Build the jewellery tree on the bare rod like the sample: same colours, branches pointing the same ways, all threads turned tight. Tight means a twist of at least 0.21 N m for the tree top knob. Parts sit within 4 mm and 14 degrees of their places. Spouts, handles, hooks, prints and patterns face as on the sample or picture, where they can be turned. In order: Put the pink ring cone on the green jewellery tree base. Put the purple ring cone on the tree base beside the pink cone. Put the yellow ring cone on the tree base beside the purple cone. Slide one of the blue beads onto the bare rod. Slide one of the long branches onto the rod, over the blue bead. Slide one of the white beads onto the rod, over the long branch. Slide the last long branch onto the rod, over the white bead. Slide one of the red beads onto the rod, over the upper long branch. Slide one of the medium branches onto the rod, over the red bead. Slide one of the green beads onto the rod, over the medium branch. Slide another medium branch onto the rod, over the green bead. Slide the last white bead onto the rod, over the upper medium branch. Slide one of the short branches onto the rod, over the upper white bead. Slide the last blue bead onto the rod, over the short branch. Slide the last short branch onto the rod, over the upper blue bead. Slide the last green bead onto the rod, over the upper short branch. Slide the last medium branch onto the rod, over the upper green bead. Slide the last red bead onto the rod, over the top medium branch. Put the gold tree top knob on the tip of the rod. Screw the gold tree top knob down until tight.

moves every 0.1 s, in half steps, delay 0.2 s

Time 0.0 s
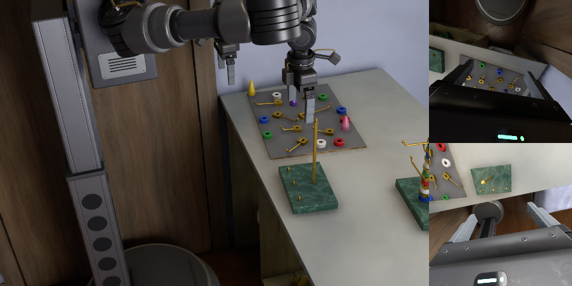C534 R544691567500600500523500403110e522604513 L498711661500600500477500597110e502621717

hold
B495500497
B484500490
B469501481
B455501472
R483494491 L485494492 B447502468
B443502465
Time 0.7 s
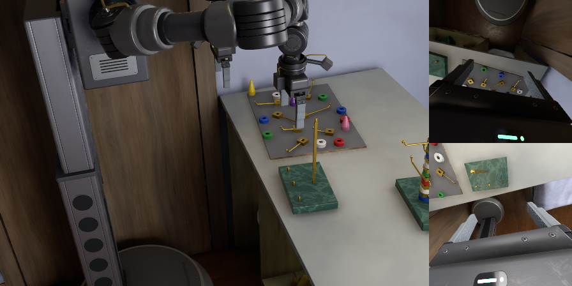C534 R535692560499600500519500402110e513604509 L492712656499600500480500598110e498621712

R489494497 B446502467
B453501473
B465501480
R515506508 B480500488
R511504506 B494500494
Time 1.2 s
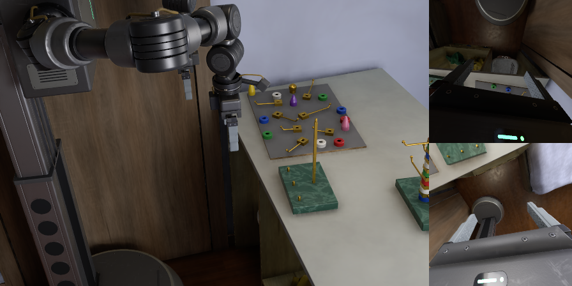C534 R498691541501600500508500400110e470604492 L466710640501600500491500600110e481621696

B500500490
B501500478
R499500496 B501500465
B500500453
B500500445
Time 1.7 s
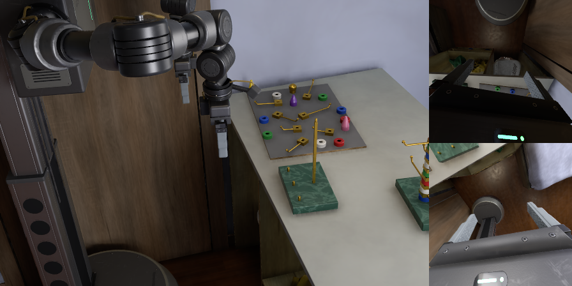C534 R492691536500600500504500400110e460604487 L465711637500600500496500600110e480621690

R496500496 B500500437
L501500499 B500500430
B500500425
B500500424
B500500422
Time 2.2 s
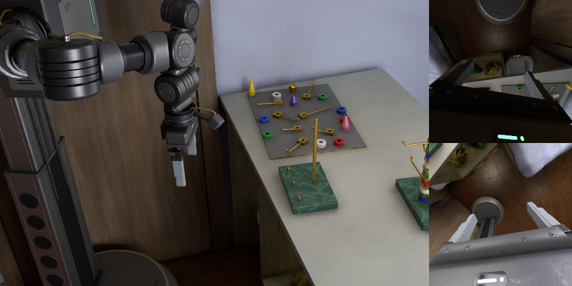C534 R469691508500600500479500402110e430604471 L468711612500600500521500598110e494621665

B500500425
B500500428
L500500503 B500500432
B500500440
B500500449
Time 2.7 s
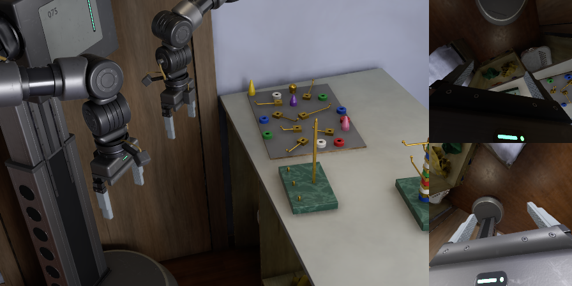C534 R435691484500600500453500412110e387604460 L463711585500600500547500588110e503621628

B500500459
R501500501 B500500471
R503500503 L503500503 B500500482
B502500493
R506498503 L504500504 B511500500
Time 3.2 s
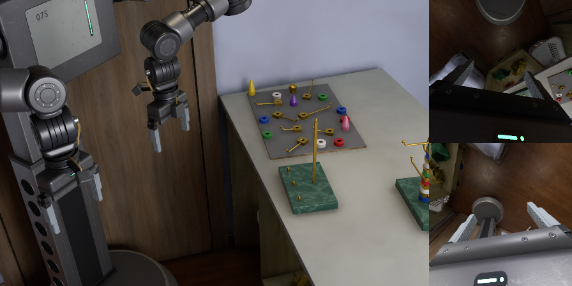C534 R414691476500600500439500421110e360604459 L457711571500600500561500580110e504621604

B526500501
B540500501
B549500500
B553500500
B550500500
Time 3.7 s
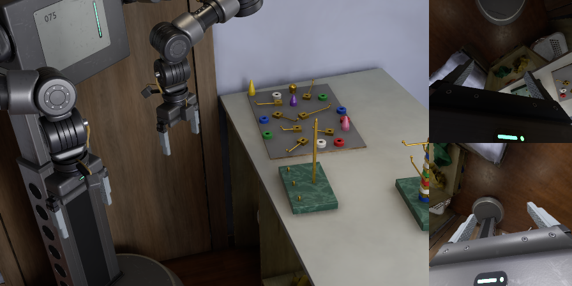C534 R423691469500600500439500421110e366604453 L467710564500600500561500579110e511620597

B540500500
L491496508 B526500500
hold
hold
hold
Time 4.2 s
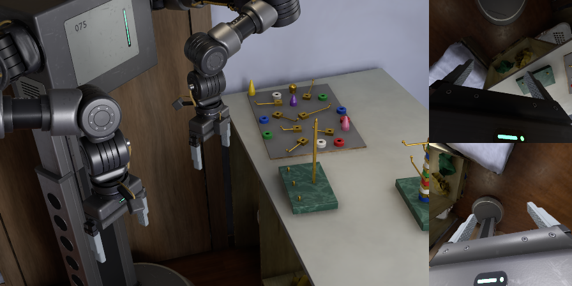C534 R441692455499600500439500421110e385604439 L485711550499600500561500579110e530621583

hold
hold
R507504496
hold
hold
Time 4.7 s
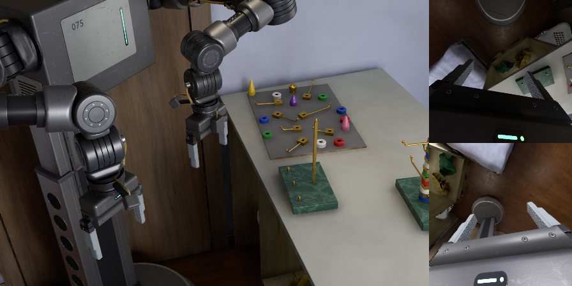C534 R439691456500600500439500421110e385604439 L483711551500600500561500579110e530621583

hold
hold
hold
L503502494499496501500
L505502479494482503500
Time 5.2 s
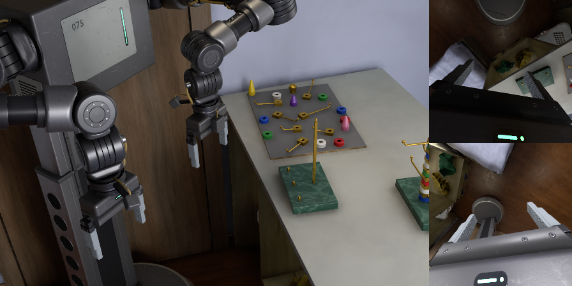C534 R440691456500600500439500421110e385604439 L483711551500600500561500579110e530621583

L513502452484460507500e513526520
L529502426476432512500e519542532
L557504406468406516500e524550546
L591506398465384519500e526560557
L628508408465368521500e526572569
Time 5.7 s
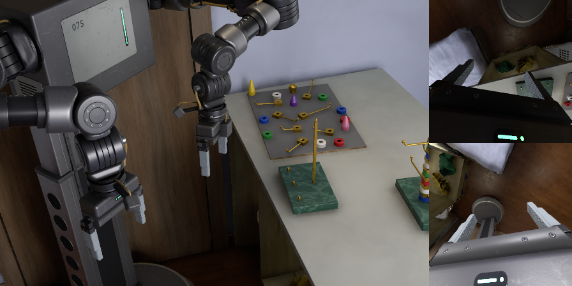C534 R440691456500600500439500421110e385604439 L488711539496599487528514595110e532625586

L664510432465356524500e523572577
L686518468467356523500e518568581
L692524504470364520500e513564581
L679528533474380516500e507554572
L651528548481400512500e505540561
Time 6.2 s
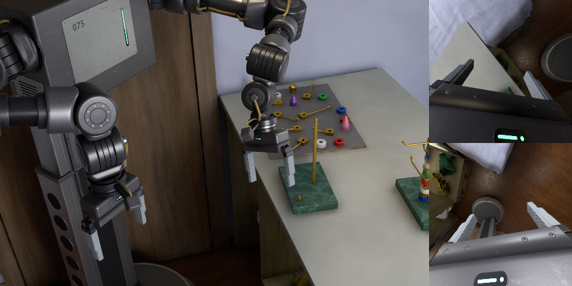C534 R440691456500600500439500421110e385604439 L526715521511591461420532552110e538642603

L612522546487428507500e501530545
L564512530491458503500
L524504514496482498500
L504500504499496499500
L500500500
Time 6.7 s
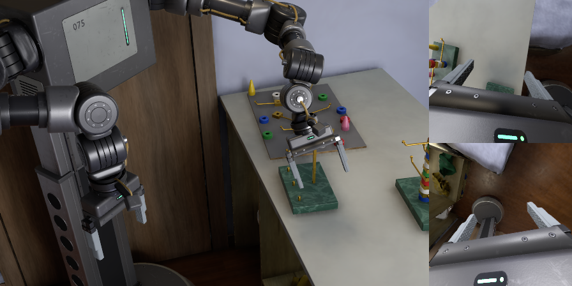C534 R440691456500600500439500421110e385604439 L555720530529588463404526487110e540651617

hold
hold
L506500503500496500500
L528506518497480503500
L566516545493454504500
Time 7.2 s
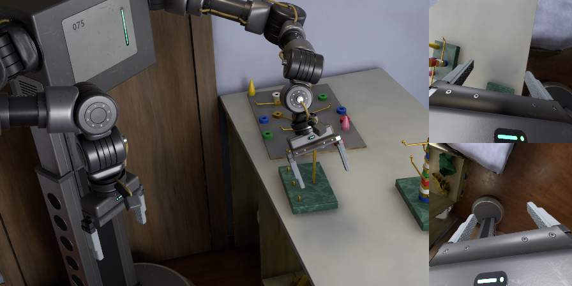C534 R440691456500600500439500421110e385604439 L556721531530588463405527486110e540652617

L610530586489426505500e497528547
L643542632483400505500e495536565
L663554689482376501500e490542580
L663556739480364494500
L646554785482358487500
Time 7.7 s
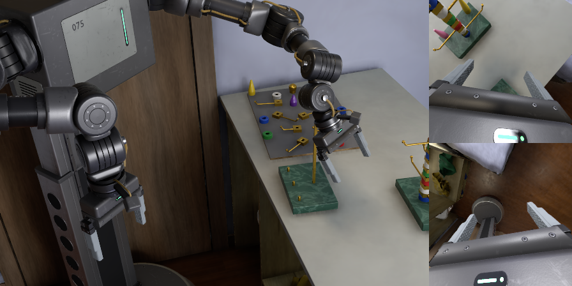C534 R440691456500600500439500421110e385604439 L581728552545587478430518431110e539656626

L614544815488358478500
L573528815492368471500
L537514789498386469500
L514502747502406470500
L500494675504434477500
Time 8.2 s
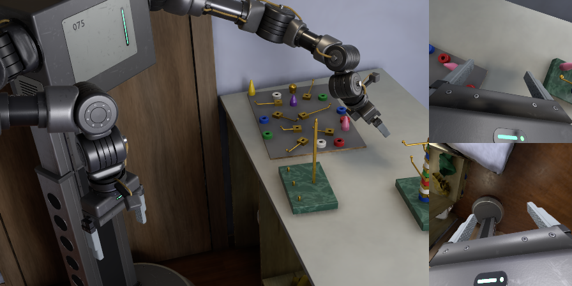C534 R440691456500600500439500421110e385604439 L612739626553578532544507410110e536663648

L494494602503462486500
L496496537502486493500
hold
hold
hold
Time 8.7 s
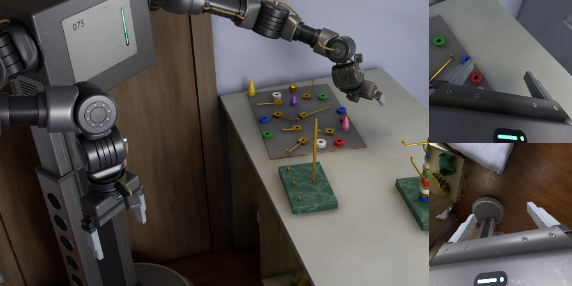C534 R440691456500600500439500421110e385604439 L613738658546571554577499436110e533664659

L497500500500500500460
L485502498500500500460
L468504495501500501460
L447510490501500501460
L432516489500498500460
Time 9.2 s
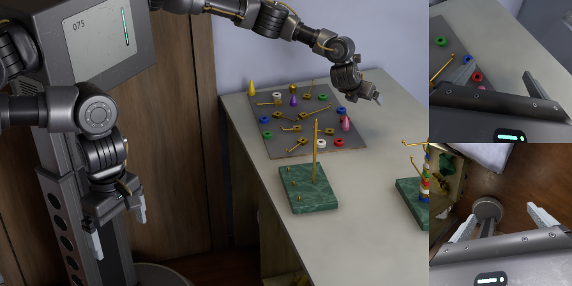C534 R440691456500600500439500421110e385604439 L610739658546571554577500436096e533664660

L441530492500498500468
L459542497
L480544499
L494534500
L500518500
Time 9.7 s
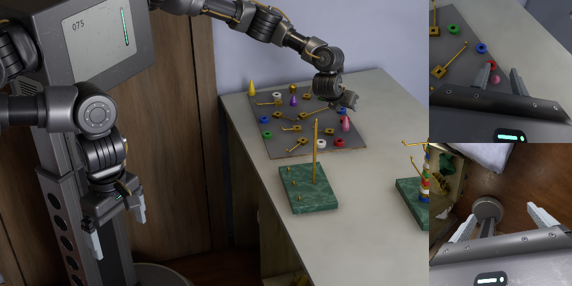C534 R440691456500600500439500421110e385604439 L597746656545570555577500436042e528669664

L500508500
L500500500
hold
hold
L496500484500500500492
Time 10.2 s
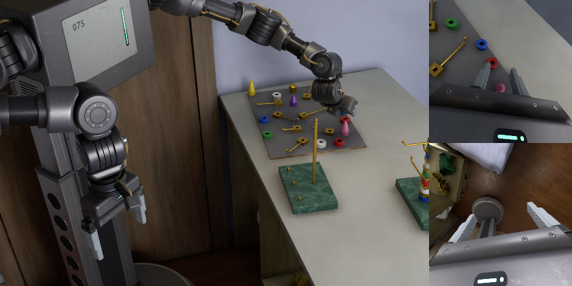C534 R440691456500600500439500421110e385604439 L597749656545571555577500436042e528671663

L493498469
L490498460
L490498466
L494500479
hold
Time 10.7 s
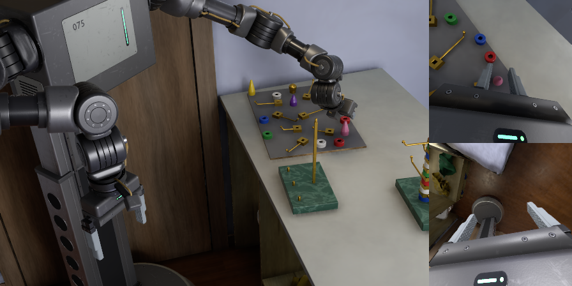C534 R440691456500600500439500421110e385604439 L596749650545571555577500436034e528672660

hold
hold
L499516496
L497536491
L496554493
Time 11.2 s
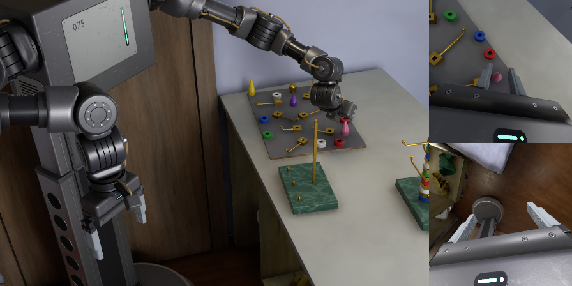C534 R440691456500600500439500421110e385604439 L595749648545571555577500436034e528673659

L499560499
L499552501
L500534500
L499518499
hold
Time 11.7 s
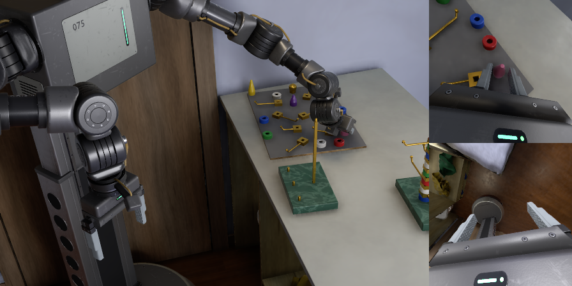C534 R440691456500600500439500421110e385604439 L595762647545570555577501437034e527677654

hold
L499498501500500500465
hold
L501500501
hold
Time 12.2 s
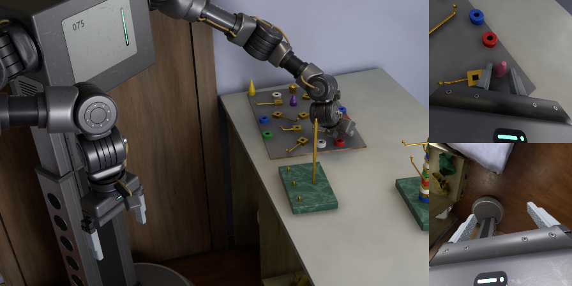C534 R440691456500600500439500421110e385604439 L594764647545571555577500436034e526678653

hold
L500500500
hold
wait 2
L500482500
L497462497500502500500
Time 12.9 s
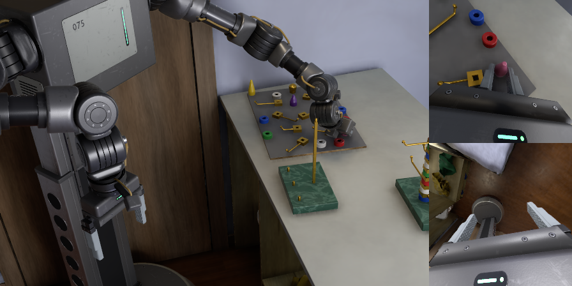C534 R440691456500600500439500421110e385604439 L595764647545571555577500436026e527678653

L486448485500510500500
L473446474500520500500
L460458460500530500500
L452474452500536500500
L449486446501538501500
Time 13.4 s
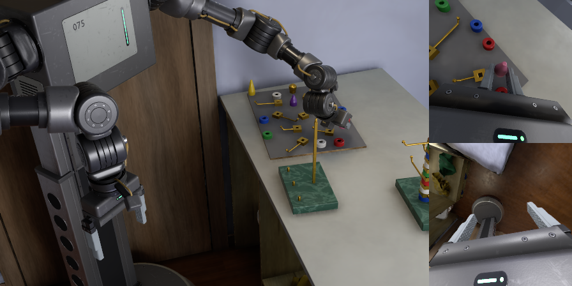C534 R440691456500600500439500421110e385604439 L592755644549571551572500431026e526675660

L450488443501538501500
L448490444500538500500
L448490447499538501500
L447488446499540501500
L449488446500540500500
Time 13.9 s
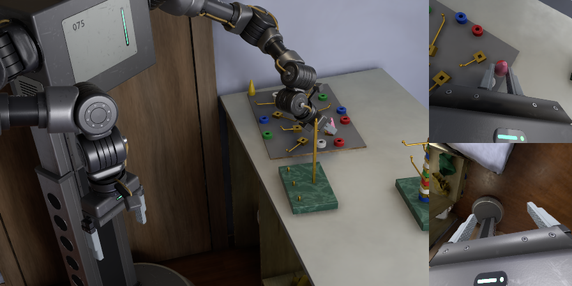C534 R440691456500600500439500421110e385604439 L578749629564570530542500409026e524673669

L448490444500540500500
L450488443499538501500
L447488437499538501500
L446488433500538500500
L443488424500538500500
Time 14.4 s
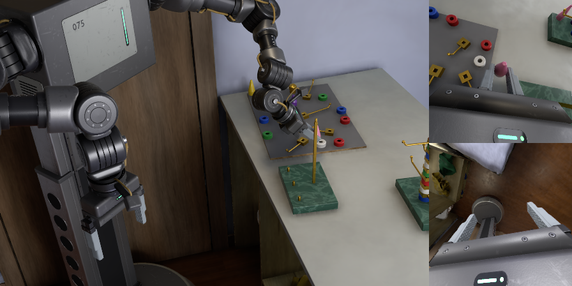C534 R440691456500600500439500421110e385604439 L564746615570571506508500400026e527665673

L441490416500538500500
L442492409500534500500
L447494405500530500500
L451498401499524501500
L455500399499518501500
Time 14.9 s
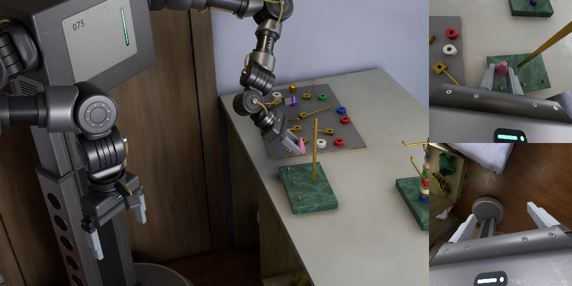C534 R440691456500600500439500421110e385604439 L549744594569571483476500403026e535657661

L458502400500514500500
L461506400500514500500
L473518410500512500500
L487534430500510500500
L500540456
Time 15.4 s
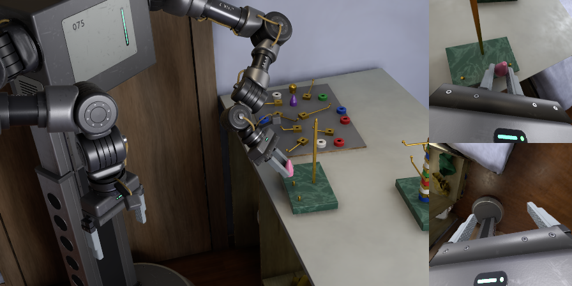C534 R440691456500600500439500421110e385604439 L537745568565571473461500408026e533670646

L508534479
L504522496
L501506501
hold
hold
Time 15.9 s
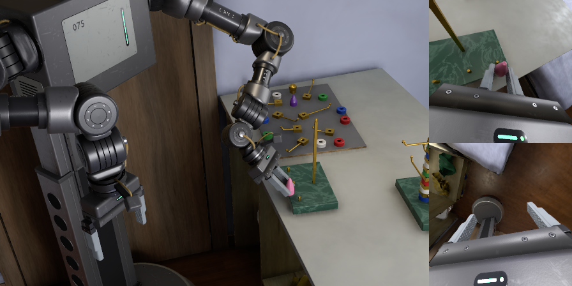C534 R440691456500600500439500421110e385604439 L537753560564571471458500409026e533672634

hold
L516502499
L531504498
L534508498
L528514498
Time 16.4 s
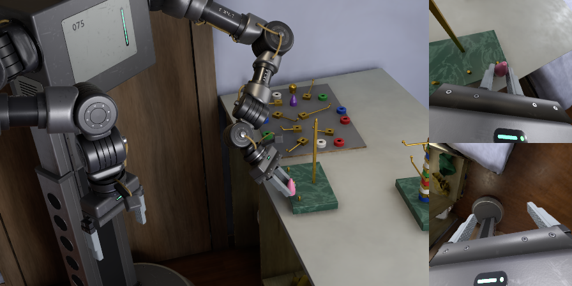C534 R440691456500600500439500421110e385604439 L539753560564571471458500409026e533672634

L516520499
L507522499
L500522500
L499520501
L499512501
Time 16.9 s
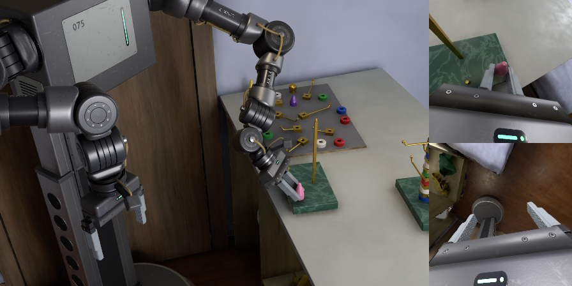C534 R440691456500600500439500421110e385604439 L544757559564571471458500409026e533671632

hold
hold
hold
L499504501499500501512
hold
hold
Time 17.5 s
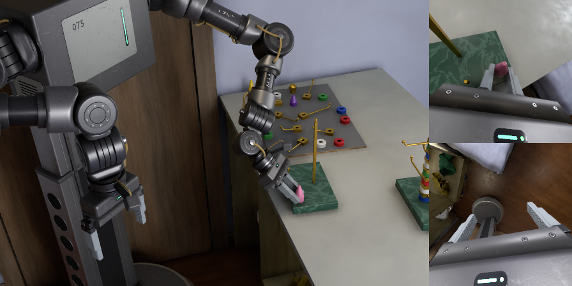C534 R440691456500600500439500421110e385604439 L544759559565571471458500409026e533672631

hold
L497496506
L488482508
L477458513
L465440521
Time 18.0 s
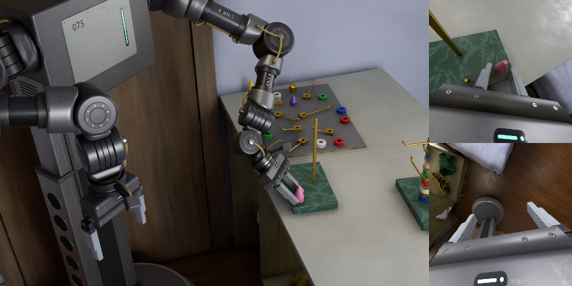C534 R440691456500600500439500421110e385604439 L543759560564571470458500409038e533671631

L472440537500496500500
L491454555501490499500
L513472575501484499500
L529486593500482500500
L537494605500480500500
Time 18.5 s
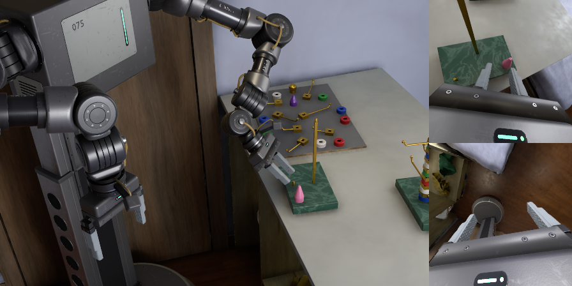C534 R440691456500600500439500421110e385604439 L538746569565571473462500407038e533670642

L539494606500478500500
L537494605500478500500
L536494603500478500500
L537494607500478500500
L536496609500478500500
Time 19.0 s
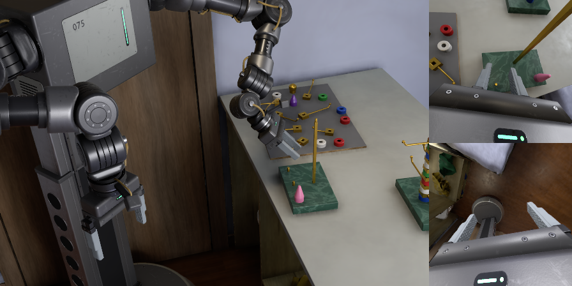C534 R440691456500600500439500421110e385604439 L548744595569571486480500402038e534661660

L535496607500478500500
L532496607500478500500
L526496607501478499500
L520496610501476499500
L515498609500476500504
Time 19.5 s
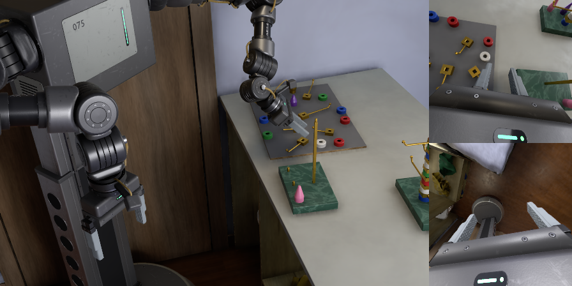C534 R440691456500600500439500421110e385604439 L558743623570571500500499400038e530651677

L510498611500476500500
L506498612500476500500
L502500610500474500500
L498500609501474501500
L493500610501474501500
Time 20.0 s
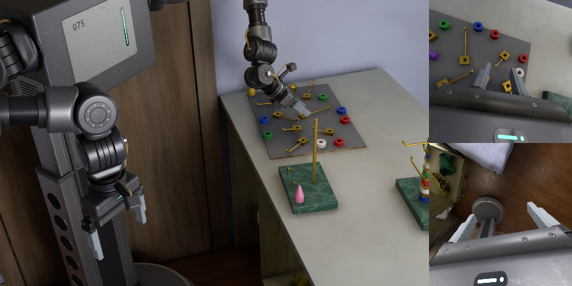C534 R440691456500600500439500421110e385604439 L561742652569571515522500402042e523644692

L489500611500474500500
L486502611500474500500
L488502610500474500500
L486502611501474499500
L490512597501478499500
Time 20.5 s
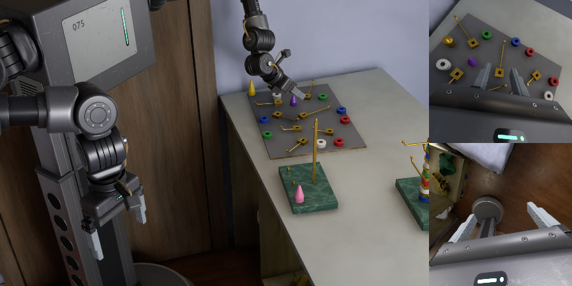C534 R440691456500600500439500421110e385604439 L560742678564571529542500409042e515637702

L496530578500482500500
L501540551501488501500
L505540526501494501500
L504530507
hold
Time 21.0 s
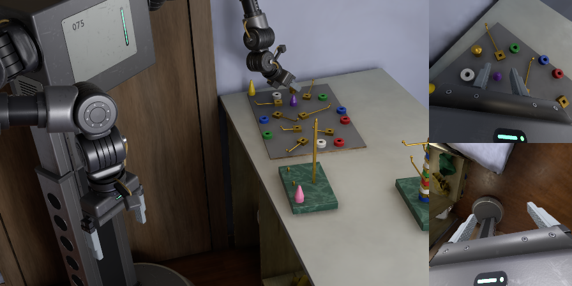C534 R440691456500600500439500421110e385604439 L559749702558571541558500418042e513636704

L499502499
hold
hold
L500514497
L499530496
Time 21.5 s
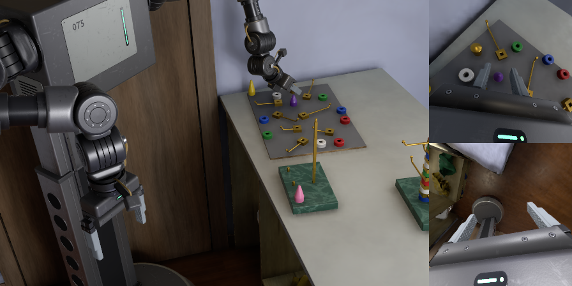C534 R440691456500600500439500421110e385604439 L559751702557571541558500419042e515639702

L499544496
L500546497
L499540499e515532475
L500528500e512520481
L500512500
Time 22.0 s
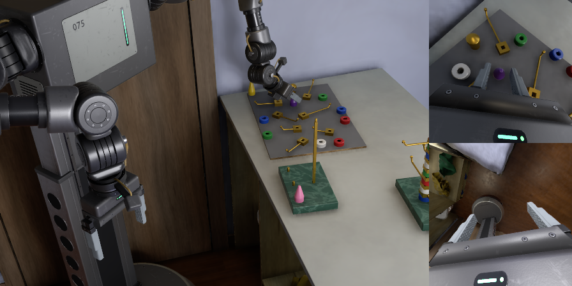C534 R440691456500600500439500421110e385604439 L559761701557571541558501419042e517646698

hold
hold
L500500500499500499460
L500500500500500500460
L500500500500500500460
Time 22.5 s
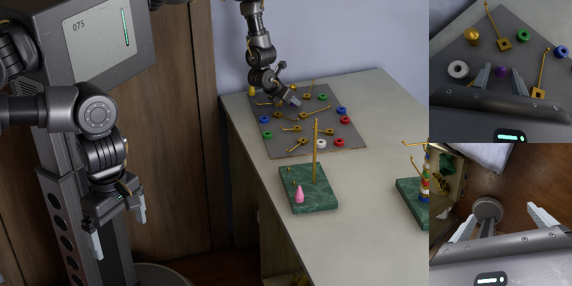C534 R440691456500600500439500421110e385604439 L559763701557571541558500419042e519649695

L500500500500500500460
hold
hold
L500500500
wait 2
L500482500
L499462496
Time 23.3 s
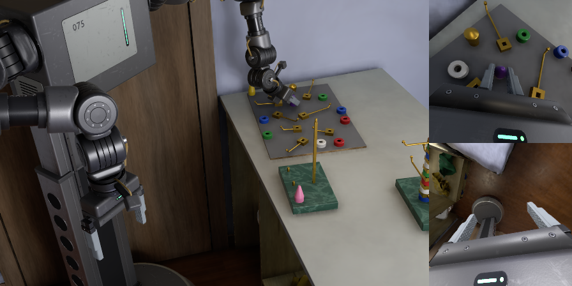C534 R440691456500600500439500421110e385604439 L559763701558571541558500419026e519649695

L496448479500506500500
L493448457500516500500
L490462430500528500500
L487480410500534500500
L485490399499538499500
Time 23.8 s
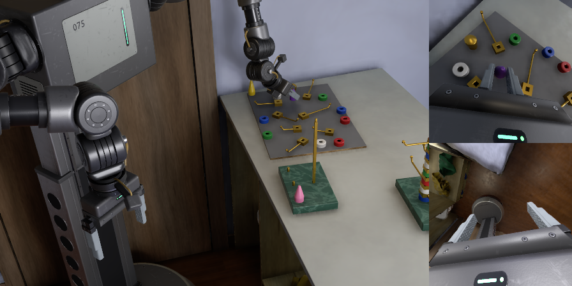C534 R440691456500600500439500421110e385604439 L558755698559571539556500417026e516642700

L484492398499540499500
L484492398500540500500
L484492398500538500500
L482492396499540499500
L482492396499540499500
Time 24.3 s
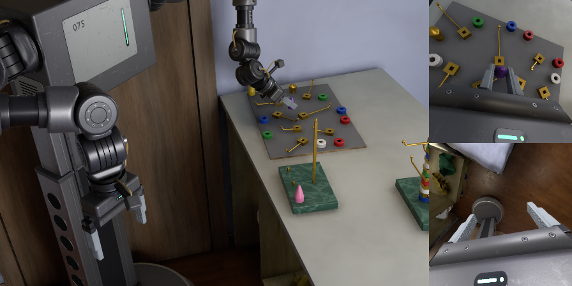C534 R440691456500600500439500421110e385604439 L554750674568571519527500404026e517644699

L485492399500540500500
L484492398500540500500
L484492395500540500500e505526482
L482492396499538499500
L482492396499540499500
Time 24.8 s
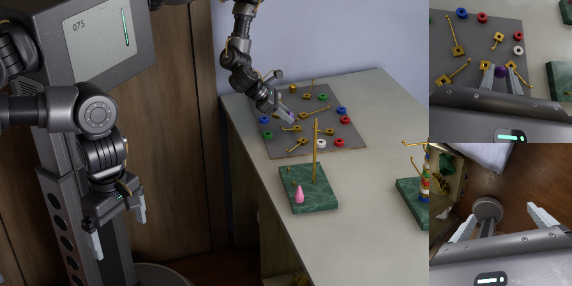C534 R440691456500600500439500421110e385604439 L549748645570571492488500401026e520651693

L482490396500540500500
L482490396500540500500
L479492396499540501500
L481492397499538501500
L481490397500538500500e528500460
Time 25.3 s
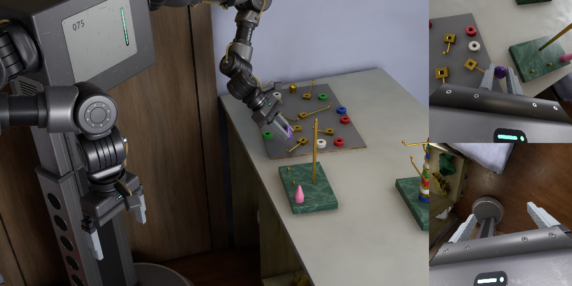C534 R440691456500600500439500421110e385604439 L544746621564571470458500409026e522656687

L481492400500538500500e530498456
L482496399500540500500e530498450
L487514410500532500500
L493530425501524501500
L499538449499514501500
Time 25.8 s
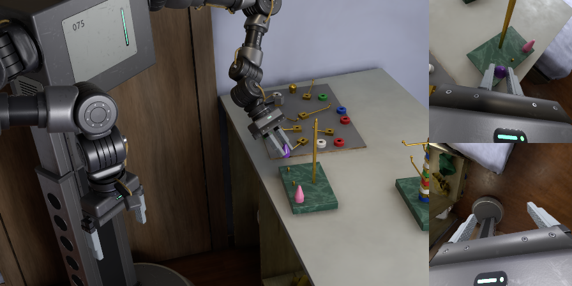C534 R440691456500600500439500421110e385604439 L539744591548570448426500432026e529657676

L502534476499506501500
L502522493500502500500
hold
hold
hold
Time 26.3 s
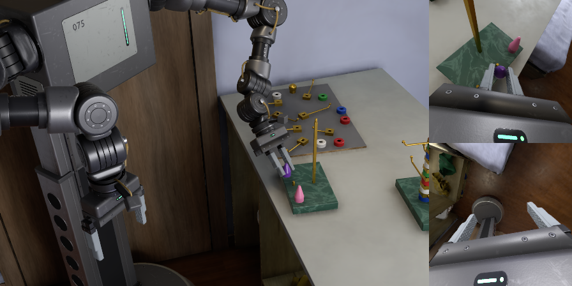C534 R440691456500600500439500421110e385604439 L538752579541571443419500442026e531662666

hold
L513500491
L522502482
L523508481
L517516486
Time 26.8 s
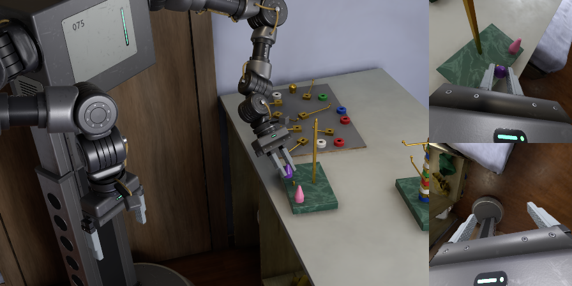C534 R440691456500600500439500421110e385604439 L539752579541571443419500442026e532662666

L512520492
L503522497
L499522501
L500520503
L500514500
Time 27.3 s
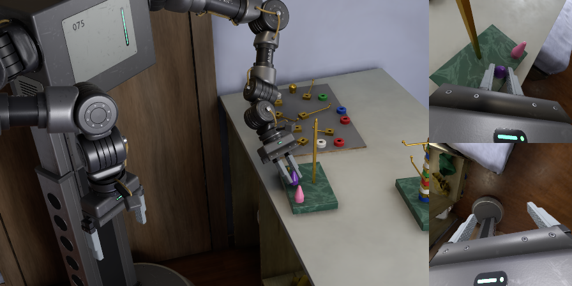C534 R440691456500600500439500421110e385604439 L543756575541571443419500442026e532664662

hold
L499504501
hold
hold
L499504501501500501512
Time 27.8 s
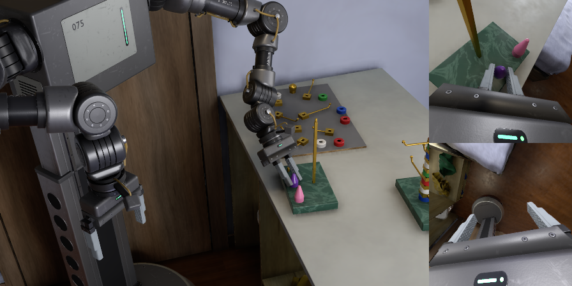C534 R440691456500600500439500421110e385604439 L543758575542570442419500441026e531666661

hold
hold
hold
L496490504
L488476514
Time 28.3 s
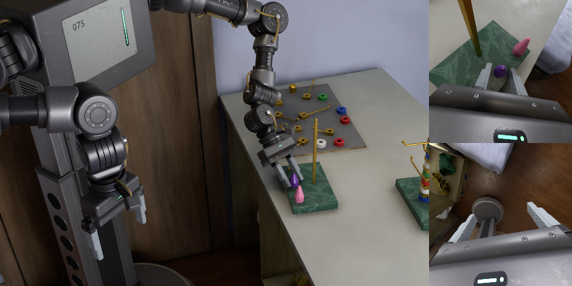C534 R440691456500600500439500421110e385604439 L543759575541571443419500441038e531666661

L483458532500498500500
L477444552500494500500e494464555
L481446573499486499500e486464565
L493464595499476499500
L503480612500466500500
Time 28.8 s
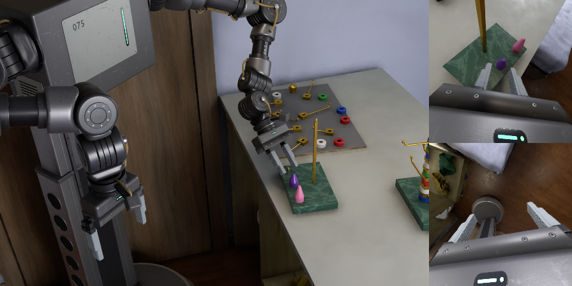C534 R440691456500600500439500421110e385604439 L539749583543571444421500439038e531661668

L509488618500462500500
L512488618500462500500
L512490615500462500500
L509490615500460500500
L509490615501460499500
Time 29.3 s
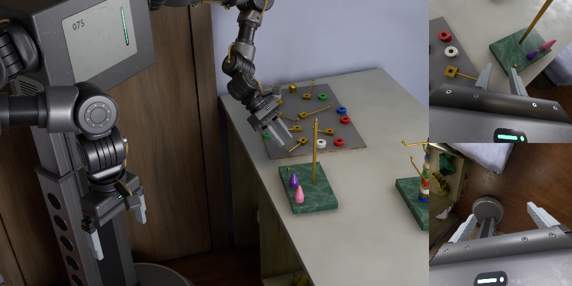C534 R440691456500600500439500421110e385604439 L541744612558571459443500418038e524655686

L509488615501462499500
L505490616500462500500e481476529
L500490615500460500500
L496490610500460500500
L491492610501460499497
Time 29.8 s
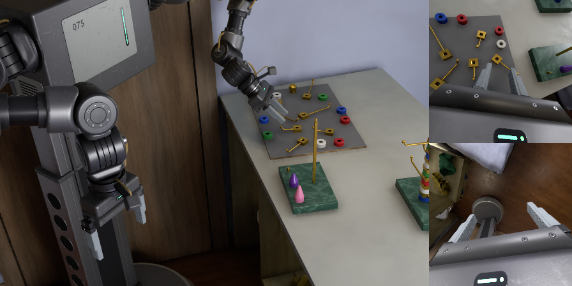C534 R440691456500600500439500421110e385604439 L543742643568571482475499403038e517649697

L486494608501460499500
L482494607500460500500
L478494605500460500500
L475494605500460500500
L471494601501460501500
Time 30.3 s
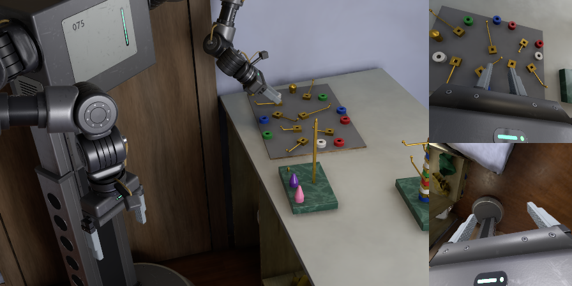C534 R440691456500600500439500421110e385604439 L540740671570571507511499401035e512643703

L467494599503460500500
L463496598501460499500
L461496596500460500500
L460496595500460500500
L460496595500460500500
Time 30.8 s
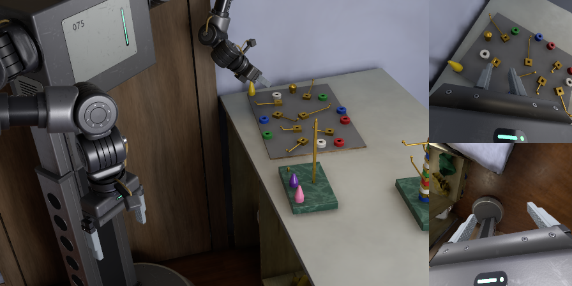C534 R440691456500600500439500421110e385604439 L532739698563571532545500411035e509637708

L459496596500460500500
L463504589501462501500
L471522577500466503500
L483536555499476501500
L495540530
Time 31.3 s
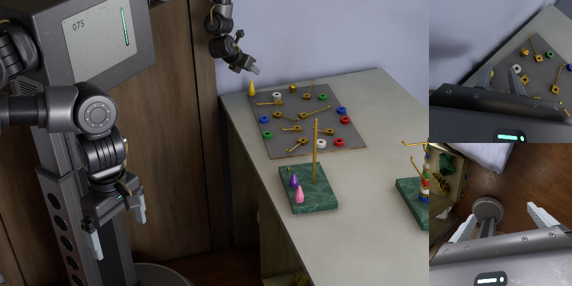C534 R440691456500600500439500421110e385604439 L523738720551570550570500429035e505626711

L501534510500496500500
L501516501501498501500
hold
hold
L499500499
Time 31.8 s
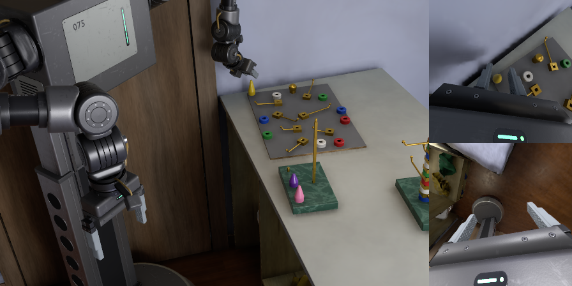C534 R440691456500600500439500421110e385604439 L522746728544571555578500437035e507631710

L500502500
L500514497
L500526494
L499544496
L499554499
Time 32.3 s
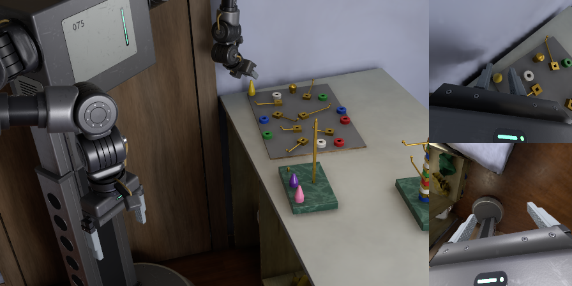C534 R440691456500600500439500421110e385604439 L522747728544571555578500437035e508632709

L499556499
L500550500
L500538500
L499526499
L499512499
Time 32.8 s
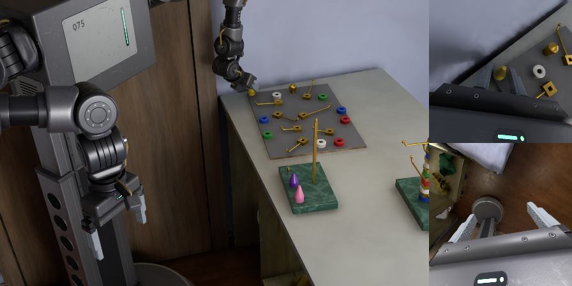C534 R440691456500600500439500421110e385604439 L522760727544571555578500437035e511645704

hold
hold
L500500500500500500465
hold
hold
hold
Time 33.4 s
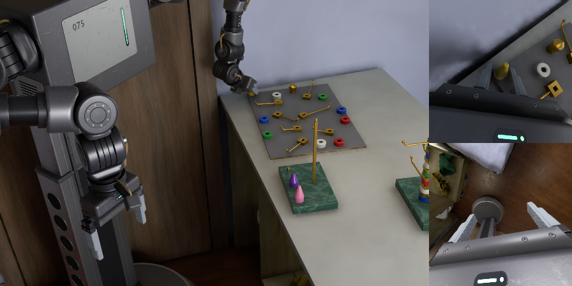C534 R440691456500600500439500421110e385604439 L522763727544571555578500437029e511648703

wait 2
L500480500
L502460496500502500500
L509446478500508500500
L517446457499516499500
L529458429499526499500
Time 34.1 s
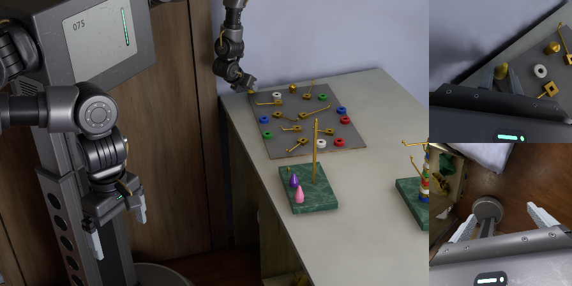C534 R440691456500600500439500421110e385604439 L522761727544571555578500437026e511644704

L538476409500536500500
L543486397500540500500
L543488397500540500500
L542488392499542499500
L540488391499542499500
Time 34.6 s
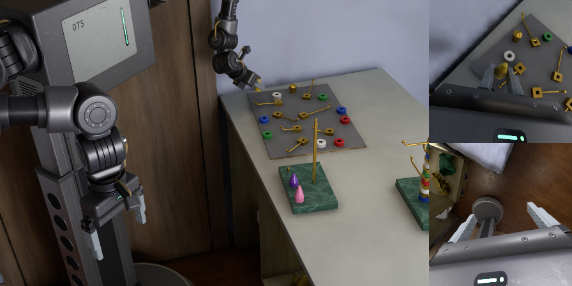C534 R440691456500600500439500421110e385604439 L529750708556571543560500420026e510639706

L536488389500540497500
L529488385500540497500
L524490385500540500500
L518490385500540500500
L512492384500540500500
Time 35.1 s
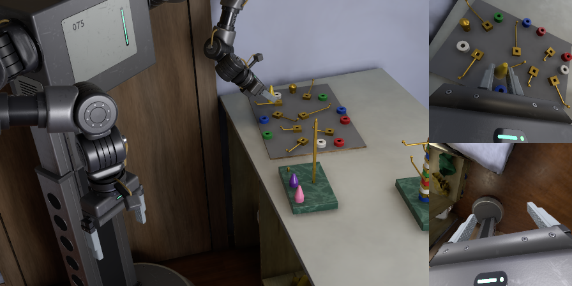C534 R440691456500600500439500421110e385604439 L538747679568571520529500404026e513648702

L505494383499538499500
L498494384499536499500
L493494384500536500500
L490496386500536500500
L488496385500534500500
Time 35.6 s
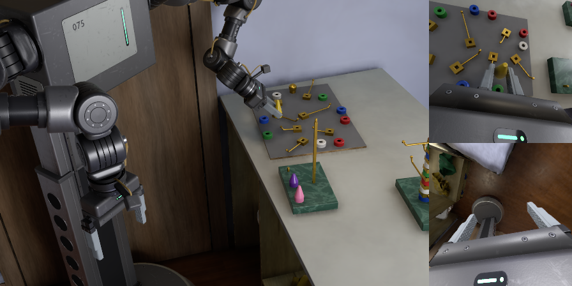C534 R440691456500600500439500421110e385604439 L540745649571571496494500400026e516656695

L486496382500534500500
L484496383500534500500
L484496386499534499500
L486498385497534500500e527512450
L492516401499528501500
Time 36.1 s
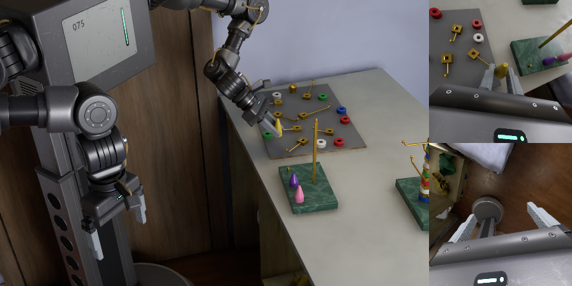C534 R440691456500600500439500421110e385604439 L536744619566571475464501407026e519665685

L500534424501520501500
L503542451501512501500
L507536475
L504522493
hold
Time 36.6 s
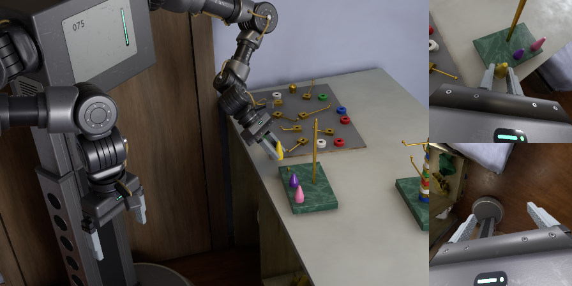C534 R440691456500600500439500421110e385604439 L535749596559571461445501417026e525669673

hold
hold
hold
L514500498
L527502494
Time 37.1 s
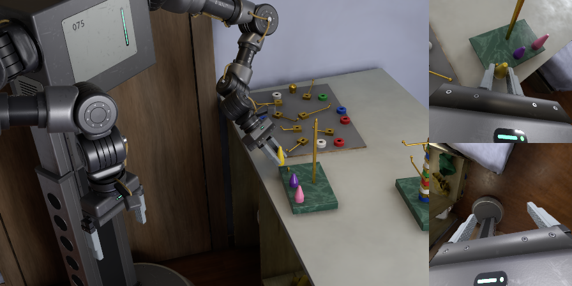C534 R440691456500600500439500421110e385604439 L535752595559571461444500417026e525670671

L530508494
L523516495
L513520496
L504522499
L500522500
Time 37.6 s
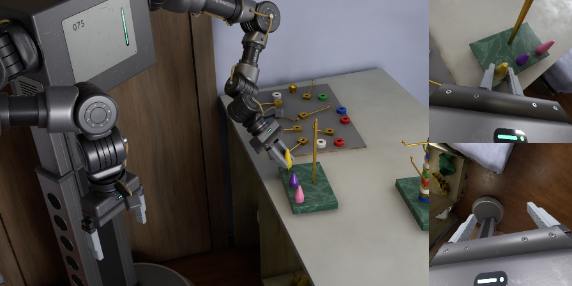C534 R440691456500600500439500421110e385604439 L541754594559571461445500417026e526668671

L499520501
L499514501
hold
hold
hold
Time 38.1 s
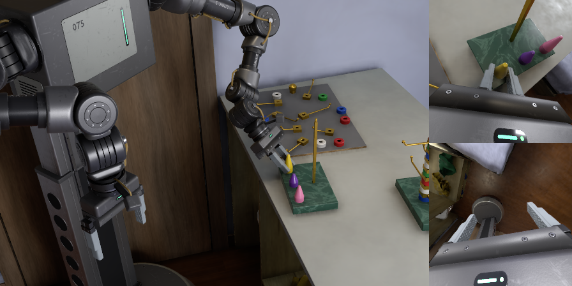C534 R440691456500600500439500421110e385604439 L542758593559571461445500417026e526670669

L499504501500502500512
hold
hold
hold
L500496500
L493482504
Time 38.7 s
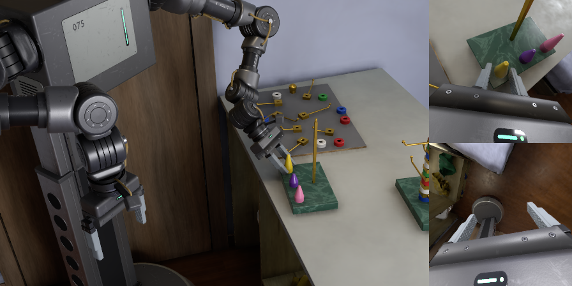C534 R440691456500600500439500421110e385604439 L541759593559571460444500417038e525671669

L484464509
L474442519
L471430527500498500510e497472535
L486440541e497462541
L510460551500498500500
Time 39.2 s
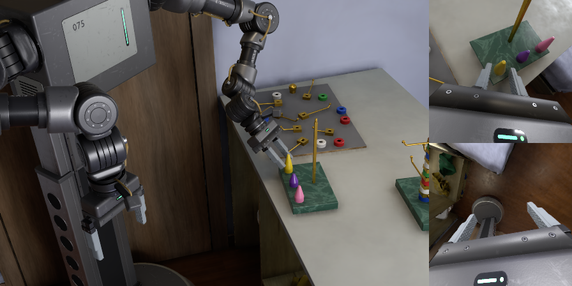C534 R440691456500600500439500421110e385604439 L538752595559571460444500417038e525668673

L537482569500496500500
L555498580
L565506587500496500500
L568508593500494500500
L566506591500494500500
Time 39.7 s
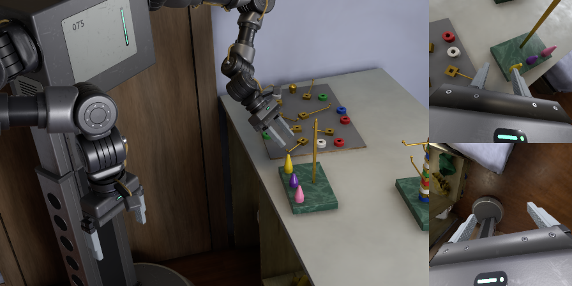C534 R440691456500600500439500421110e385604439 L541743608560571462446500416048e524655686

L565506590500494500500
L566506591
L565506590500496500500
L565506590500494500500
L566506591500494500500
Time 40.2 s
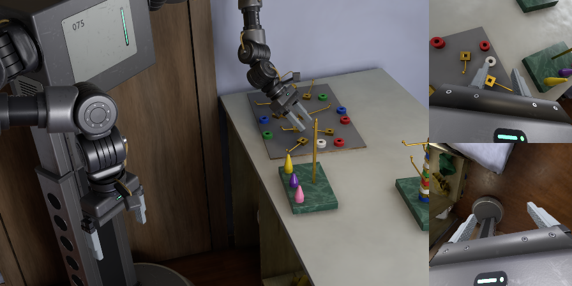C534 R440691456500600500439500421110e385604439 L561745633561571464450500414048e519644697

L568506590500494500500
L568506590
L566506589500494500500e506500495
L565508590
L568506587501494499500
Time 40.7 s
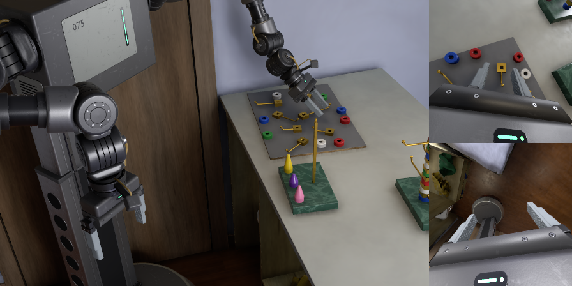C534 R440691456500600500439500421110e385604439 L579747657563570467454500411048e517641700

L565510587
L556524568500496500500
L544540550500496500500
L526544522
L514538506
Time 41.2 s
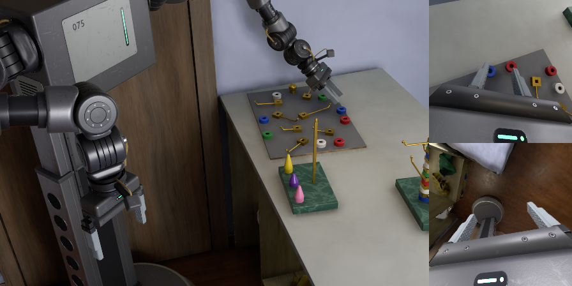C534 R440691456500600500439500421110e385604439 L596750679564571469457499410048e519647695

L506522497
hold
hold
hold
hold
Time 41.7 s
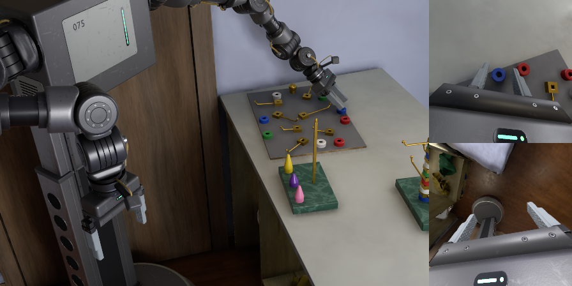C534 R440691456500600500439500421110e385604439 L600758681564571470458499409048e520657689

L499512499
L499524499
L499528499
L500522500
L500512500
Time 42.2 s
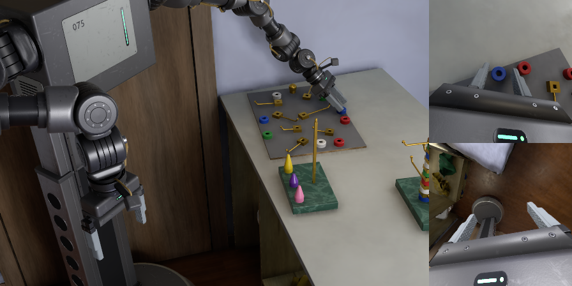C534 R440691456500600500439500421110e385604439 L599760681564571470458500409048e520660688

hold
hold
L500500500500500500460
L500500500500500500460
L500500500500500500460
L500500500500500500460
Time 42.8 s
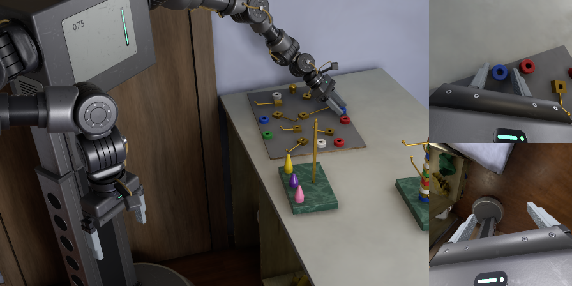C534 R440691456500600500439500421110e385604439 L600763681564571470458500409048e519664686

hold
hold
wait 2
L500480500
L499460496
L492436483500506500500
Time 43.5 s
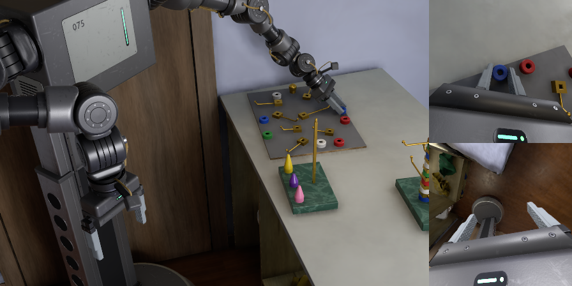C534 R440691456500600500439500421110e385604439 L600763681564571470458500409032e519664686

L481424463500516500500
L472422441500526500500
L466432422500532500500
L463436411500536500500
L462438410499536501500
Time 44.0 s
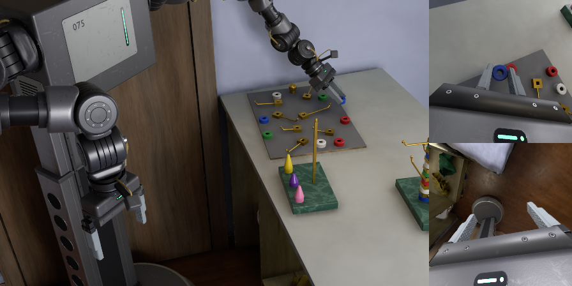C534 R440691456500600500439500421110e385604439 L596748674562571465450500413032e519646695

L462440412499536501500
L461440411499538501500
L462438412500538500500
L462438412500536500500
L462438412500536500500
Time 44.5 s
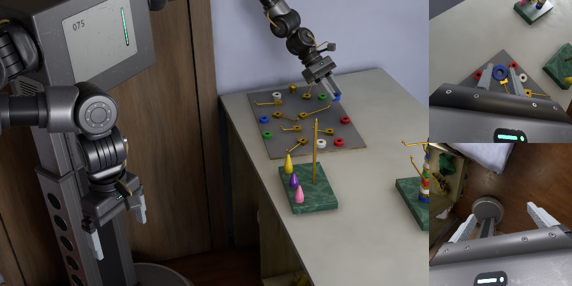C534 R440691456500600500439500421110e385604439 L586732652547571447426500433032e515634703

L462440412499536501500
L460438414499536501500
L460440414500536500500
L460438414500536500500
L460438414500536500500
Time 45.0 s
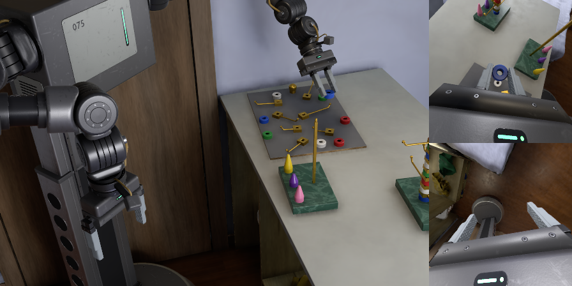C534 R440691456500600500439500421110e385604439 L577718631530571436410500457032e513629704

L462440415501536501500
L462442412500536503500e535494467
L461446411499536501500e541492459
L462454410500534500500e544492451
L465482415500530500500e547498445
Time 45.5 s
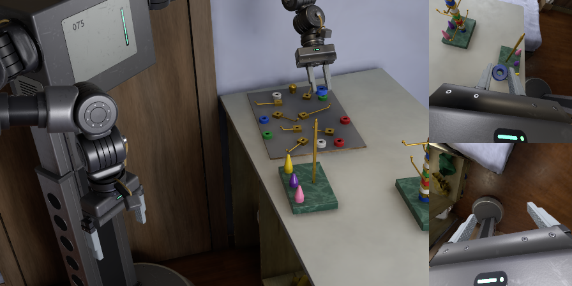C534 R440691456500600500439500421110e385604439 L565700607506571430400500491032e519629699

L471506423500524500500
L481524444500516500500
L490528469
L496518490
L499506499
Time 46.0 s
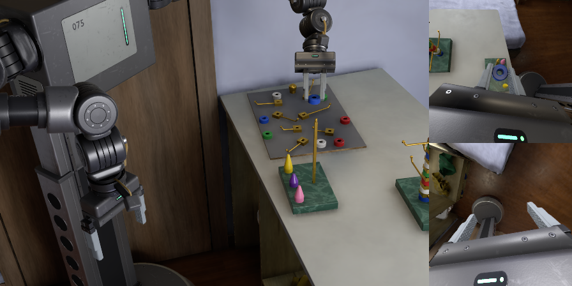C534 R440691456500600500439500421110e385604439 L556697587489571430401500516032e530629685

hold
hold
hold
L502500482
L503502465
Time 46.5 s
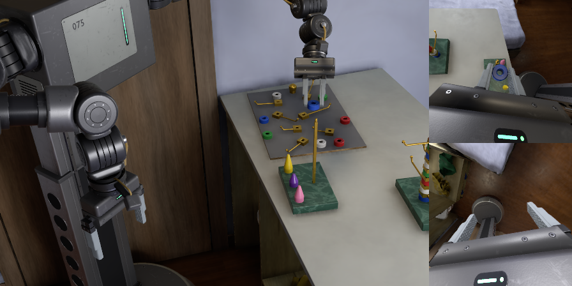C534 R440691456500600500439500421110e385604439 L556699585489571430401500516032e531630684

L501508458
L501514463
L501522477
L500526492
L500530500
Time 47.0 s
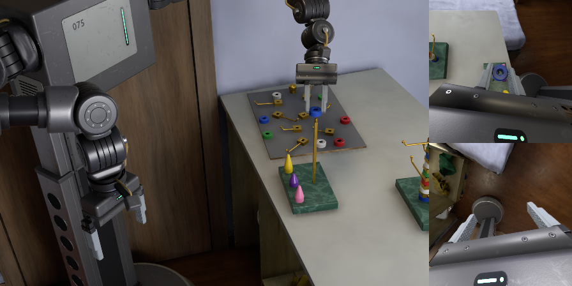C534 R440691456500600500439500421110e385604439 L556700579488571430401500516032e534631678

L499534501
L500552500
L499574501
L499590501
L499600501
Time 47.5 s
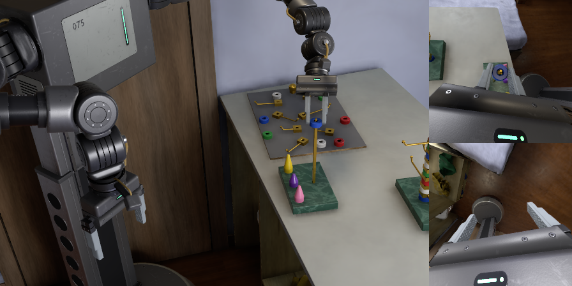C534 R440691456500600500439500421110e385604439 L556710576489571430401500516032e535635675

L499606501500500500500e507548463
L499606501
L500606500
L500604500
L500590500
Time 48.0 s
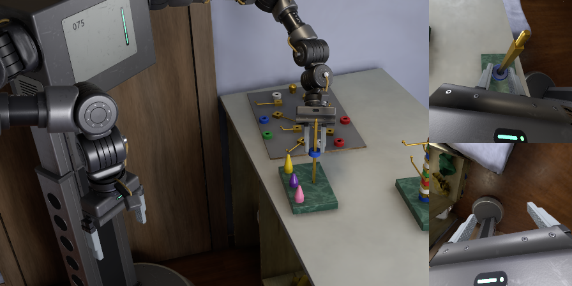C534 R440691456500600500439500421110e385604439 L556736576488571430401500517032e536647667

L499570501
L499548501
L500530500
L500514500
hold
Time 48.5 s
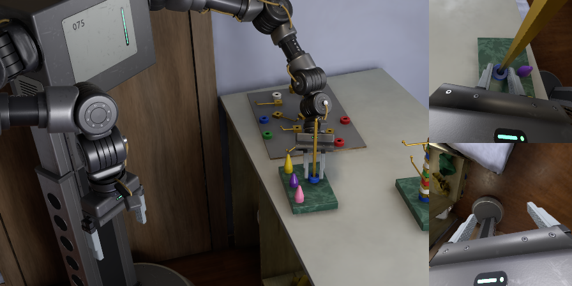C534 R440691456500600500439500421110e385604439 L556757576488571430401500516032e534661659

hold
L499502501500500500512
hold
hold
hold
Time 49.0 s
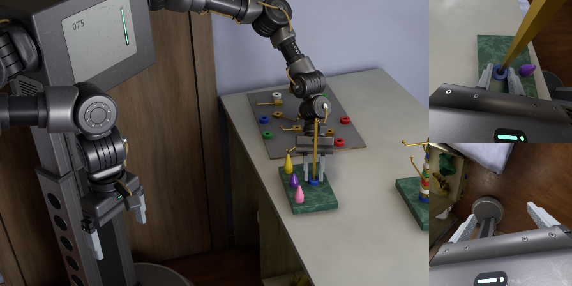C534 R440691456500600500439500421110e385604439 L556759577489571430401500516037e534662658

L503490506
L504476519
L506462538500496500500
L509454560500488500500
L510456570500478500500
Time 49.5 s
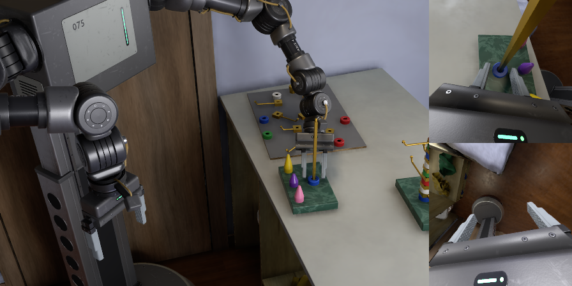C534 R440691456500600500439500421110e385604439 L557756579489571430401500516044e534660660

L509472568500470500500
L506488562499464501500
L505498558499460501500
L507500557500460500500
L507500557500462500500
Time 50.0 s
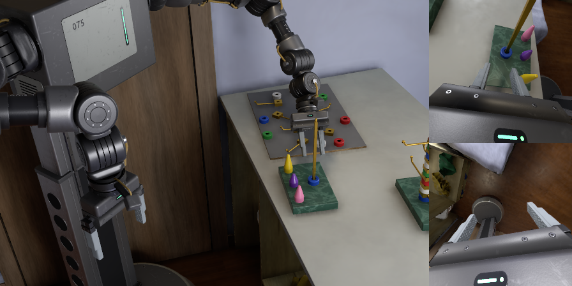C534 R440691456500600500439500421110e385604439 L559749595504571430400500495044e530652678

L507498557500462500500
L507500557500460500500
L506500560500460500500
L506500560499460499500
L506500560499460499500
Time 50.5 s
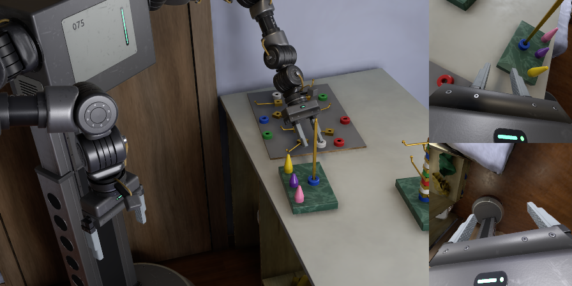C534 R440691456500600500439500421110e385604439 L561748611530571436410500457044e523650689

L506500560500460500500
L507498557500460500500
L508498558500460500500
L505500558500462500500
L505500558501462499500
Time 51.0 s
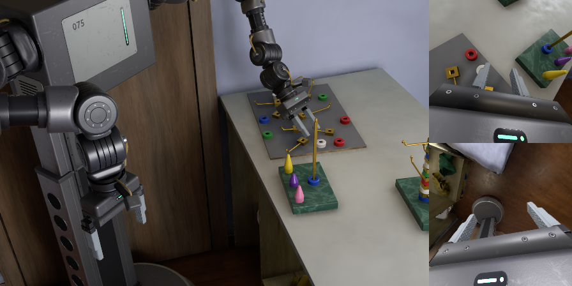C534 R440691456500600500439500421110e385604439 L563748627551571451431500428044e518647696

L506500560501460499500
L506500560500460500500
L505498558500460500500
L506500560500460500500
L505500558500460500500
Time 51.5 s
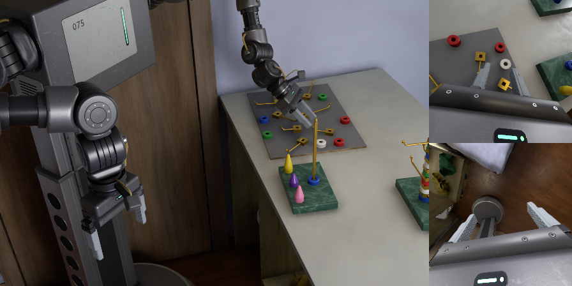C534 R440691456500600500439500421110e385604439 L565748642565571472461500408044e516646699

L504500560500462500500
L504498560500462500500
L506498560501460501500
L505498558501460501500
L505498558501460499500
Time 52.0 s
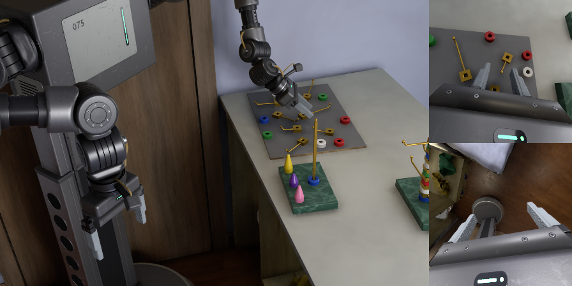C534 R440691456500600500439500421110e385604439 L567748656571571494492499400044e515645700

L504500560501460499500e507492496
L504500560500460500500
L505498561500460500500
L504500562501460501500
L504500560501460501500
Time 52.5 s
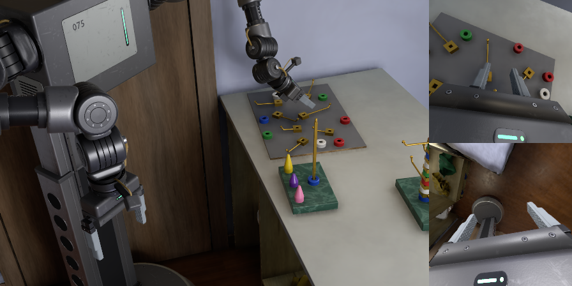C534 R440691456500600500439500421110e385604439 L568748673567571522531499405044e516643700

L502498558500460500500
L502498558500460500500
L502500558500460500500
L504500560500458500500
L502500558501458501500
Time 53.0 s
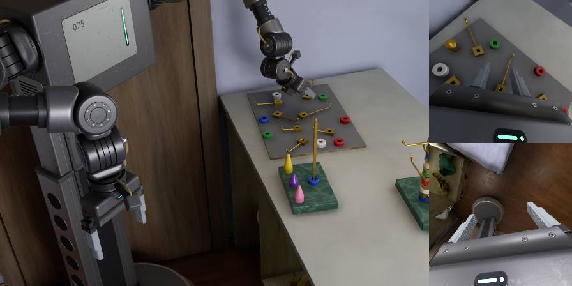C534 R440691456500600500439500421110e385604439 L569747689556571544562500422044e517644698

L502500558501460501500
L502500558500460500500
L502510558500462500500
L505526558500462500500
L507538546500472500500
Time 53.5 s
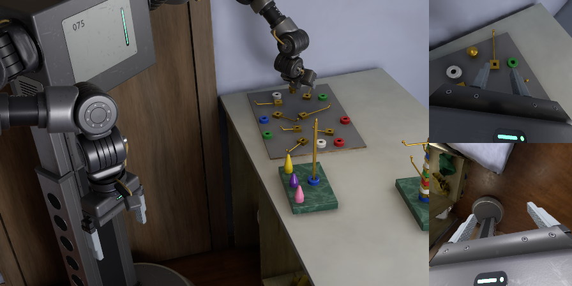C534 R440691456500600500439500421110e385604439 L570748704536571561586500449044e520648694

L508540529500484500500
L507530513
L503514503
hold
hold
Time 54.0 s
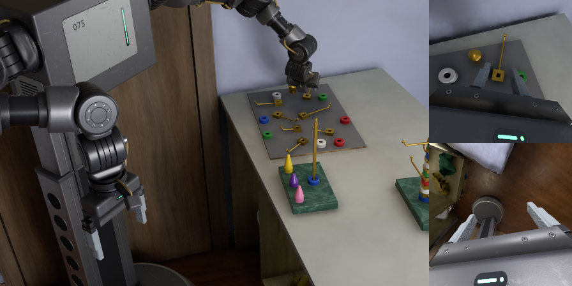C534 R440691456500600500439500421110e385604439 L572756713525571566593500464044e522656688

hold
L500516500
L499532499
L499536499
L500528497
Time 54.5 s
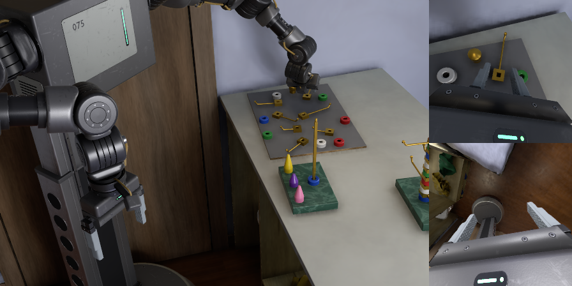C534 R440691456500600500439500421110e385604439 L572758713525571566593500464044e522657687

L500516500
L499506499
hold
L499498501500500500460
L500498500500500500460
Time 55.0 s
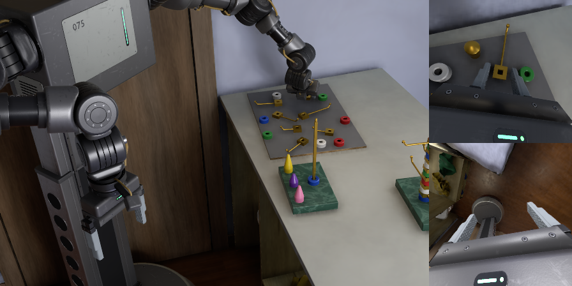C534 R440691456500600500439500421110e385604439 L572763712526571566593500464044e521662684

L500500500500500500460
L500500500500500500466
hold
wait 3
L500482500
L499462499
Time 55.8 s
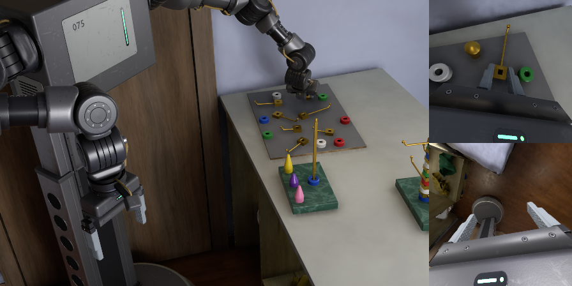C534 R440691456500600500439500421110e385604439 L572763712526571566593500464028e521662684

L491446487500502500500
L476444471500506500500
L455460449500512500500
L439480431501516501500e498484510
L432494421501518501500e503500497
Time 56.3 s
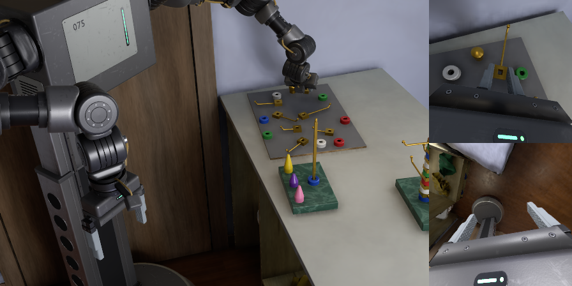C534 R440691456500600500439500421110e385604439 L569754710527571565593500462028e521654690

L436502423500518500500
L450526440500514500500
L466546461500510500500
L482552481
L495544494
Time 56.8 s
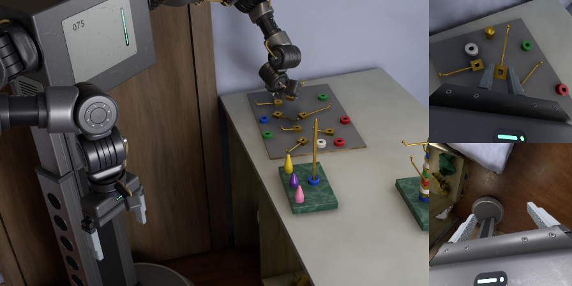C534 R440691456500600500439500421110e385604439 L555752693536571561586500450028e521655690

L499532499
L499520499
L499510499
hold
hold
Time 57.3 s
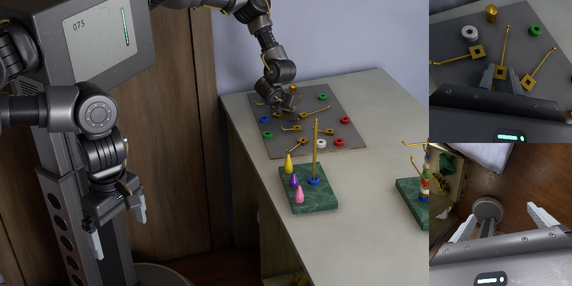C534 R440691456500600500439500421110e385604439 L552763690537571560585500447028e520662686

hold
L500502500500500500513
hold
hold
hold
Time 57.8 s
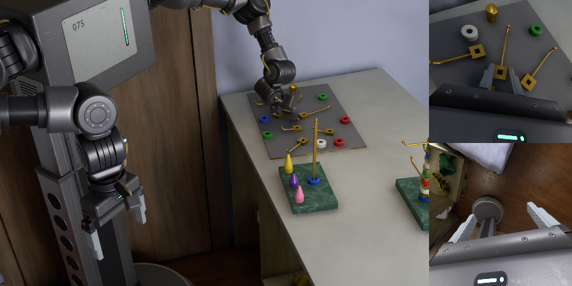C534 R440691456500600500439500421110e385604439 L552763690538571560585500447028e520662686

L499498499
L493486490
L488470481
L484454471499506501500
L484446468499512501500
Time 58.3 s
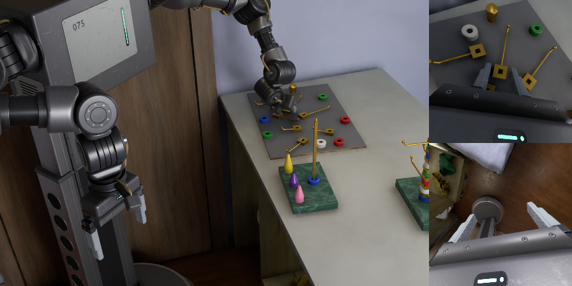C534 R440691456500600500439500421110e385604439 L551762689538571560585500447041e520662686

L491456478497522503500
L502472490496530504500
L507486502494536505500
L511492506494538505500
L512494507494538505500
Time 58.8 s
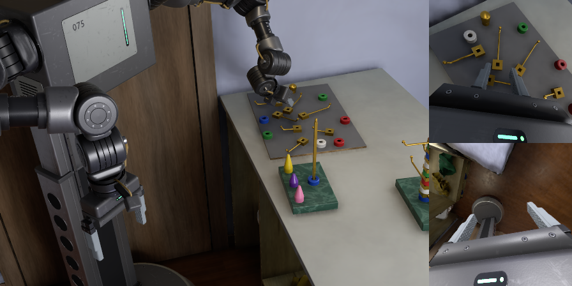C534 R440691456500600500439500421110e385604439 L548752683543573554578500437041e520655691

L512494507494538505500
L514492506496540507500
L514492506496540507500
L514494506496540507500
L514494506496540507500
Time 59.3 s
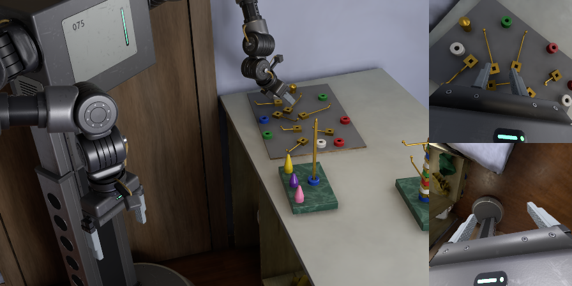C534 R440691456500600500439500421110e385604439 L551751684553577535554501416041e514640703

L512494507496538507500
L514494506497538506500
L511496506498538507500
L511496506498538507500
L511494506498538507500
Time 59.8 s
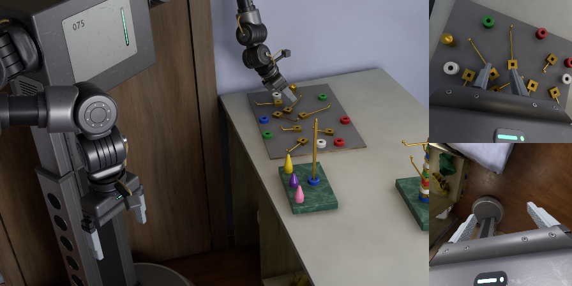C534 R440691456500600500439500421110e385604439 L555749686556582511518500402041e510632707

L511494506500538508500
L510496505500538508500
L510496505501538507500
L508496506501536504500
L507496504501536504500
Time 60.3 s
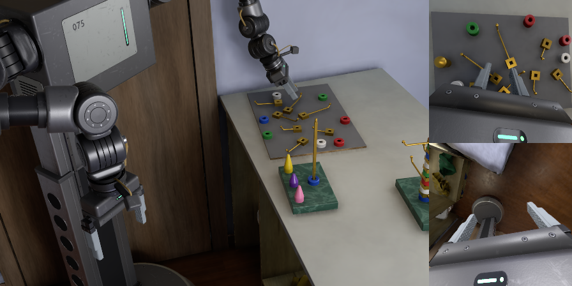C534 R440691456500600500439500421110e385604439 L558748687551586492484500401041e509628709

L506494503501538504500
L506494503501538504500
L503496503501538504500
L501496501501538501500
L501496501501538501500
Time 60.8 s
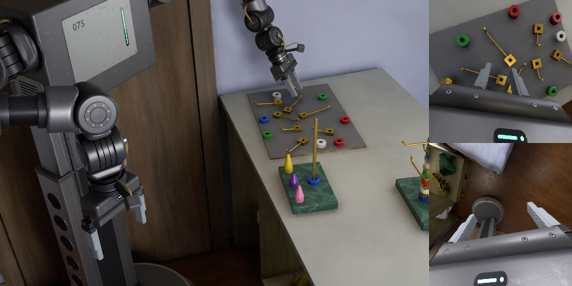C534 R440691456500600500439500421110e385604439 L560747688543588478454500411041e508626709

L500496500500538500500
L500494500500538500500
L499494501500538500500
L499496501500538500500
L496496501497536500503
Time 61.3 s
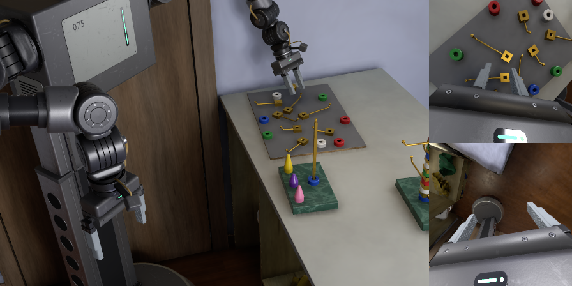C534 R440691456500600500439500421110e385604439 L560745689531588465424500434041e509627709

L494496500497538500500
L493494498496538498500
L493496498496538498500
L493496498496538498500
L492496497496538498500
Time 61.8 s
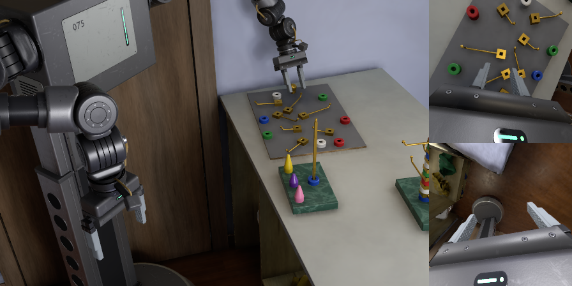C534 R440691456500600500439500421110e385604439 L559744689517588455407500464044e510629708

L490494498494538500500
L490496498493536501500
L490496498492536500500
L487496498492538500500
L485496498491538503500
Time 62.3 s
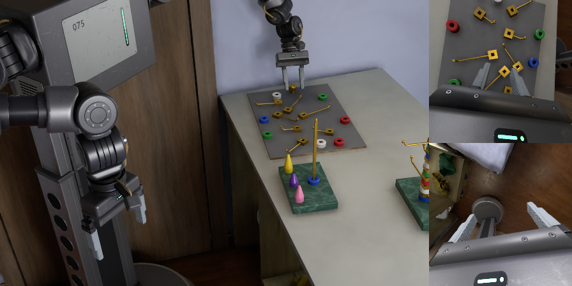C534 R440691456500600500439500421110e385604439 L557743688501585447400500497044e511634706

L485496495491538503500
L486496494489536502500
L486496494489536502500
L487494495490534504500
L486496497491530505500
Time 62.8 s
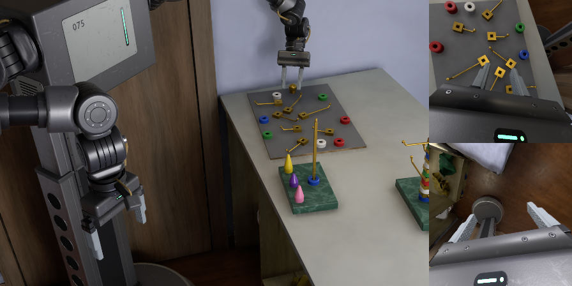C534 R440691456500600500439500421110e385604439 L553742688482580443405500531044e517642699

L486496500493526504500
L492498500496516504500
L497498500499506501500
hold
hold
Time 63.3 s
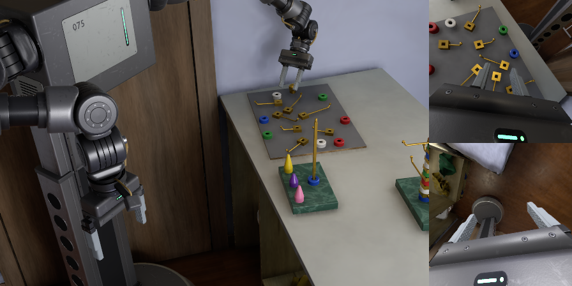C534 R440691456500600500439500421110e385604439 L550741687465575444415500553044e523644692

hold
R500504500 L499504499
R500516500e500516500 L500516500e500516500
R500532500e500534500 L500534500e500532500
R500546500e500546500 L499548501e500548500
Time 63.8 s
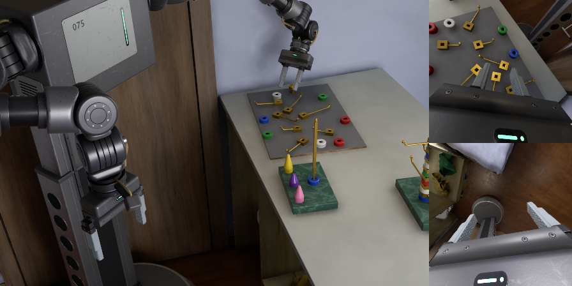C534 R440692456500600500439500421110e385605439 L550741687465575444415500553044e523644692

R500552500e500548500 L500552500e499552499
R500550500e500548500 L500550500e500550497
R500542500e500542500 L500542500e500542500
R500524500e499530501 L500524500e501524504
hold
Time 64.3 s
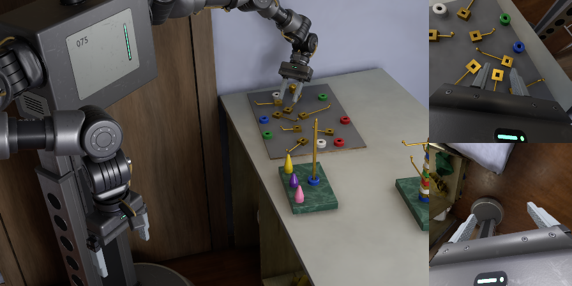C534 R440704456500600500439500421110e385616439 L550754687465575444415500553044e523656692

hold
hold
hold
R499502499
L500502500
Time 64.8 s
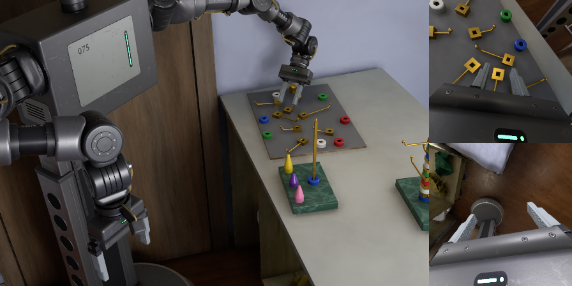C534 R440706456500600500439500421110e385619439 L550756687465575444415500553044e523659692

L500516500500502500500
L497530500
L497536500500502500500
L499530501
L500518500
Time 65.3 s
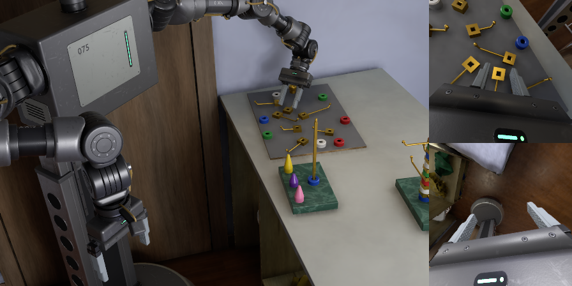C534 R440706456500600500439500421110e385619439 L550760687464575444416500554044e523663691

hold
hold
L500500500500500500460
L500500500500500500460
L500500500500500500460
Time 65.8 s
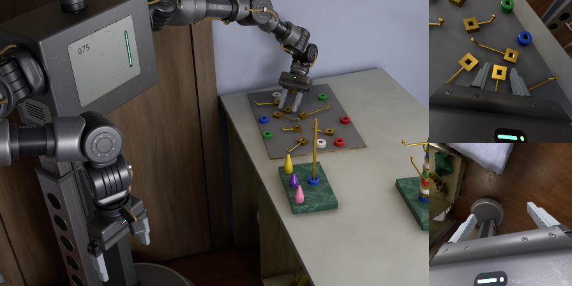C534 R440706456500600500439500421110e385619439 L550763687464575444416500554044e522668689

hold
hold
R500500500
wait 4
R500496500 L499496499
R500484500e500484500 L499484499e497480506
R500468500e500466500 L500466500e498464504
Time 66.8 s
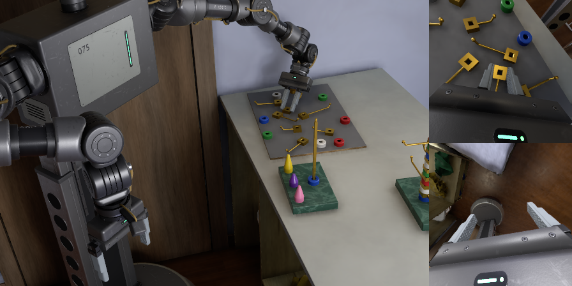C534 R440706456500600500439500421110e385619439 L550763687464575444416500554028e522668689

R499454501e500456500 L499452501e498450504
R497448500e499454501 L500446500e501444504
R497454500e499456501 L500452500e500452503
R499462499e500462500 L500460500e500462500
R500472500e501468499 L499472499e499476496
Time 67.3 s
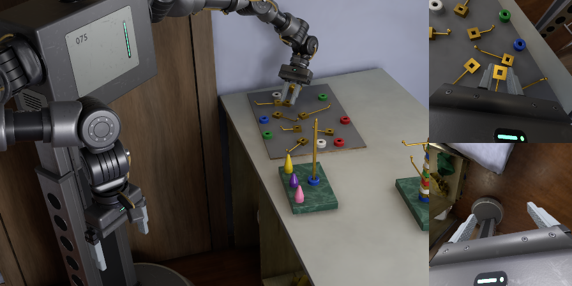C534 R440699456500600500439500421110e385611439 L550756687464575444416500554028e522658690

Re503480497 L500486500e497490494
hold
hold
hold
hold
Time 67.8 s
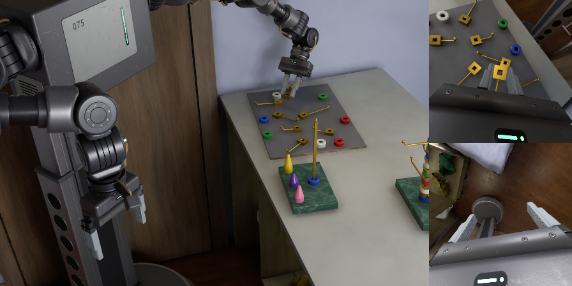C534 R440691456500600500439500421110e385604439 L550748687464575444416500554028e522653690

L500498497
L505494482500494500500
L511490462500486500500
L519482436500476500500
L525476416500470500500
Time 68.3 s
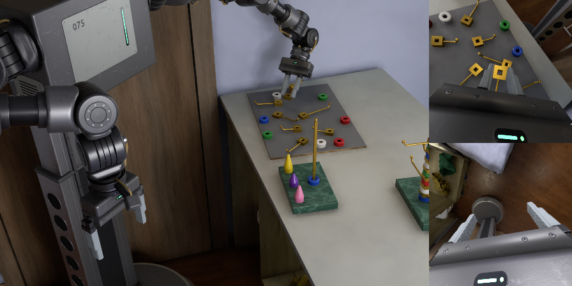C534 R440691456500600500439500421110e385604439 L550748686465575444415500553028e522651690

L527466400500466500500
L523458399500468500500
L519450400500470500500
L513444403500474500500
L509438407500478500500
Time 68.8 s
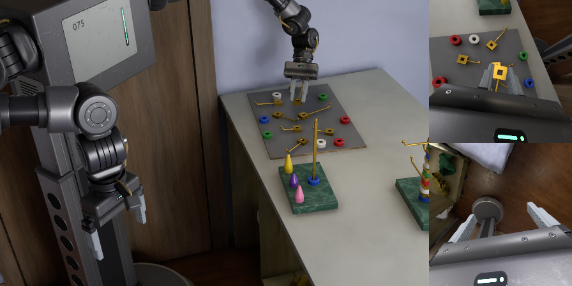C534 R440691456500600500439500421110e385604439 L556740661482575437404500527028e520638696

L504430411499482499500
L497424415497488500500
L493422419499492501500
L490418422500494500500
L488416426500494500500
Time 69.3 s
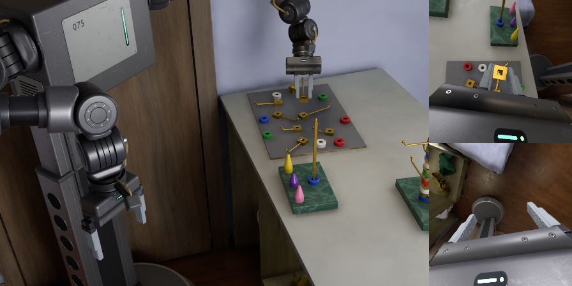C534 R440691456500600500439500421110e385604439 L557723638493575434401500510028e514630704

L486414426
L486418426499496501500
L489426418499494501500
L493440408500490500500
L499462400500488500500
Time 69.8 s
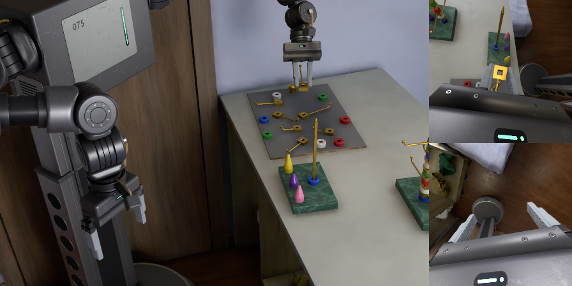C534 R440691456500600500439500421110e385604439 L554701618496575434400500505028e513627705

L505478391499484499500
L506500398499484499500e554502444
L504514414500486500500e550502442
L503524442
L501528469500496500500
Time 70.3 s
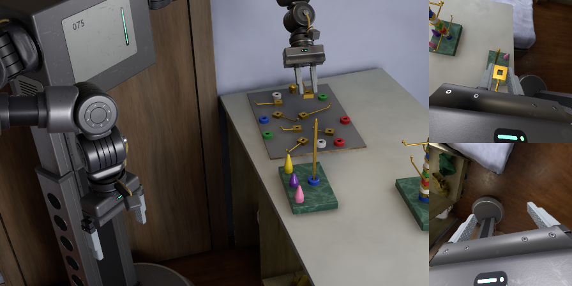C534 R440691456500600500439500421110e385604439 L554695592505575434400500493028e523627694

L499518490
hold
hold
hold
L500500500
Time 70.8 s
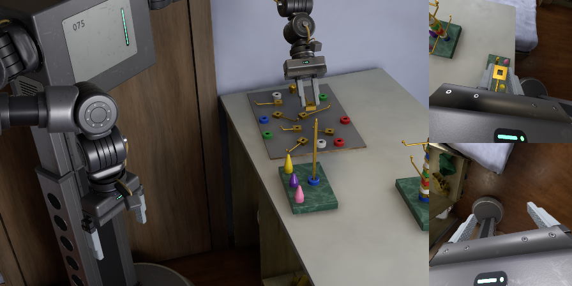C534 R440691456500600500439500421110e385604439 L554700586507575434401500490028e528629688

L503500492
L509500475
L513504461
L513508455
L511512462
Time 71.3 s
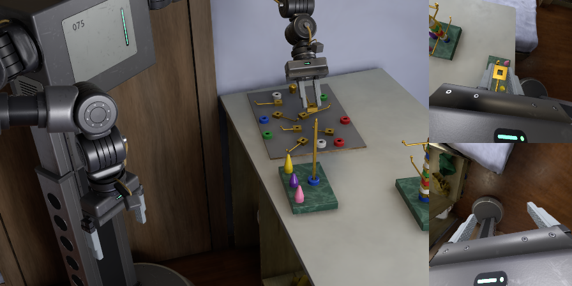C534 R440691456500600500439500421110e385604439 L555700583506575434400500490028e530629686

L505520479
L500526494
L499528501
L500536503
L501548501
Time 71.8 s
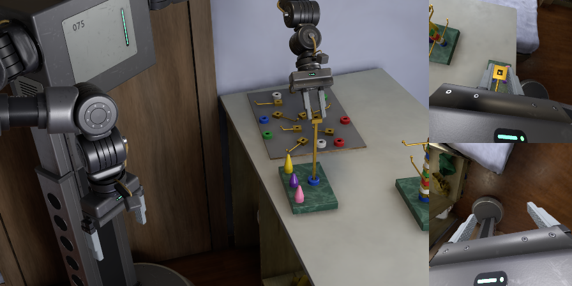C534 R440691456500600500439500421110e385604439 L557705576506575434400500490028e534631678

L500568500
L500588500
L499598501e507542472
L499604501e505546470
R500500500 L499602501e504552466
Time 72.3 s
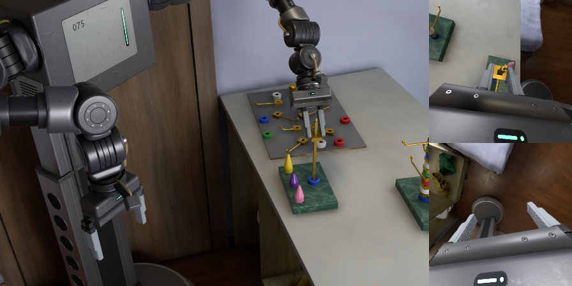C534 R440691456500600500439500421110e385604439 L557722576506575434400500490028e535638675

L499606501e500556467
L499594501e498554466
L499578501e497546470
L499556501
L499536501
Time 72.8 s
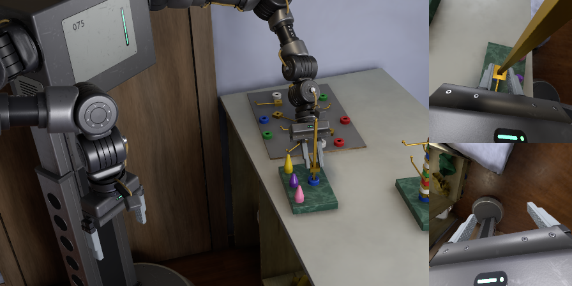C534 R440691456500600500439500421110e385604439 L557748576506575434400500490028e535652666

L499520501
hold
hold
hold
hold
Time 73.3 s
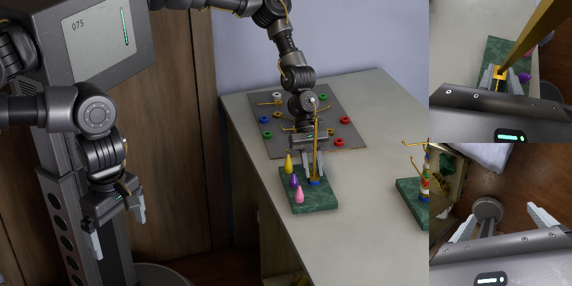C534 R440691456500600500439500421110e385604439 L557754576507575434401500490028e535657663

L499506501501500501511
hold
hold
hold
L500490506
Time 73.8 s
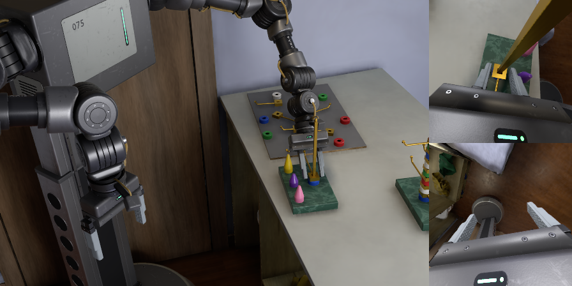C534 R440691456500600500439500421110e385604439 L557755577506575434401500490039e535657663

L498478515
L497462532
L501446551499500499500
L507442572
L517452585497500500500
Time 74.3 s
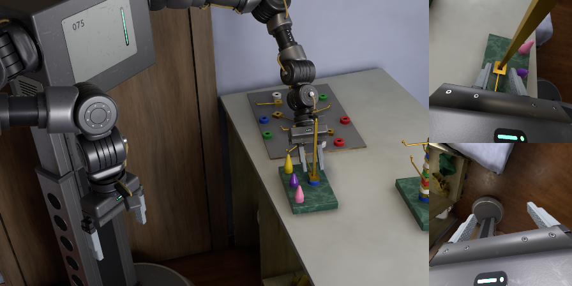C534 R440691456500600500439500421110e385604439 L557750581507575434401500490039e534654667

L525466594496500501500
L531480597
L532494599497500500509
L532508599496500498500
L531524597494500500500
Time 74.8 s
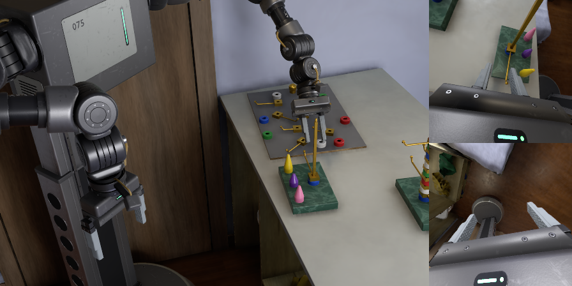C534 R440691456500600500439500421110e385604439 L562740602507574433401500490039e529644684

L531534594
L526548580497500500500
L518560557
L507560531
L502548511500500500500
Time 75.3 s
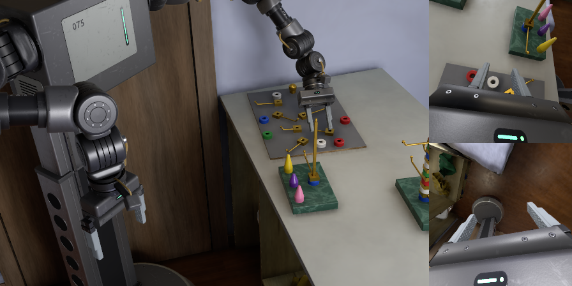C534 R440691456500600500439500421110e385604439 L570749627507571430401500490048e525646688

L499530499
L499514496
hold
hold
hold
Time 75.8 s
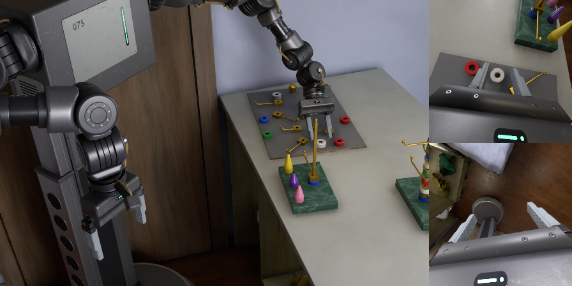C534 R440691456500600500439500421110e385604439 L571758630507571430400500490048e525655684

L501510501
L503522503
L501526501
L500522500
L500514500
hold
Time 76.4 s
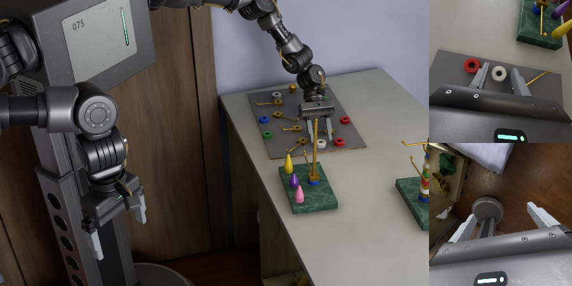C534 R440691456500600500439500421110e385604439 L571761630507571430400500490048e525659682

hold
L497500500499500499460
L500500500499500499460
L500500500500500500460
L500498500500500500468
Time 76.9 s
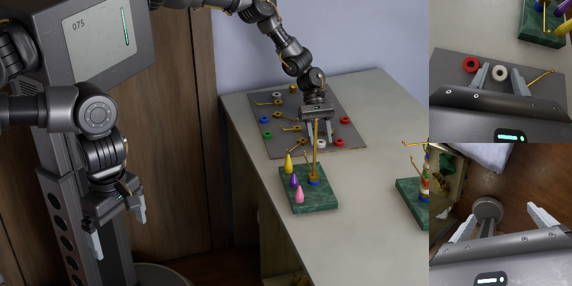C534 R440691456500600500439500421110e385604439 L571763630507571430400500490045e524660681

hold
hold
L500500500
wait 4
L500482500
L499462499
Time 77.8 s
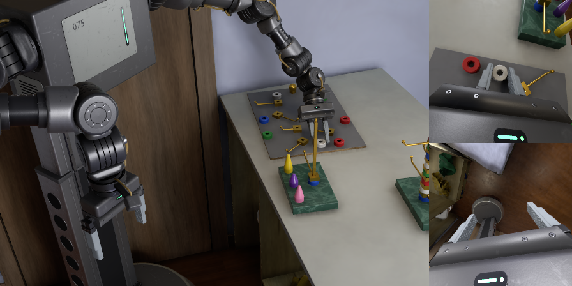C534 R440691456500600500439500421110e385604439 L571763630507570429400500490031e524661681

L496434493
L491416481
L486404467
L479404454
L478408450
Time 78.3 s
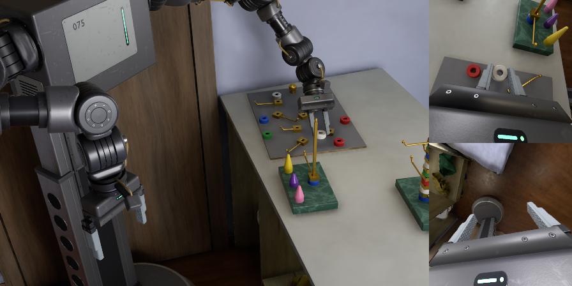C534 R440691456500600500439500421110e385604439 L571753629508571430401500490031e525650687

L478408450
L478408450
L476406448
L476406448
L478406447
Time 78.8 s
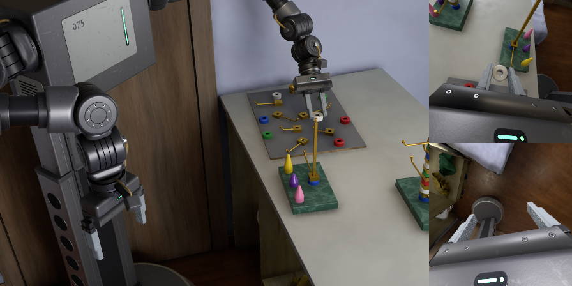C534 R440691456500600500439500421110e385604439 L565726616508571430401500490031e521636696

L479408448
L478410447
L478422444
Re501500501 L481442439e521488478
L483472429
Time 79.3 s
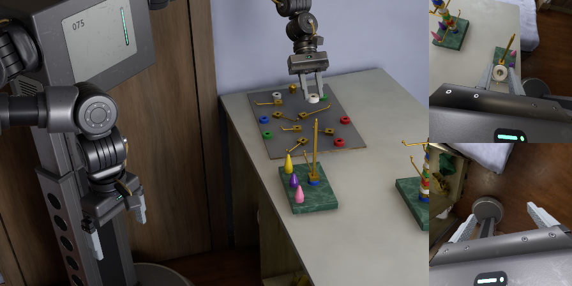C534 R440691456500600500439500421110e385604439 L559702602507571429401500490031e519629699

L487502427
L489526447
L497528470
L499518490
hold
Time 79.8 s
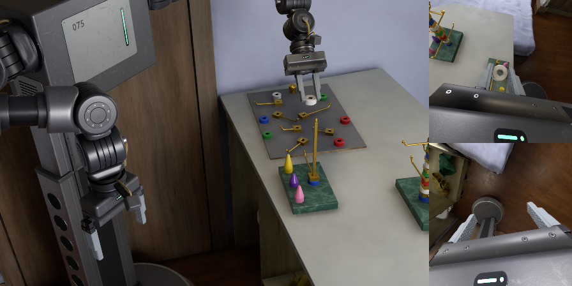C534 R440691456500600500439500421110e385604439 L554697586507571430400500490031e526629690

hold
hold
hold
hold
L506500483
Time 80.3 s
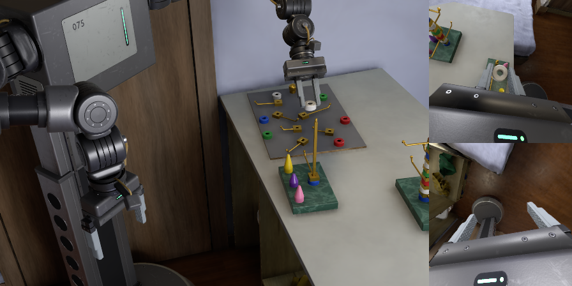C534 R440691456500600500439500421110e385604439 L554699585507570429400500490031e527630689

L510502469
L511506459
L513512461
L509518475
L503524492
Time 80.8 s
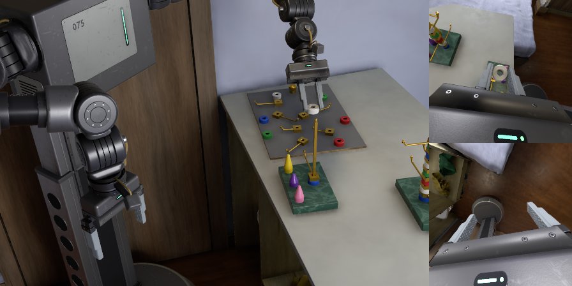C534 R440691456500600500439500421110e385604439 L556700579507570429400500490031e530631684

L499528501
L499530501
L500540500
L500554500
L499574499
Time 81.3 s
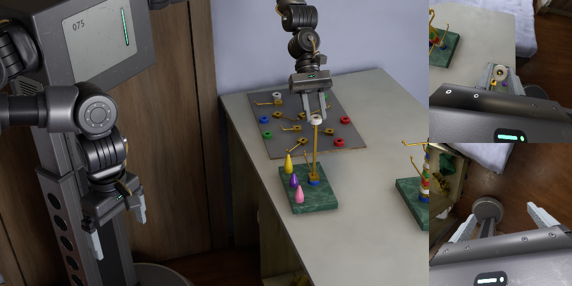C534 R440691456500600500439500421110e385604439 L557706576507570429400500490032e532634680

L500588500e509534472
L499598501
L499600501
L499598501
L500594500
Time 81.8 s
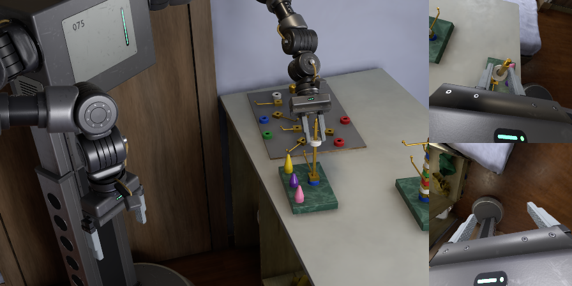C534 R440691456500600500439500421110e385604439 L557726576507571429400500490032e534643675

L499580501
L499562501
L499542501
L499526501
L499512501
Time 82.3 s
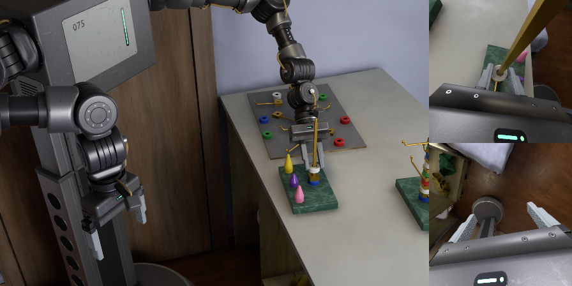C534 R440691456500600500439500421110e385604439 L557747576507570429400500490032e534655667

hold
hold
hold
L499504501501500501512
hold
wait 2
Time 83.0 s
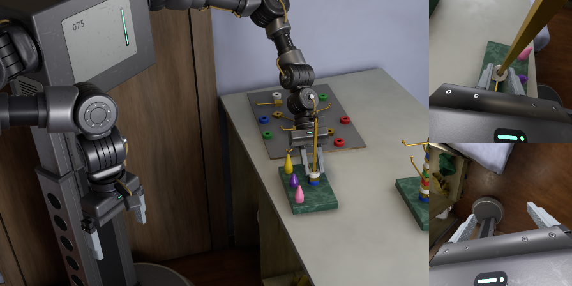C534 R440691456500600500439500421110e385604439 L557751576507570429401500490032e533658666

L501498499
hold
L500490506
L498478518
L496464539500496500500
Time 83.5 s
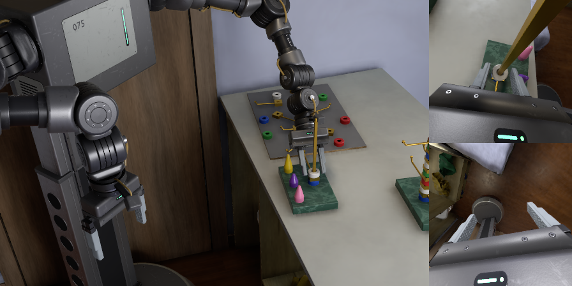C534 R440691456500600500439500421110e385604439 L557752576507571430401500490044e533658666

L498452562500490500500
L499458575500480500500
L502476575500470500500
L502496569500462500500
L505502567500460500500
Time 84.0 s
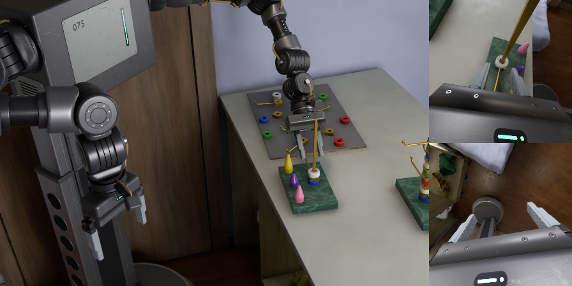C534 R440691456500600500439500421110e385604439 L557744586511571430401500485044e530650679

L505504564500462500500
L506504565500462500500
L505504567500460500500
L505504567499460499500
L505504567499460499500
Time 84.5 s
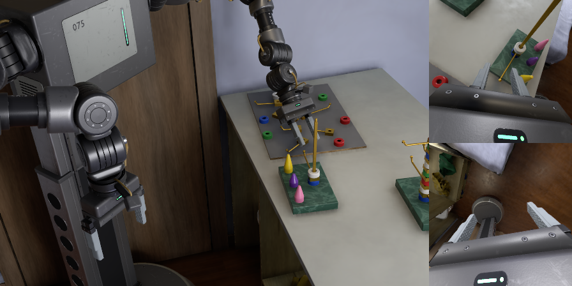C534 R440691456500600500439500421110e385604439 L558743605535571439413500450044e523647690

L505504567500462500500
L505504567500460500500
L503506565501460499500
L502504567501460499500
L503504568500460500500
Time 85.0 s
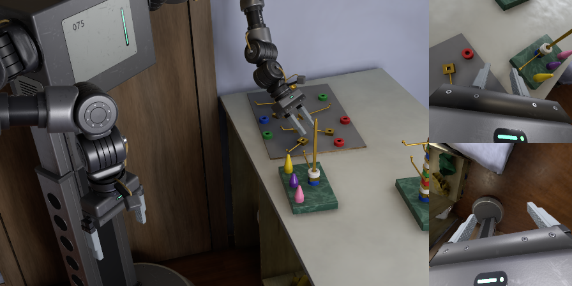C534 R440691456500600500439500421110e385604439 L560744623555571455437500423044e519646696

L505504567500462500500e497494506
L505504567500462500500
L506502565500460500500
L503504568500460500500
L505504567501460499500
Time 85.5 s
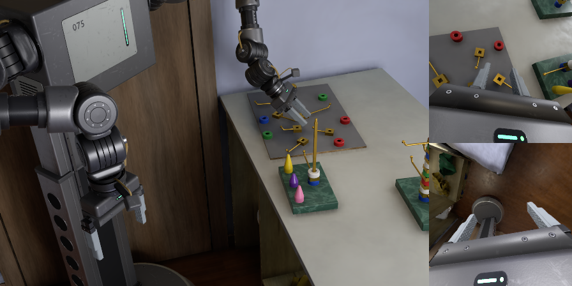C534 R440691456500600500439500421110e385604439 L561745641567571477468500405044e517645698

L503504568501460499500
L502504567500462500500
L502504567500462500500
L502504567501460501500
L503504568501460501500
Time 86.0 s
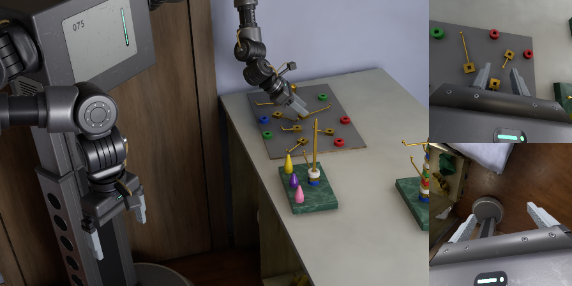C534 R440691456500600500439500421110e385604439 L562746658571571502503500400044e516644700

L505512564500462500500
L506530560500464500500
L508542544500472500500
L509544524
L507530507501494501500
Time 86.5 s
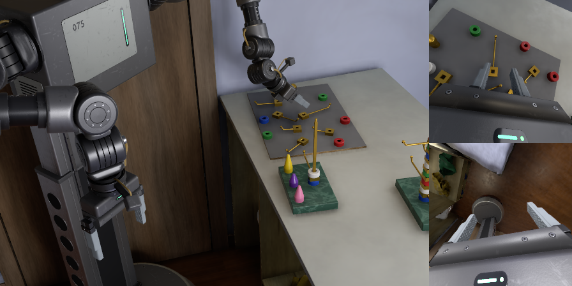C534 R440691456500600500439500421110e385604439 L563748674567571524534500406044e516644700

L501514501501498501500
hold
hold
hold
L500516500
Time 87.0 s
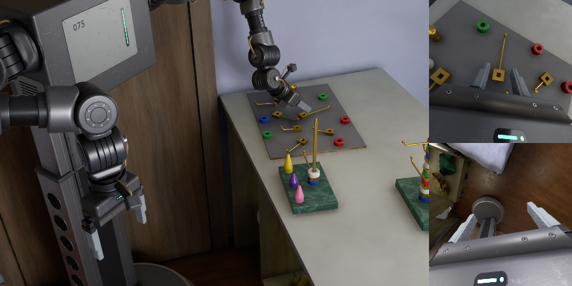C534 R440691456500600500439500421110e385604439 L565756678564571531543500410044e518649696

L501532499
L501536499
L500528500
L500516500
hold
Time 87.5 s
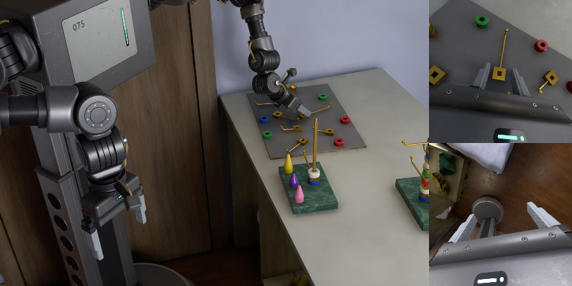C534 R440691456500600500439500421110e385604439 L565760678564571531543500410044e518652694

hold
L500500500500498500460
L500500500500498500460
L500500500500500500462
hold
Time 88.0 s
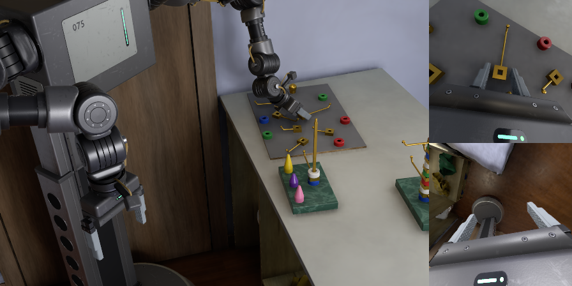C534 R440691456500600500439500421110e385604439 L565763678563571531543500410038e518654693

hold
hold
L500480500
L500460497
L502440487499510499500
L505432473499520499500
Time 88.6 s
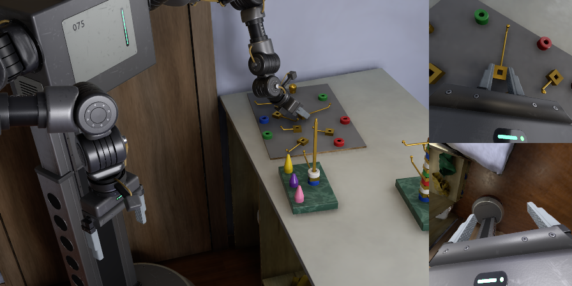C534 R440691456500600500439500421110e385604439 L565762678563571531543500410028e518653694

L507448461500528500500
L510468449500536500500
L512482445500540500500
L513486447500540500500
L510486444499540499500
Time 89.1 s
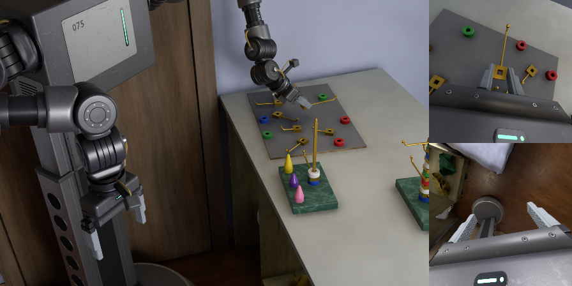C534 R440691456500600500439500421110e385604439 L566749670568571518525500403028e516644700

L508482444499540499500
L506476445500538500500
L505472444500538500500
L501466442500538500500
L496458440500538500500
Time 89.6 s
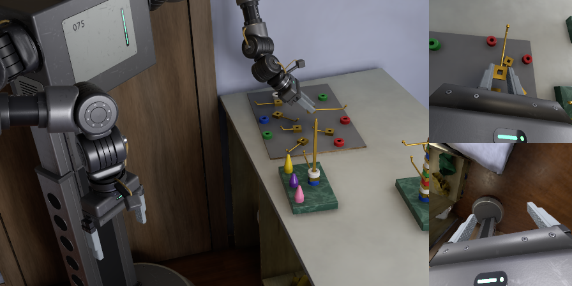C534 R440691456500600500439500421110e385604439 L569744656570571493490500401028e515642701

L491444440500540500500
L485432437499540499500
L478422438499538499500
L475412435500538500500
L474410434499538501500
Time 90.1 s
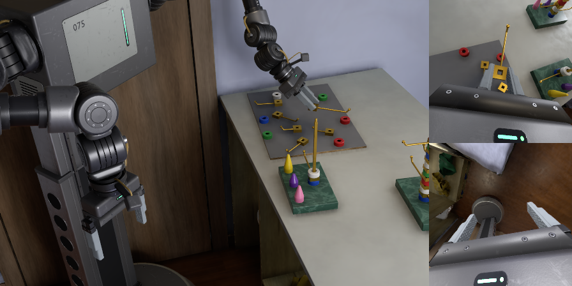C534 R440691456500600500439500421110e385604439 L567732640564571469456500410028e513634704

L474410434499540501500
L475408433500540500500
L477412434500540500500
L478426433500538500500
L481440430500538500500
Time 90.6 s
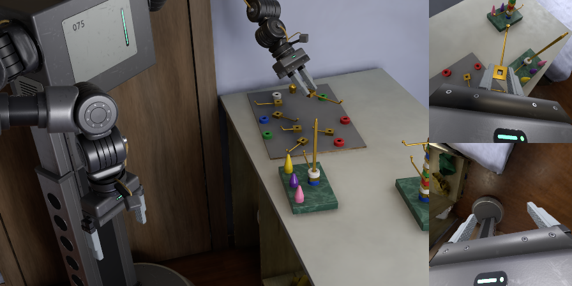C534 R440691456500600500439500421110e385604439 L560709623549571449428500431028e508624709

L487458427499538501500
L491472423499540501500
L494484421500540500500
L496494419500538500500e554530449
L496506422500536500500e554526444
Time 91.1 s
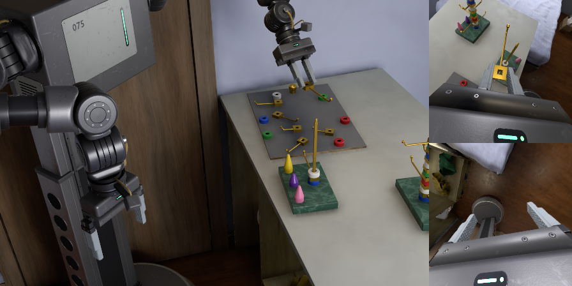C534 R440691456500600500439500421110e385604439 L556695607531571436410500457028e513626705

L497514426500532500500
L496524446500522500500
L497528470
L498520489
L499506499499500499500
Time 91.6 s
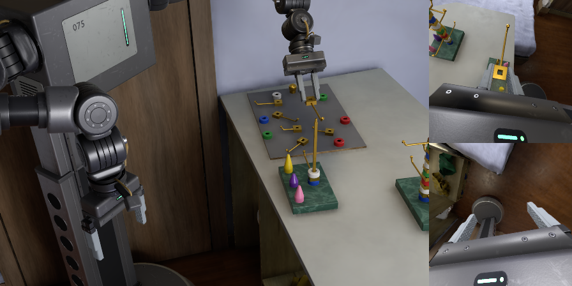C534 R440691456500600500439500421110e385604439 L554696587509571430401500488028e525634691

hold
hold
L500500500
L505500490
L509502475
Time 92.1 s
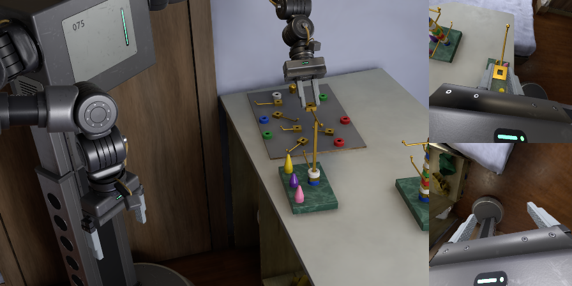C534 R440691456500600500439500421110e385604439 L554699585508571430401500490028e526635690

L513504464
L513510461
L509516472
L503524486
L500528497500500500500
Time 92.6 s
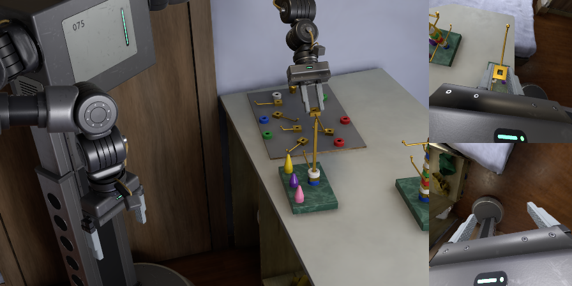C534 R440691456500600500439500421110e385604439 L556701578507571429401500490028e530638684

L499532501
L500542503
L499562501
L500582500
L500596500
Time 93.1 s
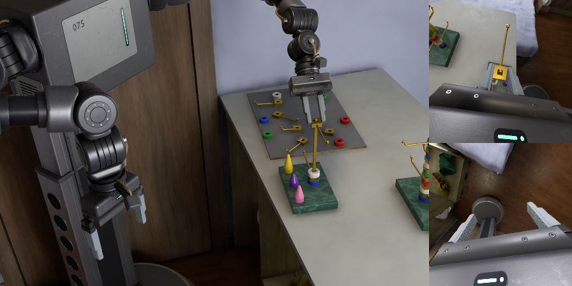C534 R440691456500600500439500421110e385604439 L557709576507571430401500490028e531642681

L499602501
L499606501
L499594501
L499580501e499538473
L500558500
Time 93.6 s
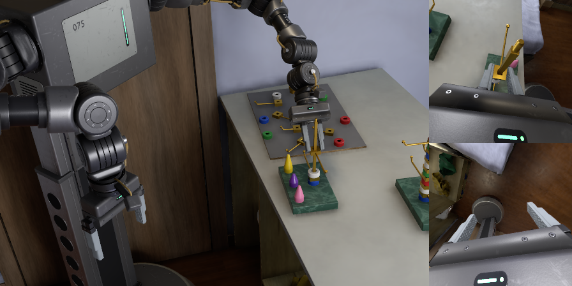C534 R440691456500600500439500421110e385604439 L557734576507571430401500490028e530654676

L499538501
L497520500
L499508501
hold
hold
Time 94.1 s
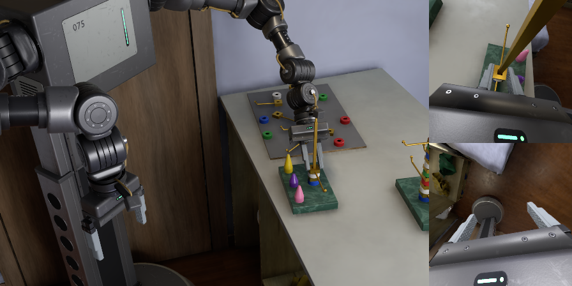C534 R440691456500600500439500421110e385604439 L557747576508570429401500490028e530660671

hold
L499506501501500501511
hold
hold
hold
L500490506
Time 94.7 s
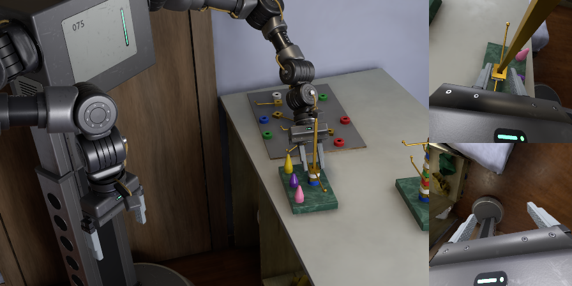C534 R440691456500600500439500421110e385604439 L557748577507571430401500490039e530661671

L498476518
L500464538
L505456558500498500500
L519464576500494500509
L537488586500490500500
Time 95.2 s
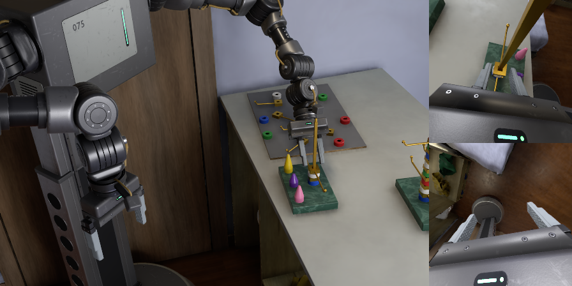C534 R440691456500600500439500421110e385604439 L557744580507571430401500490039e529658675

L551510592500488500500
L559520593500486500500
L560522594500486500500
L560522594500484500500
L560520594500484500500
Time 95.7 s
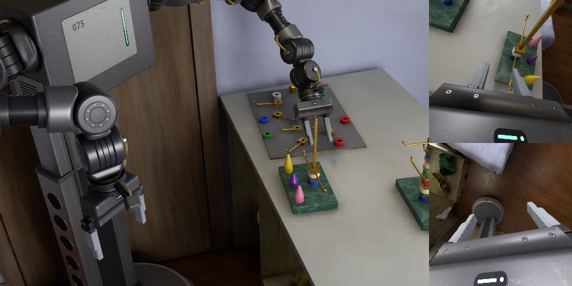C534 R440691456500600500439500421110e385604439 L565741600513571431402500482048e525651686

L559522593500486500500
L552530582500488500500
L542544562500488500500
L527548535500492500500
L514546512
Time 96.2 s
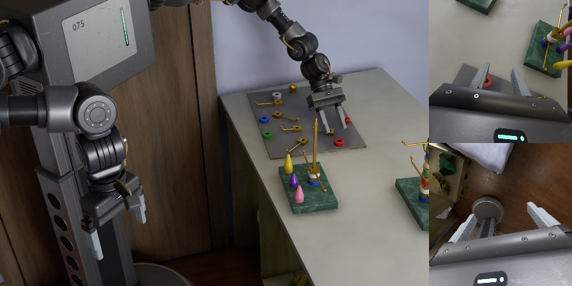C534 R440691456500600500439500421110e385604439 L583748626522571433405500469048e523653688

L504532499501498499500
L500516497
hold
hold
hold
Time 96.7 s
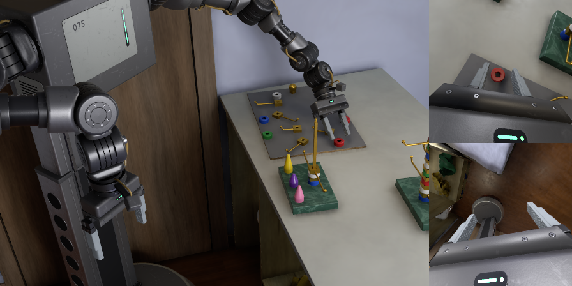C534 R440691456500600500439500421110e385604439 L587758630525571434406500465048e523661683

L501510501
L501522501
L500526500
L501522499
L500512500
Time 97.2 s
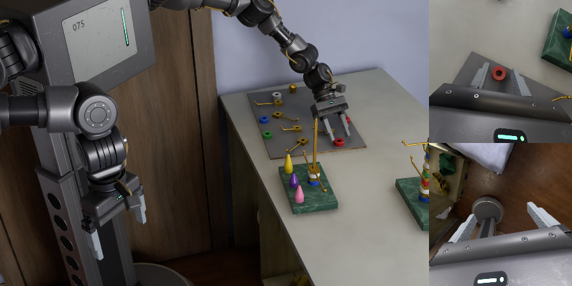C534 R440691456500600500439500421110e385604439 L587760631525571434406500465048e523663682

hold
L500500500
L500500500500500500460
L500500500500500500460
L500500500500500500460
L500500500500500500460
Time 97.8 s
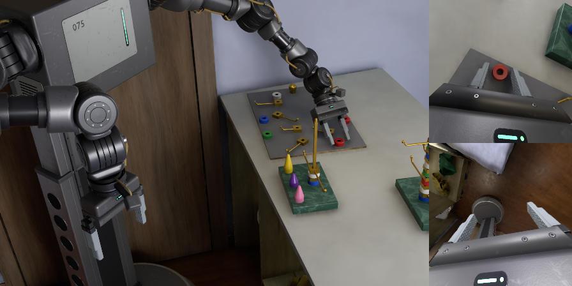C534 R440691456500600500439500421110e385604439 L587763630525571434406500465048e523666679

hold
hold
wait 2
L500480500
L499458499
L492432491500502500500
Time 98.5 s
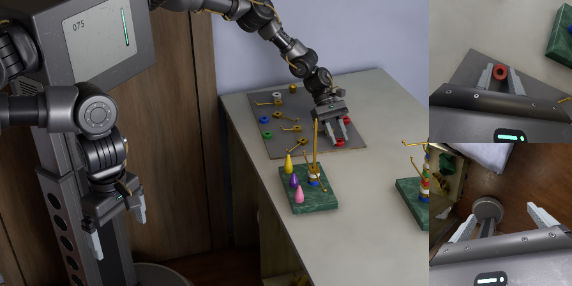C534 R440691456500600500439500421110e385604439 L587763630525571434406500465033e523666679

L482414478500504500500
L471404466500508500500
L460406455499510501500
L456408448499510501500
L456410448499510501500
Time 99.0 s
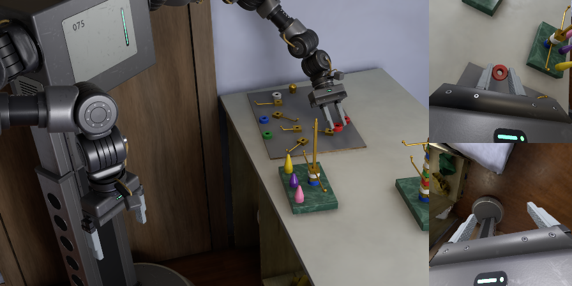C534 R440691456500600500439500421110e385604439 L582743625523571433405501468033e523651689

L458410449500512500500
L458412449500512500500
L456410448500510500500
L456410448499510501500
L458410449499512501500
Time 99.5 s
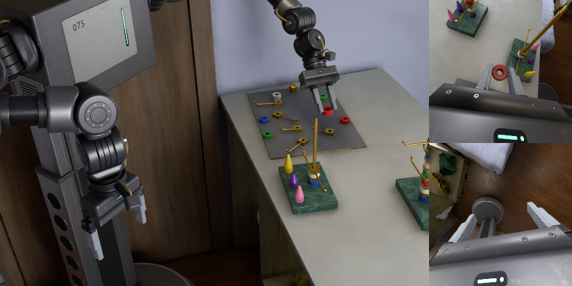C534 R440691456500600500439500421110e385604439 L572722613517571432403501476033e520638697

L459412448500512500500
L458420443500510500500
L458436438500510500500
L464468429499510501500e529506467
L471498428499508501500
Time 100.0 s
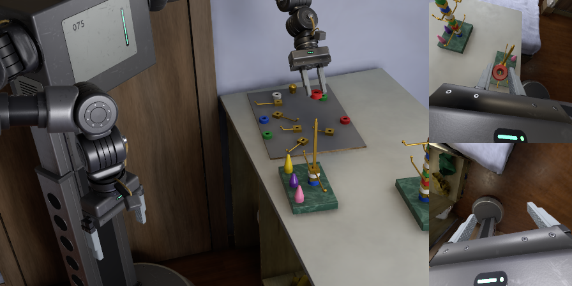C534 R440691456500600500439500421110e385604439 L561699600511571430401501485033e519632698

L483522444
L493530469
L498520489500500500500
hold
L499500501
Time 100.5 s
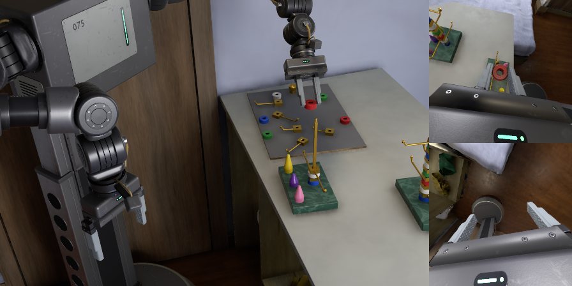C534 R440692456500600500439500421110e385604439 L554699585507571429401500490033e526636691

hold
hold
hold
L503500483
L508502468
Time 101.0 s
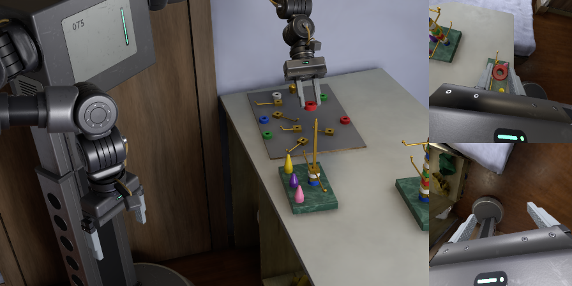C534 R440691456500600500439500421110e385604439 L554699585507571430401500490033e526636690

L513508461
L514514462
L508520476
L503524492
L499528501
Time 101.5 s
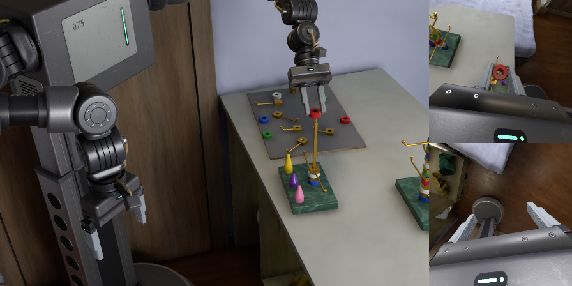C534 R440691456500600500439500421110e385604439 L557701577507571430400500490033e530639684

L500532503
L500546503
L499566501
L497586500
L497596500e502540479
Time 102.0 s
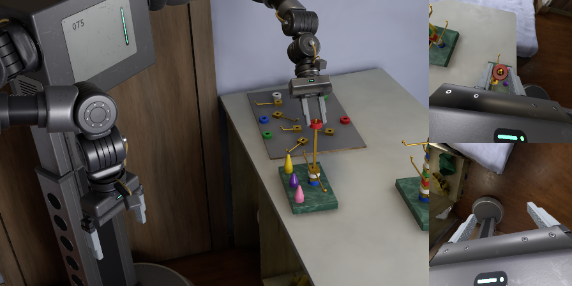C534 R440691456500600500439500421110e385604439 L557711577507570429401500490033e530643682

L499602501
L499598501
L499584501
L497566500
L499546501
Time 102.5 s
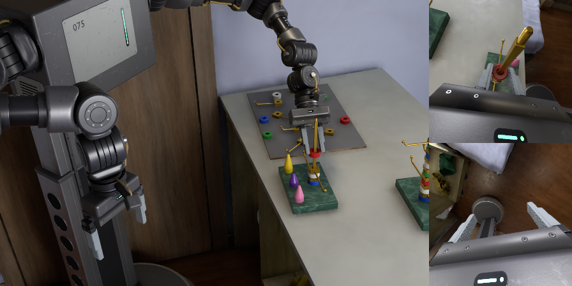C534 R440691456500600500439500421110e385604439 L557736576507571429400500490032e530654676

L499530501
L499514501
hold
hold
hold
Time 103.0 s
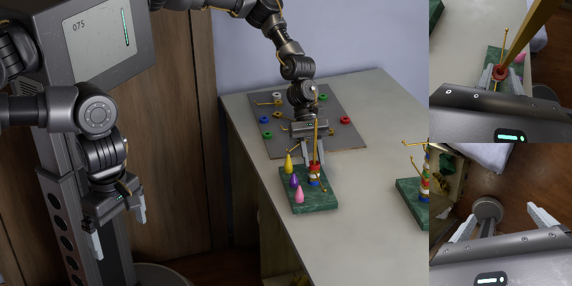C534 R440691456500600500439500421110e385604439 L557745577507570429401500490032e529660673

L497502500501500501512
hold
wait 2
L501496501
L500484511
L498470527
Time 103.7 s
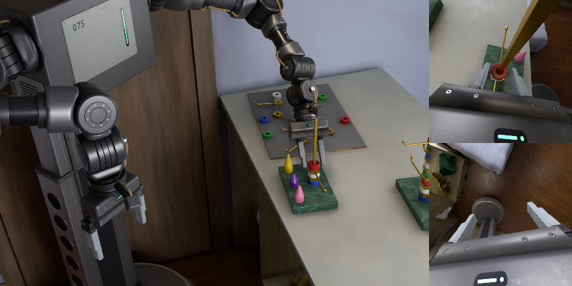C534 R440691456500600500439500421110e385604439 L556745577507571430401500490044e529661673

L497458549500496500500
L495458571500492500500
L494478590500480500500
L497502602500470500500
L496520607500464500500
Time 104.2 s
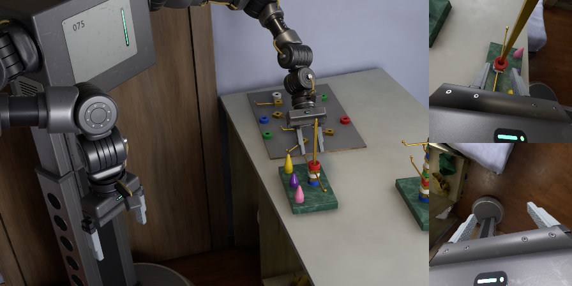C534 R440691456500600500439500421110e385604439 L556739584508571430401500488044e527654682

L498524609500462500500
L498526609500462500500
L499526608499462499500
L498526609499460499500
L499528605500462500500
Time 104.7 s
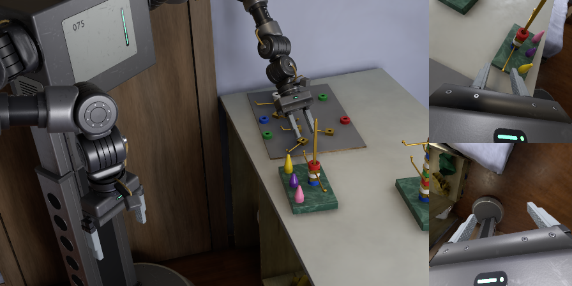C534 R440691456500600500439500421110e385604439 L556741613530571436410500457044e517646698

L501540584500468500500
L502550558501476499500
L502550526
L501542504500494500500
L502524496500498500500
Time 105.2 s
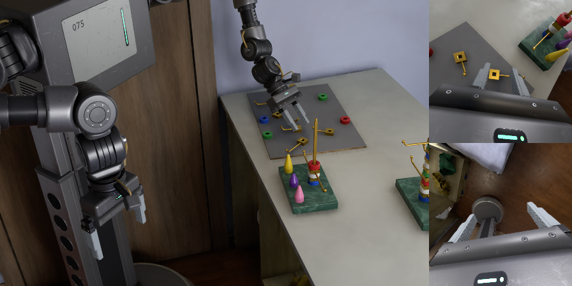C534 R440691456500600500439500421110e385604439 L556749636547571447425499434044e513646702

hold
hold
hold
L501516501500496500500
L503532503500492500500e505526485
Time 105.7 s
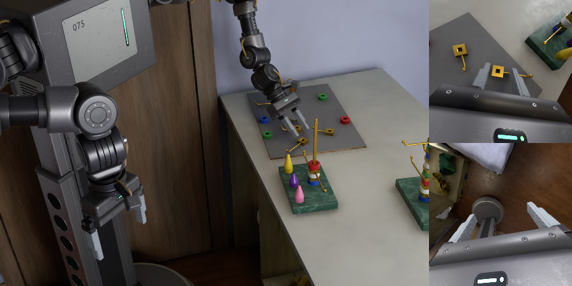C534 R440691456500600500439500421110e385604439 L556756638549571449428500431044e513651700

L501536501500492500500
L503528500
L499518501
hold
hold
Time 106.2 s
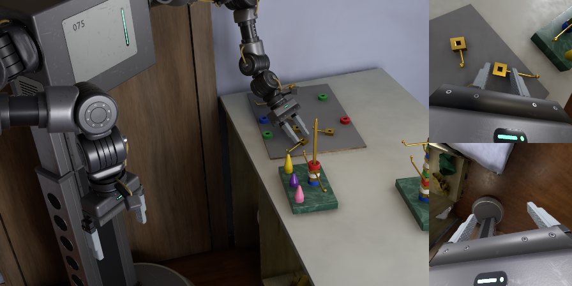C534 R440691456500600500439500421110e385604439 L557762638551571451431500428044e513656697

L499498499500500500460
L501500499500500500460
L501500499500500500460
hold
L500498500500500500472
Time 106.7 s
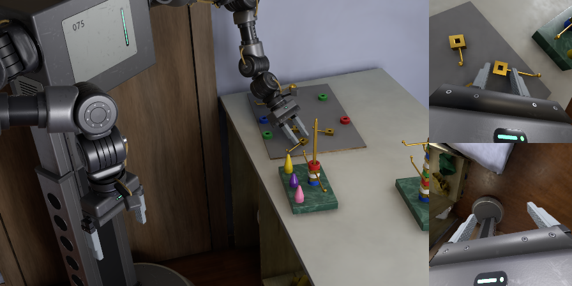C534 R440691456500600500439500421110e385604439 L557763638551571451431500428044e513657697

hold
hold
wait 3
L499482501
L499460499
L499430493500504500500
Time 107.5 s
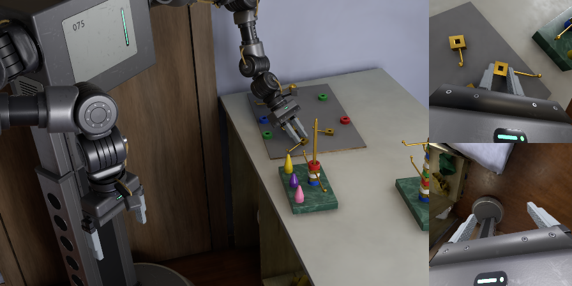C534 R440691456500600500439500421110e385604439 L557763638551571451431500428027e513657697

L498410486500508500500
L498398474500516500500
L496398460500522500500
L496398455500526500500
L496398452499526501500
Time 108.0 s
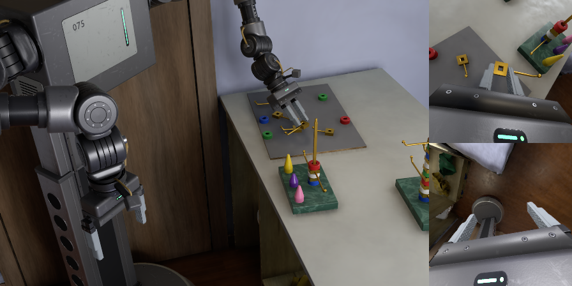C534 R440691456500600500439500421110e385604439 L557745635549571449427500431027e513642703

L497396450499528501500
L496398452500528500500
L497398453500526500500
L496398452500526500500
L496404443499528501500
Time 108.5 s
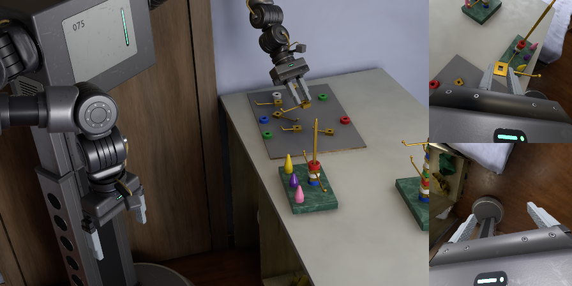C534 R440691456500600500439500421110e385604439 L555718623535571439413500451027e510626707

L498416433499530501500
L500440415500530500500
L501468401500528500500
L501494398500526500500
L502512411500520500500
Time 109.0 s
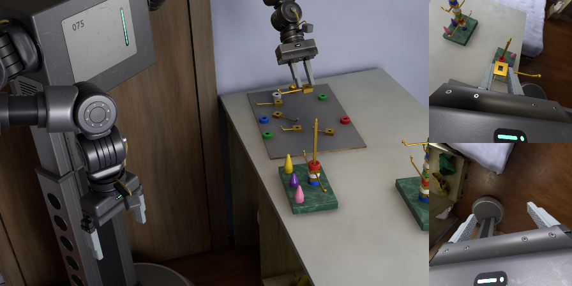C534 R440691456500600500439500421110e385604439 L554695604517571432403500477027e513626705

L499524438500512500500e537542452
L500526467e519518474
L498516489499502499500e509508486
hold
hold
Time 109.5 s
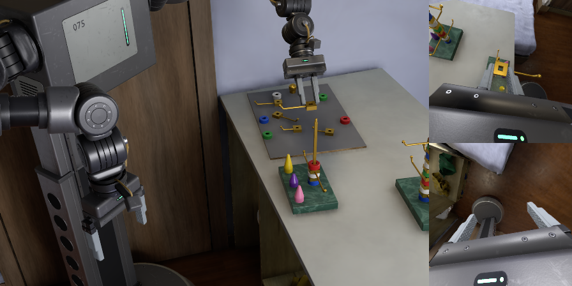C534 R440691456500600500439500421110e385604439 L554699587508571430401500489027e524639692

L500500500
hold
L503500492
L506500478
L511502465
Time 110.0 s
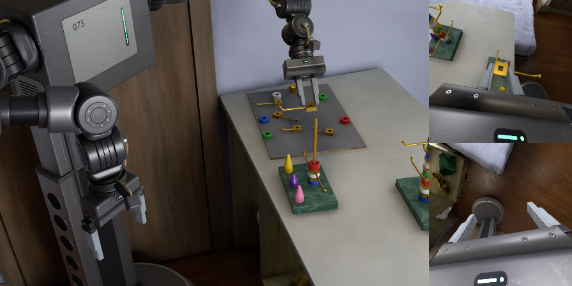C534 R440691456500600500439500421110e385604439 L554700587508571430401500489027e524639692

L513508461
L512516469
L506522483
L500524497
L497526503
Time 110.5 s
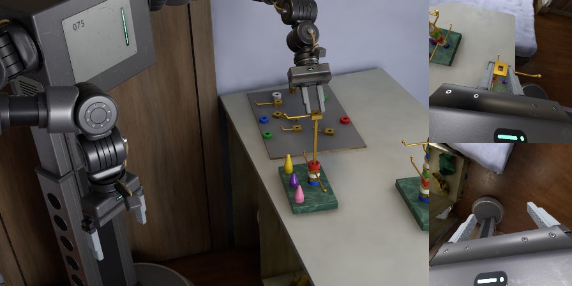C534 R440691456500600500439500421110e385604439 L557702579508571430401500489027e528644685

L499534501
L500546500
L500564500
L500582500
L499592501
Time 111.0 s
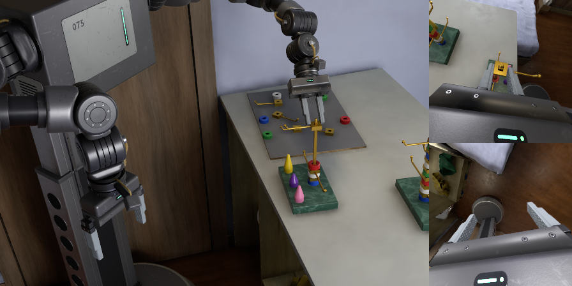C534 R440691456500600500439500421110e385604439 L557712579508571430401500489028e528648684

L499594501
L499586501
L499570501
L499550501
L499532501
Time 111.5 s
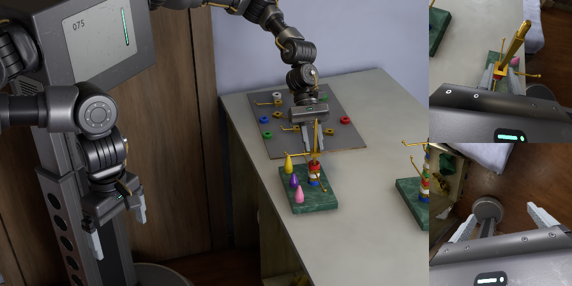C534 R440691456500600500439500421110e385604439 L557733579507571430401500490027e526659679

L499518501
L500506500
hold
hold
hold
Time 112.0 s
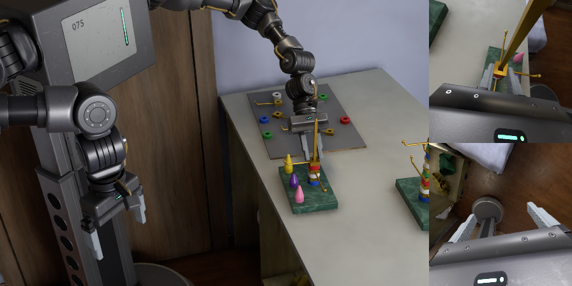C534 R440691456500600500439500421110e385604439 L557740579508570429401500489027e525663677

L499502501
L499500501501500501512
hold
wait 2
L501496501
L498486513
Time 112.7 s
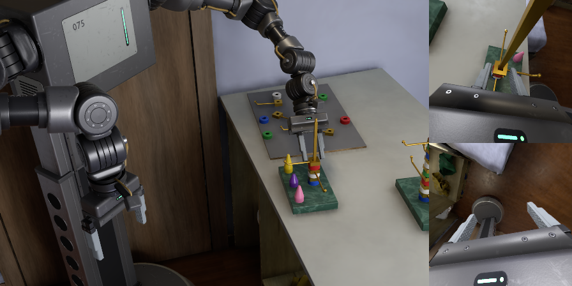C534 R440691456500600500439500421110e385604439 L557741579507571430401500489039e525663677

L496472528
L490462551500502500500
L482462572500504500508
L472484587500506500500
L461508596500510500500
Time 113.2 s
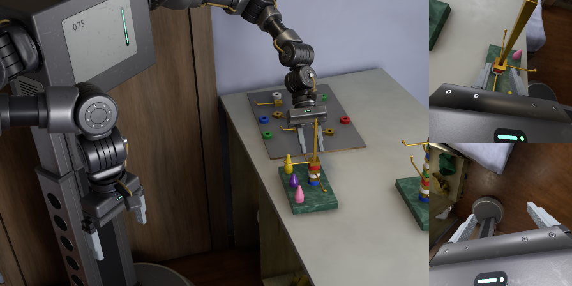C534 R440691456500600500439500421110e385604439 L556736584507571430401500490039e524658683

L456524599499512501500
L456528599499514501500
L456530599500514500500
L456530599500514500500
L456528599500512500500
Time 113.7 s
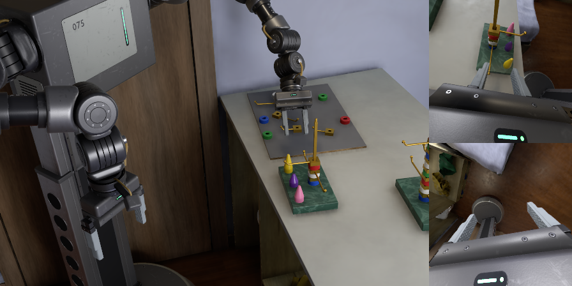C534 R440691456500600500439500421110e385604439 L548736606502571429400500497047e517647697

L454528600500512500500
L456528599500512500500
L457532598500512500500
L461544578500510500500
L466556557500508500500
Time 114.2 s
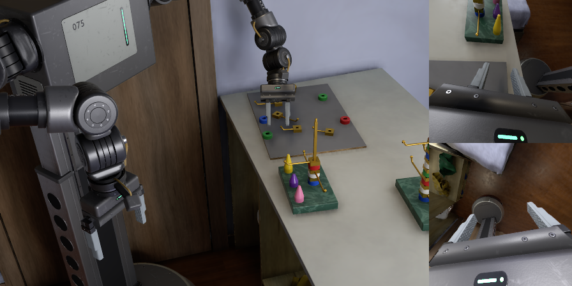C534 R440691456500600500439500421110e385604439 L536744632494571430400500509047e512639704

L478552526
L488542508500502500500
L496524498
hold
hold
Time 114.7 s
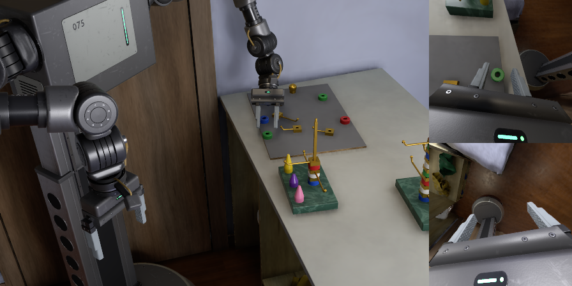C534 R440691456500600500439500421110e385604439 L528755648489570430401500516047e511646704

hold
hold
L504512499
L504524499
L503526497
L500522500
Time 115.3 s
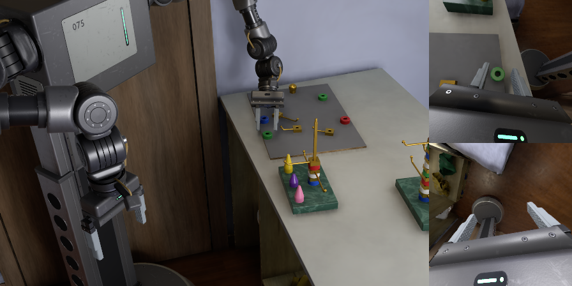C534 R440691456500600500439500421110e385604439 L528758648489571430401500516047e511648703

L500512500
hold
hold
L500500500501500501460
L500500500501500501460
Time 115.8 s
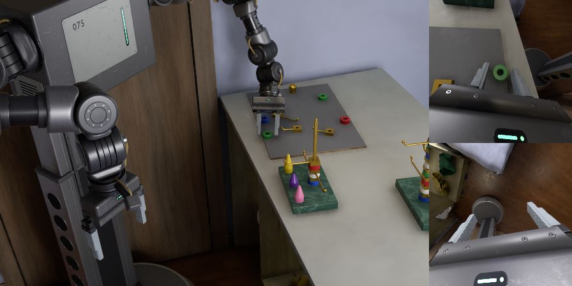C534 R440691456500600500439500421110e385604439 L529763647489571430401500516047e510652702

L500500500500500500460
L497500500500500500467
hold
hold
L500500500
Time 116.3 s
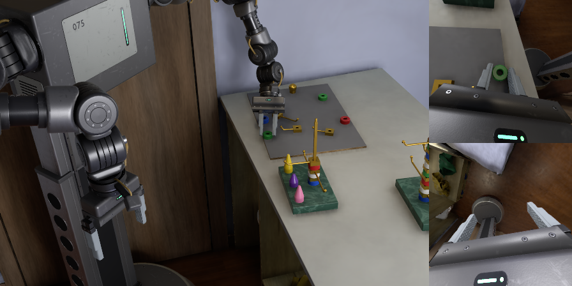C534 R440691456500600500439500421110e385604439 L529763647489571430401500516033e511652702

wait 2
L500482500
L501462499
L506438489
L512422475499498499500
L521412455499494499500
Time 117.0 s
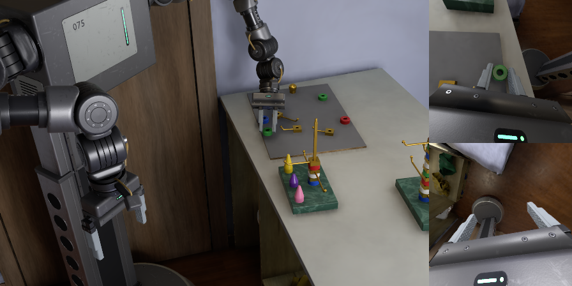C534 R440691456500600500439500421110e385604439 L529758647488571431401499516033e511648703

L526416443500492500500
L529420434499492501500
L531422433499492501500
L532420432500490500500
L531420433500490500500
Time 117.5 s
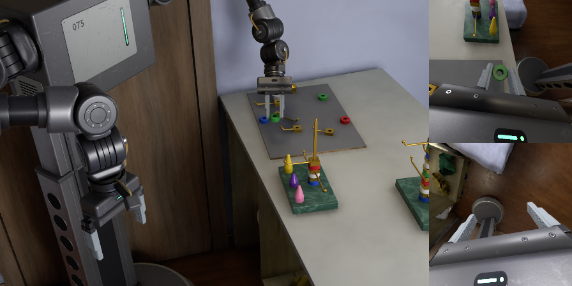C534 R440691456500600500439500421110e385604439 L534739636492571430401500511033e512634706

L529422434500492500500
L531422433500492500500
L531422433500492500500
L531422433499492501500
L532422435500492500500
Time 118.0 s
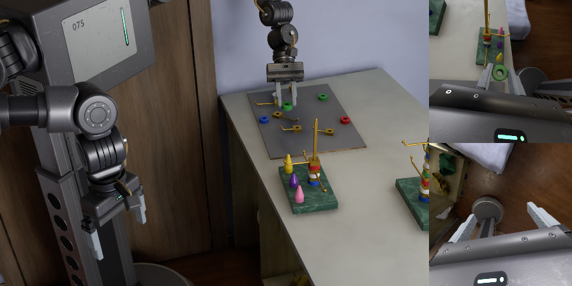C534 R440691456500600500439500421110e385604439 L543716616499571430400500502033e512628706

L531424433500490500500
L531430427499490499500
L529444423499492499500e538538459
L527476423500494500500
L522504427500494500500
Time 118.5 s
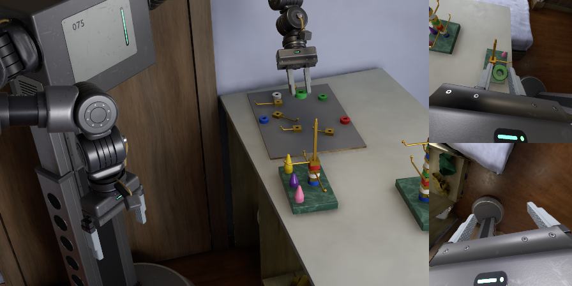C534 R440691456500600500439500421110e385604439 L550697598505571429400500494033e516632701

L513526447
L505528470
L500518492
L497506500
hold
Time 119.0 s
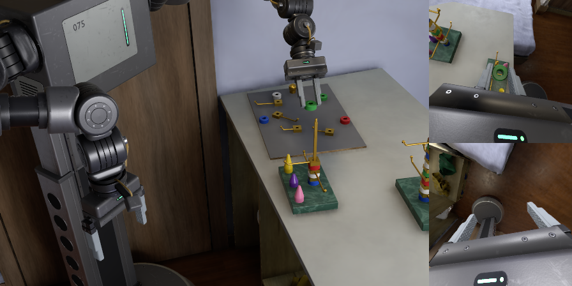C534 R440691456500600500439500421110e385604439 L554699584507571430400500491033e525643690

hold
hold
L506500483
L511502465
L514508459
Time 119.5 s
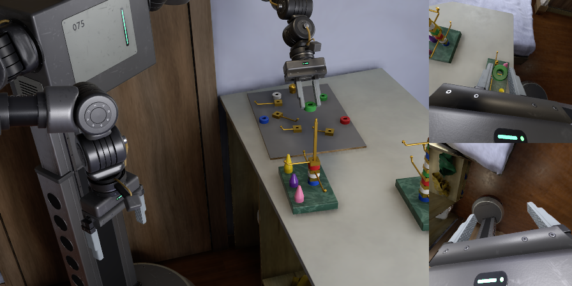C534 R440691456500600500439500421110e385604439 L554700584507571430400500490033e525643690

L511516465
L508522479500498500500
L502526493
L499530501
L499536501
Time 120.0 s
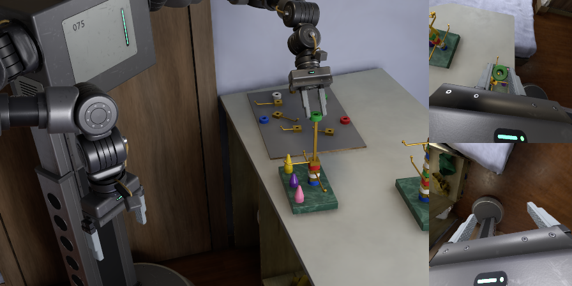C534 R440691456500600500439500421110e385604439 L557703576507571430400500490033e528649682

L499556501
L497580500
L497596500
L499600501
L497590503
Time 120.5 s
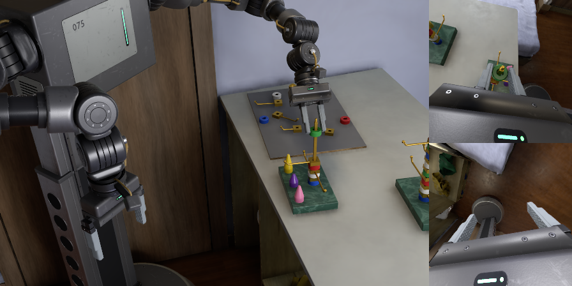C534 R440691456500600500439500421110e385604439 L557715576507571429401500490033e527655681

L497574503
L497552503
L496534501
L496516501
hold
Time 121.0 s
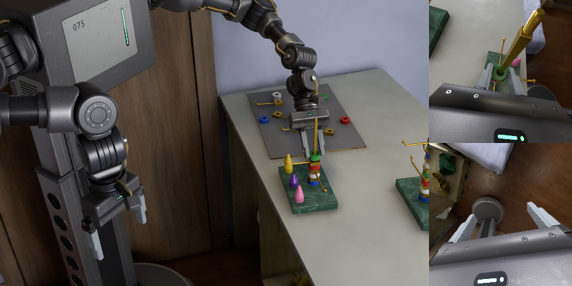C534 R440691456500600500439500421110e385604439 L557737576508570429401500490032e524665678

hold
hold
L497504503501502501512
hold
hold
hold
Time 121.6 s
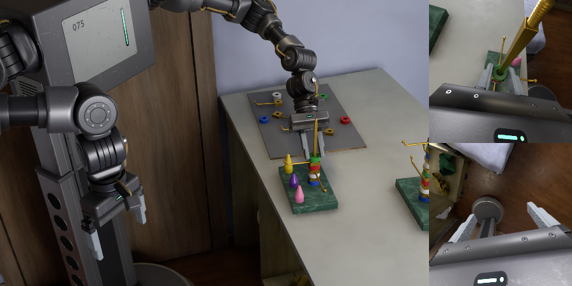C534 R440691456500600500439500421110e385604439 L557737576508570429401500490032e524666677

L500496500
L498486510
L496472525500498500500
L496460548500496500500
L493456569503492500492
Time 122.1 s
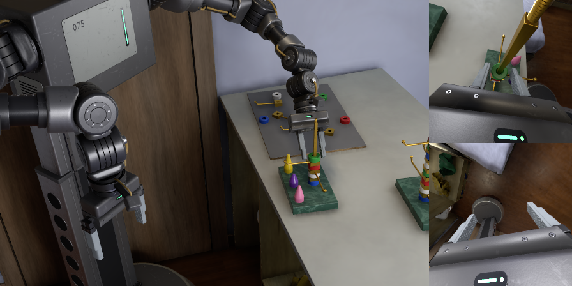C534 R440691456500600500439500421110e385604439 L556737577507571430400500490044e524665678

L490472589503480500500
L488494599504470502500
L487512603504466502500
L491516602504464502500
L491518604506462503500
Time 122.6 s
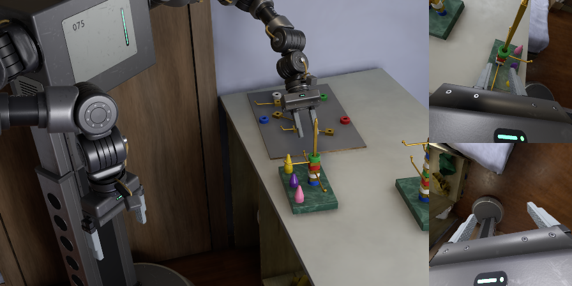C534 R440691456500600500439500421110e385604439 L555730596516572433403500477036e519652694

L489518606506462503500
L489518606506462503500
L489518606506462503500
L489518606506462503500
L489518603506464503500
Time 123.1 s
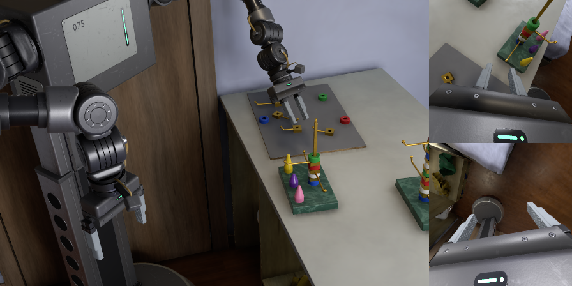C534 R440691456500600500439500421110e385604439 L552734623535576445416499446036e512637704

L489518606504464504500
L489518603503464503500
L489518606504462504500
L489518606504462504500
L489516606504462504500
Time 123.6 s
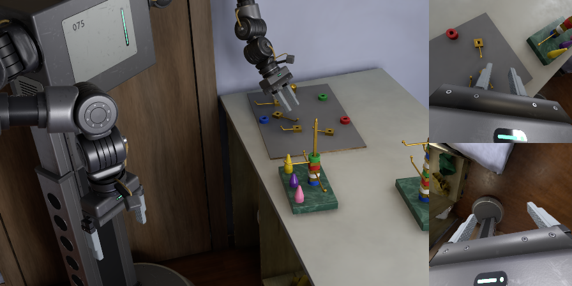C534 R440691456500600500439500421110e385604439 L550739651548579462438500421036e510628707

L488518604503464506500
L489518606503462506500
L488518607503462506500
L488516604501464504500
L488520601501464504500
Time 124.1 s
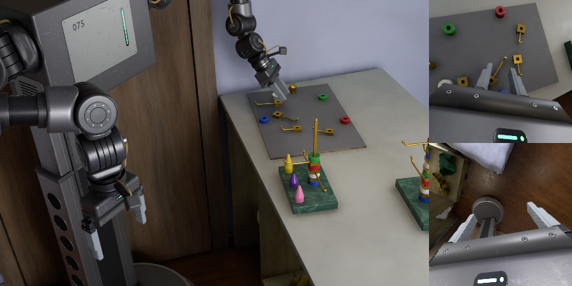C534 R440691456500600500439500421110e385604439 L547743679553583482469500405036e510625708

L490534583501470504500
L492546559503478503500
L495548530501488501500
L497540511501494501500
L499522501
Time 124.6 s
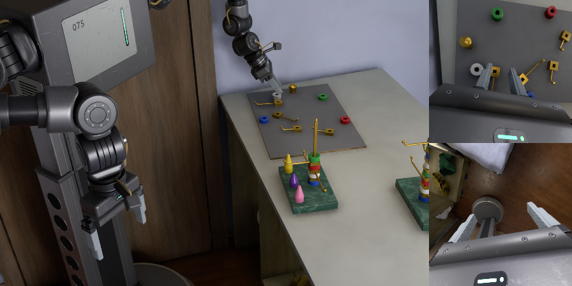C534 R440691456500600500439500421110e385604439 L545751702553585498496500400036e509629709

hold
hold
hold
hold
L501516499500498500500
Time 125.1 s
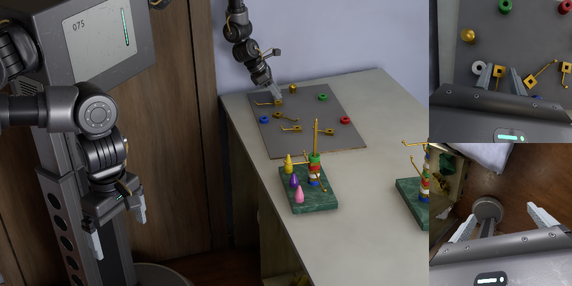C534 R440691456500600500439500421110e385604439 L545756703553585500499500400036e508634709

L501532499
L499536499500498500500
L500528500
L500516500
L500506500
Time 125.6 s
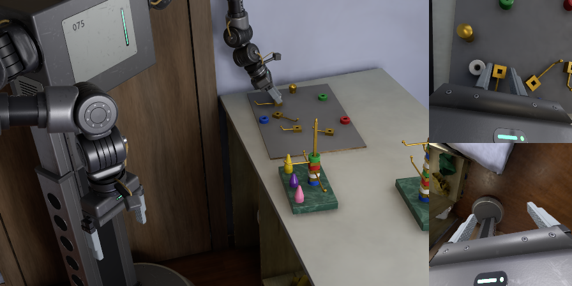C534 R440691456500600500439500421110e385604439 L545761703553585500500500400036e507639709

hold
L499500499500500500464
hold
hold
hold
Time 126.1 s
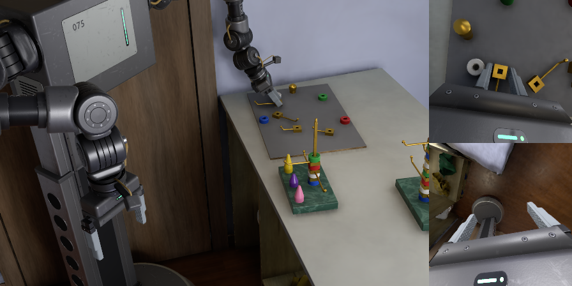C534 R440691456500600500439500421110e385604439 L545763703553585500500500400036e506641709

hold
hold
L499480501
L500460500
L503438486499506501500
L504428466498512504500
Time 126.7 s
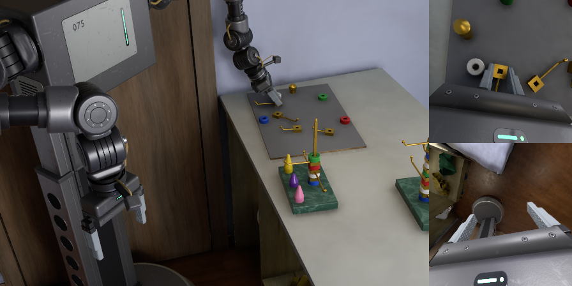C534 R440691456500600500439500421110e385604439 L545762703553585500500500400028e507640709

L506436439501522507500
L509452415501532510500
L510464403501538513500
L512468404501538513500
L510466403502538511500
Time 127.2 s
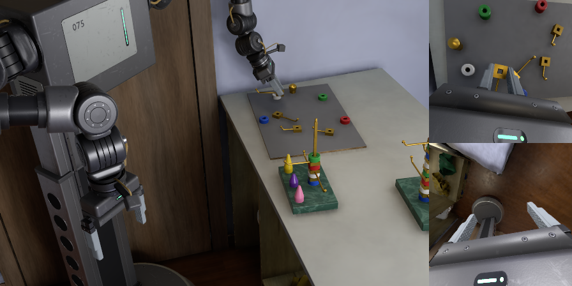C534 R440691456500600500439500421110e385604439 L546747691548587493485500401028e510624708

L509462404504538510500
L509458401503538509500
L509452401503538506500e499496501
L509446401501538501500
L509442401500538500500
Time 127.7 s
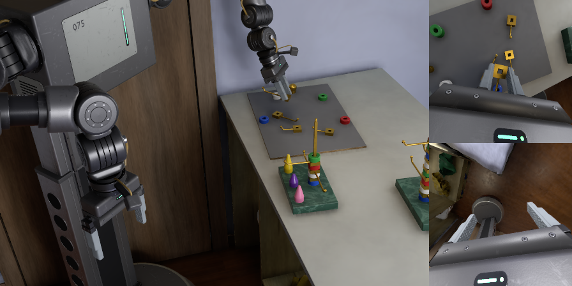C534 R440691456500600500439500421110e385604439 L548738666535592481453500412028e511618707

L507438405497536500500
L509432407494536497500
L507428411493534496500
L504426414492532494500
L506424415492532494500
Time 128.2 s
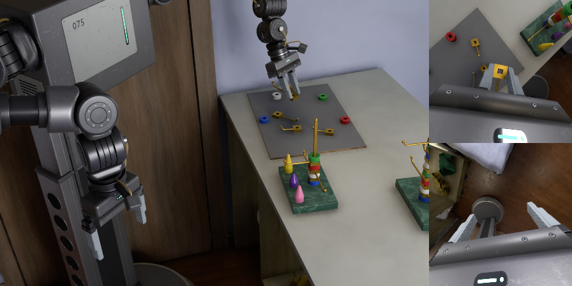C534 R440691456500600500439500421110e385604439 L550722641527591470426500433028e511619706

L507426414492534494500
L507426414490534495500
L509430413490534495500
L510446406492534497500
L509464398493536498500
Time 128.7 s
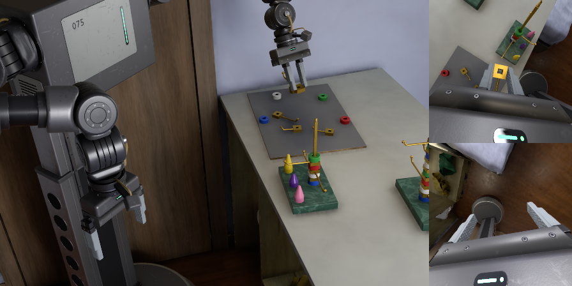C534 R440691456500600500439500421110e385604439 L551705621522588458411500455028e514626704

L509490401497532500500
L507510411500526500500e552556415
L503524439500516500500e533522447
L500526470e513504479
L497518491500502500500e504500493
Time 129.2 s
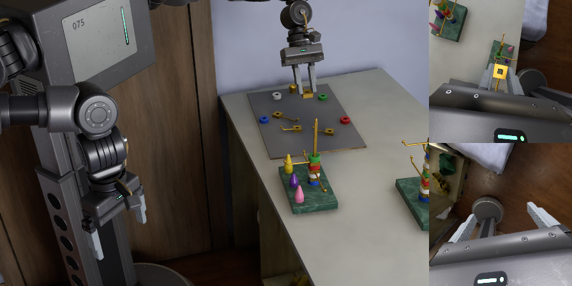C534 R440691456500600500439500421110e385604439 L553696594507585448401500485028e526648685

hold
hold
hold
hold
L505500485
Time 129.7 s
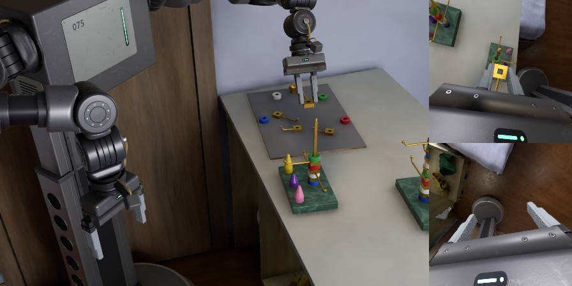C534 R440691456500600500439500421110e385604439 L553700590506585448401500489028e528648682

L508500468
L513502452e523508457
L515504445e524502453
L514508454
L510514469
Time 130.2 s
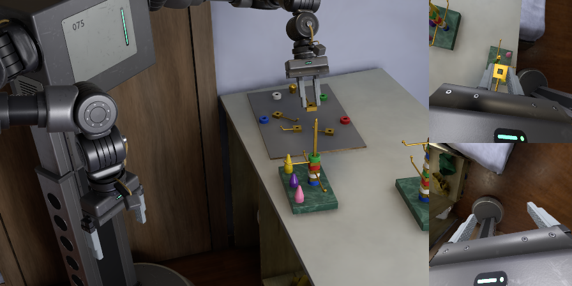C534 R440691456500600500439500421110e385604439 L555700584505585448401499489028e531650677

L505522487499500499500
L500526497
L499528501
L499532501
L500548500
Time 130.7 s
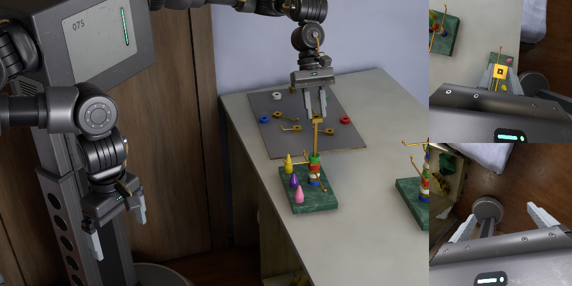C534 R440692456500600500439500421110e385604439 L557704577506585447401500489028e533653670

L499566501
L499582501
L499590501
L500580503
L500560503
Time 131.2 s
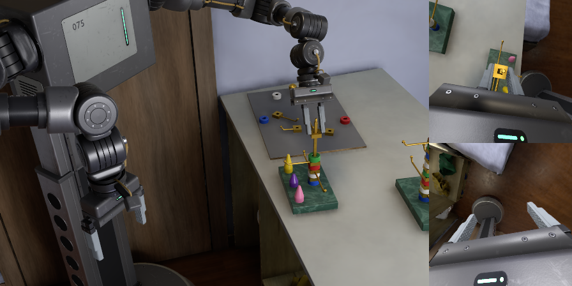C534 R440691456500600500439500421110e385604439 L557717577505585447401500489028e531659670

L499540501
L499526501
hold
L499506501
hold
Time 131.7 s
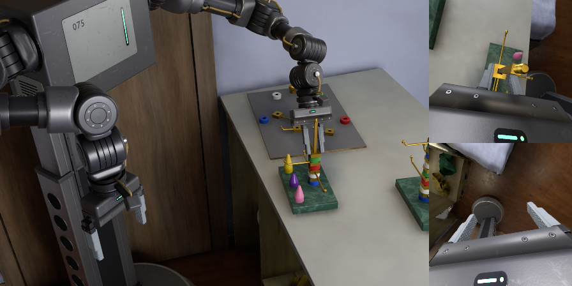C534 R440691456500600500439500421110e385604439 L557734577506585447401500489028e528666669

hold
L499506501501500501511
hold
hold
hold
L500490506
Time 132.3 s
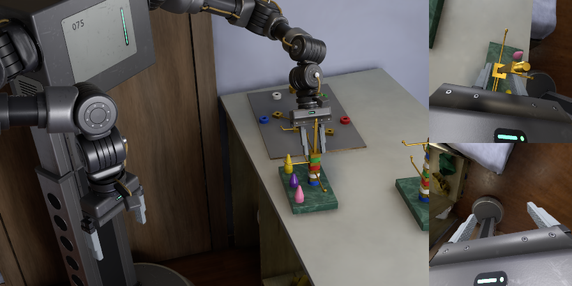C534 R440691456500600500439500421110e385604439 L557735577506585447401500489039e528666669

L500474514
L496456531499496499500
L494444549499488499500
L494450563499480499500
L493472569497470500500
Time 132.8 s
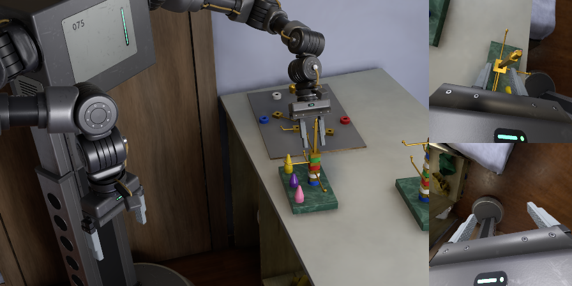C534 R440691456500600500439500421110e385604439 L557730580507585447401500488039e528663673

L492492568497464500500
L492502565497460500500
L495504565497460500500
L496504564496462498500
L495504565497462497500
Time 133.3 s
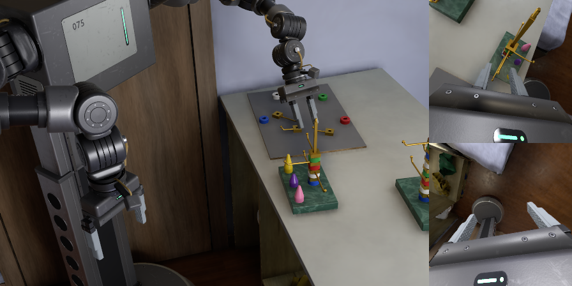C534 R440691456500600500439500421110e385604439 L555724599523584450409500458039e521653690

L494506566497460497500
L492504565497460497500
L494504566497460497500
L494506566499460499500
L493508569499460499500
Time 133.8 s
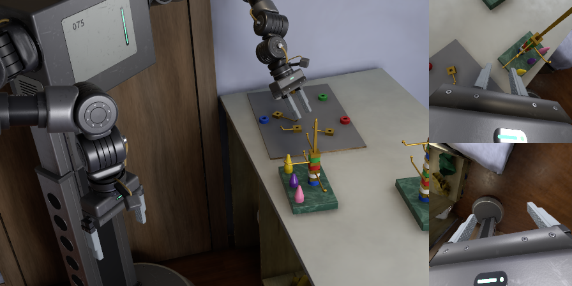C534 R440691456500600500439500421110e385604439 L554725616541582459430500429039e515642701

L493506569497462497500
L493508572499462496500
L492510573499462496500
L490512577499460496500
L490512580499460496500
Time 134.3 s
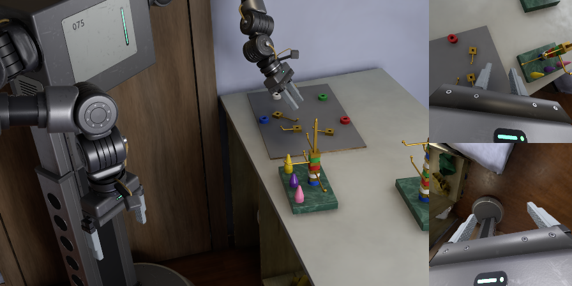C534 R440691456500600500439500421110e385604439 L552727634555580475459500409039e512632705

L490514580500462497500
L490516586502462496509
L490520592500460494500
L488524596500460494500
L485526601500462494500
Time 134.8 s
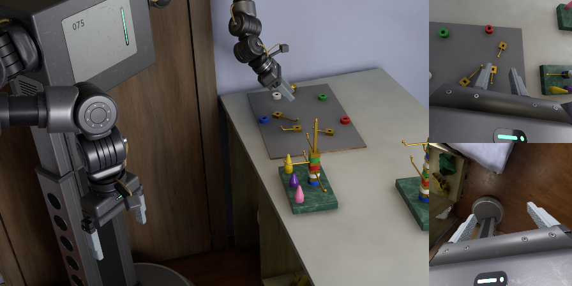C534 R440691456500600500439500421110e385604439 L550730656563578496494500400041e511627707

L485530607502462496500
L486532608502464496500
L488534610503464494500
L483536611503466494500
L484536608503466494500
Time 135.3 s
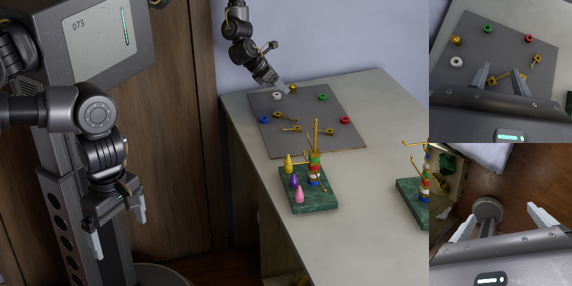C534 R440691456500600500439500421110e385604439 L547738683564575518527500404048e510628707

L484536608503468494500
L488542599504470496500
L494554582503474497500
L501558554501482499500
L503550527
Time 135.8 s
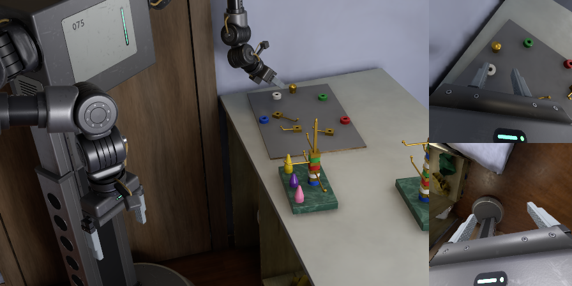C534 R440691456500600500439500421110e385604439 L544748711559571538553500415048e508633708

L505534509
hold
hold
hold
hold
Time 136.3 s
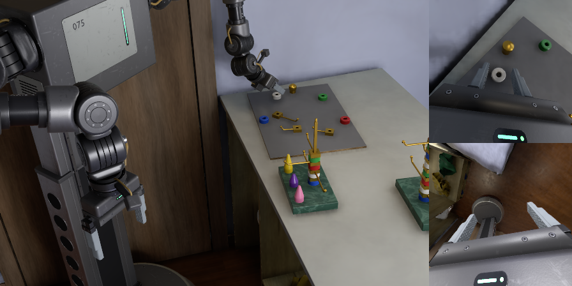C534 R440691456500600500439500421110e385604439 L545758717557571541558500419048e506643708

L500512500
L499524499
L499528499500498500500
L501522499
hold
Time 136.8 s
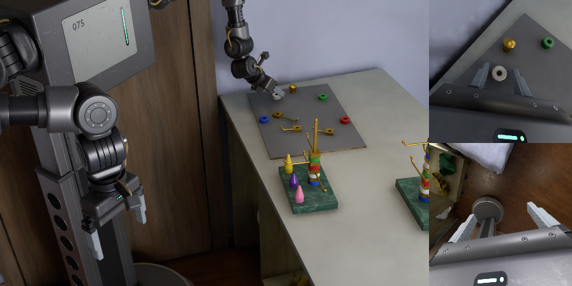C534 R440691456500600500439500421110e385604439 L545761716557571541558500419048e505645708

hold
hold
L499500501500500500460
L499500501500500500460
L500500500500500500460
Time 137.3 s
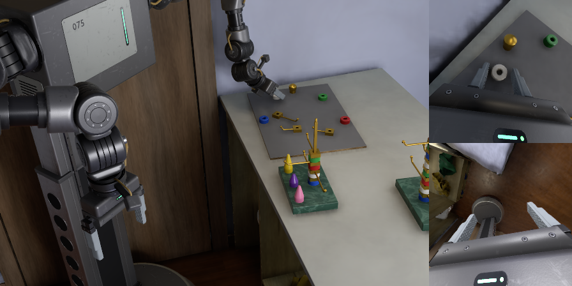C534 R440691456500600500439500421110e385604439 L545763716557571542559500419048e505648708

L499500499500500500467
hold
hold
L500500500
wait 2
L500482500
L503462497500502500500
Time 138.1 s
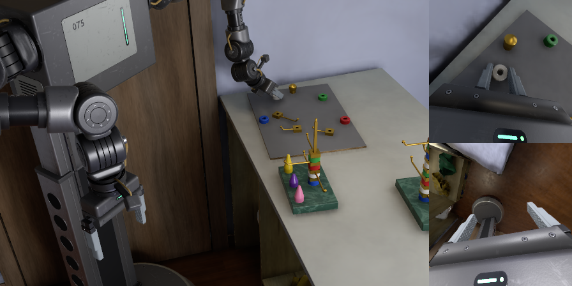C534 R440691456500600500439500421110e385604439 L545763716557571542559500419033e505648708

L509440483500510500500
L515428464500518500500
L522430441500526500500
L528442427500534500500
L532450420499538499500
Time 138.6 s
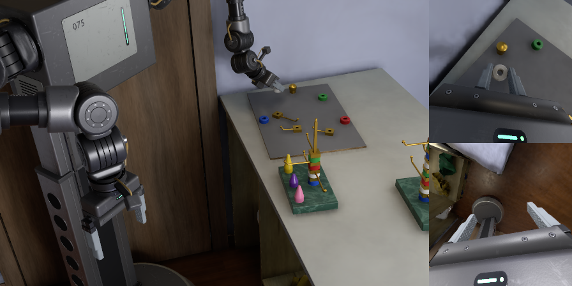C534 R440691456500600500439500421110e385604439 L547752713560571538553500415033e507638708

L534450419499540499500
L533450418499538499500
L533450418500538500500
L530450415500538500500
L526452413500538500500
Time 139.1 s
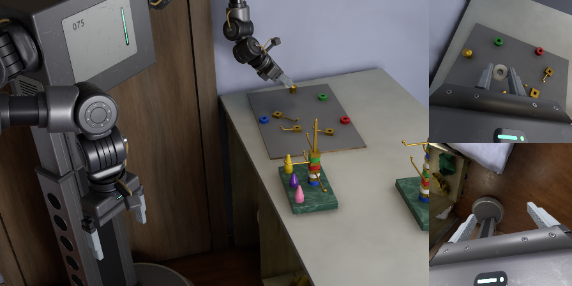C534 R440691456500600500439500421110e385604439 L554738692569571517524500403033e510627708

L520452413500538500500
L517452413499540499500
L513452411497540500500
L509454410499538501500
L503456407500538500500
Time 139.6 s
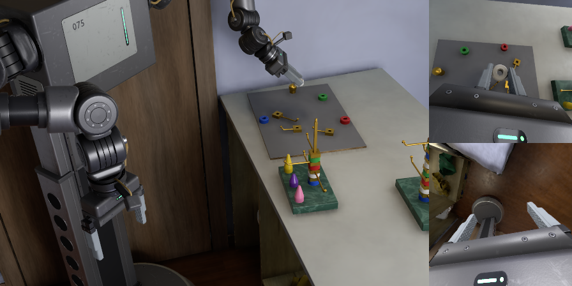C534 R440691456500600500439500421110e385604439 L560725669570571493489501401033e511618706

L499454402500538500500
L493456402500538500500
L491456399499538501500
L485458399499538501500
L482458399500538500500
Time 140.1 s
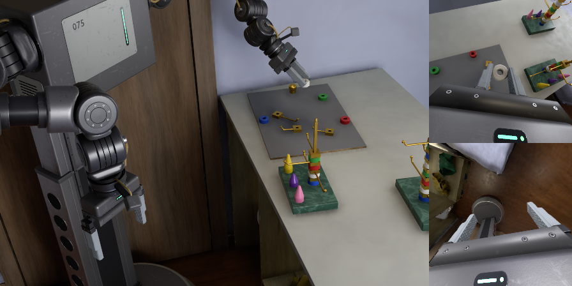C534 R440691456500600500439500421110e385604439 L561714647565571471459500409033e512612705

L479458399500538500500
L478458397499538501500
L481460397499538501500
L481462400500538500500
L484464400500538500500e512628486
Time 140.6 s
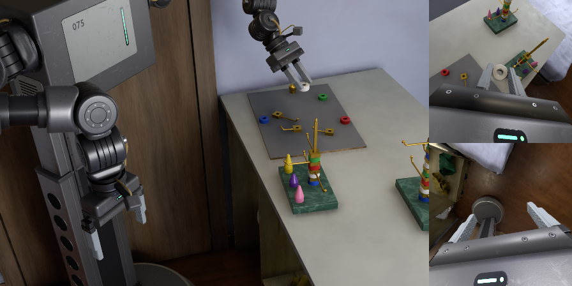C534 R440691456500600500439500421110e385604439 L555702618550571449428500430033e513615705

L491472402500536500500e524646461
L502490408500532500500
L508512418501528501500
L506526442501518501500
L504528469
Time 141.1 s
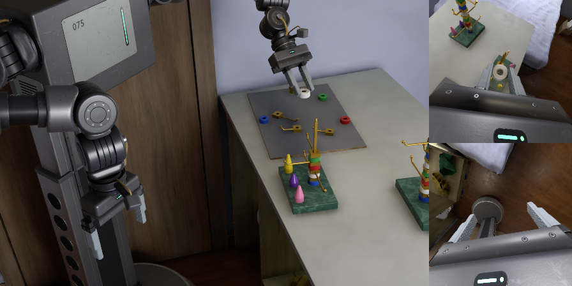C534 R440691456500600500439500421110e385604439 L552694593531570436410500457033e517645698

L499518490
hold
hold
L501502501
hold
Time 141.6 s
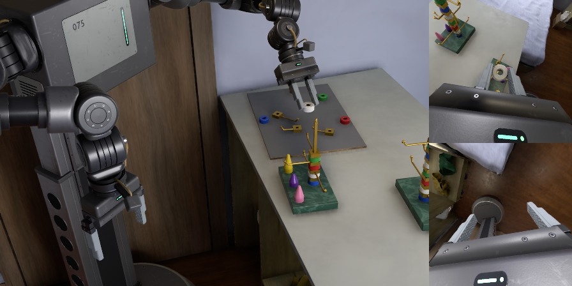C534 R440691456500600500439500421110e385604439 L553699584525571434407500464033e521656689

hold
hold
L499498501
hold
hold
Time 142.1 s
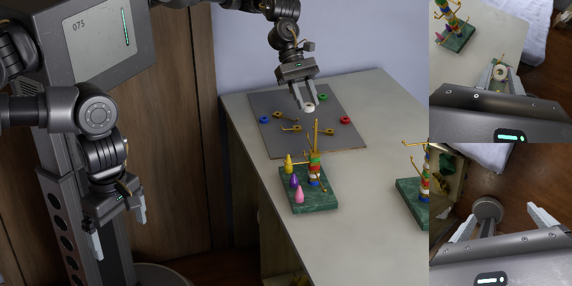C534 R440691456500600500439500421110e385604439 L553700584525571434407500464033e520656690

hold
L507500488
L515502472500502500500
L521506464
L520512465
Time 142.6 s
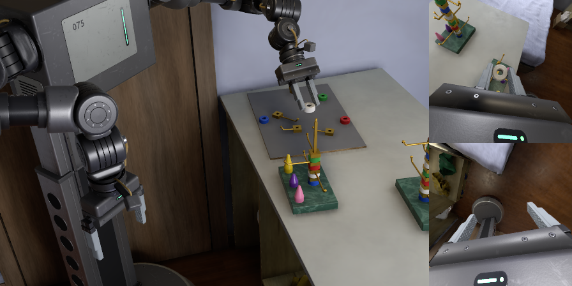C534 R440691456500600500439500421110e385604439 L553699583525571434407500464033e521656689

L512518478
L504524493
L501526501
L500530503
L499540501
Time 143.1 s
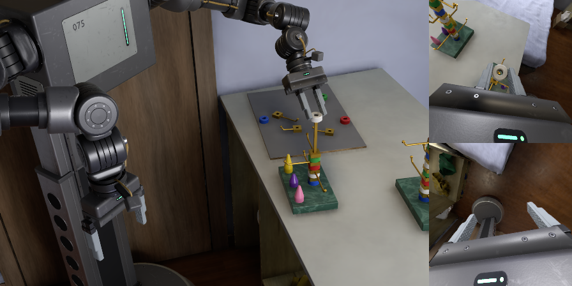C534 R440691456500600500439500421110e385604439 L557704577525571434406500465033e523663681

L499556499
L500576500
L500584500
L499578501
L499562501
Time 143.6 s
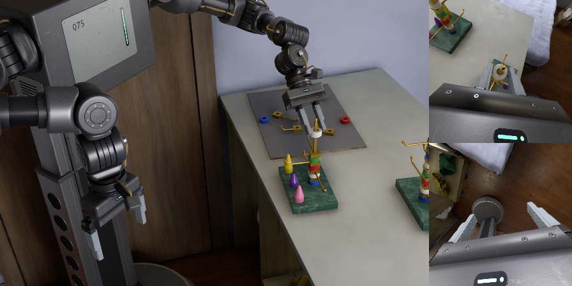C534 R440691456500600500439500421110e385604439 L557718577524571434406500465032e520669681

L499542501
L499526501
L499512501
hold
hold
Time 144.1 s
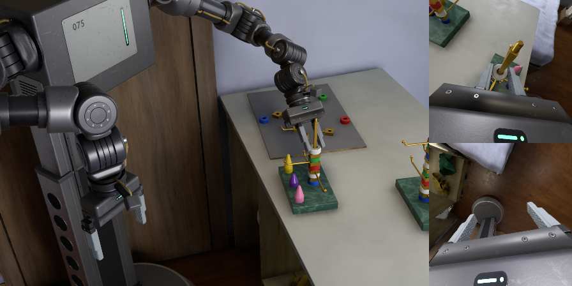C534 R440691456500600500439500421110e385604439 L557730577525570433406500465032e515676680

hold
L500506500503500500512
hold
hold
hold
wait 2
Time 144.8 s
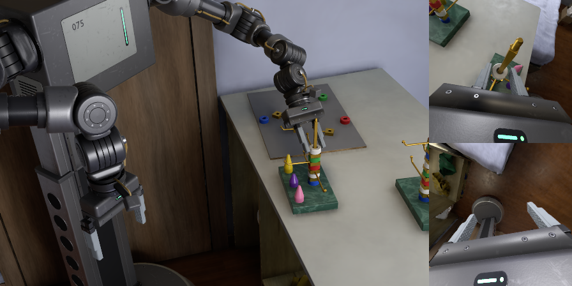C534 R440691456500600500439500421110e385604439 L557731577525571434406500465039e515676680

L497490506
L492478515
L489468532
L486460552500502500500
L485470569501506501500
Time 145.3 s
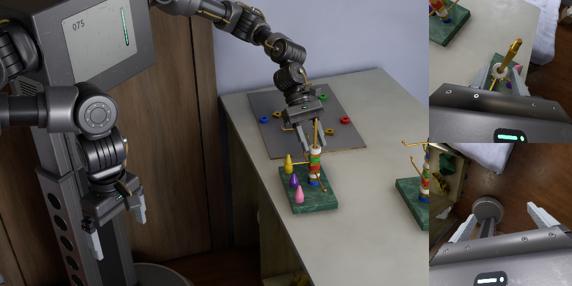C534 R440691456500600500439500421110e385604439 L557729578525571434406500465044e515675682

L492494582506510503500
L497520590508512503500
L501534595508514503500
L502538596508516503500
L502538599508516503500
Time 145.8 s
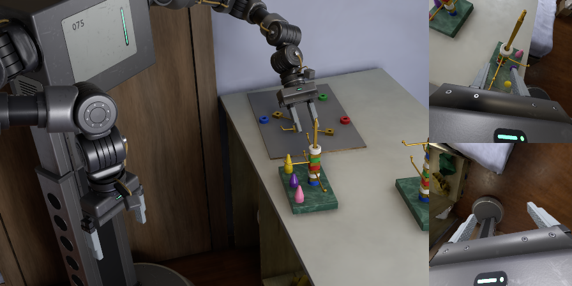C534 R440691456500600500439500421110e385604439 L554725596520574435405500470044e513660696

L501538598510514502500
L499538599510514502500
L501538598510516502500
L501540598510516502500
L502540596510516502500
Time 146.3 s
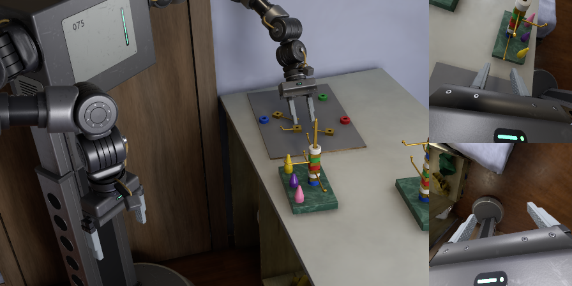C534 R440691456500600500439500421110e385604439 L555735622510579439401500484044e511647703

L501540598510514502500
L500546588508512500500
L496558572507510499500
L496560545506508500500
L496548523
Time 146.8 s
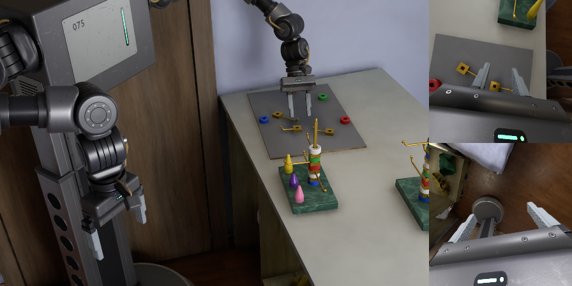C534 R440691456500600500439500421110e385604439 L556746647501584445400500497044e511645704

L498530507
L499514501
hold
hold
hold
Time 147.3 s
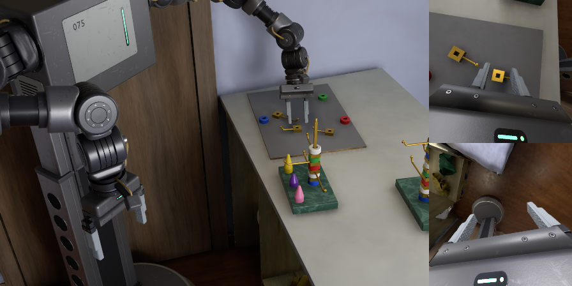C534 R440691456500600500439500421110e385604439 L555757653499585447400500501044e510653702

L500514500500502500500
L500530497500506500500
L499536496
L500530497
L499518501
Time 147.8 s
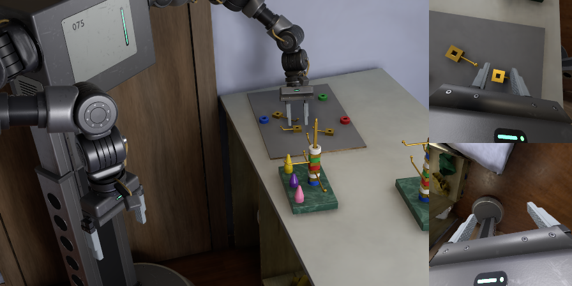C534 R440691456500600500439500421110e385604439 L555759653498585447400500503044e510656700

hold
hold
L500498500500500500460
L500500500500500500460
L500500500500500500460
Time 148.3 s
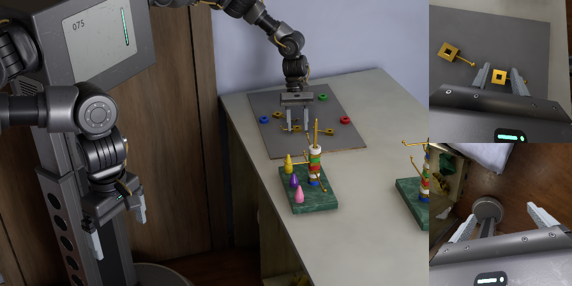C534 R440691456500600500439500421110e385604439 L555764653498585447400500503044e511660698

L500500500500500500471
hold
hold
L500482500
L499460499501498499500
L498438489501492499500
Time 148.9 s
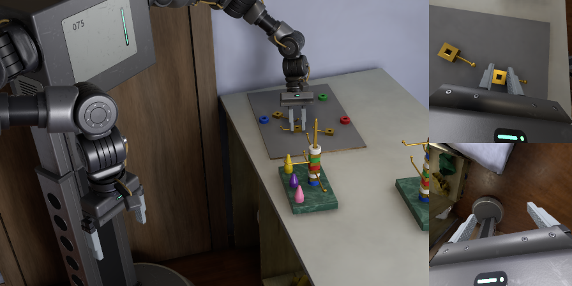C534 R440691456500600500439500421110e385604439 L555763653498585447400500503027e511660698

L494428473503484500500
L490436457507474502500
L488452446510466502500
L486468442510464502500
L489472442510464502500
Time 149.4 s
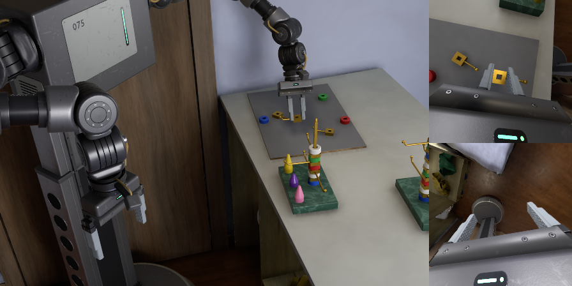C534 R440691456500600500439500421110e385604439 L554751649503586449400500495027e510646704

L489472442508462503500e500512497
L489470442507462504500
L485468440507462504500
L488464440506462503500
L486462442506462503500
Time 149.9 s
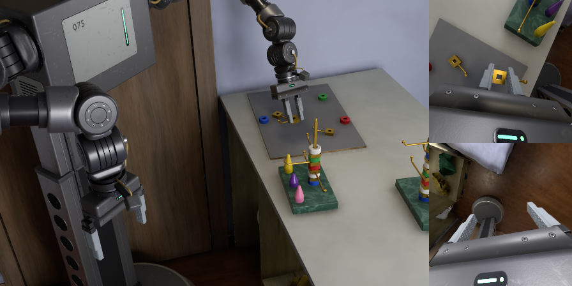C534 R440691456500600500439500421110e385604439 L551742633517591461409500459027e511645704

L486458442503462503500
L488450440501462501500
L486448442499462499500
L488446446497466497500e543528435
L489450453497470497500e552504435
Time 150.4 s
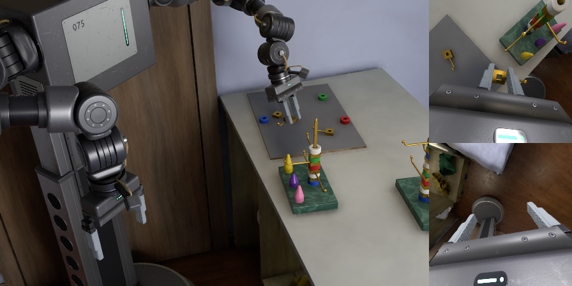C534 R440691456500600500439500421110e385604439 L547731618527592472428500431027e515656696

L491452459497474497500e559474434
L493460466497478497500e560446438
L494464473497480497500e558428445
L492468477497482497500e553424442
L492468477497482497500e550418434
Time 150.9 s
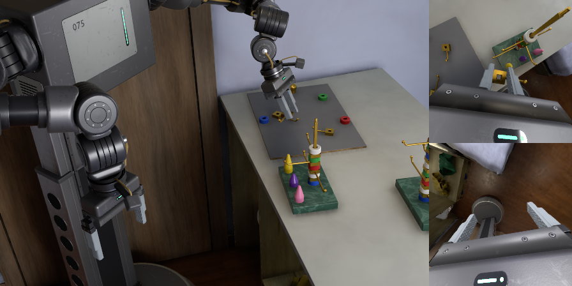C534 R440691456500600500439500421110e385604439 L544719606536591477446500416027e528654680

L492466474499482496500e552408418
L492462471499482496500e549396403
L494460470499480496500e542392390
Re500498500 L494458470500478494500e530396376
L490446460500472494500e514378342
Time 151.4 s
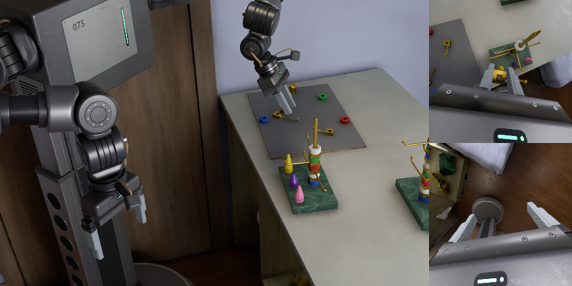C534 R440691456500600500439500421110e385605439 L542710599543588481462499408027e541632661

L488440449499466493500e495370319
L498450442500462492500e473386325
L506464434500460494500e461410353
L516490435501462499500e460440384
L523510443500468500500e470476416
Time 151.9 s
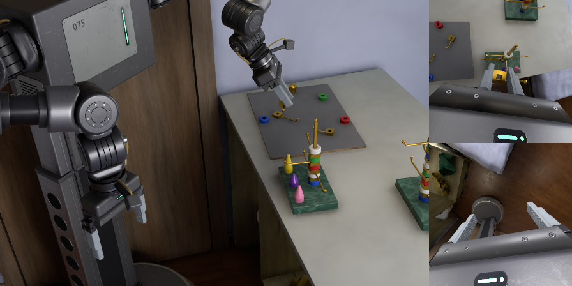C534 R440691456500600500439500421110e385604439 L540698589551586491484499401027e542602622

L524526464499480501500e489508456
L518530484
L509520497500498500500
hold
hold
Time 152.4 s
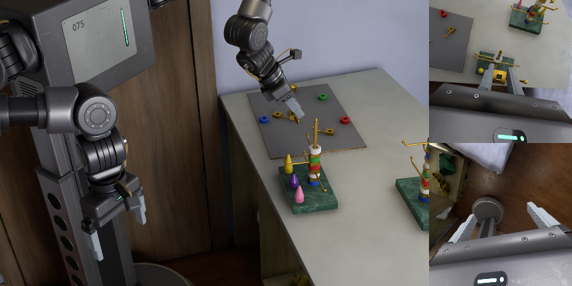C534 R440692456500600500439500421110e385604439 L545698576553585506511500401027e536597603

hold
hold
hold
hold
L501502501
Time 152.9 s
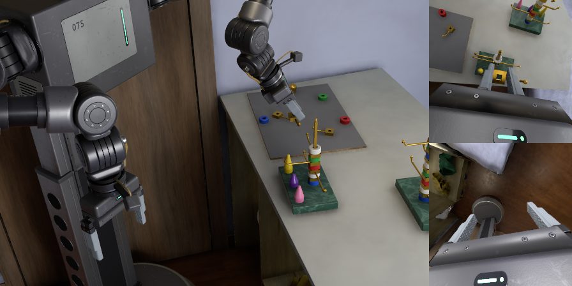C534 R440691456500600500439500421110e385604439 L545700575553585506511500401027e536598603

hold
hold
hold
hold
L518500505
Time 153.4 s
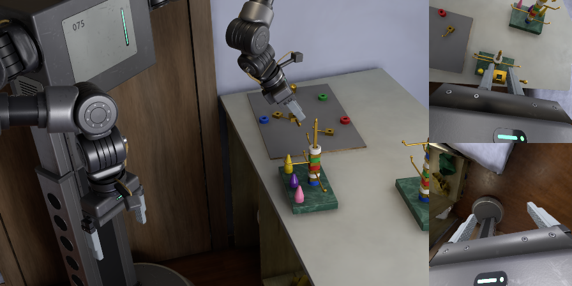C534 R440691456500600500439500421110e385604439 L546700575553585506511500401027e536598603

L538500508
L555500515
L560502515
L553508513
L535514508
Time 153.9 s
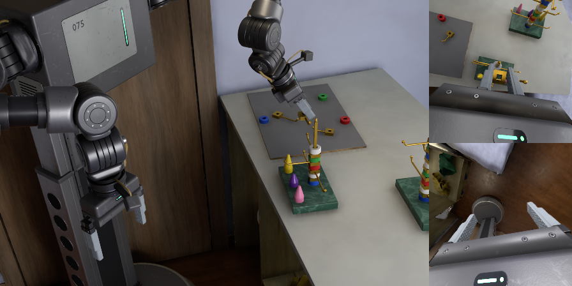C534 R440691456500600500439500421110e385604439 L552700577553585507511501401027e538599609

L515520505
L504526502
L500532500
L500538500e510542505
L500556500e511558503
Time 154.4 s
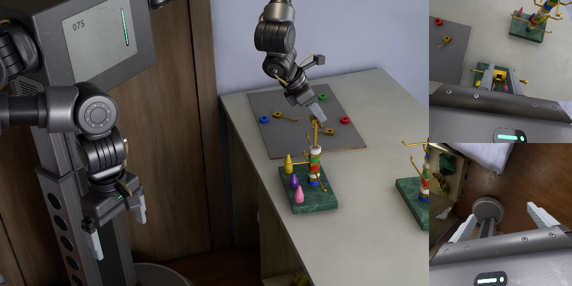C534 R440691456500600500439500421110e385604439 L561706579553585506511500401027e541603614

L499574501
L500576500e507574496
L500568500e506570503
L499548501
L497528500
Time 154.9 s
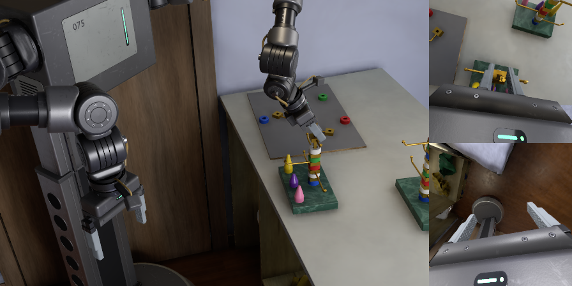C534 R440691456500600500439500421110e385604439 L561722579553585507511501401027e543618613

L497514500
hold
hold
hold
L499504501
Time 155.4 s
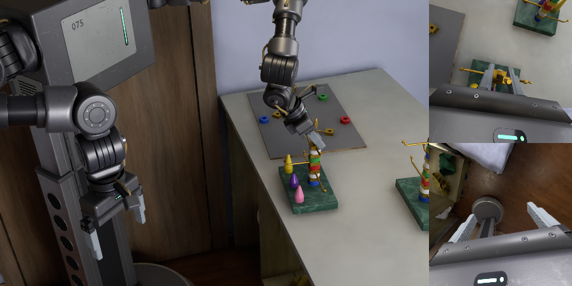C534 R440691456500600500439500421110e385604439 L561727579554584506511500401027e543625613

L499502501499500501512
hold
hold
hold
L499494499
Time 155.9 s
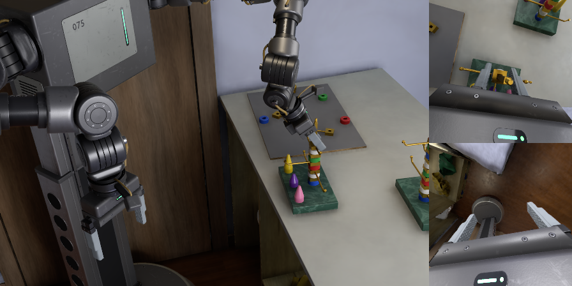C534 R440691456500600500439500421110e385604439 L561727579553584506511500401039e543625614

L490482498
L480468499
L469456505501502501500
L457454516501506504500
L452474539500512506500
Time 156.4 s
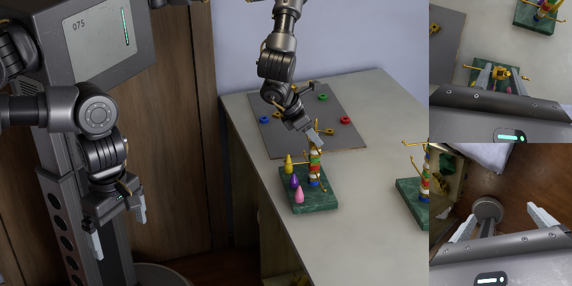C534 R440691456500600500439500421110e385604439 L558723579553585505511500401039e543623613

L450498566500518508500
L450518585500524511500
L449524592501526513500e505514611
L447526593501526513500e497532631
L446526592501526510500e486552652
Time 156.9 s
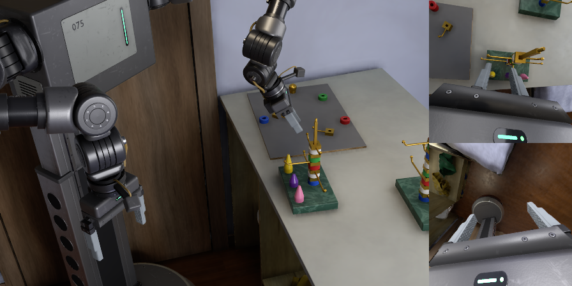C534 R440691456500600500439500421110e385604439 L547719591548588499498500400039e545620626

L452528592501524507500e467564670
L457530595500522506500
L464532596499518501500
L470532594497516497508
L476528585497514494500
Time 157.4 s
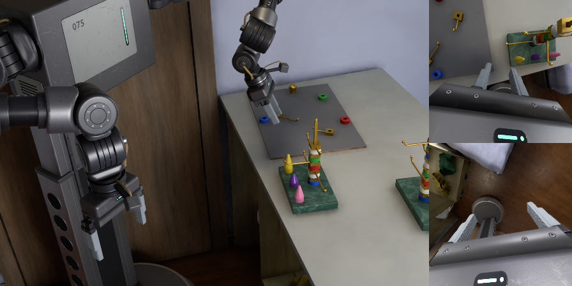C534 R440691456500600500439500421110e385604439 L534727615540591490476500403039e539631666

L483524576497512491500
L489522568496510490500
L495524565495508489500
L499524566495506486500
L502526569493504484500
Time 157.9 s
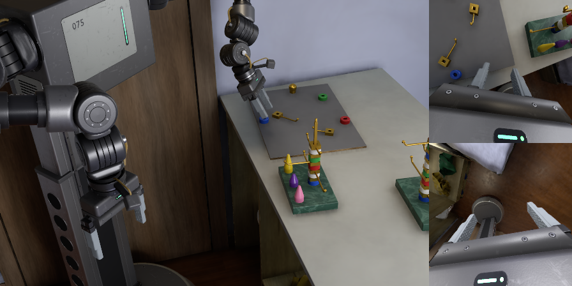C534 R440691456500600500439500421110e385604439 L528735639544589484465500406047e516633702

L502532581491504481500
L501538592491504478500e494526500
L501540598491506476500e493542498
L500544593489506477500
L502556581492504480500
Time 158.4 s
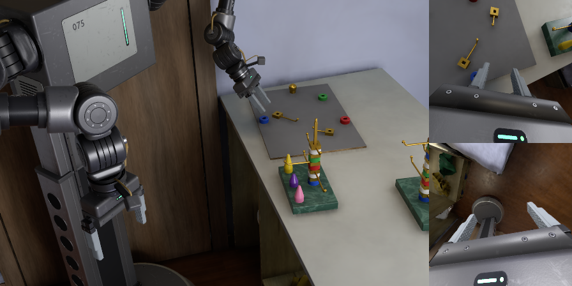C534 R440691456500600500439500421110e385604439 L529742657554581478462500408047e510634707

L502562555495502486500
L505556523496500493500e492566486
L503544506497500497500e492546491
L500522497
hold
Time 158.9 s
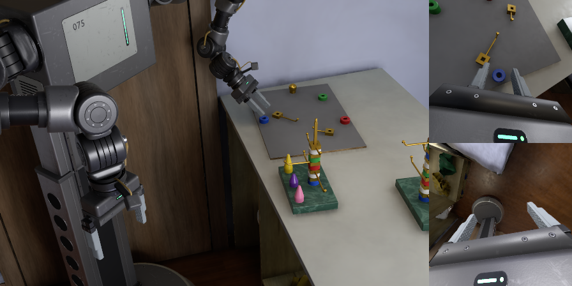C534 R440691456500600500439500421110e385604439 L530756674564571470459500409047e508650705

hold
hold
L500504500
L500514500
L500522497
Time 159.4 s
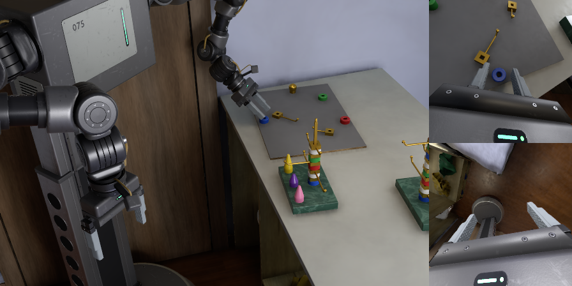C534 R440691456500600500439500421110e385604439 L530757674564571471459500409047e508653704

L499524499
L500522500
L500514500
hold
hold
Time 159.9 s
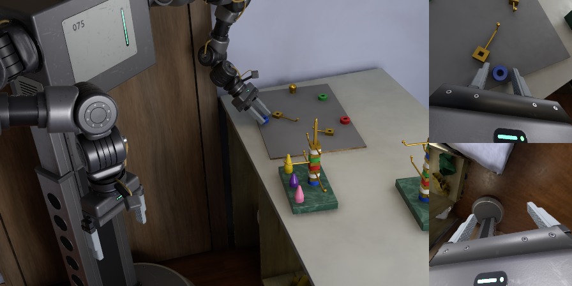C534 R440691456500600500439500421110e385604439 L530763674564571471459500409047e507657703

L500500500501500499460
L500500500501500499460
L499500499500500500460
L500498500500500500462
hold
L500500500
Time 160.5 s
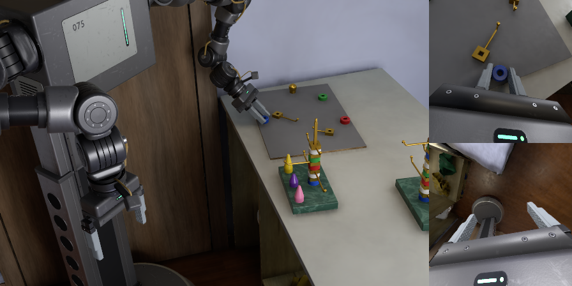C534 R440691456500600500439500421110e385604439 L530763674565571471459500409033e507658702

hold
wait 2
L500482500
L502462496
L510448485500502500500
L521444467499504501500
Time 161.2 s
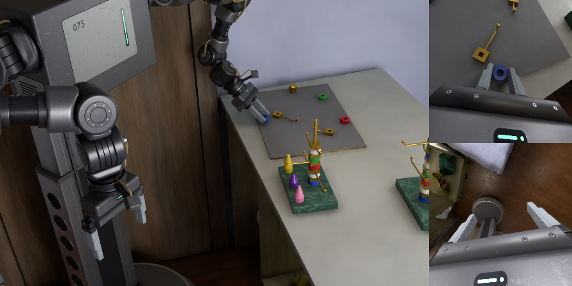C534 R440691456500600500439500421110e385604439 L530761674565571471459501409032e507657703

L537454440499508501500
L549468421500510500500
L555476410500512500500
L555476410500512500500
L551468408500516500500
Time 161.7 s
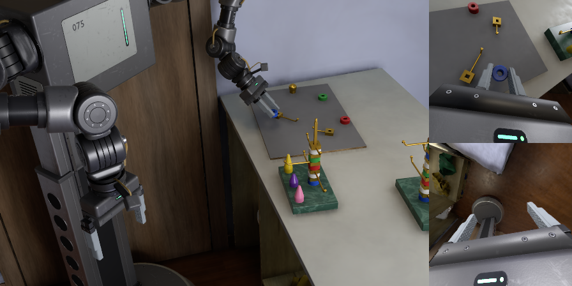C534 R440691456500600500439500421110e385604439 L538750660563571468454500411032e510645705

L544458410500520500500
L534446411499526501500
L525436416499530501500
L517428421500534500500
L511422427500536500500
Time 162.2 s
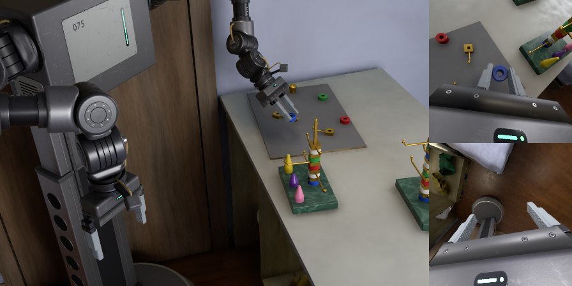C534 R440691456500600500439500421110e385604439 L549741638557571458441500419032e513640704

L505418429500538500500
L502414432499538501500
L501416434500538500500
L502416432501538501500
L502416432501538501500
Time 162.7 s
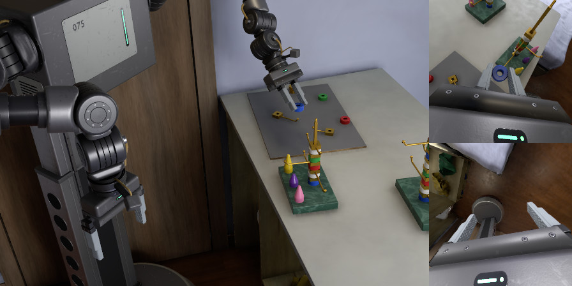C534 R440691456500600500439500421110e385604439 L552720619541570442418500442032e512630706

L501418431500538500500
L504428428500538500500
L507442425501536501500
L513472423501530501500e554520444
L514504424500522500500
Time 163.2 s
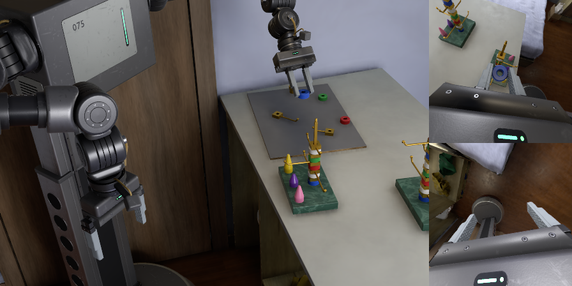C534 R440691456500600500439500421110e385604439 L552697599517571431403501476032e516629703

L510524444500512500500
L502530470500504500500
L499518490
hold
hold
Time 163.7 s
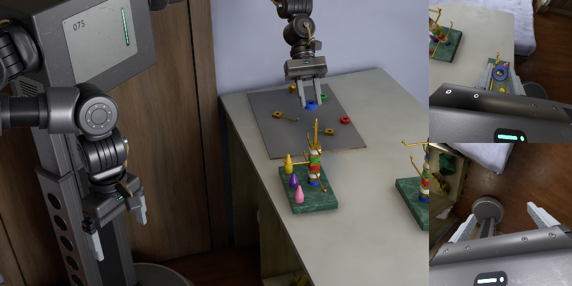C534 R440692456500600500439500421110e385604439 L554700585507571430401500490032e526635690

hold
hold
hold
hold
L499498499
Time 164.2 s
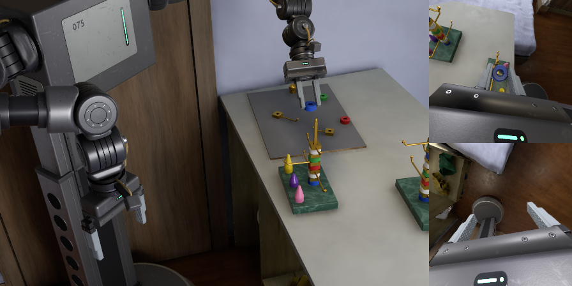C534 R440691456500600500439500421110e385604439 L554700585508571430401500490032e526635690

hold
hold
hold
L506500483
L511502468
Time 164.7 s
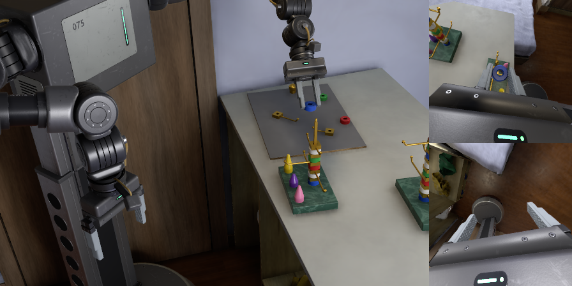C534 R440691456500600500439500421110e385604439 L554700584508571430401500490032e526635689

L514508459500502500500
L513514464
L508520476500500500500
L502526493
L499530501
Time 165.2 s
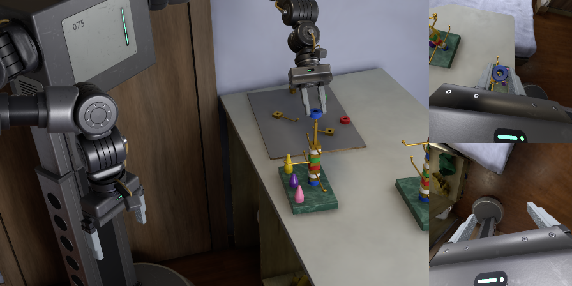C534 R440691456500600500439500421110e385604439 L557702576507571430400500491032e530638683

L500532503
L500548500
L499564499
L500568500
L499562501
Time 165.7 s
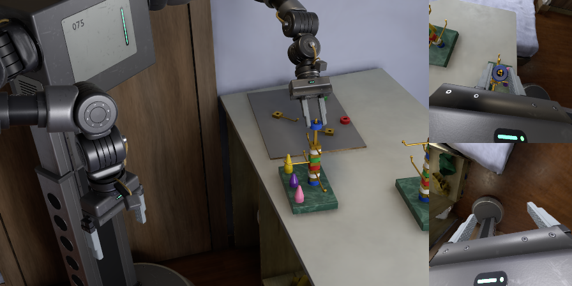C534 R440691456500600500439500421110e385604439 L557712576507571430400500490032e531642681

L499544501
L499528501
L500514500
hold
hold
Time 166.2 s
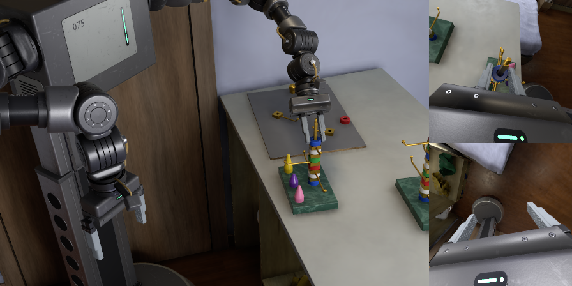C534 R440691456500600500439500421110e385604439 L557723576507570429400500490032e531649678

hold
L499506501501500501512
hold
hold
hold
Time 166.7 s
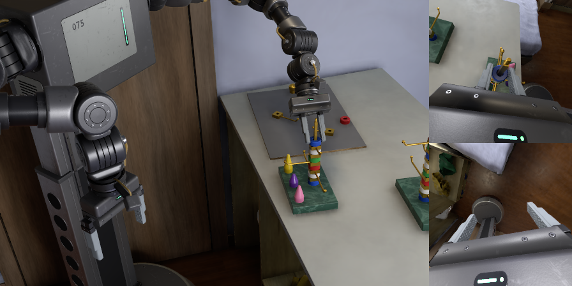C534 R440691456500600500439500421110e385604439 L557724576507571430400500490039e531649678

L500496503
L498484513
L498470527
L501462548500494500500
L503462565500488500500
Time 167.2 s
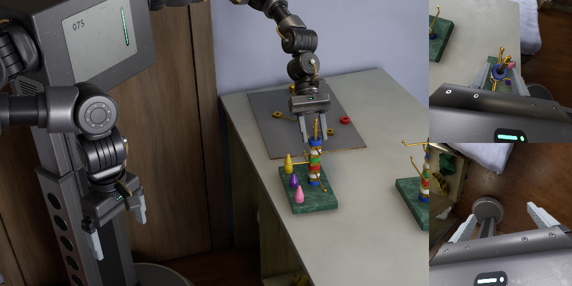C534 R440691456500600500439500421110e385604439 L557722578507571430400500490044e530648679

L513486575500478500500
L523514580499468499500
L529534577500462500500
L531540577500460500500
L531540577500460500500
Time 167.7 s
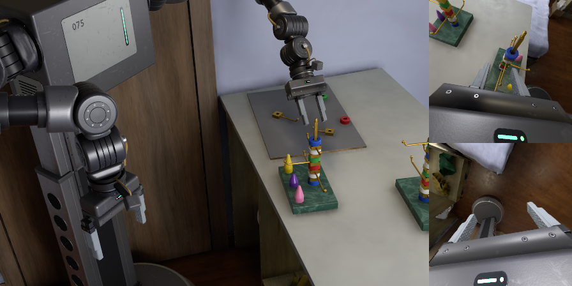C534 R440691456500600500439500421110e385604439 L560719595520571432404500472044e524641692

L529540577500460500500
L529538577500460500500
L529540577499460499500
L530540579499460499500
L530540579500460500500
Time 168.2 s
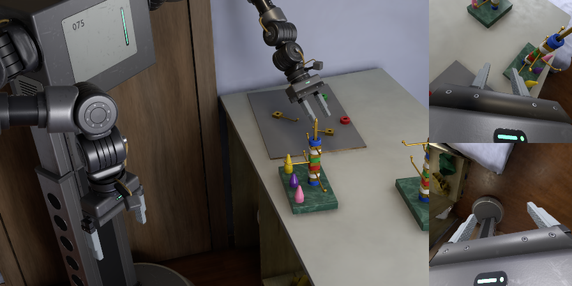C534 R440691456500600500439500421110e385604439 L568729613540571442418500443044e518640698

L530538576501462499500
L530538576501460499500
L529540577500460500500e503512494
L527542576500462500500
L529552563500466500500
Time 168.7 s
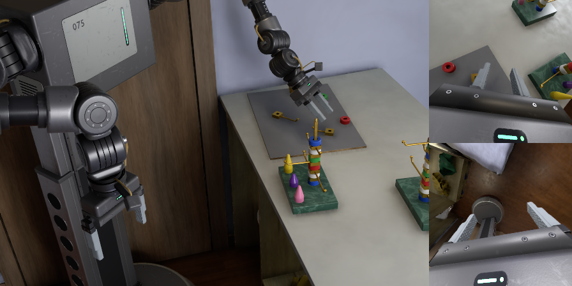C534 R440691456500600500439500421110e385604439 L577740636560571462447500415044e516642700

L525562550500470500500
L517558527500482500500
L511544509501492499500
L503524500
hold
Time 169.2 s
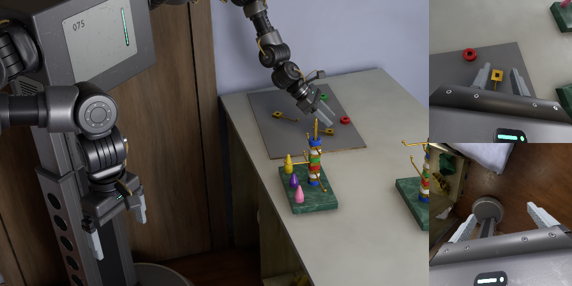C534 R440691456500600500439500421110e385604439 L583754648567571477468499405044e518651695

hold
hold
hold
L500516500501502501500
L501532501
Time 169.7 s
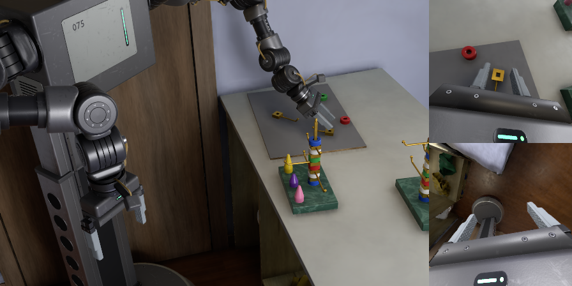C534 R440691456500600500439500421110e385604439 L583756648568570478469500405044e518653694

L500536500500502500500
L500528500
L497516500
L500504500
L500500500
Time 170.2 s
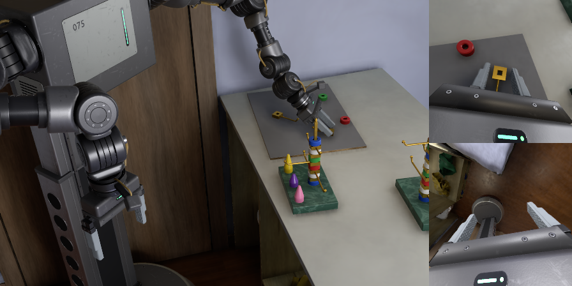C534 R440691456500600500439500421110e385604439 L583763648567571477468500405044e518658691

L500500500500500500460
L500500500500500500460
L500500500500500500460
L500500500500500500461
hold
hold
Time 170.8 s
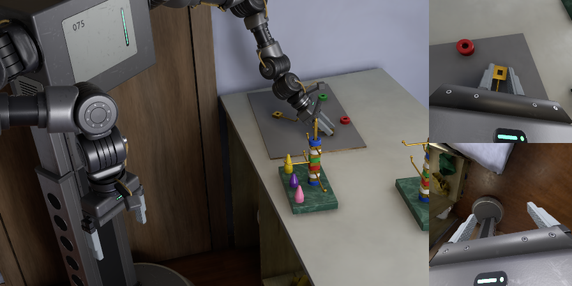C534 R440691456500600500439500421110e385604439 L583763648567571477468500405028e518659691

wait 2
L500482500
L499460499
L496430490500506500500
L489414480500512500500
L480406461500522500500
L472410444499532501500
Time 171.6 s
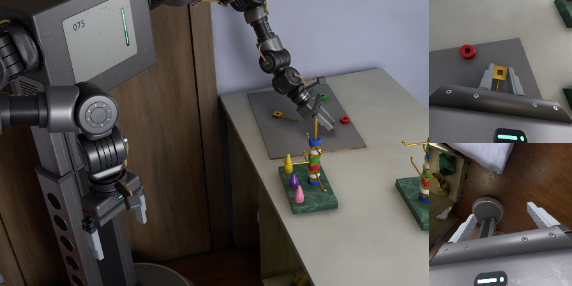C534 R440691456500600500439500421110e385604439 L583758648567571477467500405028e518653694

L467414435499538501500
L465414434500540500500
L465416434500540500500
L467418432499540501500
L465416434499538501500
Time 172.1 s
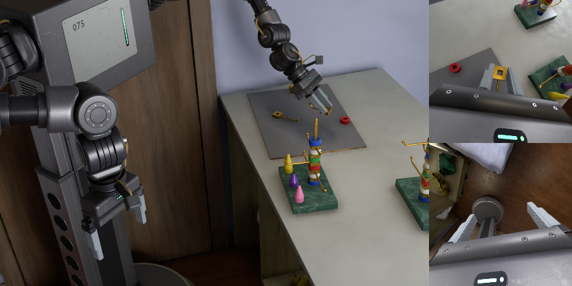C534 R440691456500600500439500421110e385604439 L576732634558571460442501418028e515637702

L465416434500538500500
L464418432500540500500
L464416432499540501500
L467420432499538501500
L467428430500538500500
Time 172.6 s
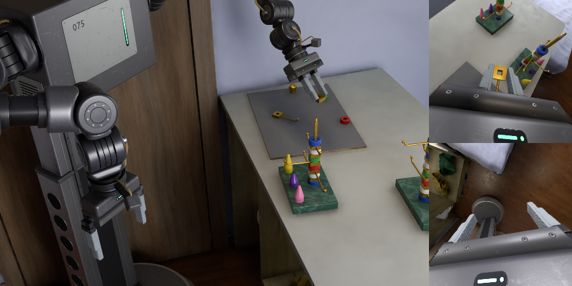C534 R440691456500600500439500421110e385604439 L567713619543571444420501440028e513629705

L467446418500540500500
L471468410499538501500
L478492409499534501500e551534444
L482510416500528500500e550532439
L489524442500516500500
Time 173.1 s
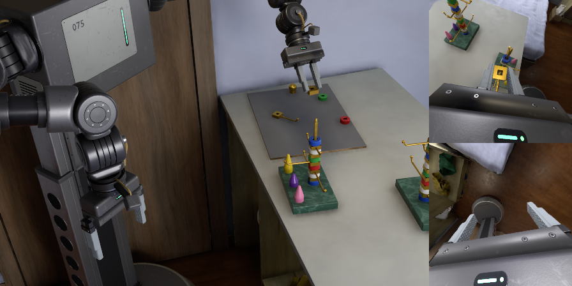C534 R440691456500600500439500421110e385604439 L557695598518571432403500475028e518631700

L493530469500506500500
L496518490
hold
hold
hold
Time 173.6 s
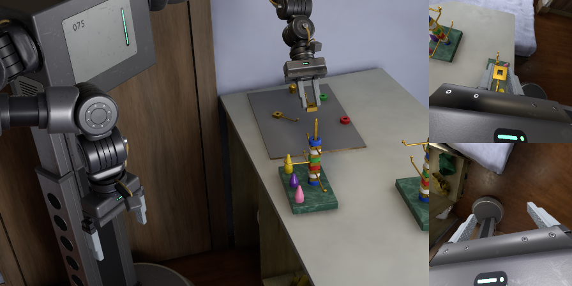C534 R440691456500600500439500421110e385604439 L554700584508571430401500488028e526637690

hold
L506500483
L511502471
L514506462
L512510466
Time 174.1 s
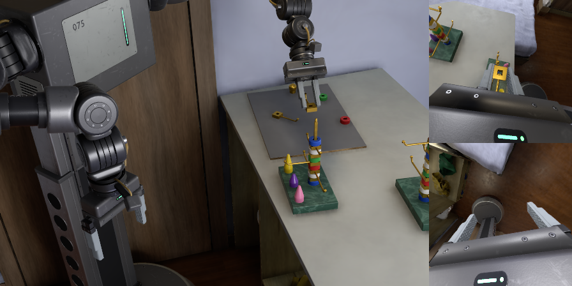C534 R440691456500600500439500421110e385604439 L555700583508571430401500488028e526638689

L508516476
L502522490
L499526499
L500530503
L500538503
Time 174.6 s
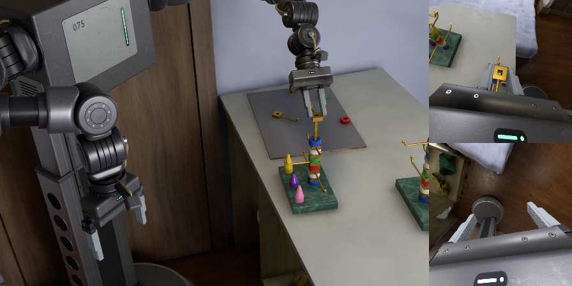C534 R440691456500600500439500421110e385604439 L557703576508571430401500488028e530642682

L499548501
L500552500
L500550500
L499540501
L499526501
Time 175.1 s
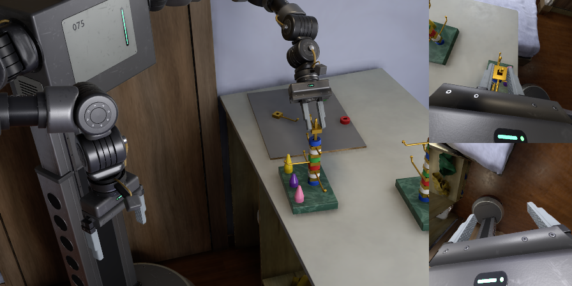C534 R440691456500600500439500421110e385604439 L557714576508571430401500488028e530647681

L500512500
hold
L500506500
hold
hold
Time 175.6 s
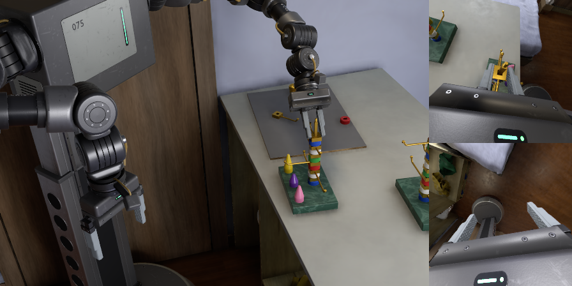C534 R440691456500600500439500421110e385604439 L557719576509571430401500488028e529649680

L500506500500502500511
hold
L500504500
hold
L498490507
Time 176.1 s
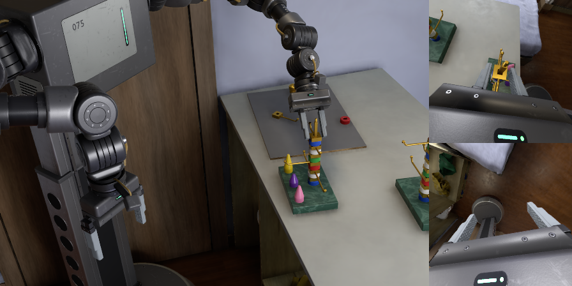C534 R440691456500600500439500421110e385604439 L557720576508571430401500489038e529650680

L497476520
L496464539500496500500
L498458559500492500500
L504470581500484500509
L514496597500474500500
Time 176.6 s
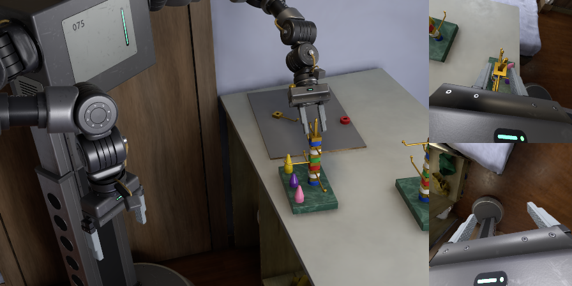C534 R440691456500600500439500421110e385604439 L557716580509571430401500488039e528646684

L522522605500466500500
L525532606500462500500
L525534606500462500500
L526534607500460500500
L527534608500460500500
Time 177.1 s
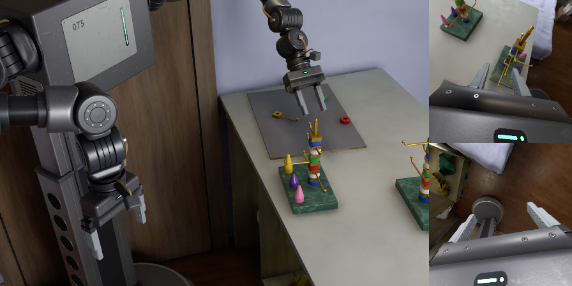C534 R440691456500600500439500421110e385604439 L561716605525571434407500464048e518636699

L526534610500460500500
L523534607500462500500
L525534608500460500500
L525534608500460500500
L525534608501460499500
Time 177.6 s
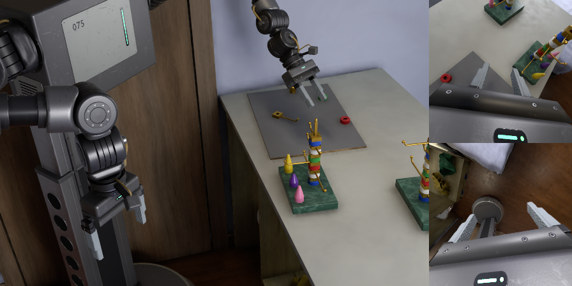C534 R440691456500600500439500421110e385604439 L568725633546571447425500434048e512630706

L525534608501460499500
L525534608500460500500
L525534608500462500500
L523534607500462500500
L523534610501460499500
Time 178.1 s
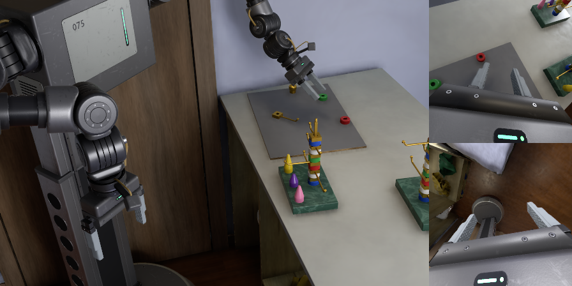C534 R440691456500600500439500421110e385604439 L574733658561571465450500413048e510630707

L523534610501460499500
L523534607500460500500
L523534607500460500500
L522542597501464501500
L521552579503470500500e514550476
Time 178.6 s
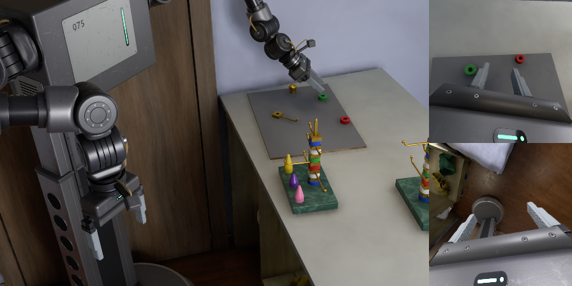C534 R440691456500600500439500421110e385604439 L582743690570571490486499401048e511635706

L518556552501480499500e515560472
L516548520500490500500e511556476
L507536504501496501500
hold
hold
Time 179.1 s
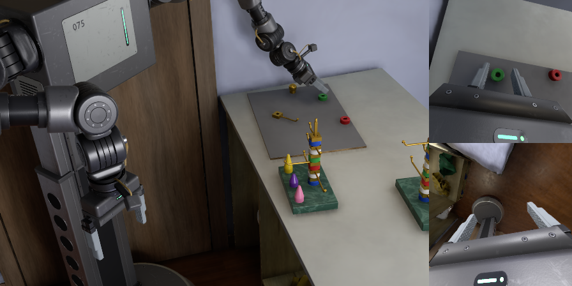C534 R440691456500600500439500421110e385604439 L587755707570571506509500400048e513648701

hold
hold
L499514501
L499526501
L497528500
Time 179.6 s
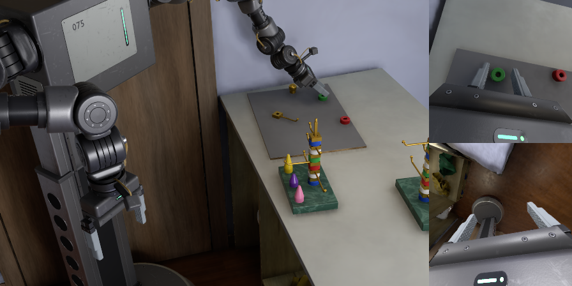C534 R440691456500600500439500421110e385604439 L588757707570571507509500400048e513650700

L500520500
L499512499
hold
hold
L500500500500500500460
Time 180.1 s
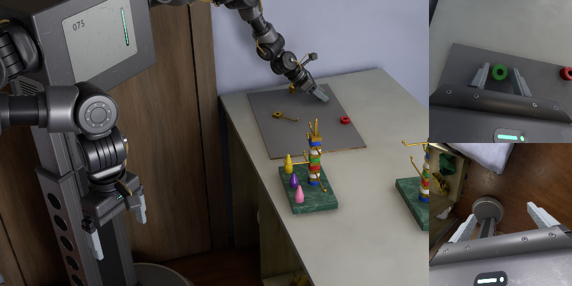C534 R440691456500600500439500421110e385604439 L587763707570571507509500400048e513656698

L500500500500500500460
L500500500500500500460
L500500500500500500462
hold
hold
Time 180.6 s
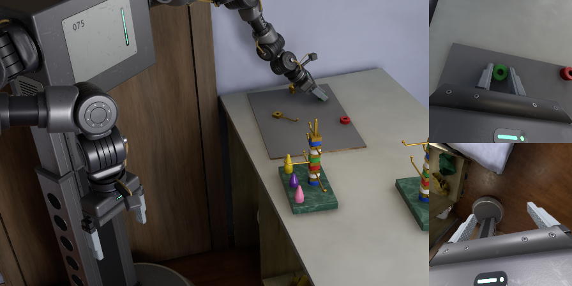C534 R440691456500600500439500421110e385604439 L587763707570571507509500400032e513656698

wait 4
L499480499
L499460496
L499444479500508500500
L496444455500518500500
L494458429500530500500
L492476412497536500500
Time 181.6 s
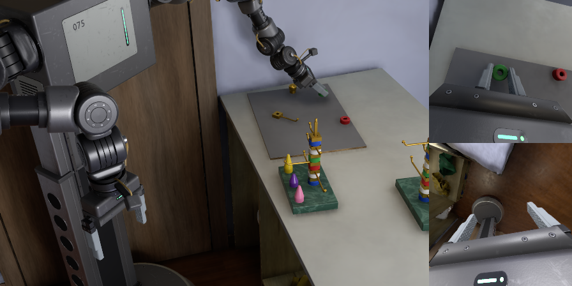C534 R440691456500600500439500421110e385604439 L587756705570571506508500400032e513649701

L492484404497540500500
L492484401500540500500
L491484399500540500500
L488480399500540500500
L484474400500540500500
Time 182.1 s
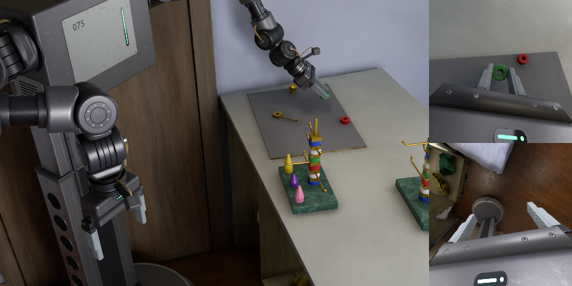C534 R440691456500600500439500421110e385604439 L585749684569571484477500403032e513642703

L482466399499540501500
L478460400499540501500
L475452400499540501500
L471444404500536500500
L469438408500534500500
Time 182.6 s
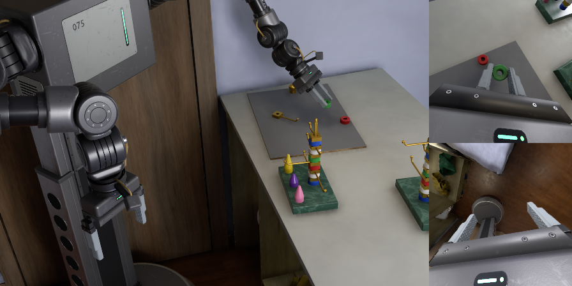C534 R440691456500600500439500421110e385604439 L580741657558571461444500417032e513638703

L468434413499532501500
L466428414499532501500
L465428418500530500500
L466428420500530500500
L465428418499530501500
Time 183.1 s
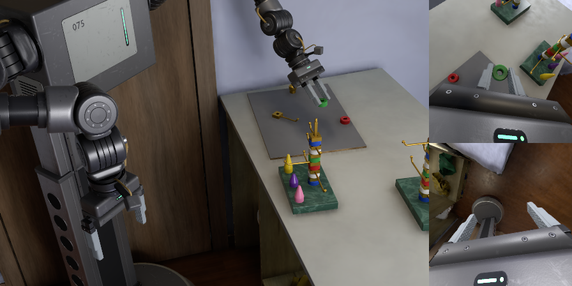C534 R440691456500600500439500421110e385604439 L572725633544571445421500438032e512631705

L465428418499530501500
L466426417500530500500
L466428417500530500500
L466432414500530500500
L469442411499530501500
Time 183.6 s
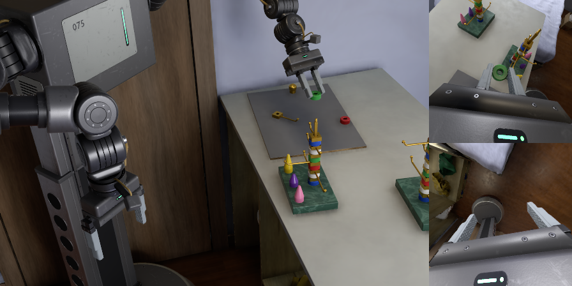C534 R440691456500600500439500421110e385604439 L562706612528571435408500461032e513628705

L476470410500530500500e548526449
L483500415500528500500
L494520438500516500500
L497530465500506500500
L498520489500502500500
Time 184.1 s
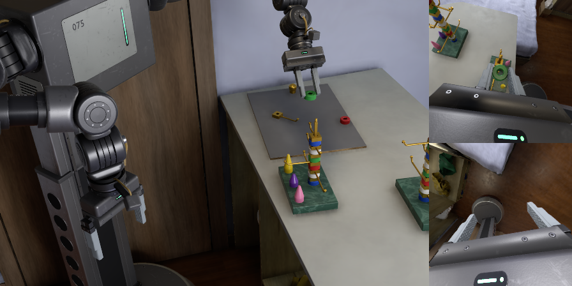C534 R440691456500600500439500421110e385604439 L555695590510571430401501487032e523634694

L497508500
hold
hold
hold
L506500480
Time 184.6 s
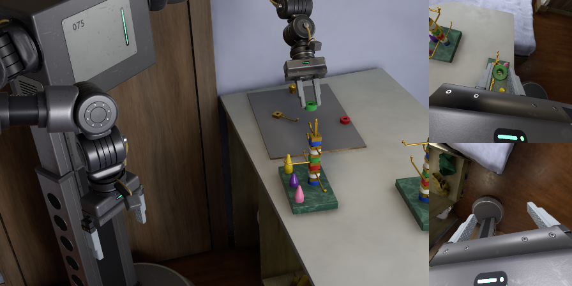C534 R440691456500600500439500421110e385604439 L554699585507571430400500490032e526637690

L511502465
L511508459
L511514465
L508520479
L503528492
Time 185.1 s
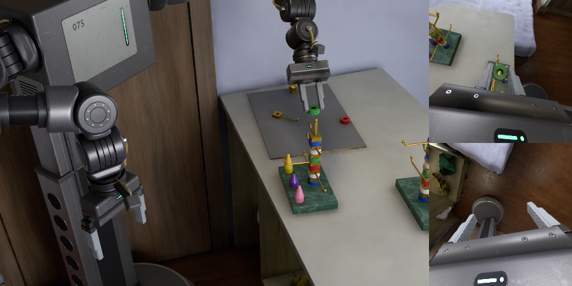C534 R440691456500600500439500421110e385604439 L556700579507571430400500490032e529640685

L500532500
L499536501
L499544501
L499552501
L499544501
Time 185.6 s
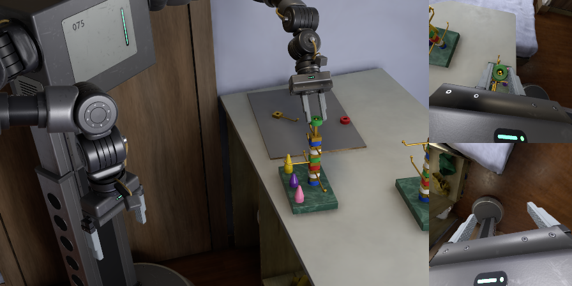C534 R440691456500600500439500421110e385604439 L557706576507571430400500490032e530644682

L499530501
L499514501
hold
hold
hold
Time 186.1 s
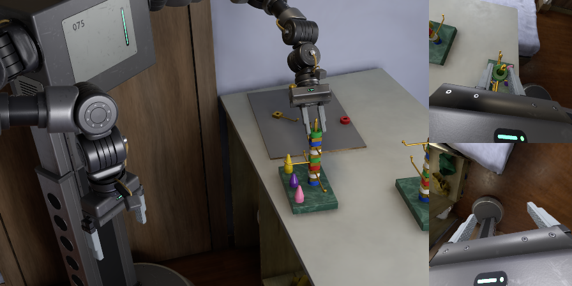C534 R440691456500600500439500421110e385604439 L557716577507570429400500490032e530648681

L499506501501500501512
hold
hold
hold
L500496500
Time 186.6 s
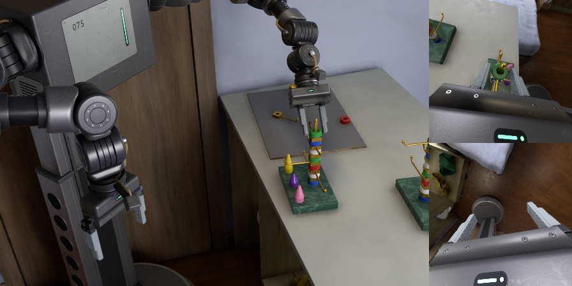C534 R440691456500600500439500421110e385604439 L557717577507571430401500490044e530648681

L498484510
L496472525
L496464545
L495466559500498500500
L499490572503494500500
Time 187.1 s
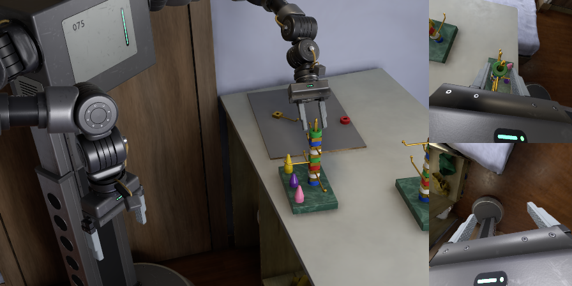C534 R440691456500600500439500421110e385604439 L557714579507571430401500490044e529646683

L500524579504490502500
L501548584504488502500
L503560588506488500500
L504564589506488500500
L504562589504488502500
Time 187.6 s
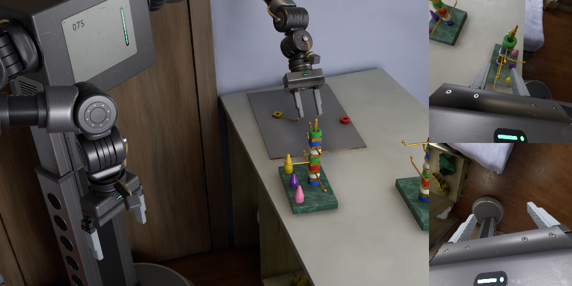C534 R440691456500600500439500421110e385604439 L557717600512573433402500483044e522639695

L501560589506486503500
L500558591507486502500
L497554593507484502500
L493550595506480500500
L485544599507478502500
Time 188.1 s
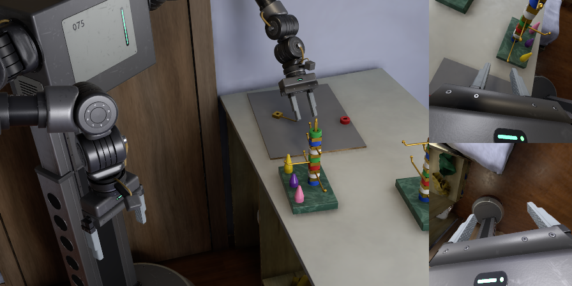C534 R440691456500600500439500421110e385604439 L558733624518577438404500471044e516636702

L481538600506476503500
L475530600506472503500
L471526601506470503500
L467520602507470504500
L465516601507468504500
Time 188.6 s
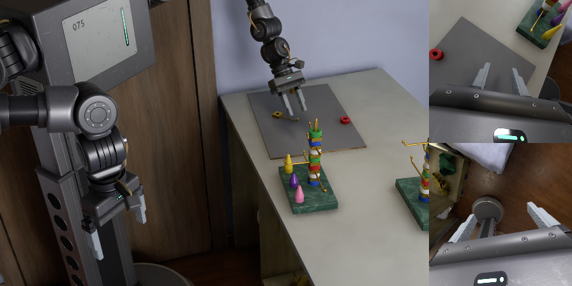C534 R440691456500600500439500421110e385604439 L553743650529580448413500451044e511632706

L463512601507468504500
L463516595506468503500
L469530578506474503500
L475544556503480503500
L486546529
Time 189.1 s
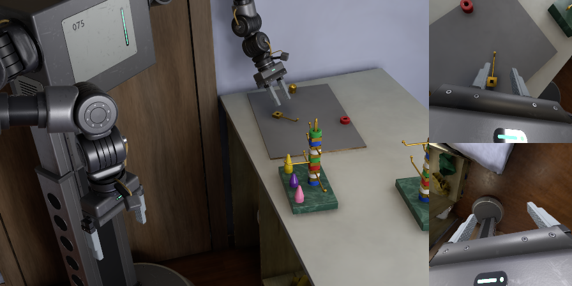C534 R440691456500600500439500421110e385604439 L545747673538584461428500430044e508627709

L493538510500496500500
L496522501
hold
L499500499
hold
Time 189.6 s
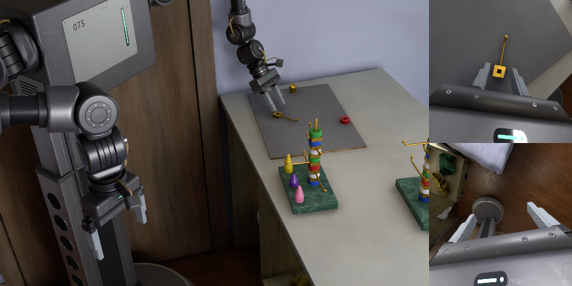C534 R440691456500600500439500421110e385604439 L542756681541585465435500424044e509635708

hold
L501516499
L501532499501498501500
L500536500
L500528500
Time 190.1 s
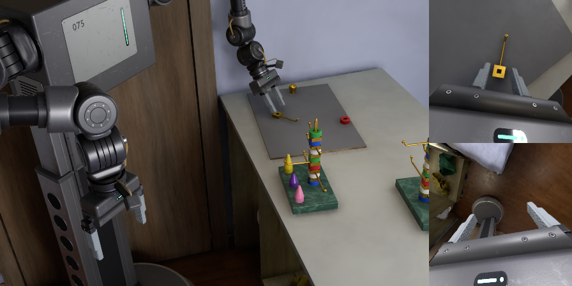C534 R440691456500600500439500421110e385604439 L542759681540585465435500424044e509636708

L500516500
hold
hold
L499498501500500500460
L500498500500500500460
L500500500500500500460
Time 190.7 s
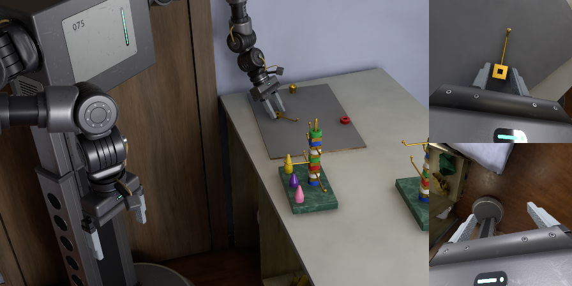C534 R440691456500600500439500421110e385604439 L542764681540585466436500423044e509642706

L500500500500500500470
hold
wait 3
L500482500
L500460497
L503440486500496500500
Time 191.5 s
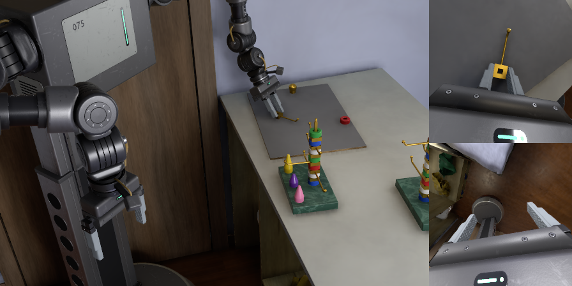C534 R440691456500600500439500421110e385604439 L542763681540585466436500423028e509642706

L505434468503492503500
L511448438504486507500
L513468411507480510500
L515480396508476512500
L516480394507476513500
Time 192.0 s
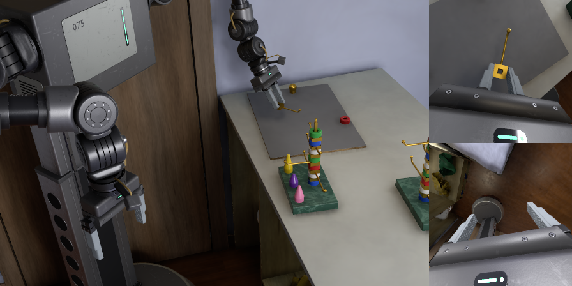C534 R440691456500600500439500421110e385604439 L543751674540587470441500420028e509629709

L515476393505476511500
L511470397505476511500
L503460398504476507500e538540459
L498450404501478504500
L493440405500480500500
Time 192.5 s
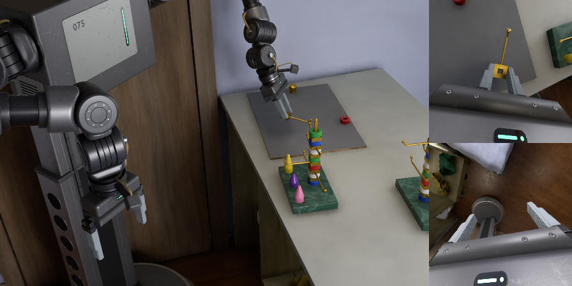C534 R440691456500600500439500421110e385604439 L546745647536592484460500408028e513635704

L486436412501482499500
L482430416500482494500
L481428422499484493500e573514391
L487440439500486494500e575478386
L489454456502490496500e567442393
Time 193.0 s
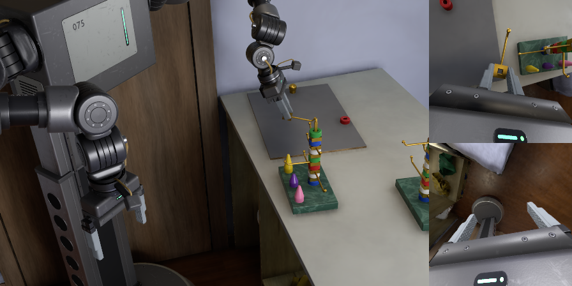C534 R440691456500600500439500421110e385604439 L544729623539592490477499403028e526644688

L490464466502492496500e556424396
L488466470502492496500e549416391
L484454457502490496500e544400357
Re500502500 L482436440500486494500e532376314
L483426426500484492500e504366296
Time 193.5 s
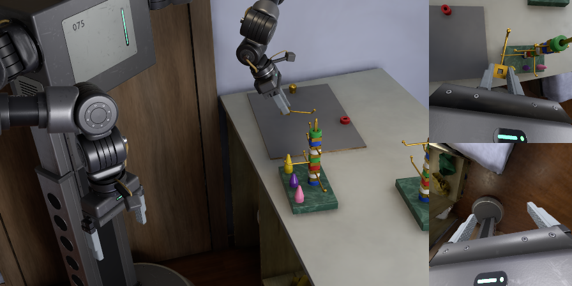C534 R440691456500600500439500421110e385604439 L540716610545589493485499401028e541631660

L481422422502482490500e473362301
L490428416502480493500e446368328
L506450412502478496500e441394372
L527476415500480497500e456444418
L539502425500484500500e480492453
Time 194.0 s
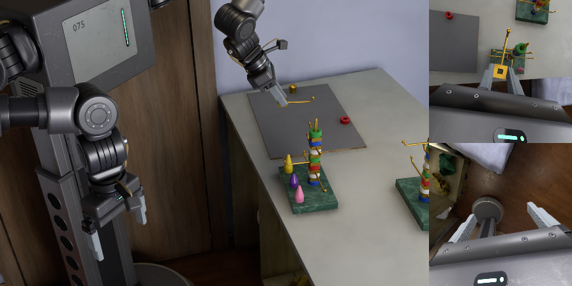C534 R440692455500600500439500421110e385604439 L537698592552585499499500400028e539598613

L537520449499490501500
L528530471499494501500
L513526491
L501512499
hold
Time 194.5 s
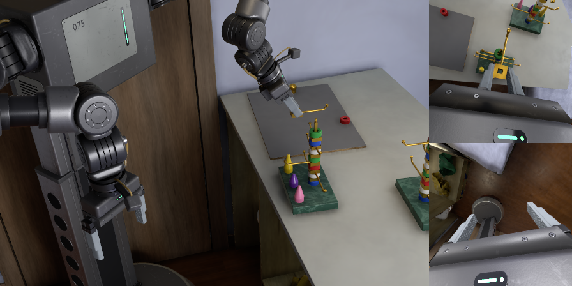C534 R440691456500600500439500421110e385604439 L544698575552585507512500401028e534594601

hold
hold
L520502506
L539502510
L553502516
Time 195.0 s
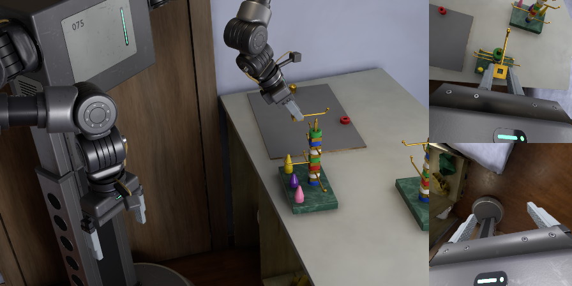C534 R440691456500600500439500421110e385604439 L545700575552585506512500401028e534596600

L556502519e519514553
L542512513e518526540
L522520506e515534522
L508526500
L501530499
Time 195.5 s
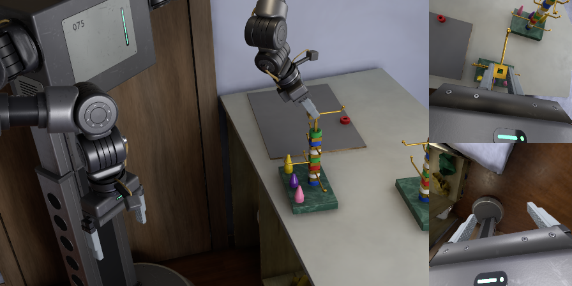C534 R440691456500600500439500421110e385605439 L556702578552585507512500401028e539599611

L499534499
L499536501
L497536500
L497526500500500500500e504528499
L497514500e503518500
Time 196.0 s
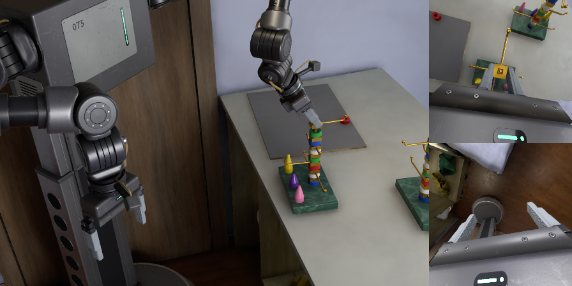C534 R440691456500600500439500421110e385604439 L558710578553585507512500401028e541607611

Le503512503
hold
hold
hold
L497506500500500503511
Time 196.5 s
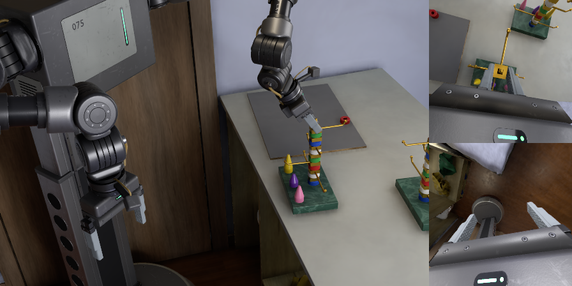C534 R440691456500600500439500421110e385604439 L558713578553584507512500401028e541611611

hold
hold
L500502500500500500500
L497490500
L486476500
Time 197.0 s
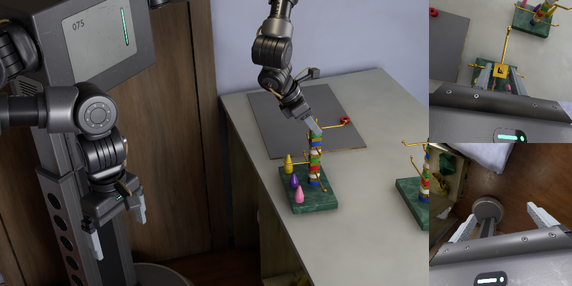C534 R440691456500600500439500421110e385604439 L557714578552585507512500401039e541611611

L479460501
L474448505500502500500
L484452521500506497500
L504470543500510497500e504474551
L526490566502516496500e511490585
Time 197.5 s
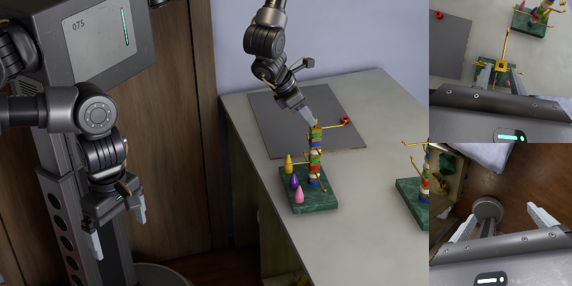C534 R440691456500600500439500421110e385604439 L553705579553585506511500401039e540606611

L542502584500520494500e514510624
L549508594499522493500e511538665
L549510596499522493500e496560695
L548514595499522493500e475580704
L545520592499520493500e447590701
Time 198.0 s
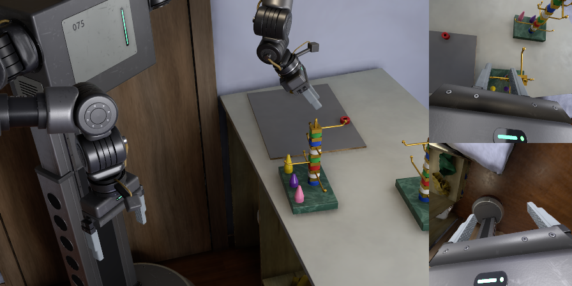C534 R440691456500600500439500421110e385604439 L561703595557582498497500400039e543606637

L546524594499518493500e426580684
L546530591499518493500
L545538586499518493509
L544548585499516493500
L541554579499514493500
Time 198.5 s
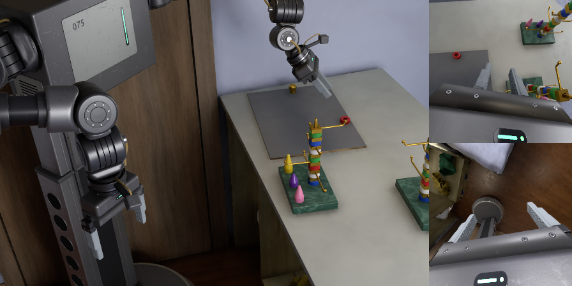C534 R440691456500600500439500421110e385604439 L574710621560579487478500402039e531625684

L540560575496512493500
L540566572496512493500
L537566569497510494500
L536570568497510494500
L535572566496510496500
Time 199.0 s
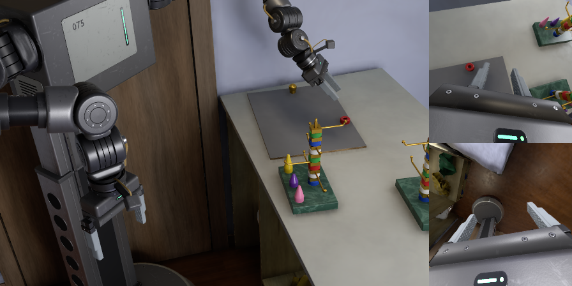C534 R440691456500600500439500421110e385604439 L586725642563575479468501405048e519630699

L536572568497510494500e511536482
L536570568499508496500e512546478
L532576561499506496500e520560465
L528580539497506497500e524566450
L521574519
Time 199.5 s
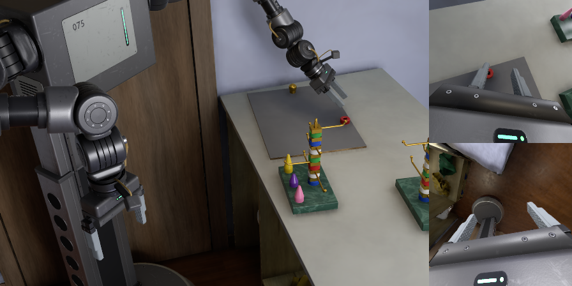C534 R440691456500600500439500421110e385605439 L595743661564572473461501408048e521638696

L511558503499502499500
L504536496
hold
hold
hold
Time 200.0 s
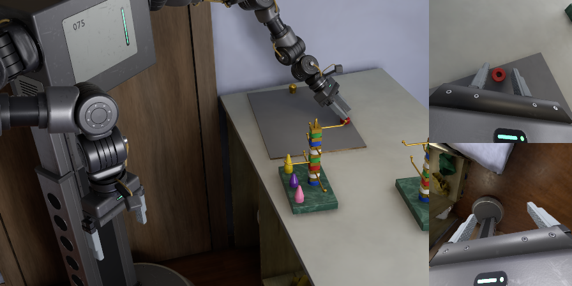C534 R440691456500600500439500421110e385604439 L600758664565571471459500409048e524653686

hold
L500512500
L500524500
L499528499
L499522499
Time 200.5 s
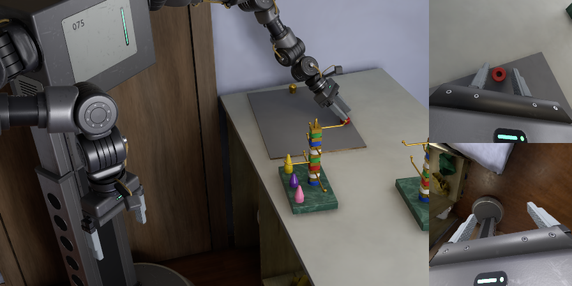C534 R440691456500600500439500421110e385604439 L599759664565571471459500409048e524654685

L500512500
L500504500
hold
L500500500500500500460
L500498500500500500460
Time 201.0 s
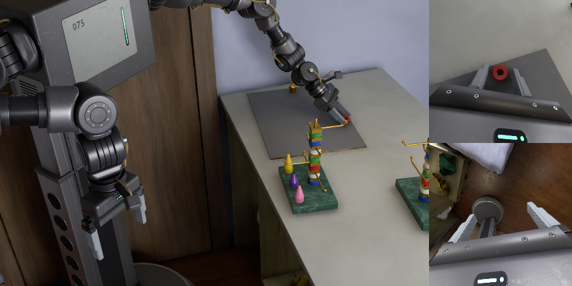C534 R440691456500600500439500421110e385604439 L599763664565571471459500409048e524659682

L500498500500500500460
hold
L500500500500500500466
hold
hold
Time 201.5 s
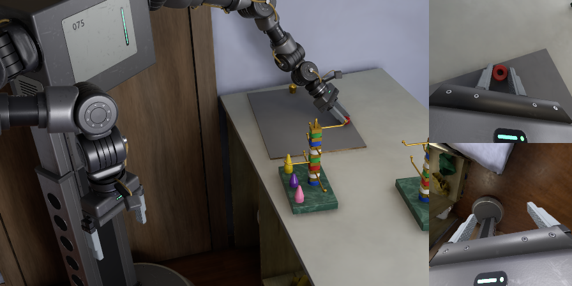C534 R440691456500600500439500421110e385604439 L599763664565571471459500409033e524659682

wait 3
L499482499
L497462497
L491436487501506501500
L480422470500514500500
L468418448500522500500
L458426432499528501500
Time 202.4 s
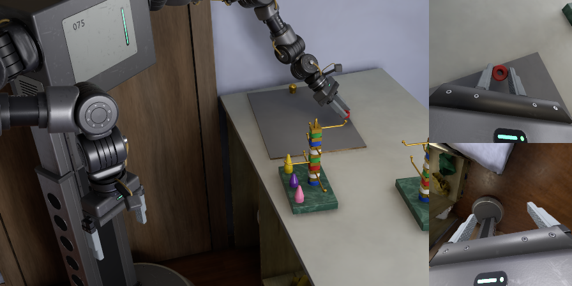C534 R440691456500600500439500421110e385604439 L599756663564571470458500409033e524651687

L455430422499532501500
L455434422500532500500
L452432422500534500500
L452432425499532501500
L453432423499532501500
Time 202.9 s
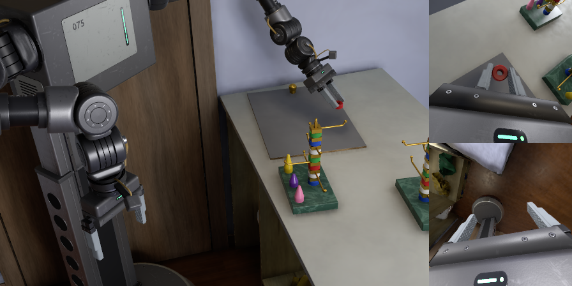C534 R440691456500600500439500421110e385604439 L587735645554571455435501424033e519636698

L453432423500532500500
L453432423500532500500
L453432423499532501500
L453432423499532501500
L453432423500532500500
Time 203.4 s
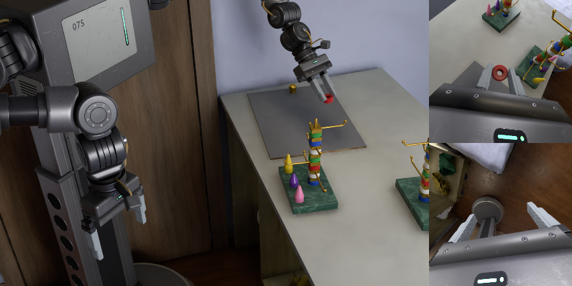C534 R440691456500600500439500421110e385604439 L574717625539571441417501445033e514630704

L453432423500532500500
L453434423499532501500
L455440422499532501500
L455450416500532500500
L463476417500528500500
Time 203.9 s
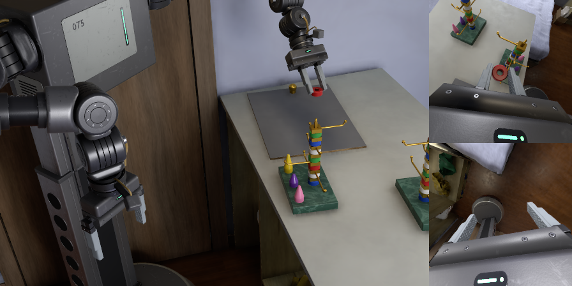C534 R440691456500600500439500421110e385604439 L563701608523571433405500468033e515628703

L471504423501522501500
L485522443500514500500
L494528467500506500500
L498520489
hold
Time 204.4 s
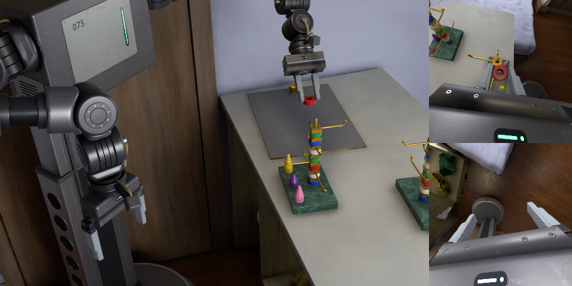C534 R440691456500600500439500421110e385604439 L554698587507571430400500490033e525629692

hold
hold
hold
L505500485e512494486
L510502469
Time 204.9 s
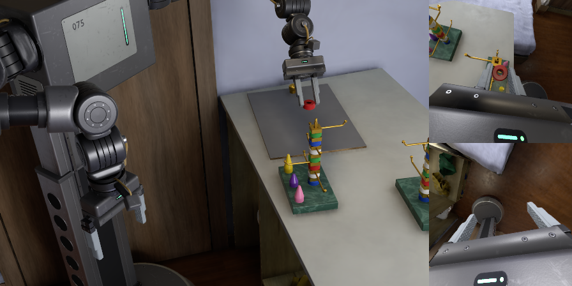C534 R440691456500600500439500421110e385604439 L554699587507571430400500490033e526630690

L514502457
L514506454
L511512465
L506518480
L502522496
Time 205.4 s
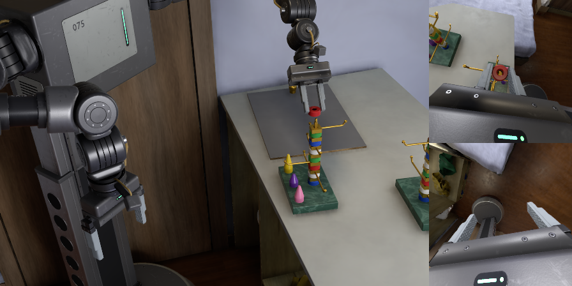C534 R440691456500600500439500421110e385605439 L556700579507571430400500490033e531630683

L499524501
L500524503
L500526500
L500524500
L500522500
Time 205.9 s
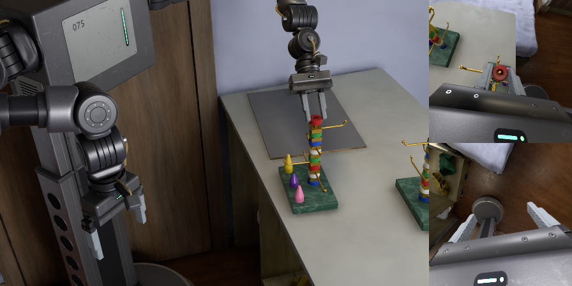C534 R440691456500600500439500421110e385605439 L557706576507571430401500490033e533633680

L500512500
L499506501
hold
hold
L500506500501500501511
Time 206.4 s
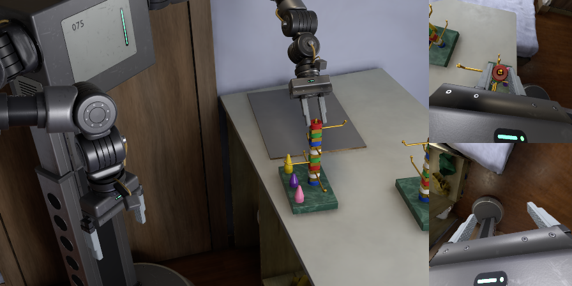C534 R440691456500600500439500421110e385605439 L557709576507570429401500490033e533634679

hold
hold
hold
L500496503
L498484513
L496472528
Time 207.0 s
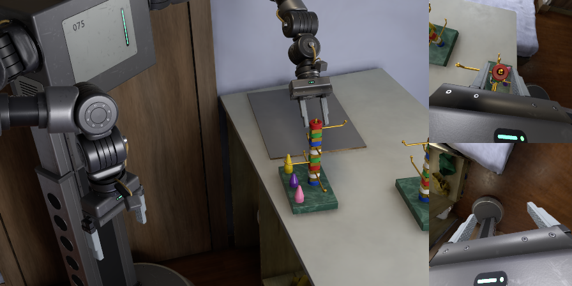C534 R440691456500600500439500421110e385605439 L557710576507571430401500490044e533635679

L496462548500498500500
L499466566503492500500
L504492581507482502500
L511524591513472502500
L515546598514466503500
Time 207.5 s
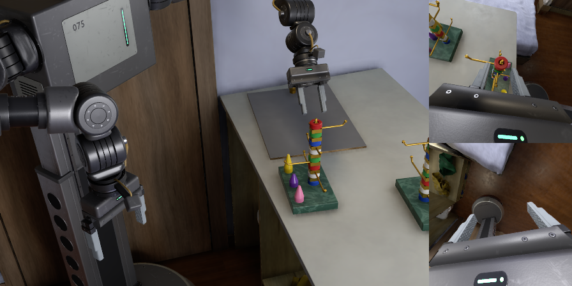C534 R440691456500600500439500421110e385605439 L557703586509571431401500487044e528631688

L518552598515464505500
L518556598514464506500
L516556600514464506500
L516554602514464509500
L516552600514464509500
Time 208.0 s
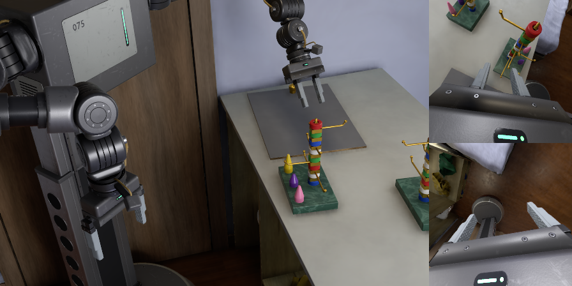C534 R440691456500600500439500421110e385605439 L561714610525580445409500459044e519630699

L516552600514464509500
L515552601512464510500
L514546600512464510500
L509542598511464512500
L507536598511464512500
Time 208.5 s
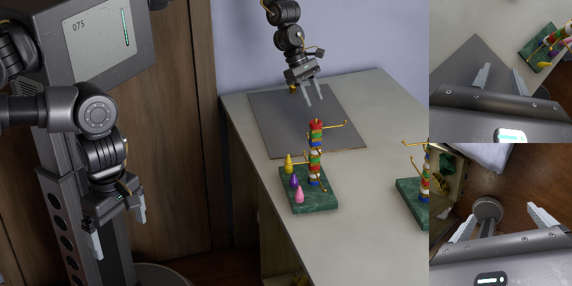C534 R440691456500600500439500421110e385605439 L566728637533587464427499432044e514630704

L504532598509464513500
L502530596509464513500
L501528595507464513500
L498524595507464513500
L495520597507462516500
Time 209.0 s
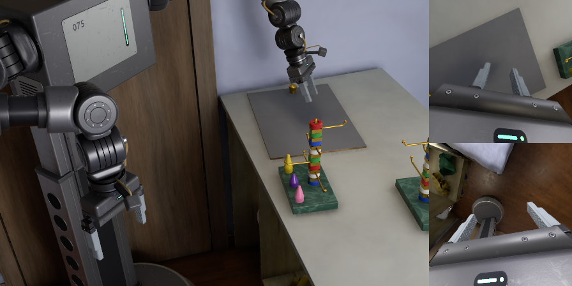C534 R440691456500600500439500421110e385605439 L568737663531593483453500412044e512630706

L495516595505464514500
L494512593504464516500
L491510593504464516500
L490510594502464514500
L488510593501464516500
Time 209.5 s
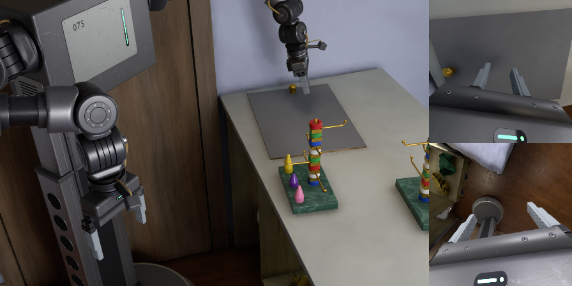C534 R440691456500600500439500421110e385605439 L567742687522598496484500401044e512630706

L490508592499464517500
L490508592498464515500
L489512587498464513500
L483524576498468513500e525528474
L480536557497476511500
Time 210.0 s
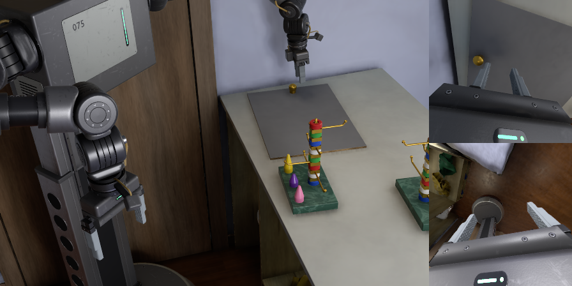C534 R440691456500600500439500421110e385605439 L565745712508600501517499401044e514632704

L483540529498486507500
L481538509
L490522498501498499500
hold
hold
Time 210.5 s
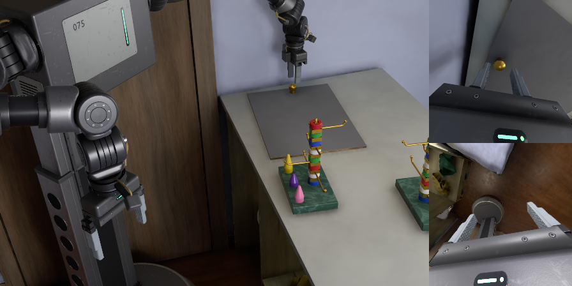C534 R440691456500600500439500421110e385605439 L561753724499600500535500406044e518641698

L500498500500500500500
hold
hold
L500512500
L499522501
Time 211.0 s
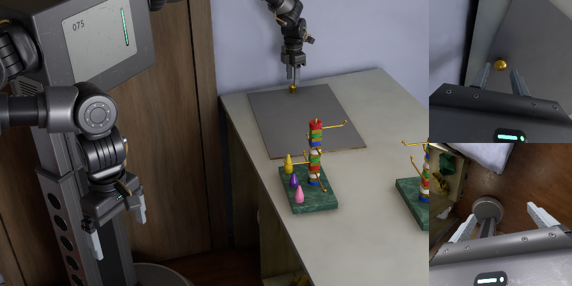C534 R440691456500600500439500421110e385605439 L560754724500600500535500406044e518641699

L497532500
L500536500
L500532500
L499522501
L499510501
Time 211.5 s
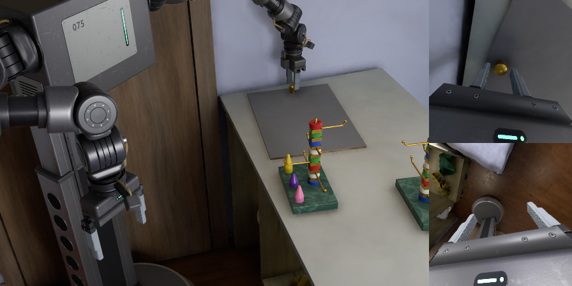C534 R440691456500600500439500421110e385605439 L560760724500600500535500406044e519647696

hold
hold
L500500500500500500460
L500500500500500500460
L500500500500500500460
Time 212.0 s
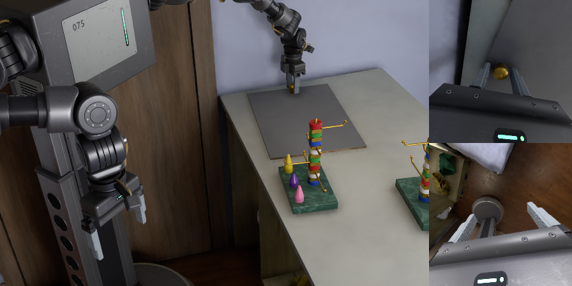C534 R440691456500600500439500421110e385605439 L560763724500600500535500406044e519650694

hold
hold
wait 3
L500480500
L502460496500498500500
L501444480500494500500
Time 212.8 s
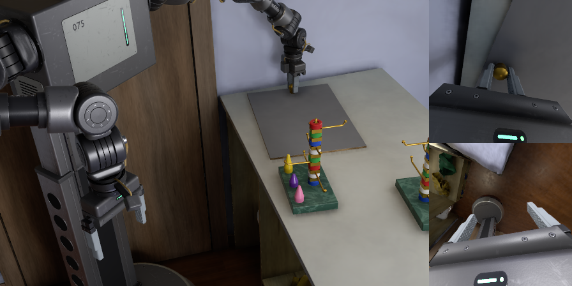C534 R440691456500600500439500421110e385605439 L560763724500600500535500406029e519650694

L497440456500488500500
L498448428500478500500
L499462405499472501500
L499472394499468501500
L501474392499466501500
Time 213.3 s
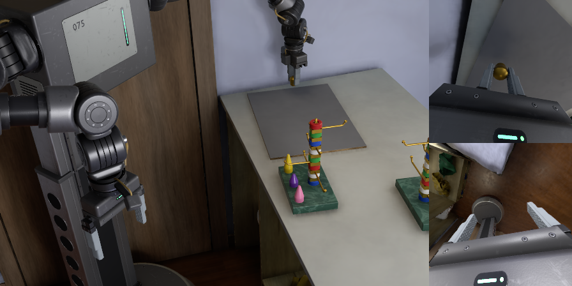C534 R440691456500600500439500421110e385605439 L560751716501600500544500410029e516636701

L501474390499466501500
L499474394500468500500
L499474394500468500500
L498472392500468500500
L499468394499468501500
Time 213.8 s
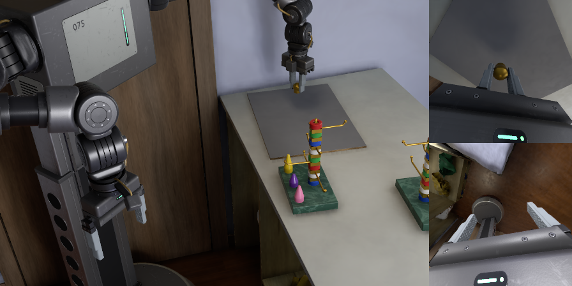C534 R440691456500600500439500421110e385605439 L559744688500600500568500427029e516632702

L499466394499468501500
L499464394500468500500e534494466
L498462398500468500500e535498459
L498458398500468500500e537500455
L495458401500468503500e538500450
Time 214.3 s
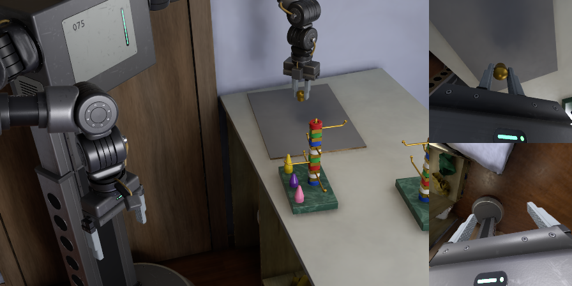C534 R440691456500600500439500421110e385605439 L559736660500600500586500449029e522632695

L499454400500468500500e539496448
L499450400500468500500e540494441
L499448400500470500500e539492436
L499446400499470501500e539482431
L498446401499470501500e539464428
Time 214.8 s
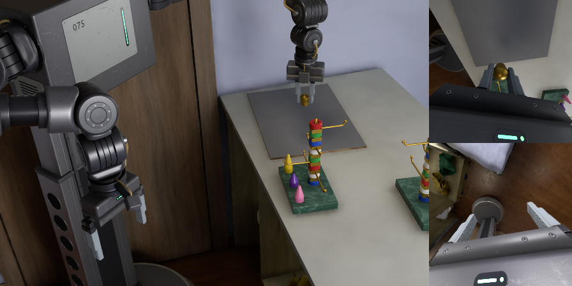C534 R440691456500600500439500421110e385605439 L558726637500600500596500473029e532631682

L496446405500472500500e535448423
L499442405500472500500e530440415
L498440404500470500500e526432410
L498442404500470500500e519432409
L499442405500472500500e512434410
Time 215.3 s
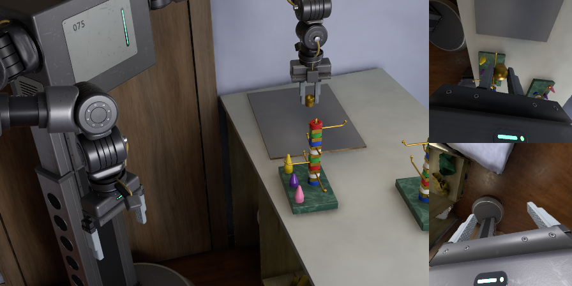C534 R440691456500600500439500421110e385604439 L557710608500600500600500502029e541621663

L499444408500472500500e506448412
L499446411500472500500e501454417
L498460425500478500500e497460429
L502478443499484501500e496474443
L505506465
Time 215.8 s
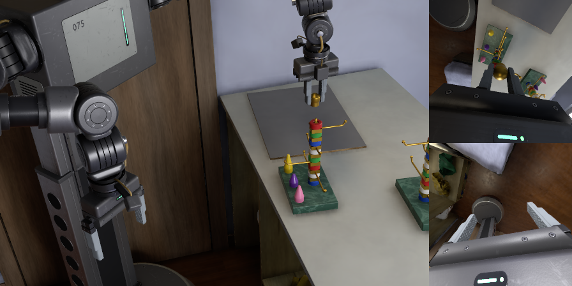C534 R440691456500600500439500421110e385605439 L557695584500600501596500528029e543606639

L509526480499496499500
L509530492
L506520495
L503512494
L500510497
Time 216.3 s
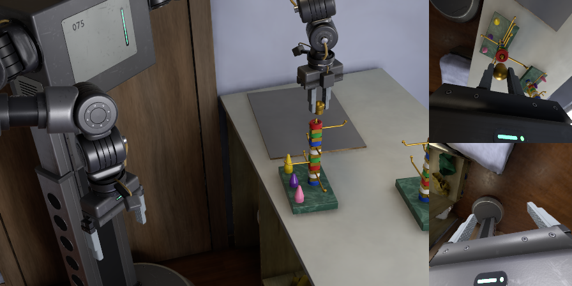C534 R440691456500600500439500421110e385604439 L558697575500600500593500536029e543605630

L499506499
hold
hold
hold
hold
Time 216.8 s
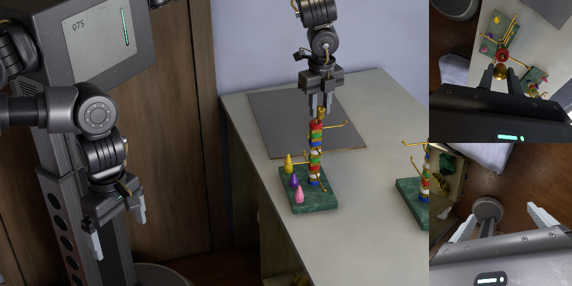C534 R440691456500600500439500421110e385604439 L558699574500600500593500536029e543607628

hold
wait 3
L495504513
L492508524
L491512522500492500500
L492514515500482500500
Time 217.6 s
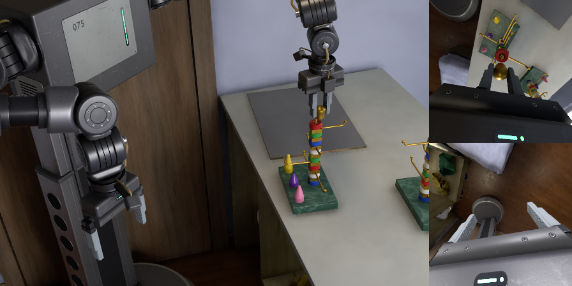C534 R440691456500600500439500421110e385604439 L558700575500600500593500535029e543607629

L497510506500474500500
L499506501501470501500
L500504500501466501500
L500504500500466500500
L500504500499466499500
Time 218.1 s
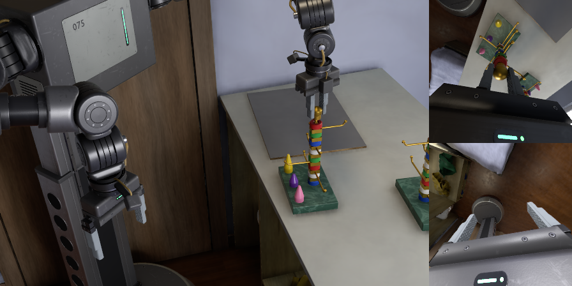C534 R440691456500600500439500421110e385604439 L557702578500600500588500548029e544610632

L500506500499468499500e500500500
L500506500500472500500
L501502499500478500500
L500502500500488500500
L500500500
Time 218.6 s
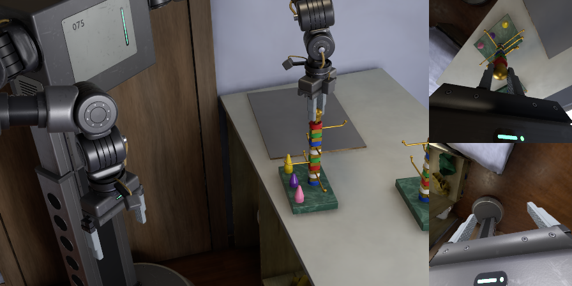C534 R440691456500600500439500421110e385604439 L557704578500600500568500574029e544611633

hold
L500498500500500500500
hold
L500502500
L500506500
L500506500500524500500
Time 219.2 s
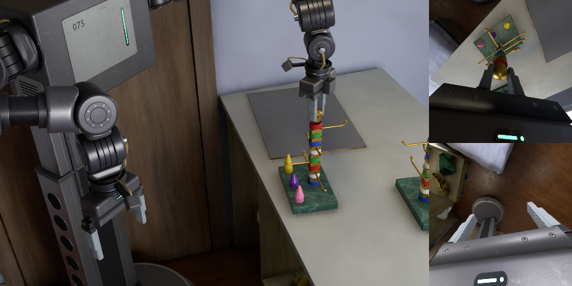C534 R440691456500600500439500421110e385604439 L557704578500600500564500577029e544611633

L501504501500568500500
L501504501500600500500
L500504500500612500500e497484494
L500504500500614500500
L500504500500616500500
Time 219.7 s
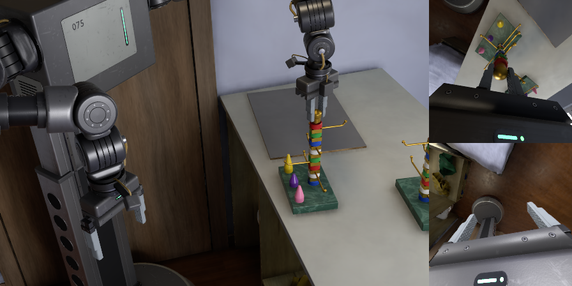C534 R440691456500600500439500421110e385604439 L557705578500600500589500546029e544611632

L500504500500614500500
L500504500500614500500
L500504500500614500500e500500497
L500504500500616500500e501508501
L500504500500616500500
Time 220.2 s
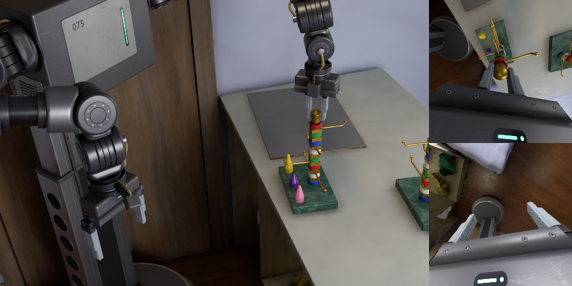C534 R440691456500600500439500421110e385605439 L557705578500600500586500449029e543607631

L500504500500614500500e500502500
L500504500500614500500e501506501
L500504500500616500500
L500504500500614500500e500500500
L500504500500614500500
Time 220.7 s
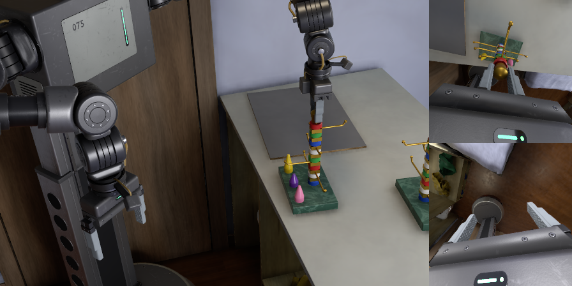C534 R440691456500600500439500421110e385605439 L557705578500600500511500401029e544608631

L500504500501612501500e500500497
L500504500500614500500e501508501
L501504501500614500500
L501504501500614500500e500500500
L501504501500614500500e501504501
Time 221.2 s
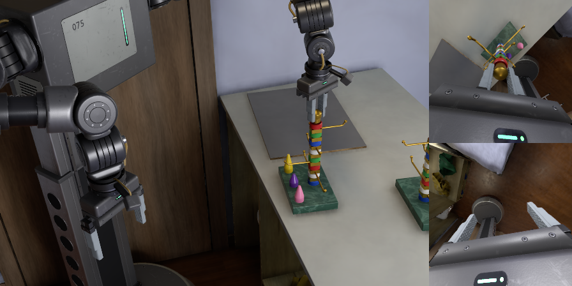C534 R440691456500600500439500421110e385605439 L557705578500600500421500439029e543607631

L501504501500614500500
L501504501500614500500e501506501
L501504501500612500500
L501504501500614500500
L501502501500614500500
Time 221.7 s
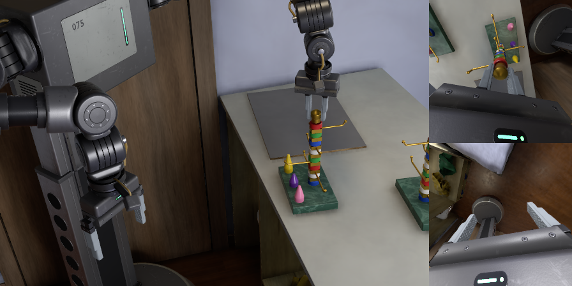C534 R440691456500600500439500421110e385604439 L557705578500600500406500535029e544607631

L501502501500592500500
L501502501500546500500
hold
hold
L501504501500500500510
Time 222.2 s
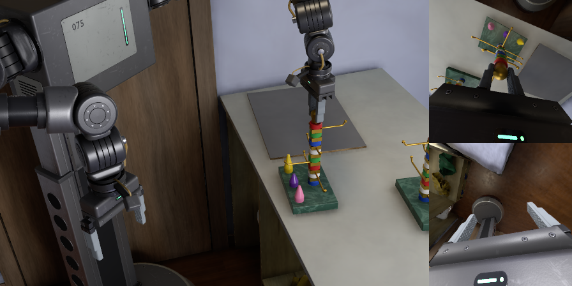C534 R440691456500600500439500421110e385604439 L557705578500600500471500596029e543605630

L501504501500500500508
hold
hold
L500498500500492500500
L499498499500456500500
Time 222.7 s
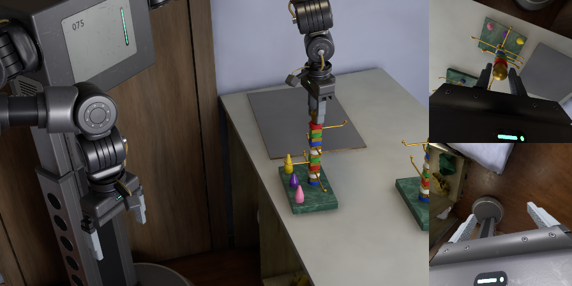C534 R440691456500600500439500421110e385604439 L557705578500600500472500596037e543605630

L499498499500416500500
L500500500500396500500
L501500501500390500500
L501500501500388500500
L500500500500390500500e501510504
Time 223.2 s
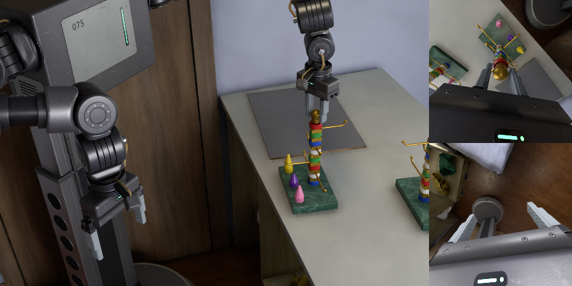C534 R440691456500600500439500421110e385604439 L557705578500600500430500571037e544608631

L499500499500390500500
L497500500501390499500
L499500501500392500500
L501500501500392500500
L501500501500390500500e500502500
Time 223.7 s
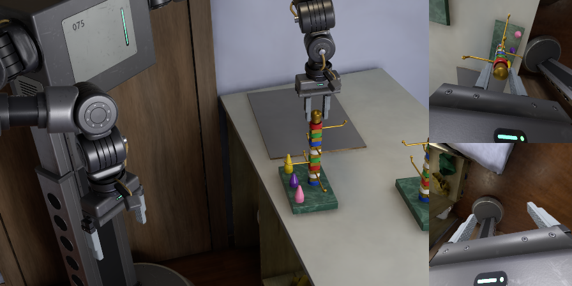C534 R440691456500600500439500421110e385604439 L557705578500600500402500479037e544612632

L500500500500390500500e499492496
L499498499500392500500
L497498500500390500500e500502497
L499500501500390500500e500498497
L500500500500392500500
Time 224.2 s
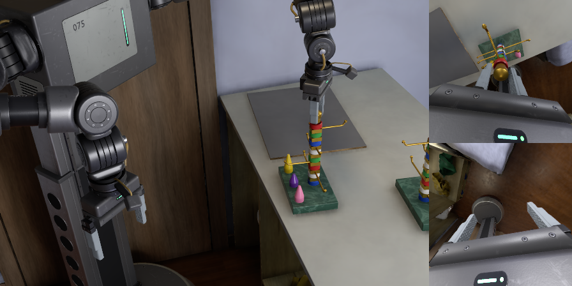C534 R440691456500600500439500421110e385605439 L557705578500600500463500407037e544613633

L500500500500390500500e500500500
L500500500500390500500e499494496
L500498500500390500500
L499500501500390500500e500500500
L499500501500390500500e499494496
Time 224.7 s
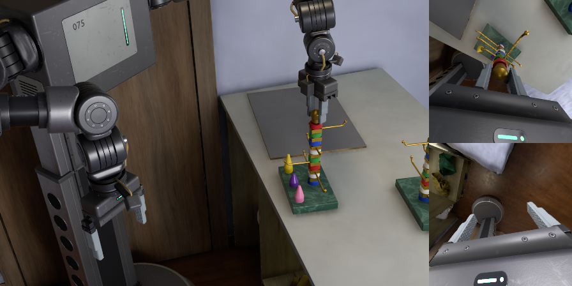C534 R440691456500600500439500421110e385605439 L557705578500600500558500418037e544613633

L500500500500392500500
L500500500500390500500e501508504
L500498500500390500500e500498500
L500500500500390500500
L500500500500390500500e500502497
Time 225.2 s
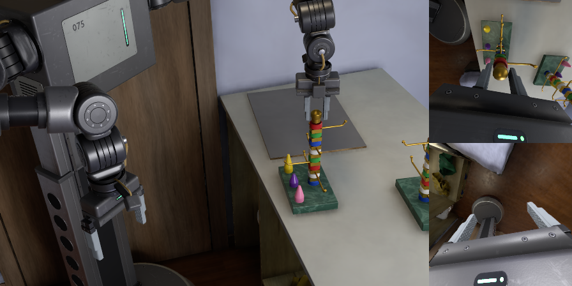C534 R440691456500600500439500421110e385605439 L557705578500600500600500493037e544614633

L500500500500390500500e500496500
L500498500500398500500
L499500501500434500500
L499500501500476500500
hold
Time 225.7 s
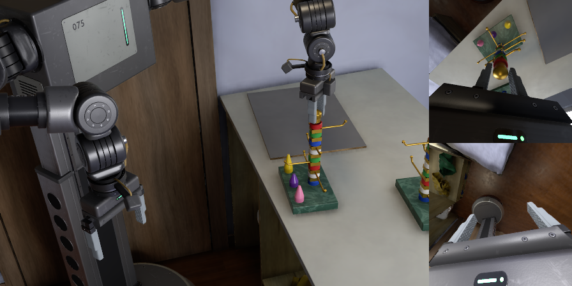C534 R440691456500600500439500421110e385604439 L557705578500600500553500585037e544614633

L500500500500500500463
hold
hold
hold
L500500500500508500500e499492496
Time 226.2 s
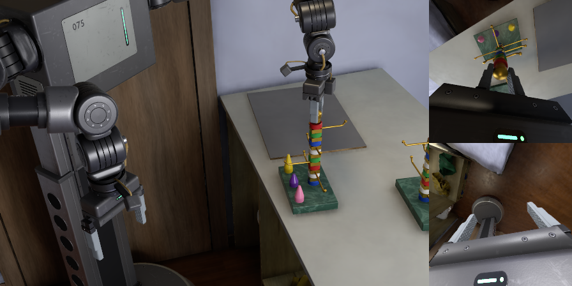C534 R440691456500600500439500421110e385604439 L557705578500600500544500590030e545614633

L500500500500544500500e499488499
L500500500500582500500
L500500500500604500500
L500500500500608500500e497480494
L501500501500610500500
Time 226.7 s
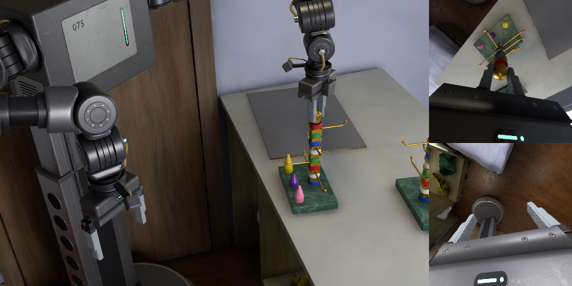C534 R440691456500600500439500421110e385605439 L557705578500600500575500566029e544613633

L501500501500608500500
L501498501500608500500
L501498501500608500500e496480490
L501498501501608501500e499492496
L501498501500608500500
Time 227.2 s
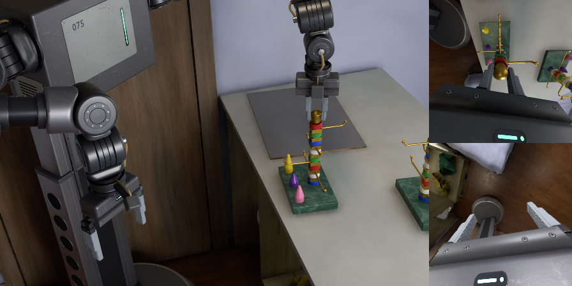C534 R440691456500600500439500421110e385605439 L557705578500600500597500474029e544609632

L501498501500608500500
L501498501500608500500e500502497
L501498501500608500500
L501498501500610500500e500502497
L501498501500608500500
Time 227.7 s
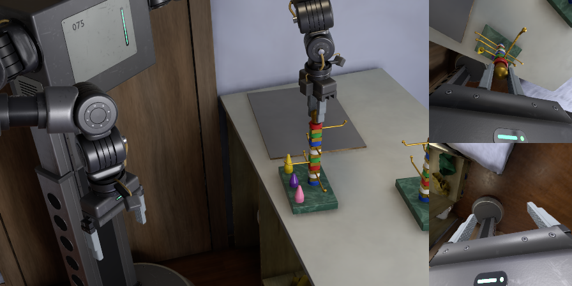C534 R440691456500600500439500421110e385604439 L557705578500600500542500409029e544608631

L501498501500608500500
L501498501500608500500e500500500
L501498501500608500500
L501498501499610499500
L500498500499608499500e500502500
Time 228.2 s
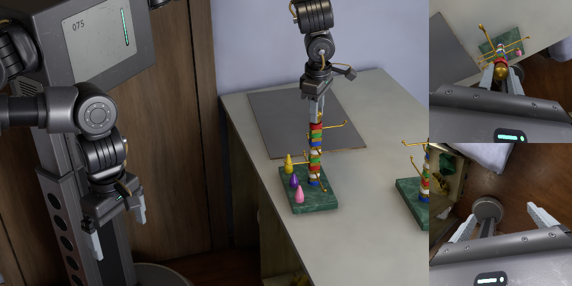C534 R440691456500600500439500421110e385605439 L557705578499600500440500420029e543607631

L500498500500610500500
L500498500500608500500e500500500
L500498500500608500500e501504501
L500498500500608500500
L500498500500610500500e500500500
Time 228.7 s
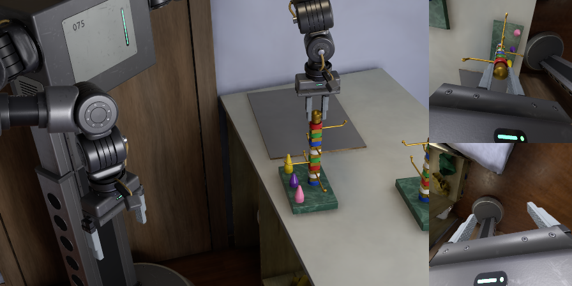C534 R440691456500600500439500421110e385605439 L557705578500600500400500505029e543607631

L500498500500610500500
L500498500500610500500
L500498500500602500500
L500498500500564500500
hold
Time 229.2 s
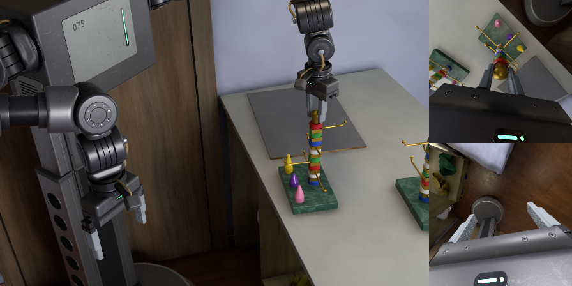C534 R440691456500600500439500421110e385605439 L557705578500600500449500586029e543607630

L500498500500504500500
hold
hold
L500498500500500500510
L500498500500500500508
hold
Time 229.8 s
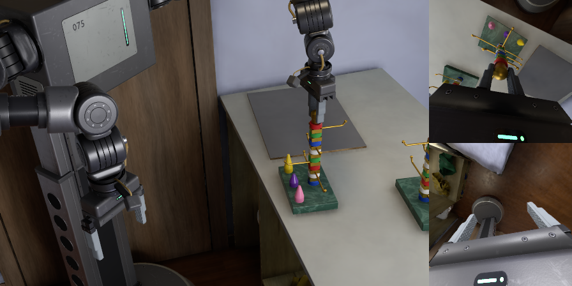C534 R440691456500600500439500421110e385605439 L557705578500600500466500594029e543605630

hold
L500500500500476500500
L500500500500436500500
L500500503500404500500
L500500503500394500500
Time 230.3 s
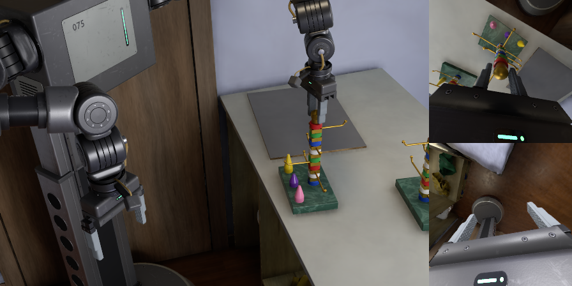C534 R440691456500600500439500421110e385605439 L557705578500600500455500589037e543606630

L500500503500392500500
L500500500500390500500
L499502499500390500500
L500500500500390500500
L500500500500394500500
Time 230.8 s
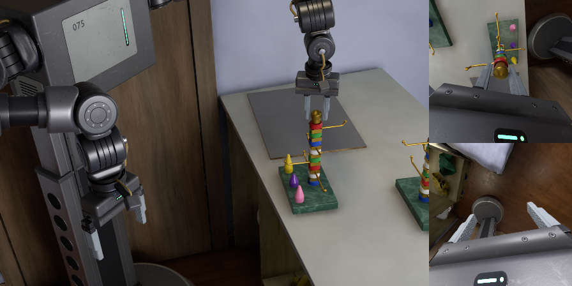C534 R440691456500600500439500421110e385605439 L557705578500600500401500514037e544611632

L500500500500392500500e501508504
L499500501500392500500e499492496
L500500500500392500500
L497500500500392500500
L500500500500392500500e500500497
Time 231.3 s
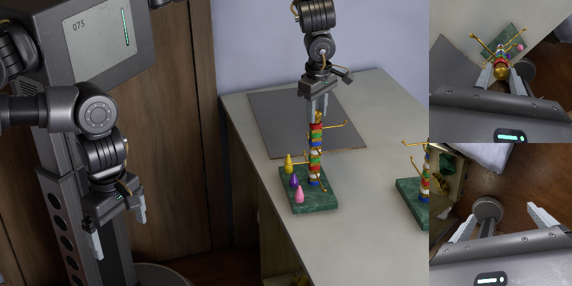C534 R440691456500600500439500421110e385605439 L557705578500600500433500426037e544613633

L500500500500392500500
L500498500500392500500e500500500
L499502501501392501500e499496493
L501498499500394500500
L500500500500392500500e500504497
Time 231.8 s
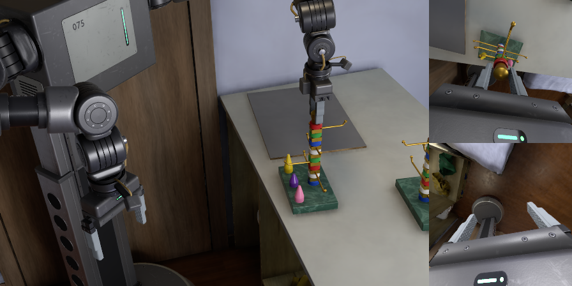C534 R440691456500600500439500421110e385604439 L557705578500600500524500403037e545614634

L499500501500390500500e500498500
L499500501500392500500e499494493
L499500501500392500500
L500500500500392500500e500504497
L500500500500390500500e500496500
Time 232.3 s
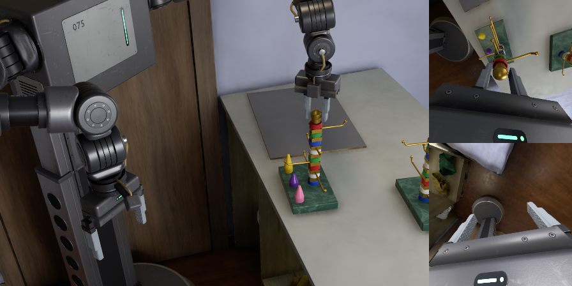C534 R440691456500600500439500421110e385605439 L557705578500600500594500465037e544613633

L500500500500392500500
L499500501500392500500e500502500
L500500500500392500500e499494496
L501498499500390500500
L500500500500414500500
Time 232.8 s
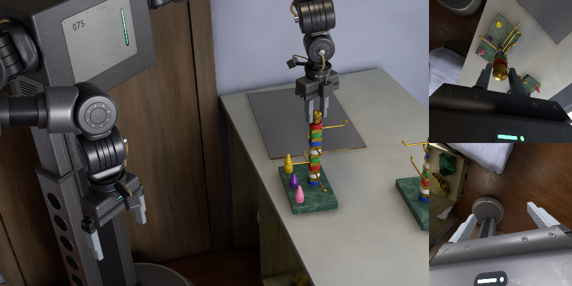C534 R440691456500600500439500421110e385605439 L557706578500600500581500558037e545614633

L499500501500456500500
hold
hold
L500500500500502500463
hold
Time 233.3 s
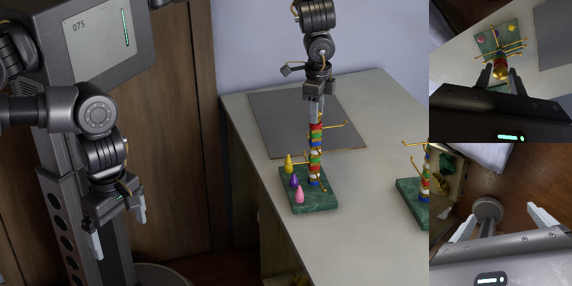C534 R440691456500600500439500421110e385605439 L557705578500600500544500590037e545615633

L500500500500500500500
hold
hold
hold
L500500500500524500500
L500500500500564500500e499486496
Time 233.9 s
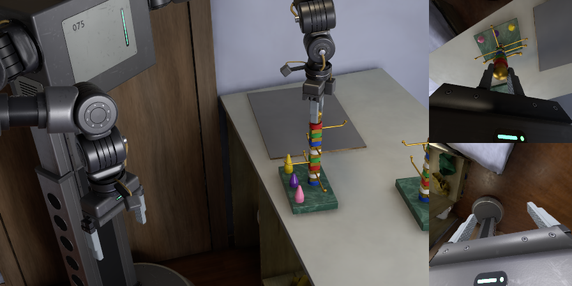C534 R440691456500600500439500421110e385605439 L557705578500600500545500589029e545615633

L500500500500596500500
L500500500500608500500
L501500501500608500500e497484494
L501500501500606500500
L501500501500608500500
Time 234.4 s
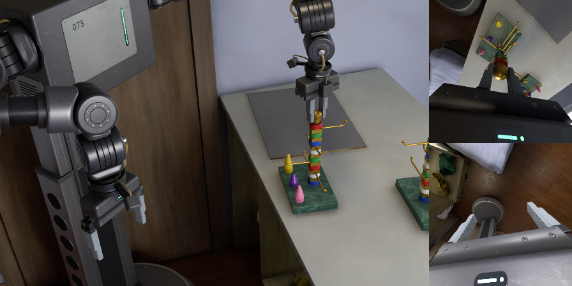C534 R440691456500600500439500421110e385605439 L557705578500600500592500540029e544612632

L501500501500608500500e497482494
L501500501500608500500
L501500501500610500500e499492496
L501500501500610500500
L501500501500610500500
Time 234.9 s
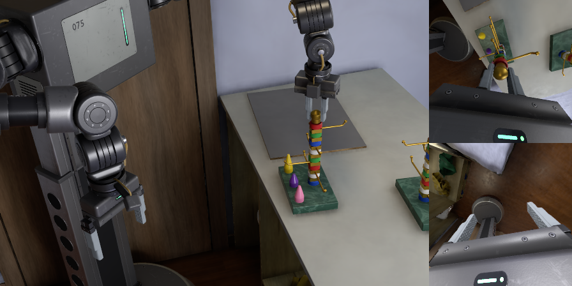C534 R440691456500600500439500421110e385604439 L557706578500600500590500456029e544608631

L501500501500610500500e500502500
L501500501500606500500
L501500501500608500500e501506501
L501500501500608500500
L501500501500610500500
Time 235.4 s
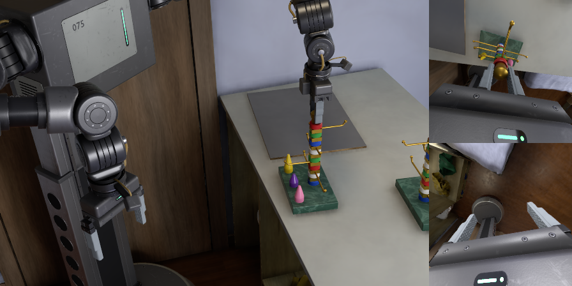C534 R440691456500600500439500421110e385605439 L557706578500600500504500400029e543607631

L501500501500608500500e500504500
L501498501500610500500
L501498501500608500500
L500498500500608500500e500498500
L500498500500608500500
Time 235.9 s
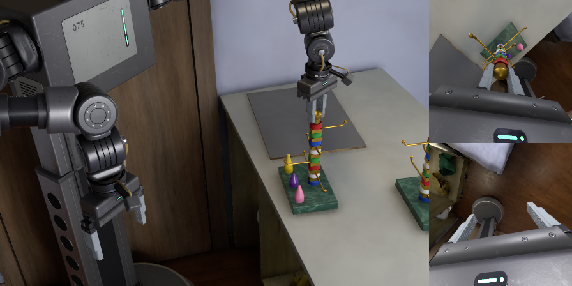C534 R440691456500600500439500421110e385605439 L557706578500600500425500434029e544608631

L500498500500608500500e500498500
L500498500500608500500e501506504
L500498500500608500500
L500498500500610500500
L500498500500610500500e500498500
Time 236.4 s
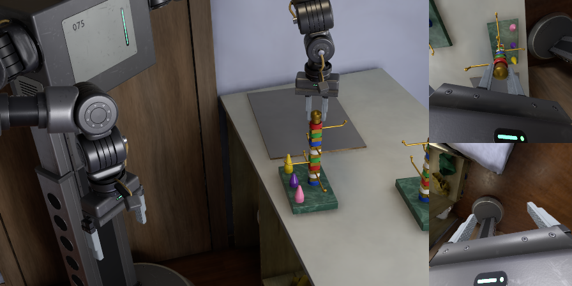C534 R440691456500600500439500421110e385605439 L557706578500600500406500534029e544608631

L500498500500608500500
L500498500500584500500
L500498500500544500500
hold
hold
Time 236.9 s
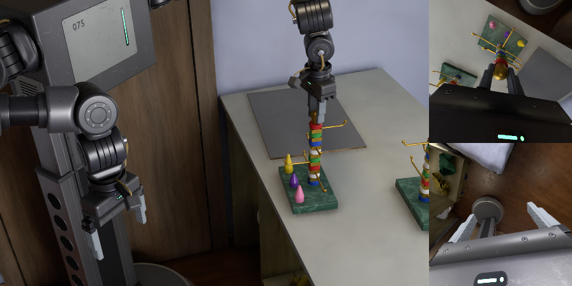C534 R440691456500600500439500421110e385604439 L557706578500600500465500594029e543607630

hold
L500498500500500500510
L500498500500500500508
hold
hold
L499500501500476500500
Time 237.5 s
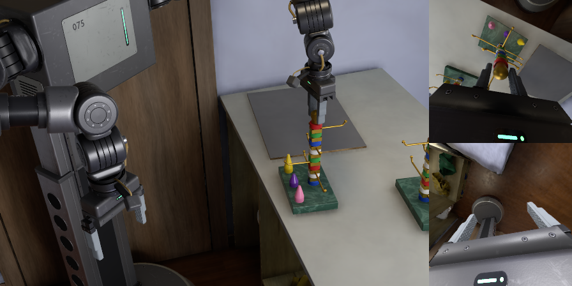C534 R440691456500600500439500421110e385604439 L557706578500600500467500594037e543606630

L499500501500434500500
L500502500500404500500
L501502501500392500500
L501500501500392500500
L500500500500390500500
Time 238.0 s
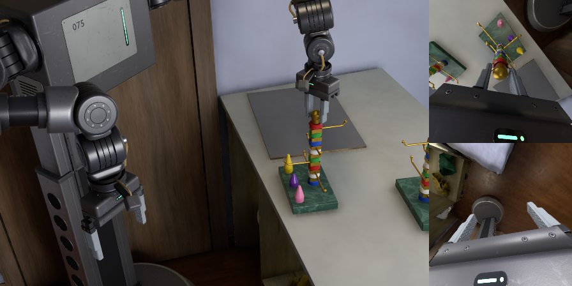C534 R440691456500600500439500421110e385604439 L557706578500600500426500567037e544609631

L500500500500390500500
L499500501500392500500e501512504
L500500500500392500500
L500500500500392500500e500502500
L499500501500392500500e500496503
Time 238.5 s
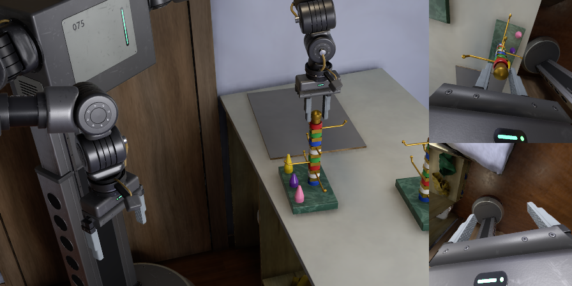C534 R440691456500600500439500421110e385605439 L557706578500600500401500486037e544613633

L499498499500392500500
L499500501500392500500e500502500
L500500500500392500500e499494496
L500498500500390500500
L500500500500390500500e500502497
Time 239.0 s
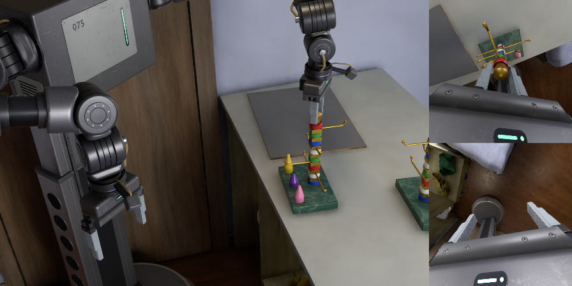C534 R440691456500600500439500421110e385605439 L557706578500600500456500410037e545614633

L499502501500390500500e500498500
L500500500500392500500
L500500500501392501500e501510501
L500500500501392501500e500498497
L499500499500392500500
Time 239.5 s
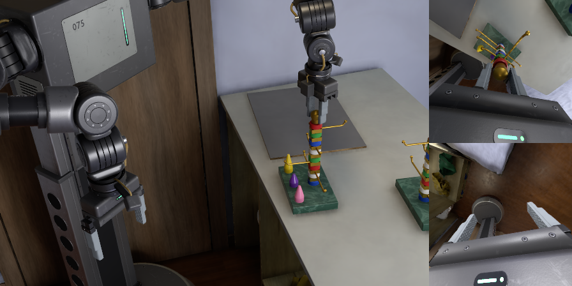C534 R440691456500600500439500421110e385604439 L557706578500600499551500414037e545614633

L500500500501390499500e500500500
L499500501501392499500e499492496
L500498500500392500500
L500498500500392500500e501506504
L500502503500390500500e500496503
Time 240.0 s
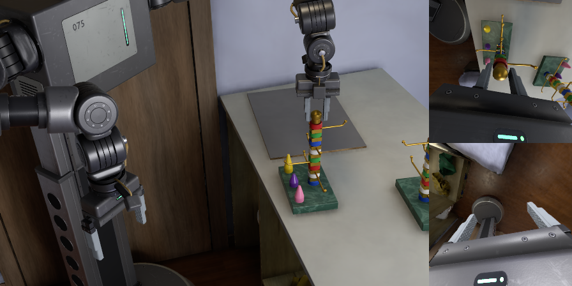C534 R440691456500600500439500421110e385605439 L557706578500600500600500495037e544614633

L500500500500392500500
L500500500500392500500e500504500
L500500500500414500500
L500500500500456500500
hold
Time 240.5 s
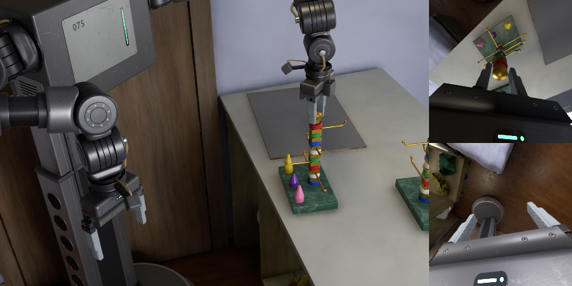C534 R440691456500600500439500421110e385605439 L557706578500600500553500585037e545614633

L500500500
L500500500500502500463
hold
hold
hold
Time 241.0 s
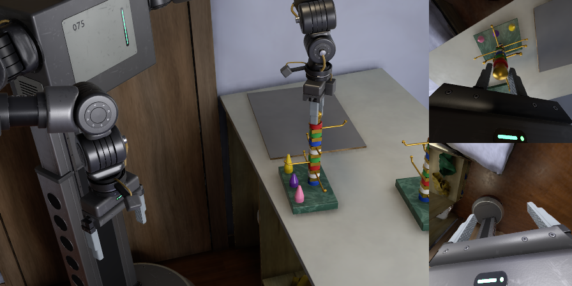C534 R440691456500600500439500421110e385605439 L557706578500600500544500590030e545615633

L499500501500522500500
L499500501500564500500
L499500501500596500500
L499500501500608500500e497482491
L499500501500610500500
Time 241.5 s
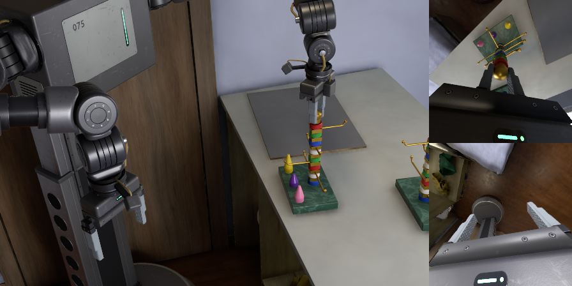C534 R440691456500600500439500421110e385605439 L557706578500600500561500579029e545615633

L500500503500610500500
L500498503500608500500
L501498501500610500500e497480494
L501498501500608500500
L501498501500608500500
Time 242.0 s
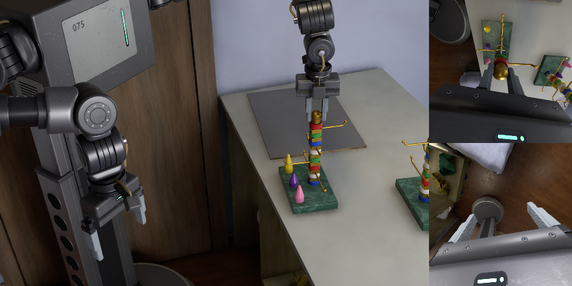C534 R440691456500600500439500421110e385605439 L557706578500600500599500484029e544611632

L501498501500608500500e499494499
L501498501500608500500
L501498501500608500500e500498500
L501498501500608500500e501504501
L501498501500610500500
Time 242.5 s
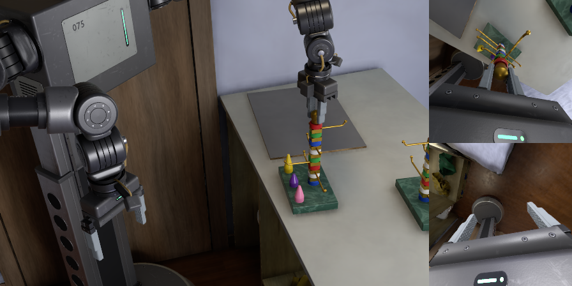C534 R440691456500600500439500421110e385605439 L557706578500600500543500410029e544608631

L501498501500608500500e500500500
L501498501500610500500
L503498500500608500500
L503498500500608500500e500500500
L503498500499606499500
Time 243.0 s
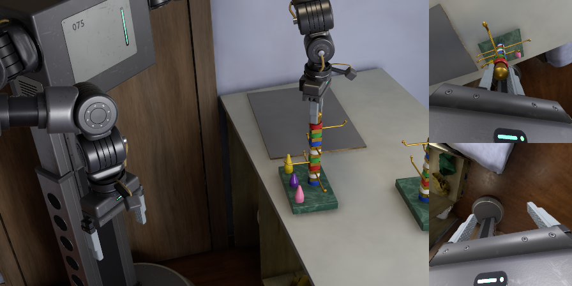C534 R440691456500600500439500421110e385604439 L557706578500600500448500415029e544608631

L501498499499610499500
L501498499500608500500e500500503
L501498499500610500500
L500498500500610500500e500500503
L500498500500608500500e501504504
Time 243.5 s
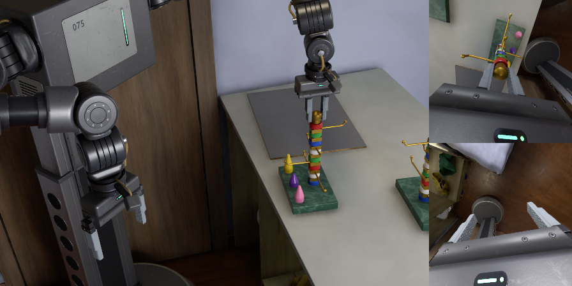C534 R440691456500600500439500421110e385605439 L557706578500600500400500495029e543607630

L500498500500608500500
L500498500499608501500
L500498500500608500500
L500498500500584500500
L500498500500544500500
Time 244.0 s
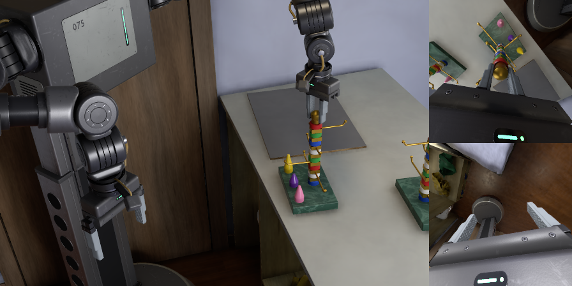C534 R440691456500600500439500421110e385604439 L557706578500600500433500574029e543607631

hold
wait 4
L499496501
hold
hold
L499496501500500500510
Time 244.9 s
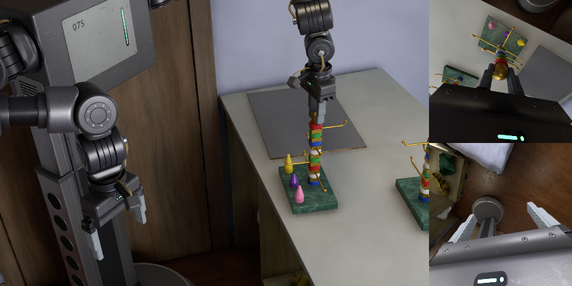C534 R440691456500600500439500421110e385604439 L557706578500600500466500594029e543606630

L499496501500500500508
hold
hold
L500500500500476500500
L500502500500436500500
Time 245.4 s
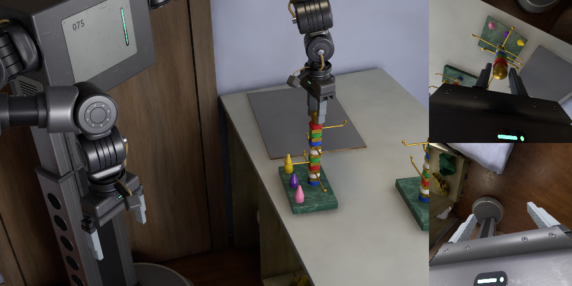C534 R440691456500600500439500421110e385604439 L557706578500600500466500594038e543605630

L500502500500404500500e501508501
L500500500500394500500
L500498500500394500500
L499500501500392500500
L500500500500390500500
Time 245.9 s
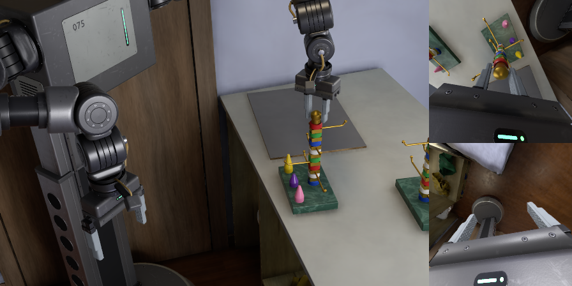C534 R440691456500600500439500421110e385605439 L557706578500600500414500551037e543607631

L500502500500392500500
L500500500500392500500
L500500500500390500500
L500500500500392500500e501508504
L499500501500390500500
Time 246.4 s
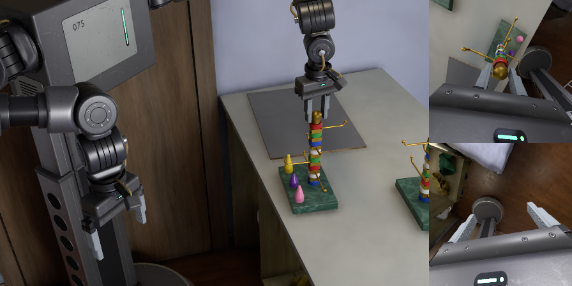C534 R440691456500600500439500421110e385605439 L557706578500600500406500466037e544613633

L499500501500392500500e499494496
L500500500500390500500
L501498499500392500500
L500500500501392501500e500498497
L500500500500392500500
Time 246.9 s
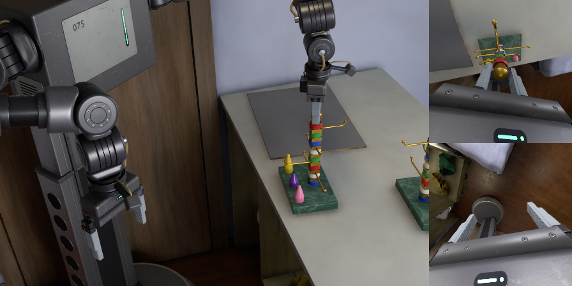C534 R440691456500600500439500421110e385605439 L557706578500600500485500401037e544614633

L500500500500392500500e500500500
L497502503500390500500e500496503
L500498500500392500500
L500498500500392500500e500504497
L500502500501392501500e500498497
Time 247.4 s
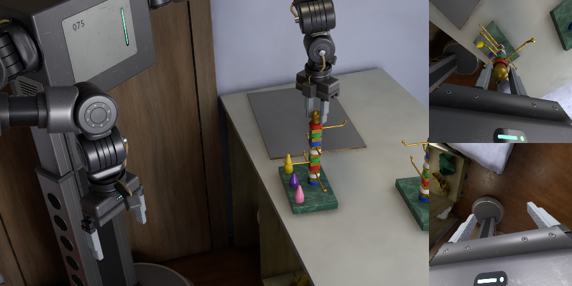C534 R440691456500600500439500421110e385605439 L557706578500600500574500432037e545614633

L500500500500394500500
L500500500500390500500e500504500
L499500501500392500500e499496496
L500498500500394500500
L500498500500394500500e500504497
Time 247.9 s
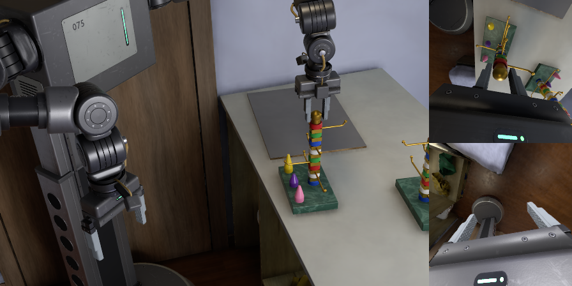C534 R440692456500600500439500421110e385605439 L557706578500600500597500524037e545615633

L499502501500390500500
L500500500500416500500
L500500500500458500500
L500500500500488500500
hold
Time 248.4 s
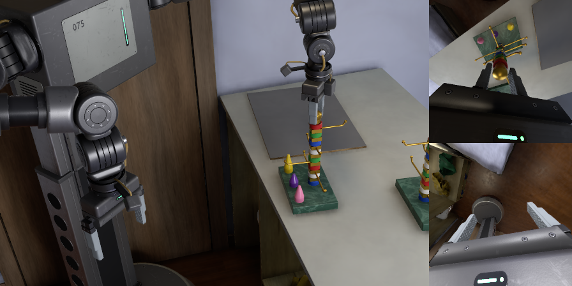C534 R440691456500600500439500421110e385605439 L557706578500600500546500589037e545616634

L499500501500500500463
hold
L500500500
hold
hold
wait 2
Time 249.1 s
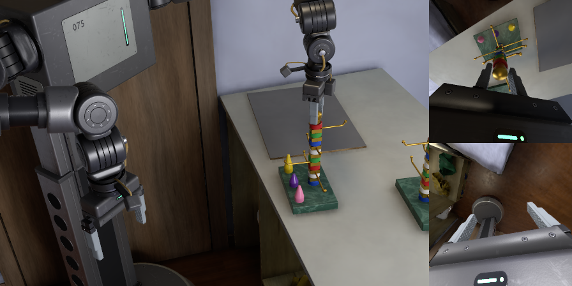C534 R440691456500600500439500421110e385605439 L557706578500600500544500590030e545616634

hold
L501500501500524500500
L500500500500566500500
L500500500500596500500e499484496
L500498500500608500500
L501498501500608500500
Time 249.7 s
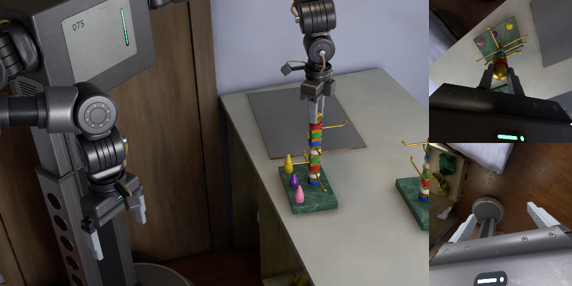C534 R440691456500600500439500421110e385605439 L557706578500600500555500584029e545616634

L501498501500610500500e497480494
L501498501500610500500
L501498501500608500500
L501498501500608500500
L500498500500608500500e496478490
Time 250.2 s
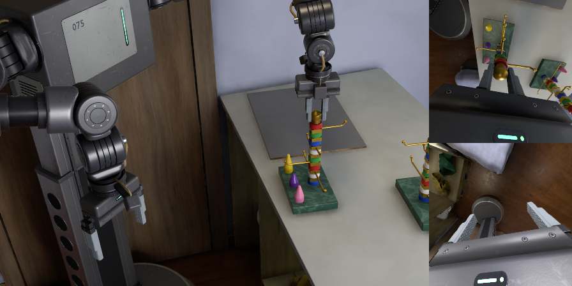C534 R440691456500600500439500421110e385604439 L557706578500600500600500493029e544611632

L500498500500608500500
L500498500500610500500e499494499
L501498501500608500500
L501498501500608500500
L501498501500608500500e501504501
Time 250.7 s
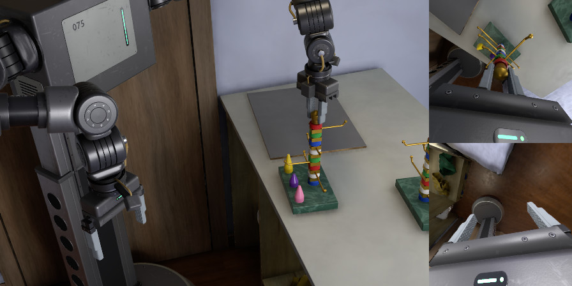C534 R440691456500600500439500421110e385605439 L557706578500600500550500413029e544608631

L501498501500608500500
L500498500500608500500e501504504
L501498501500608500500
L501498501500608500500
L501498501500610500500e500500503
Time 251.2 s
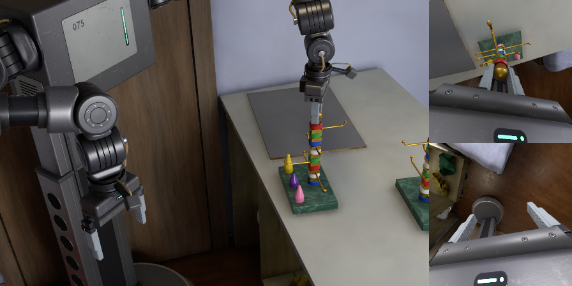C534 R440691456500600500439500421110e385604439 L557706578500600500456500410029e544608631

L501498501500608500500
L500498500499608501500
L500498500499610501500e500500503
L501498501500610500500
L501498501500610500500
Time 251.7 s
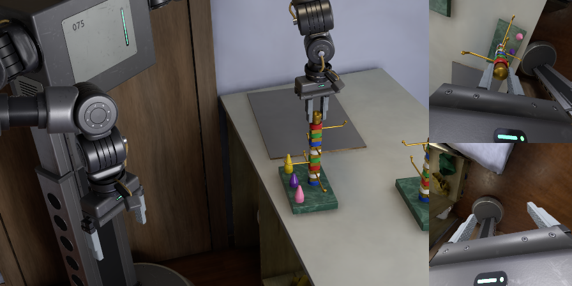C534 R440691456500600500439500421110e385604439 L557706578500600500401500486029e544608630

L501498501500610500500e500498503
L501498501500612500500
L500498500500612500500
L500498500500588500500
L497500500500546500500
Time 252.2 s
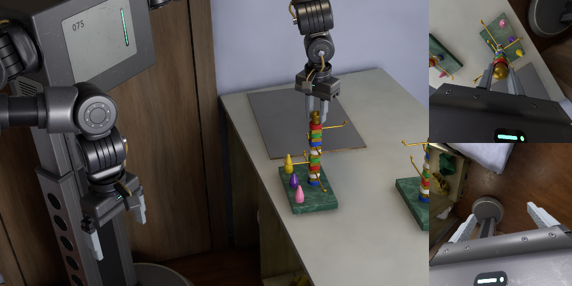C534 R440691456500600500439500421110e385605439 L557706578500600500425500567030e544608631

hold
hold
hold
L497500500500502503513
hold
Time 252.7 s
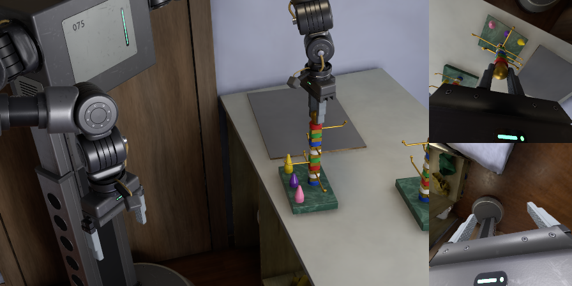C534 R440691456500600500439500421110e385605439 L557706578501600500465500594029e543606630

L497500500500502500500
hold
hold
hold
hold
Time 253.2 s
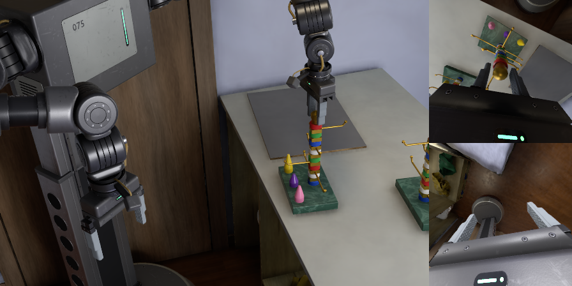C534 R440691456500600500439500421110e385605439 L557706578500600500466500594042e543606630

hold
L500500500
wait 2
L500484500
L499466501
L493446501
L480434502
L460436504500490500500
L443446504500480500500
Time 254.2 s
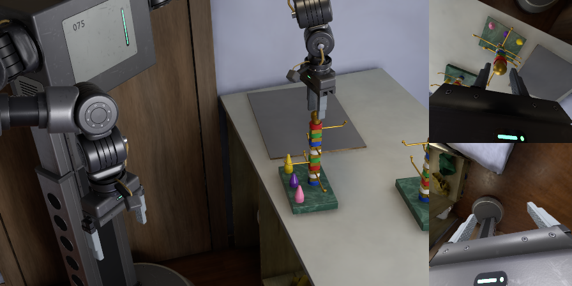C534 R440691456500600500439500421110e385605439 L556700578500600500466500594042e542602631

L433458505501472501500
L433468502501470501500
L446480501500476500500
L463486502500482500500
L480494502
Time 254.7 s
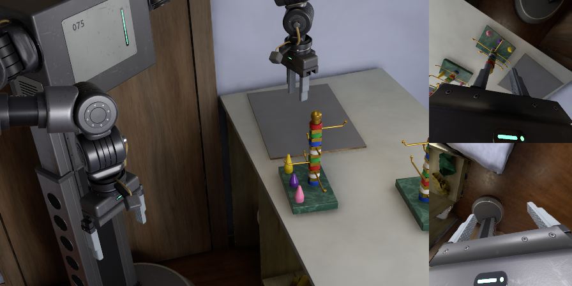C534 R440691456500600500439500421110e385605439 L542687579500600500450500587042e540595636

L493498501
hold
hold
hold
L500500500
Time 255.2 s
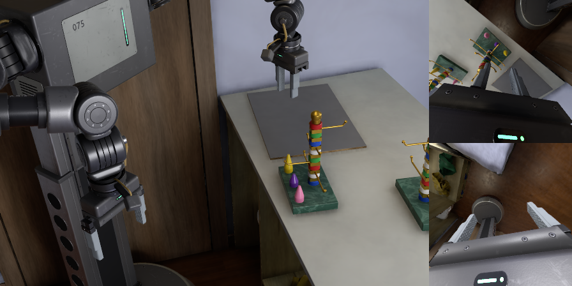C534 R440691456500600500439500421110e385605439 L537685580500600500443500582042e540593636

hold
hold
hold
hold
hold
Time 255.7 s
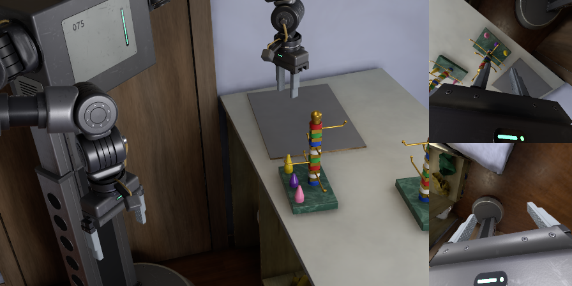C534 R440691456500600500439500421110e385605439 L537685580500600500443500582042e540593636

hold
hold
hold
hold
hold
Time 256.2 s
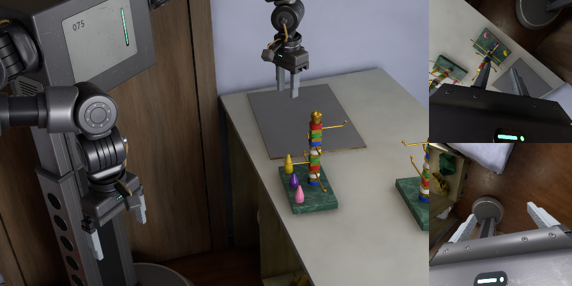C534 R440691456500600500439500421110e385605439 L537685580500600500443500582042e540593636

done
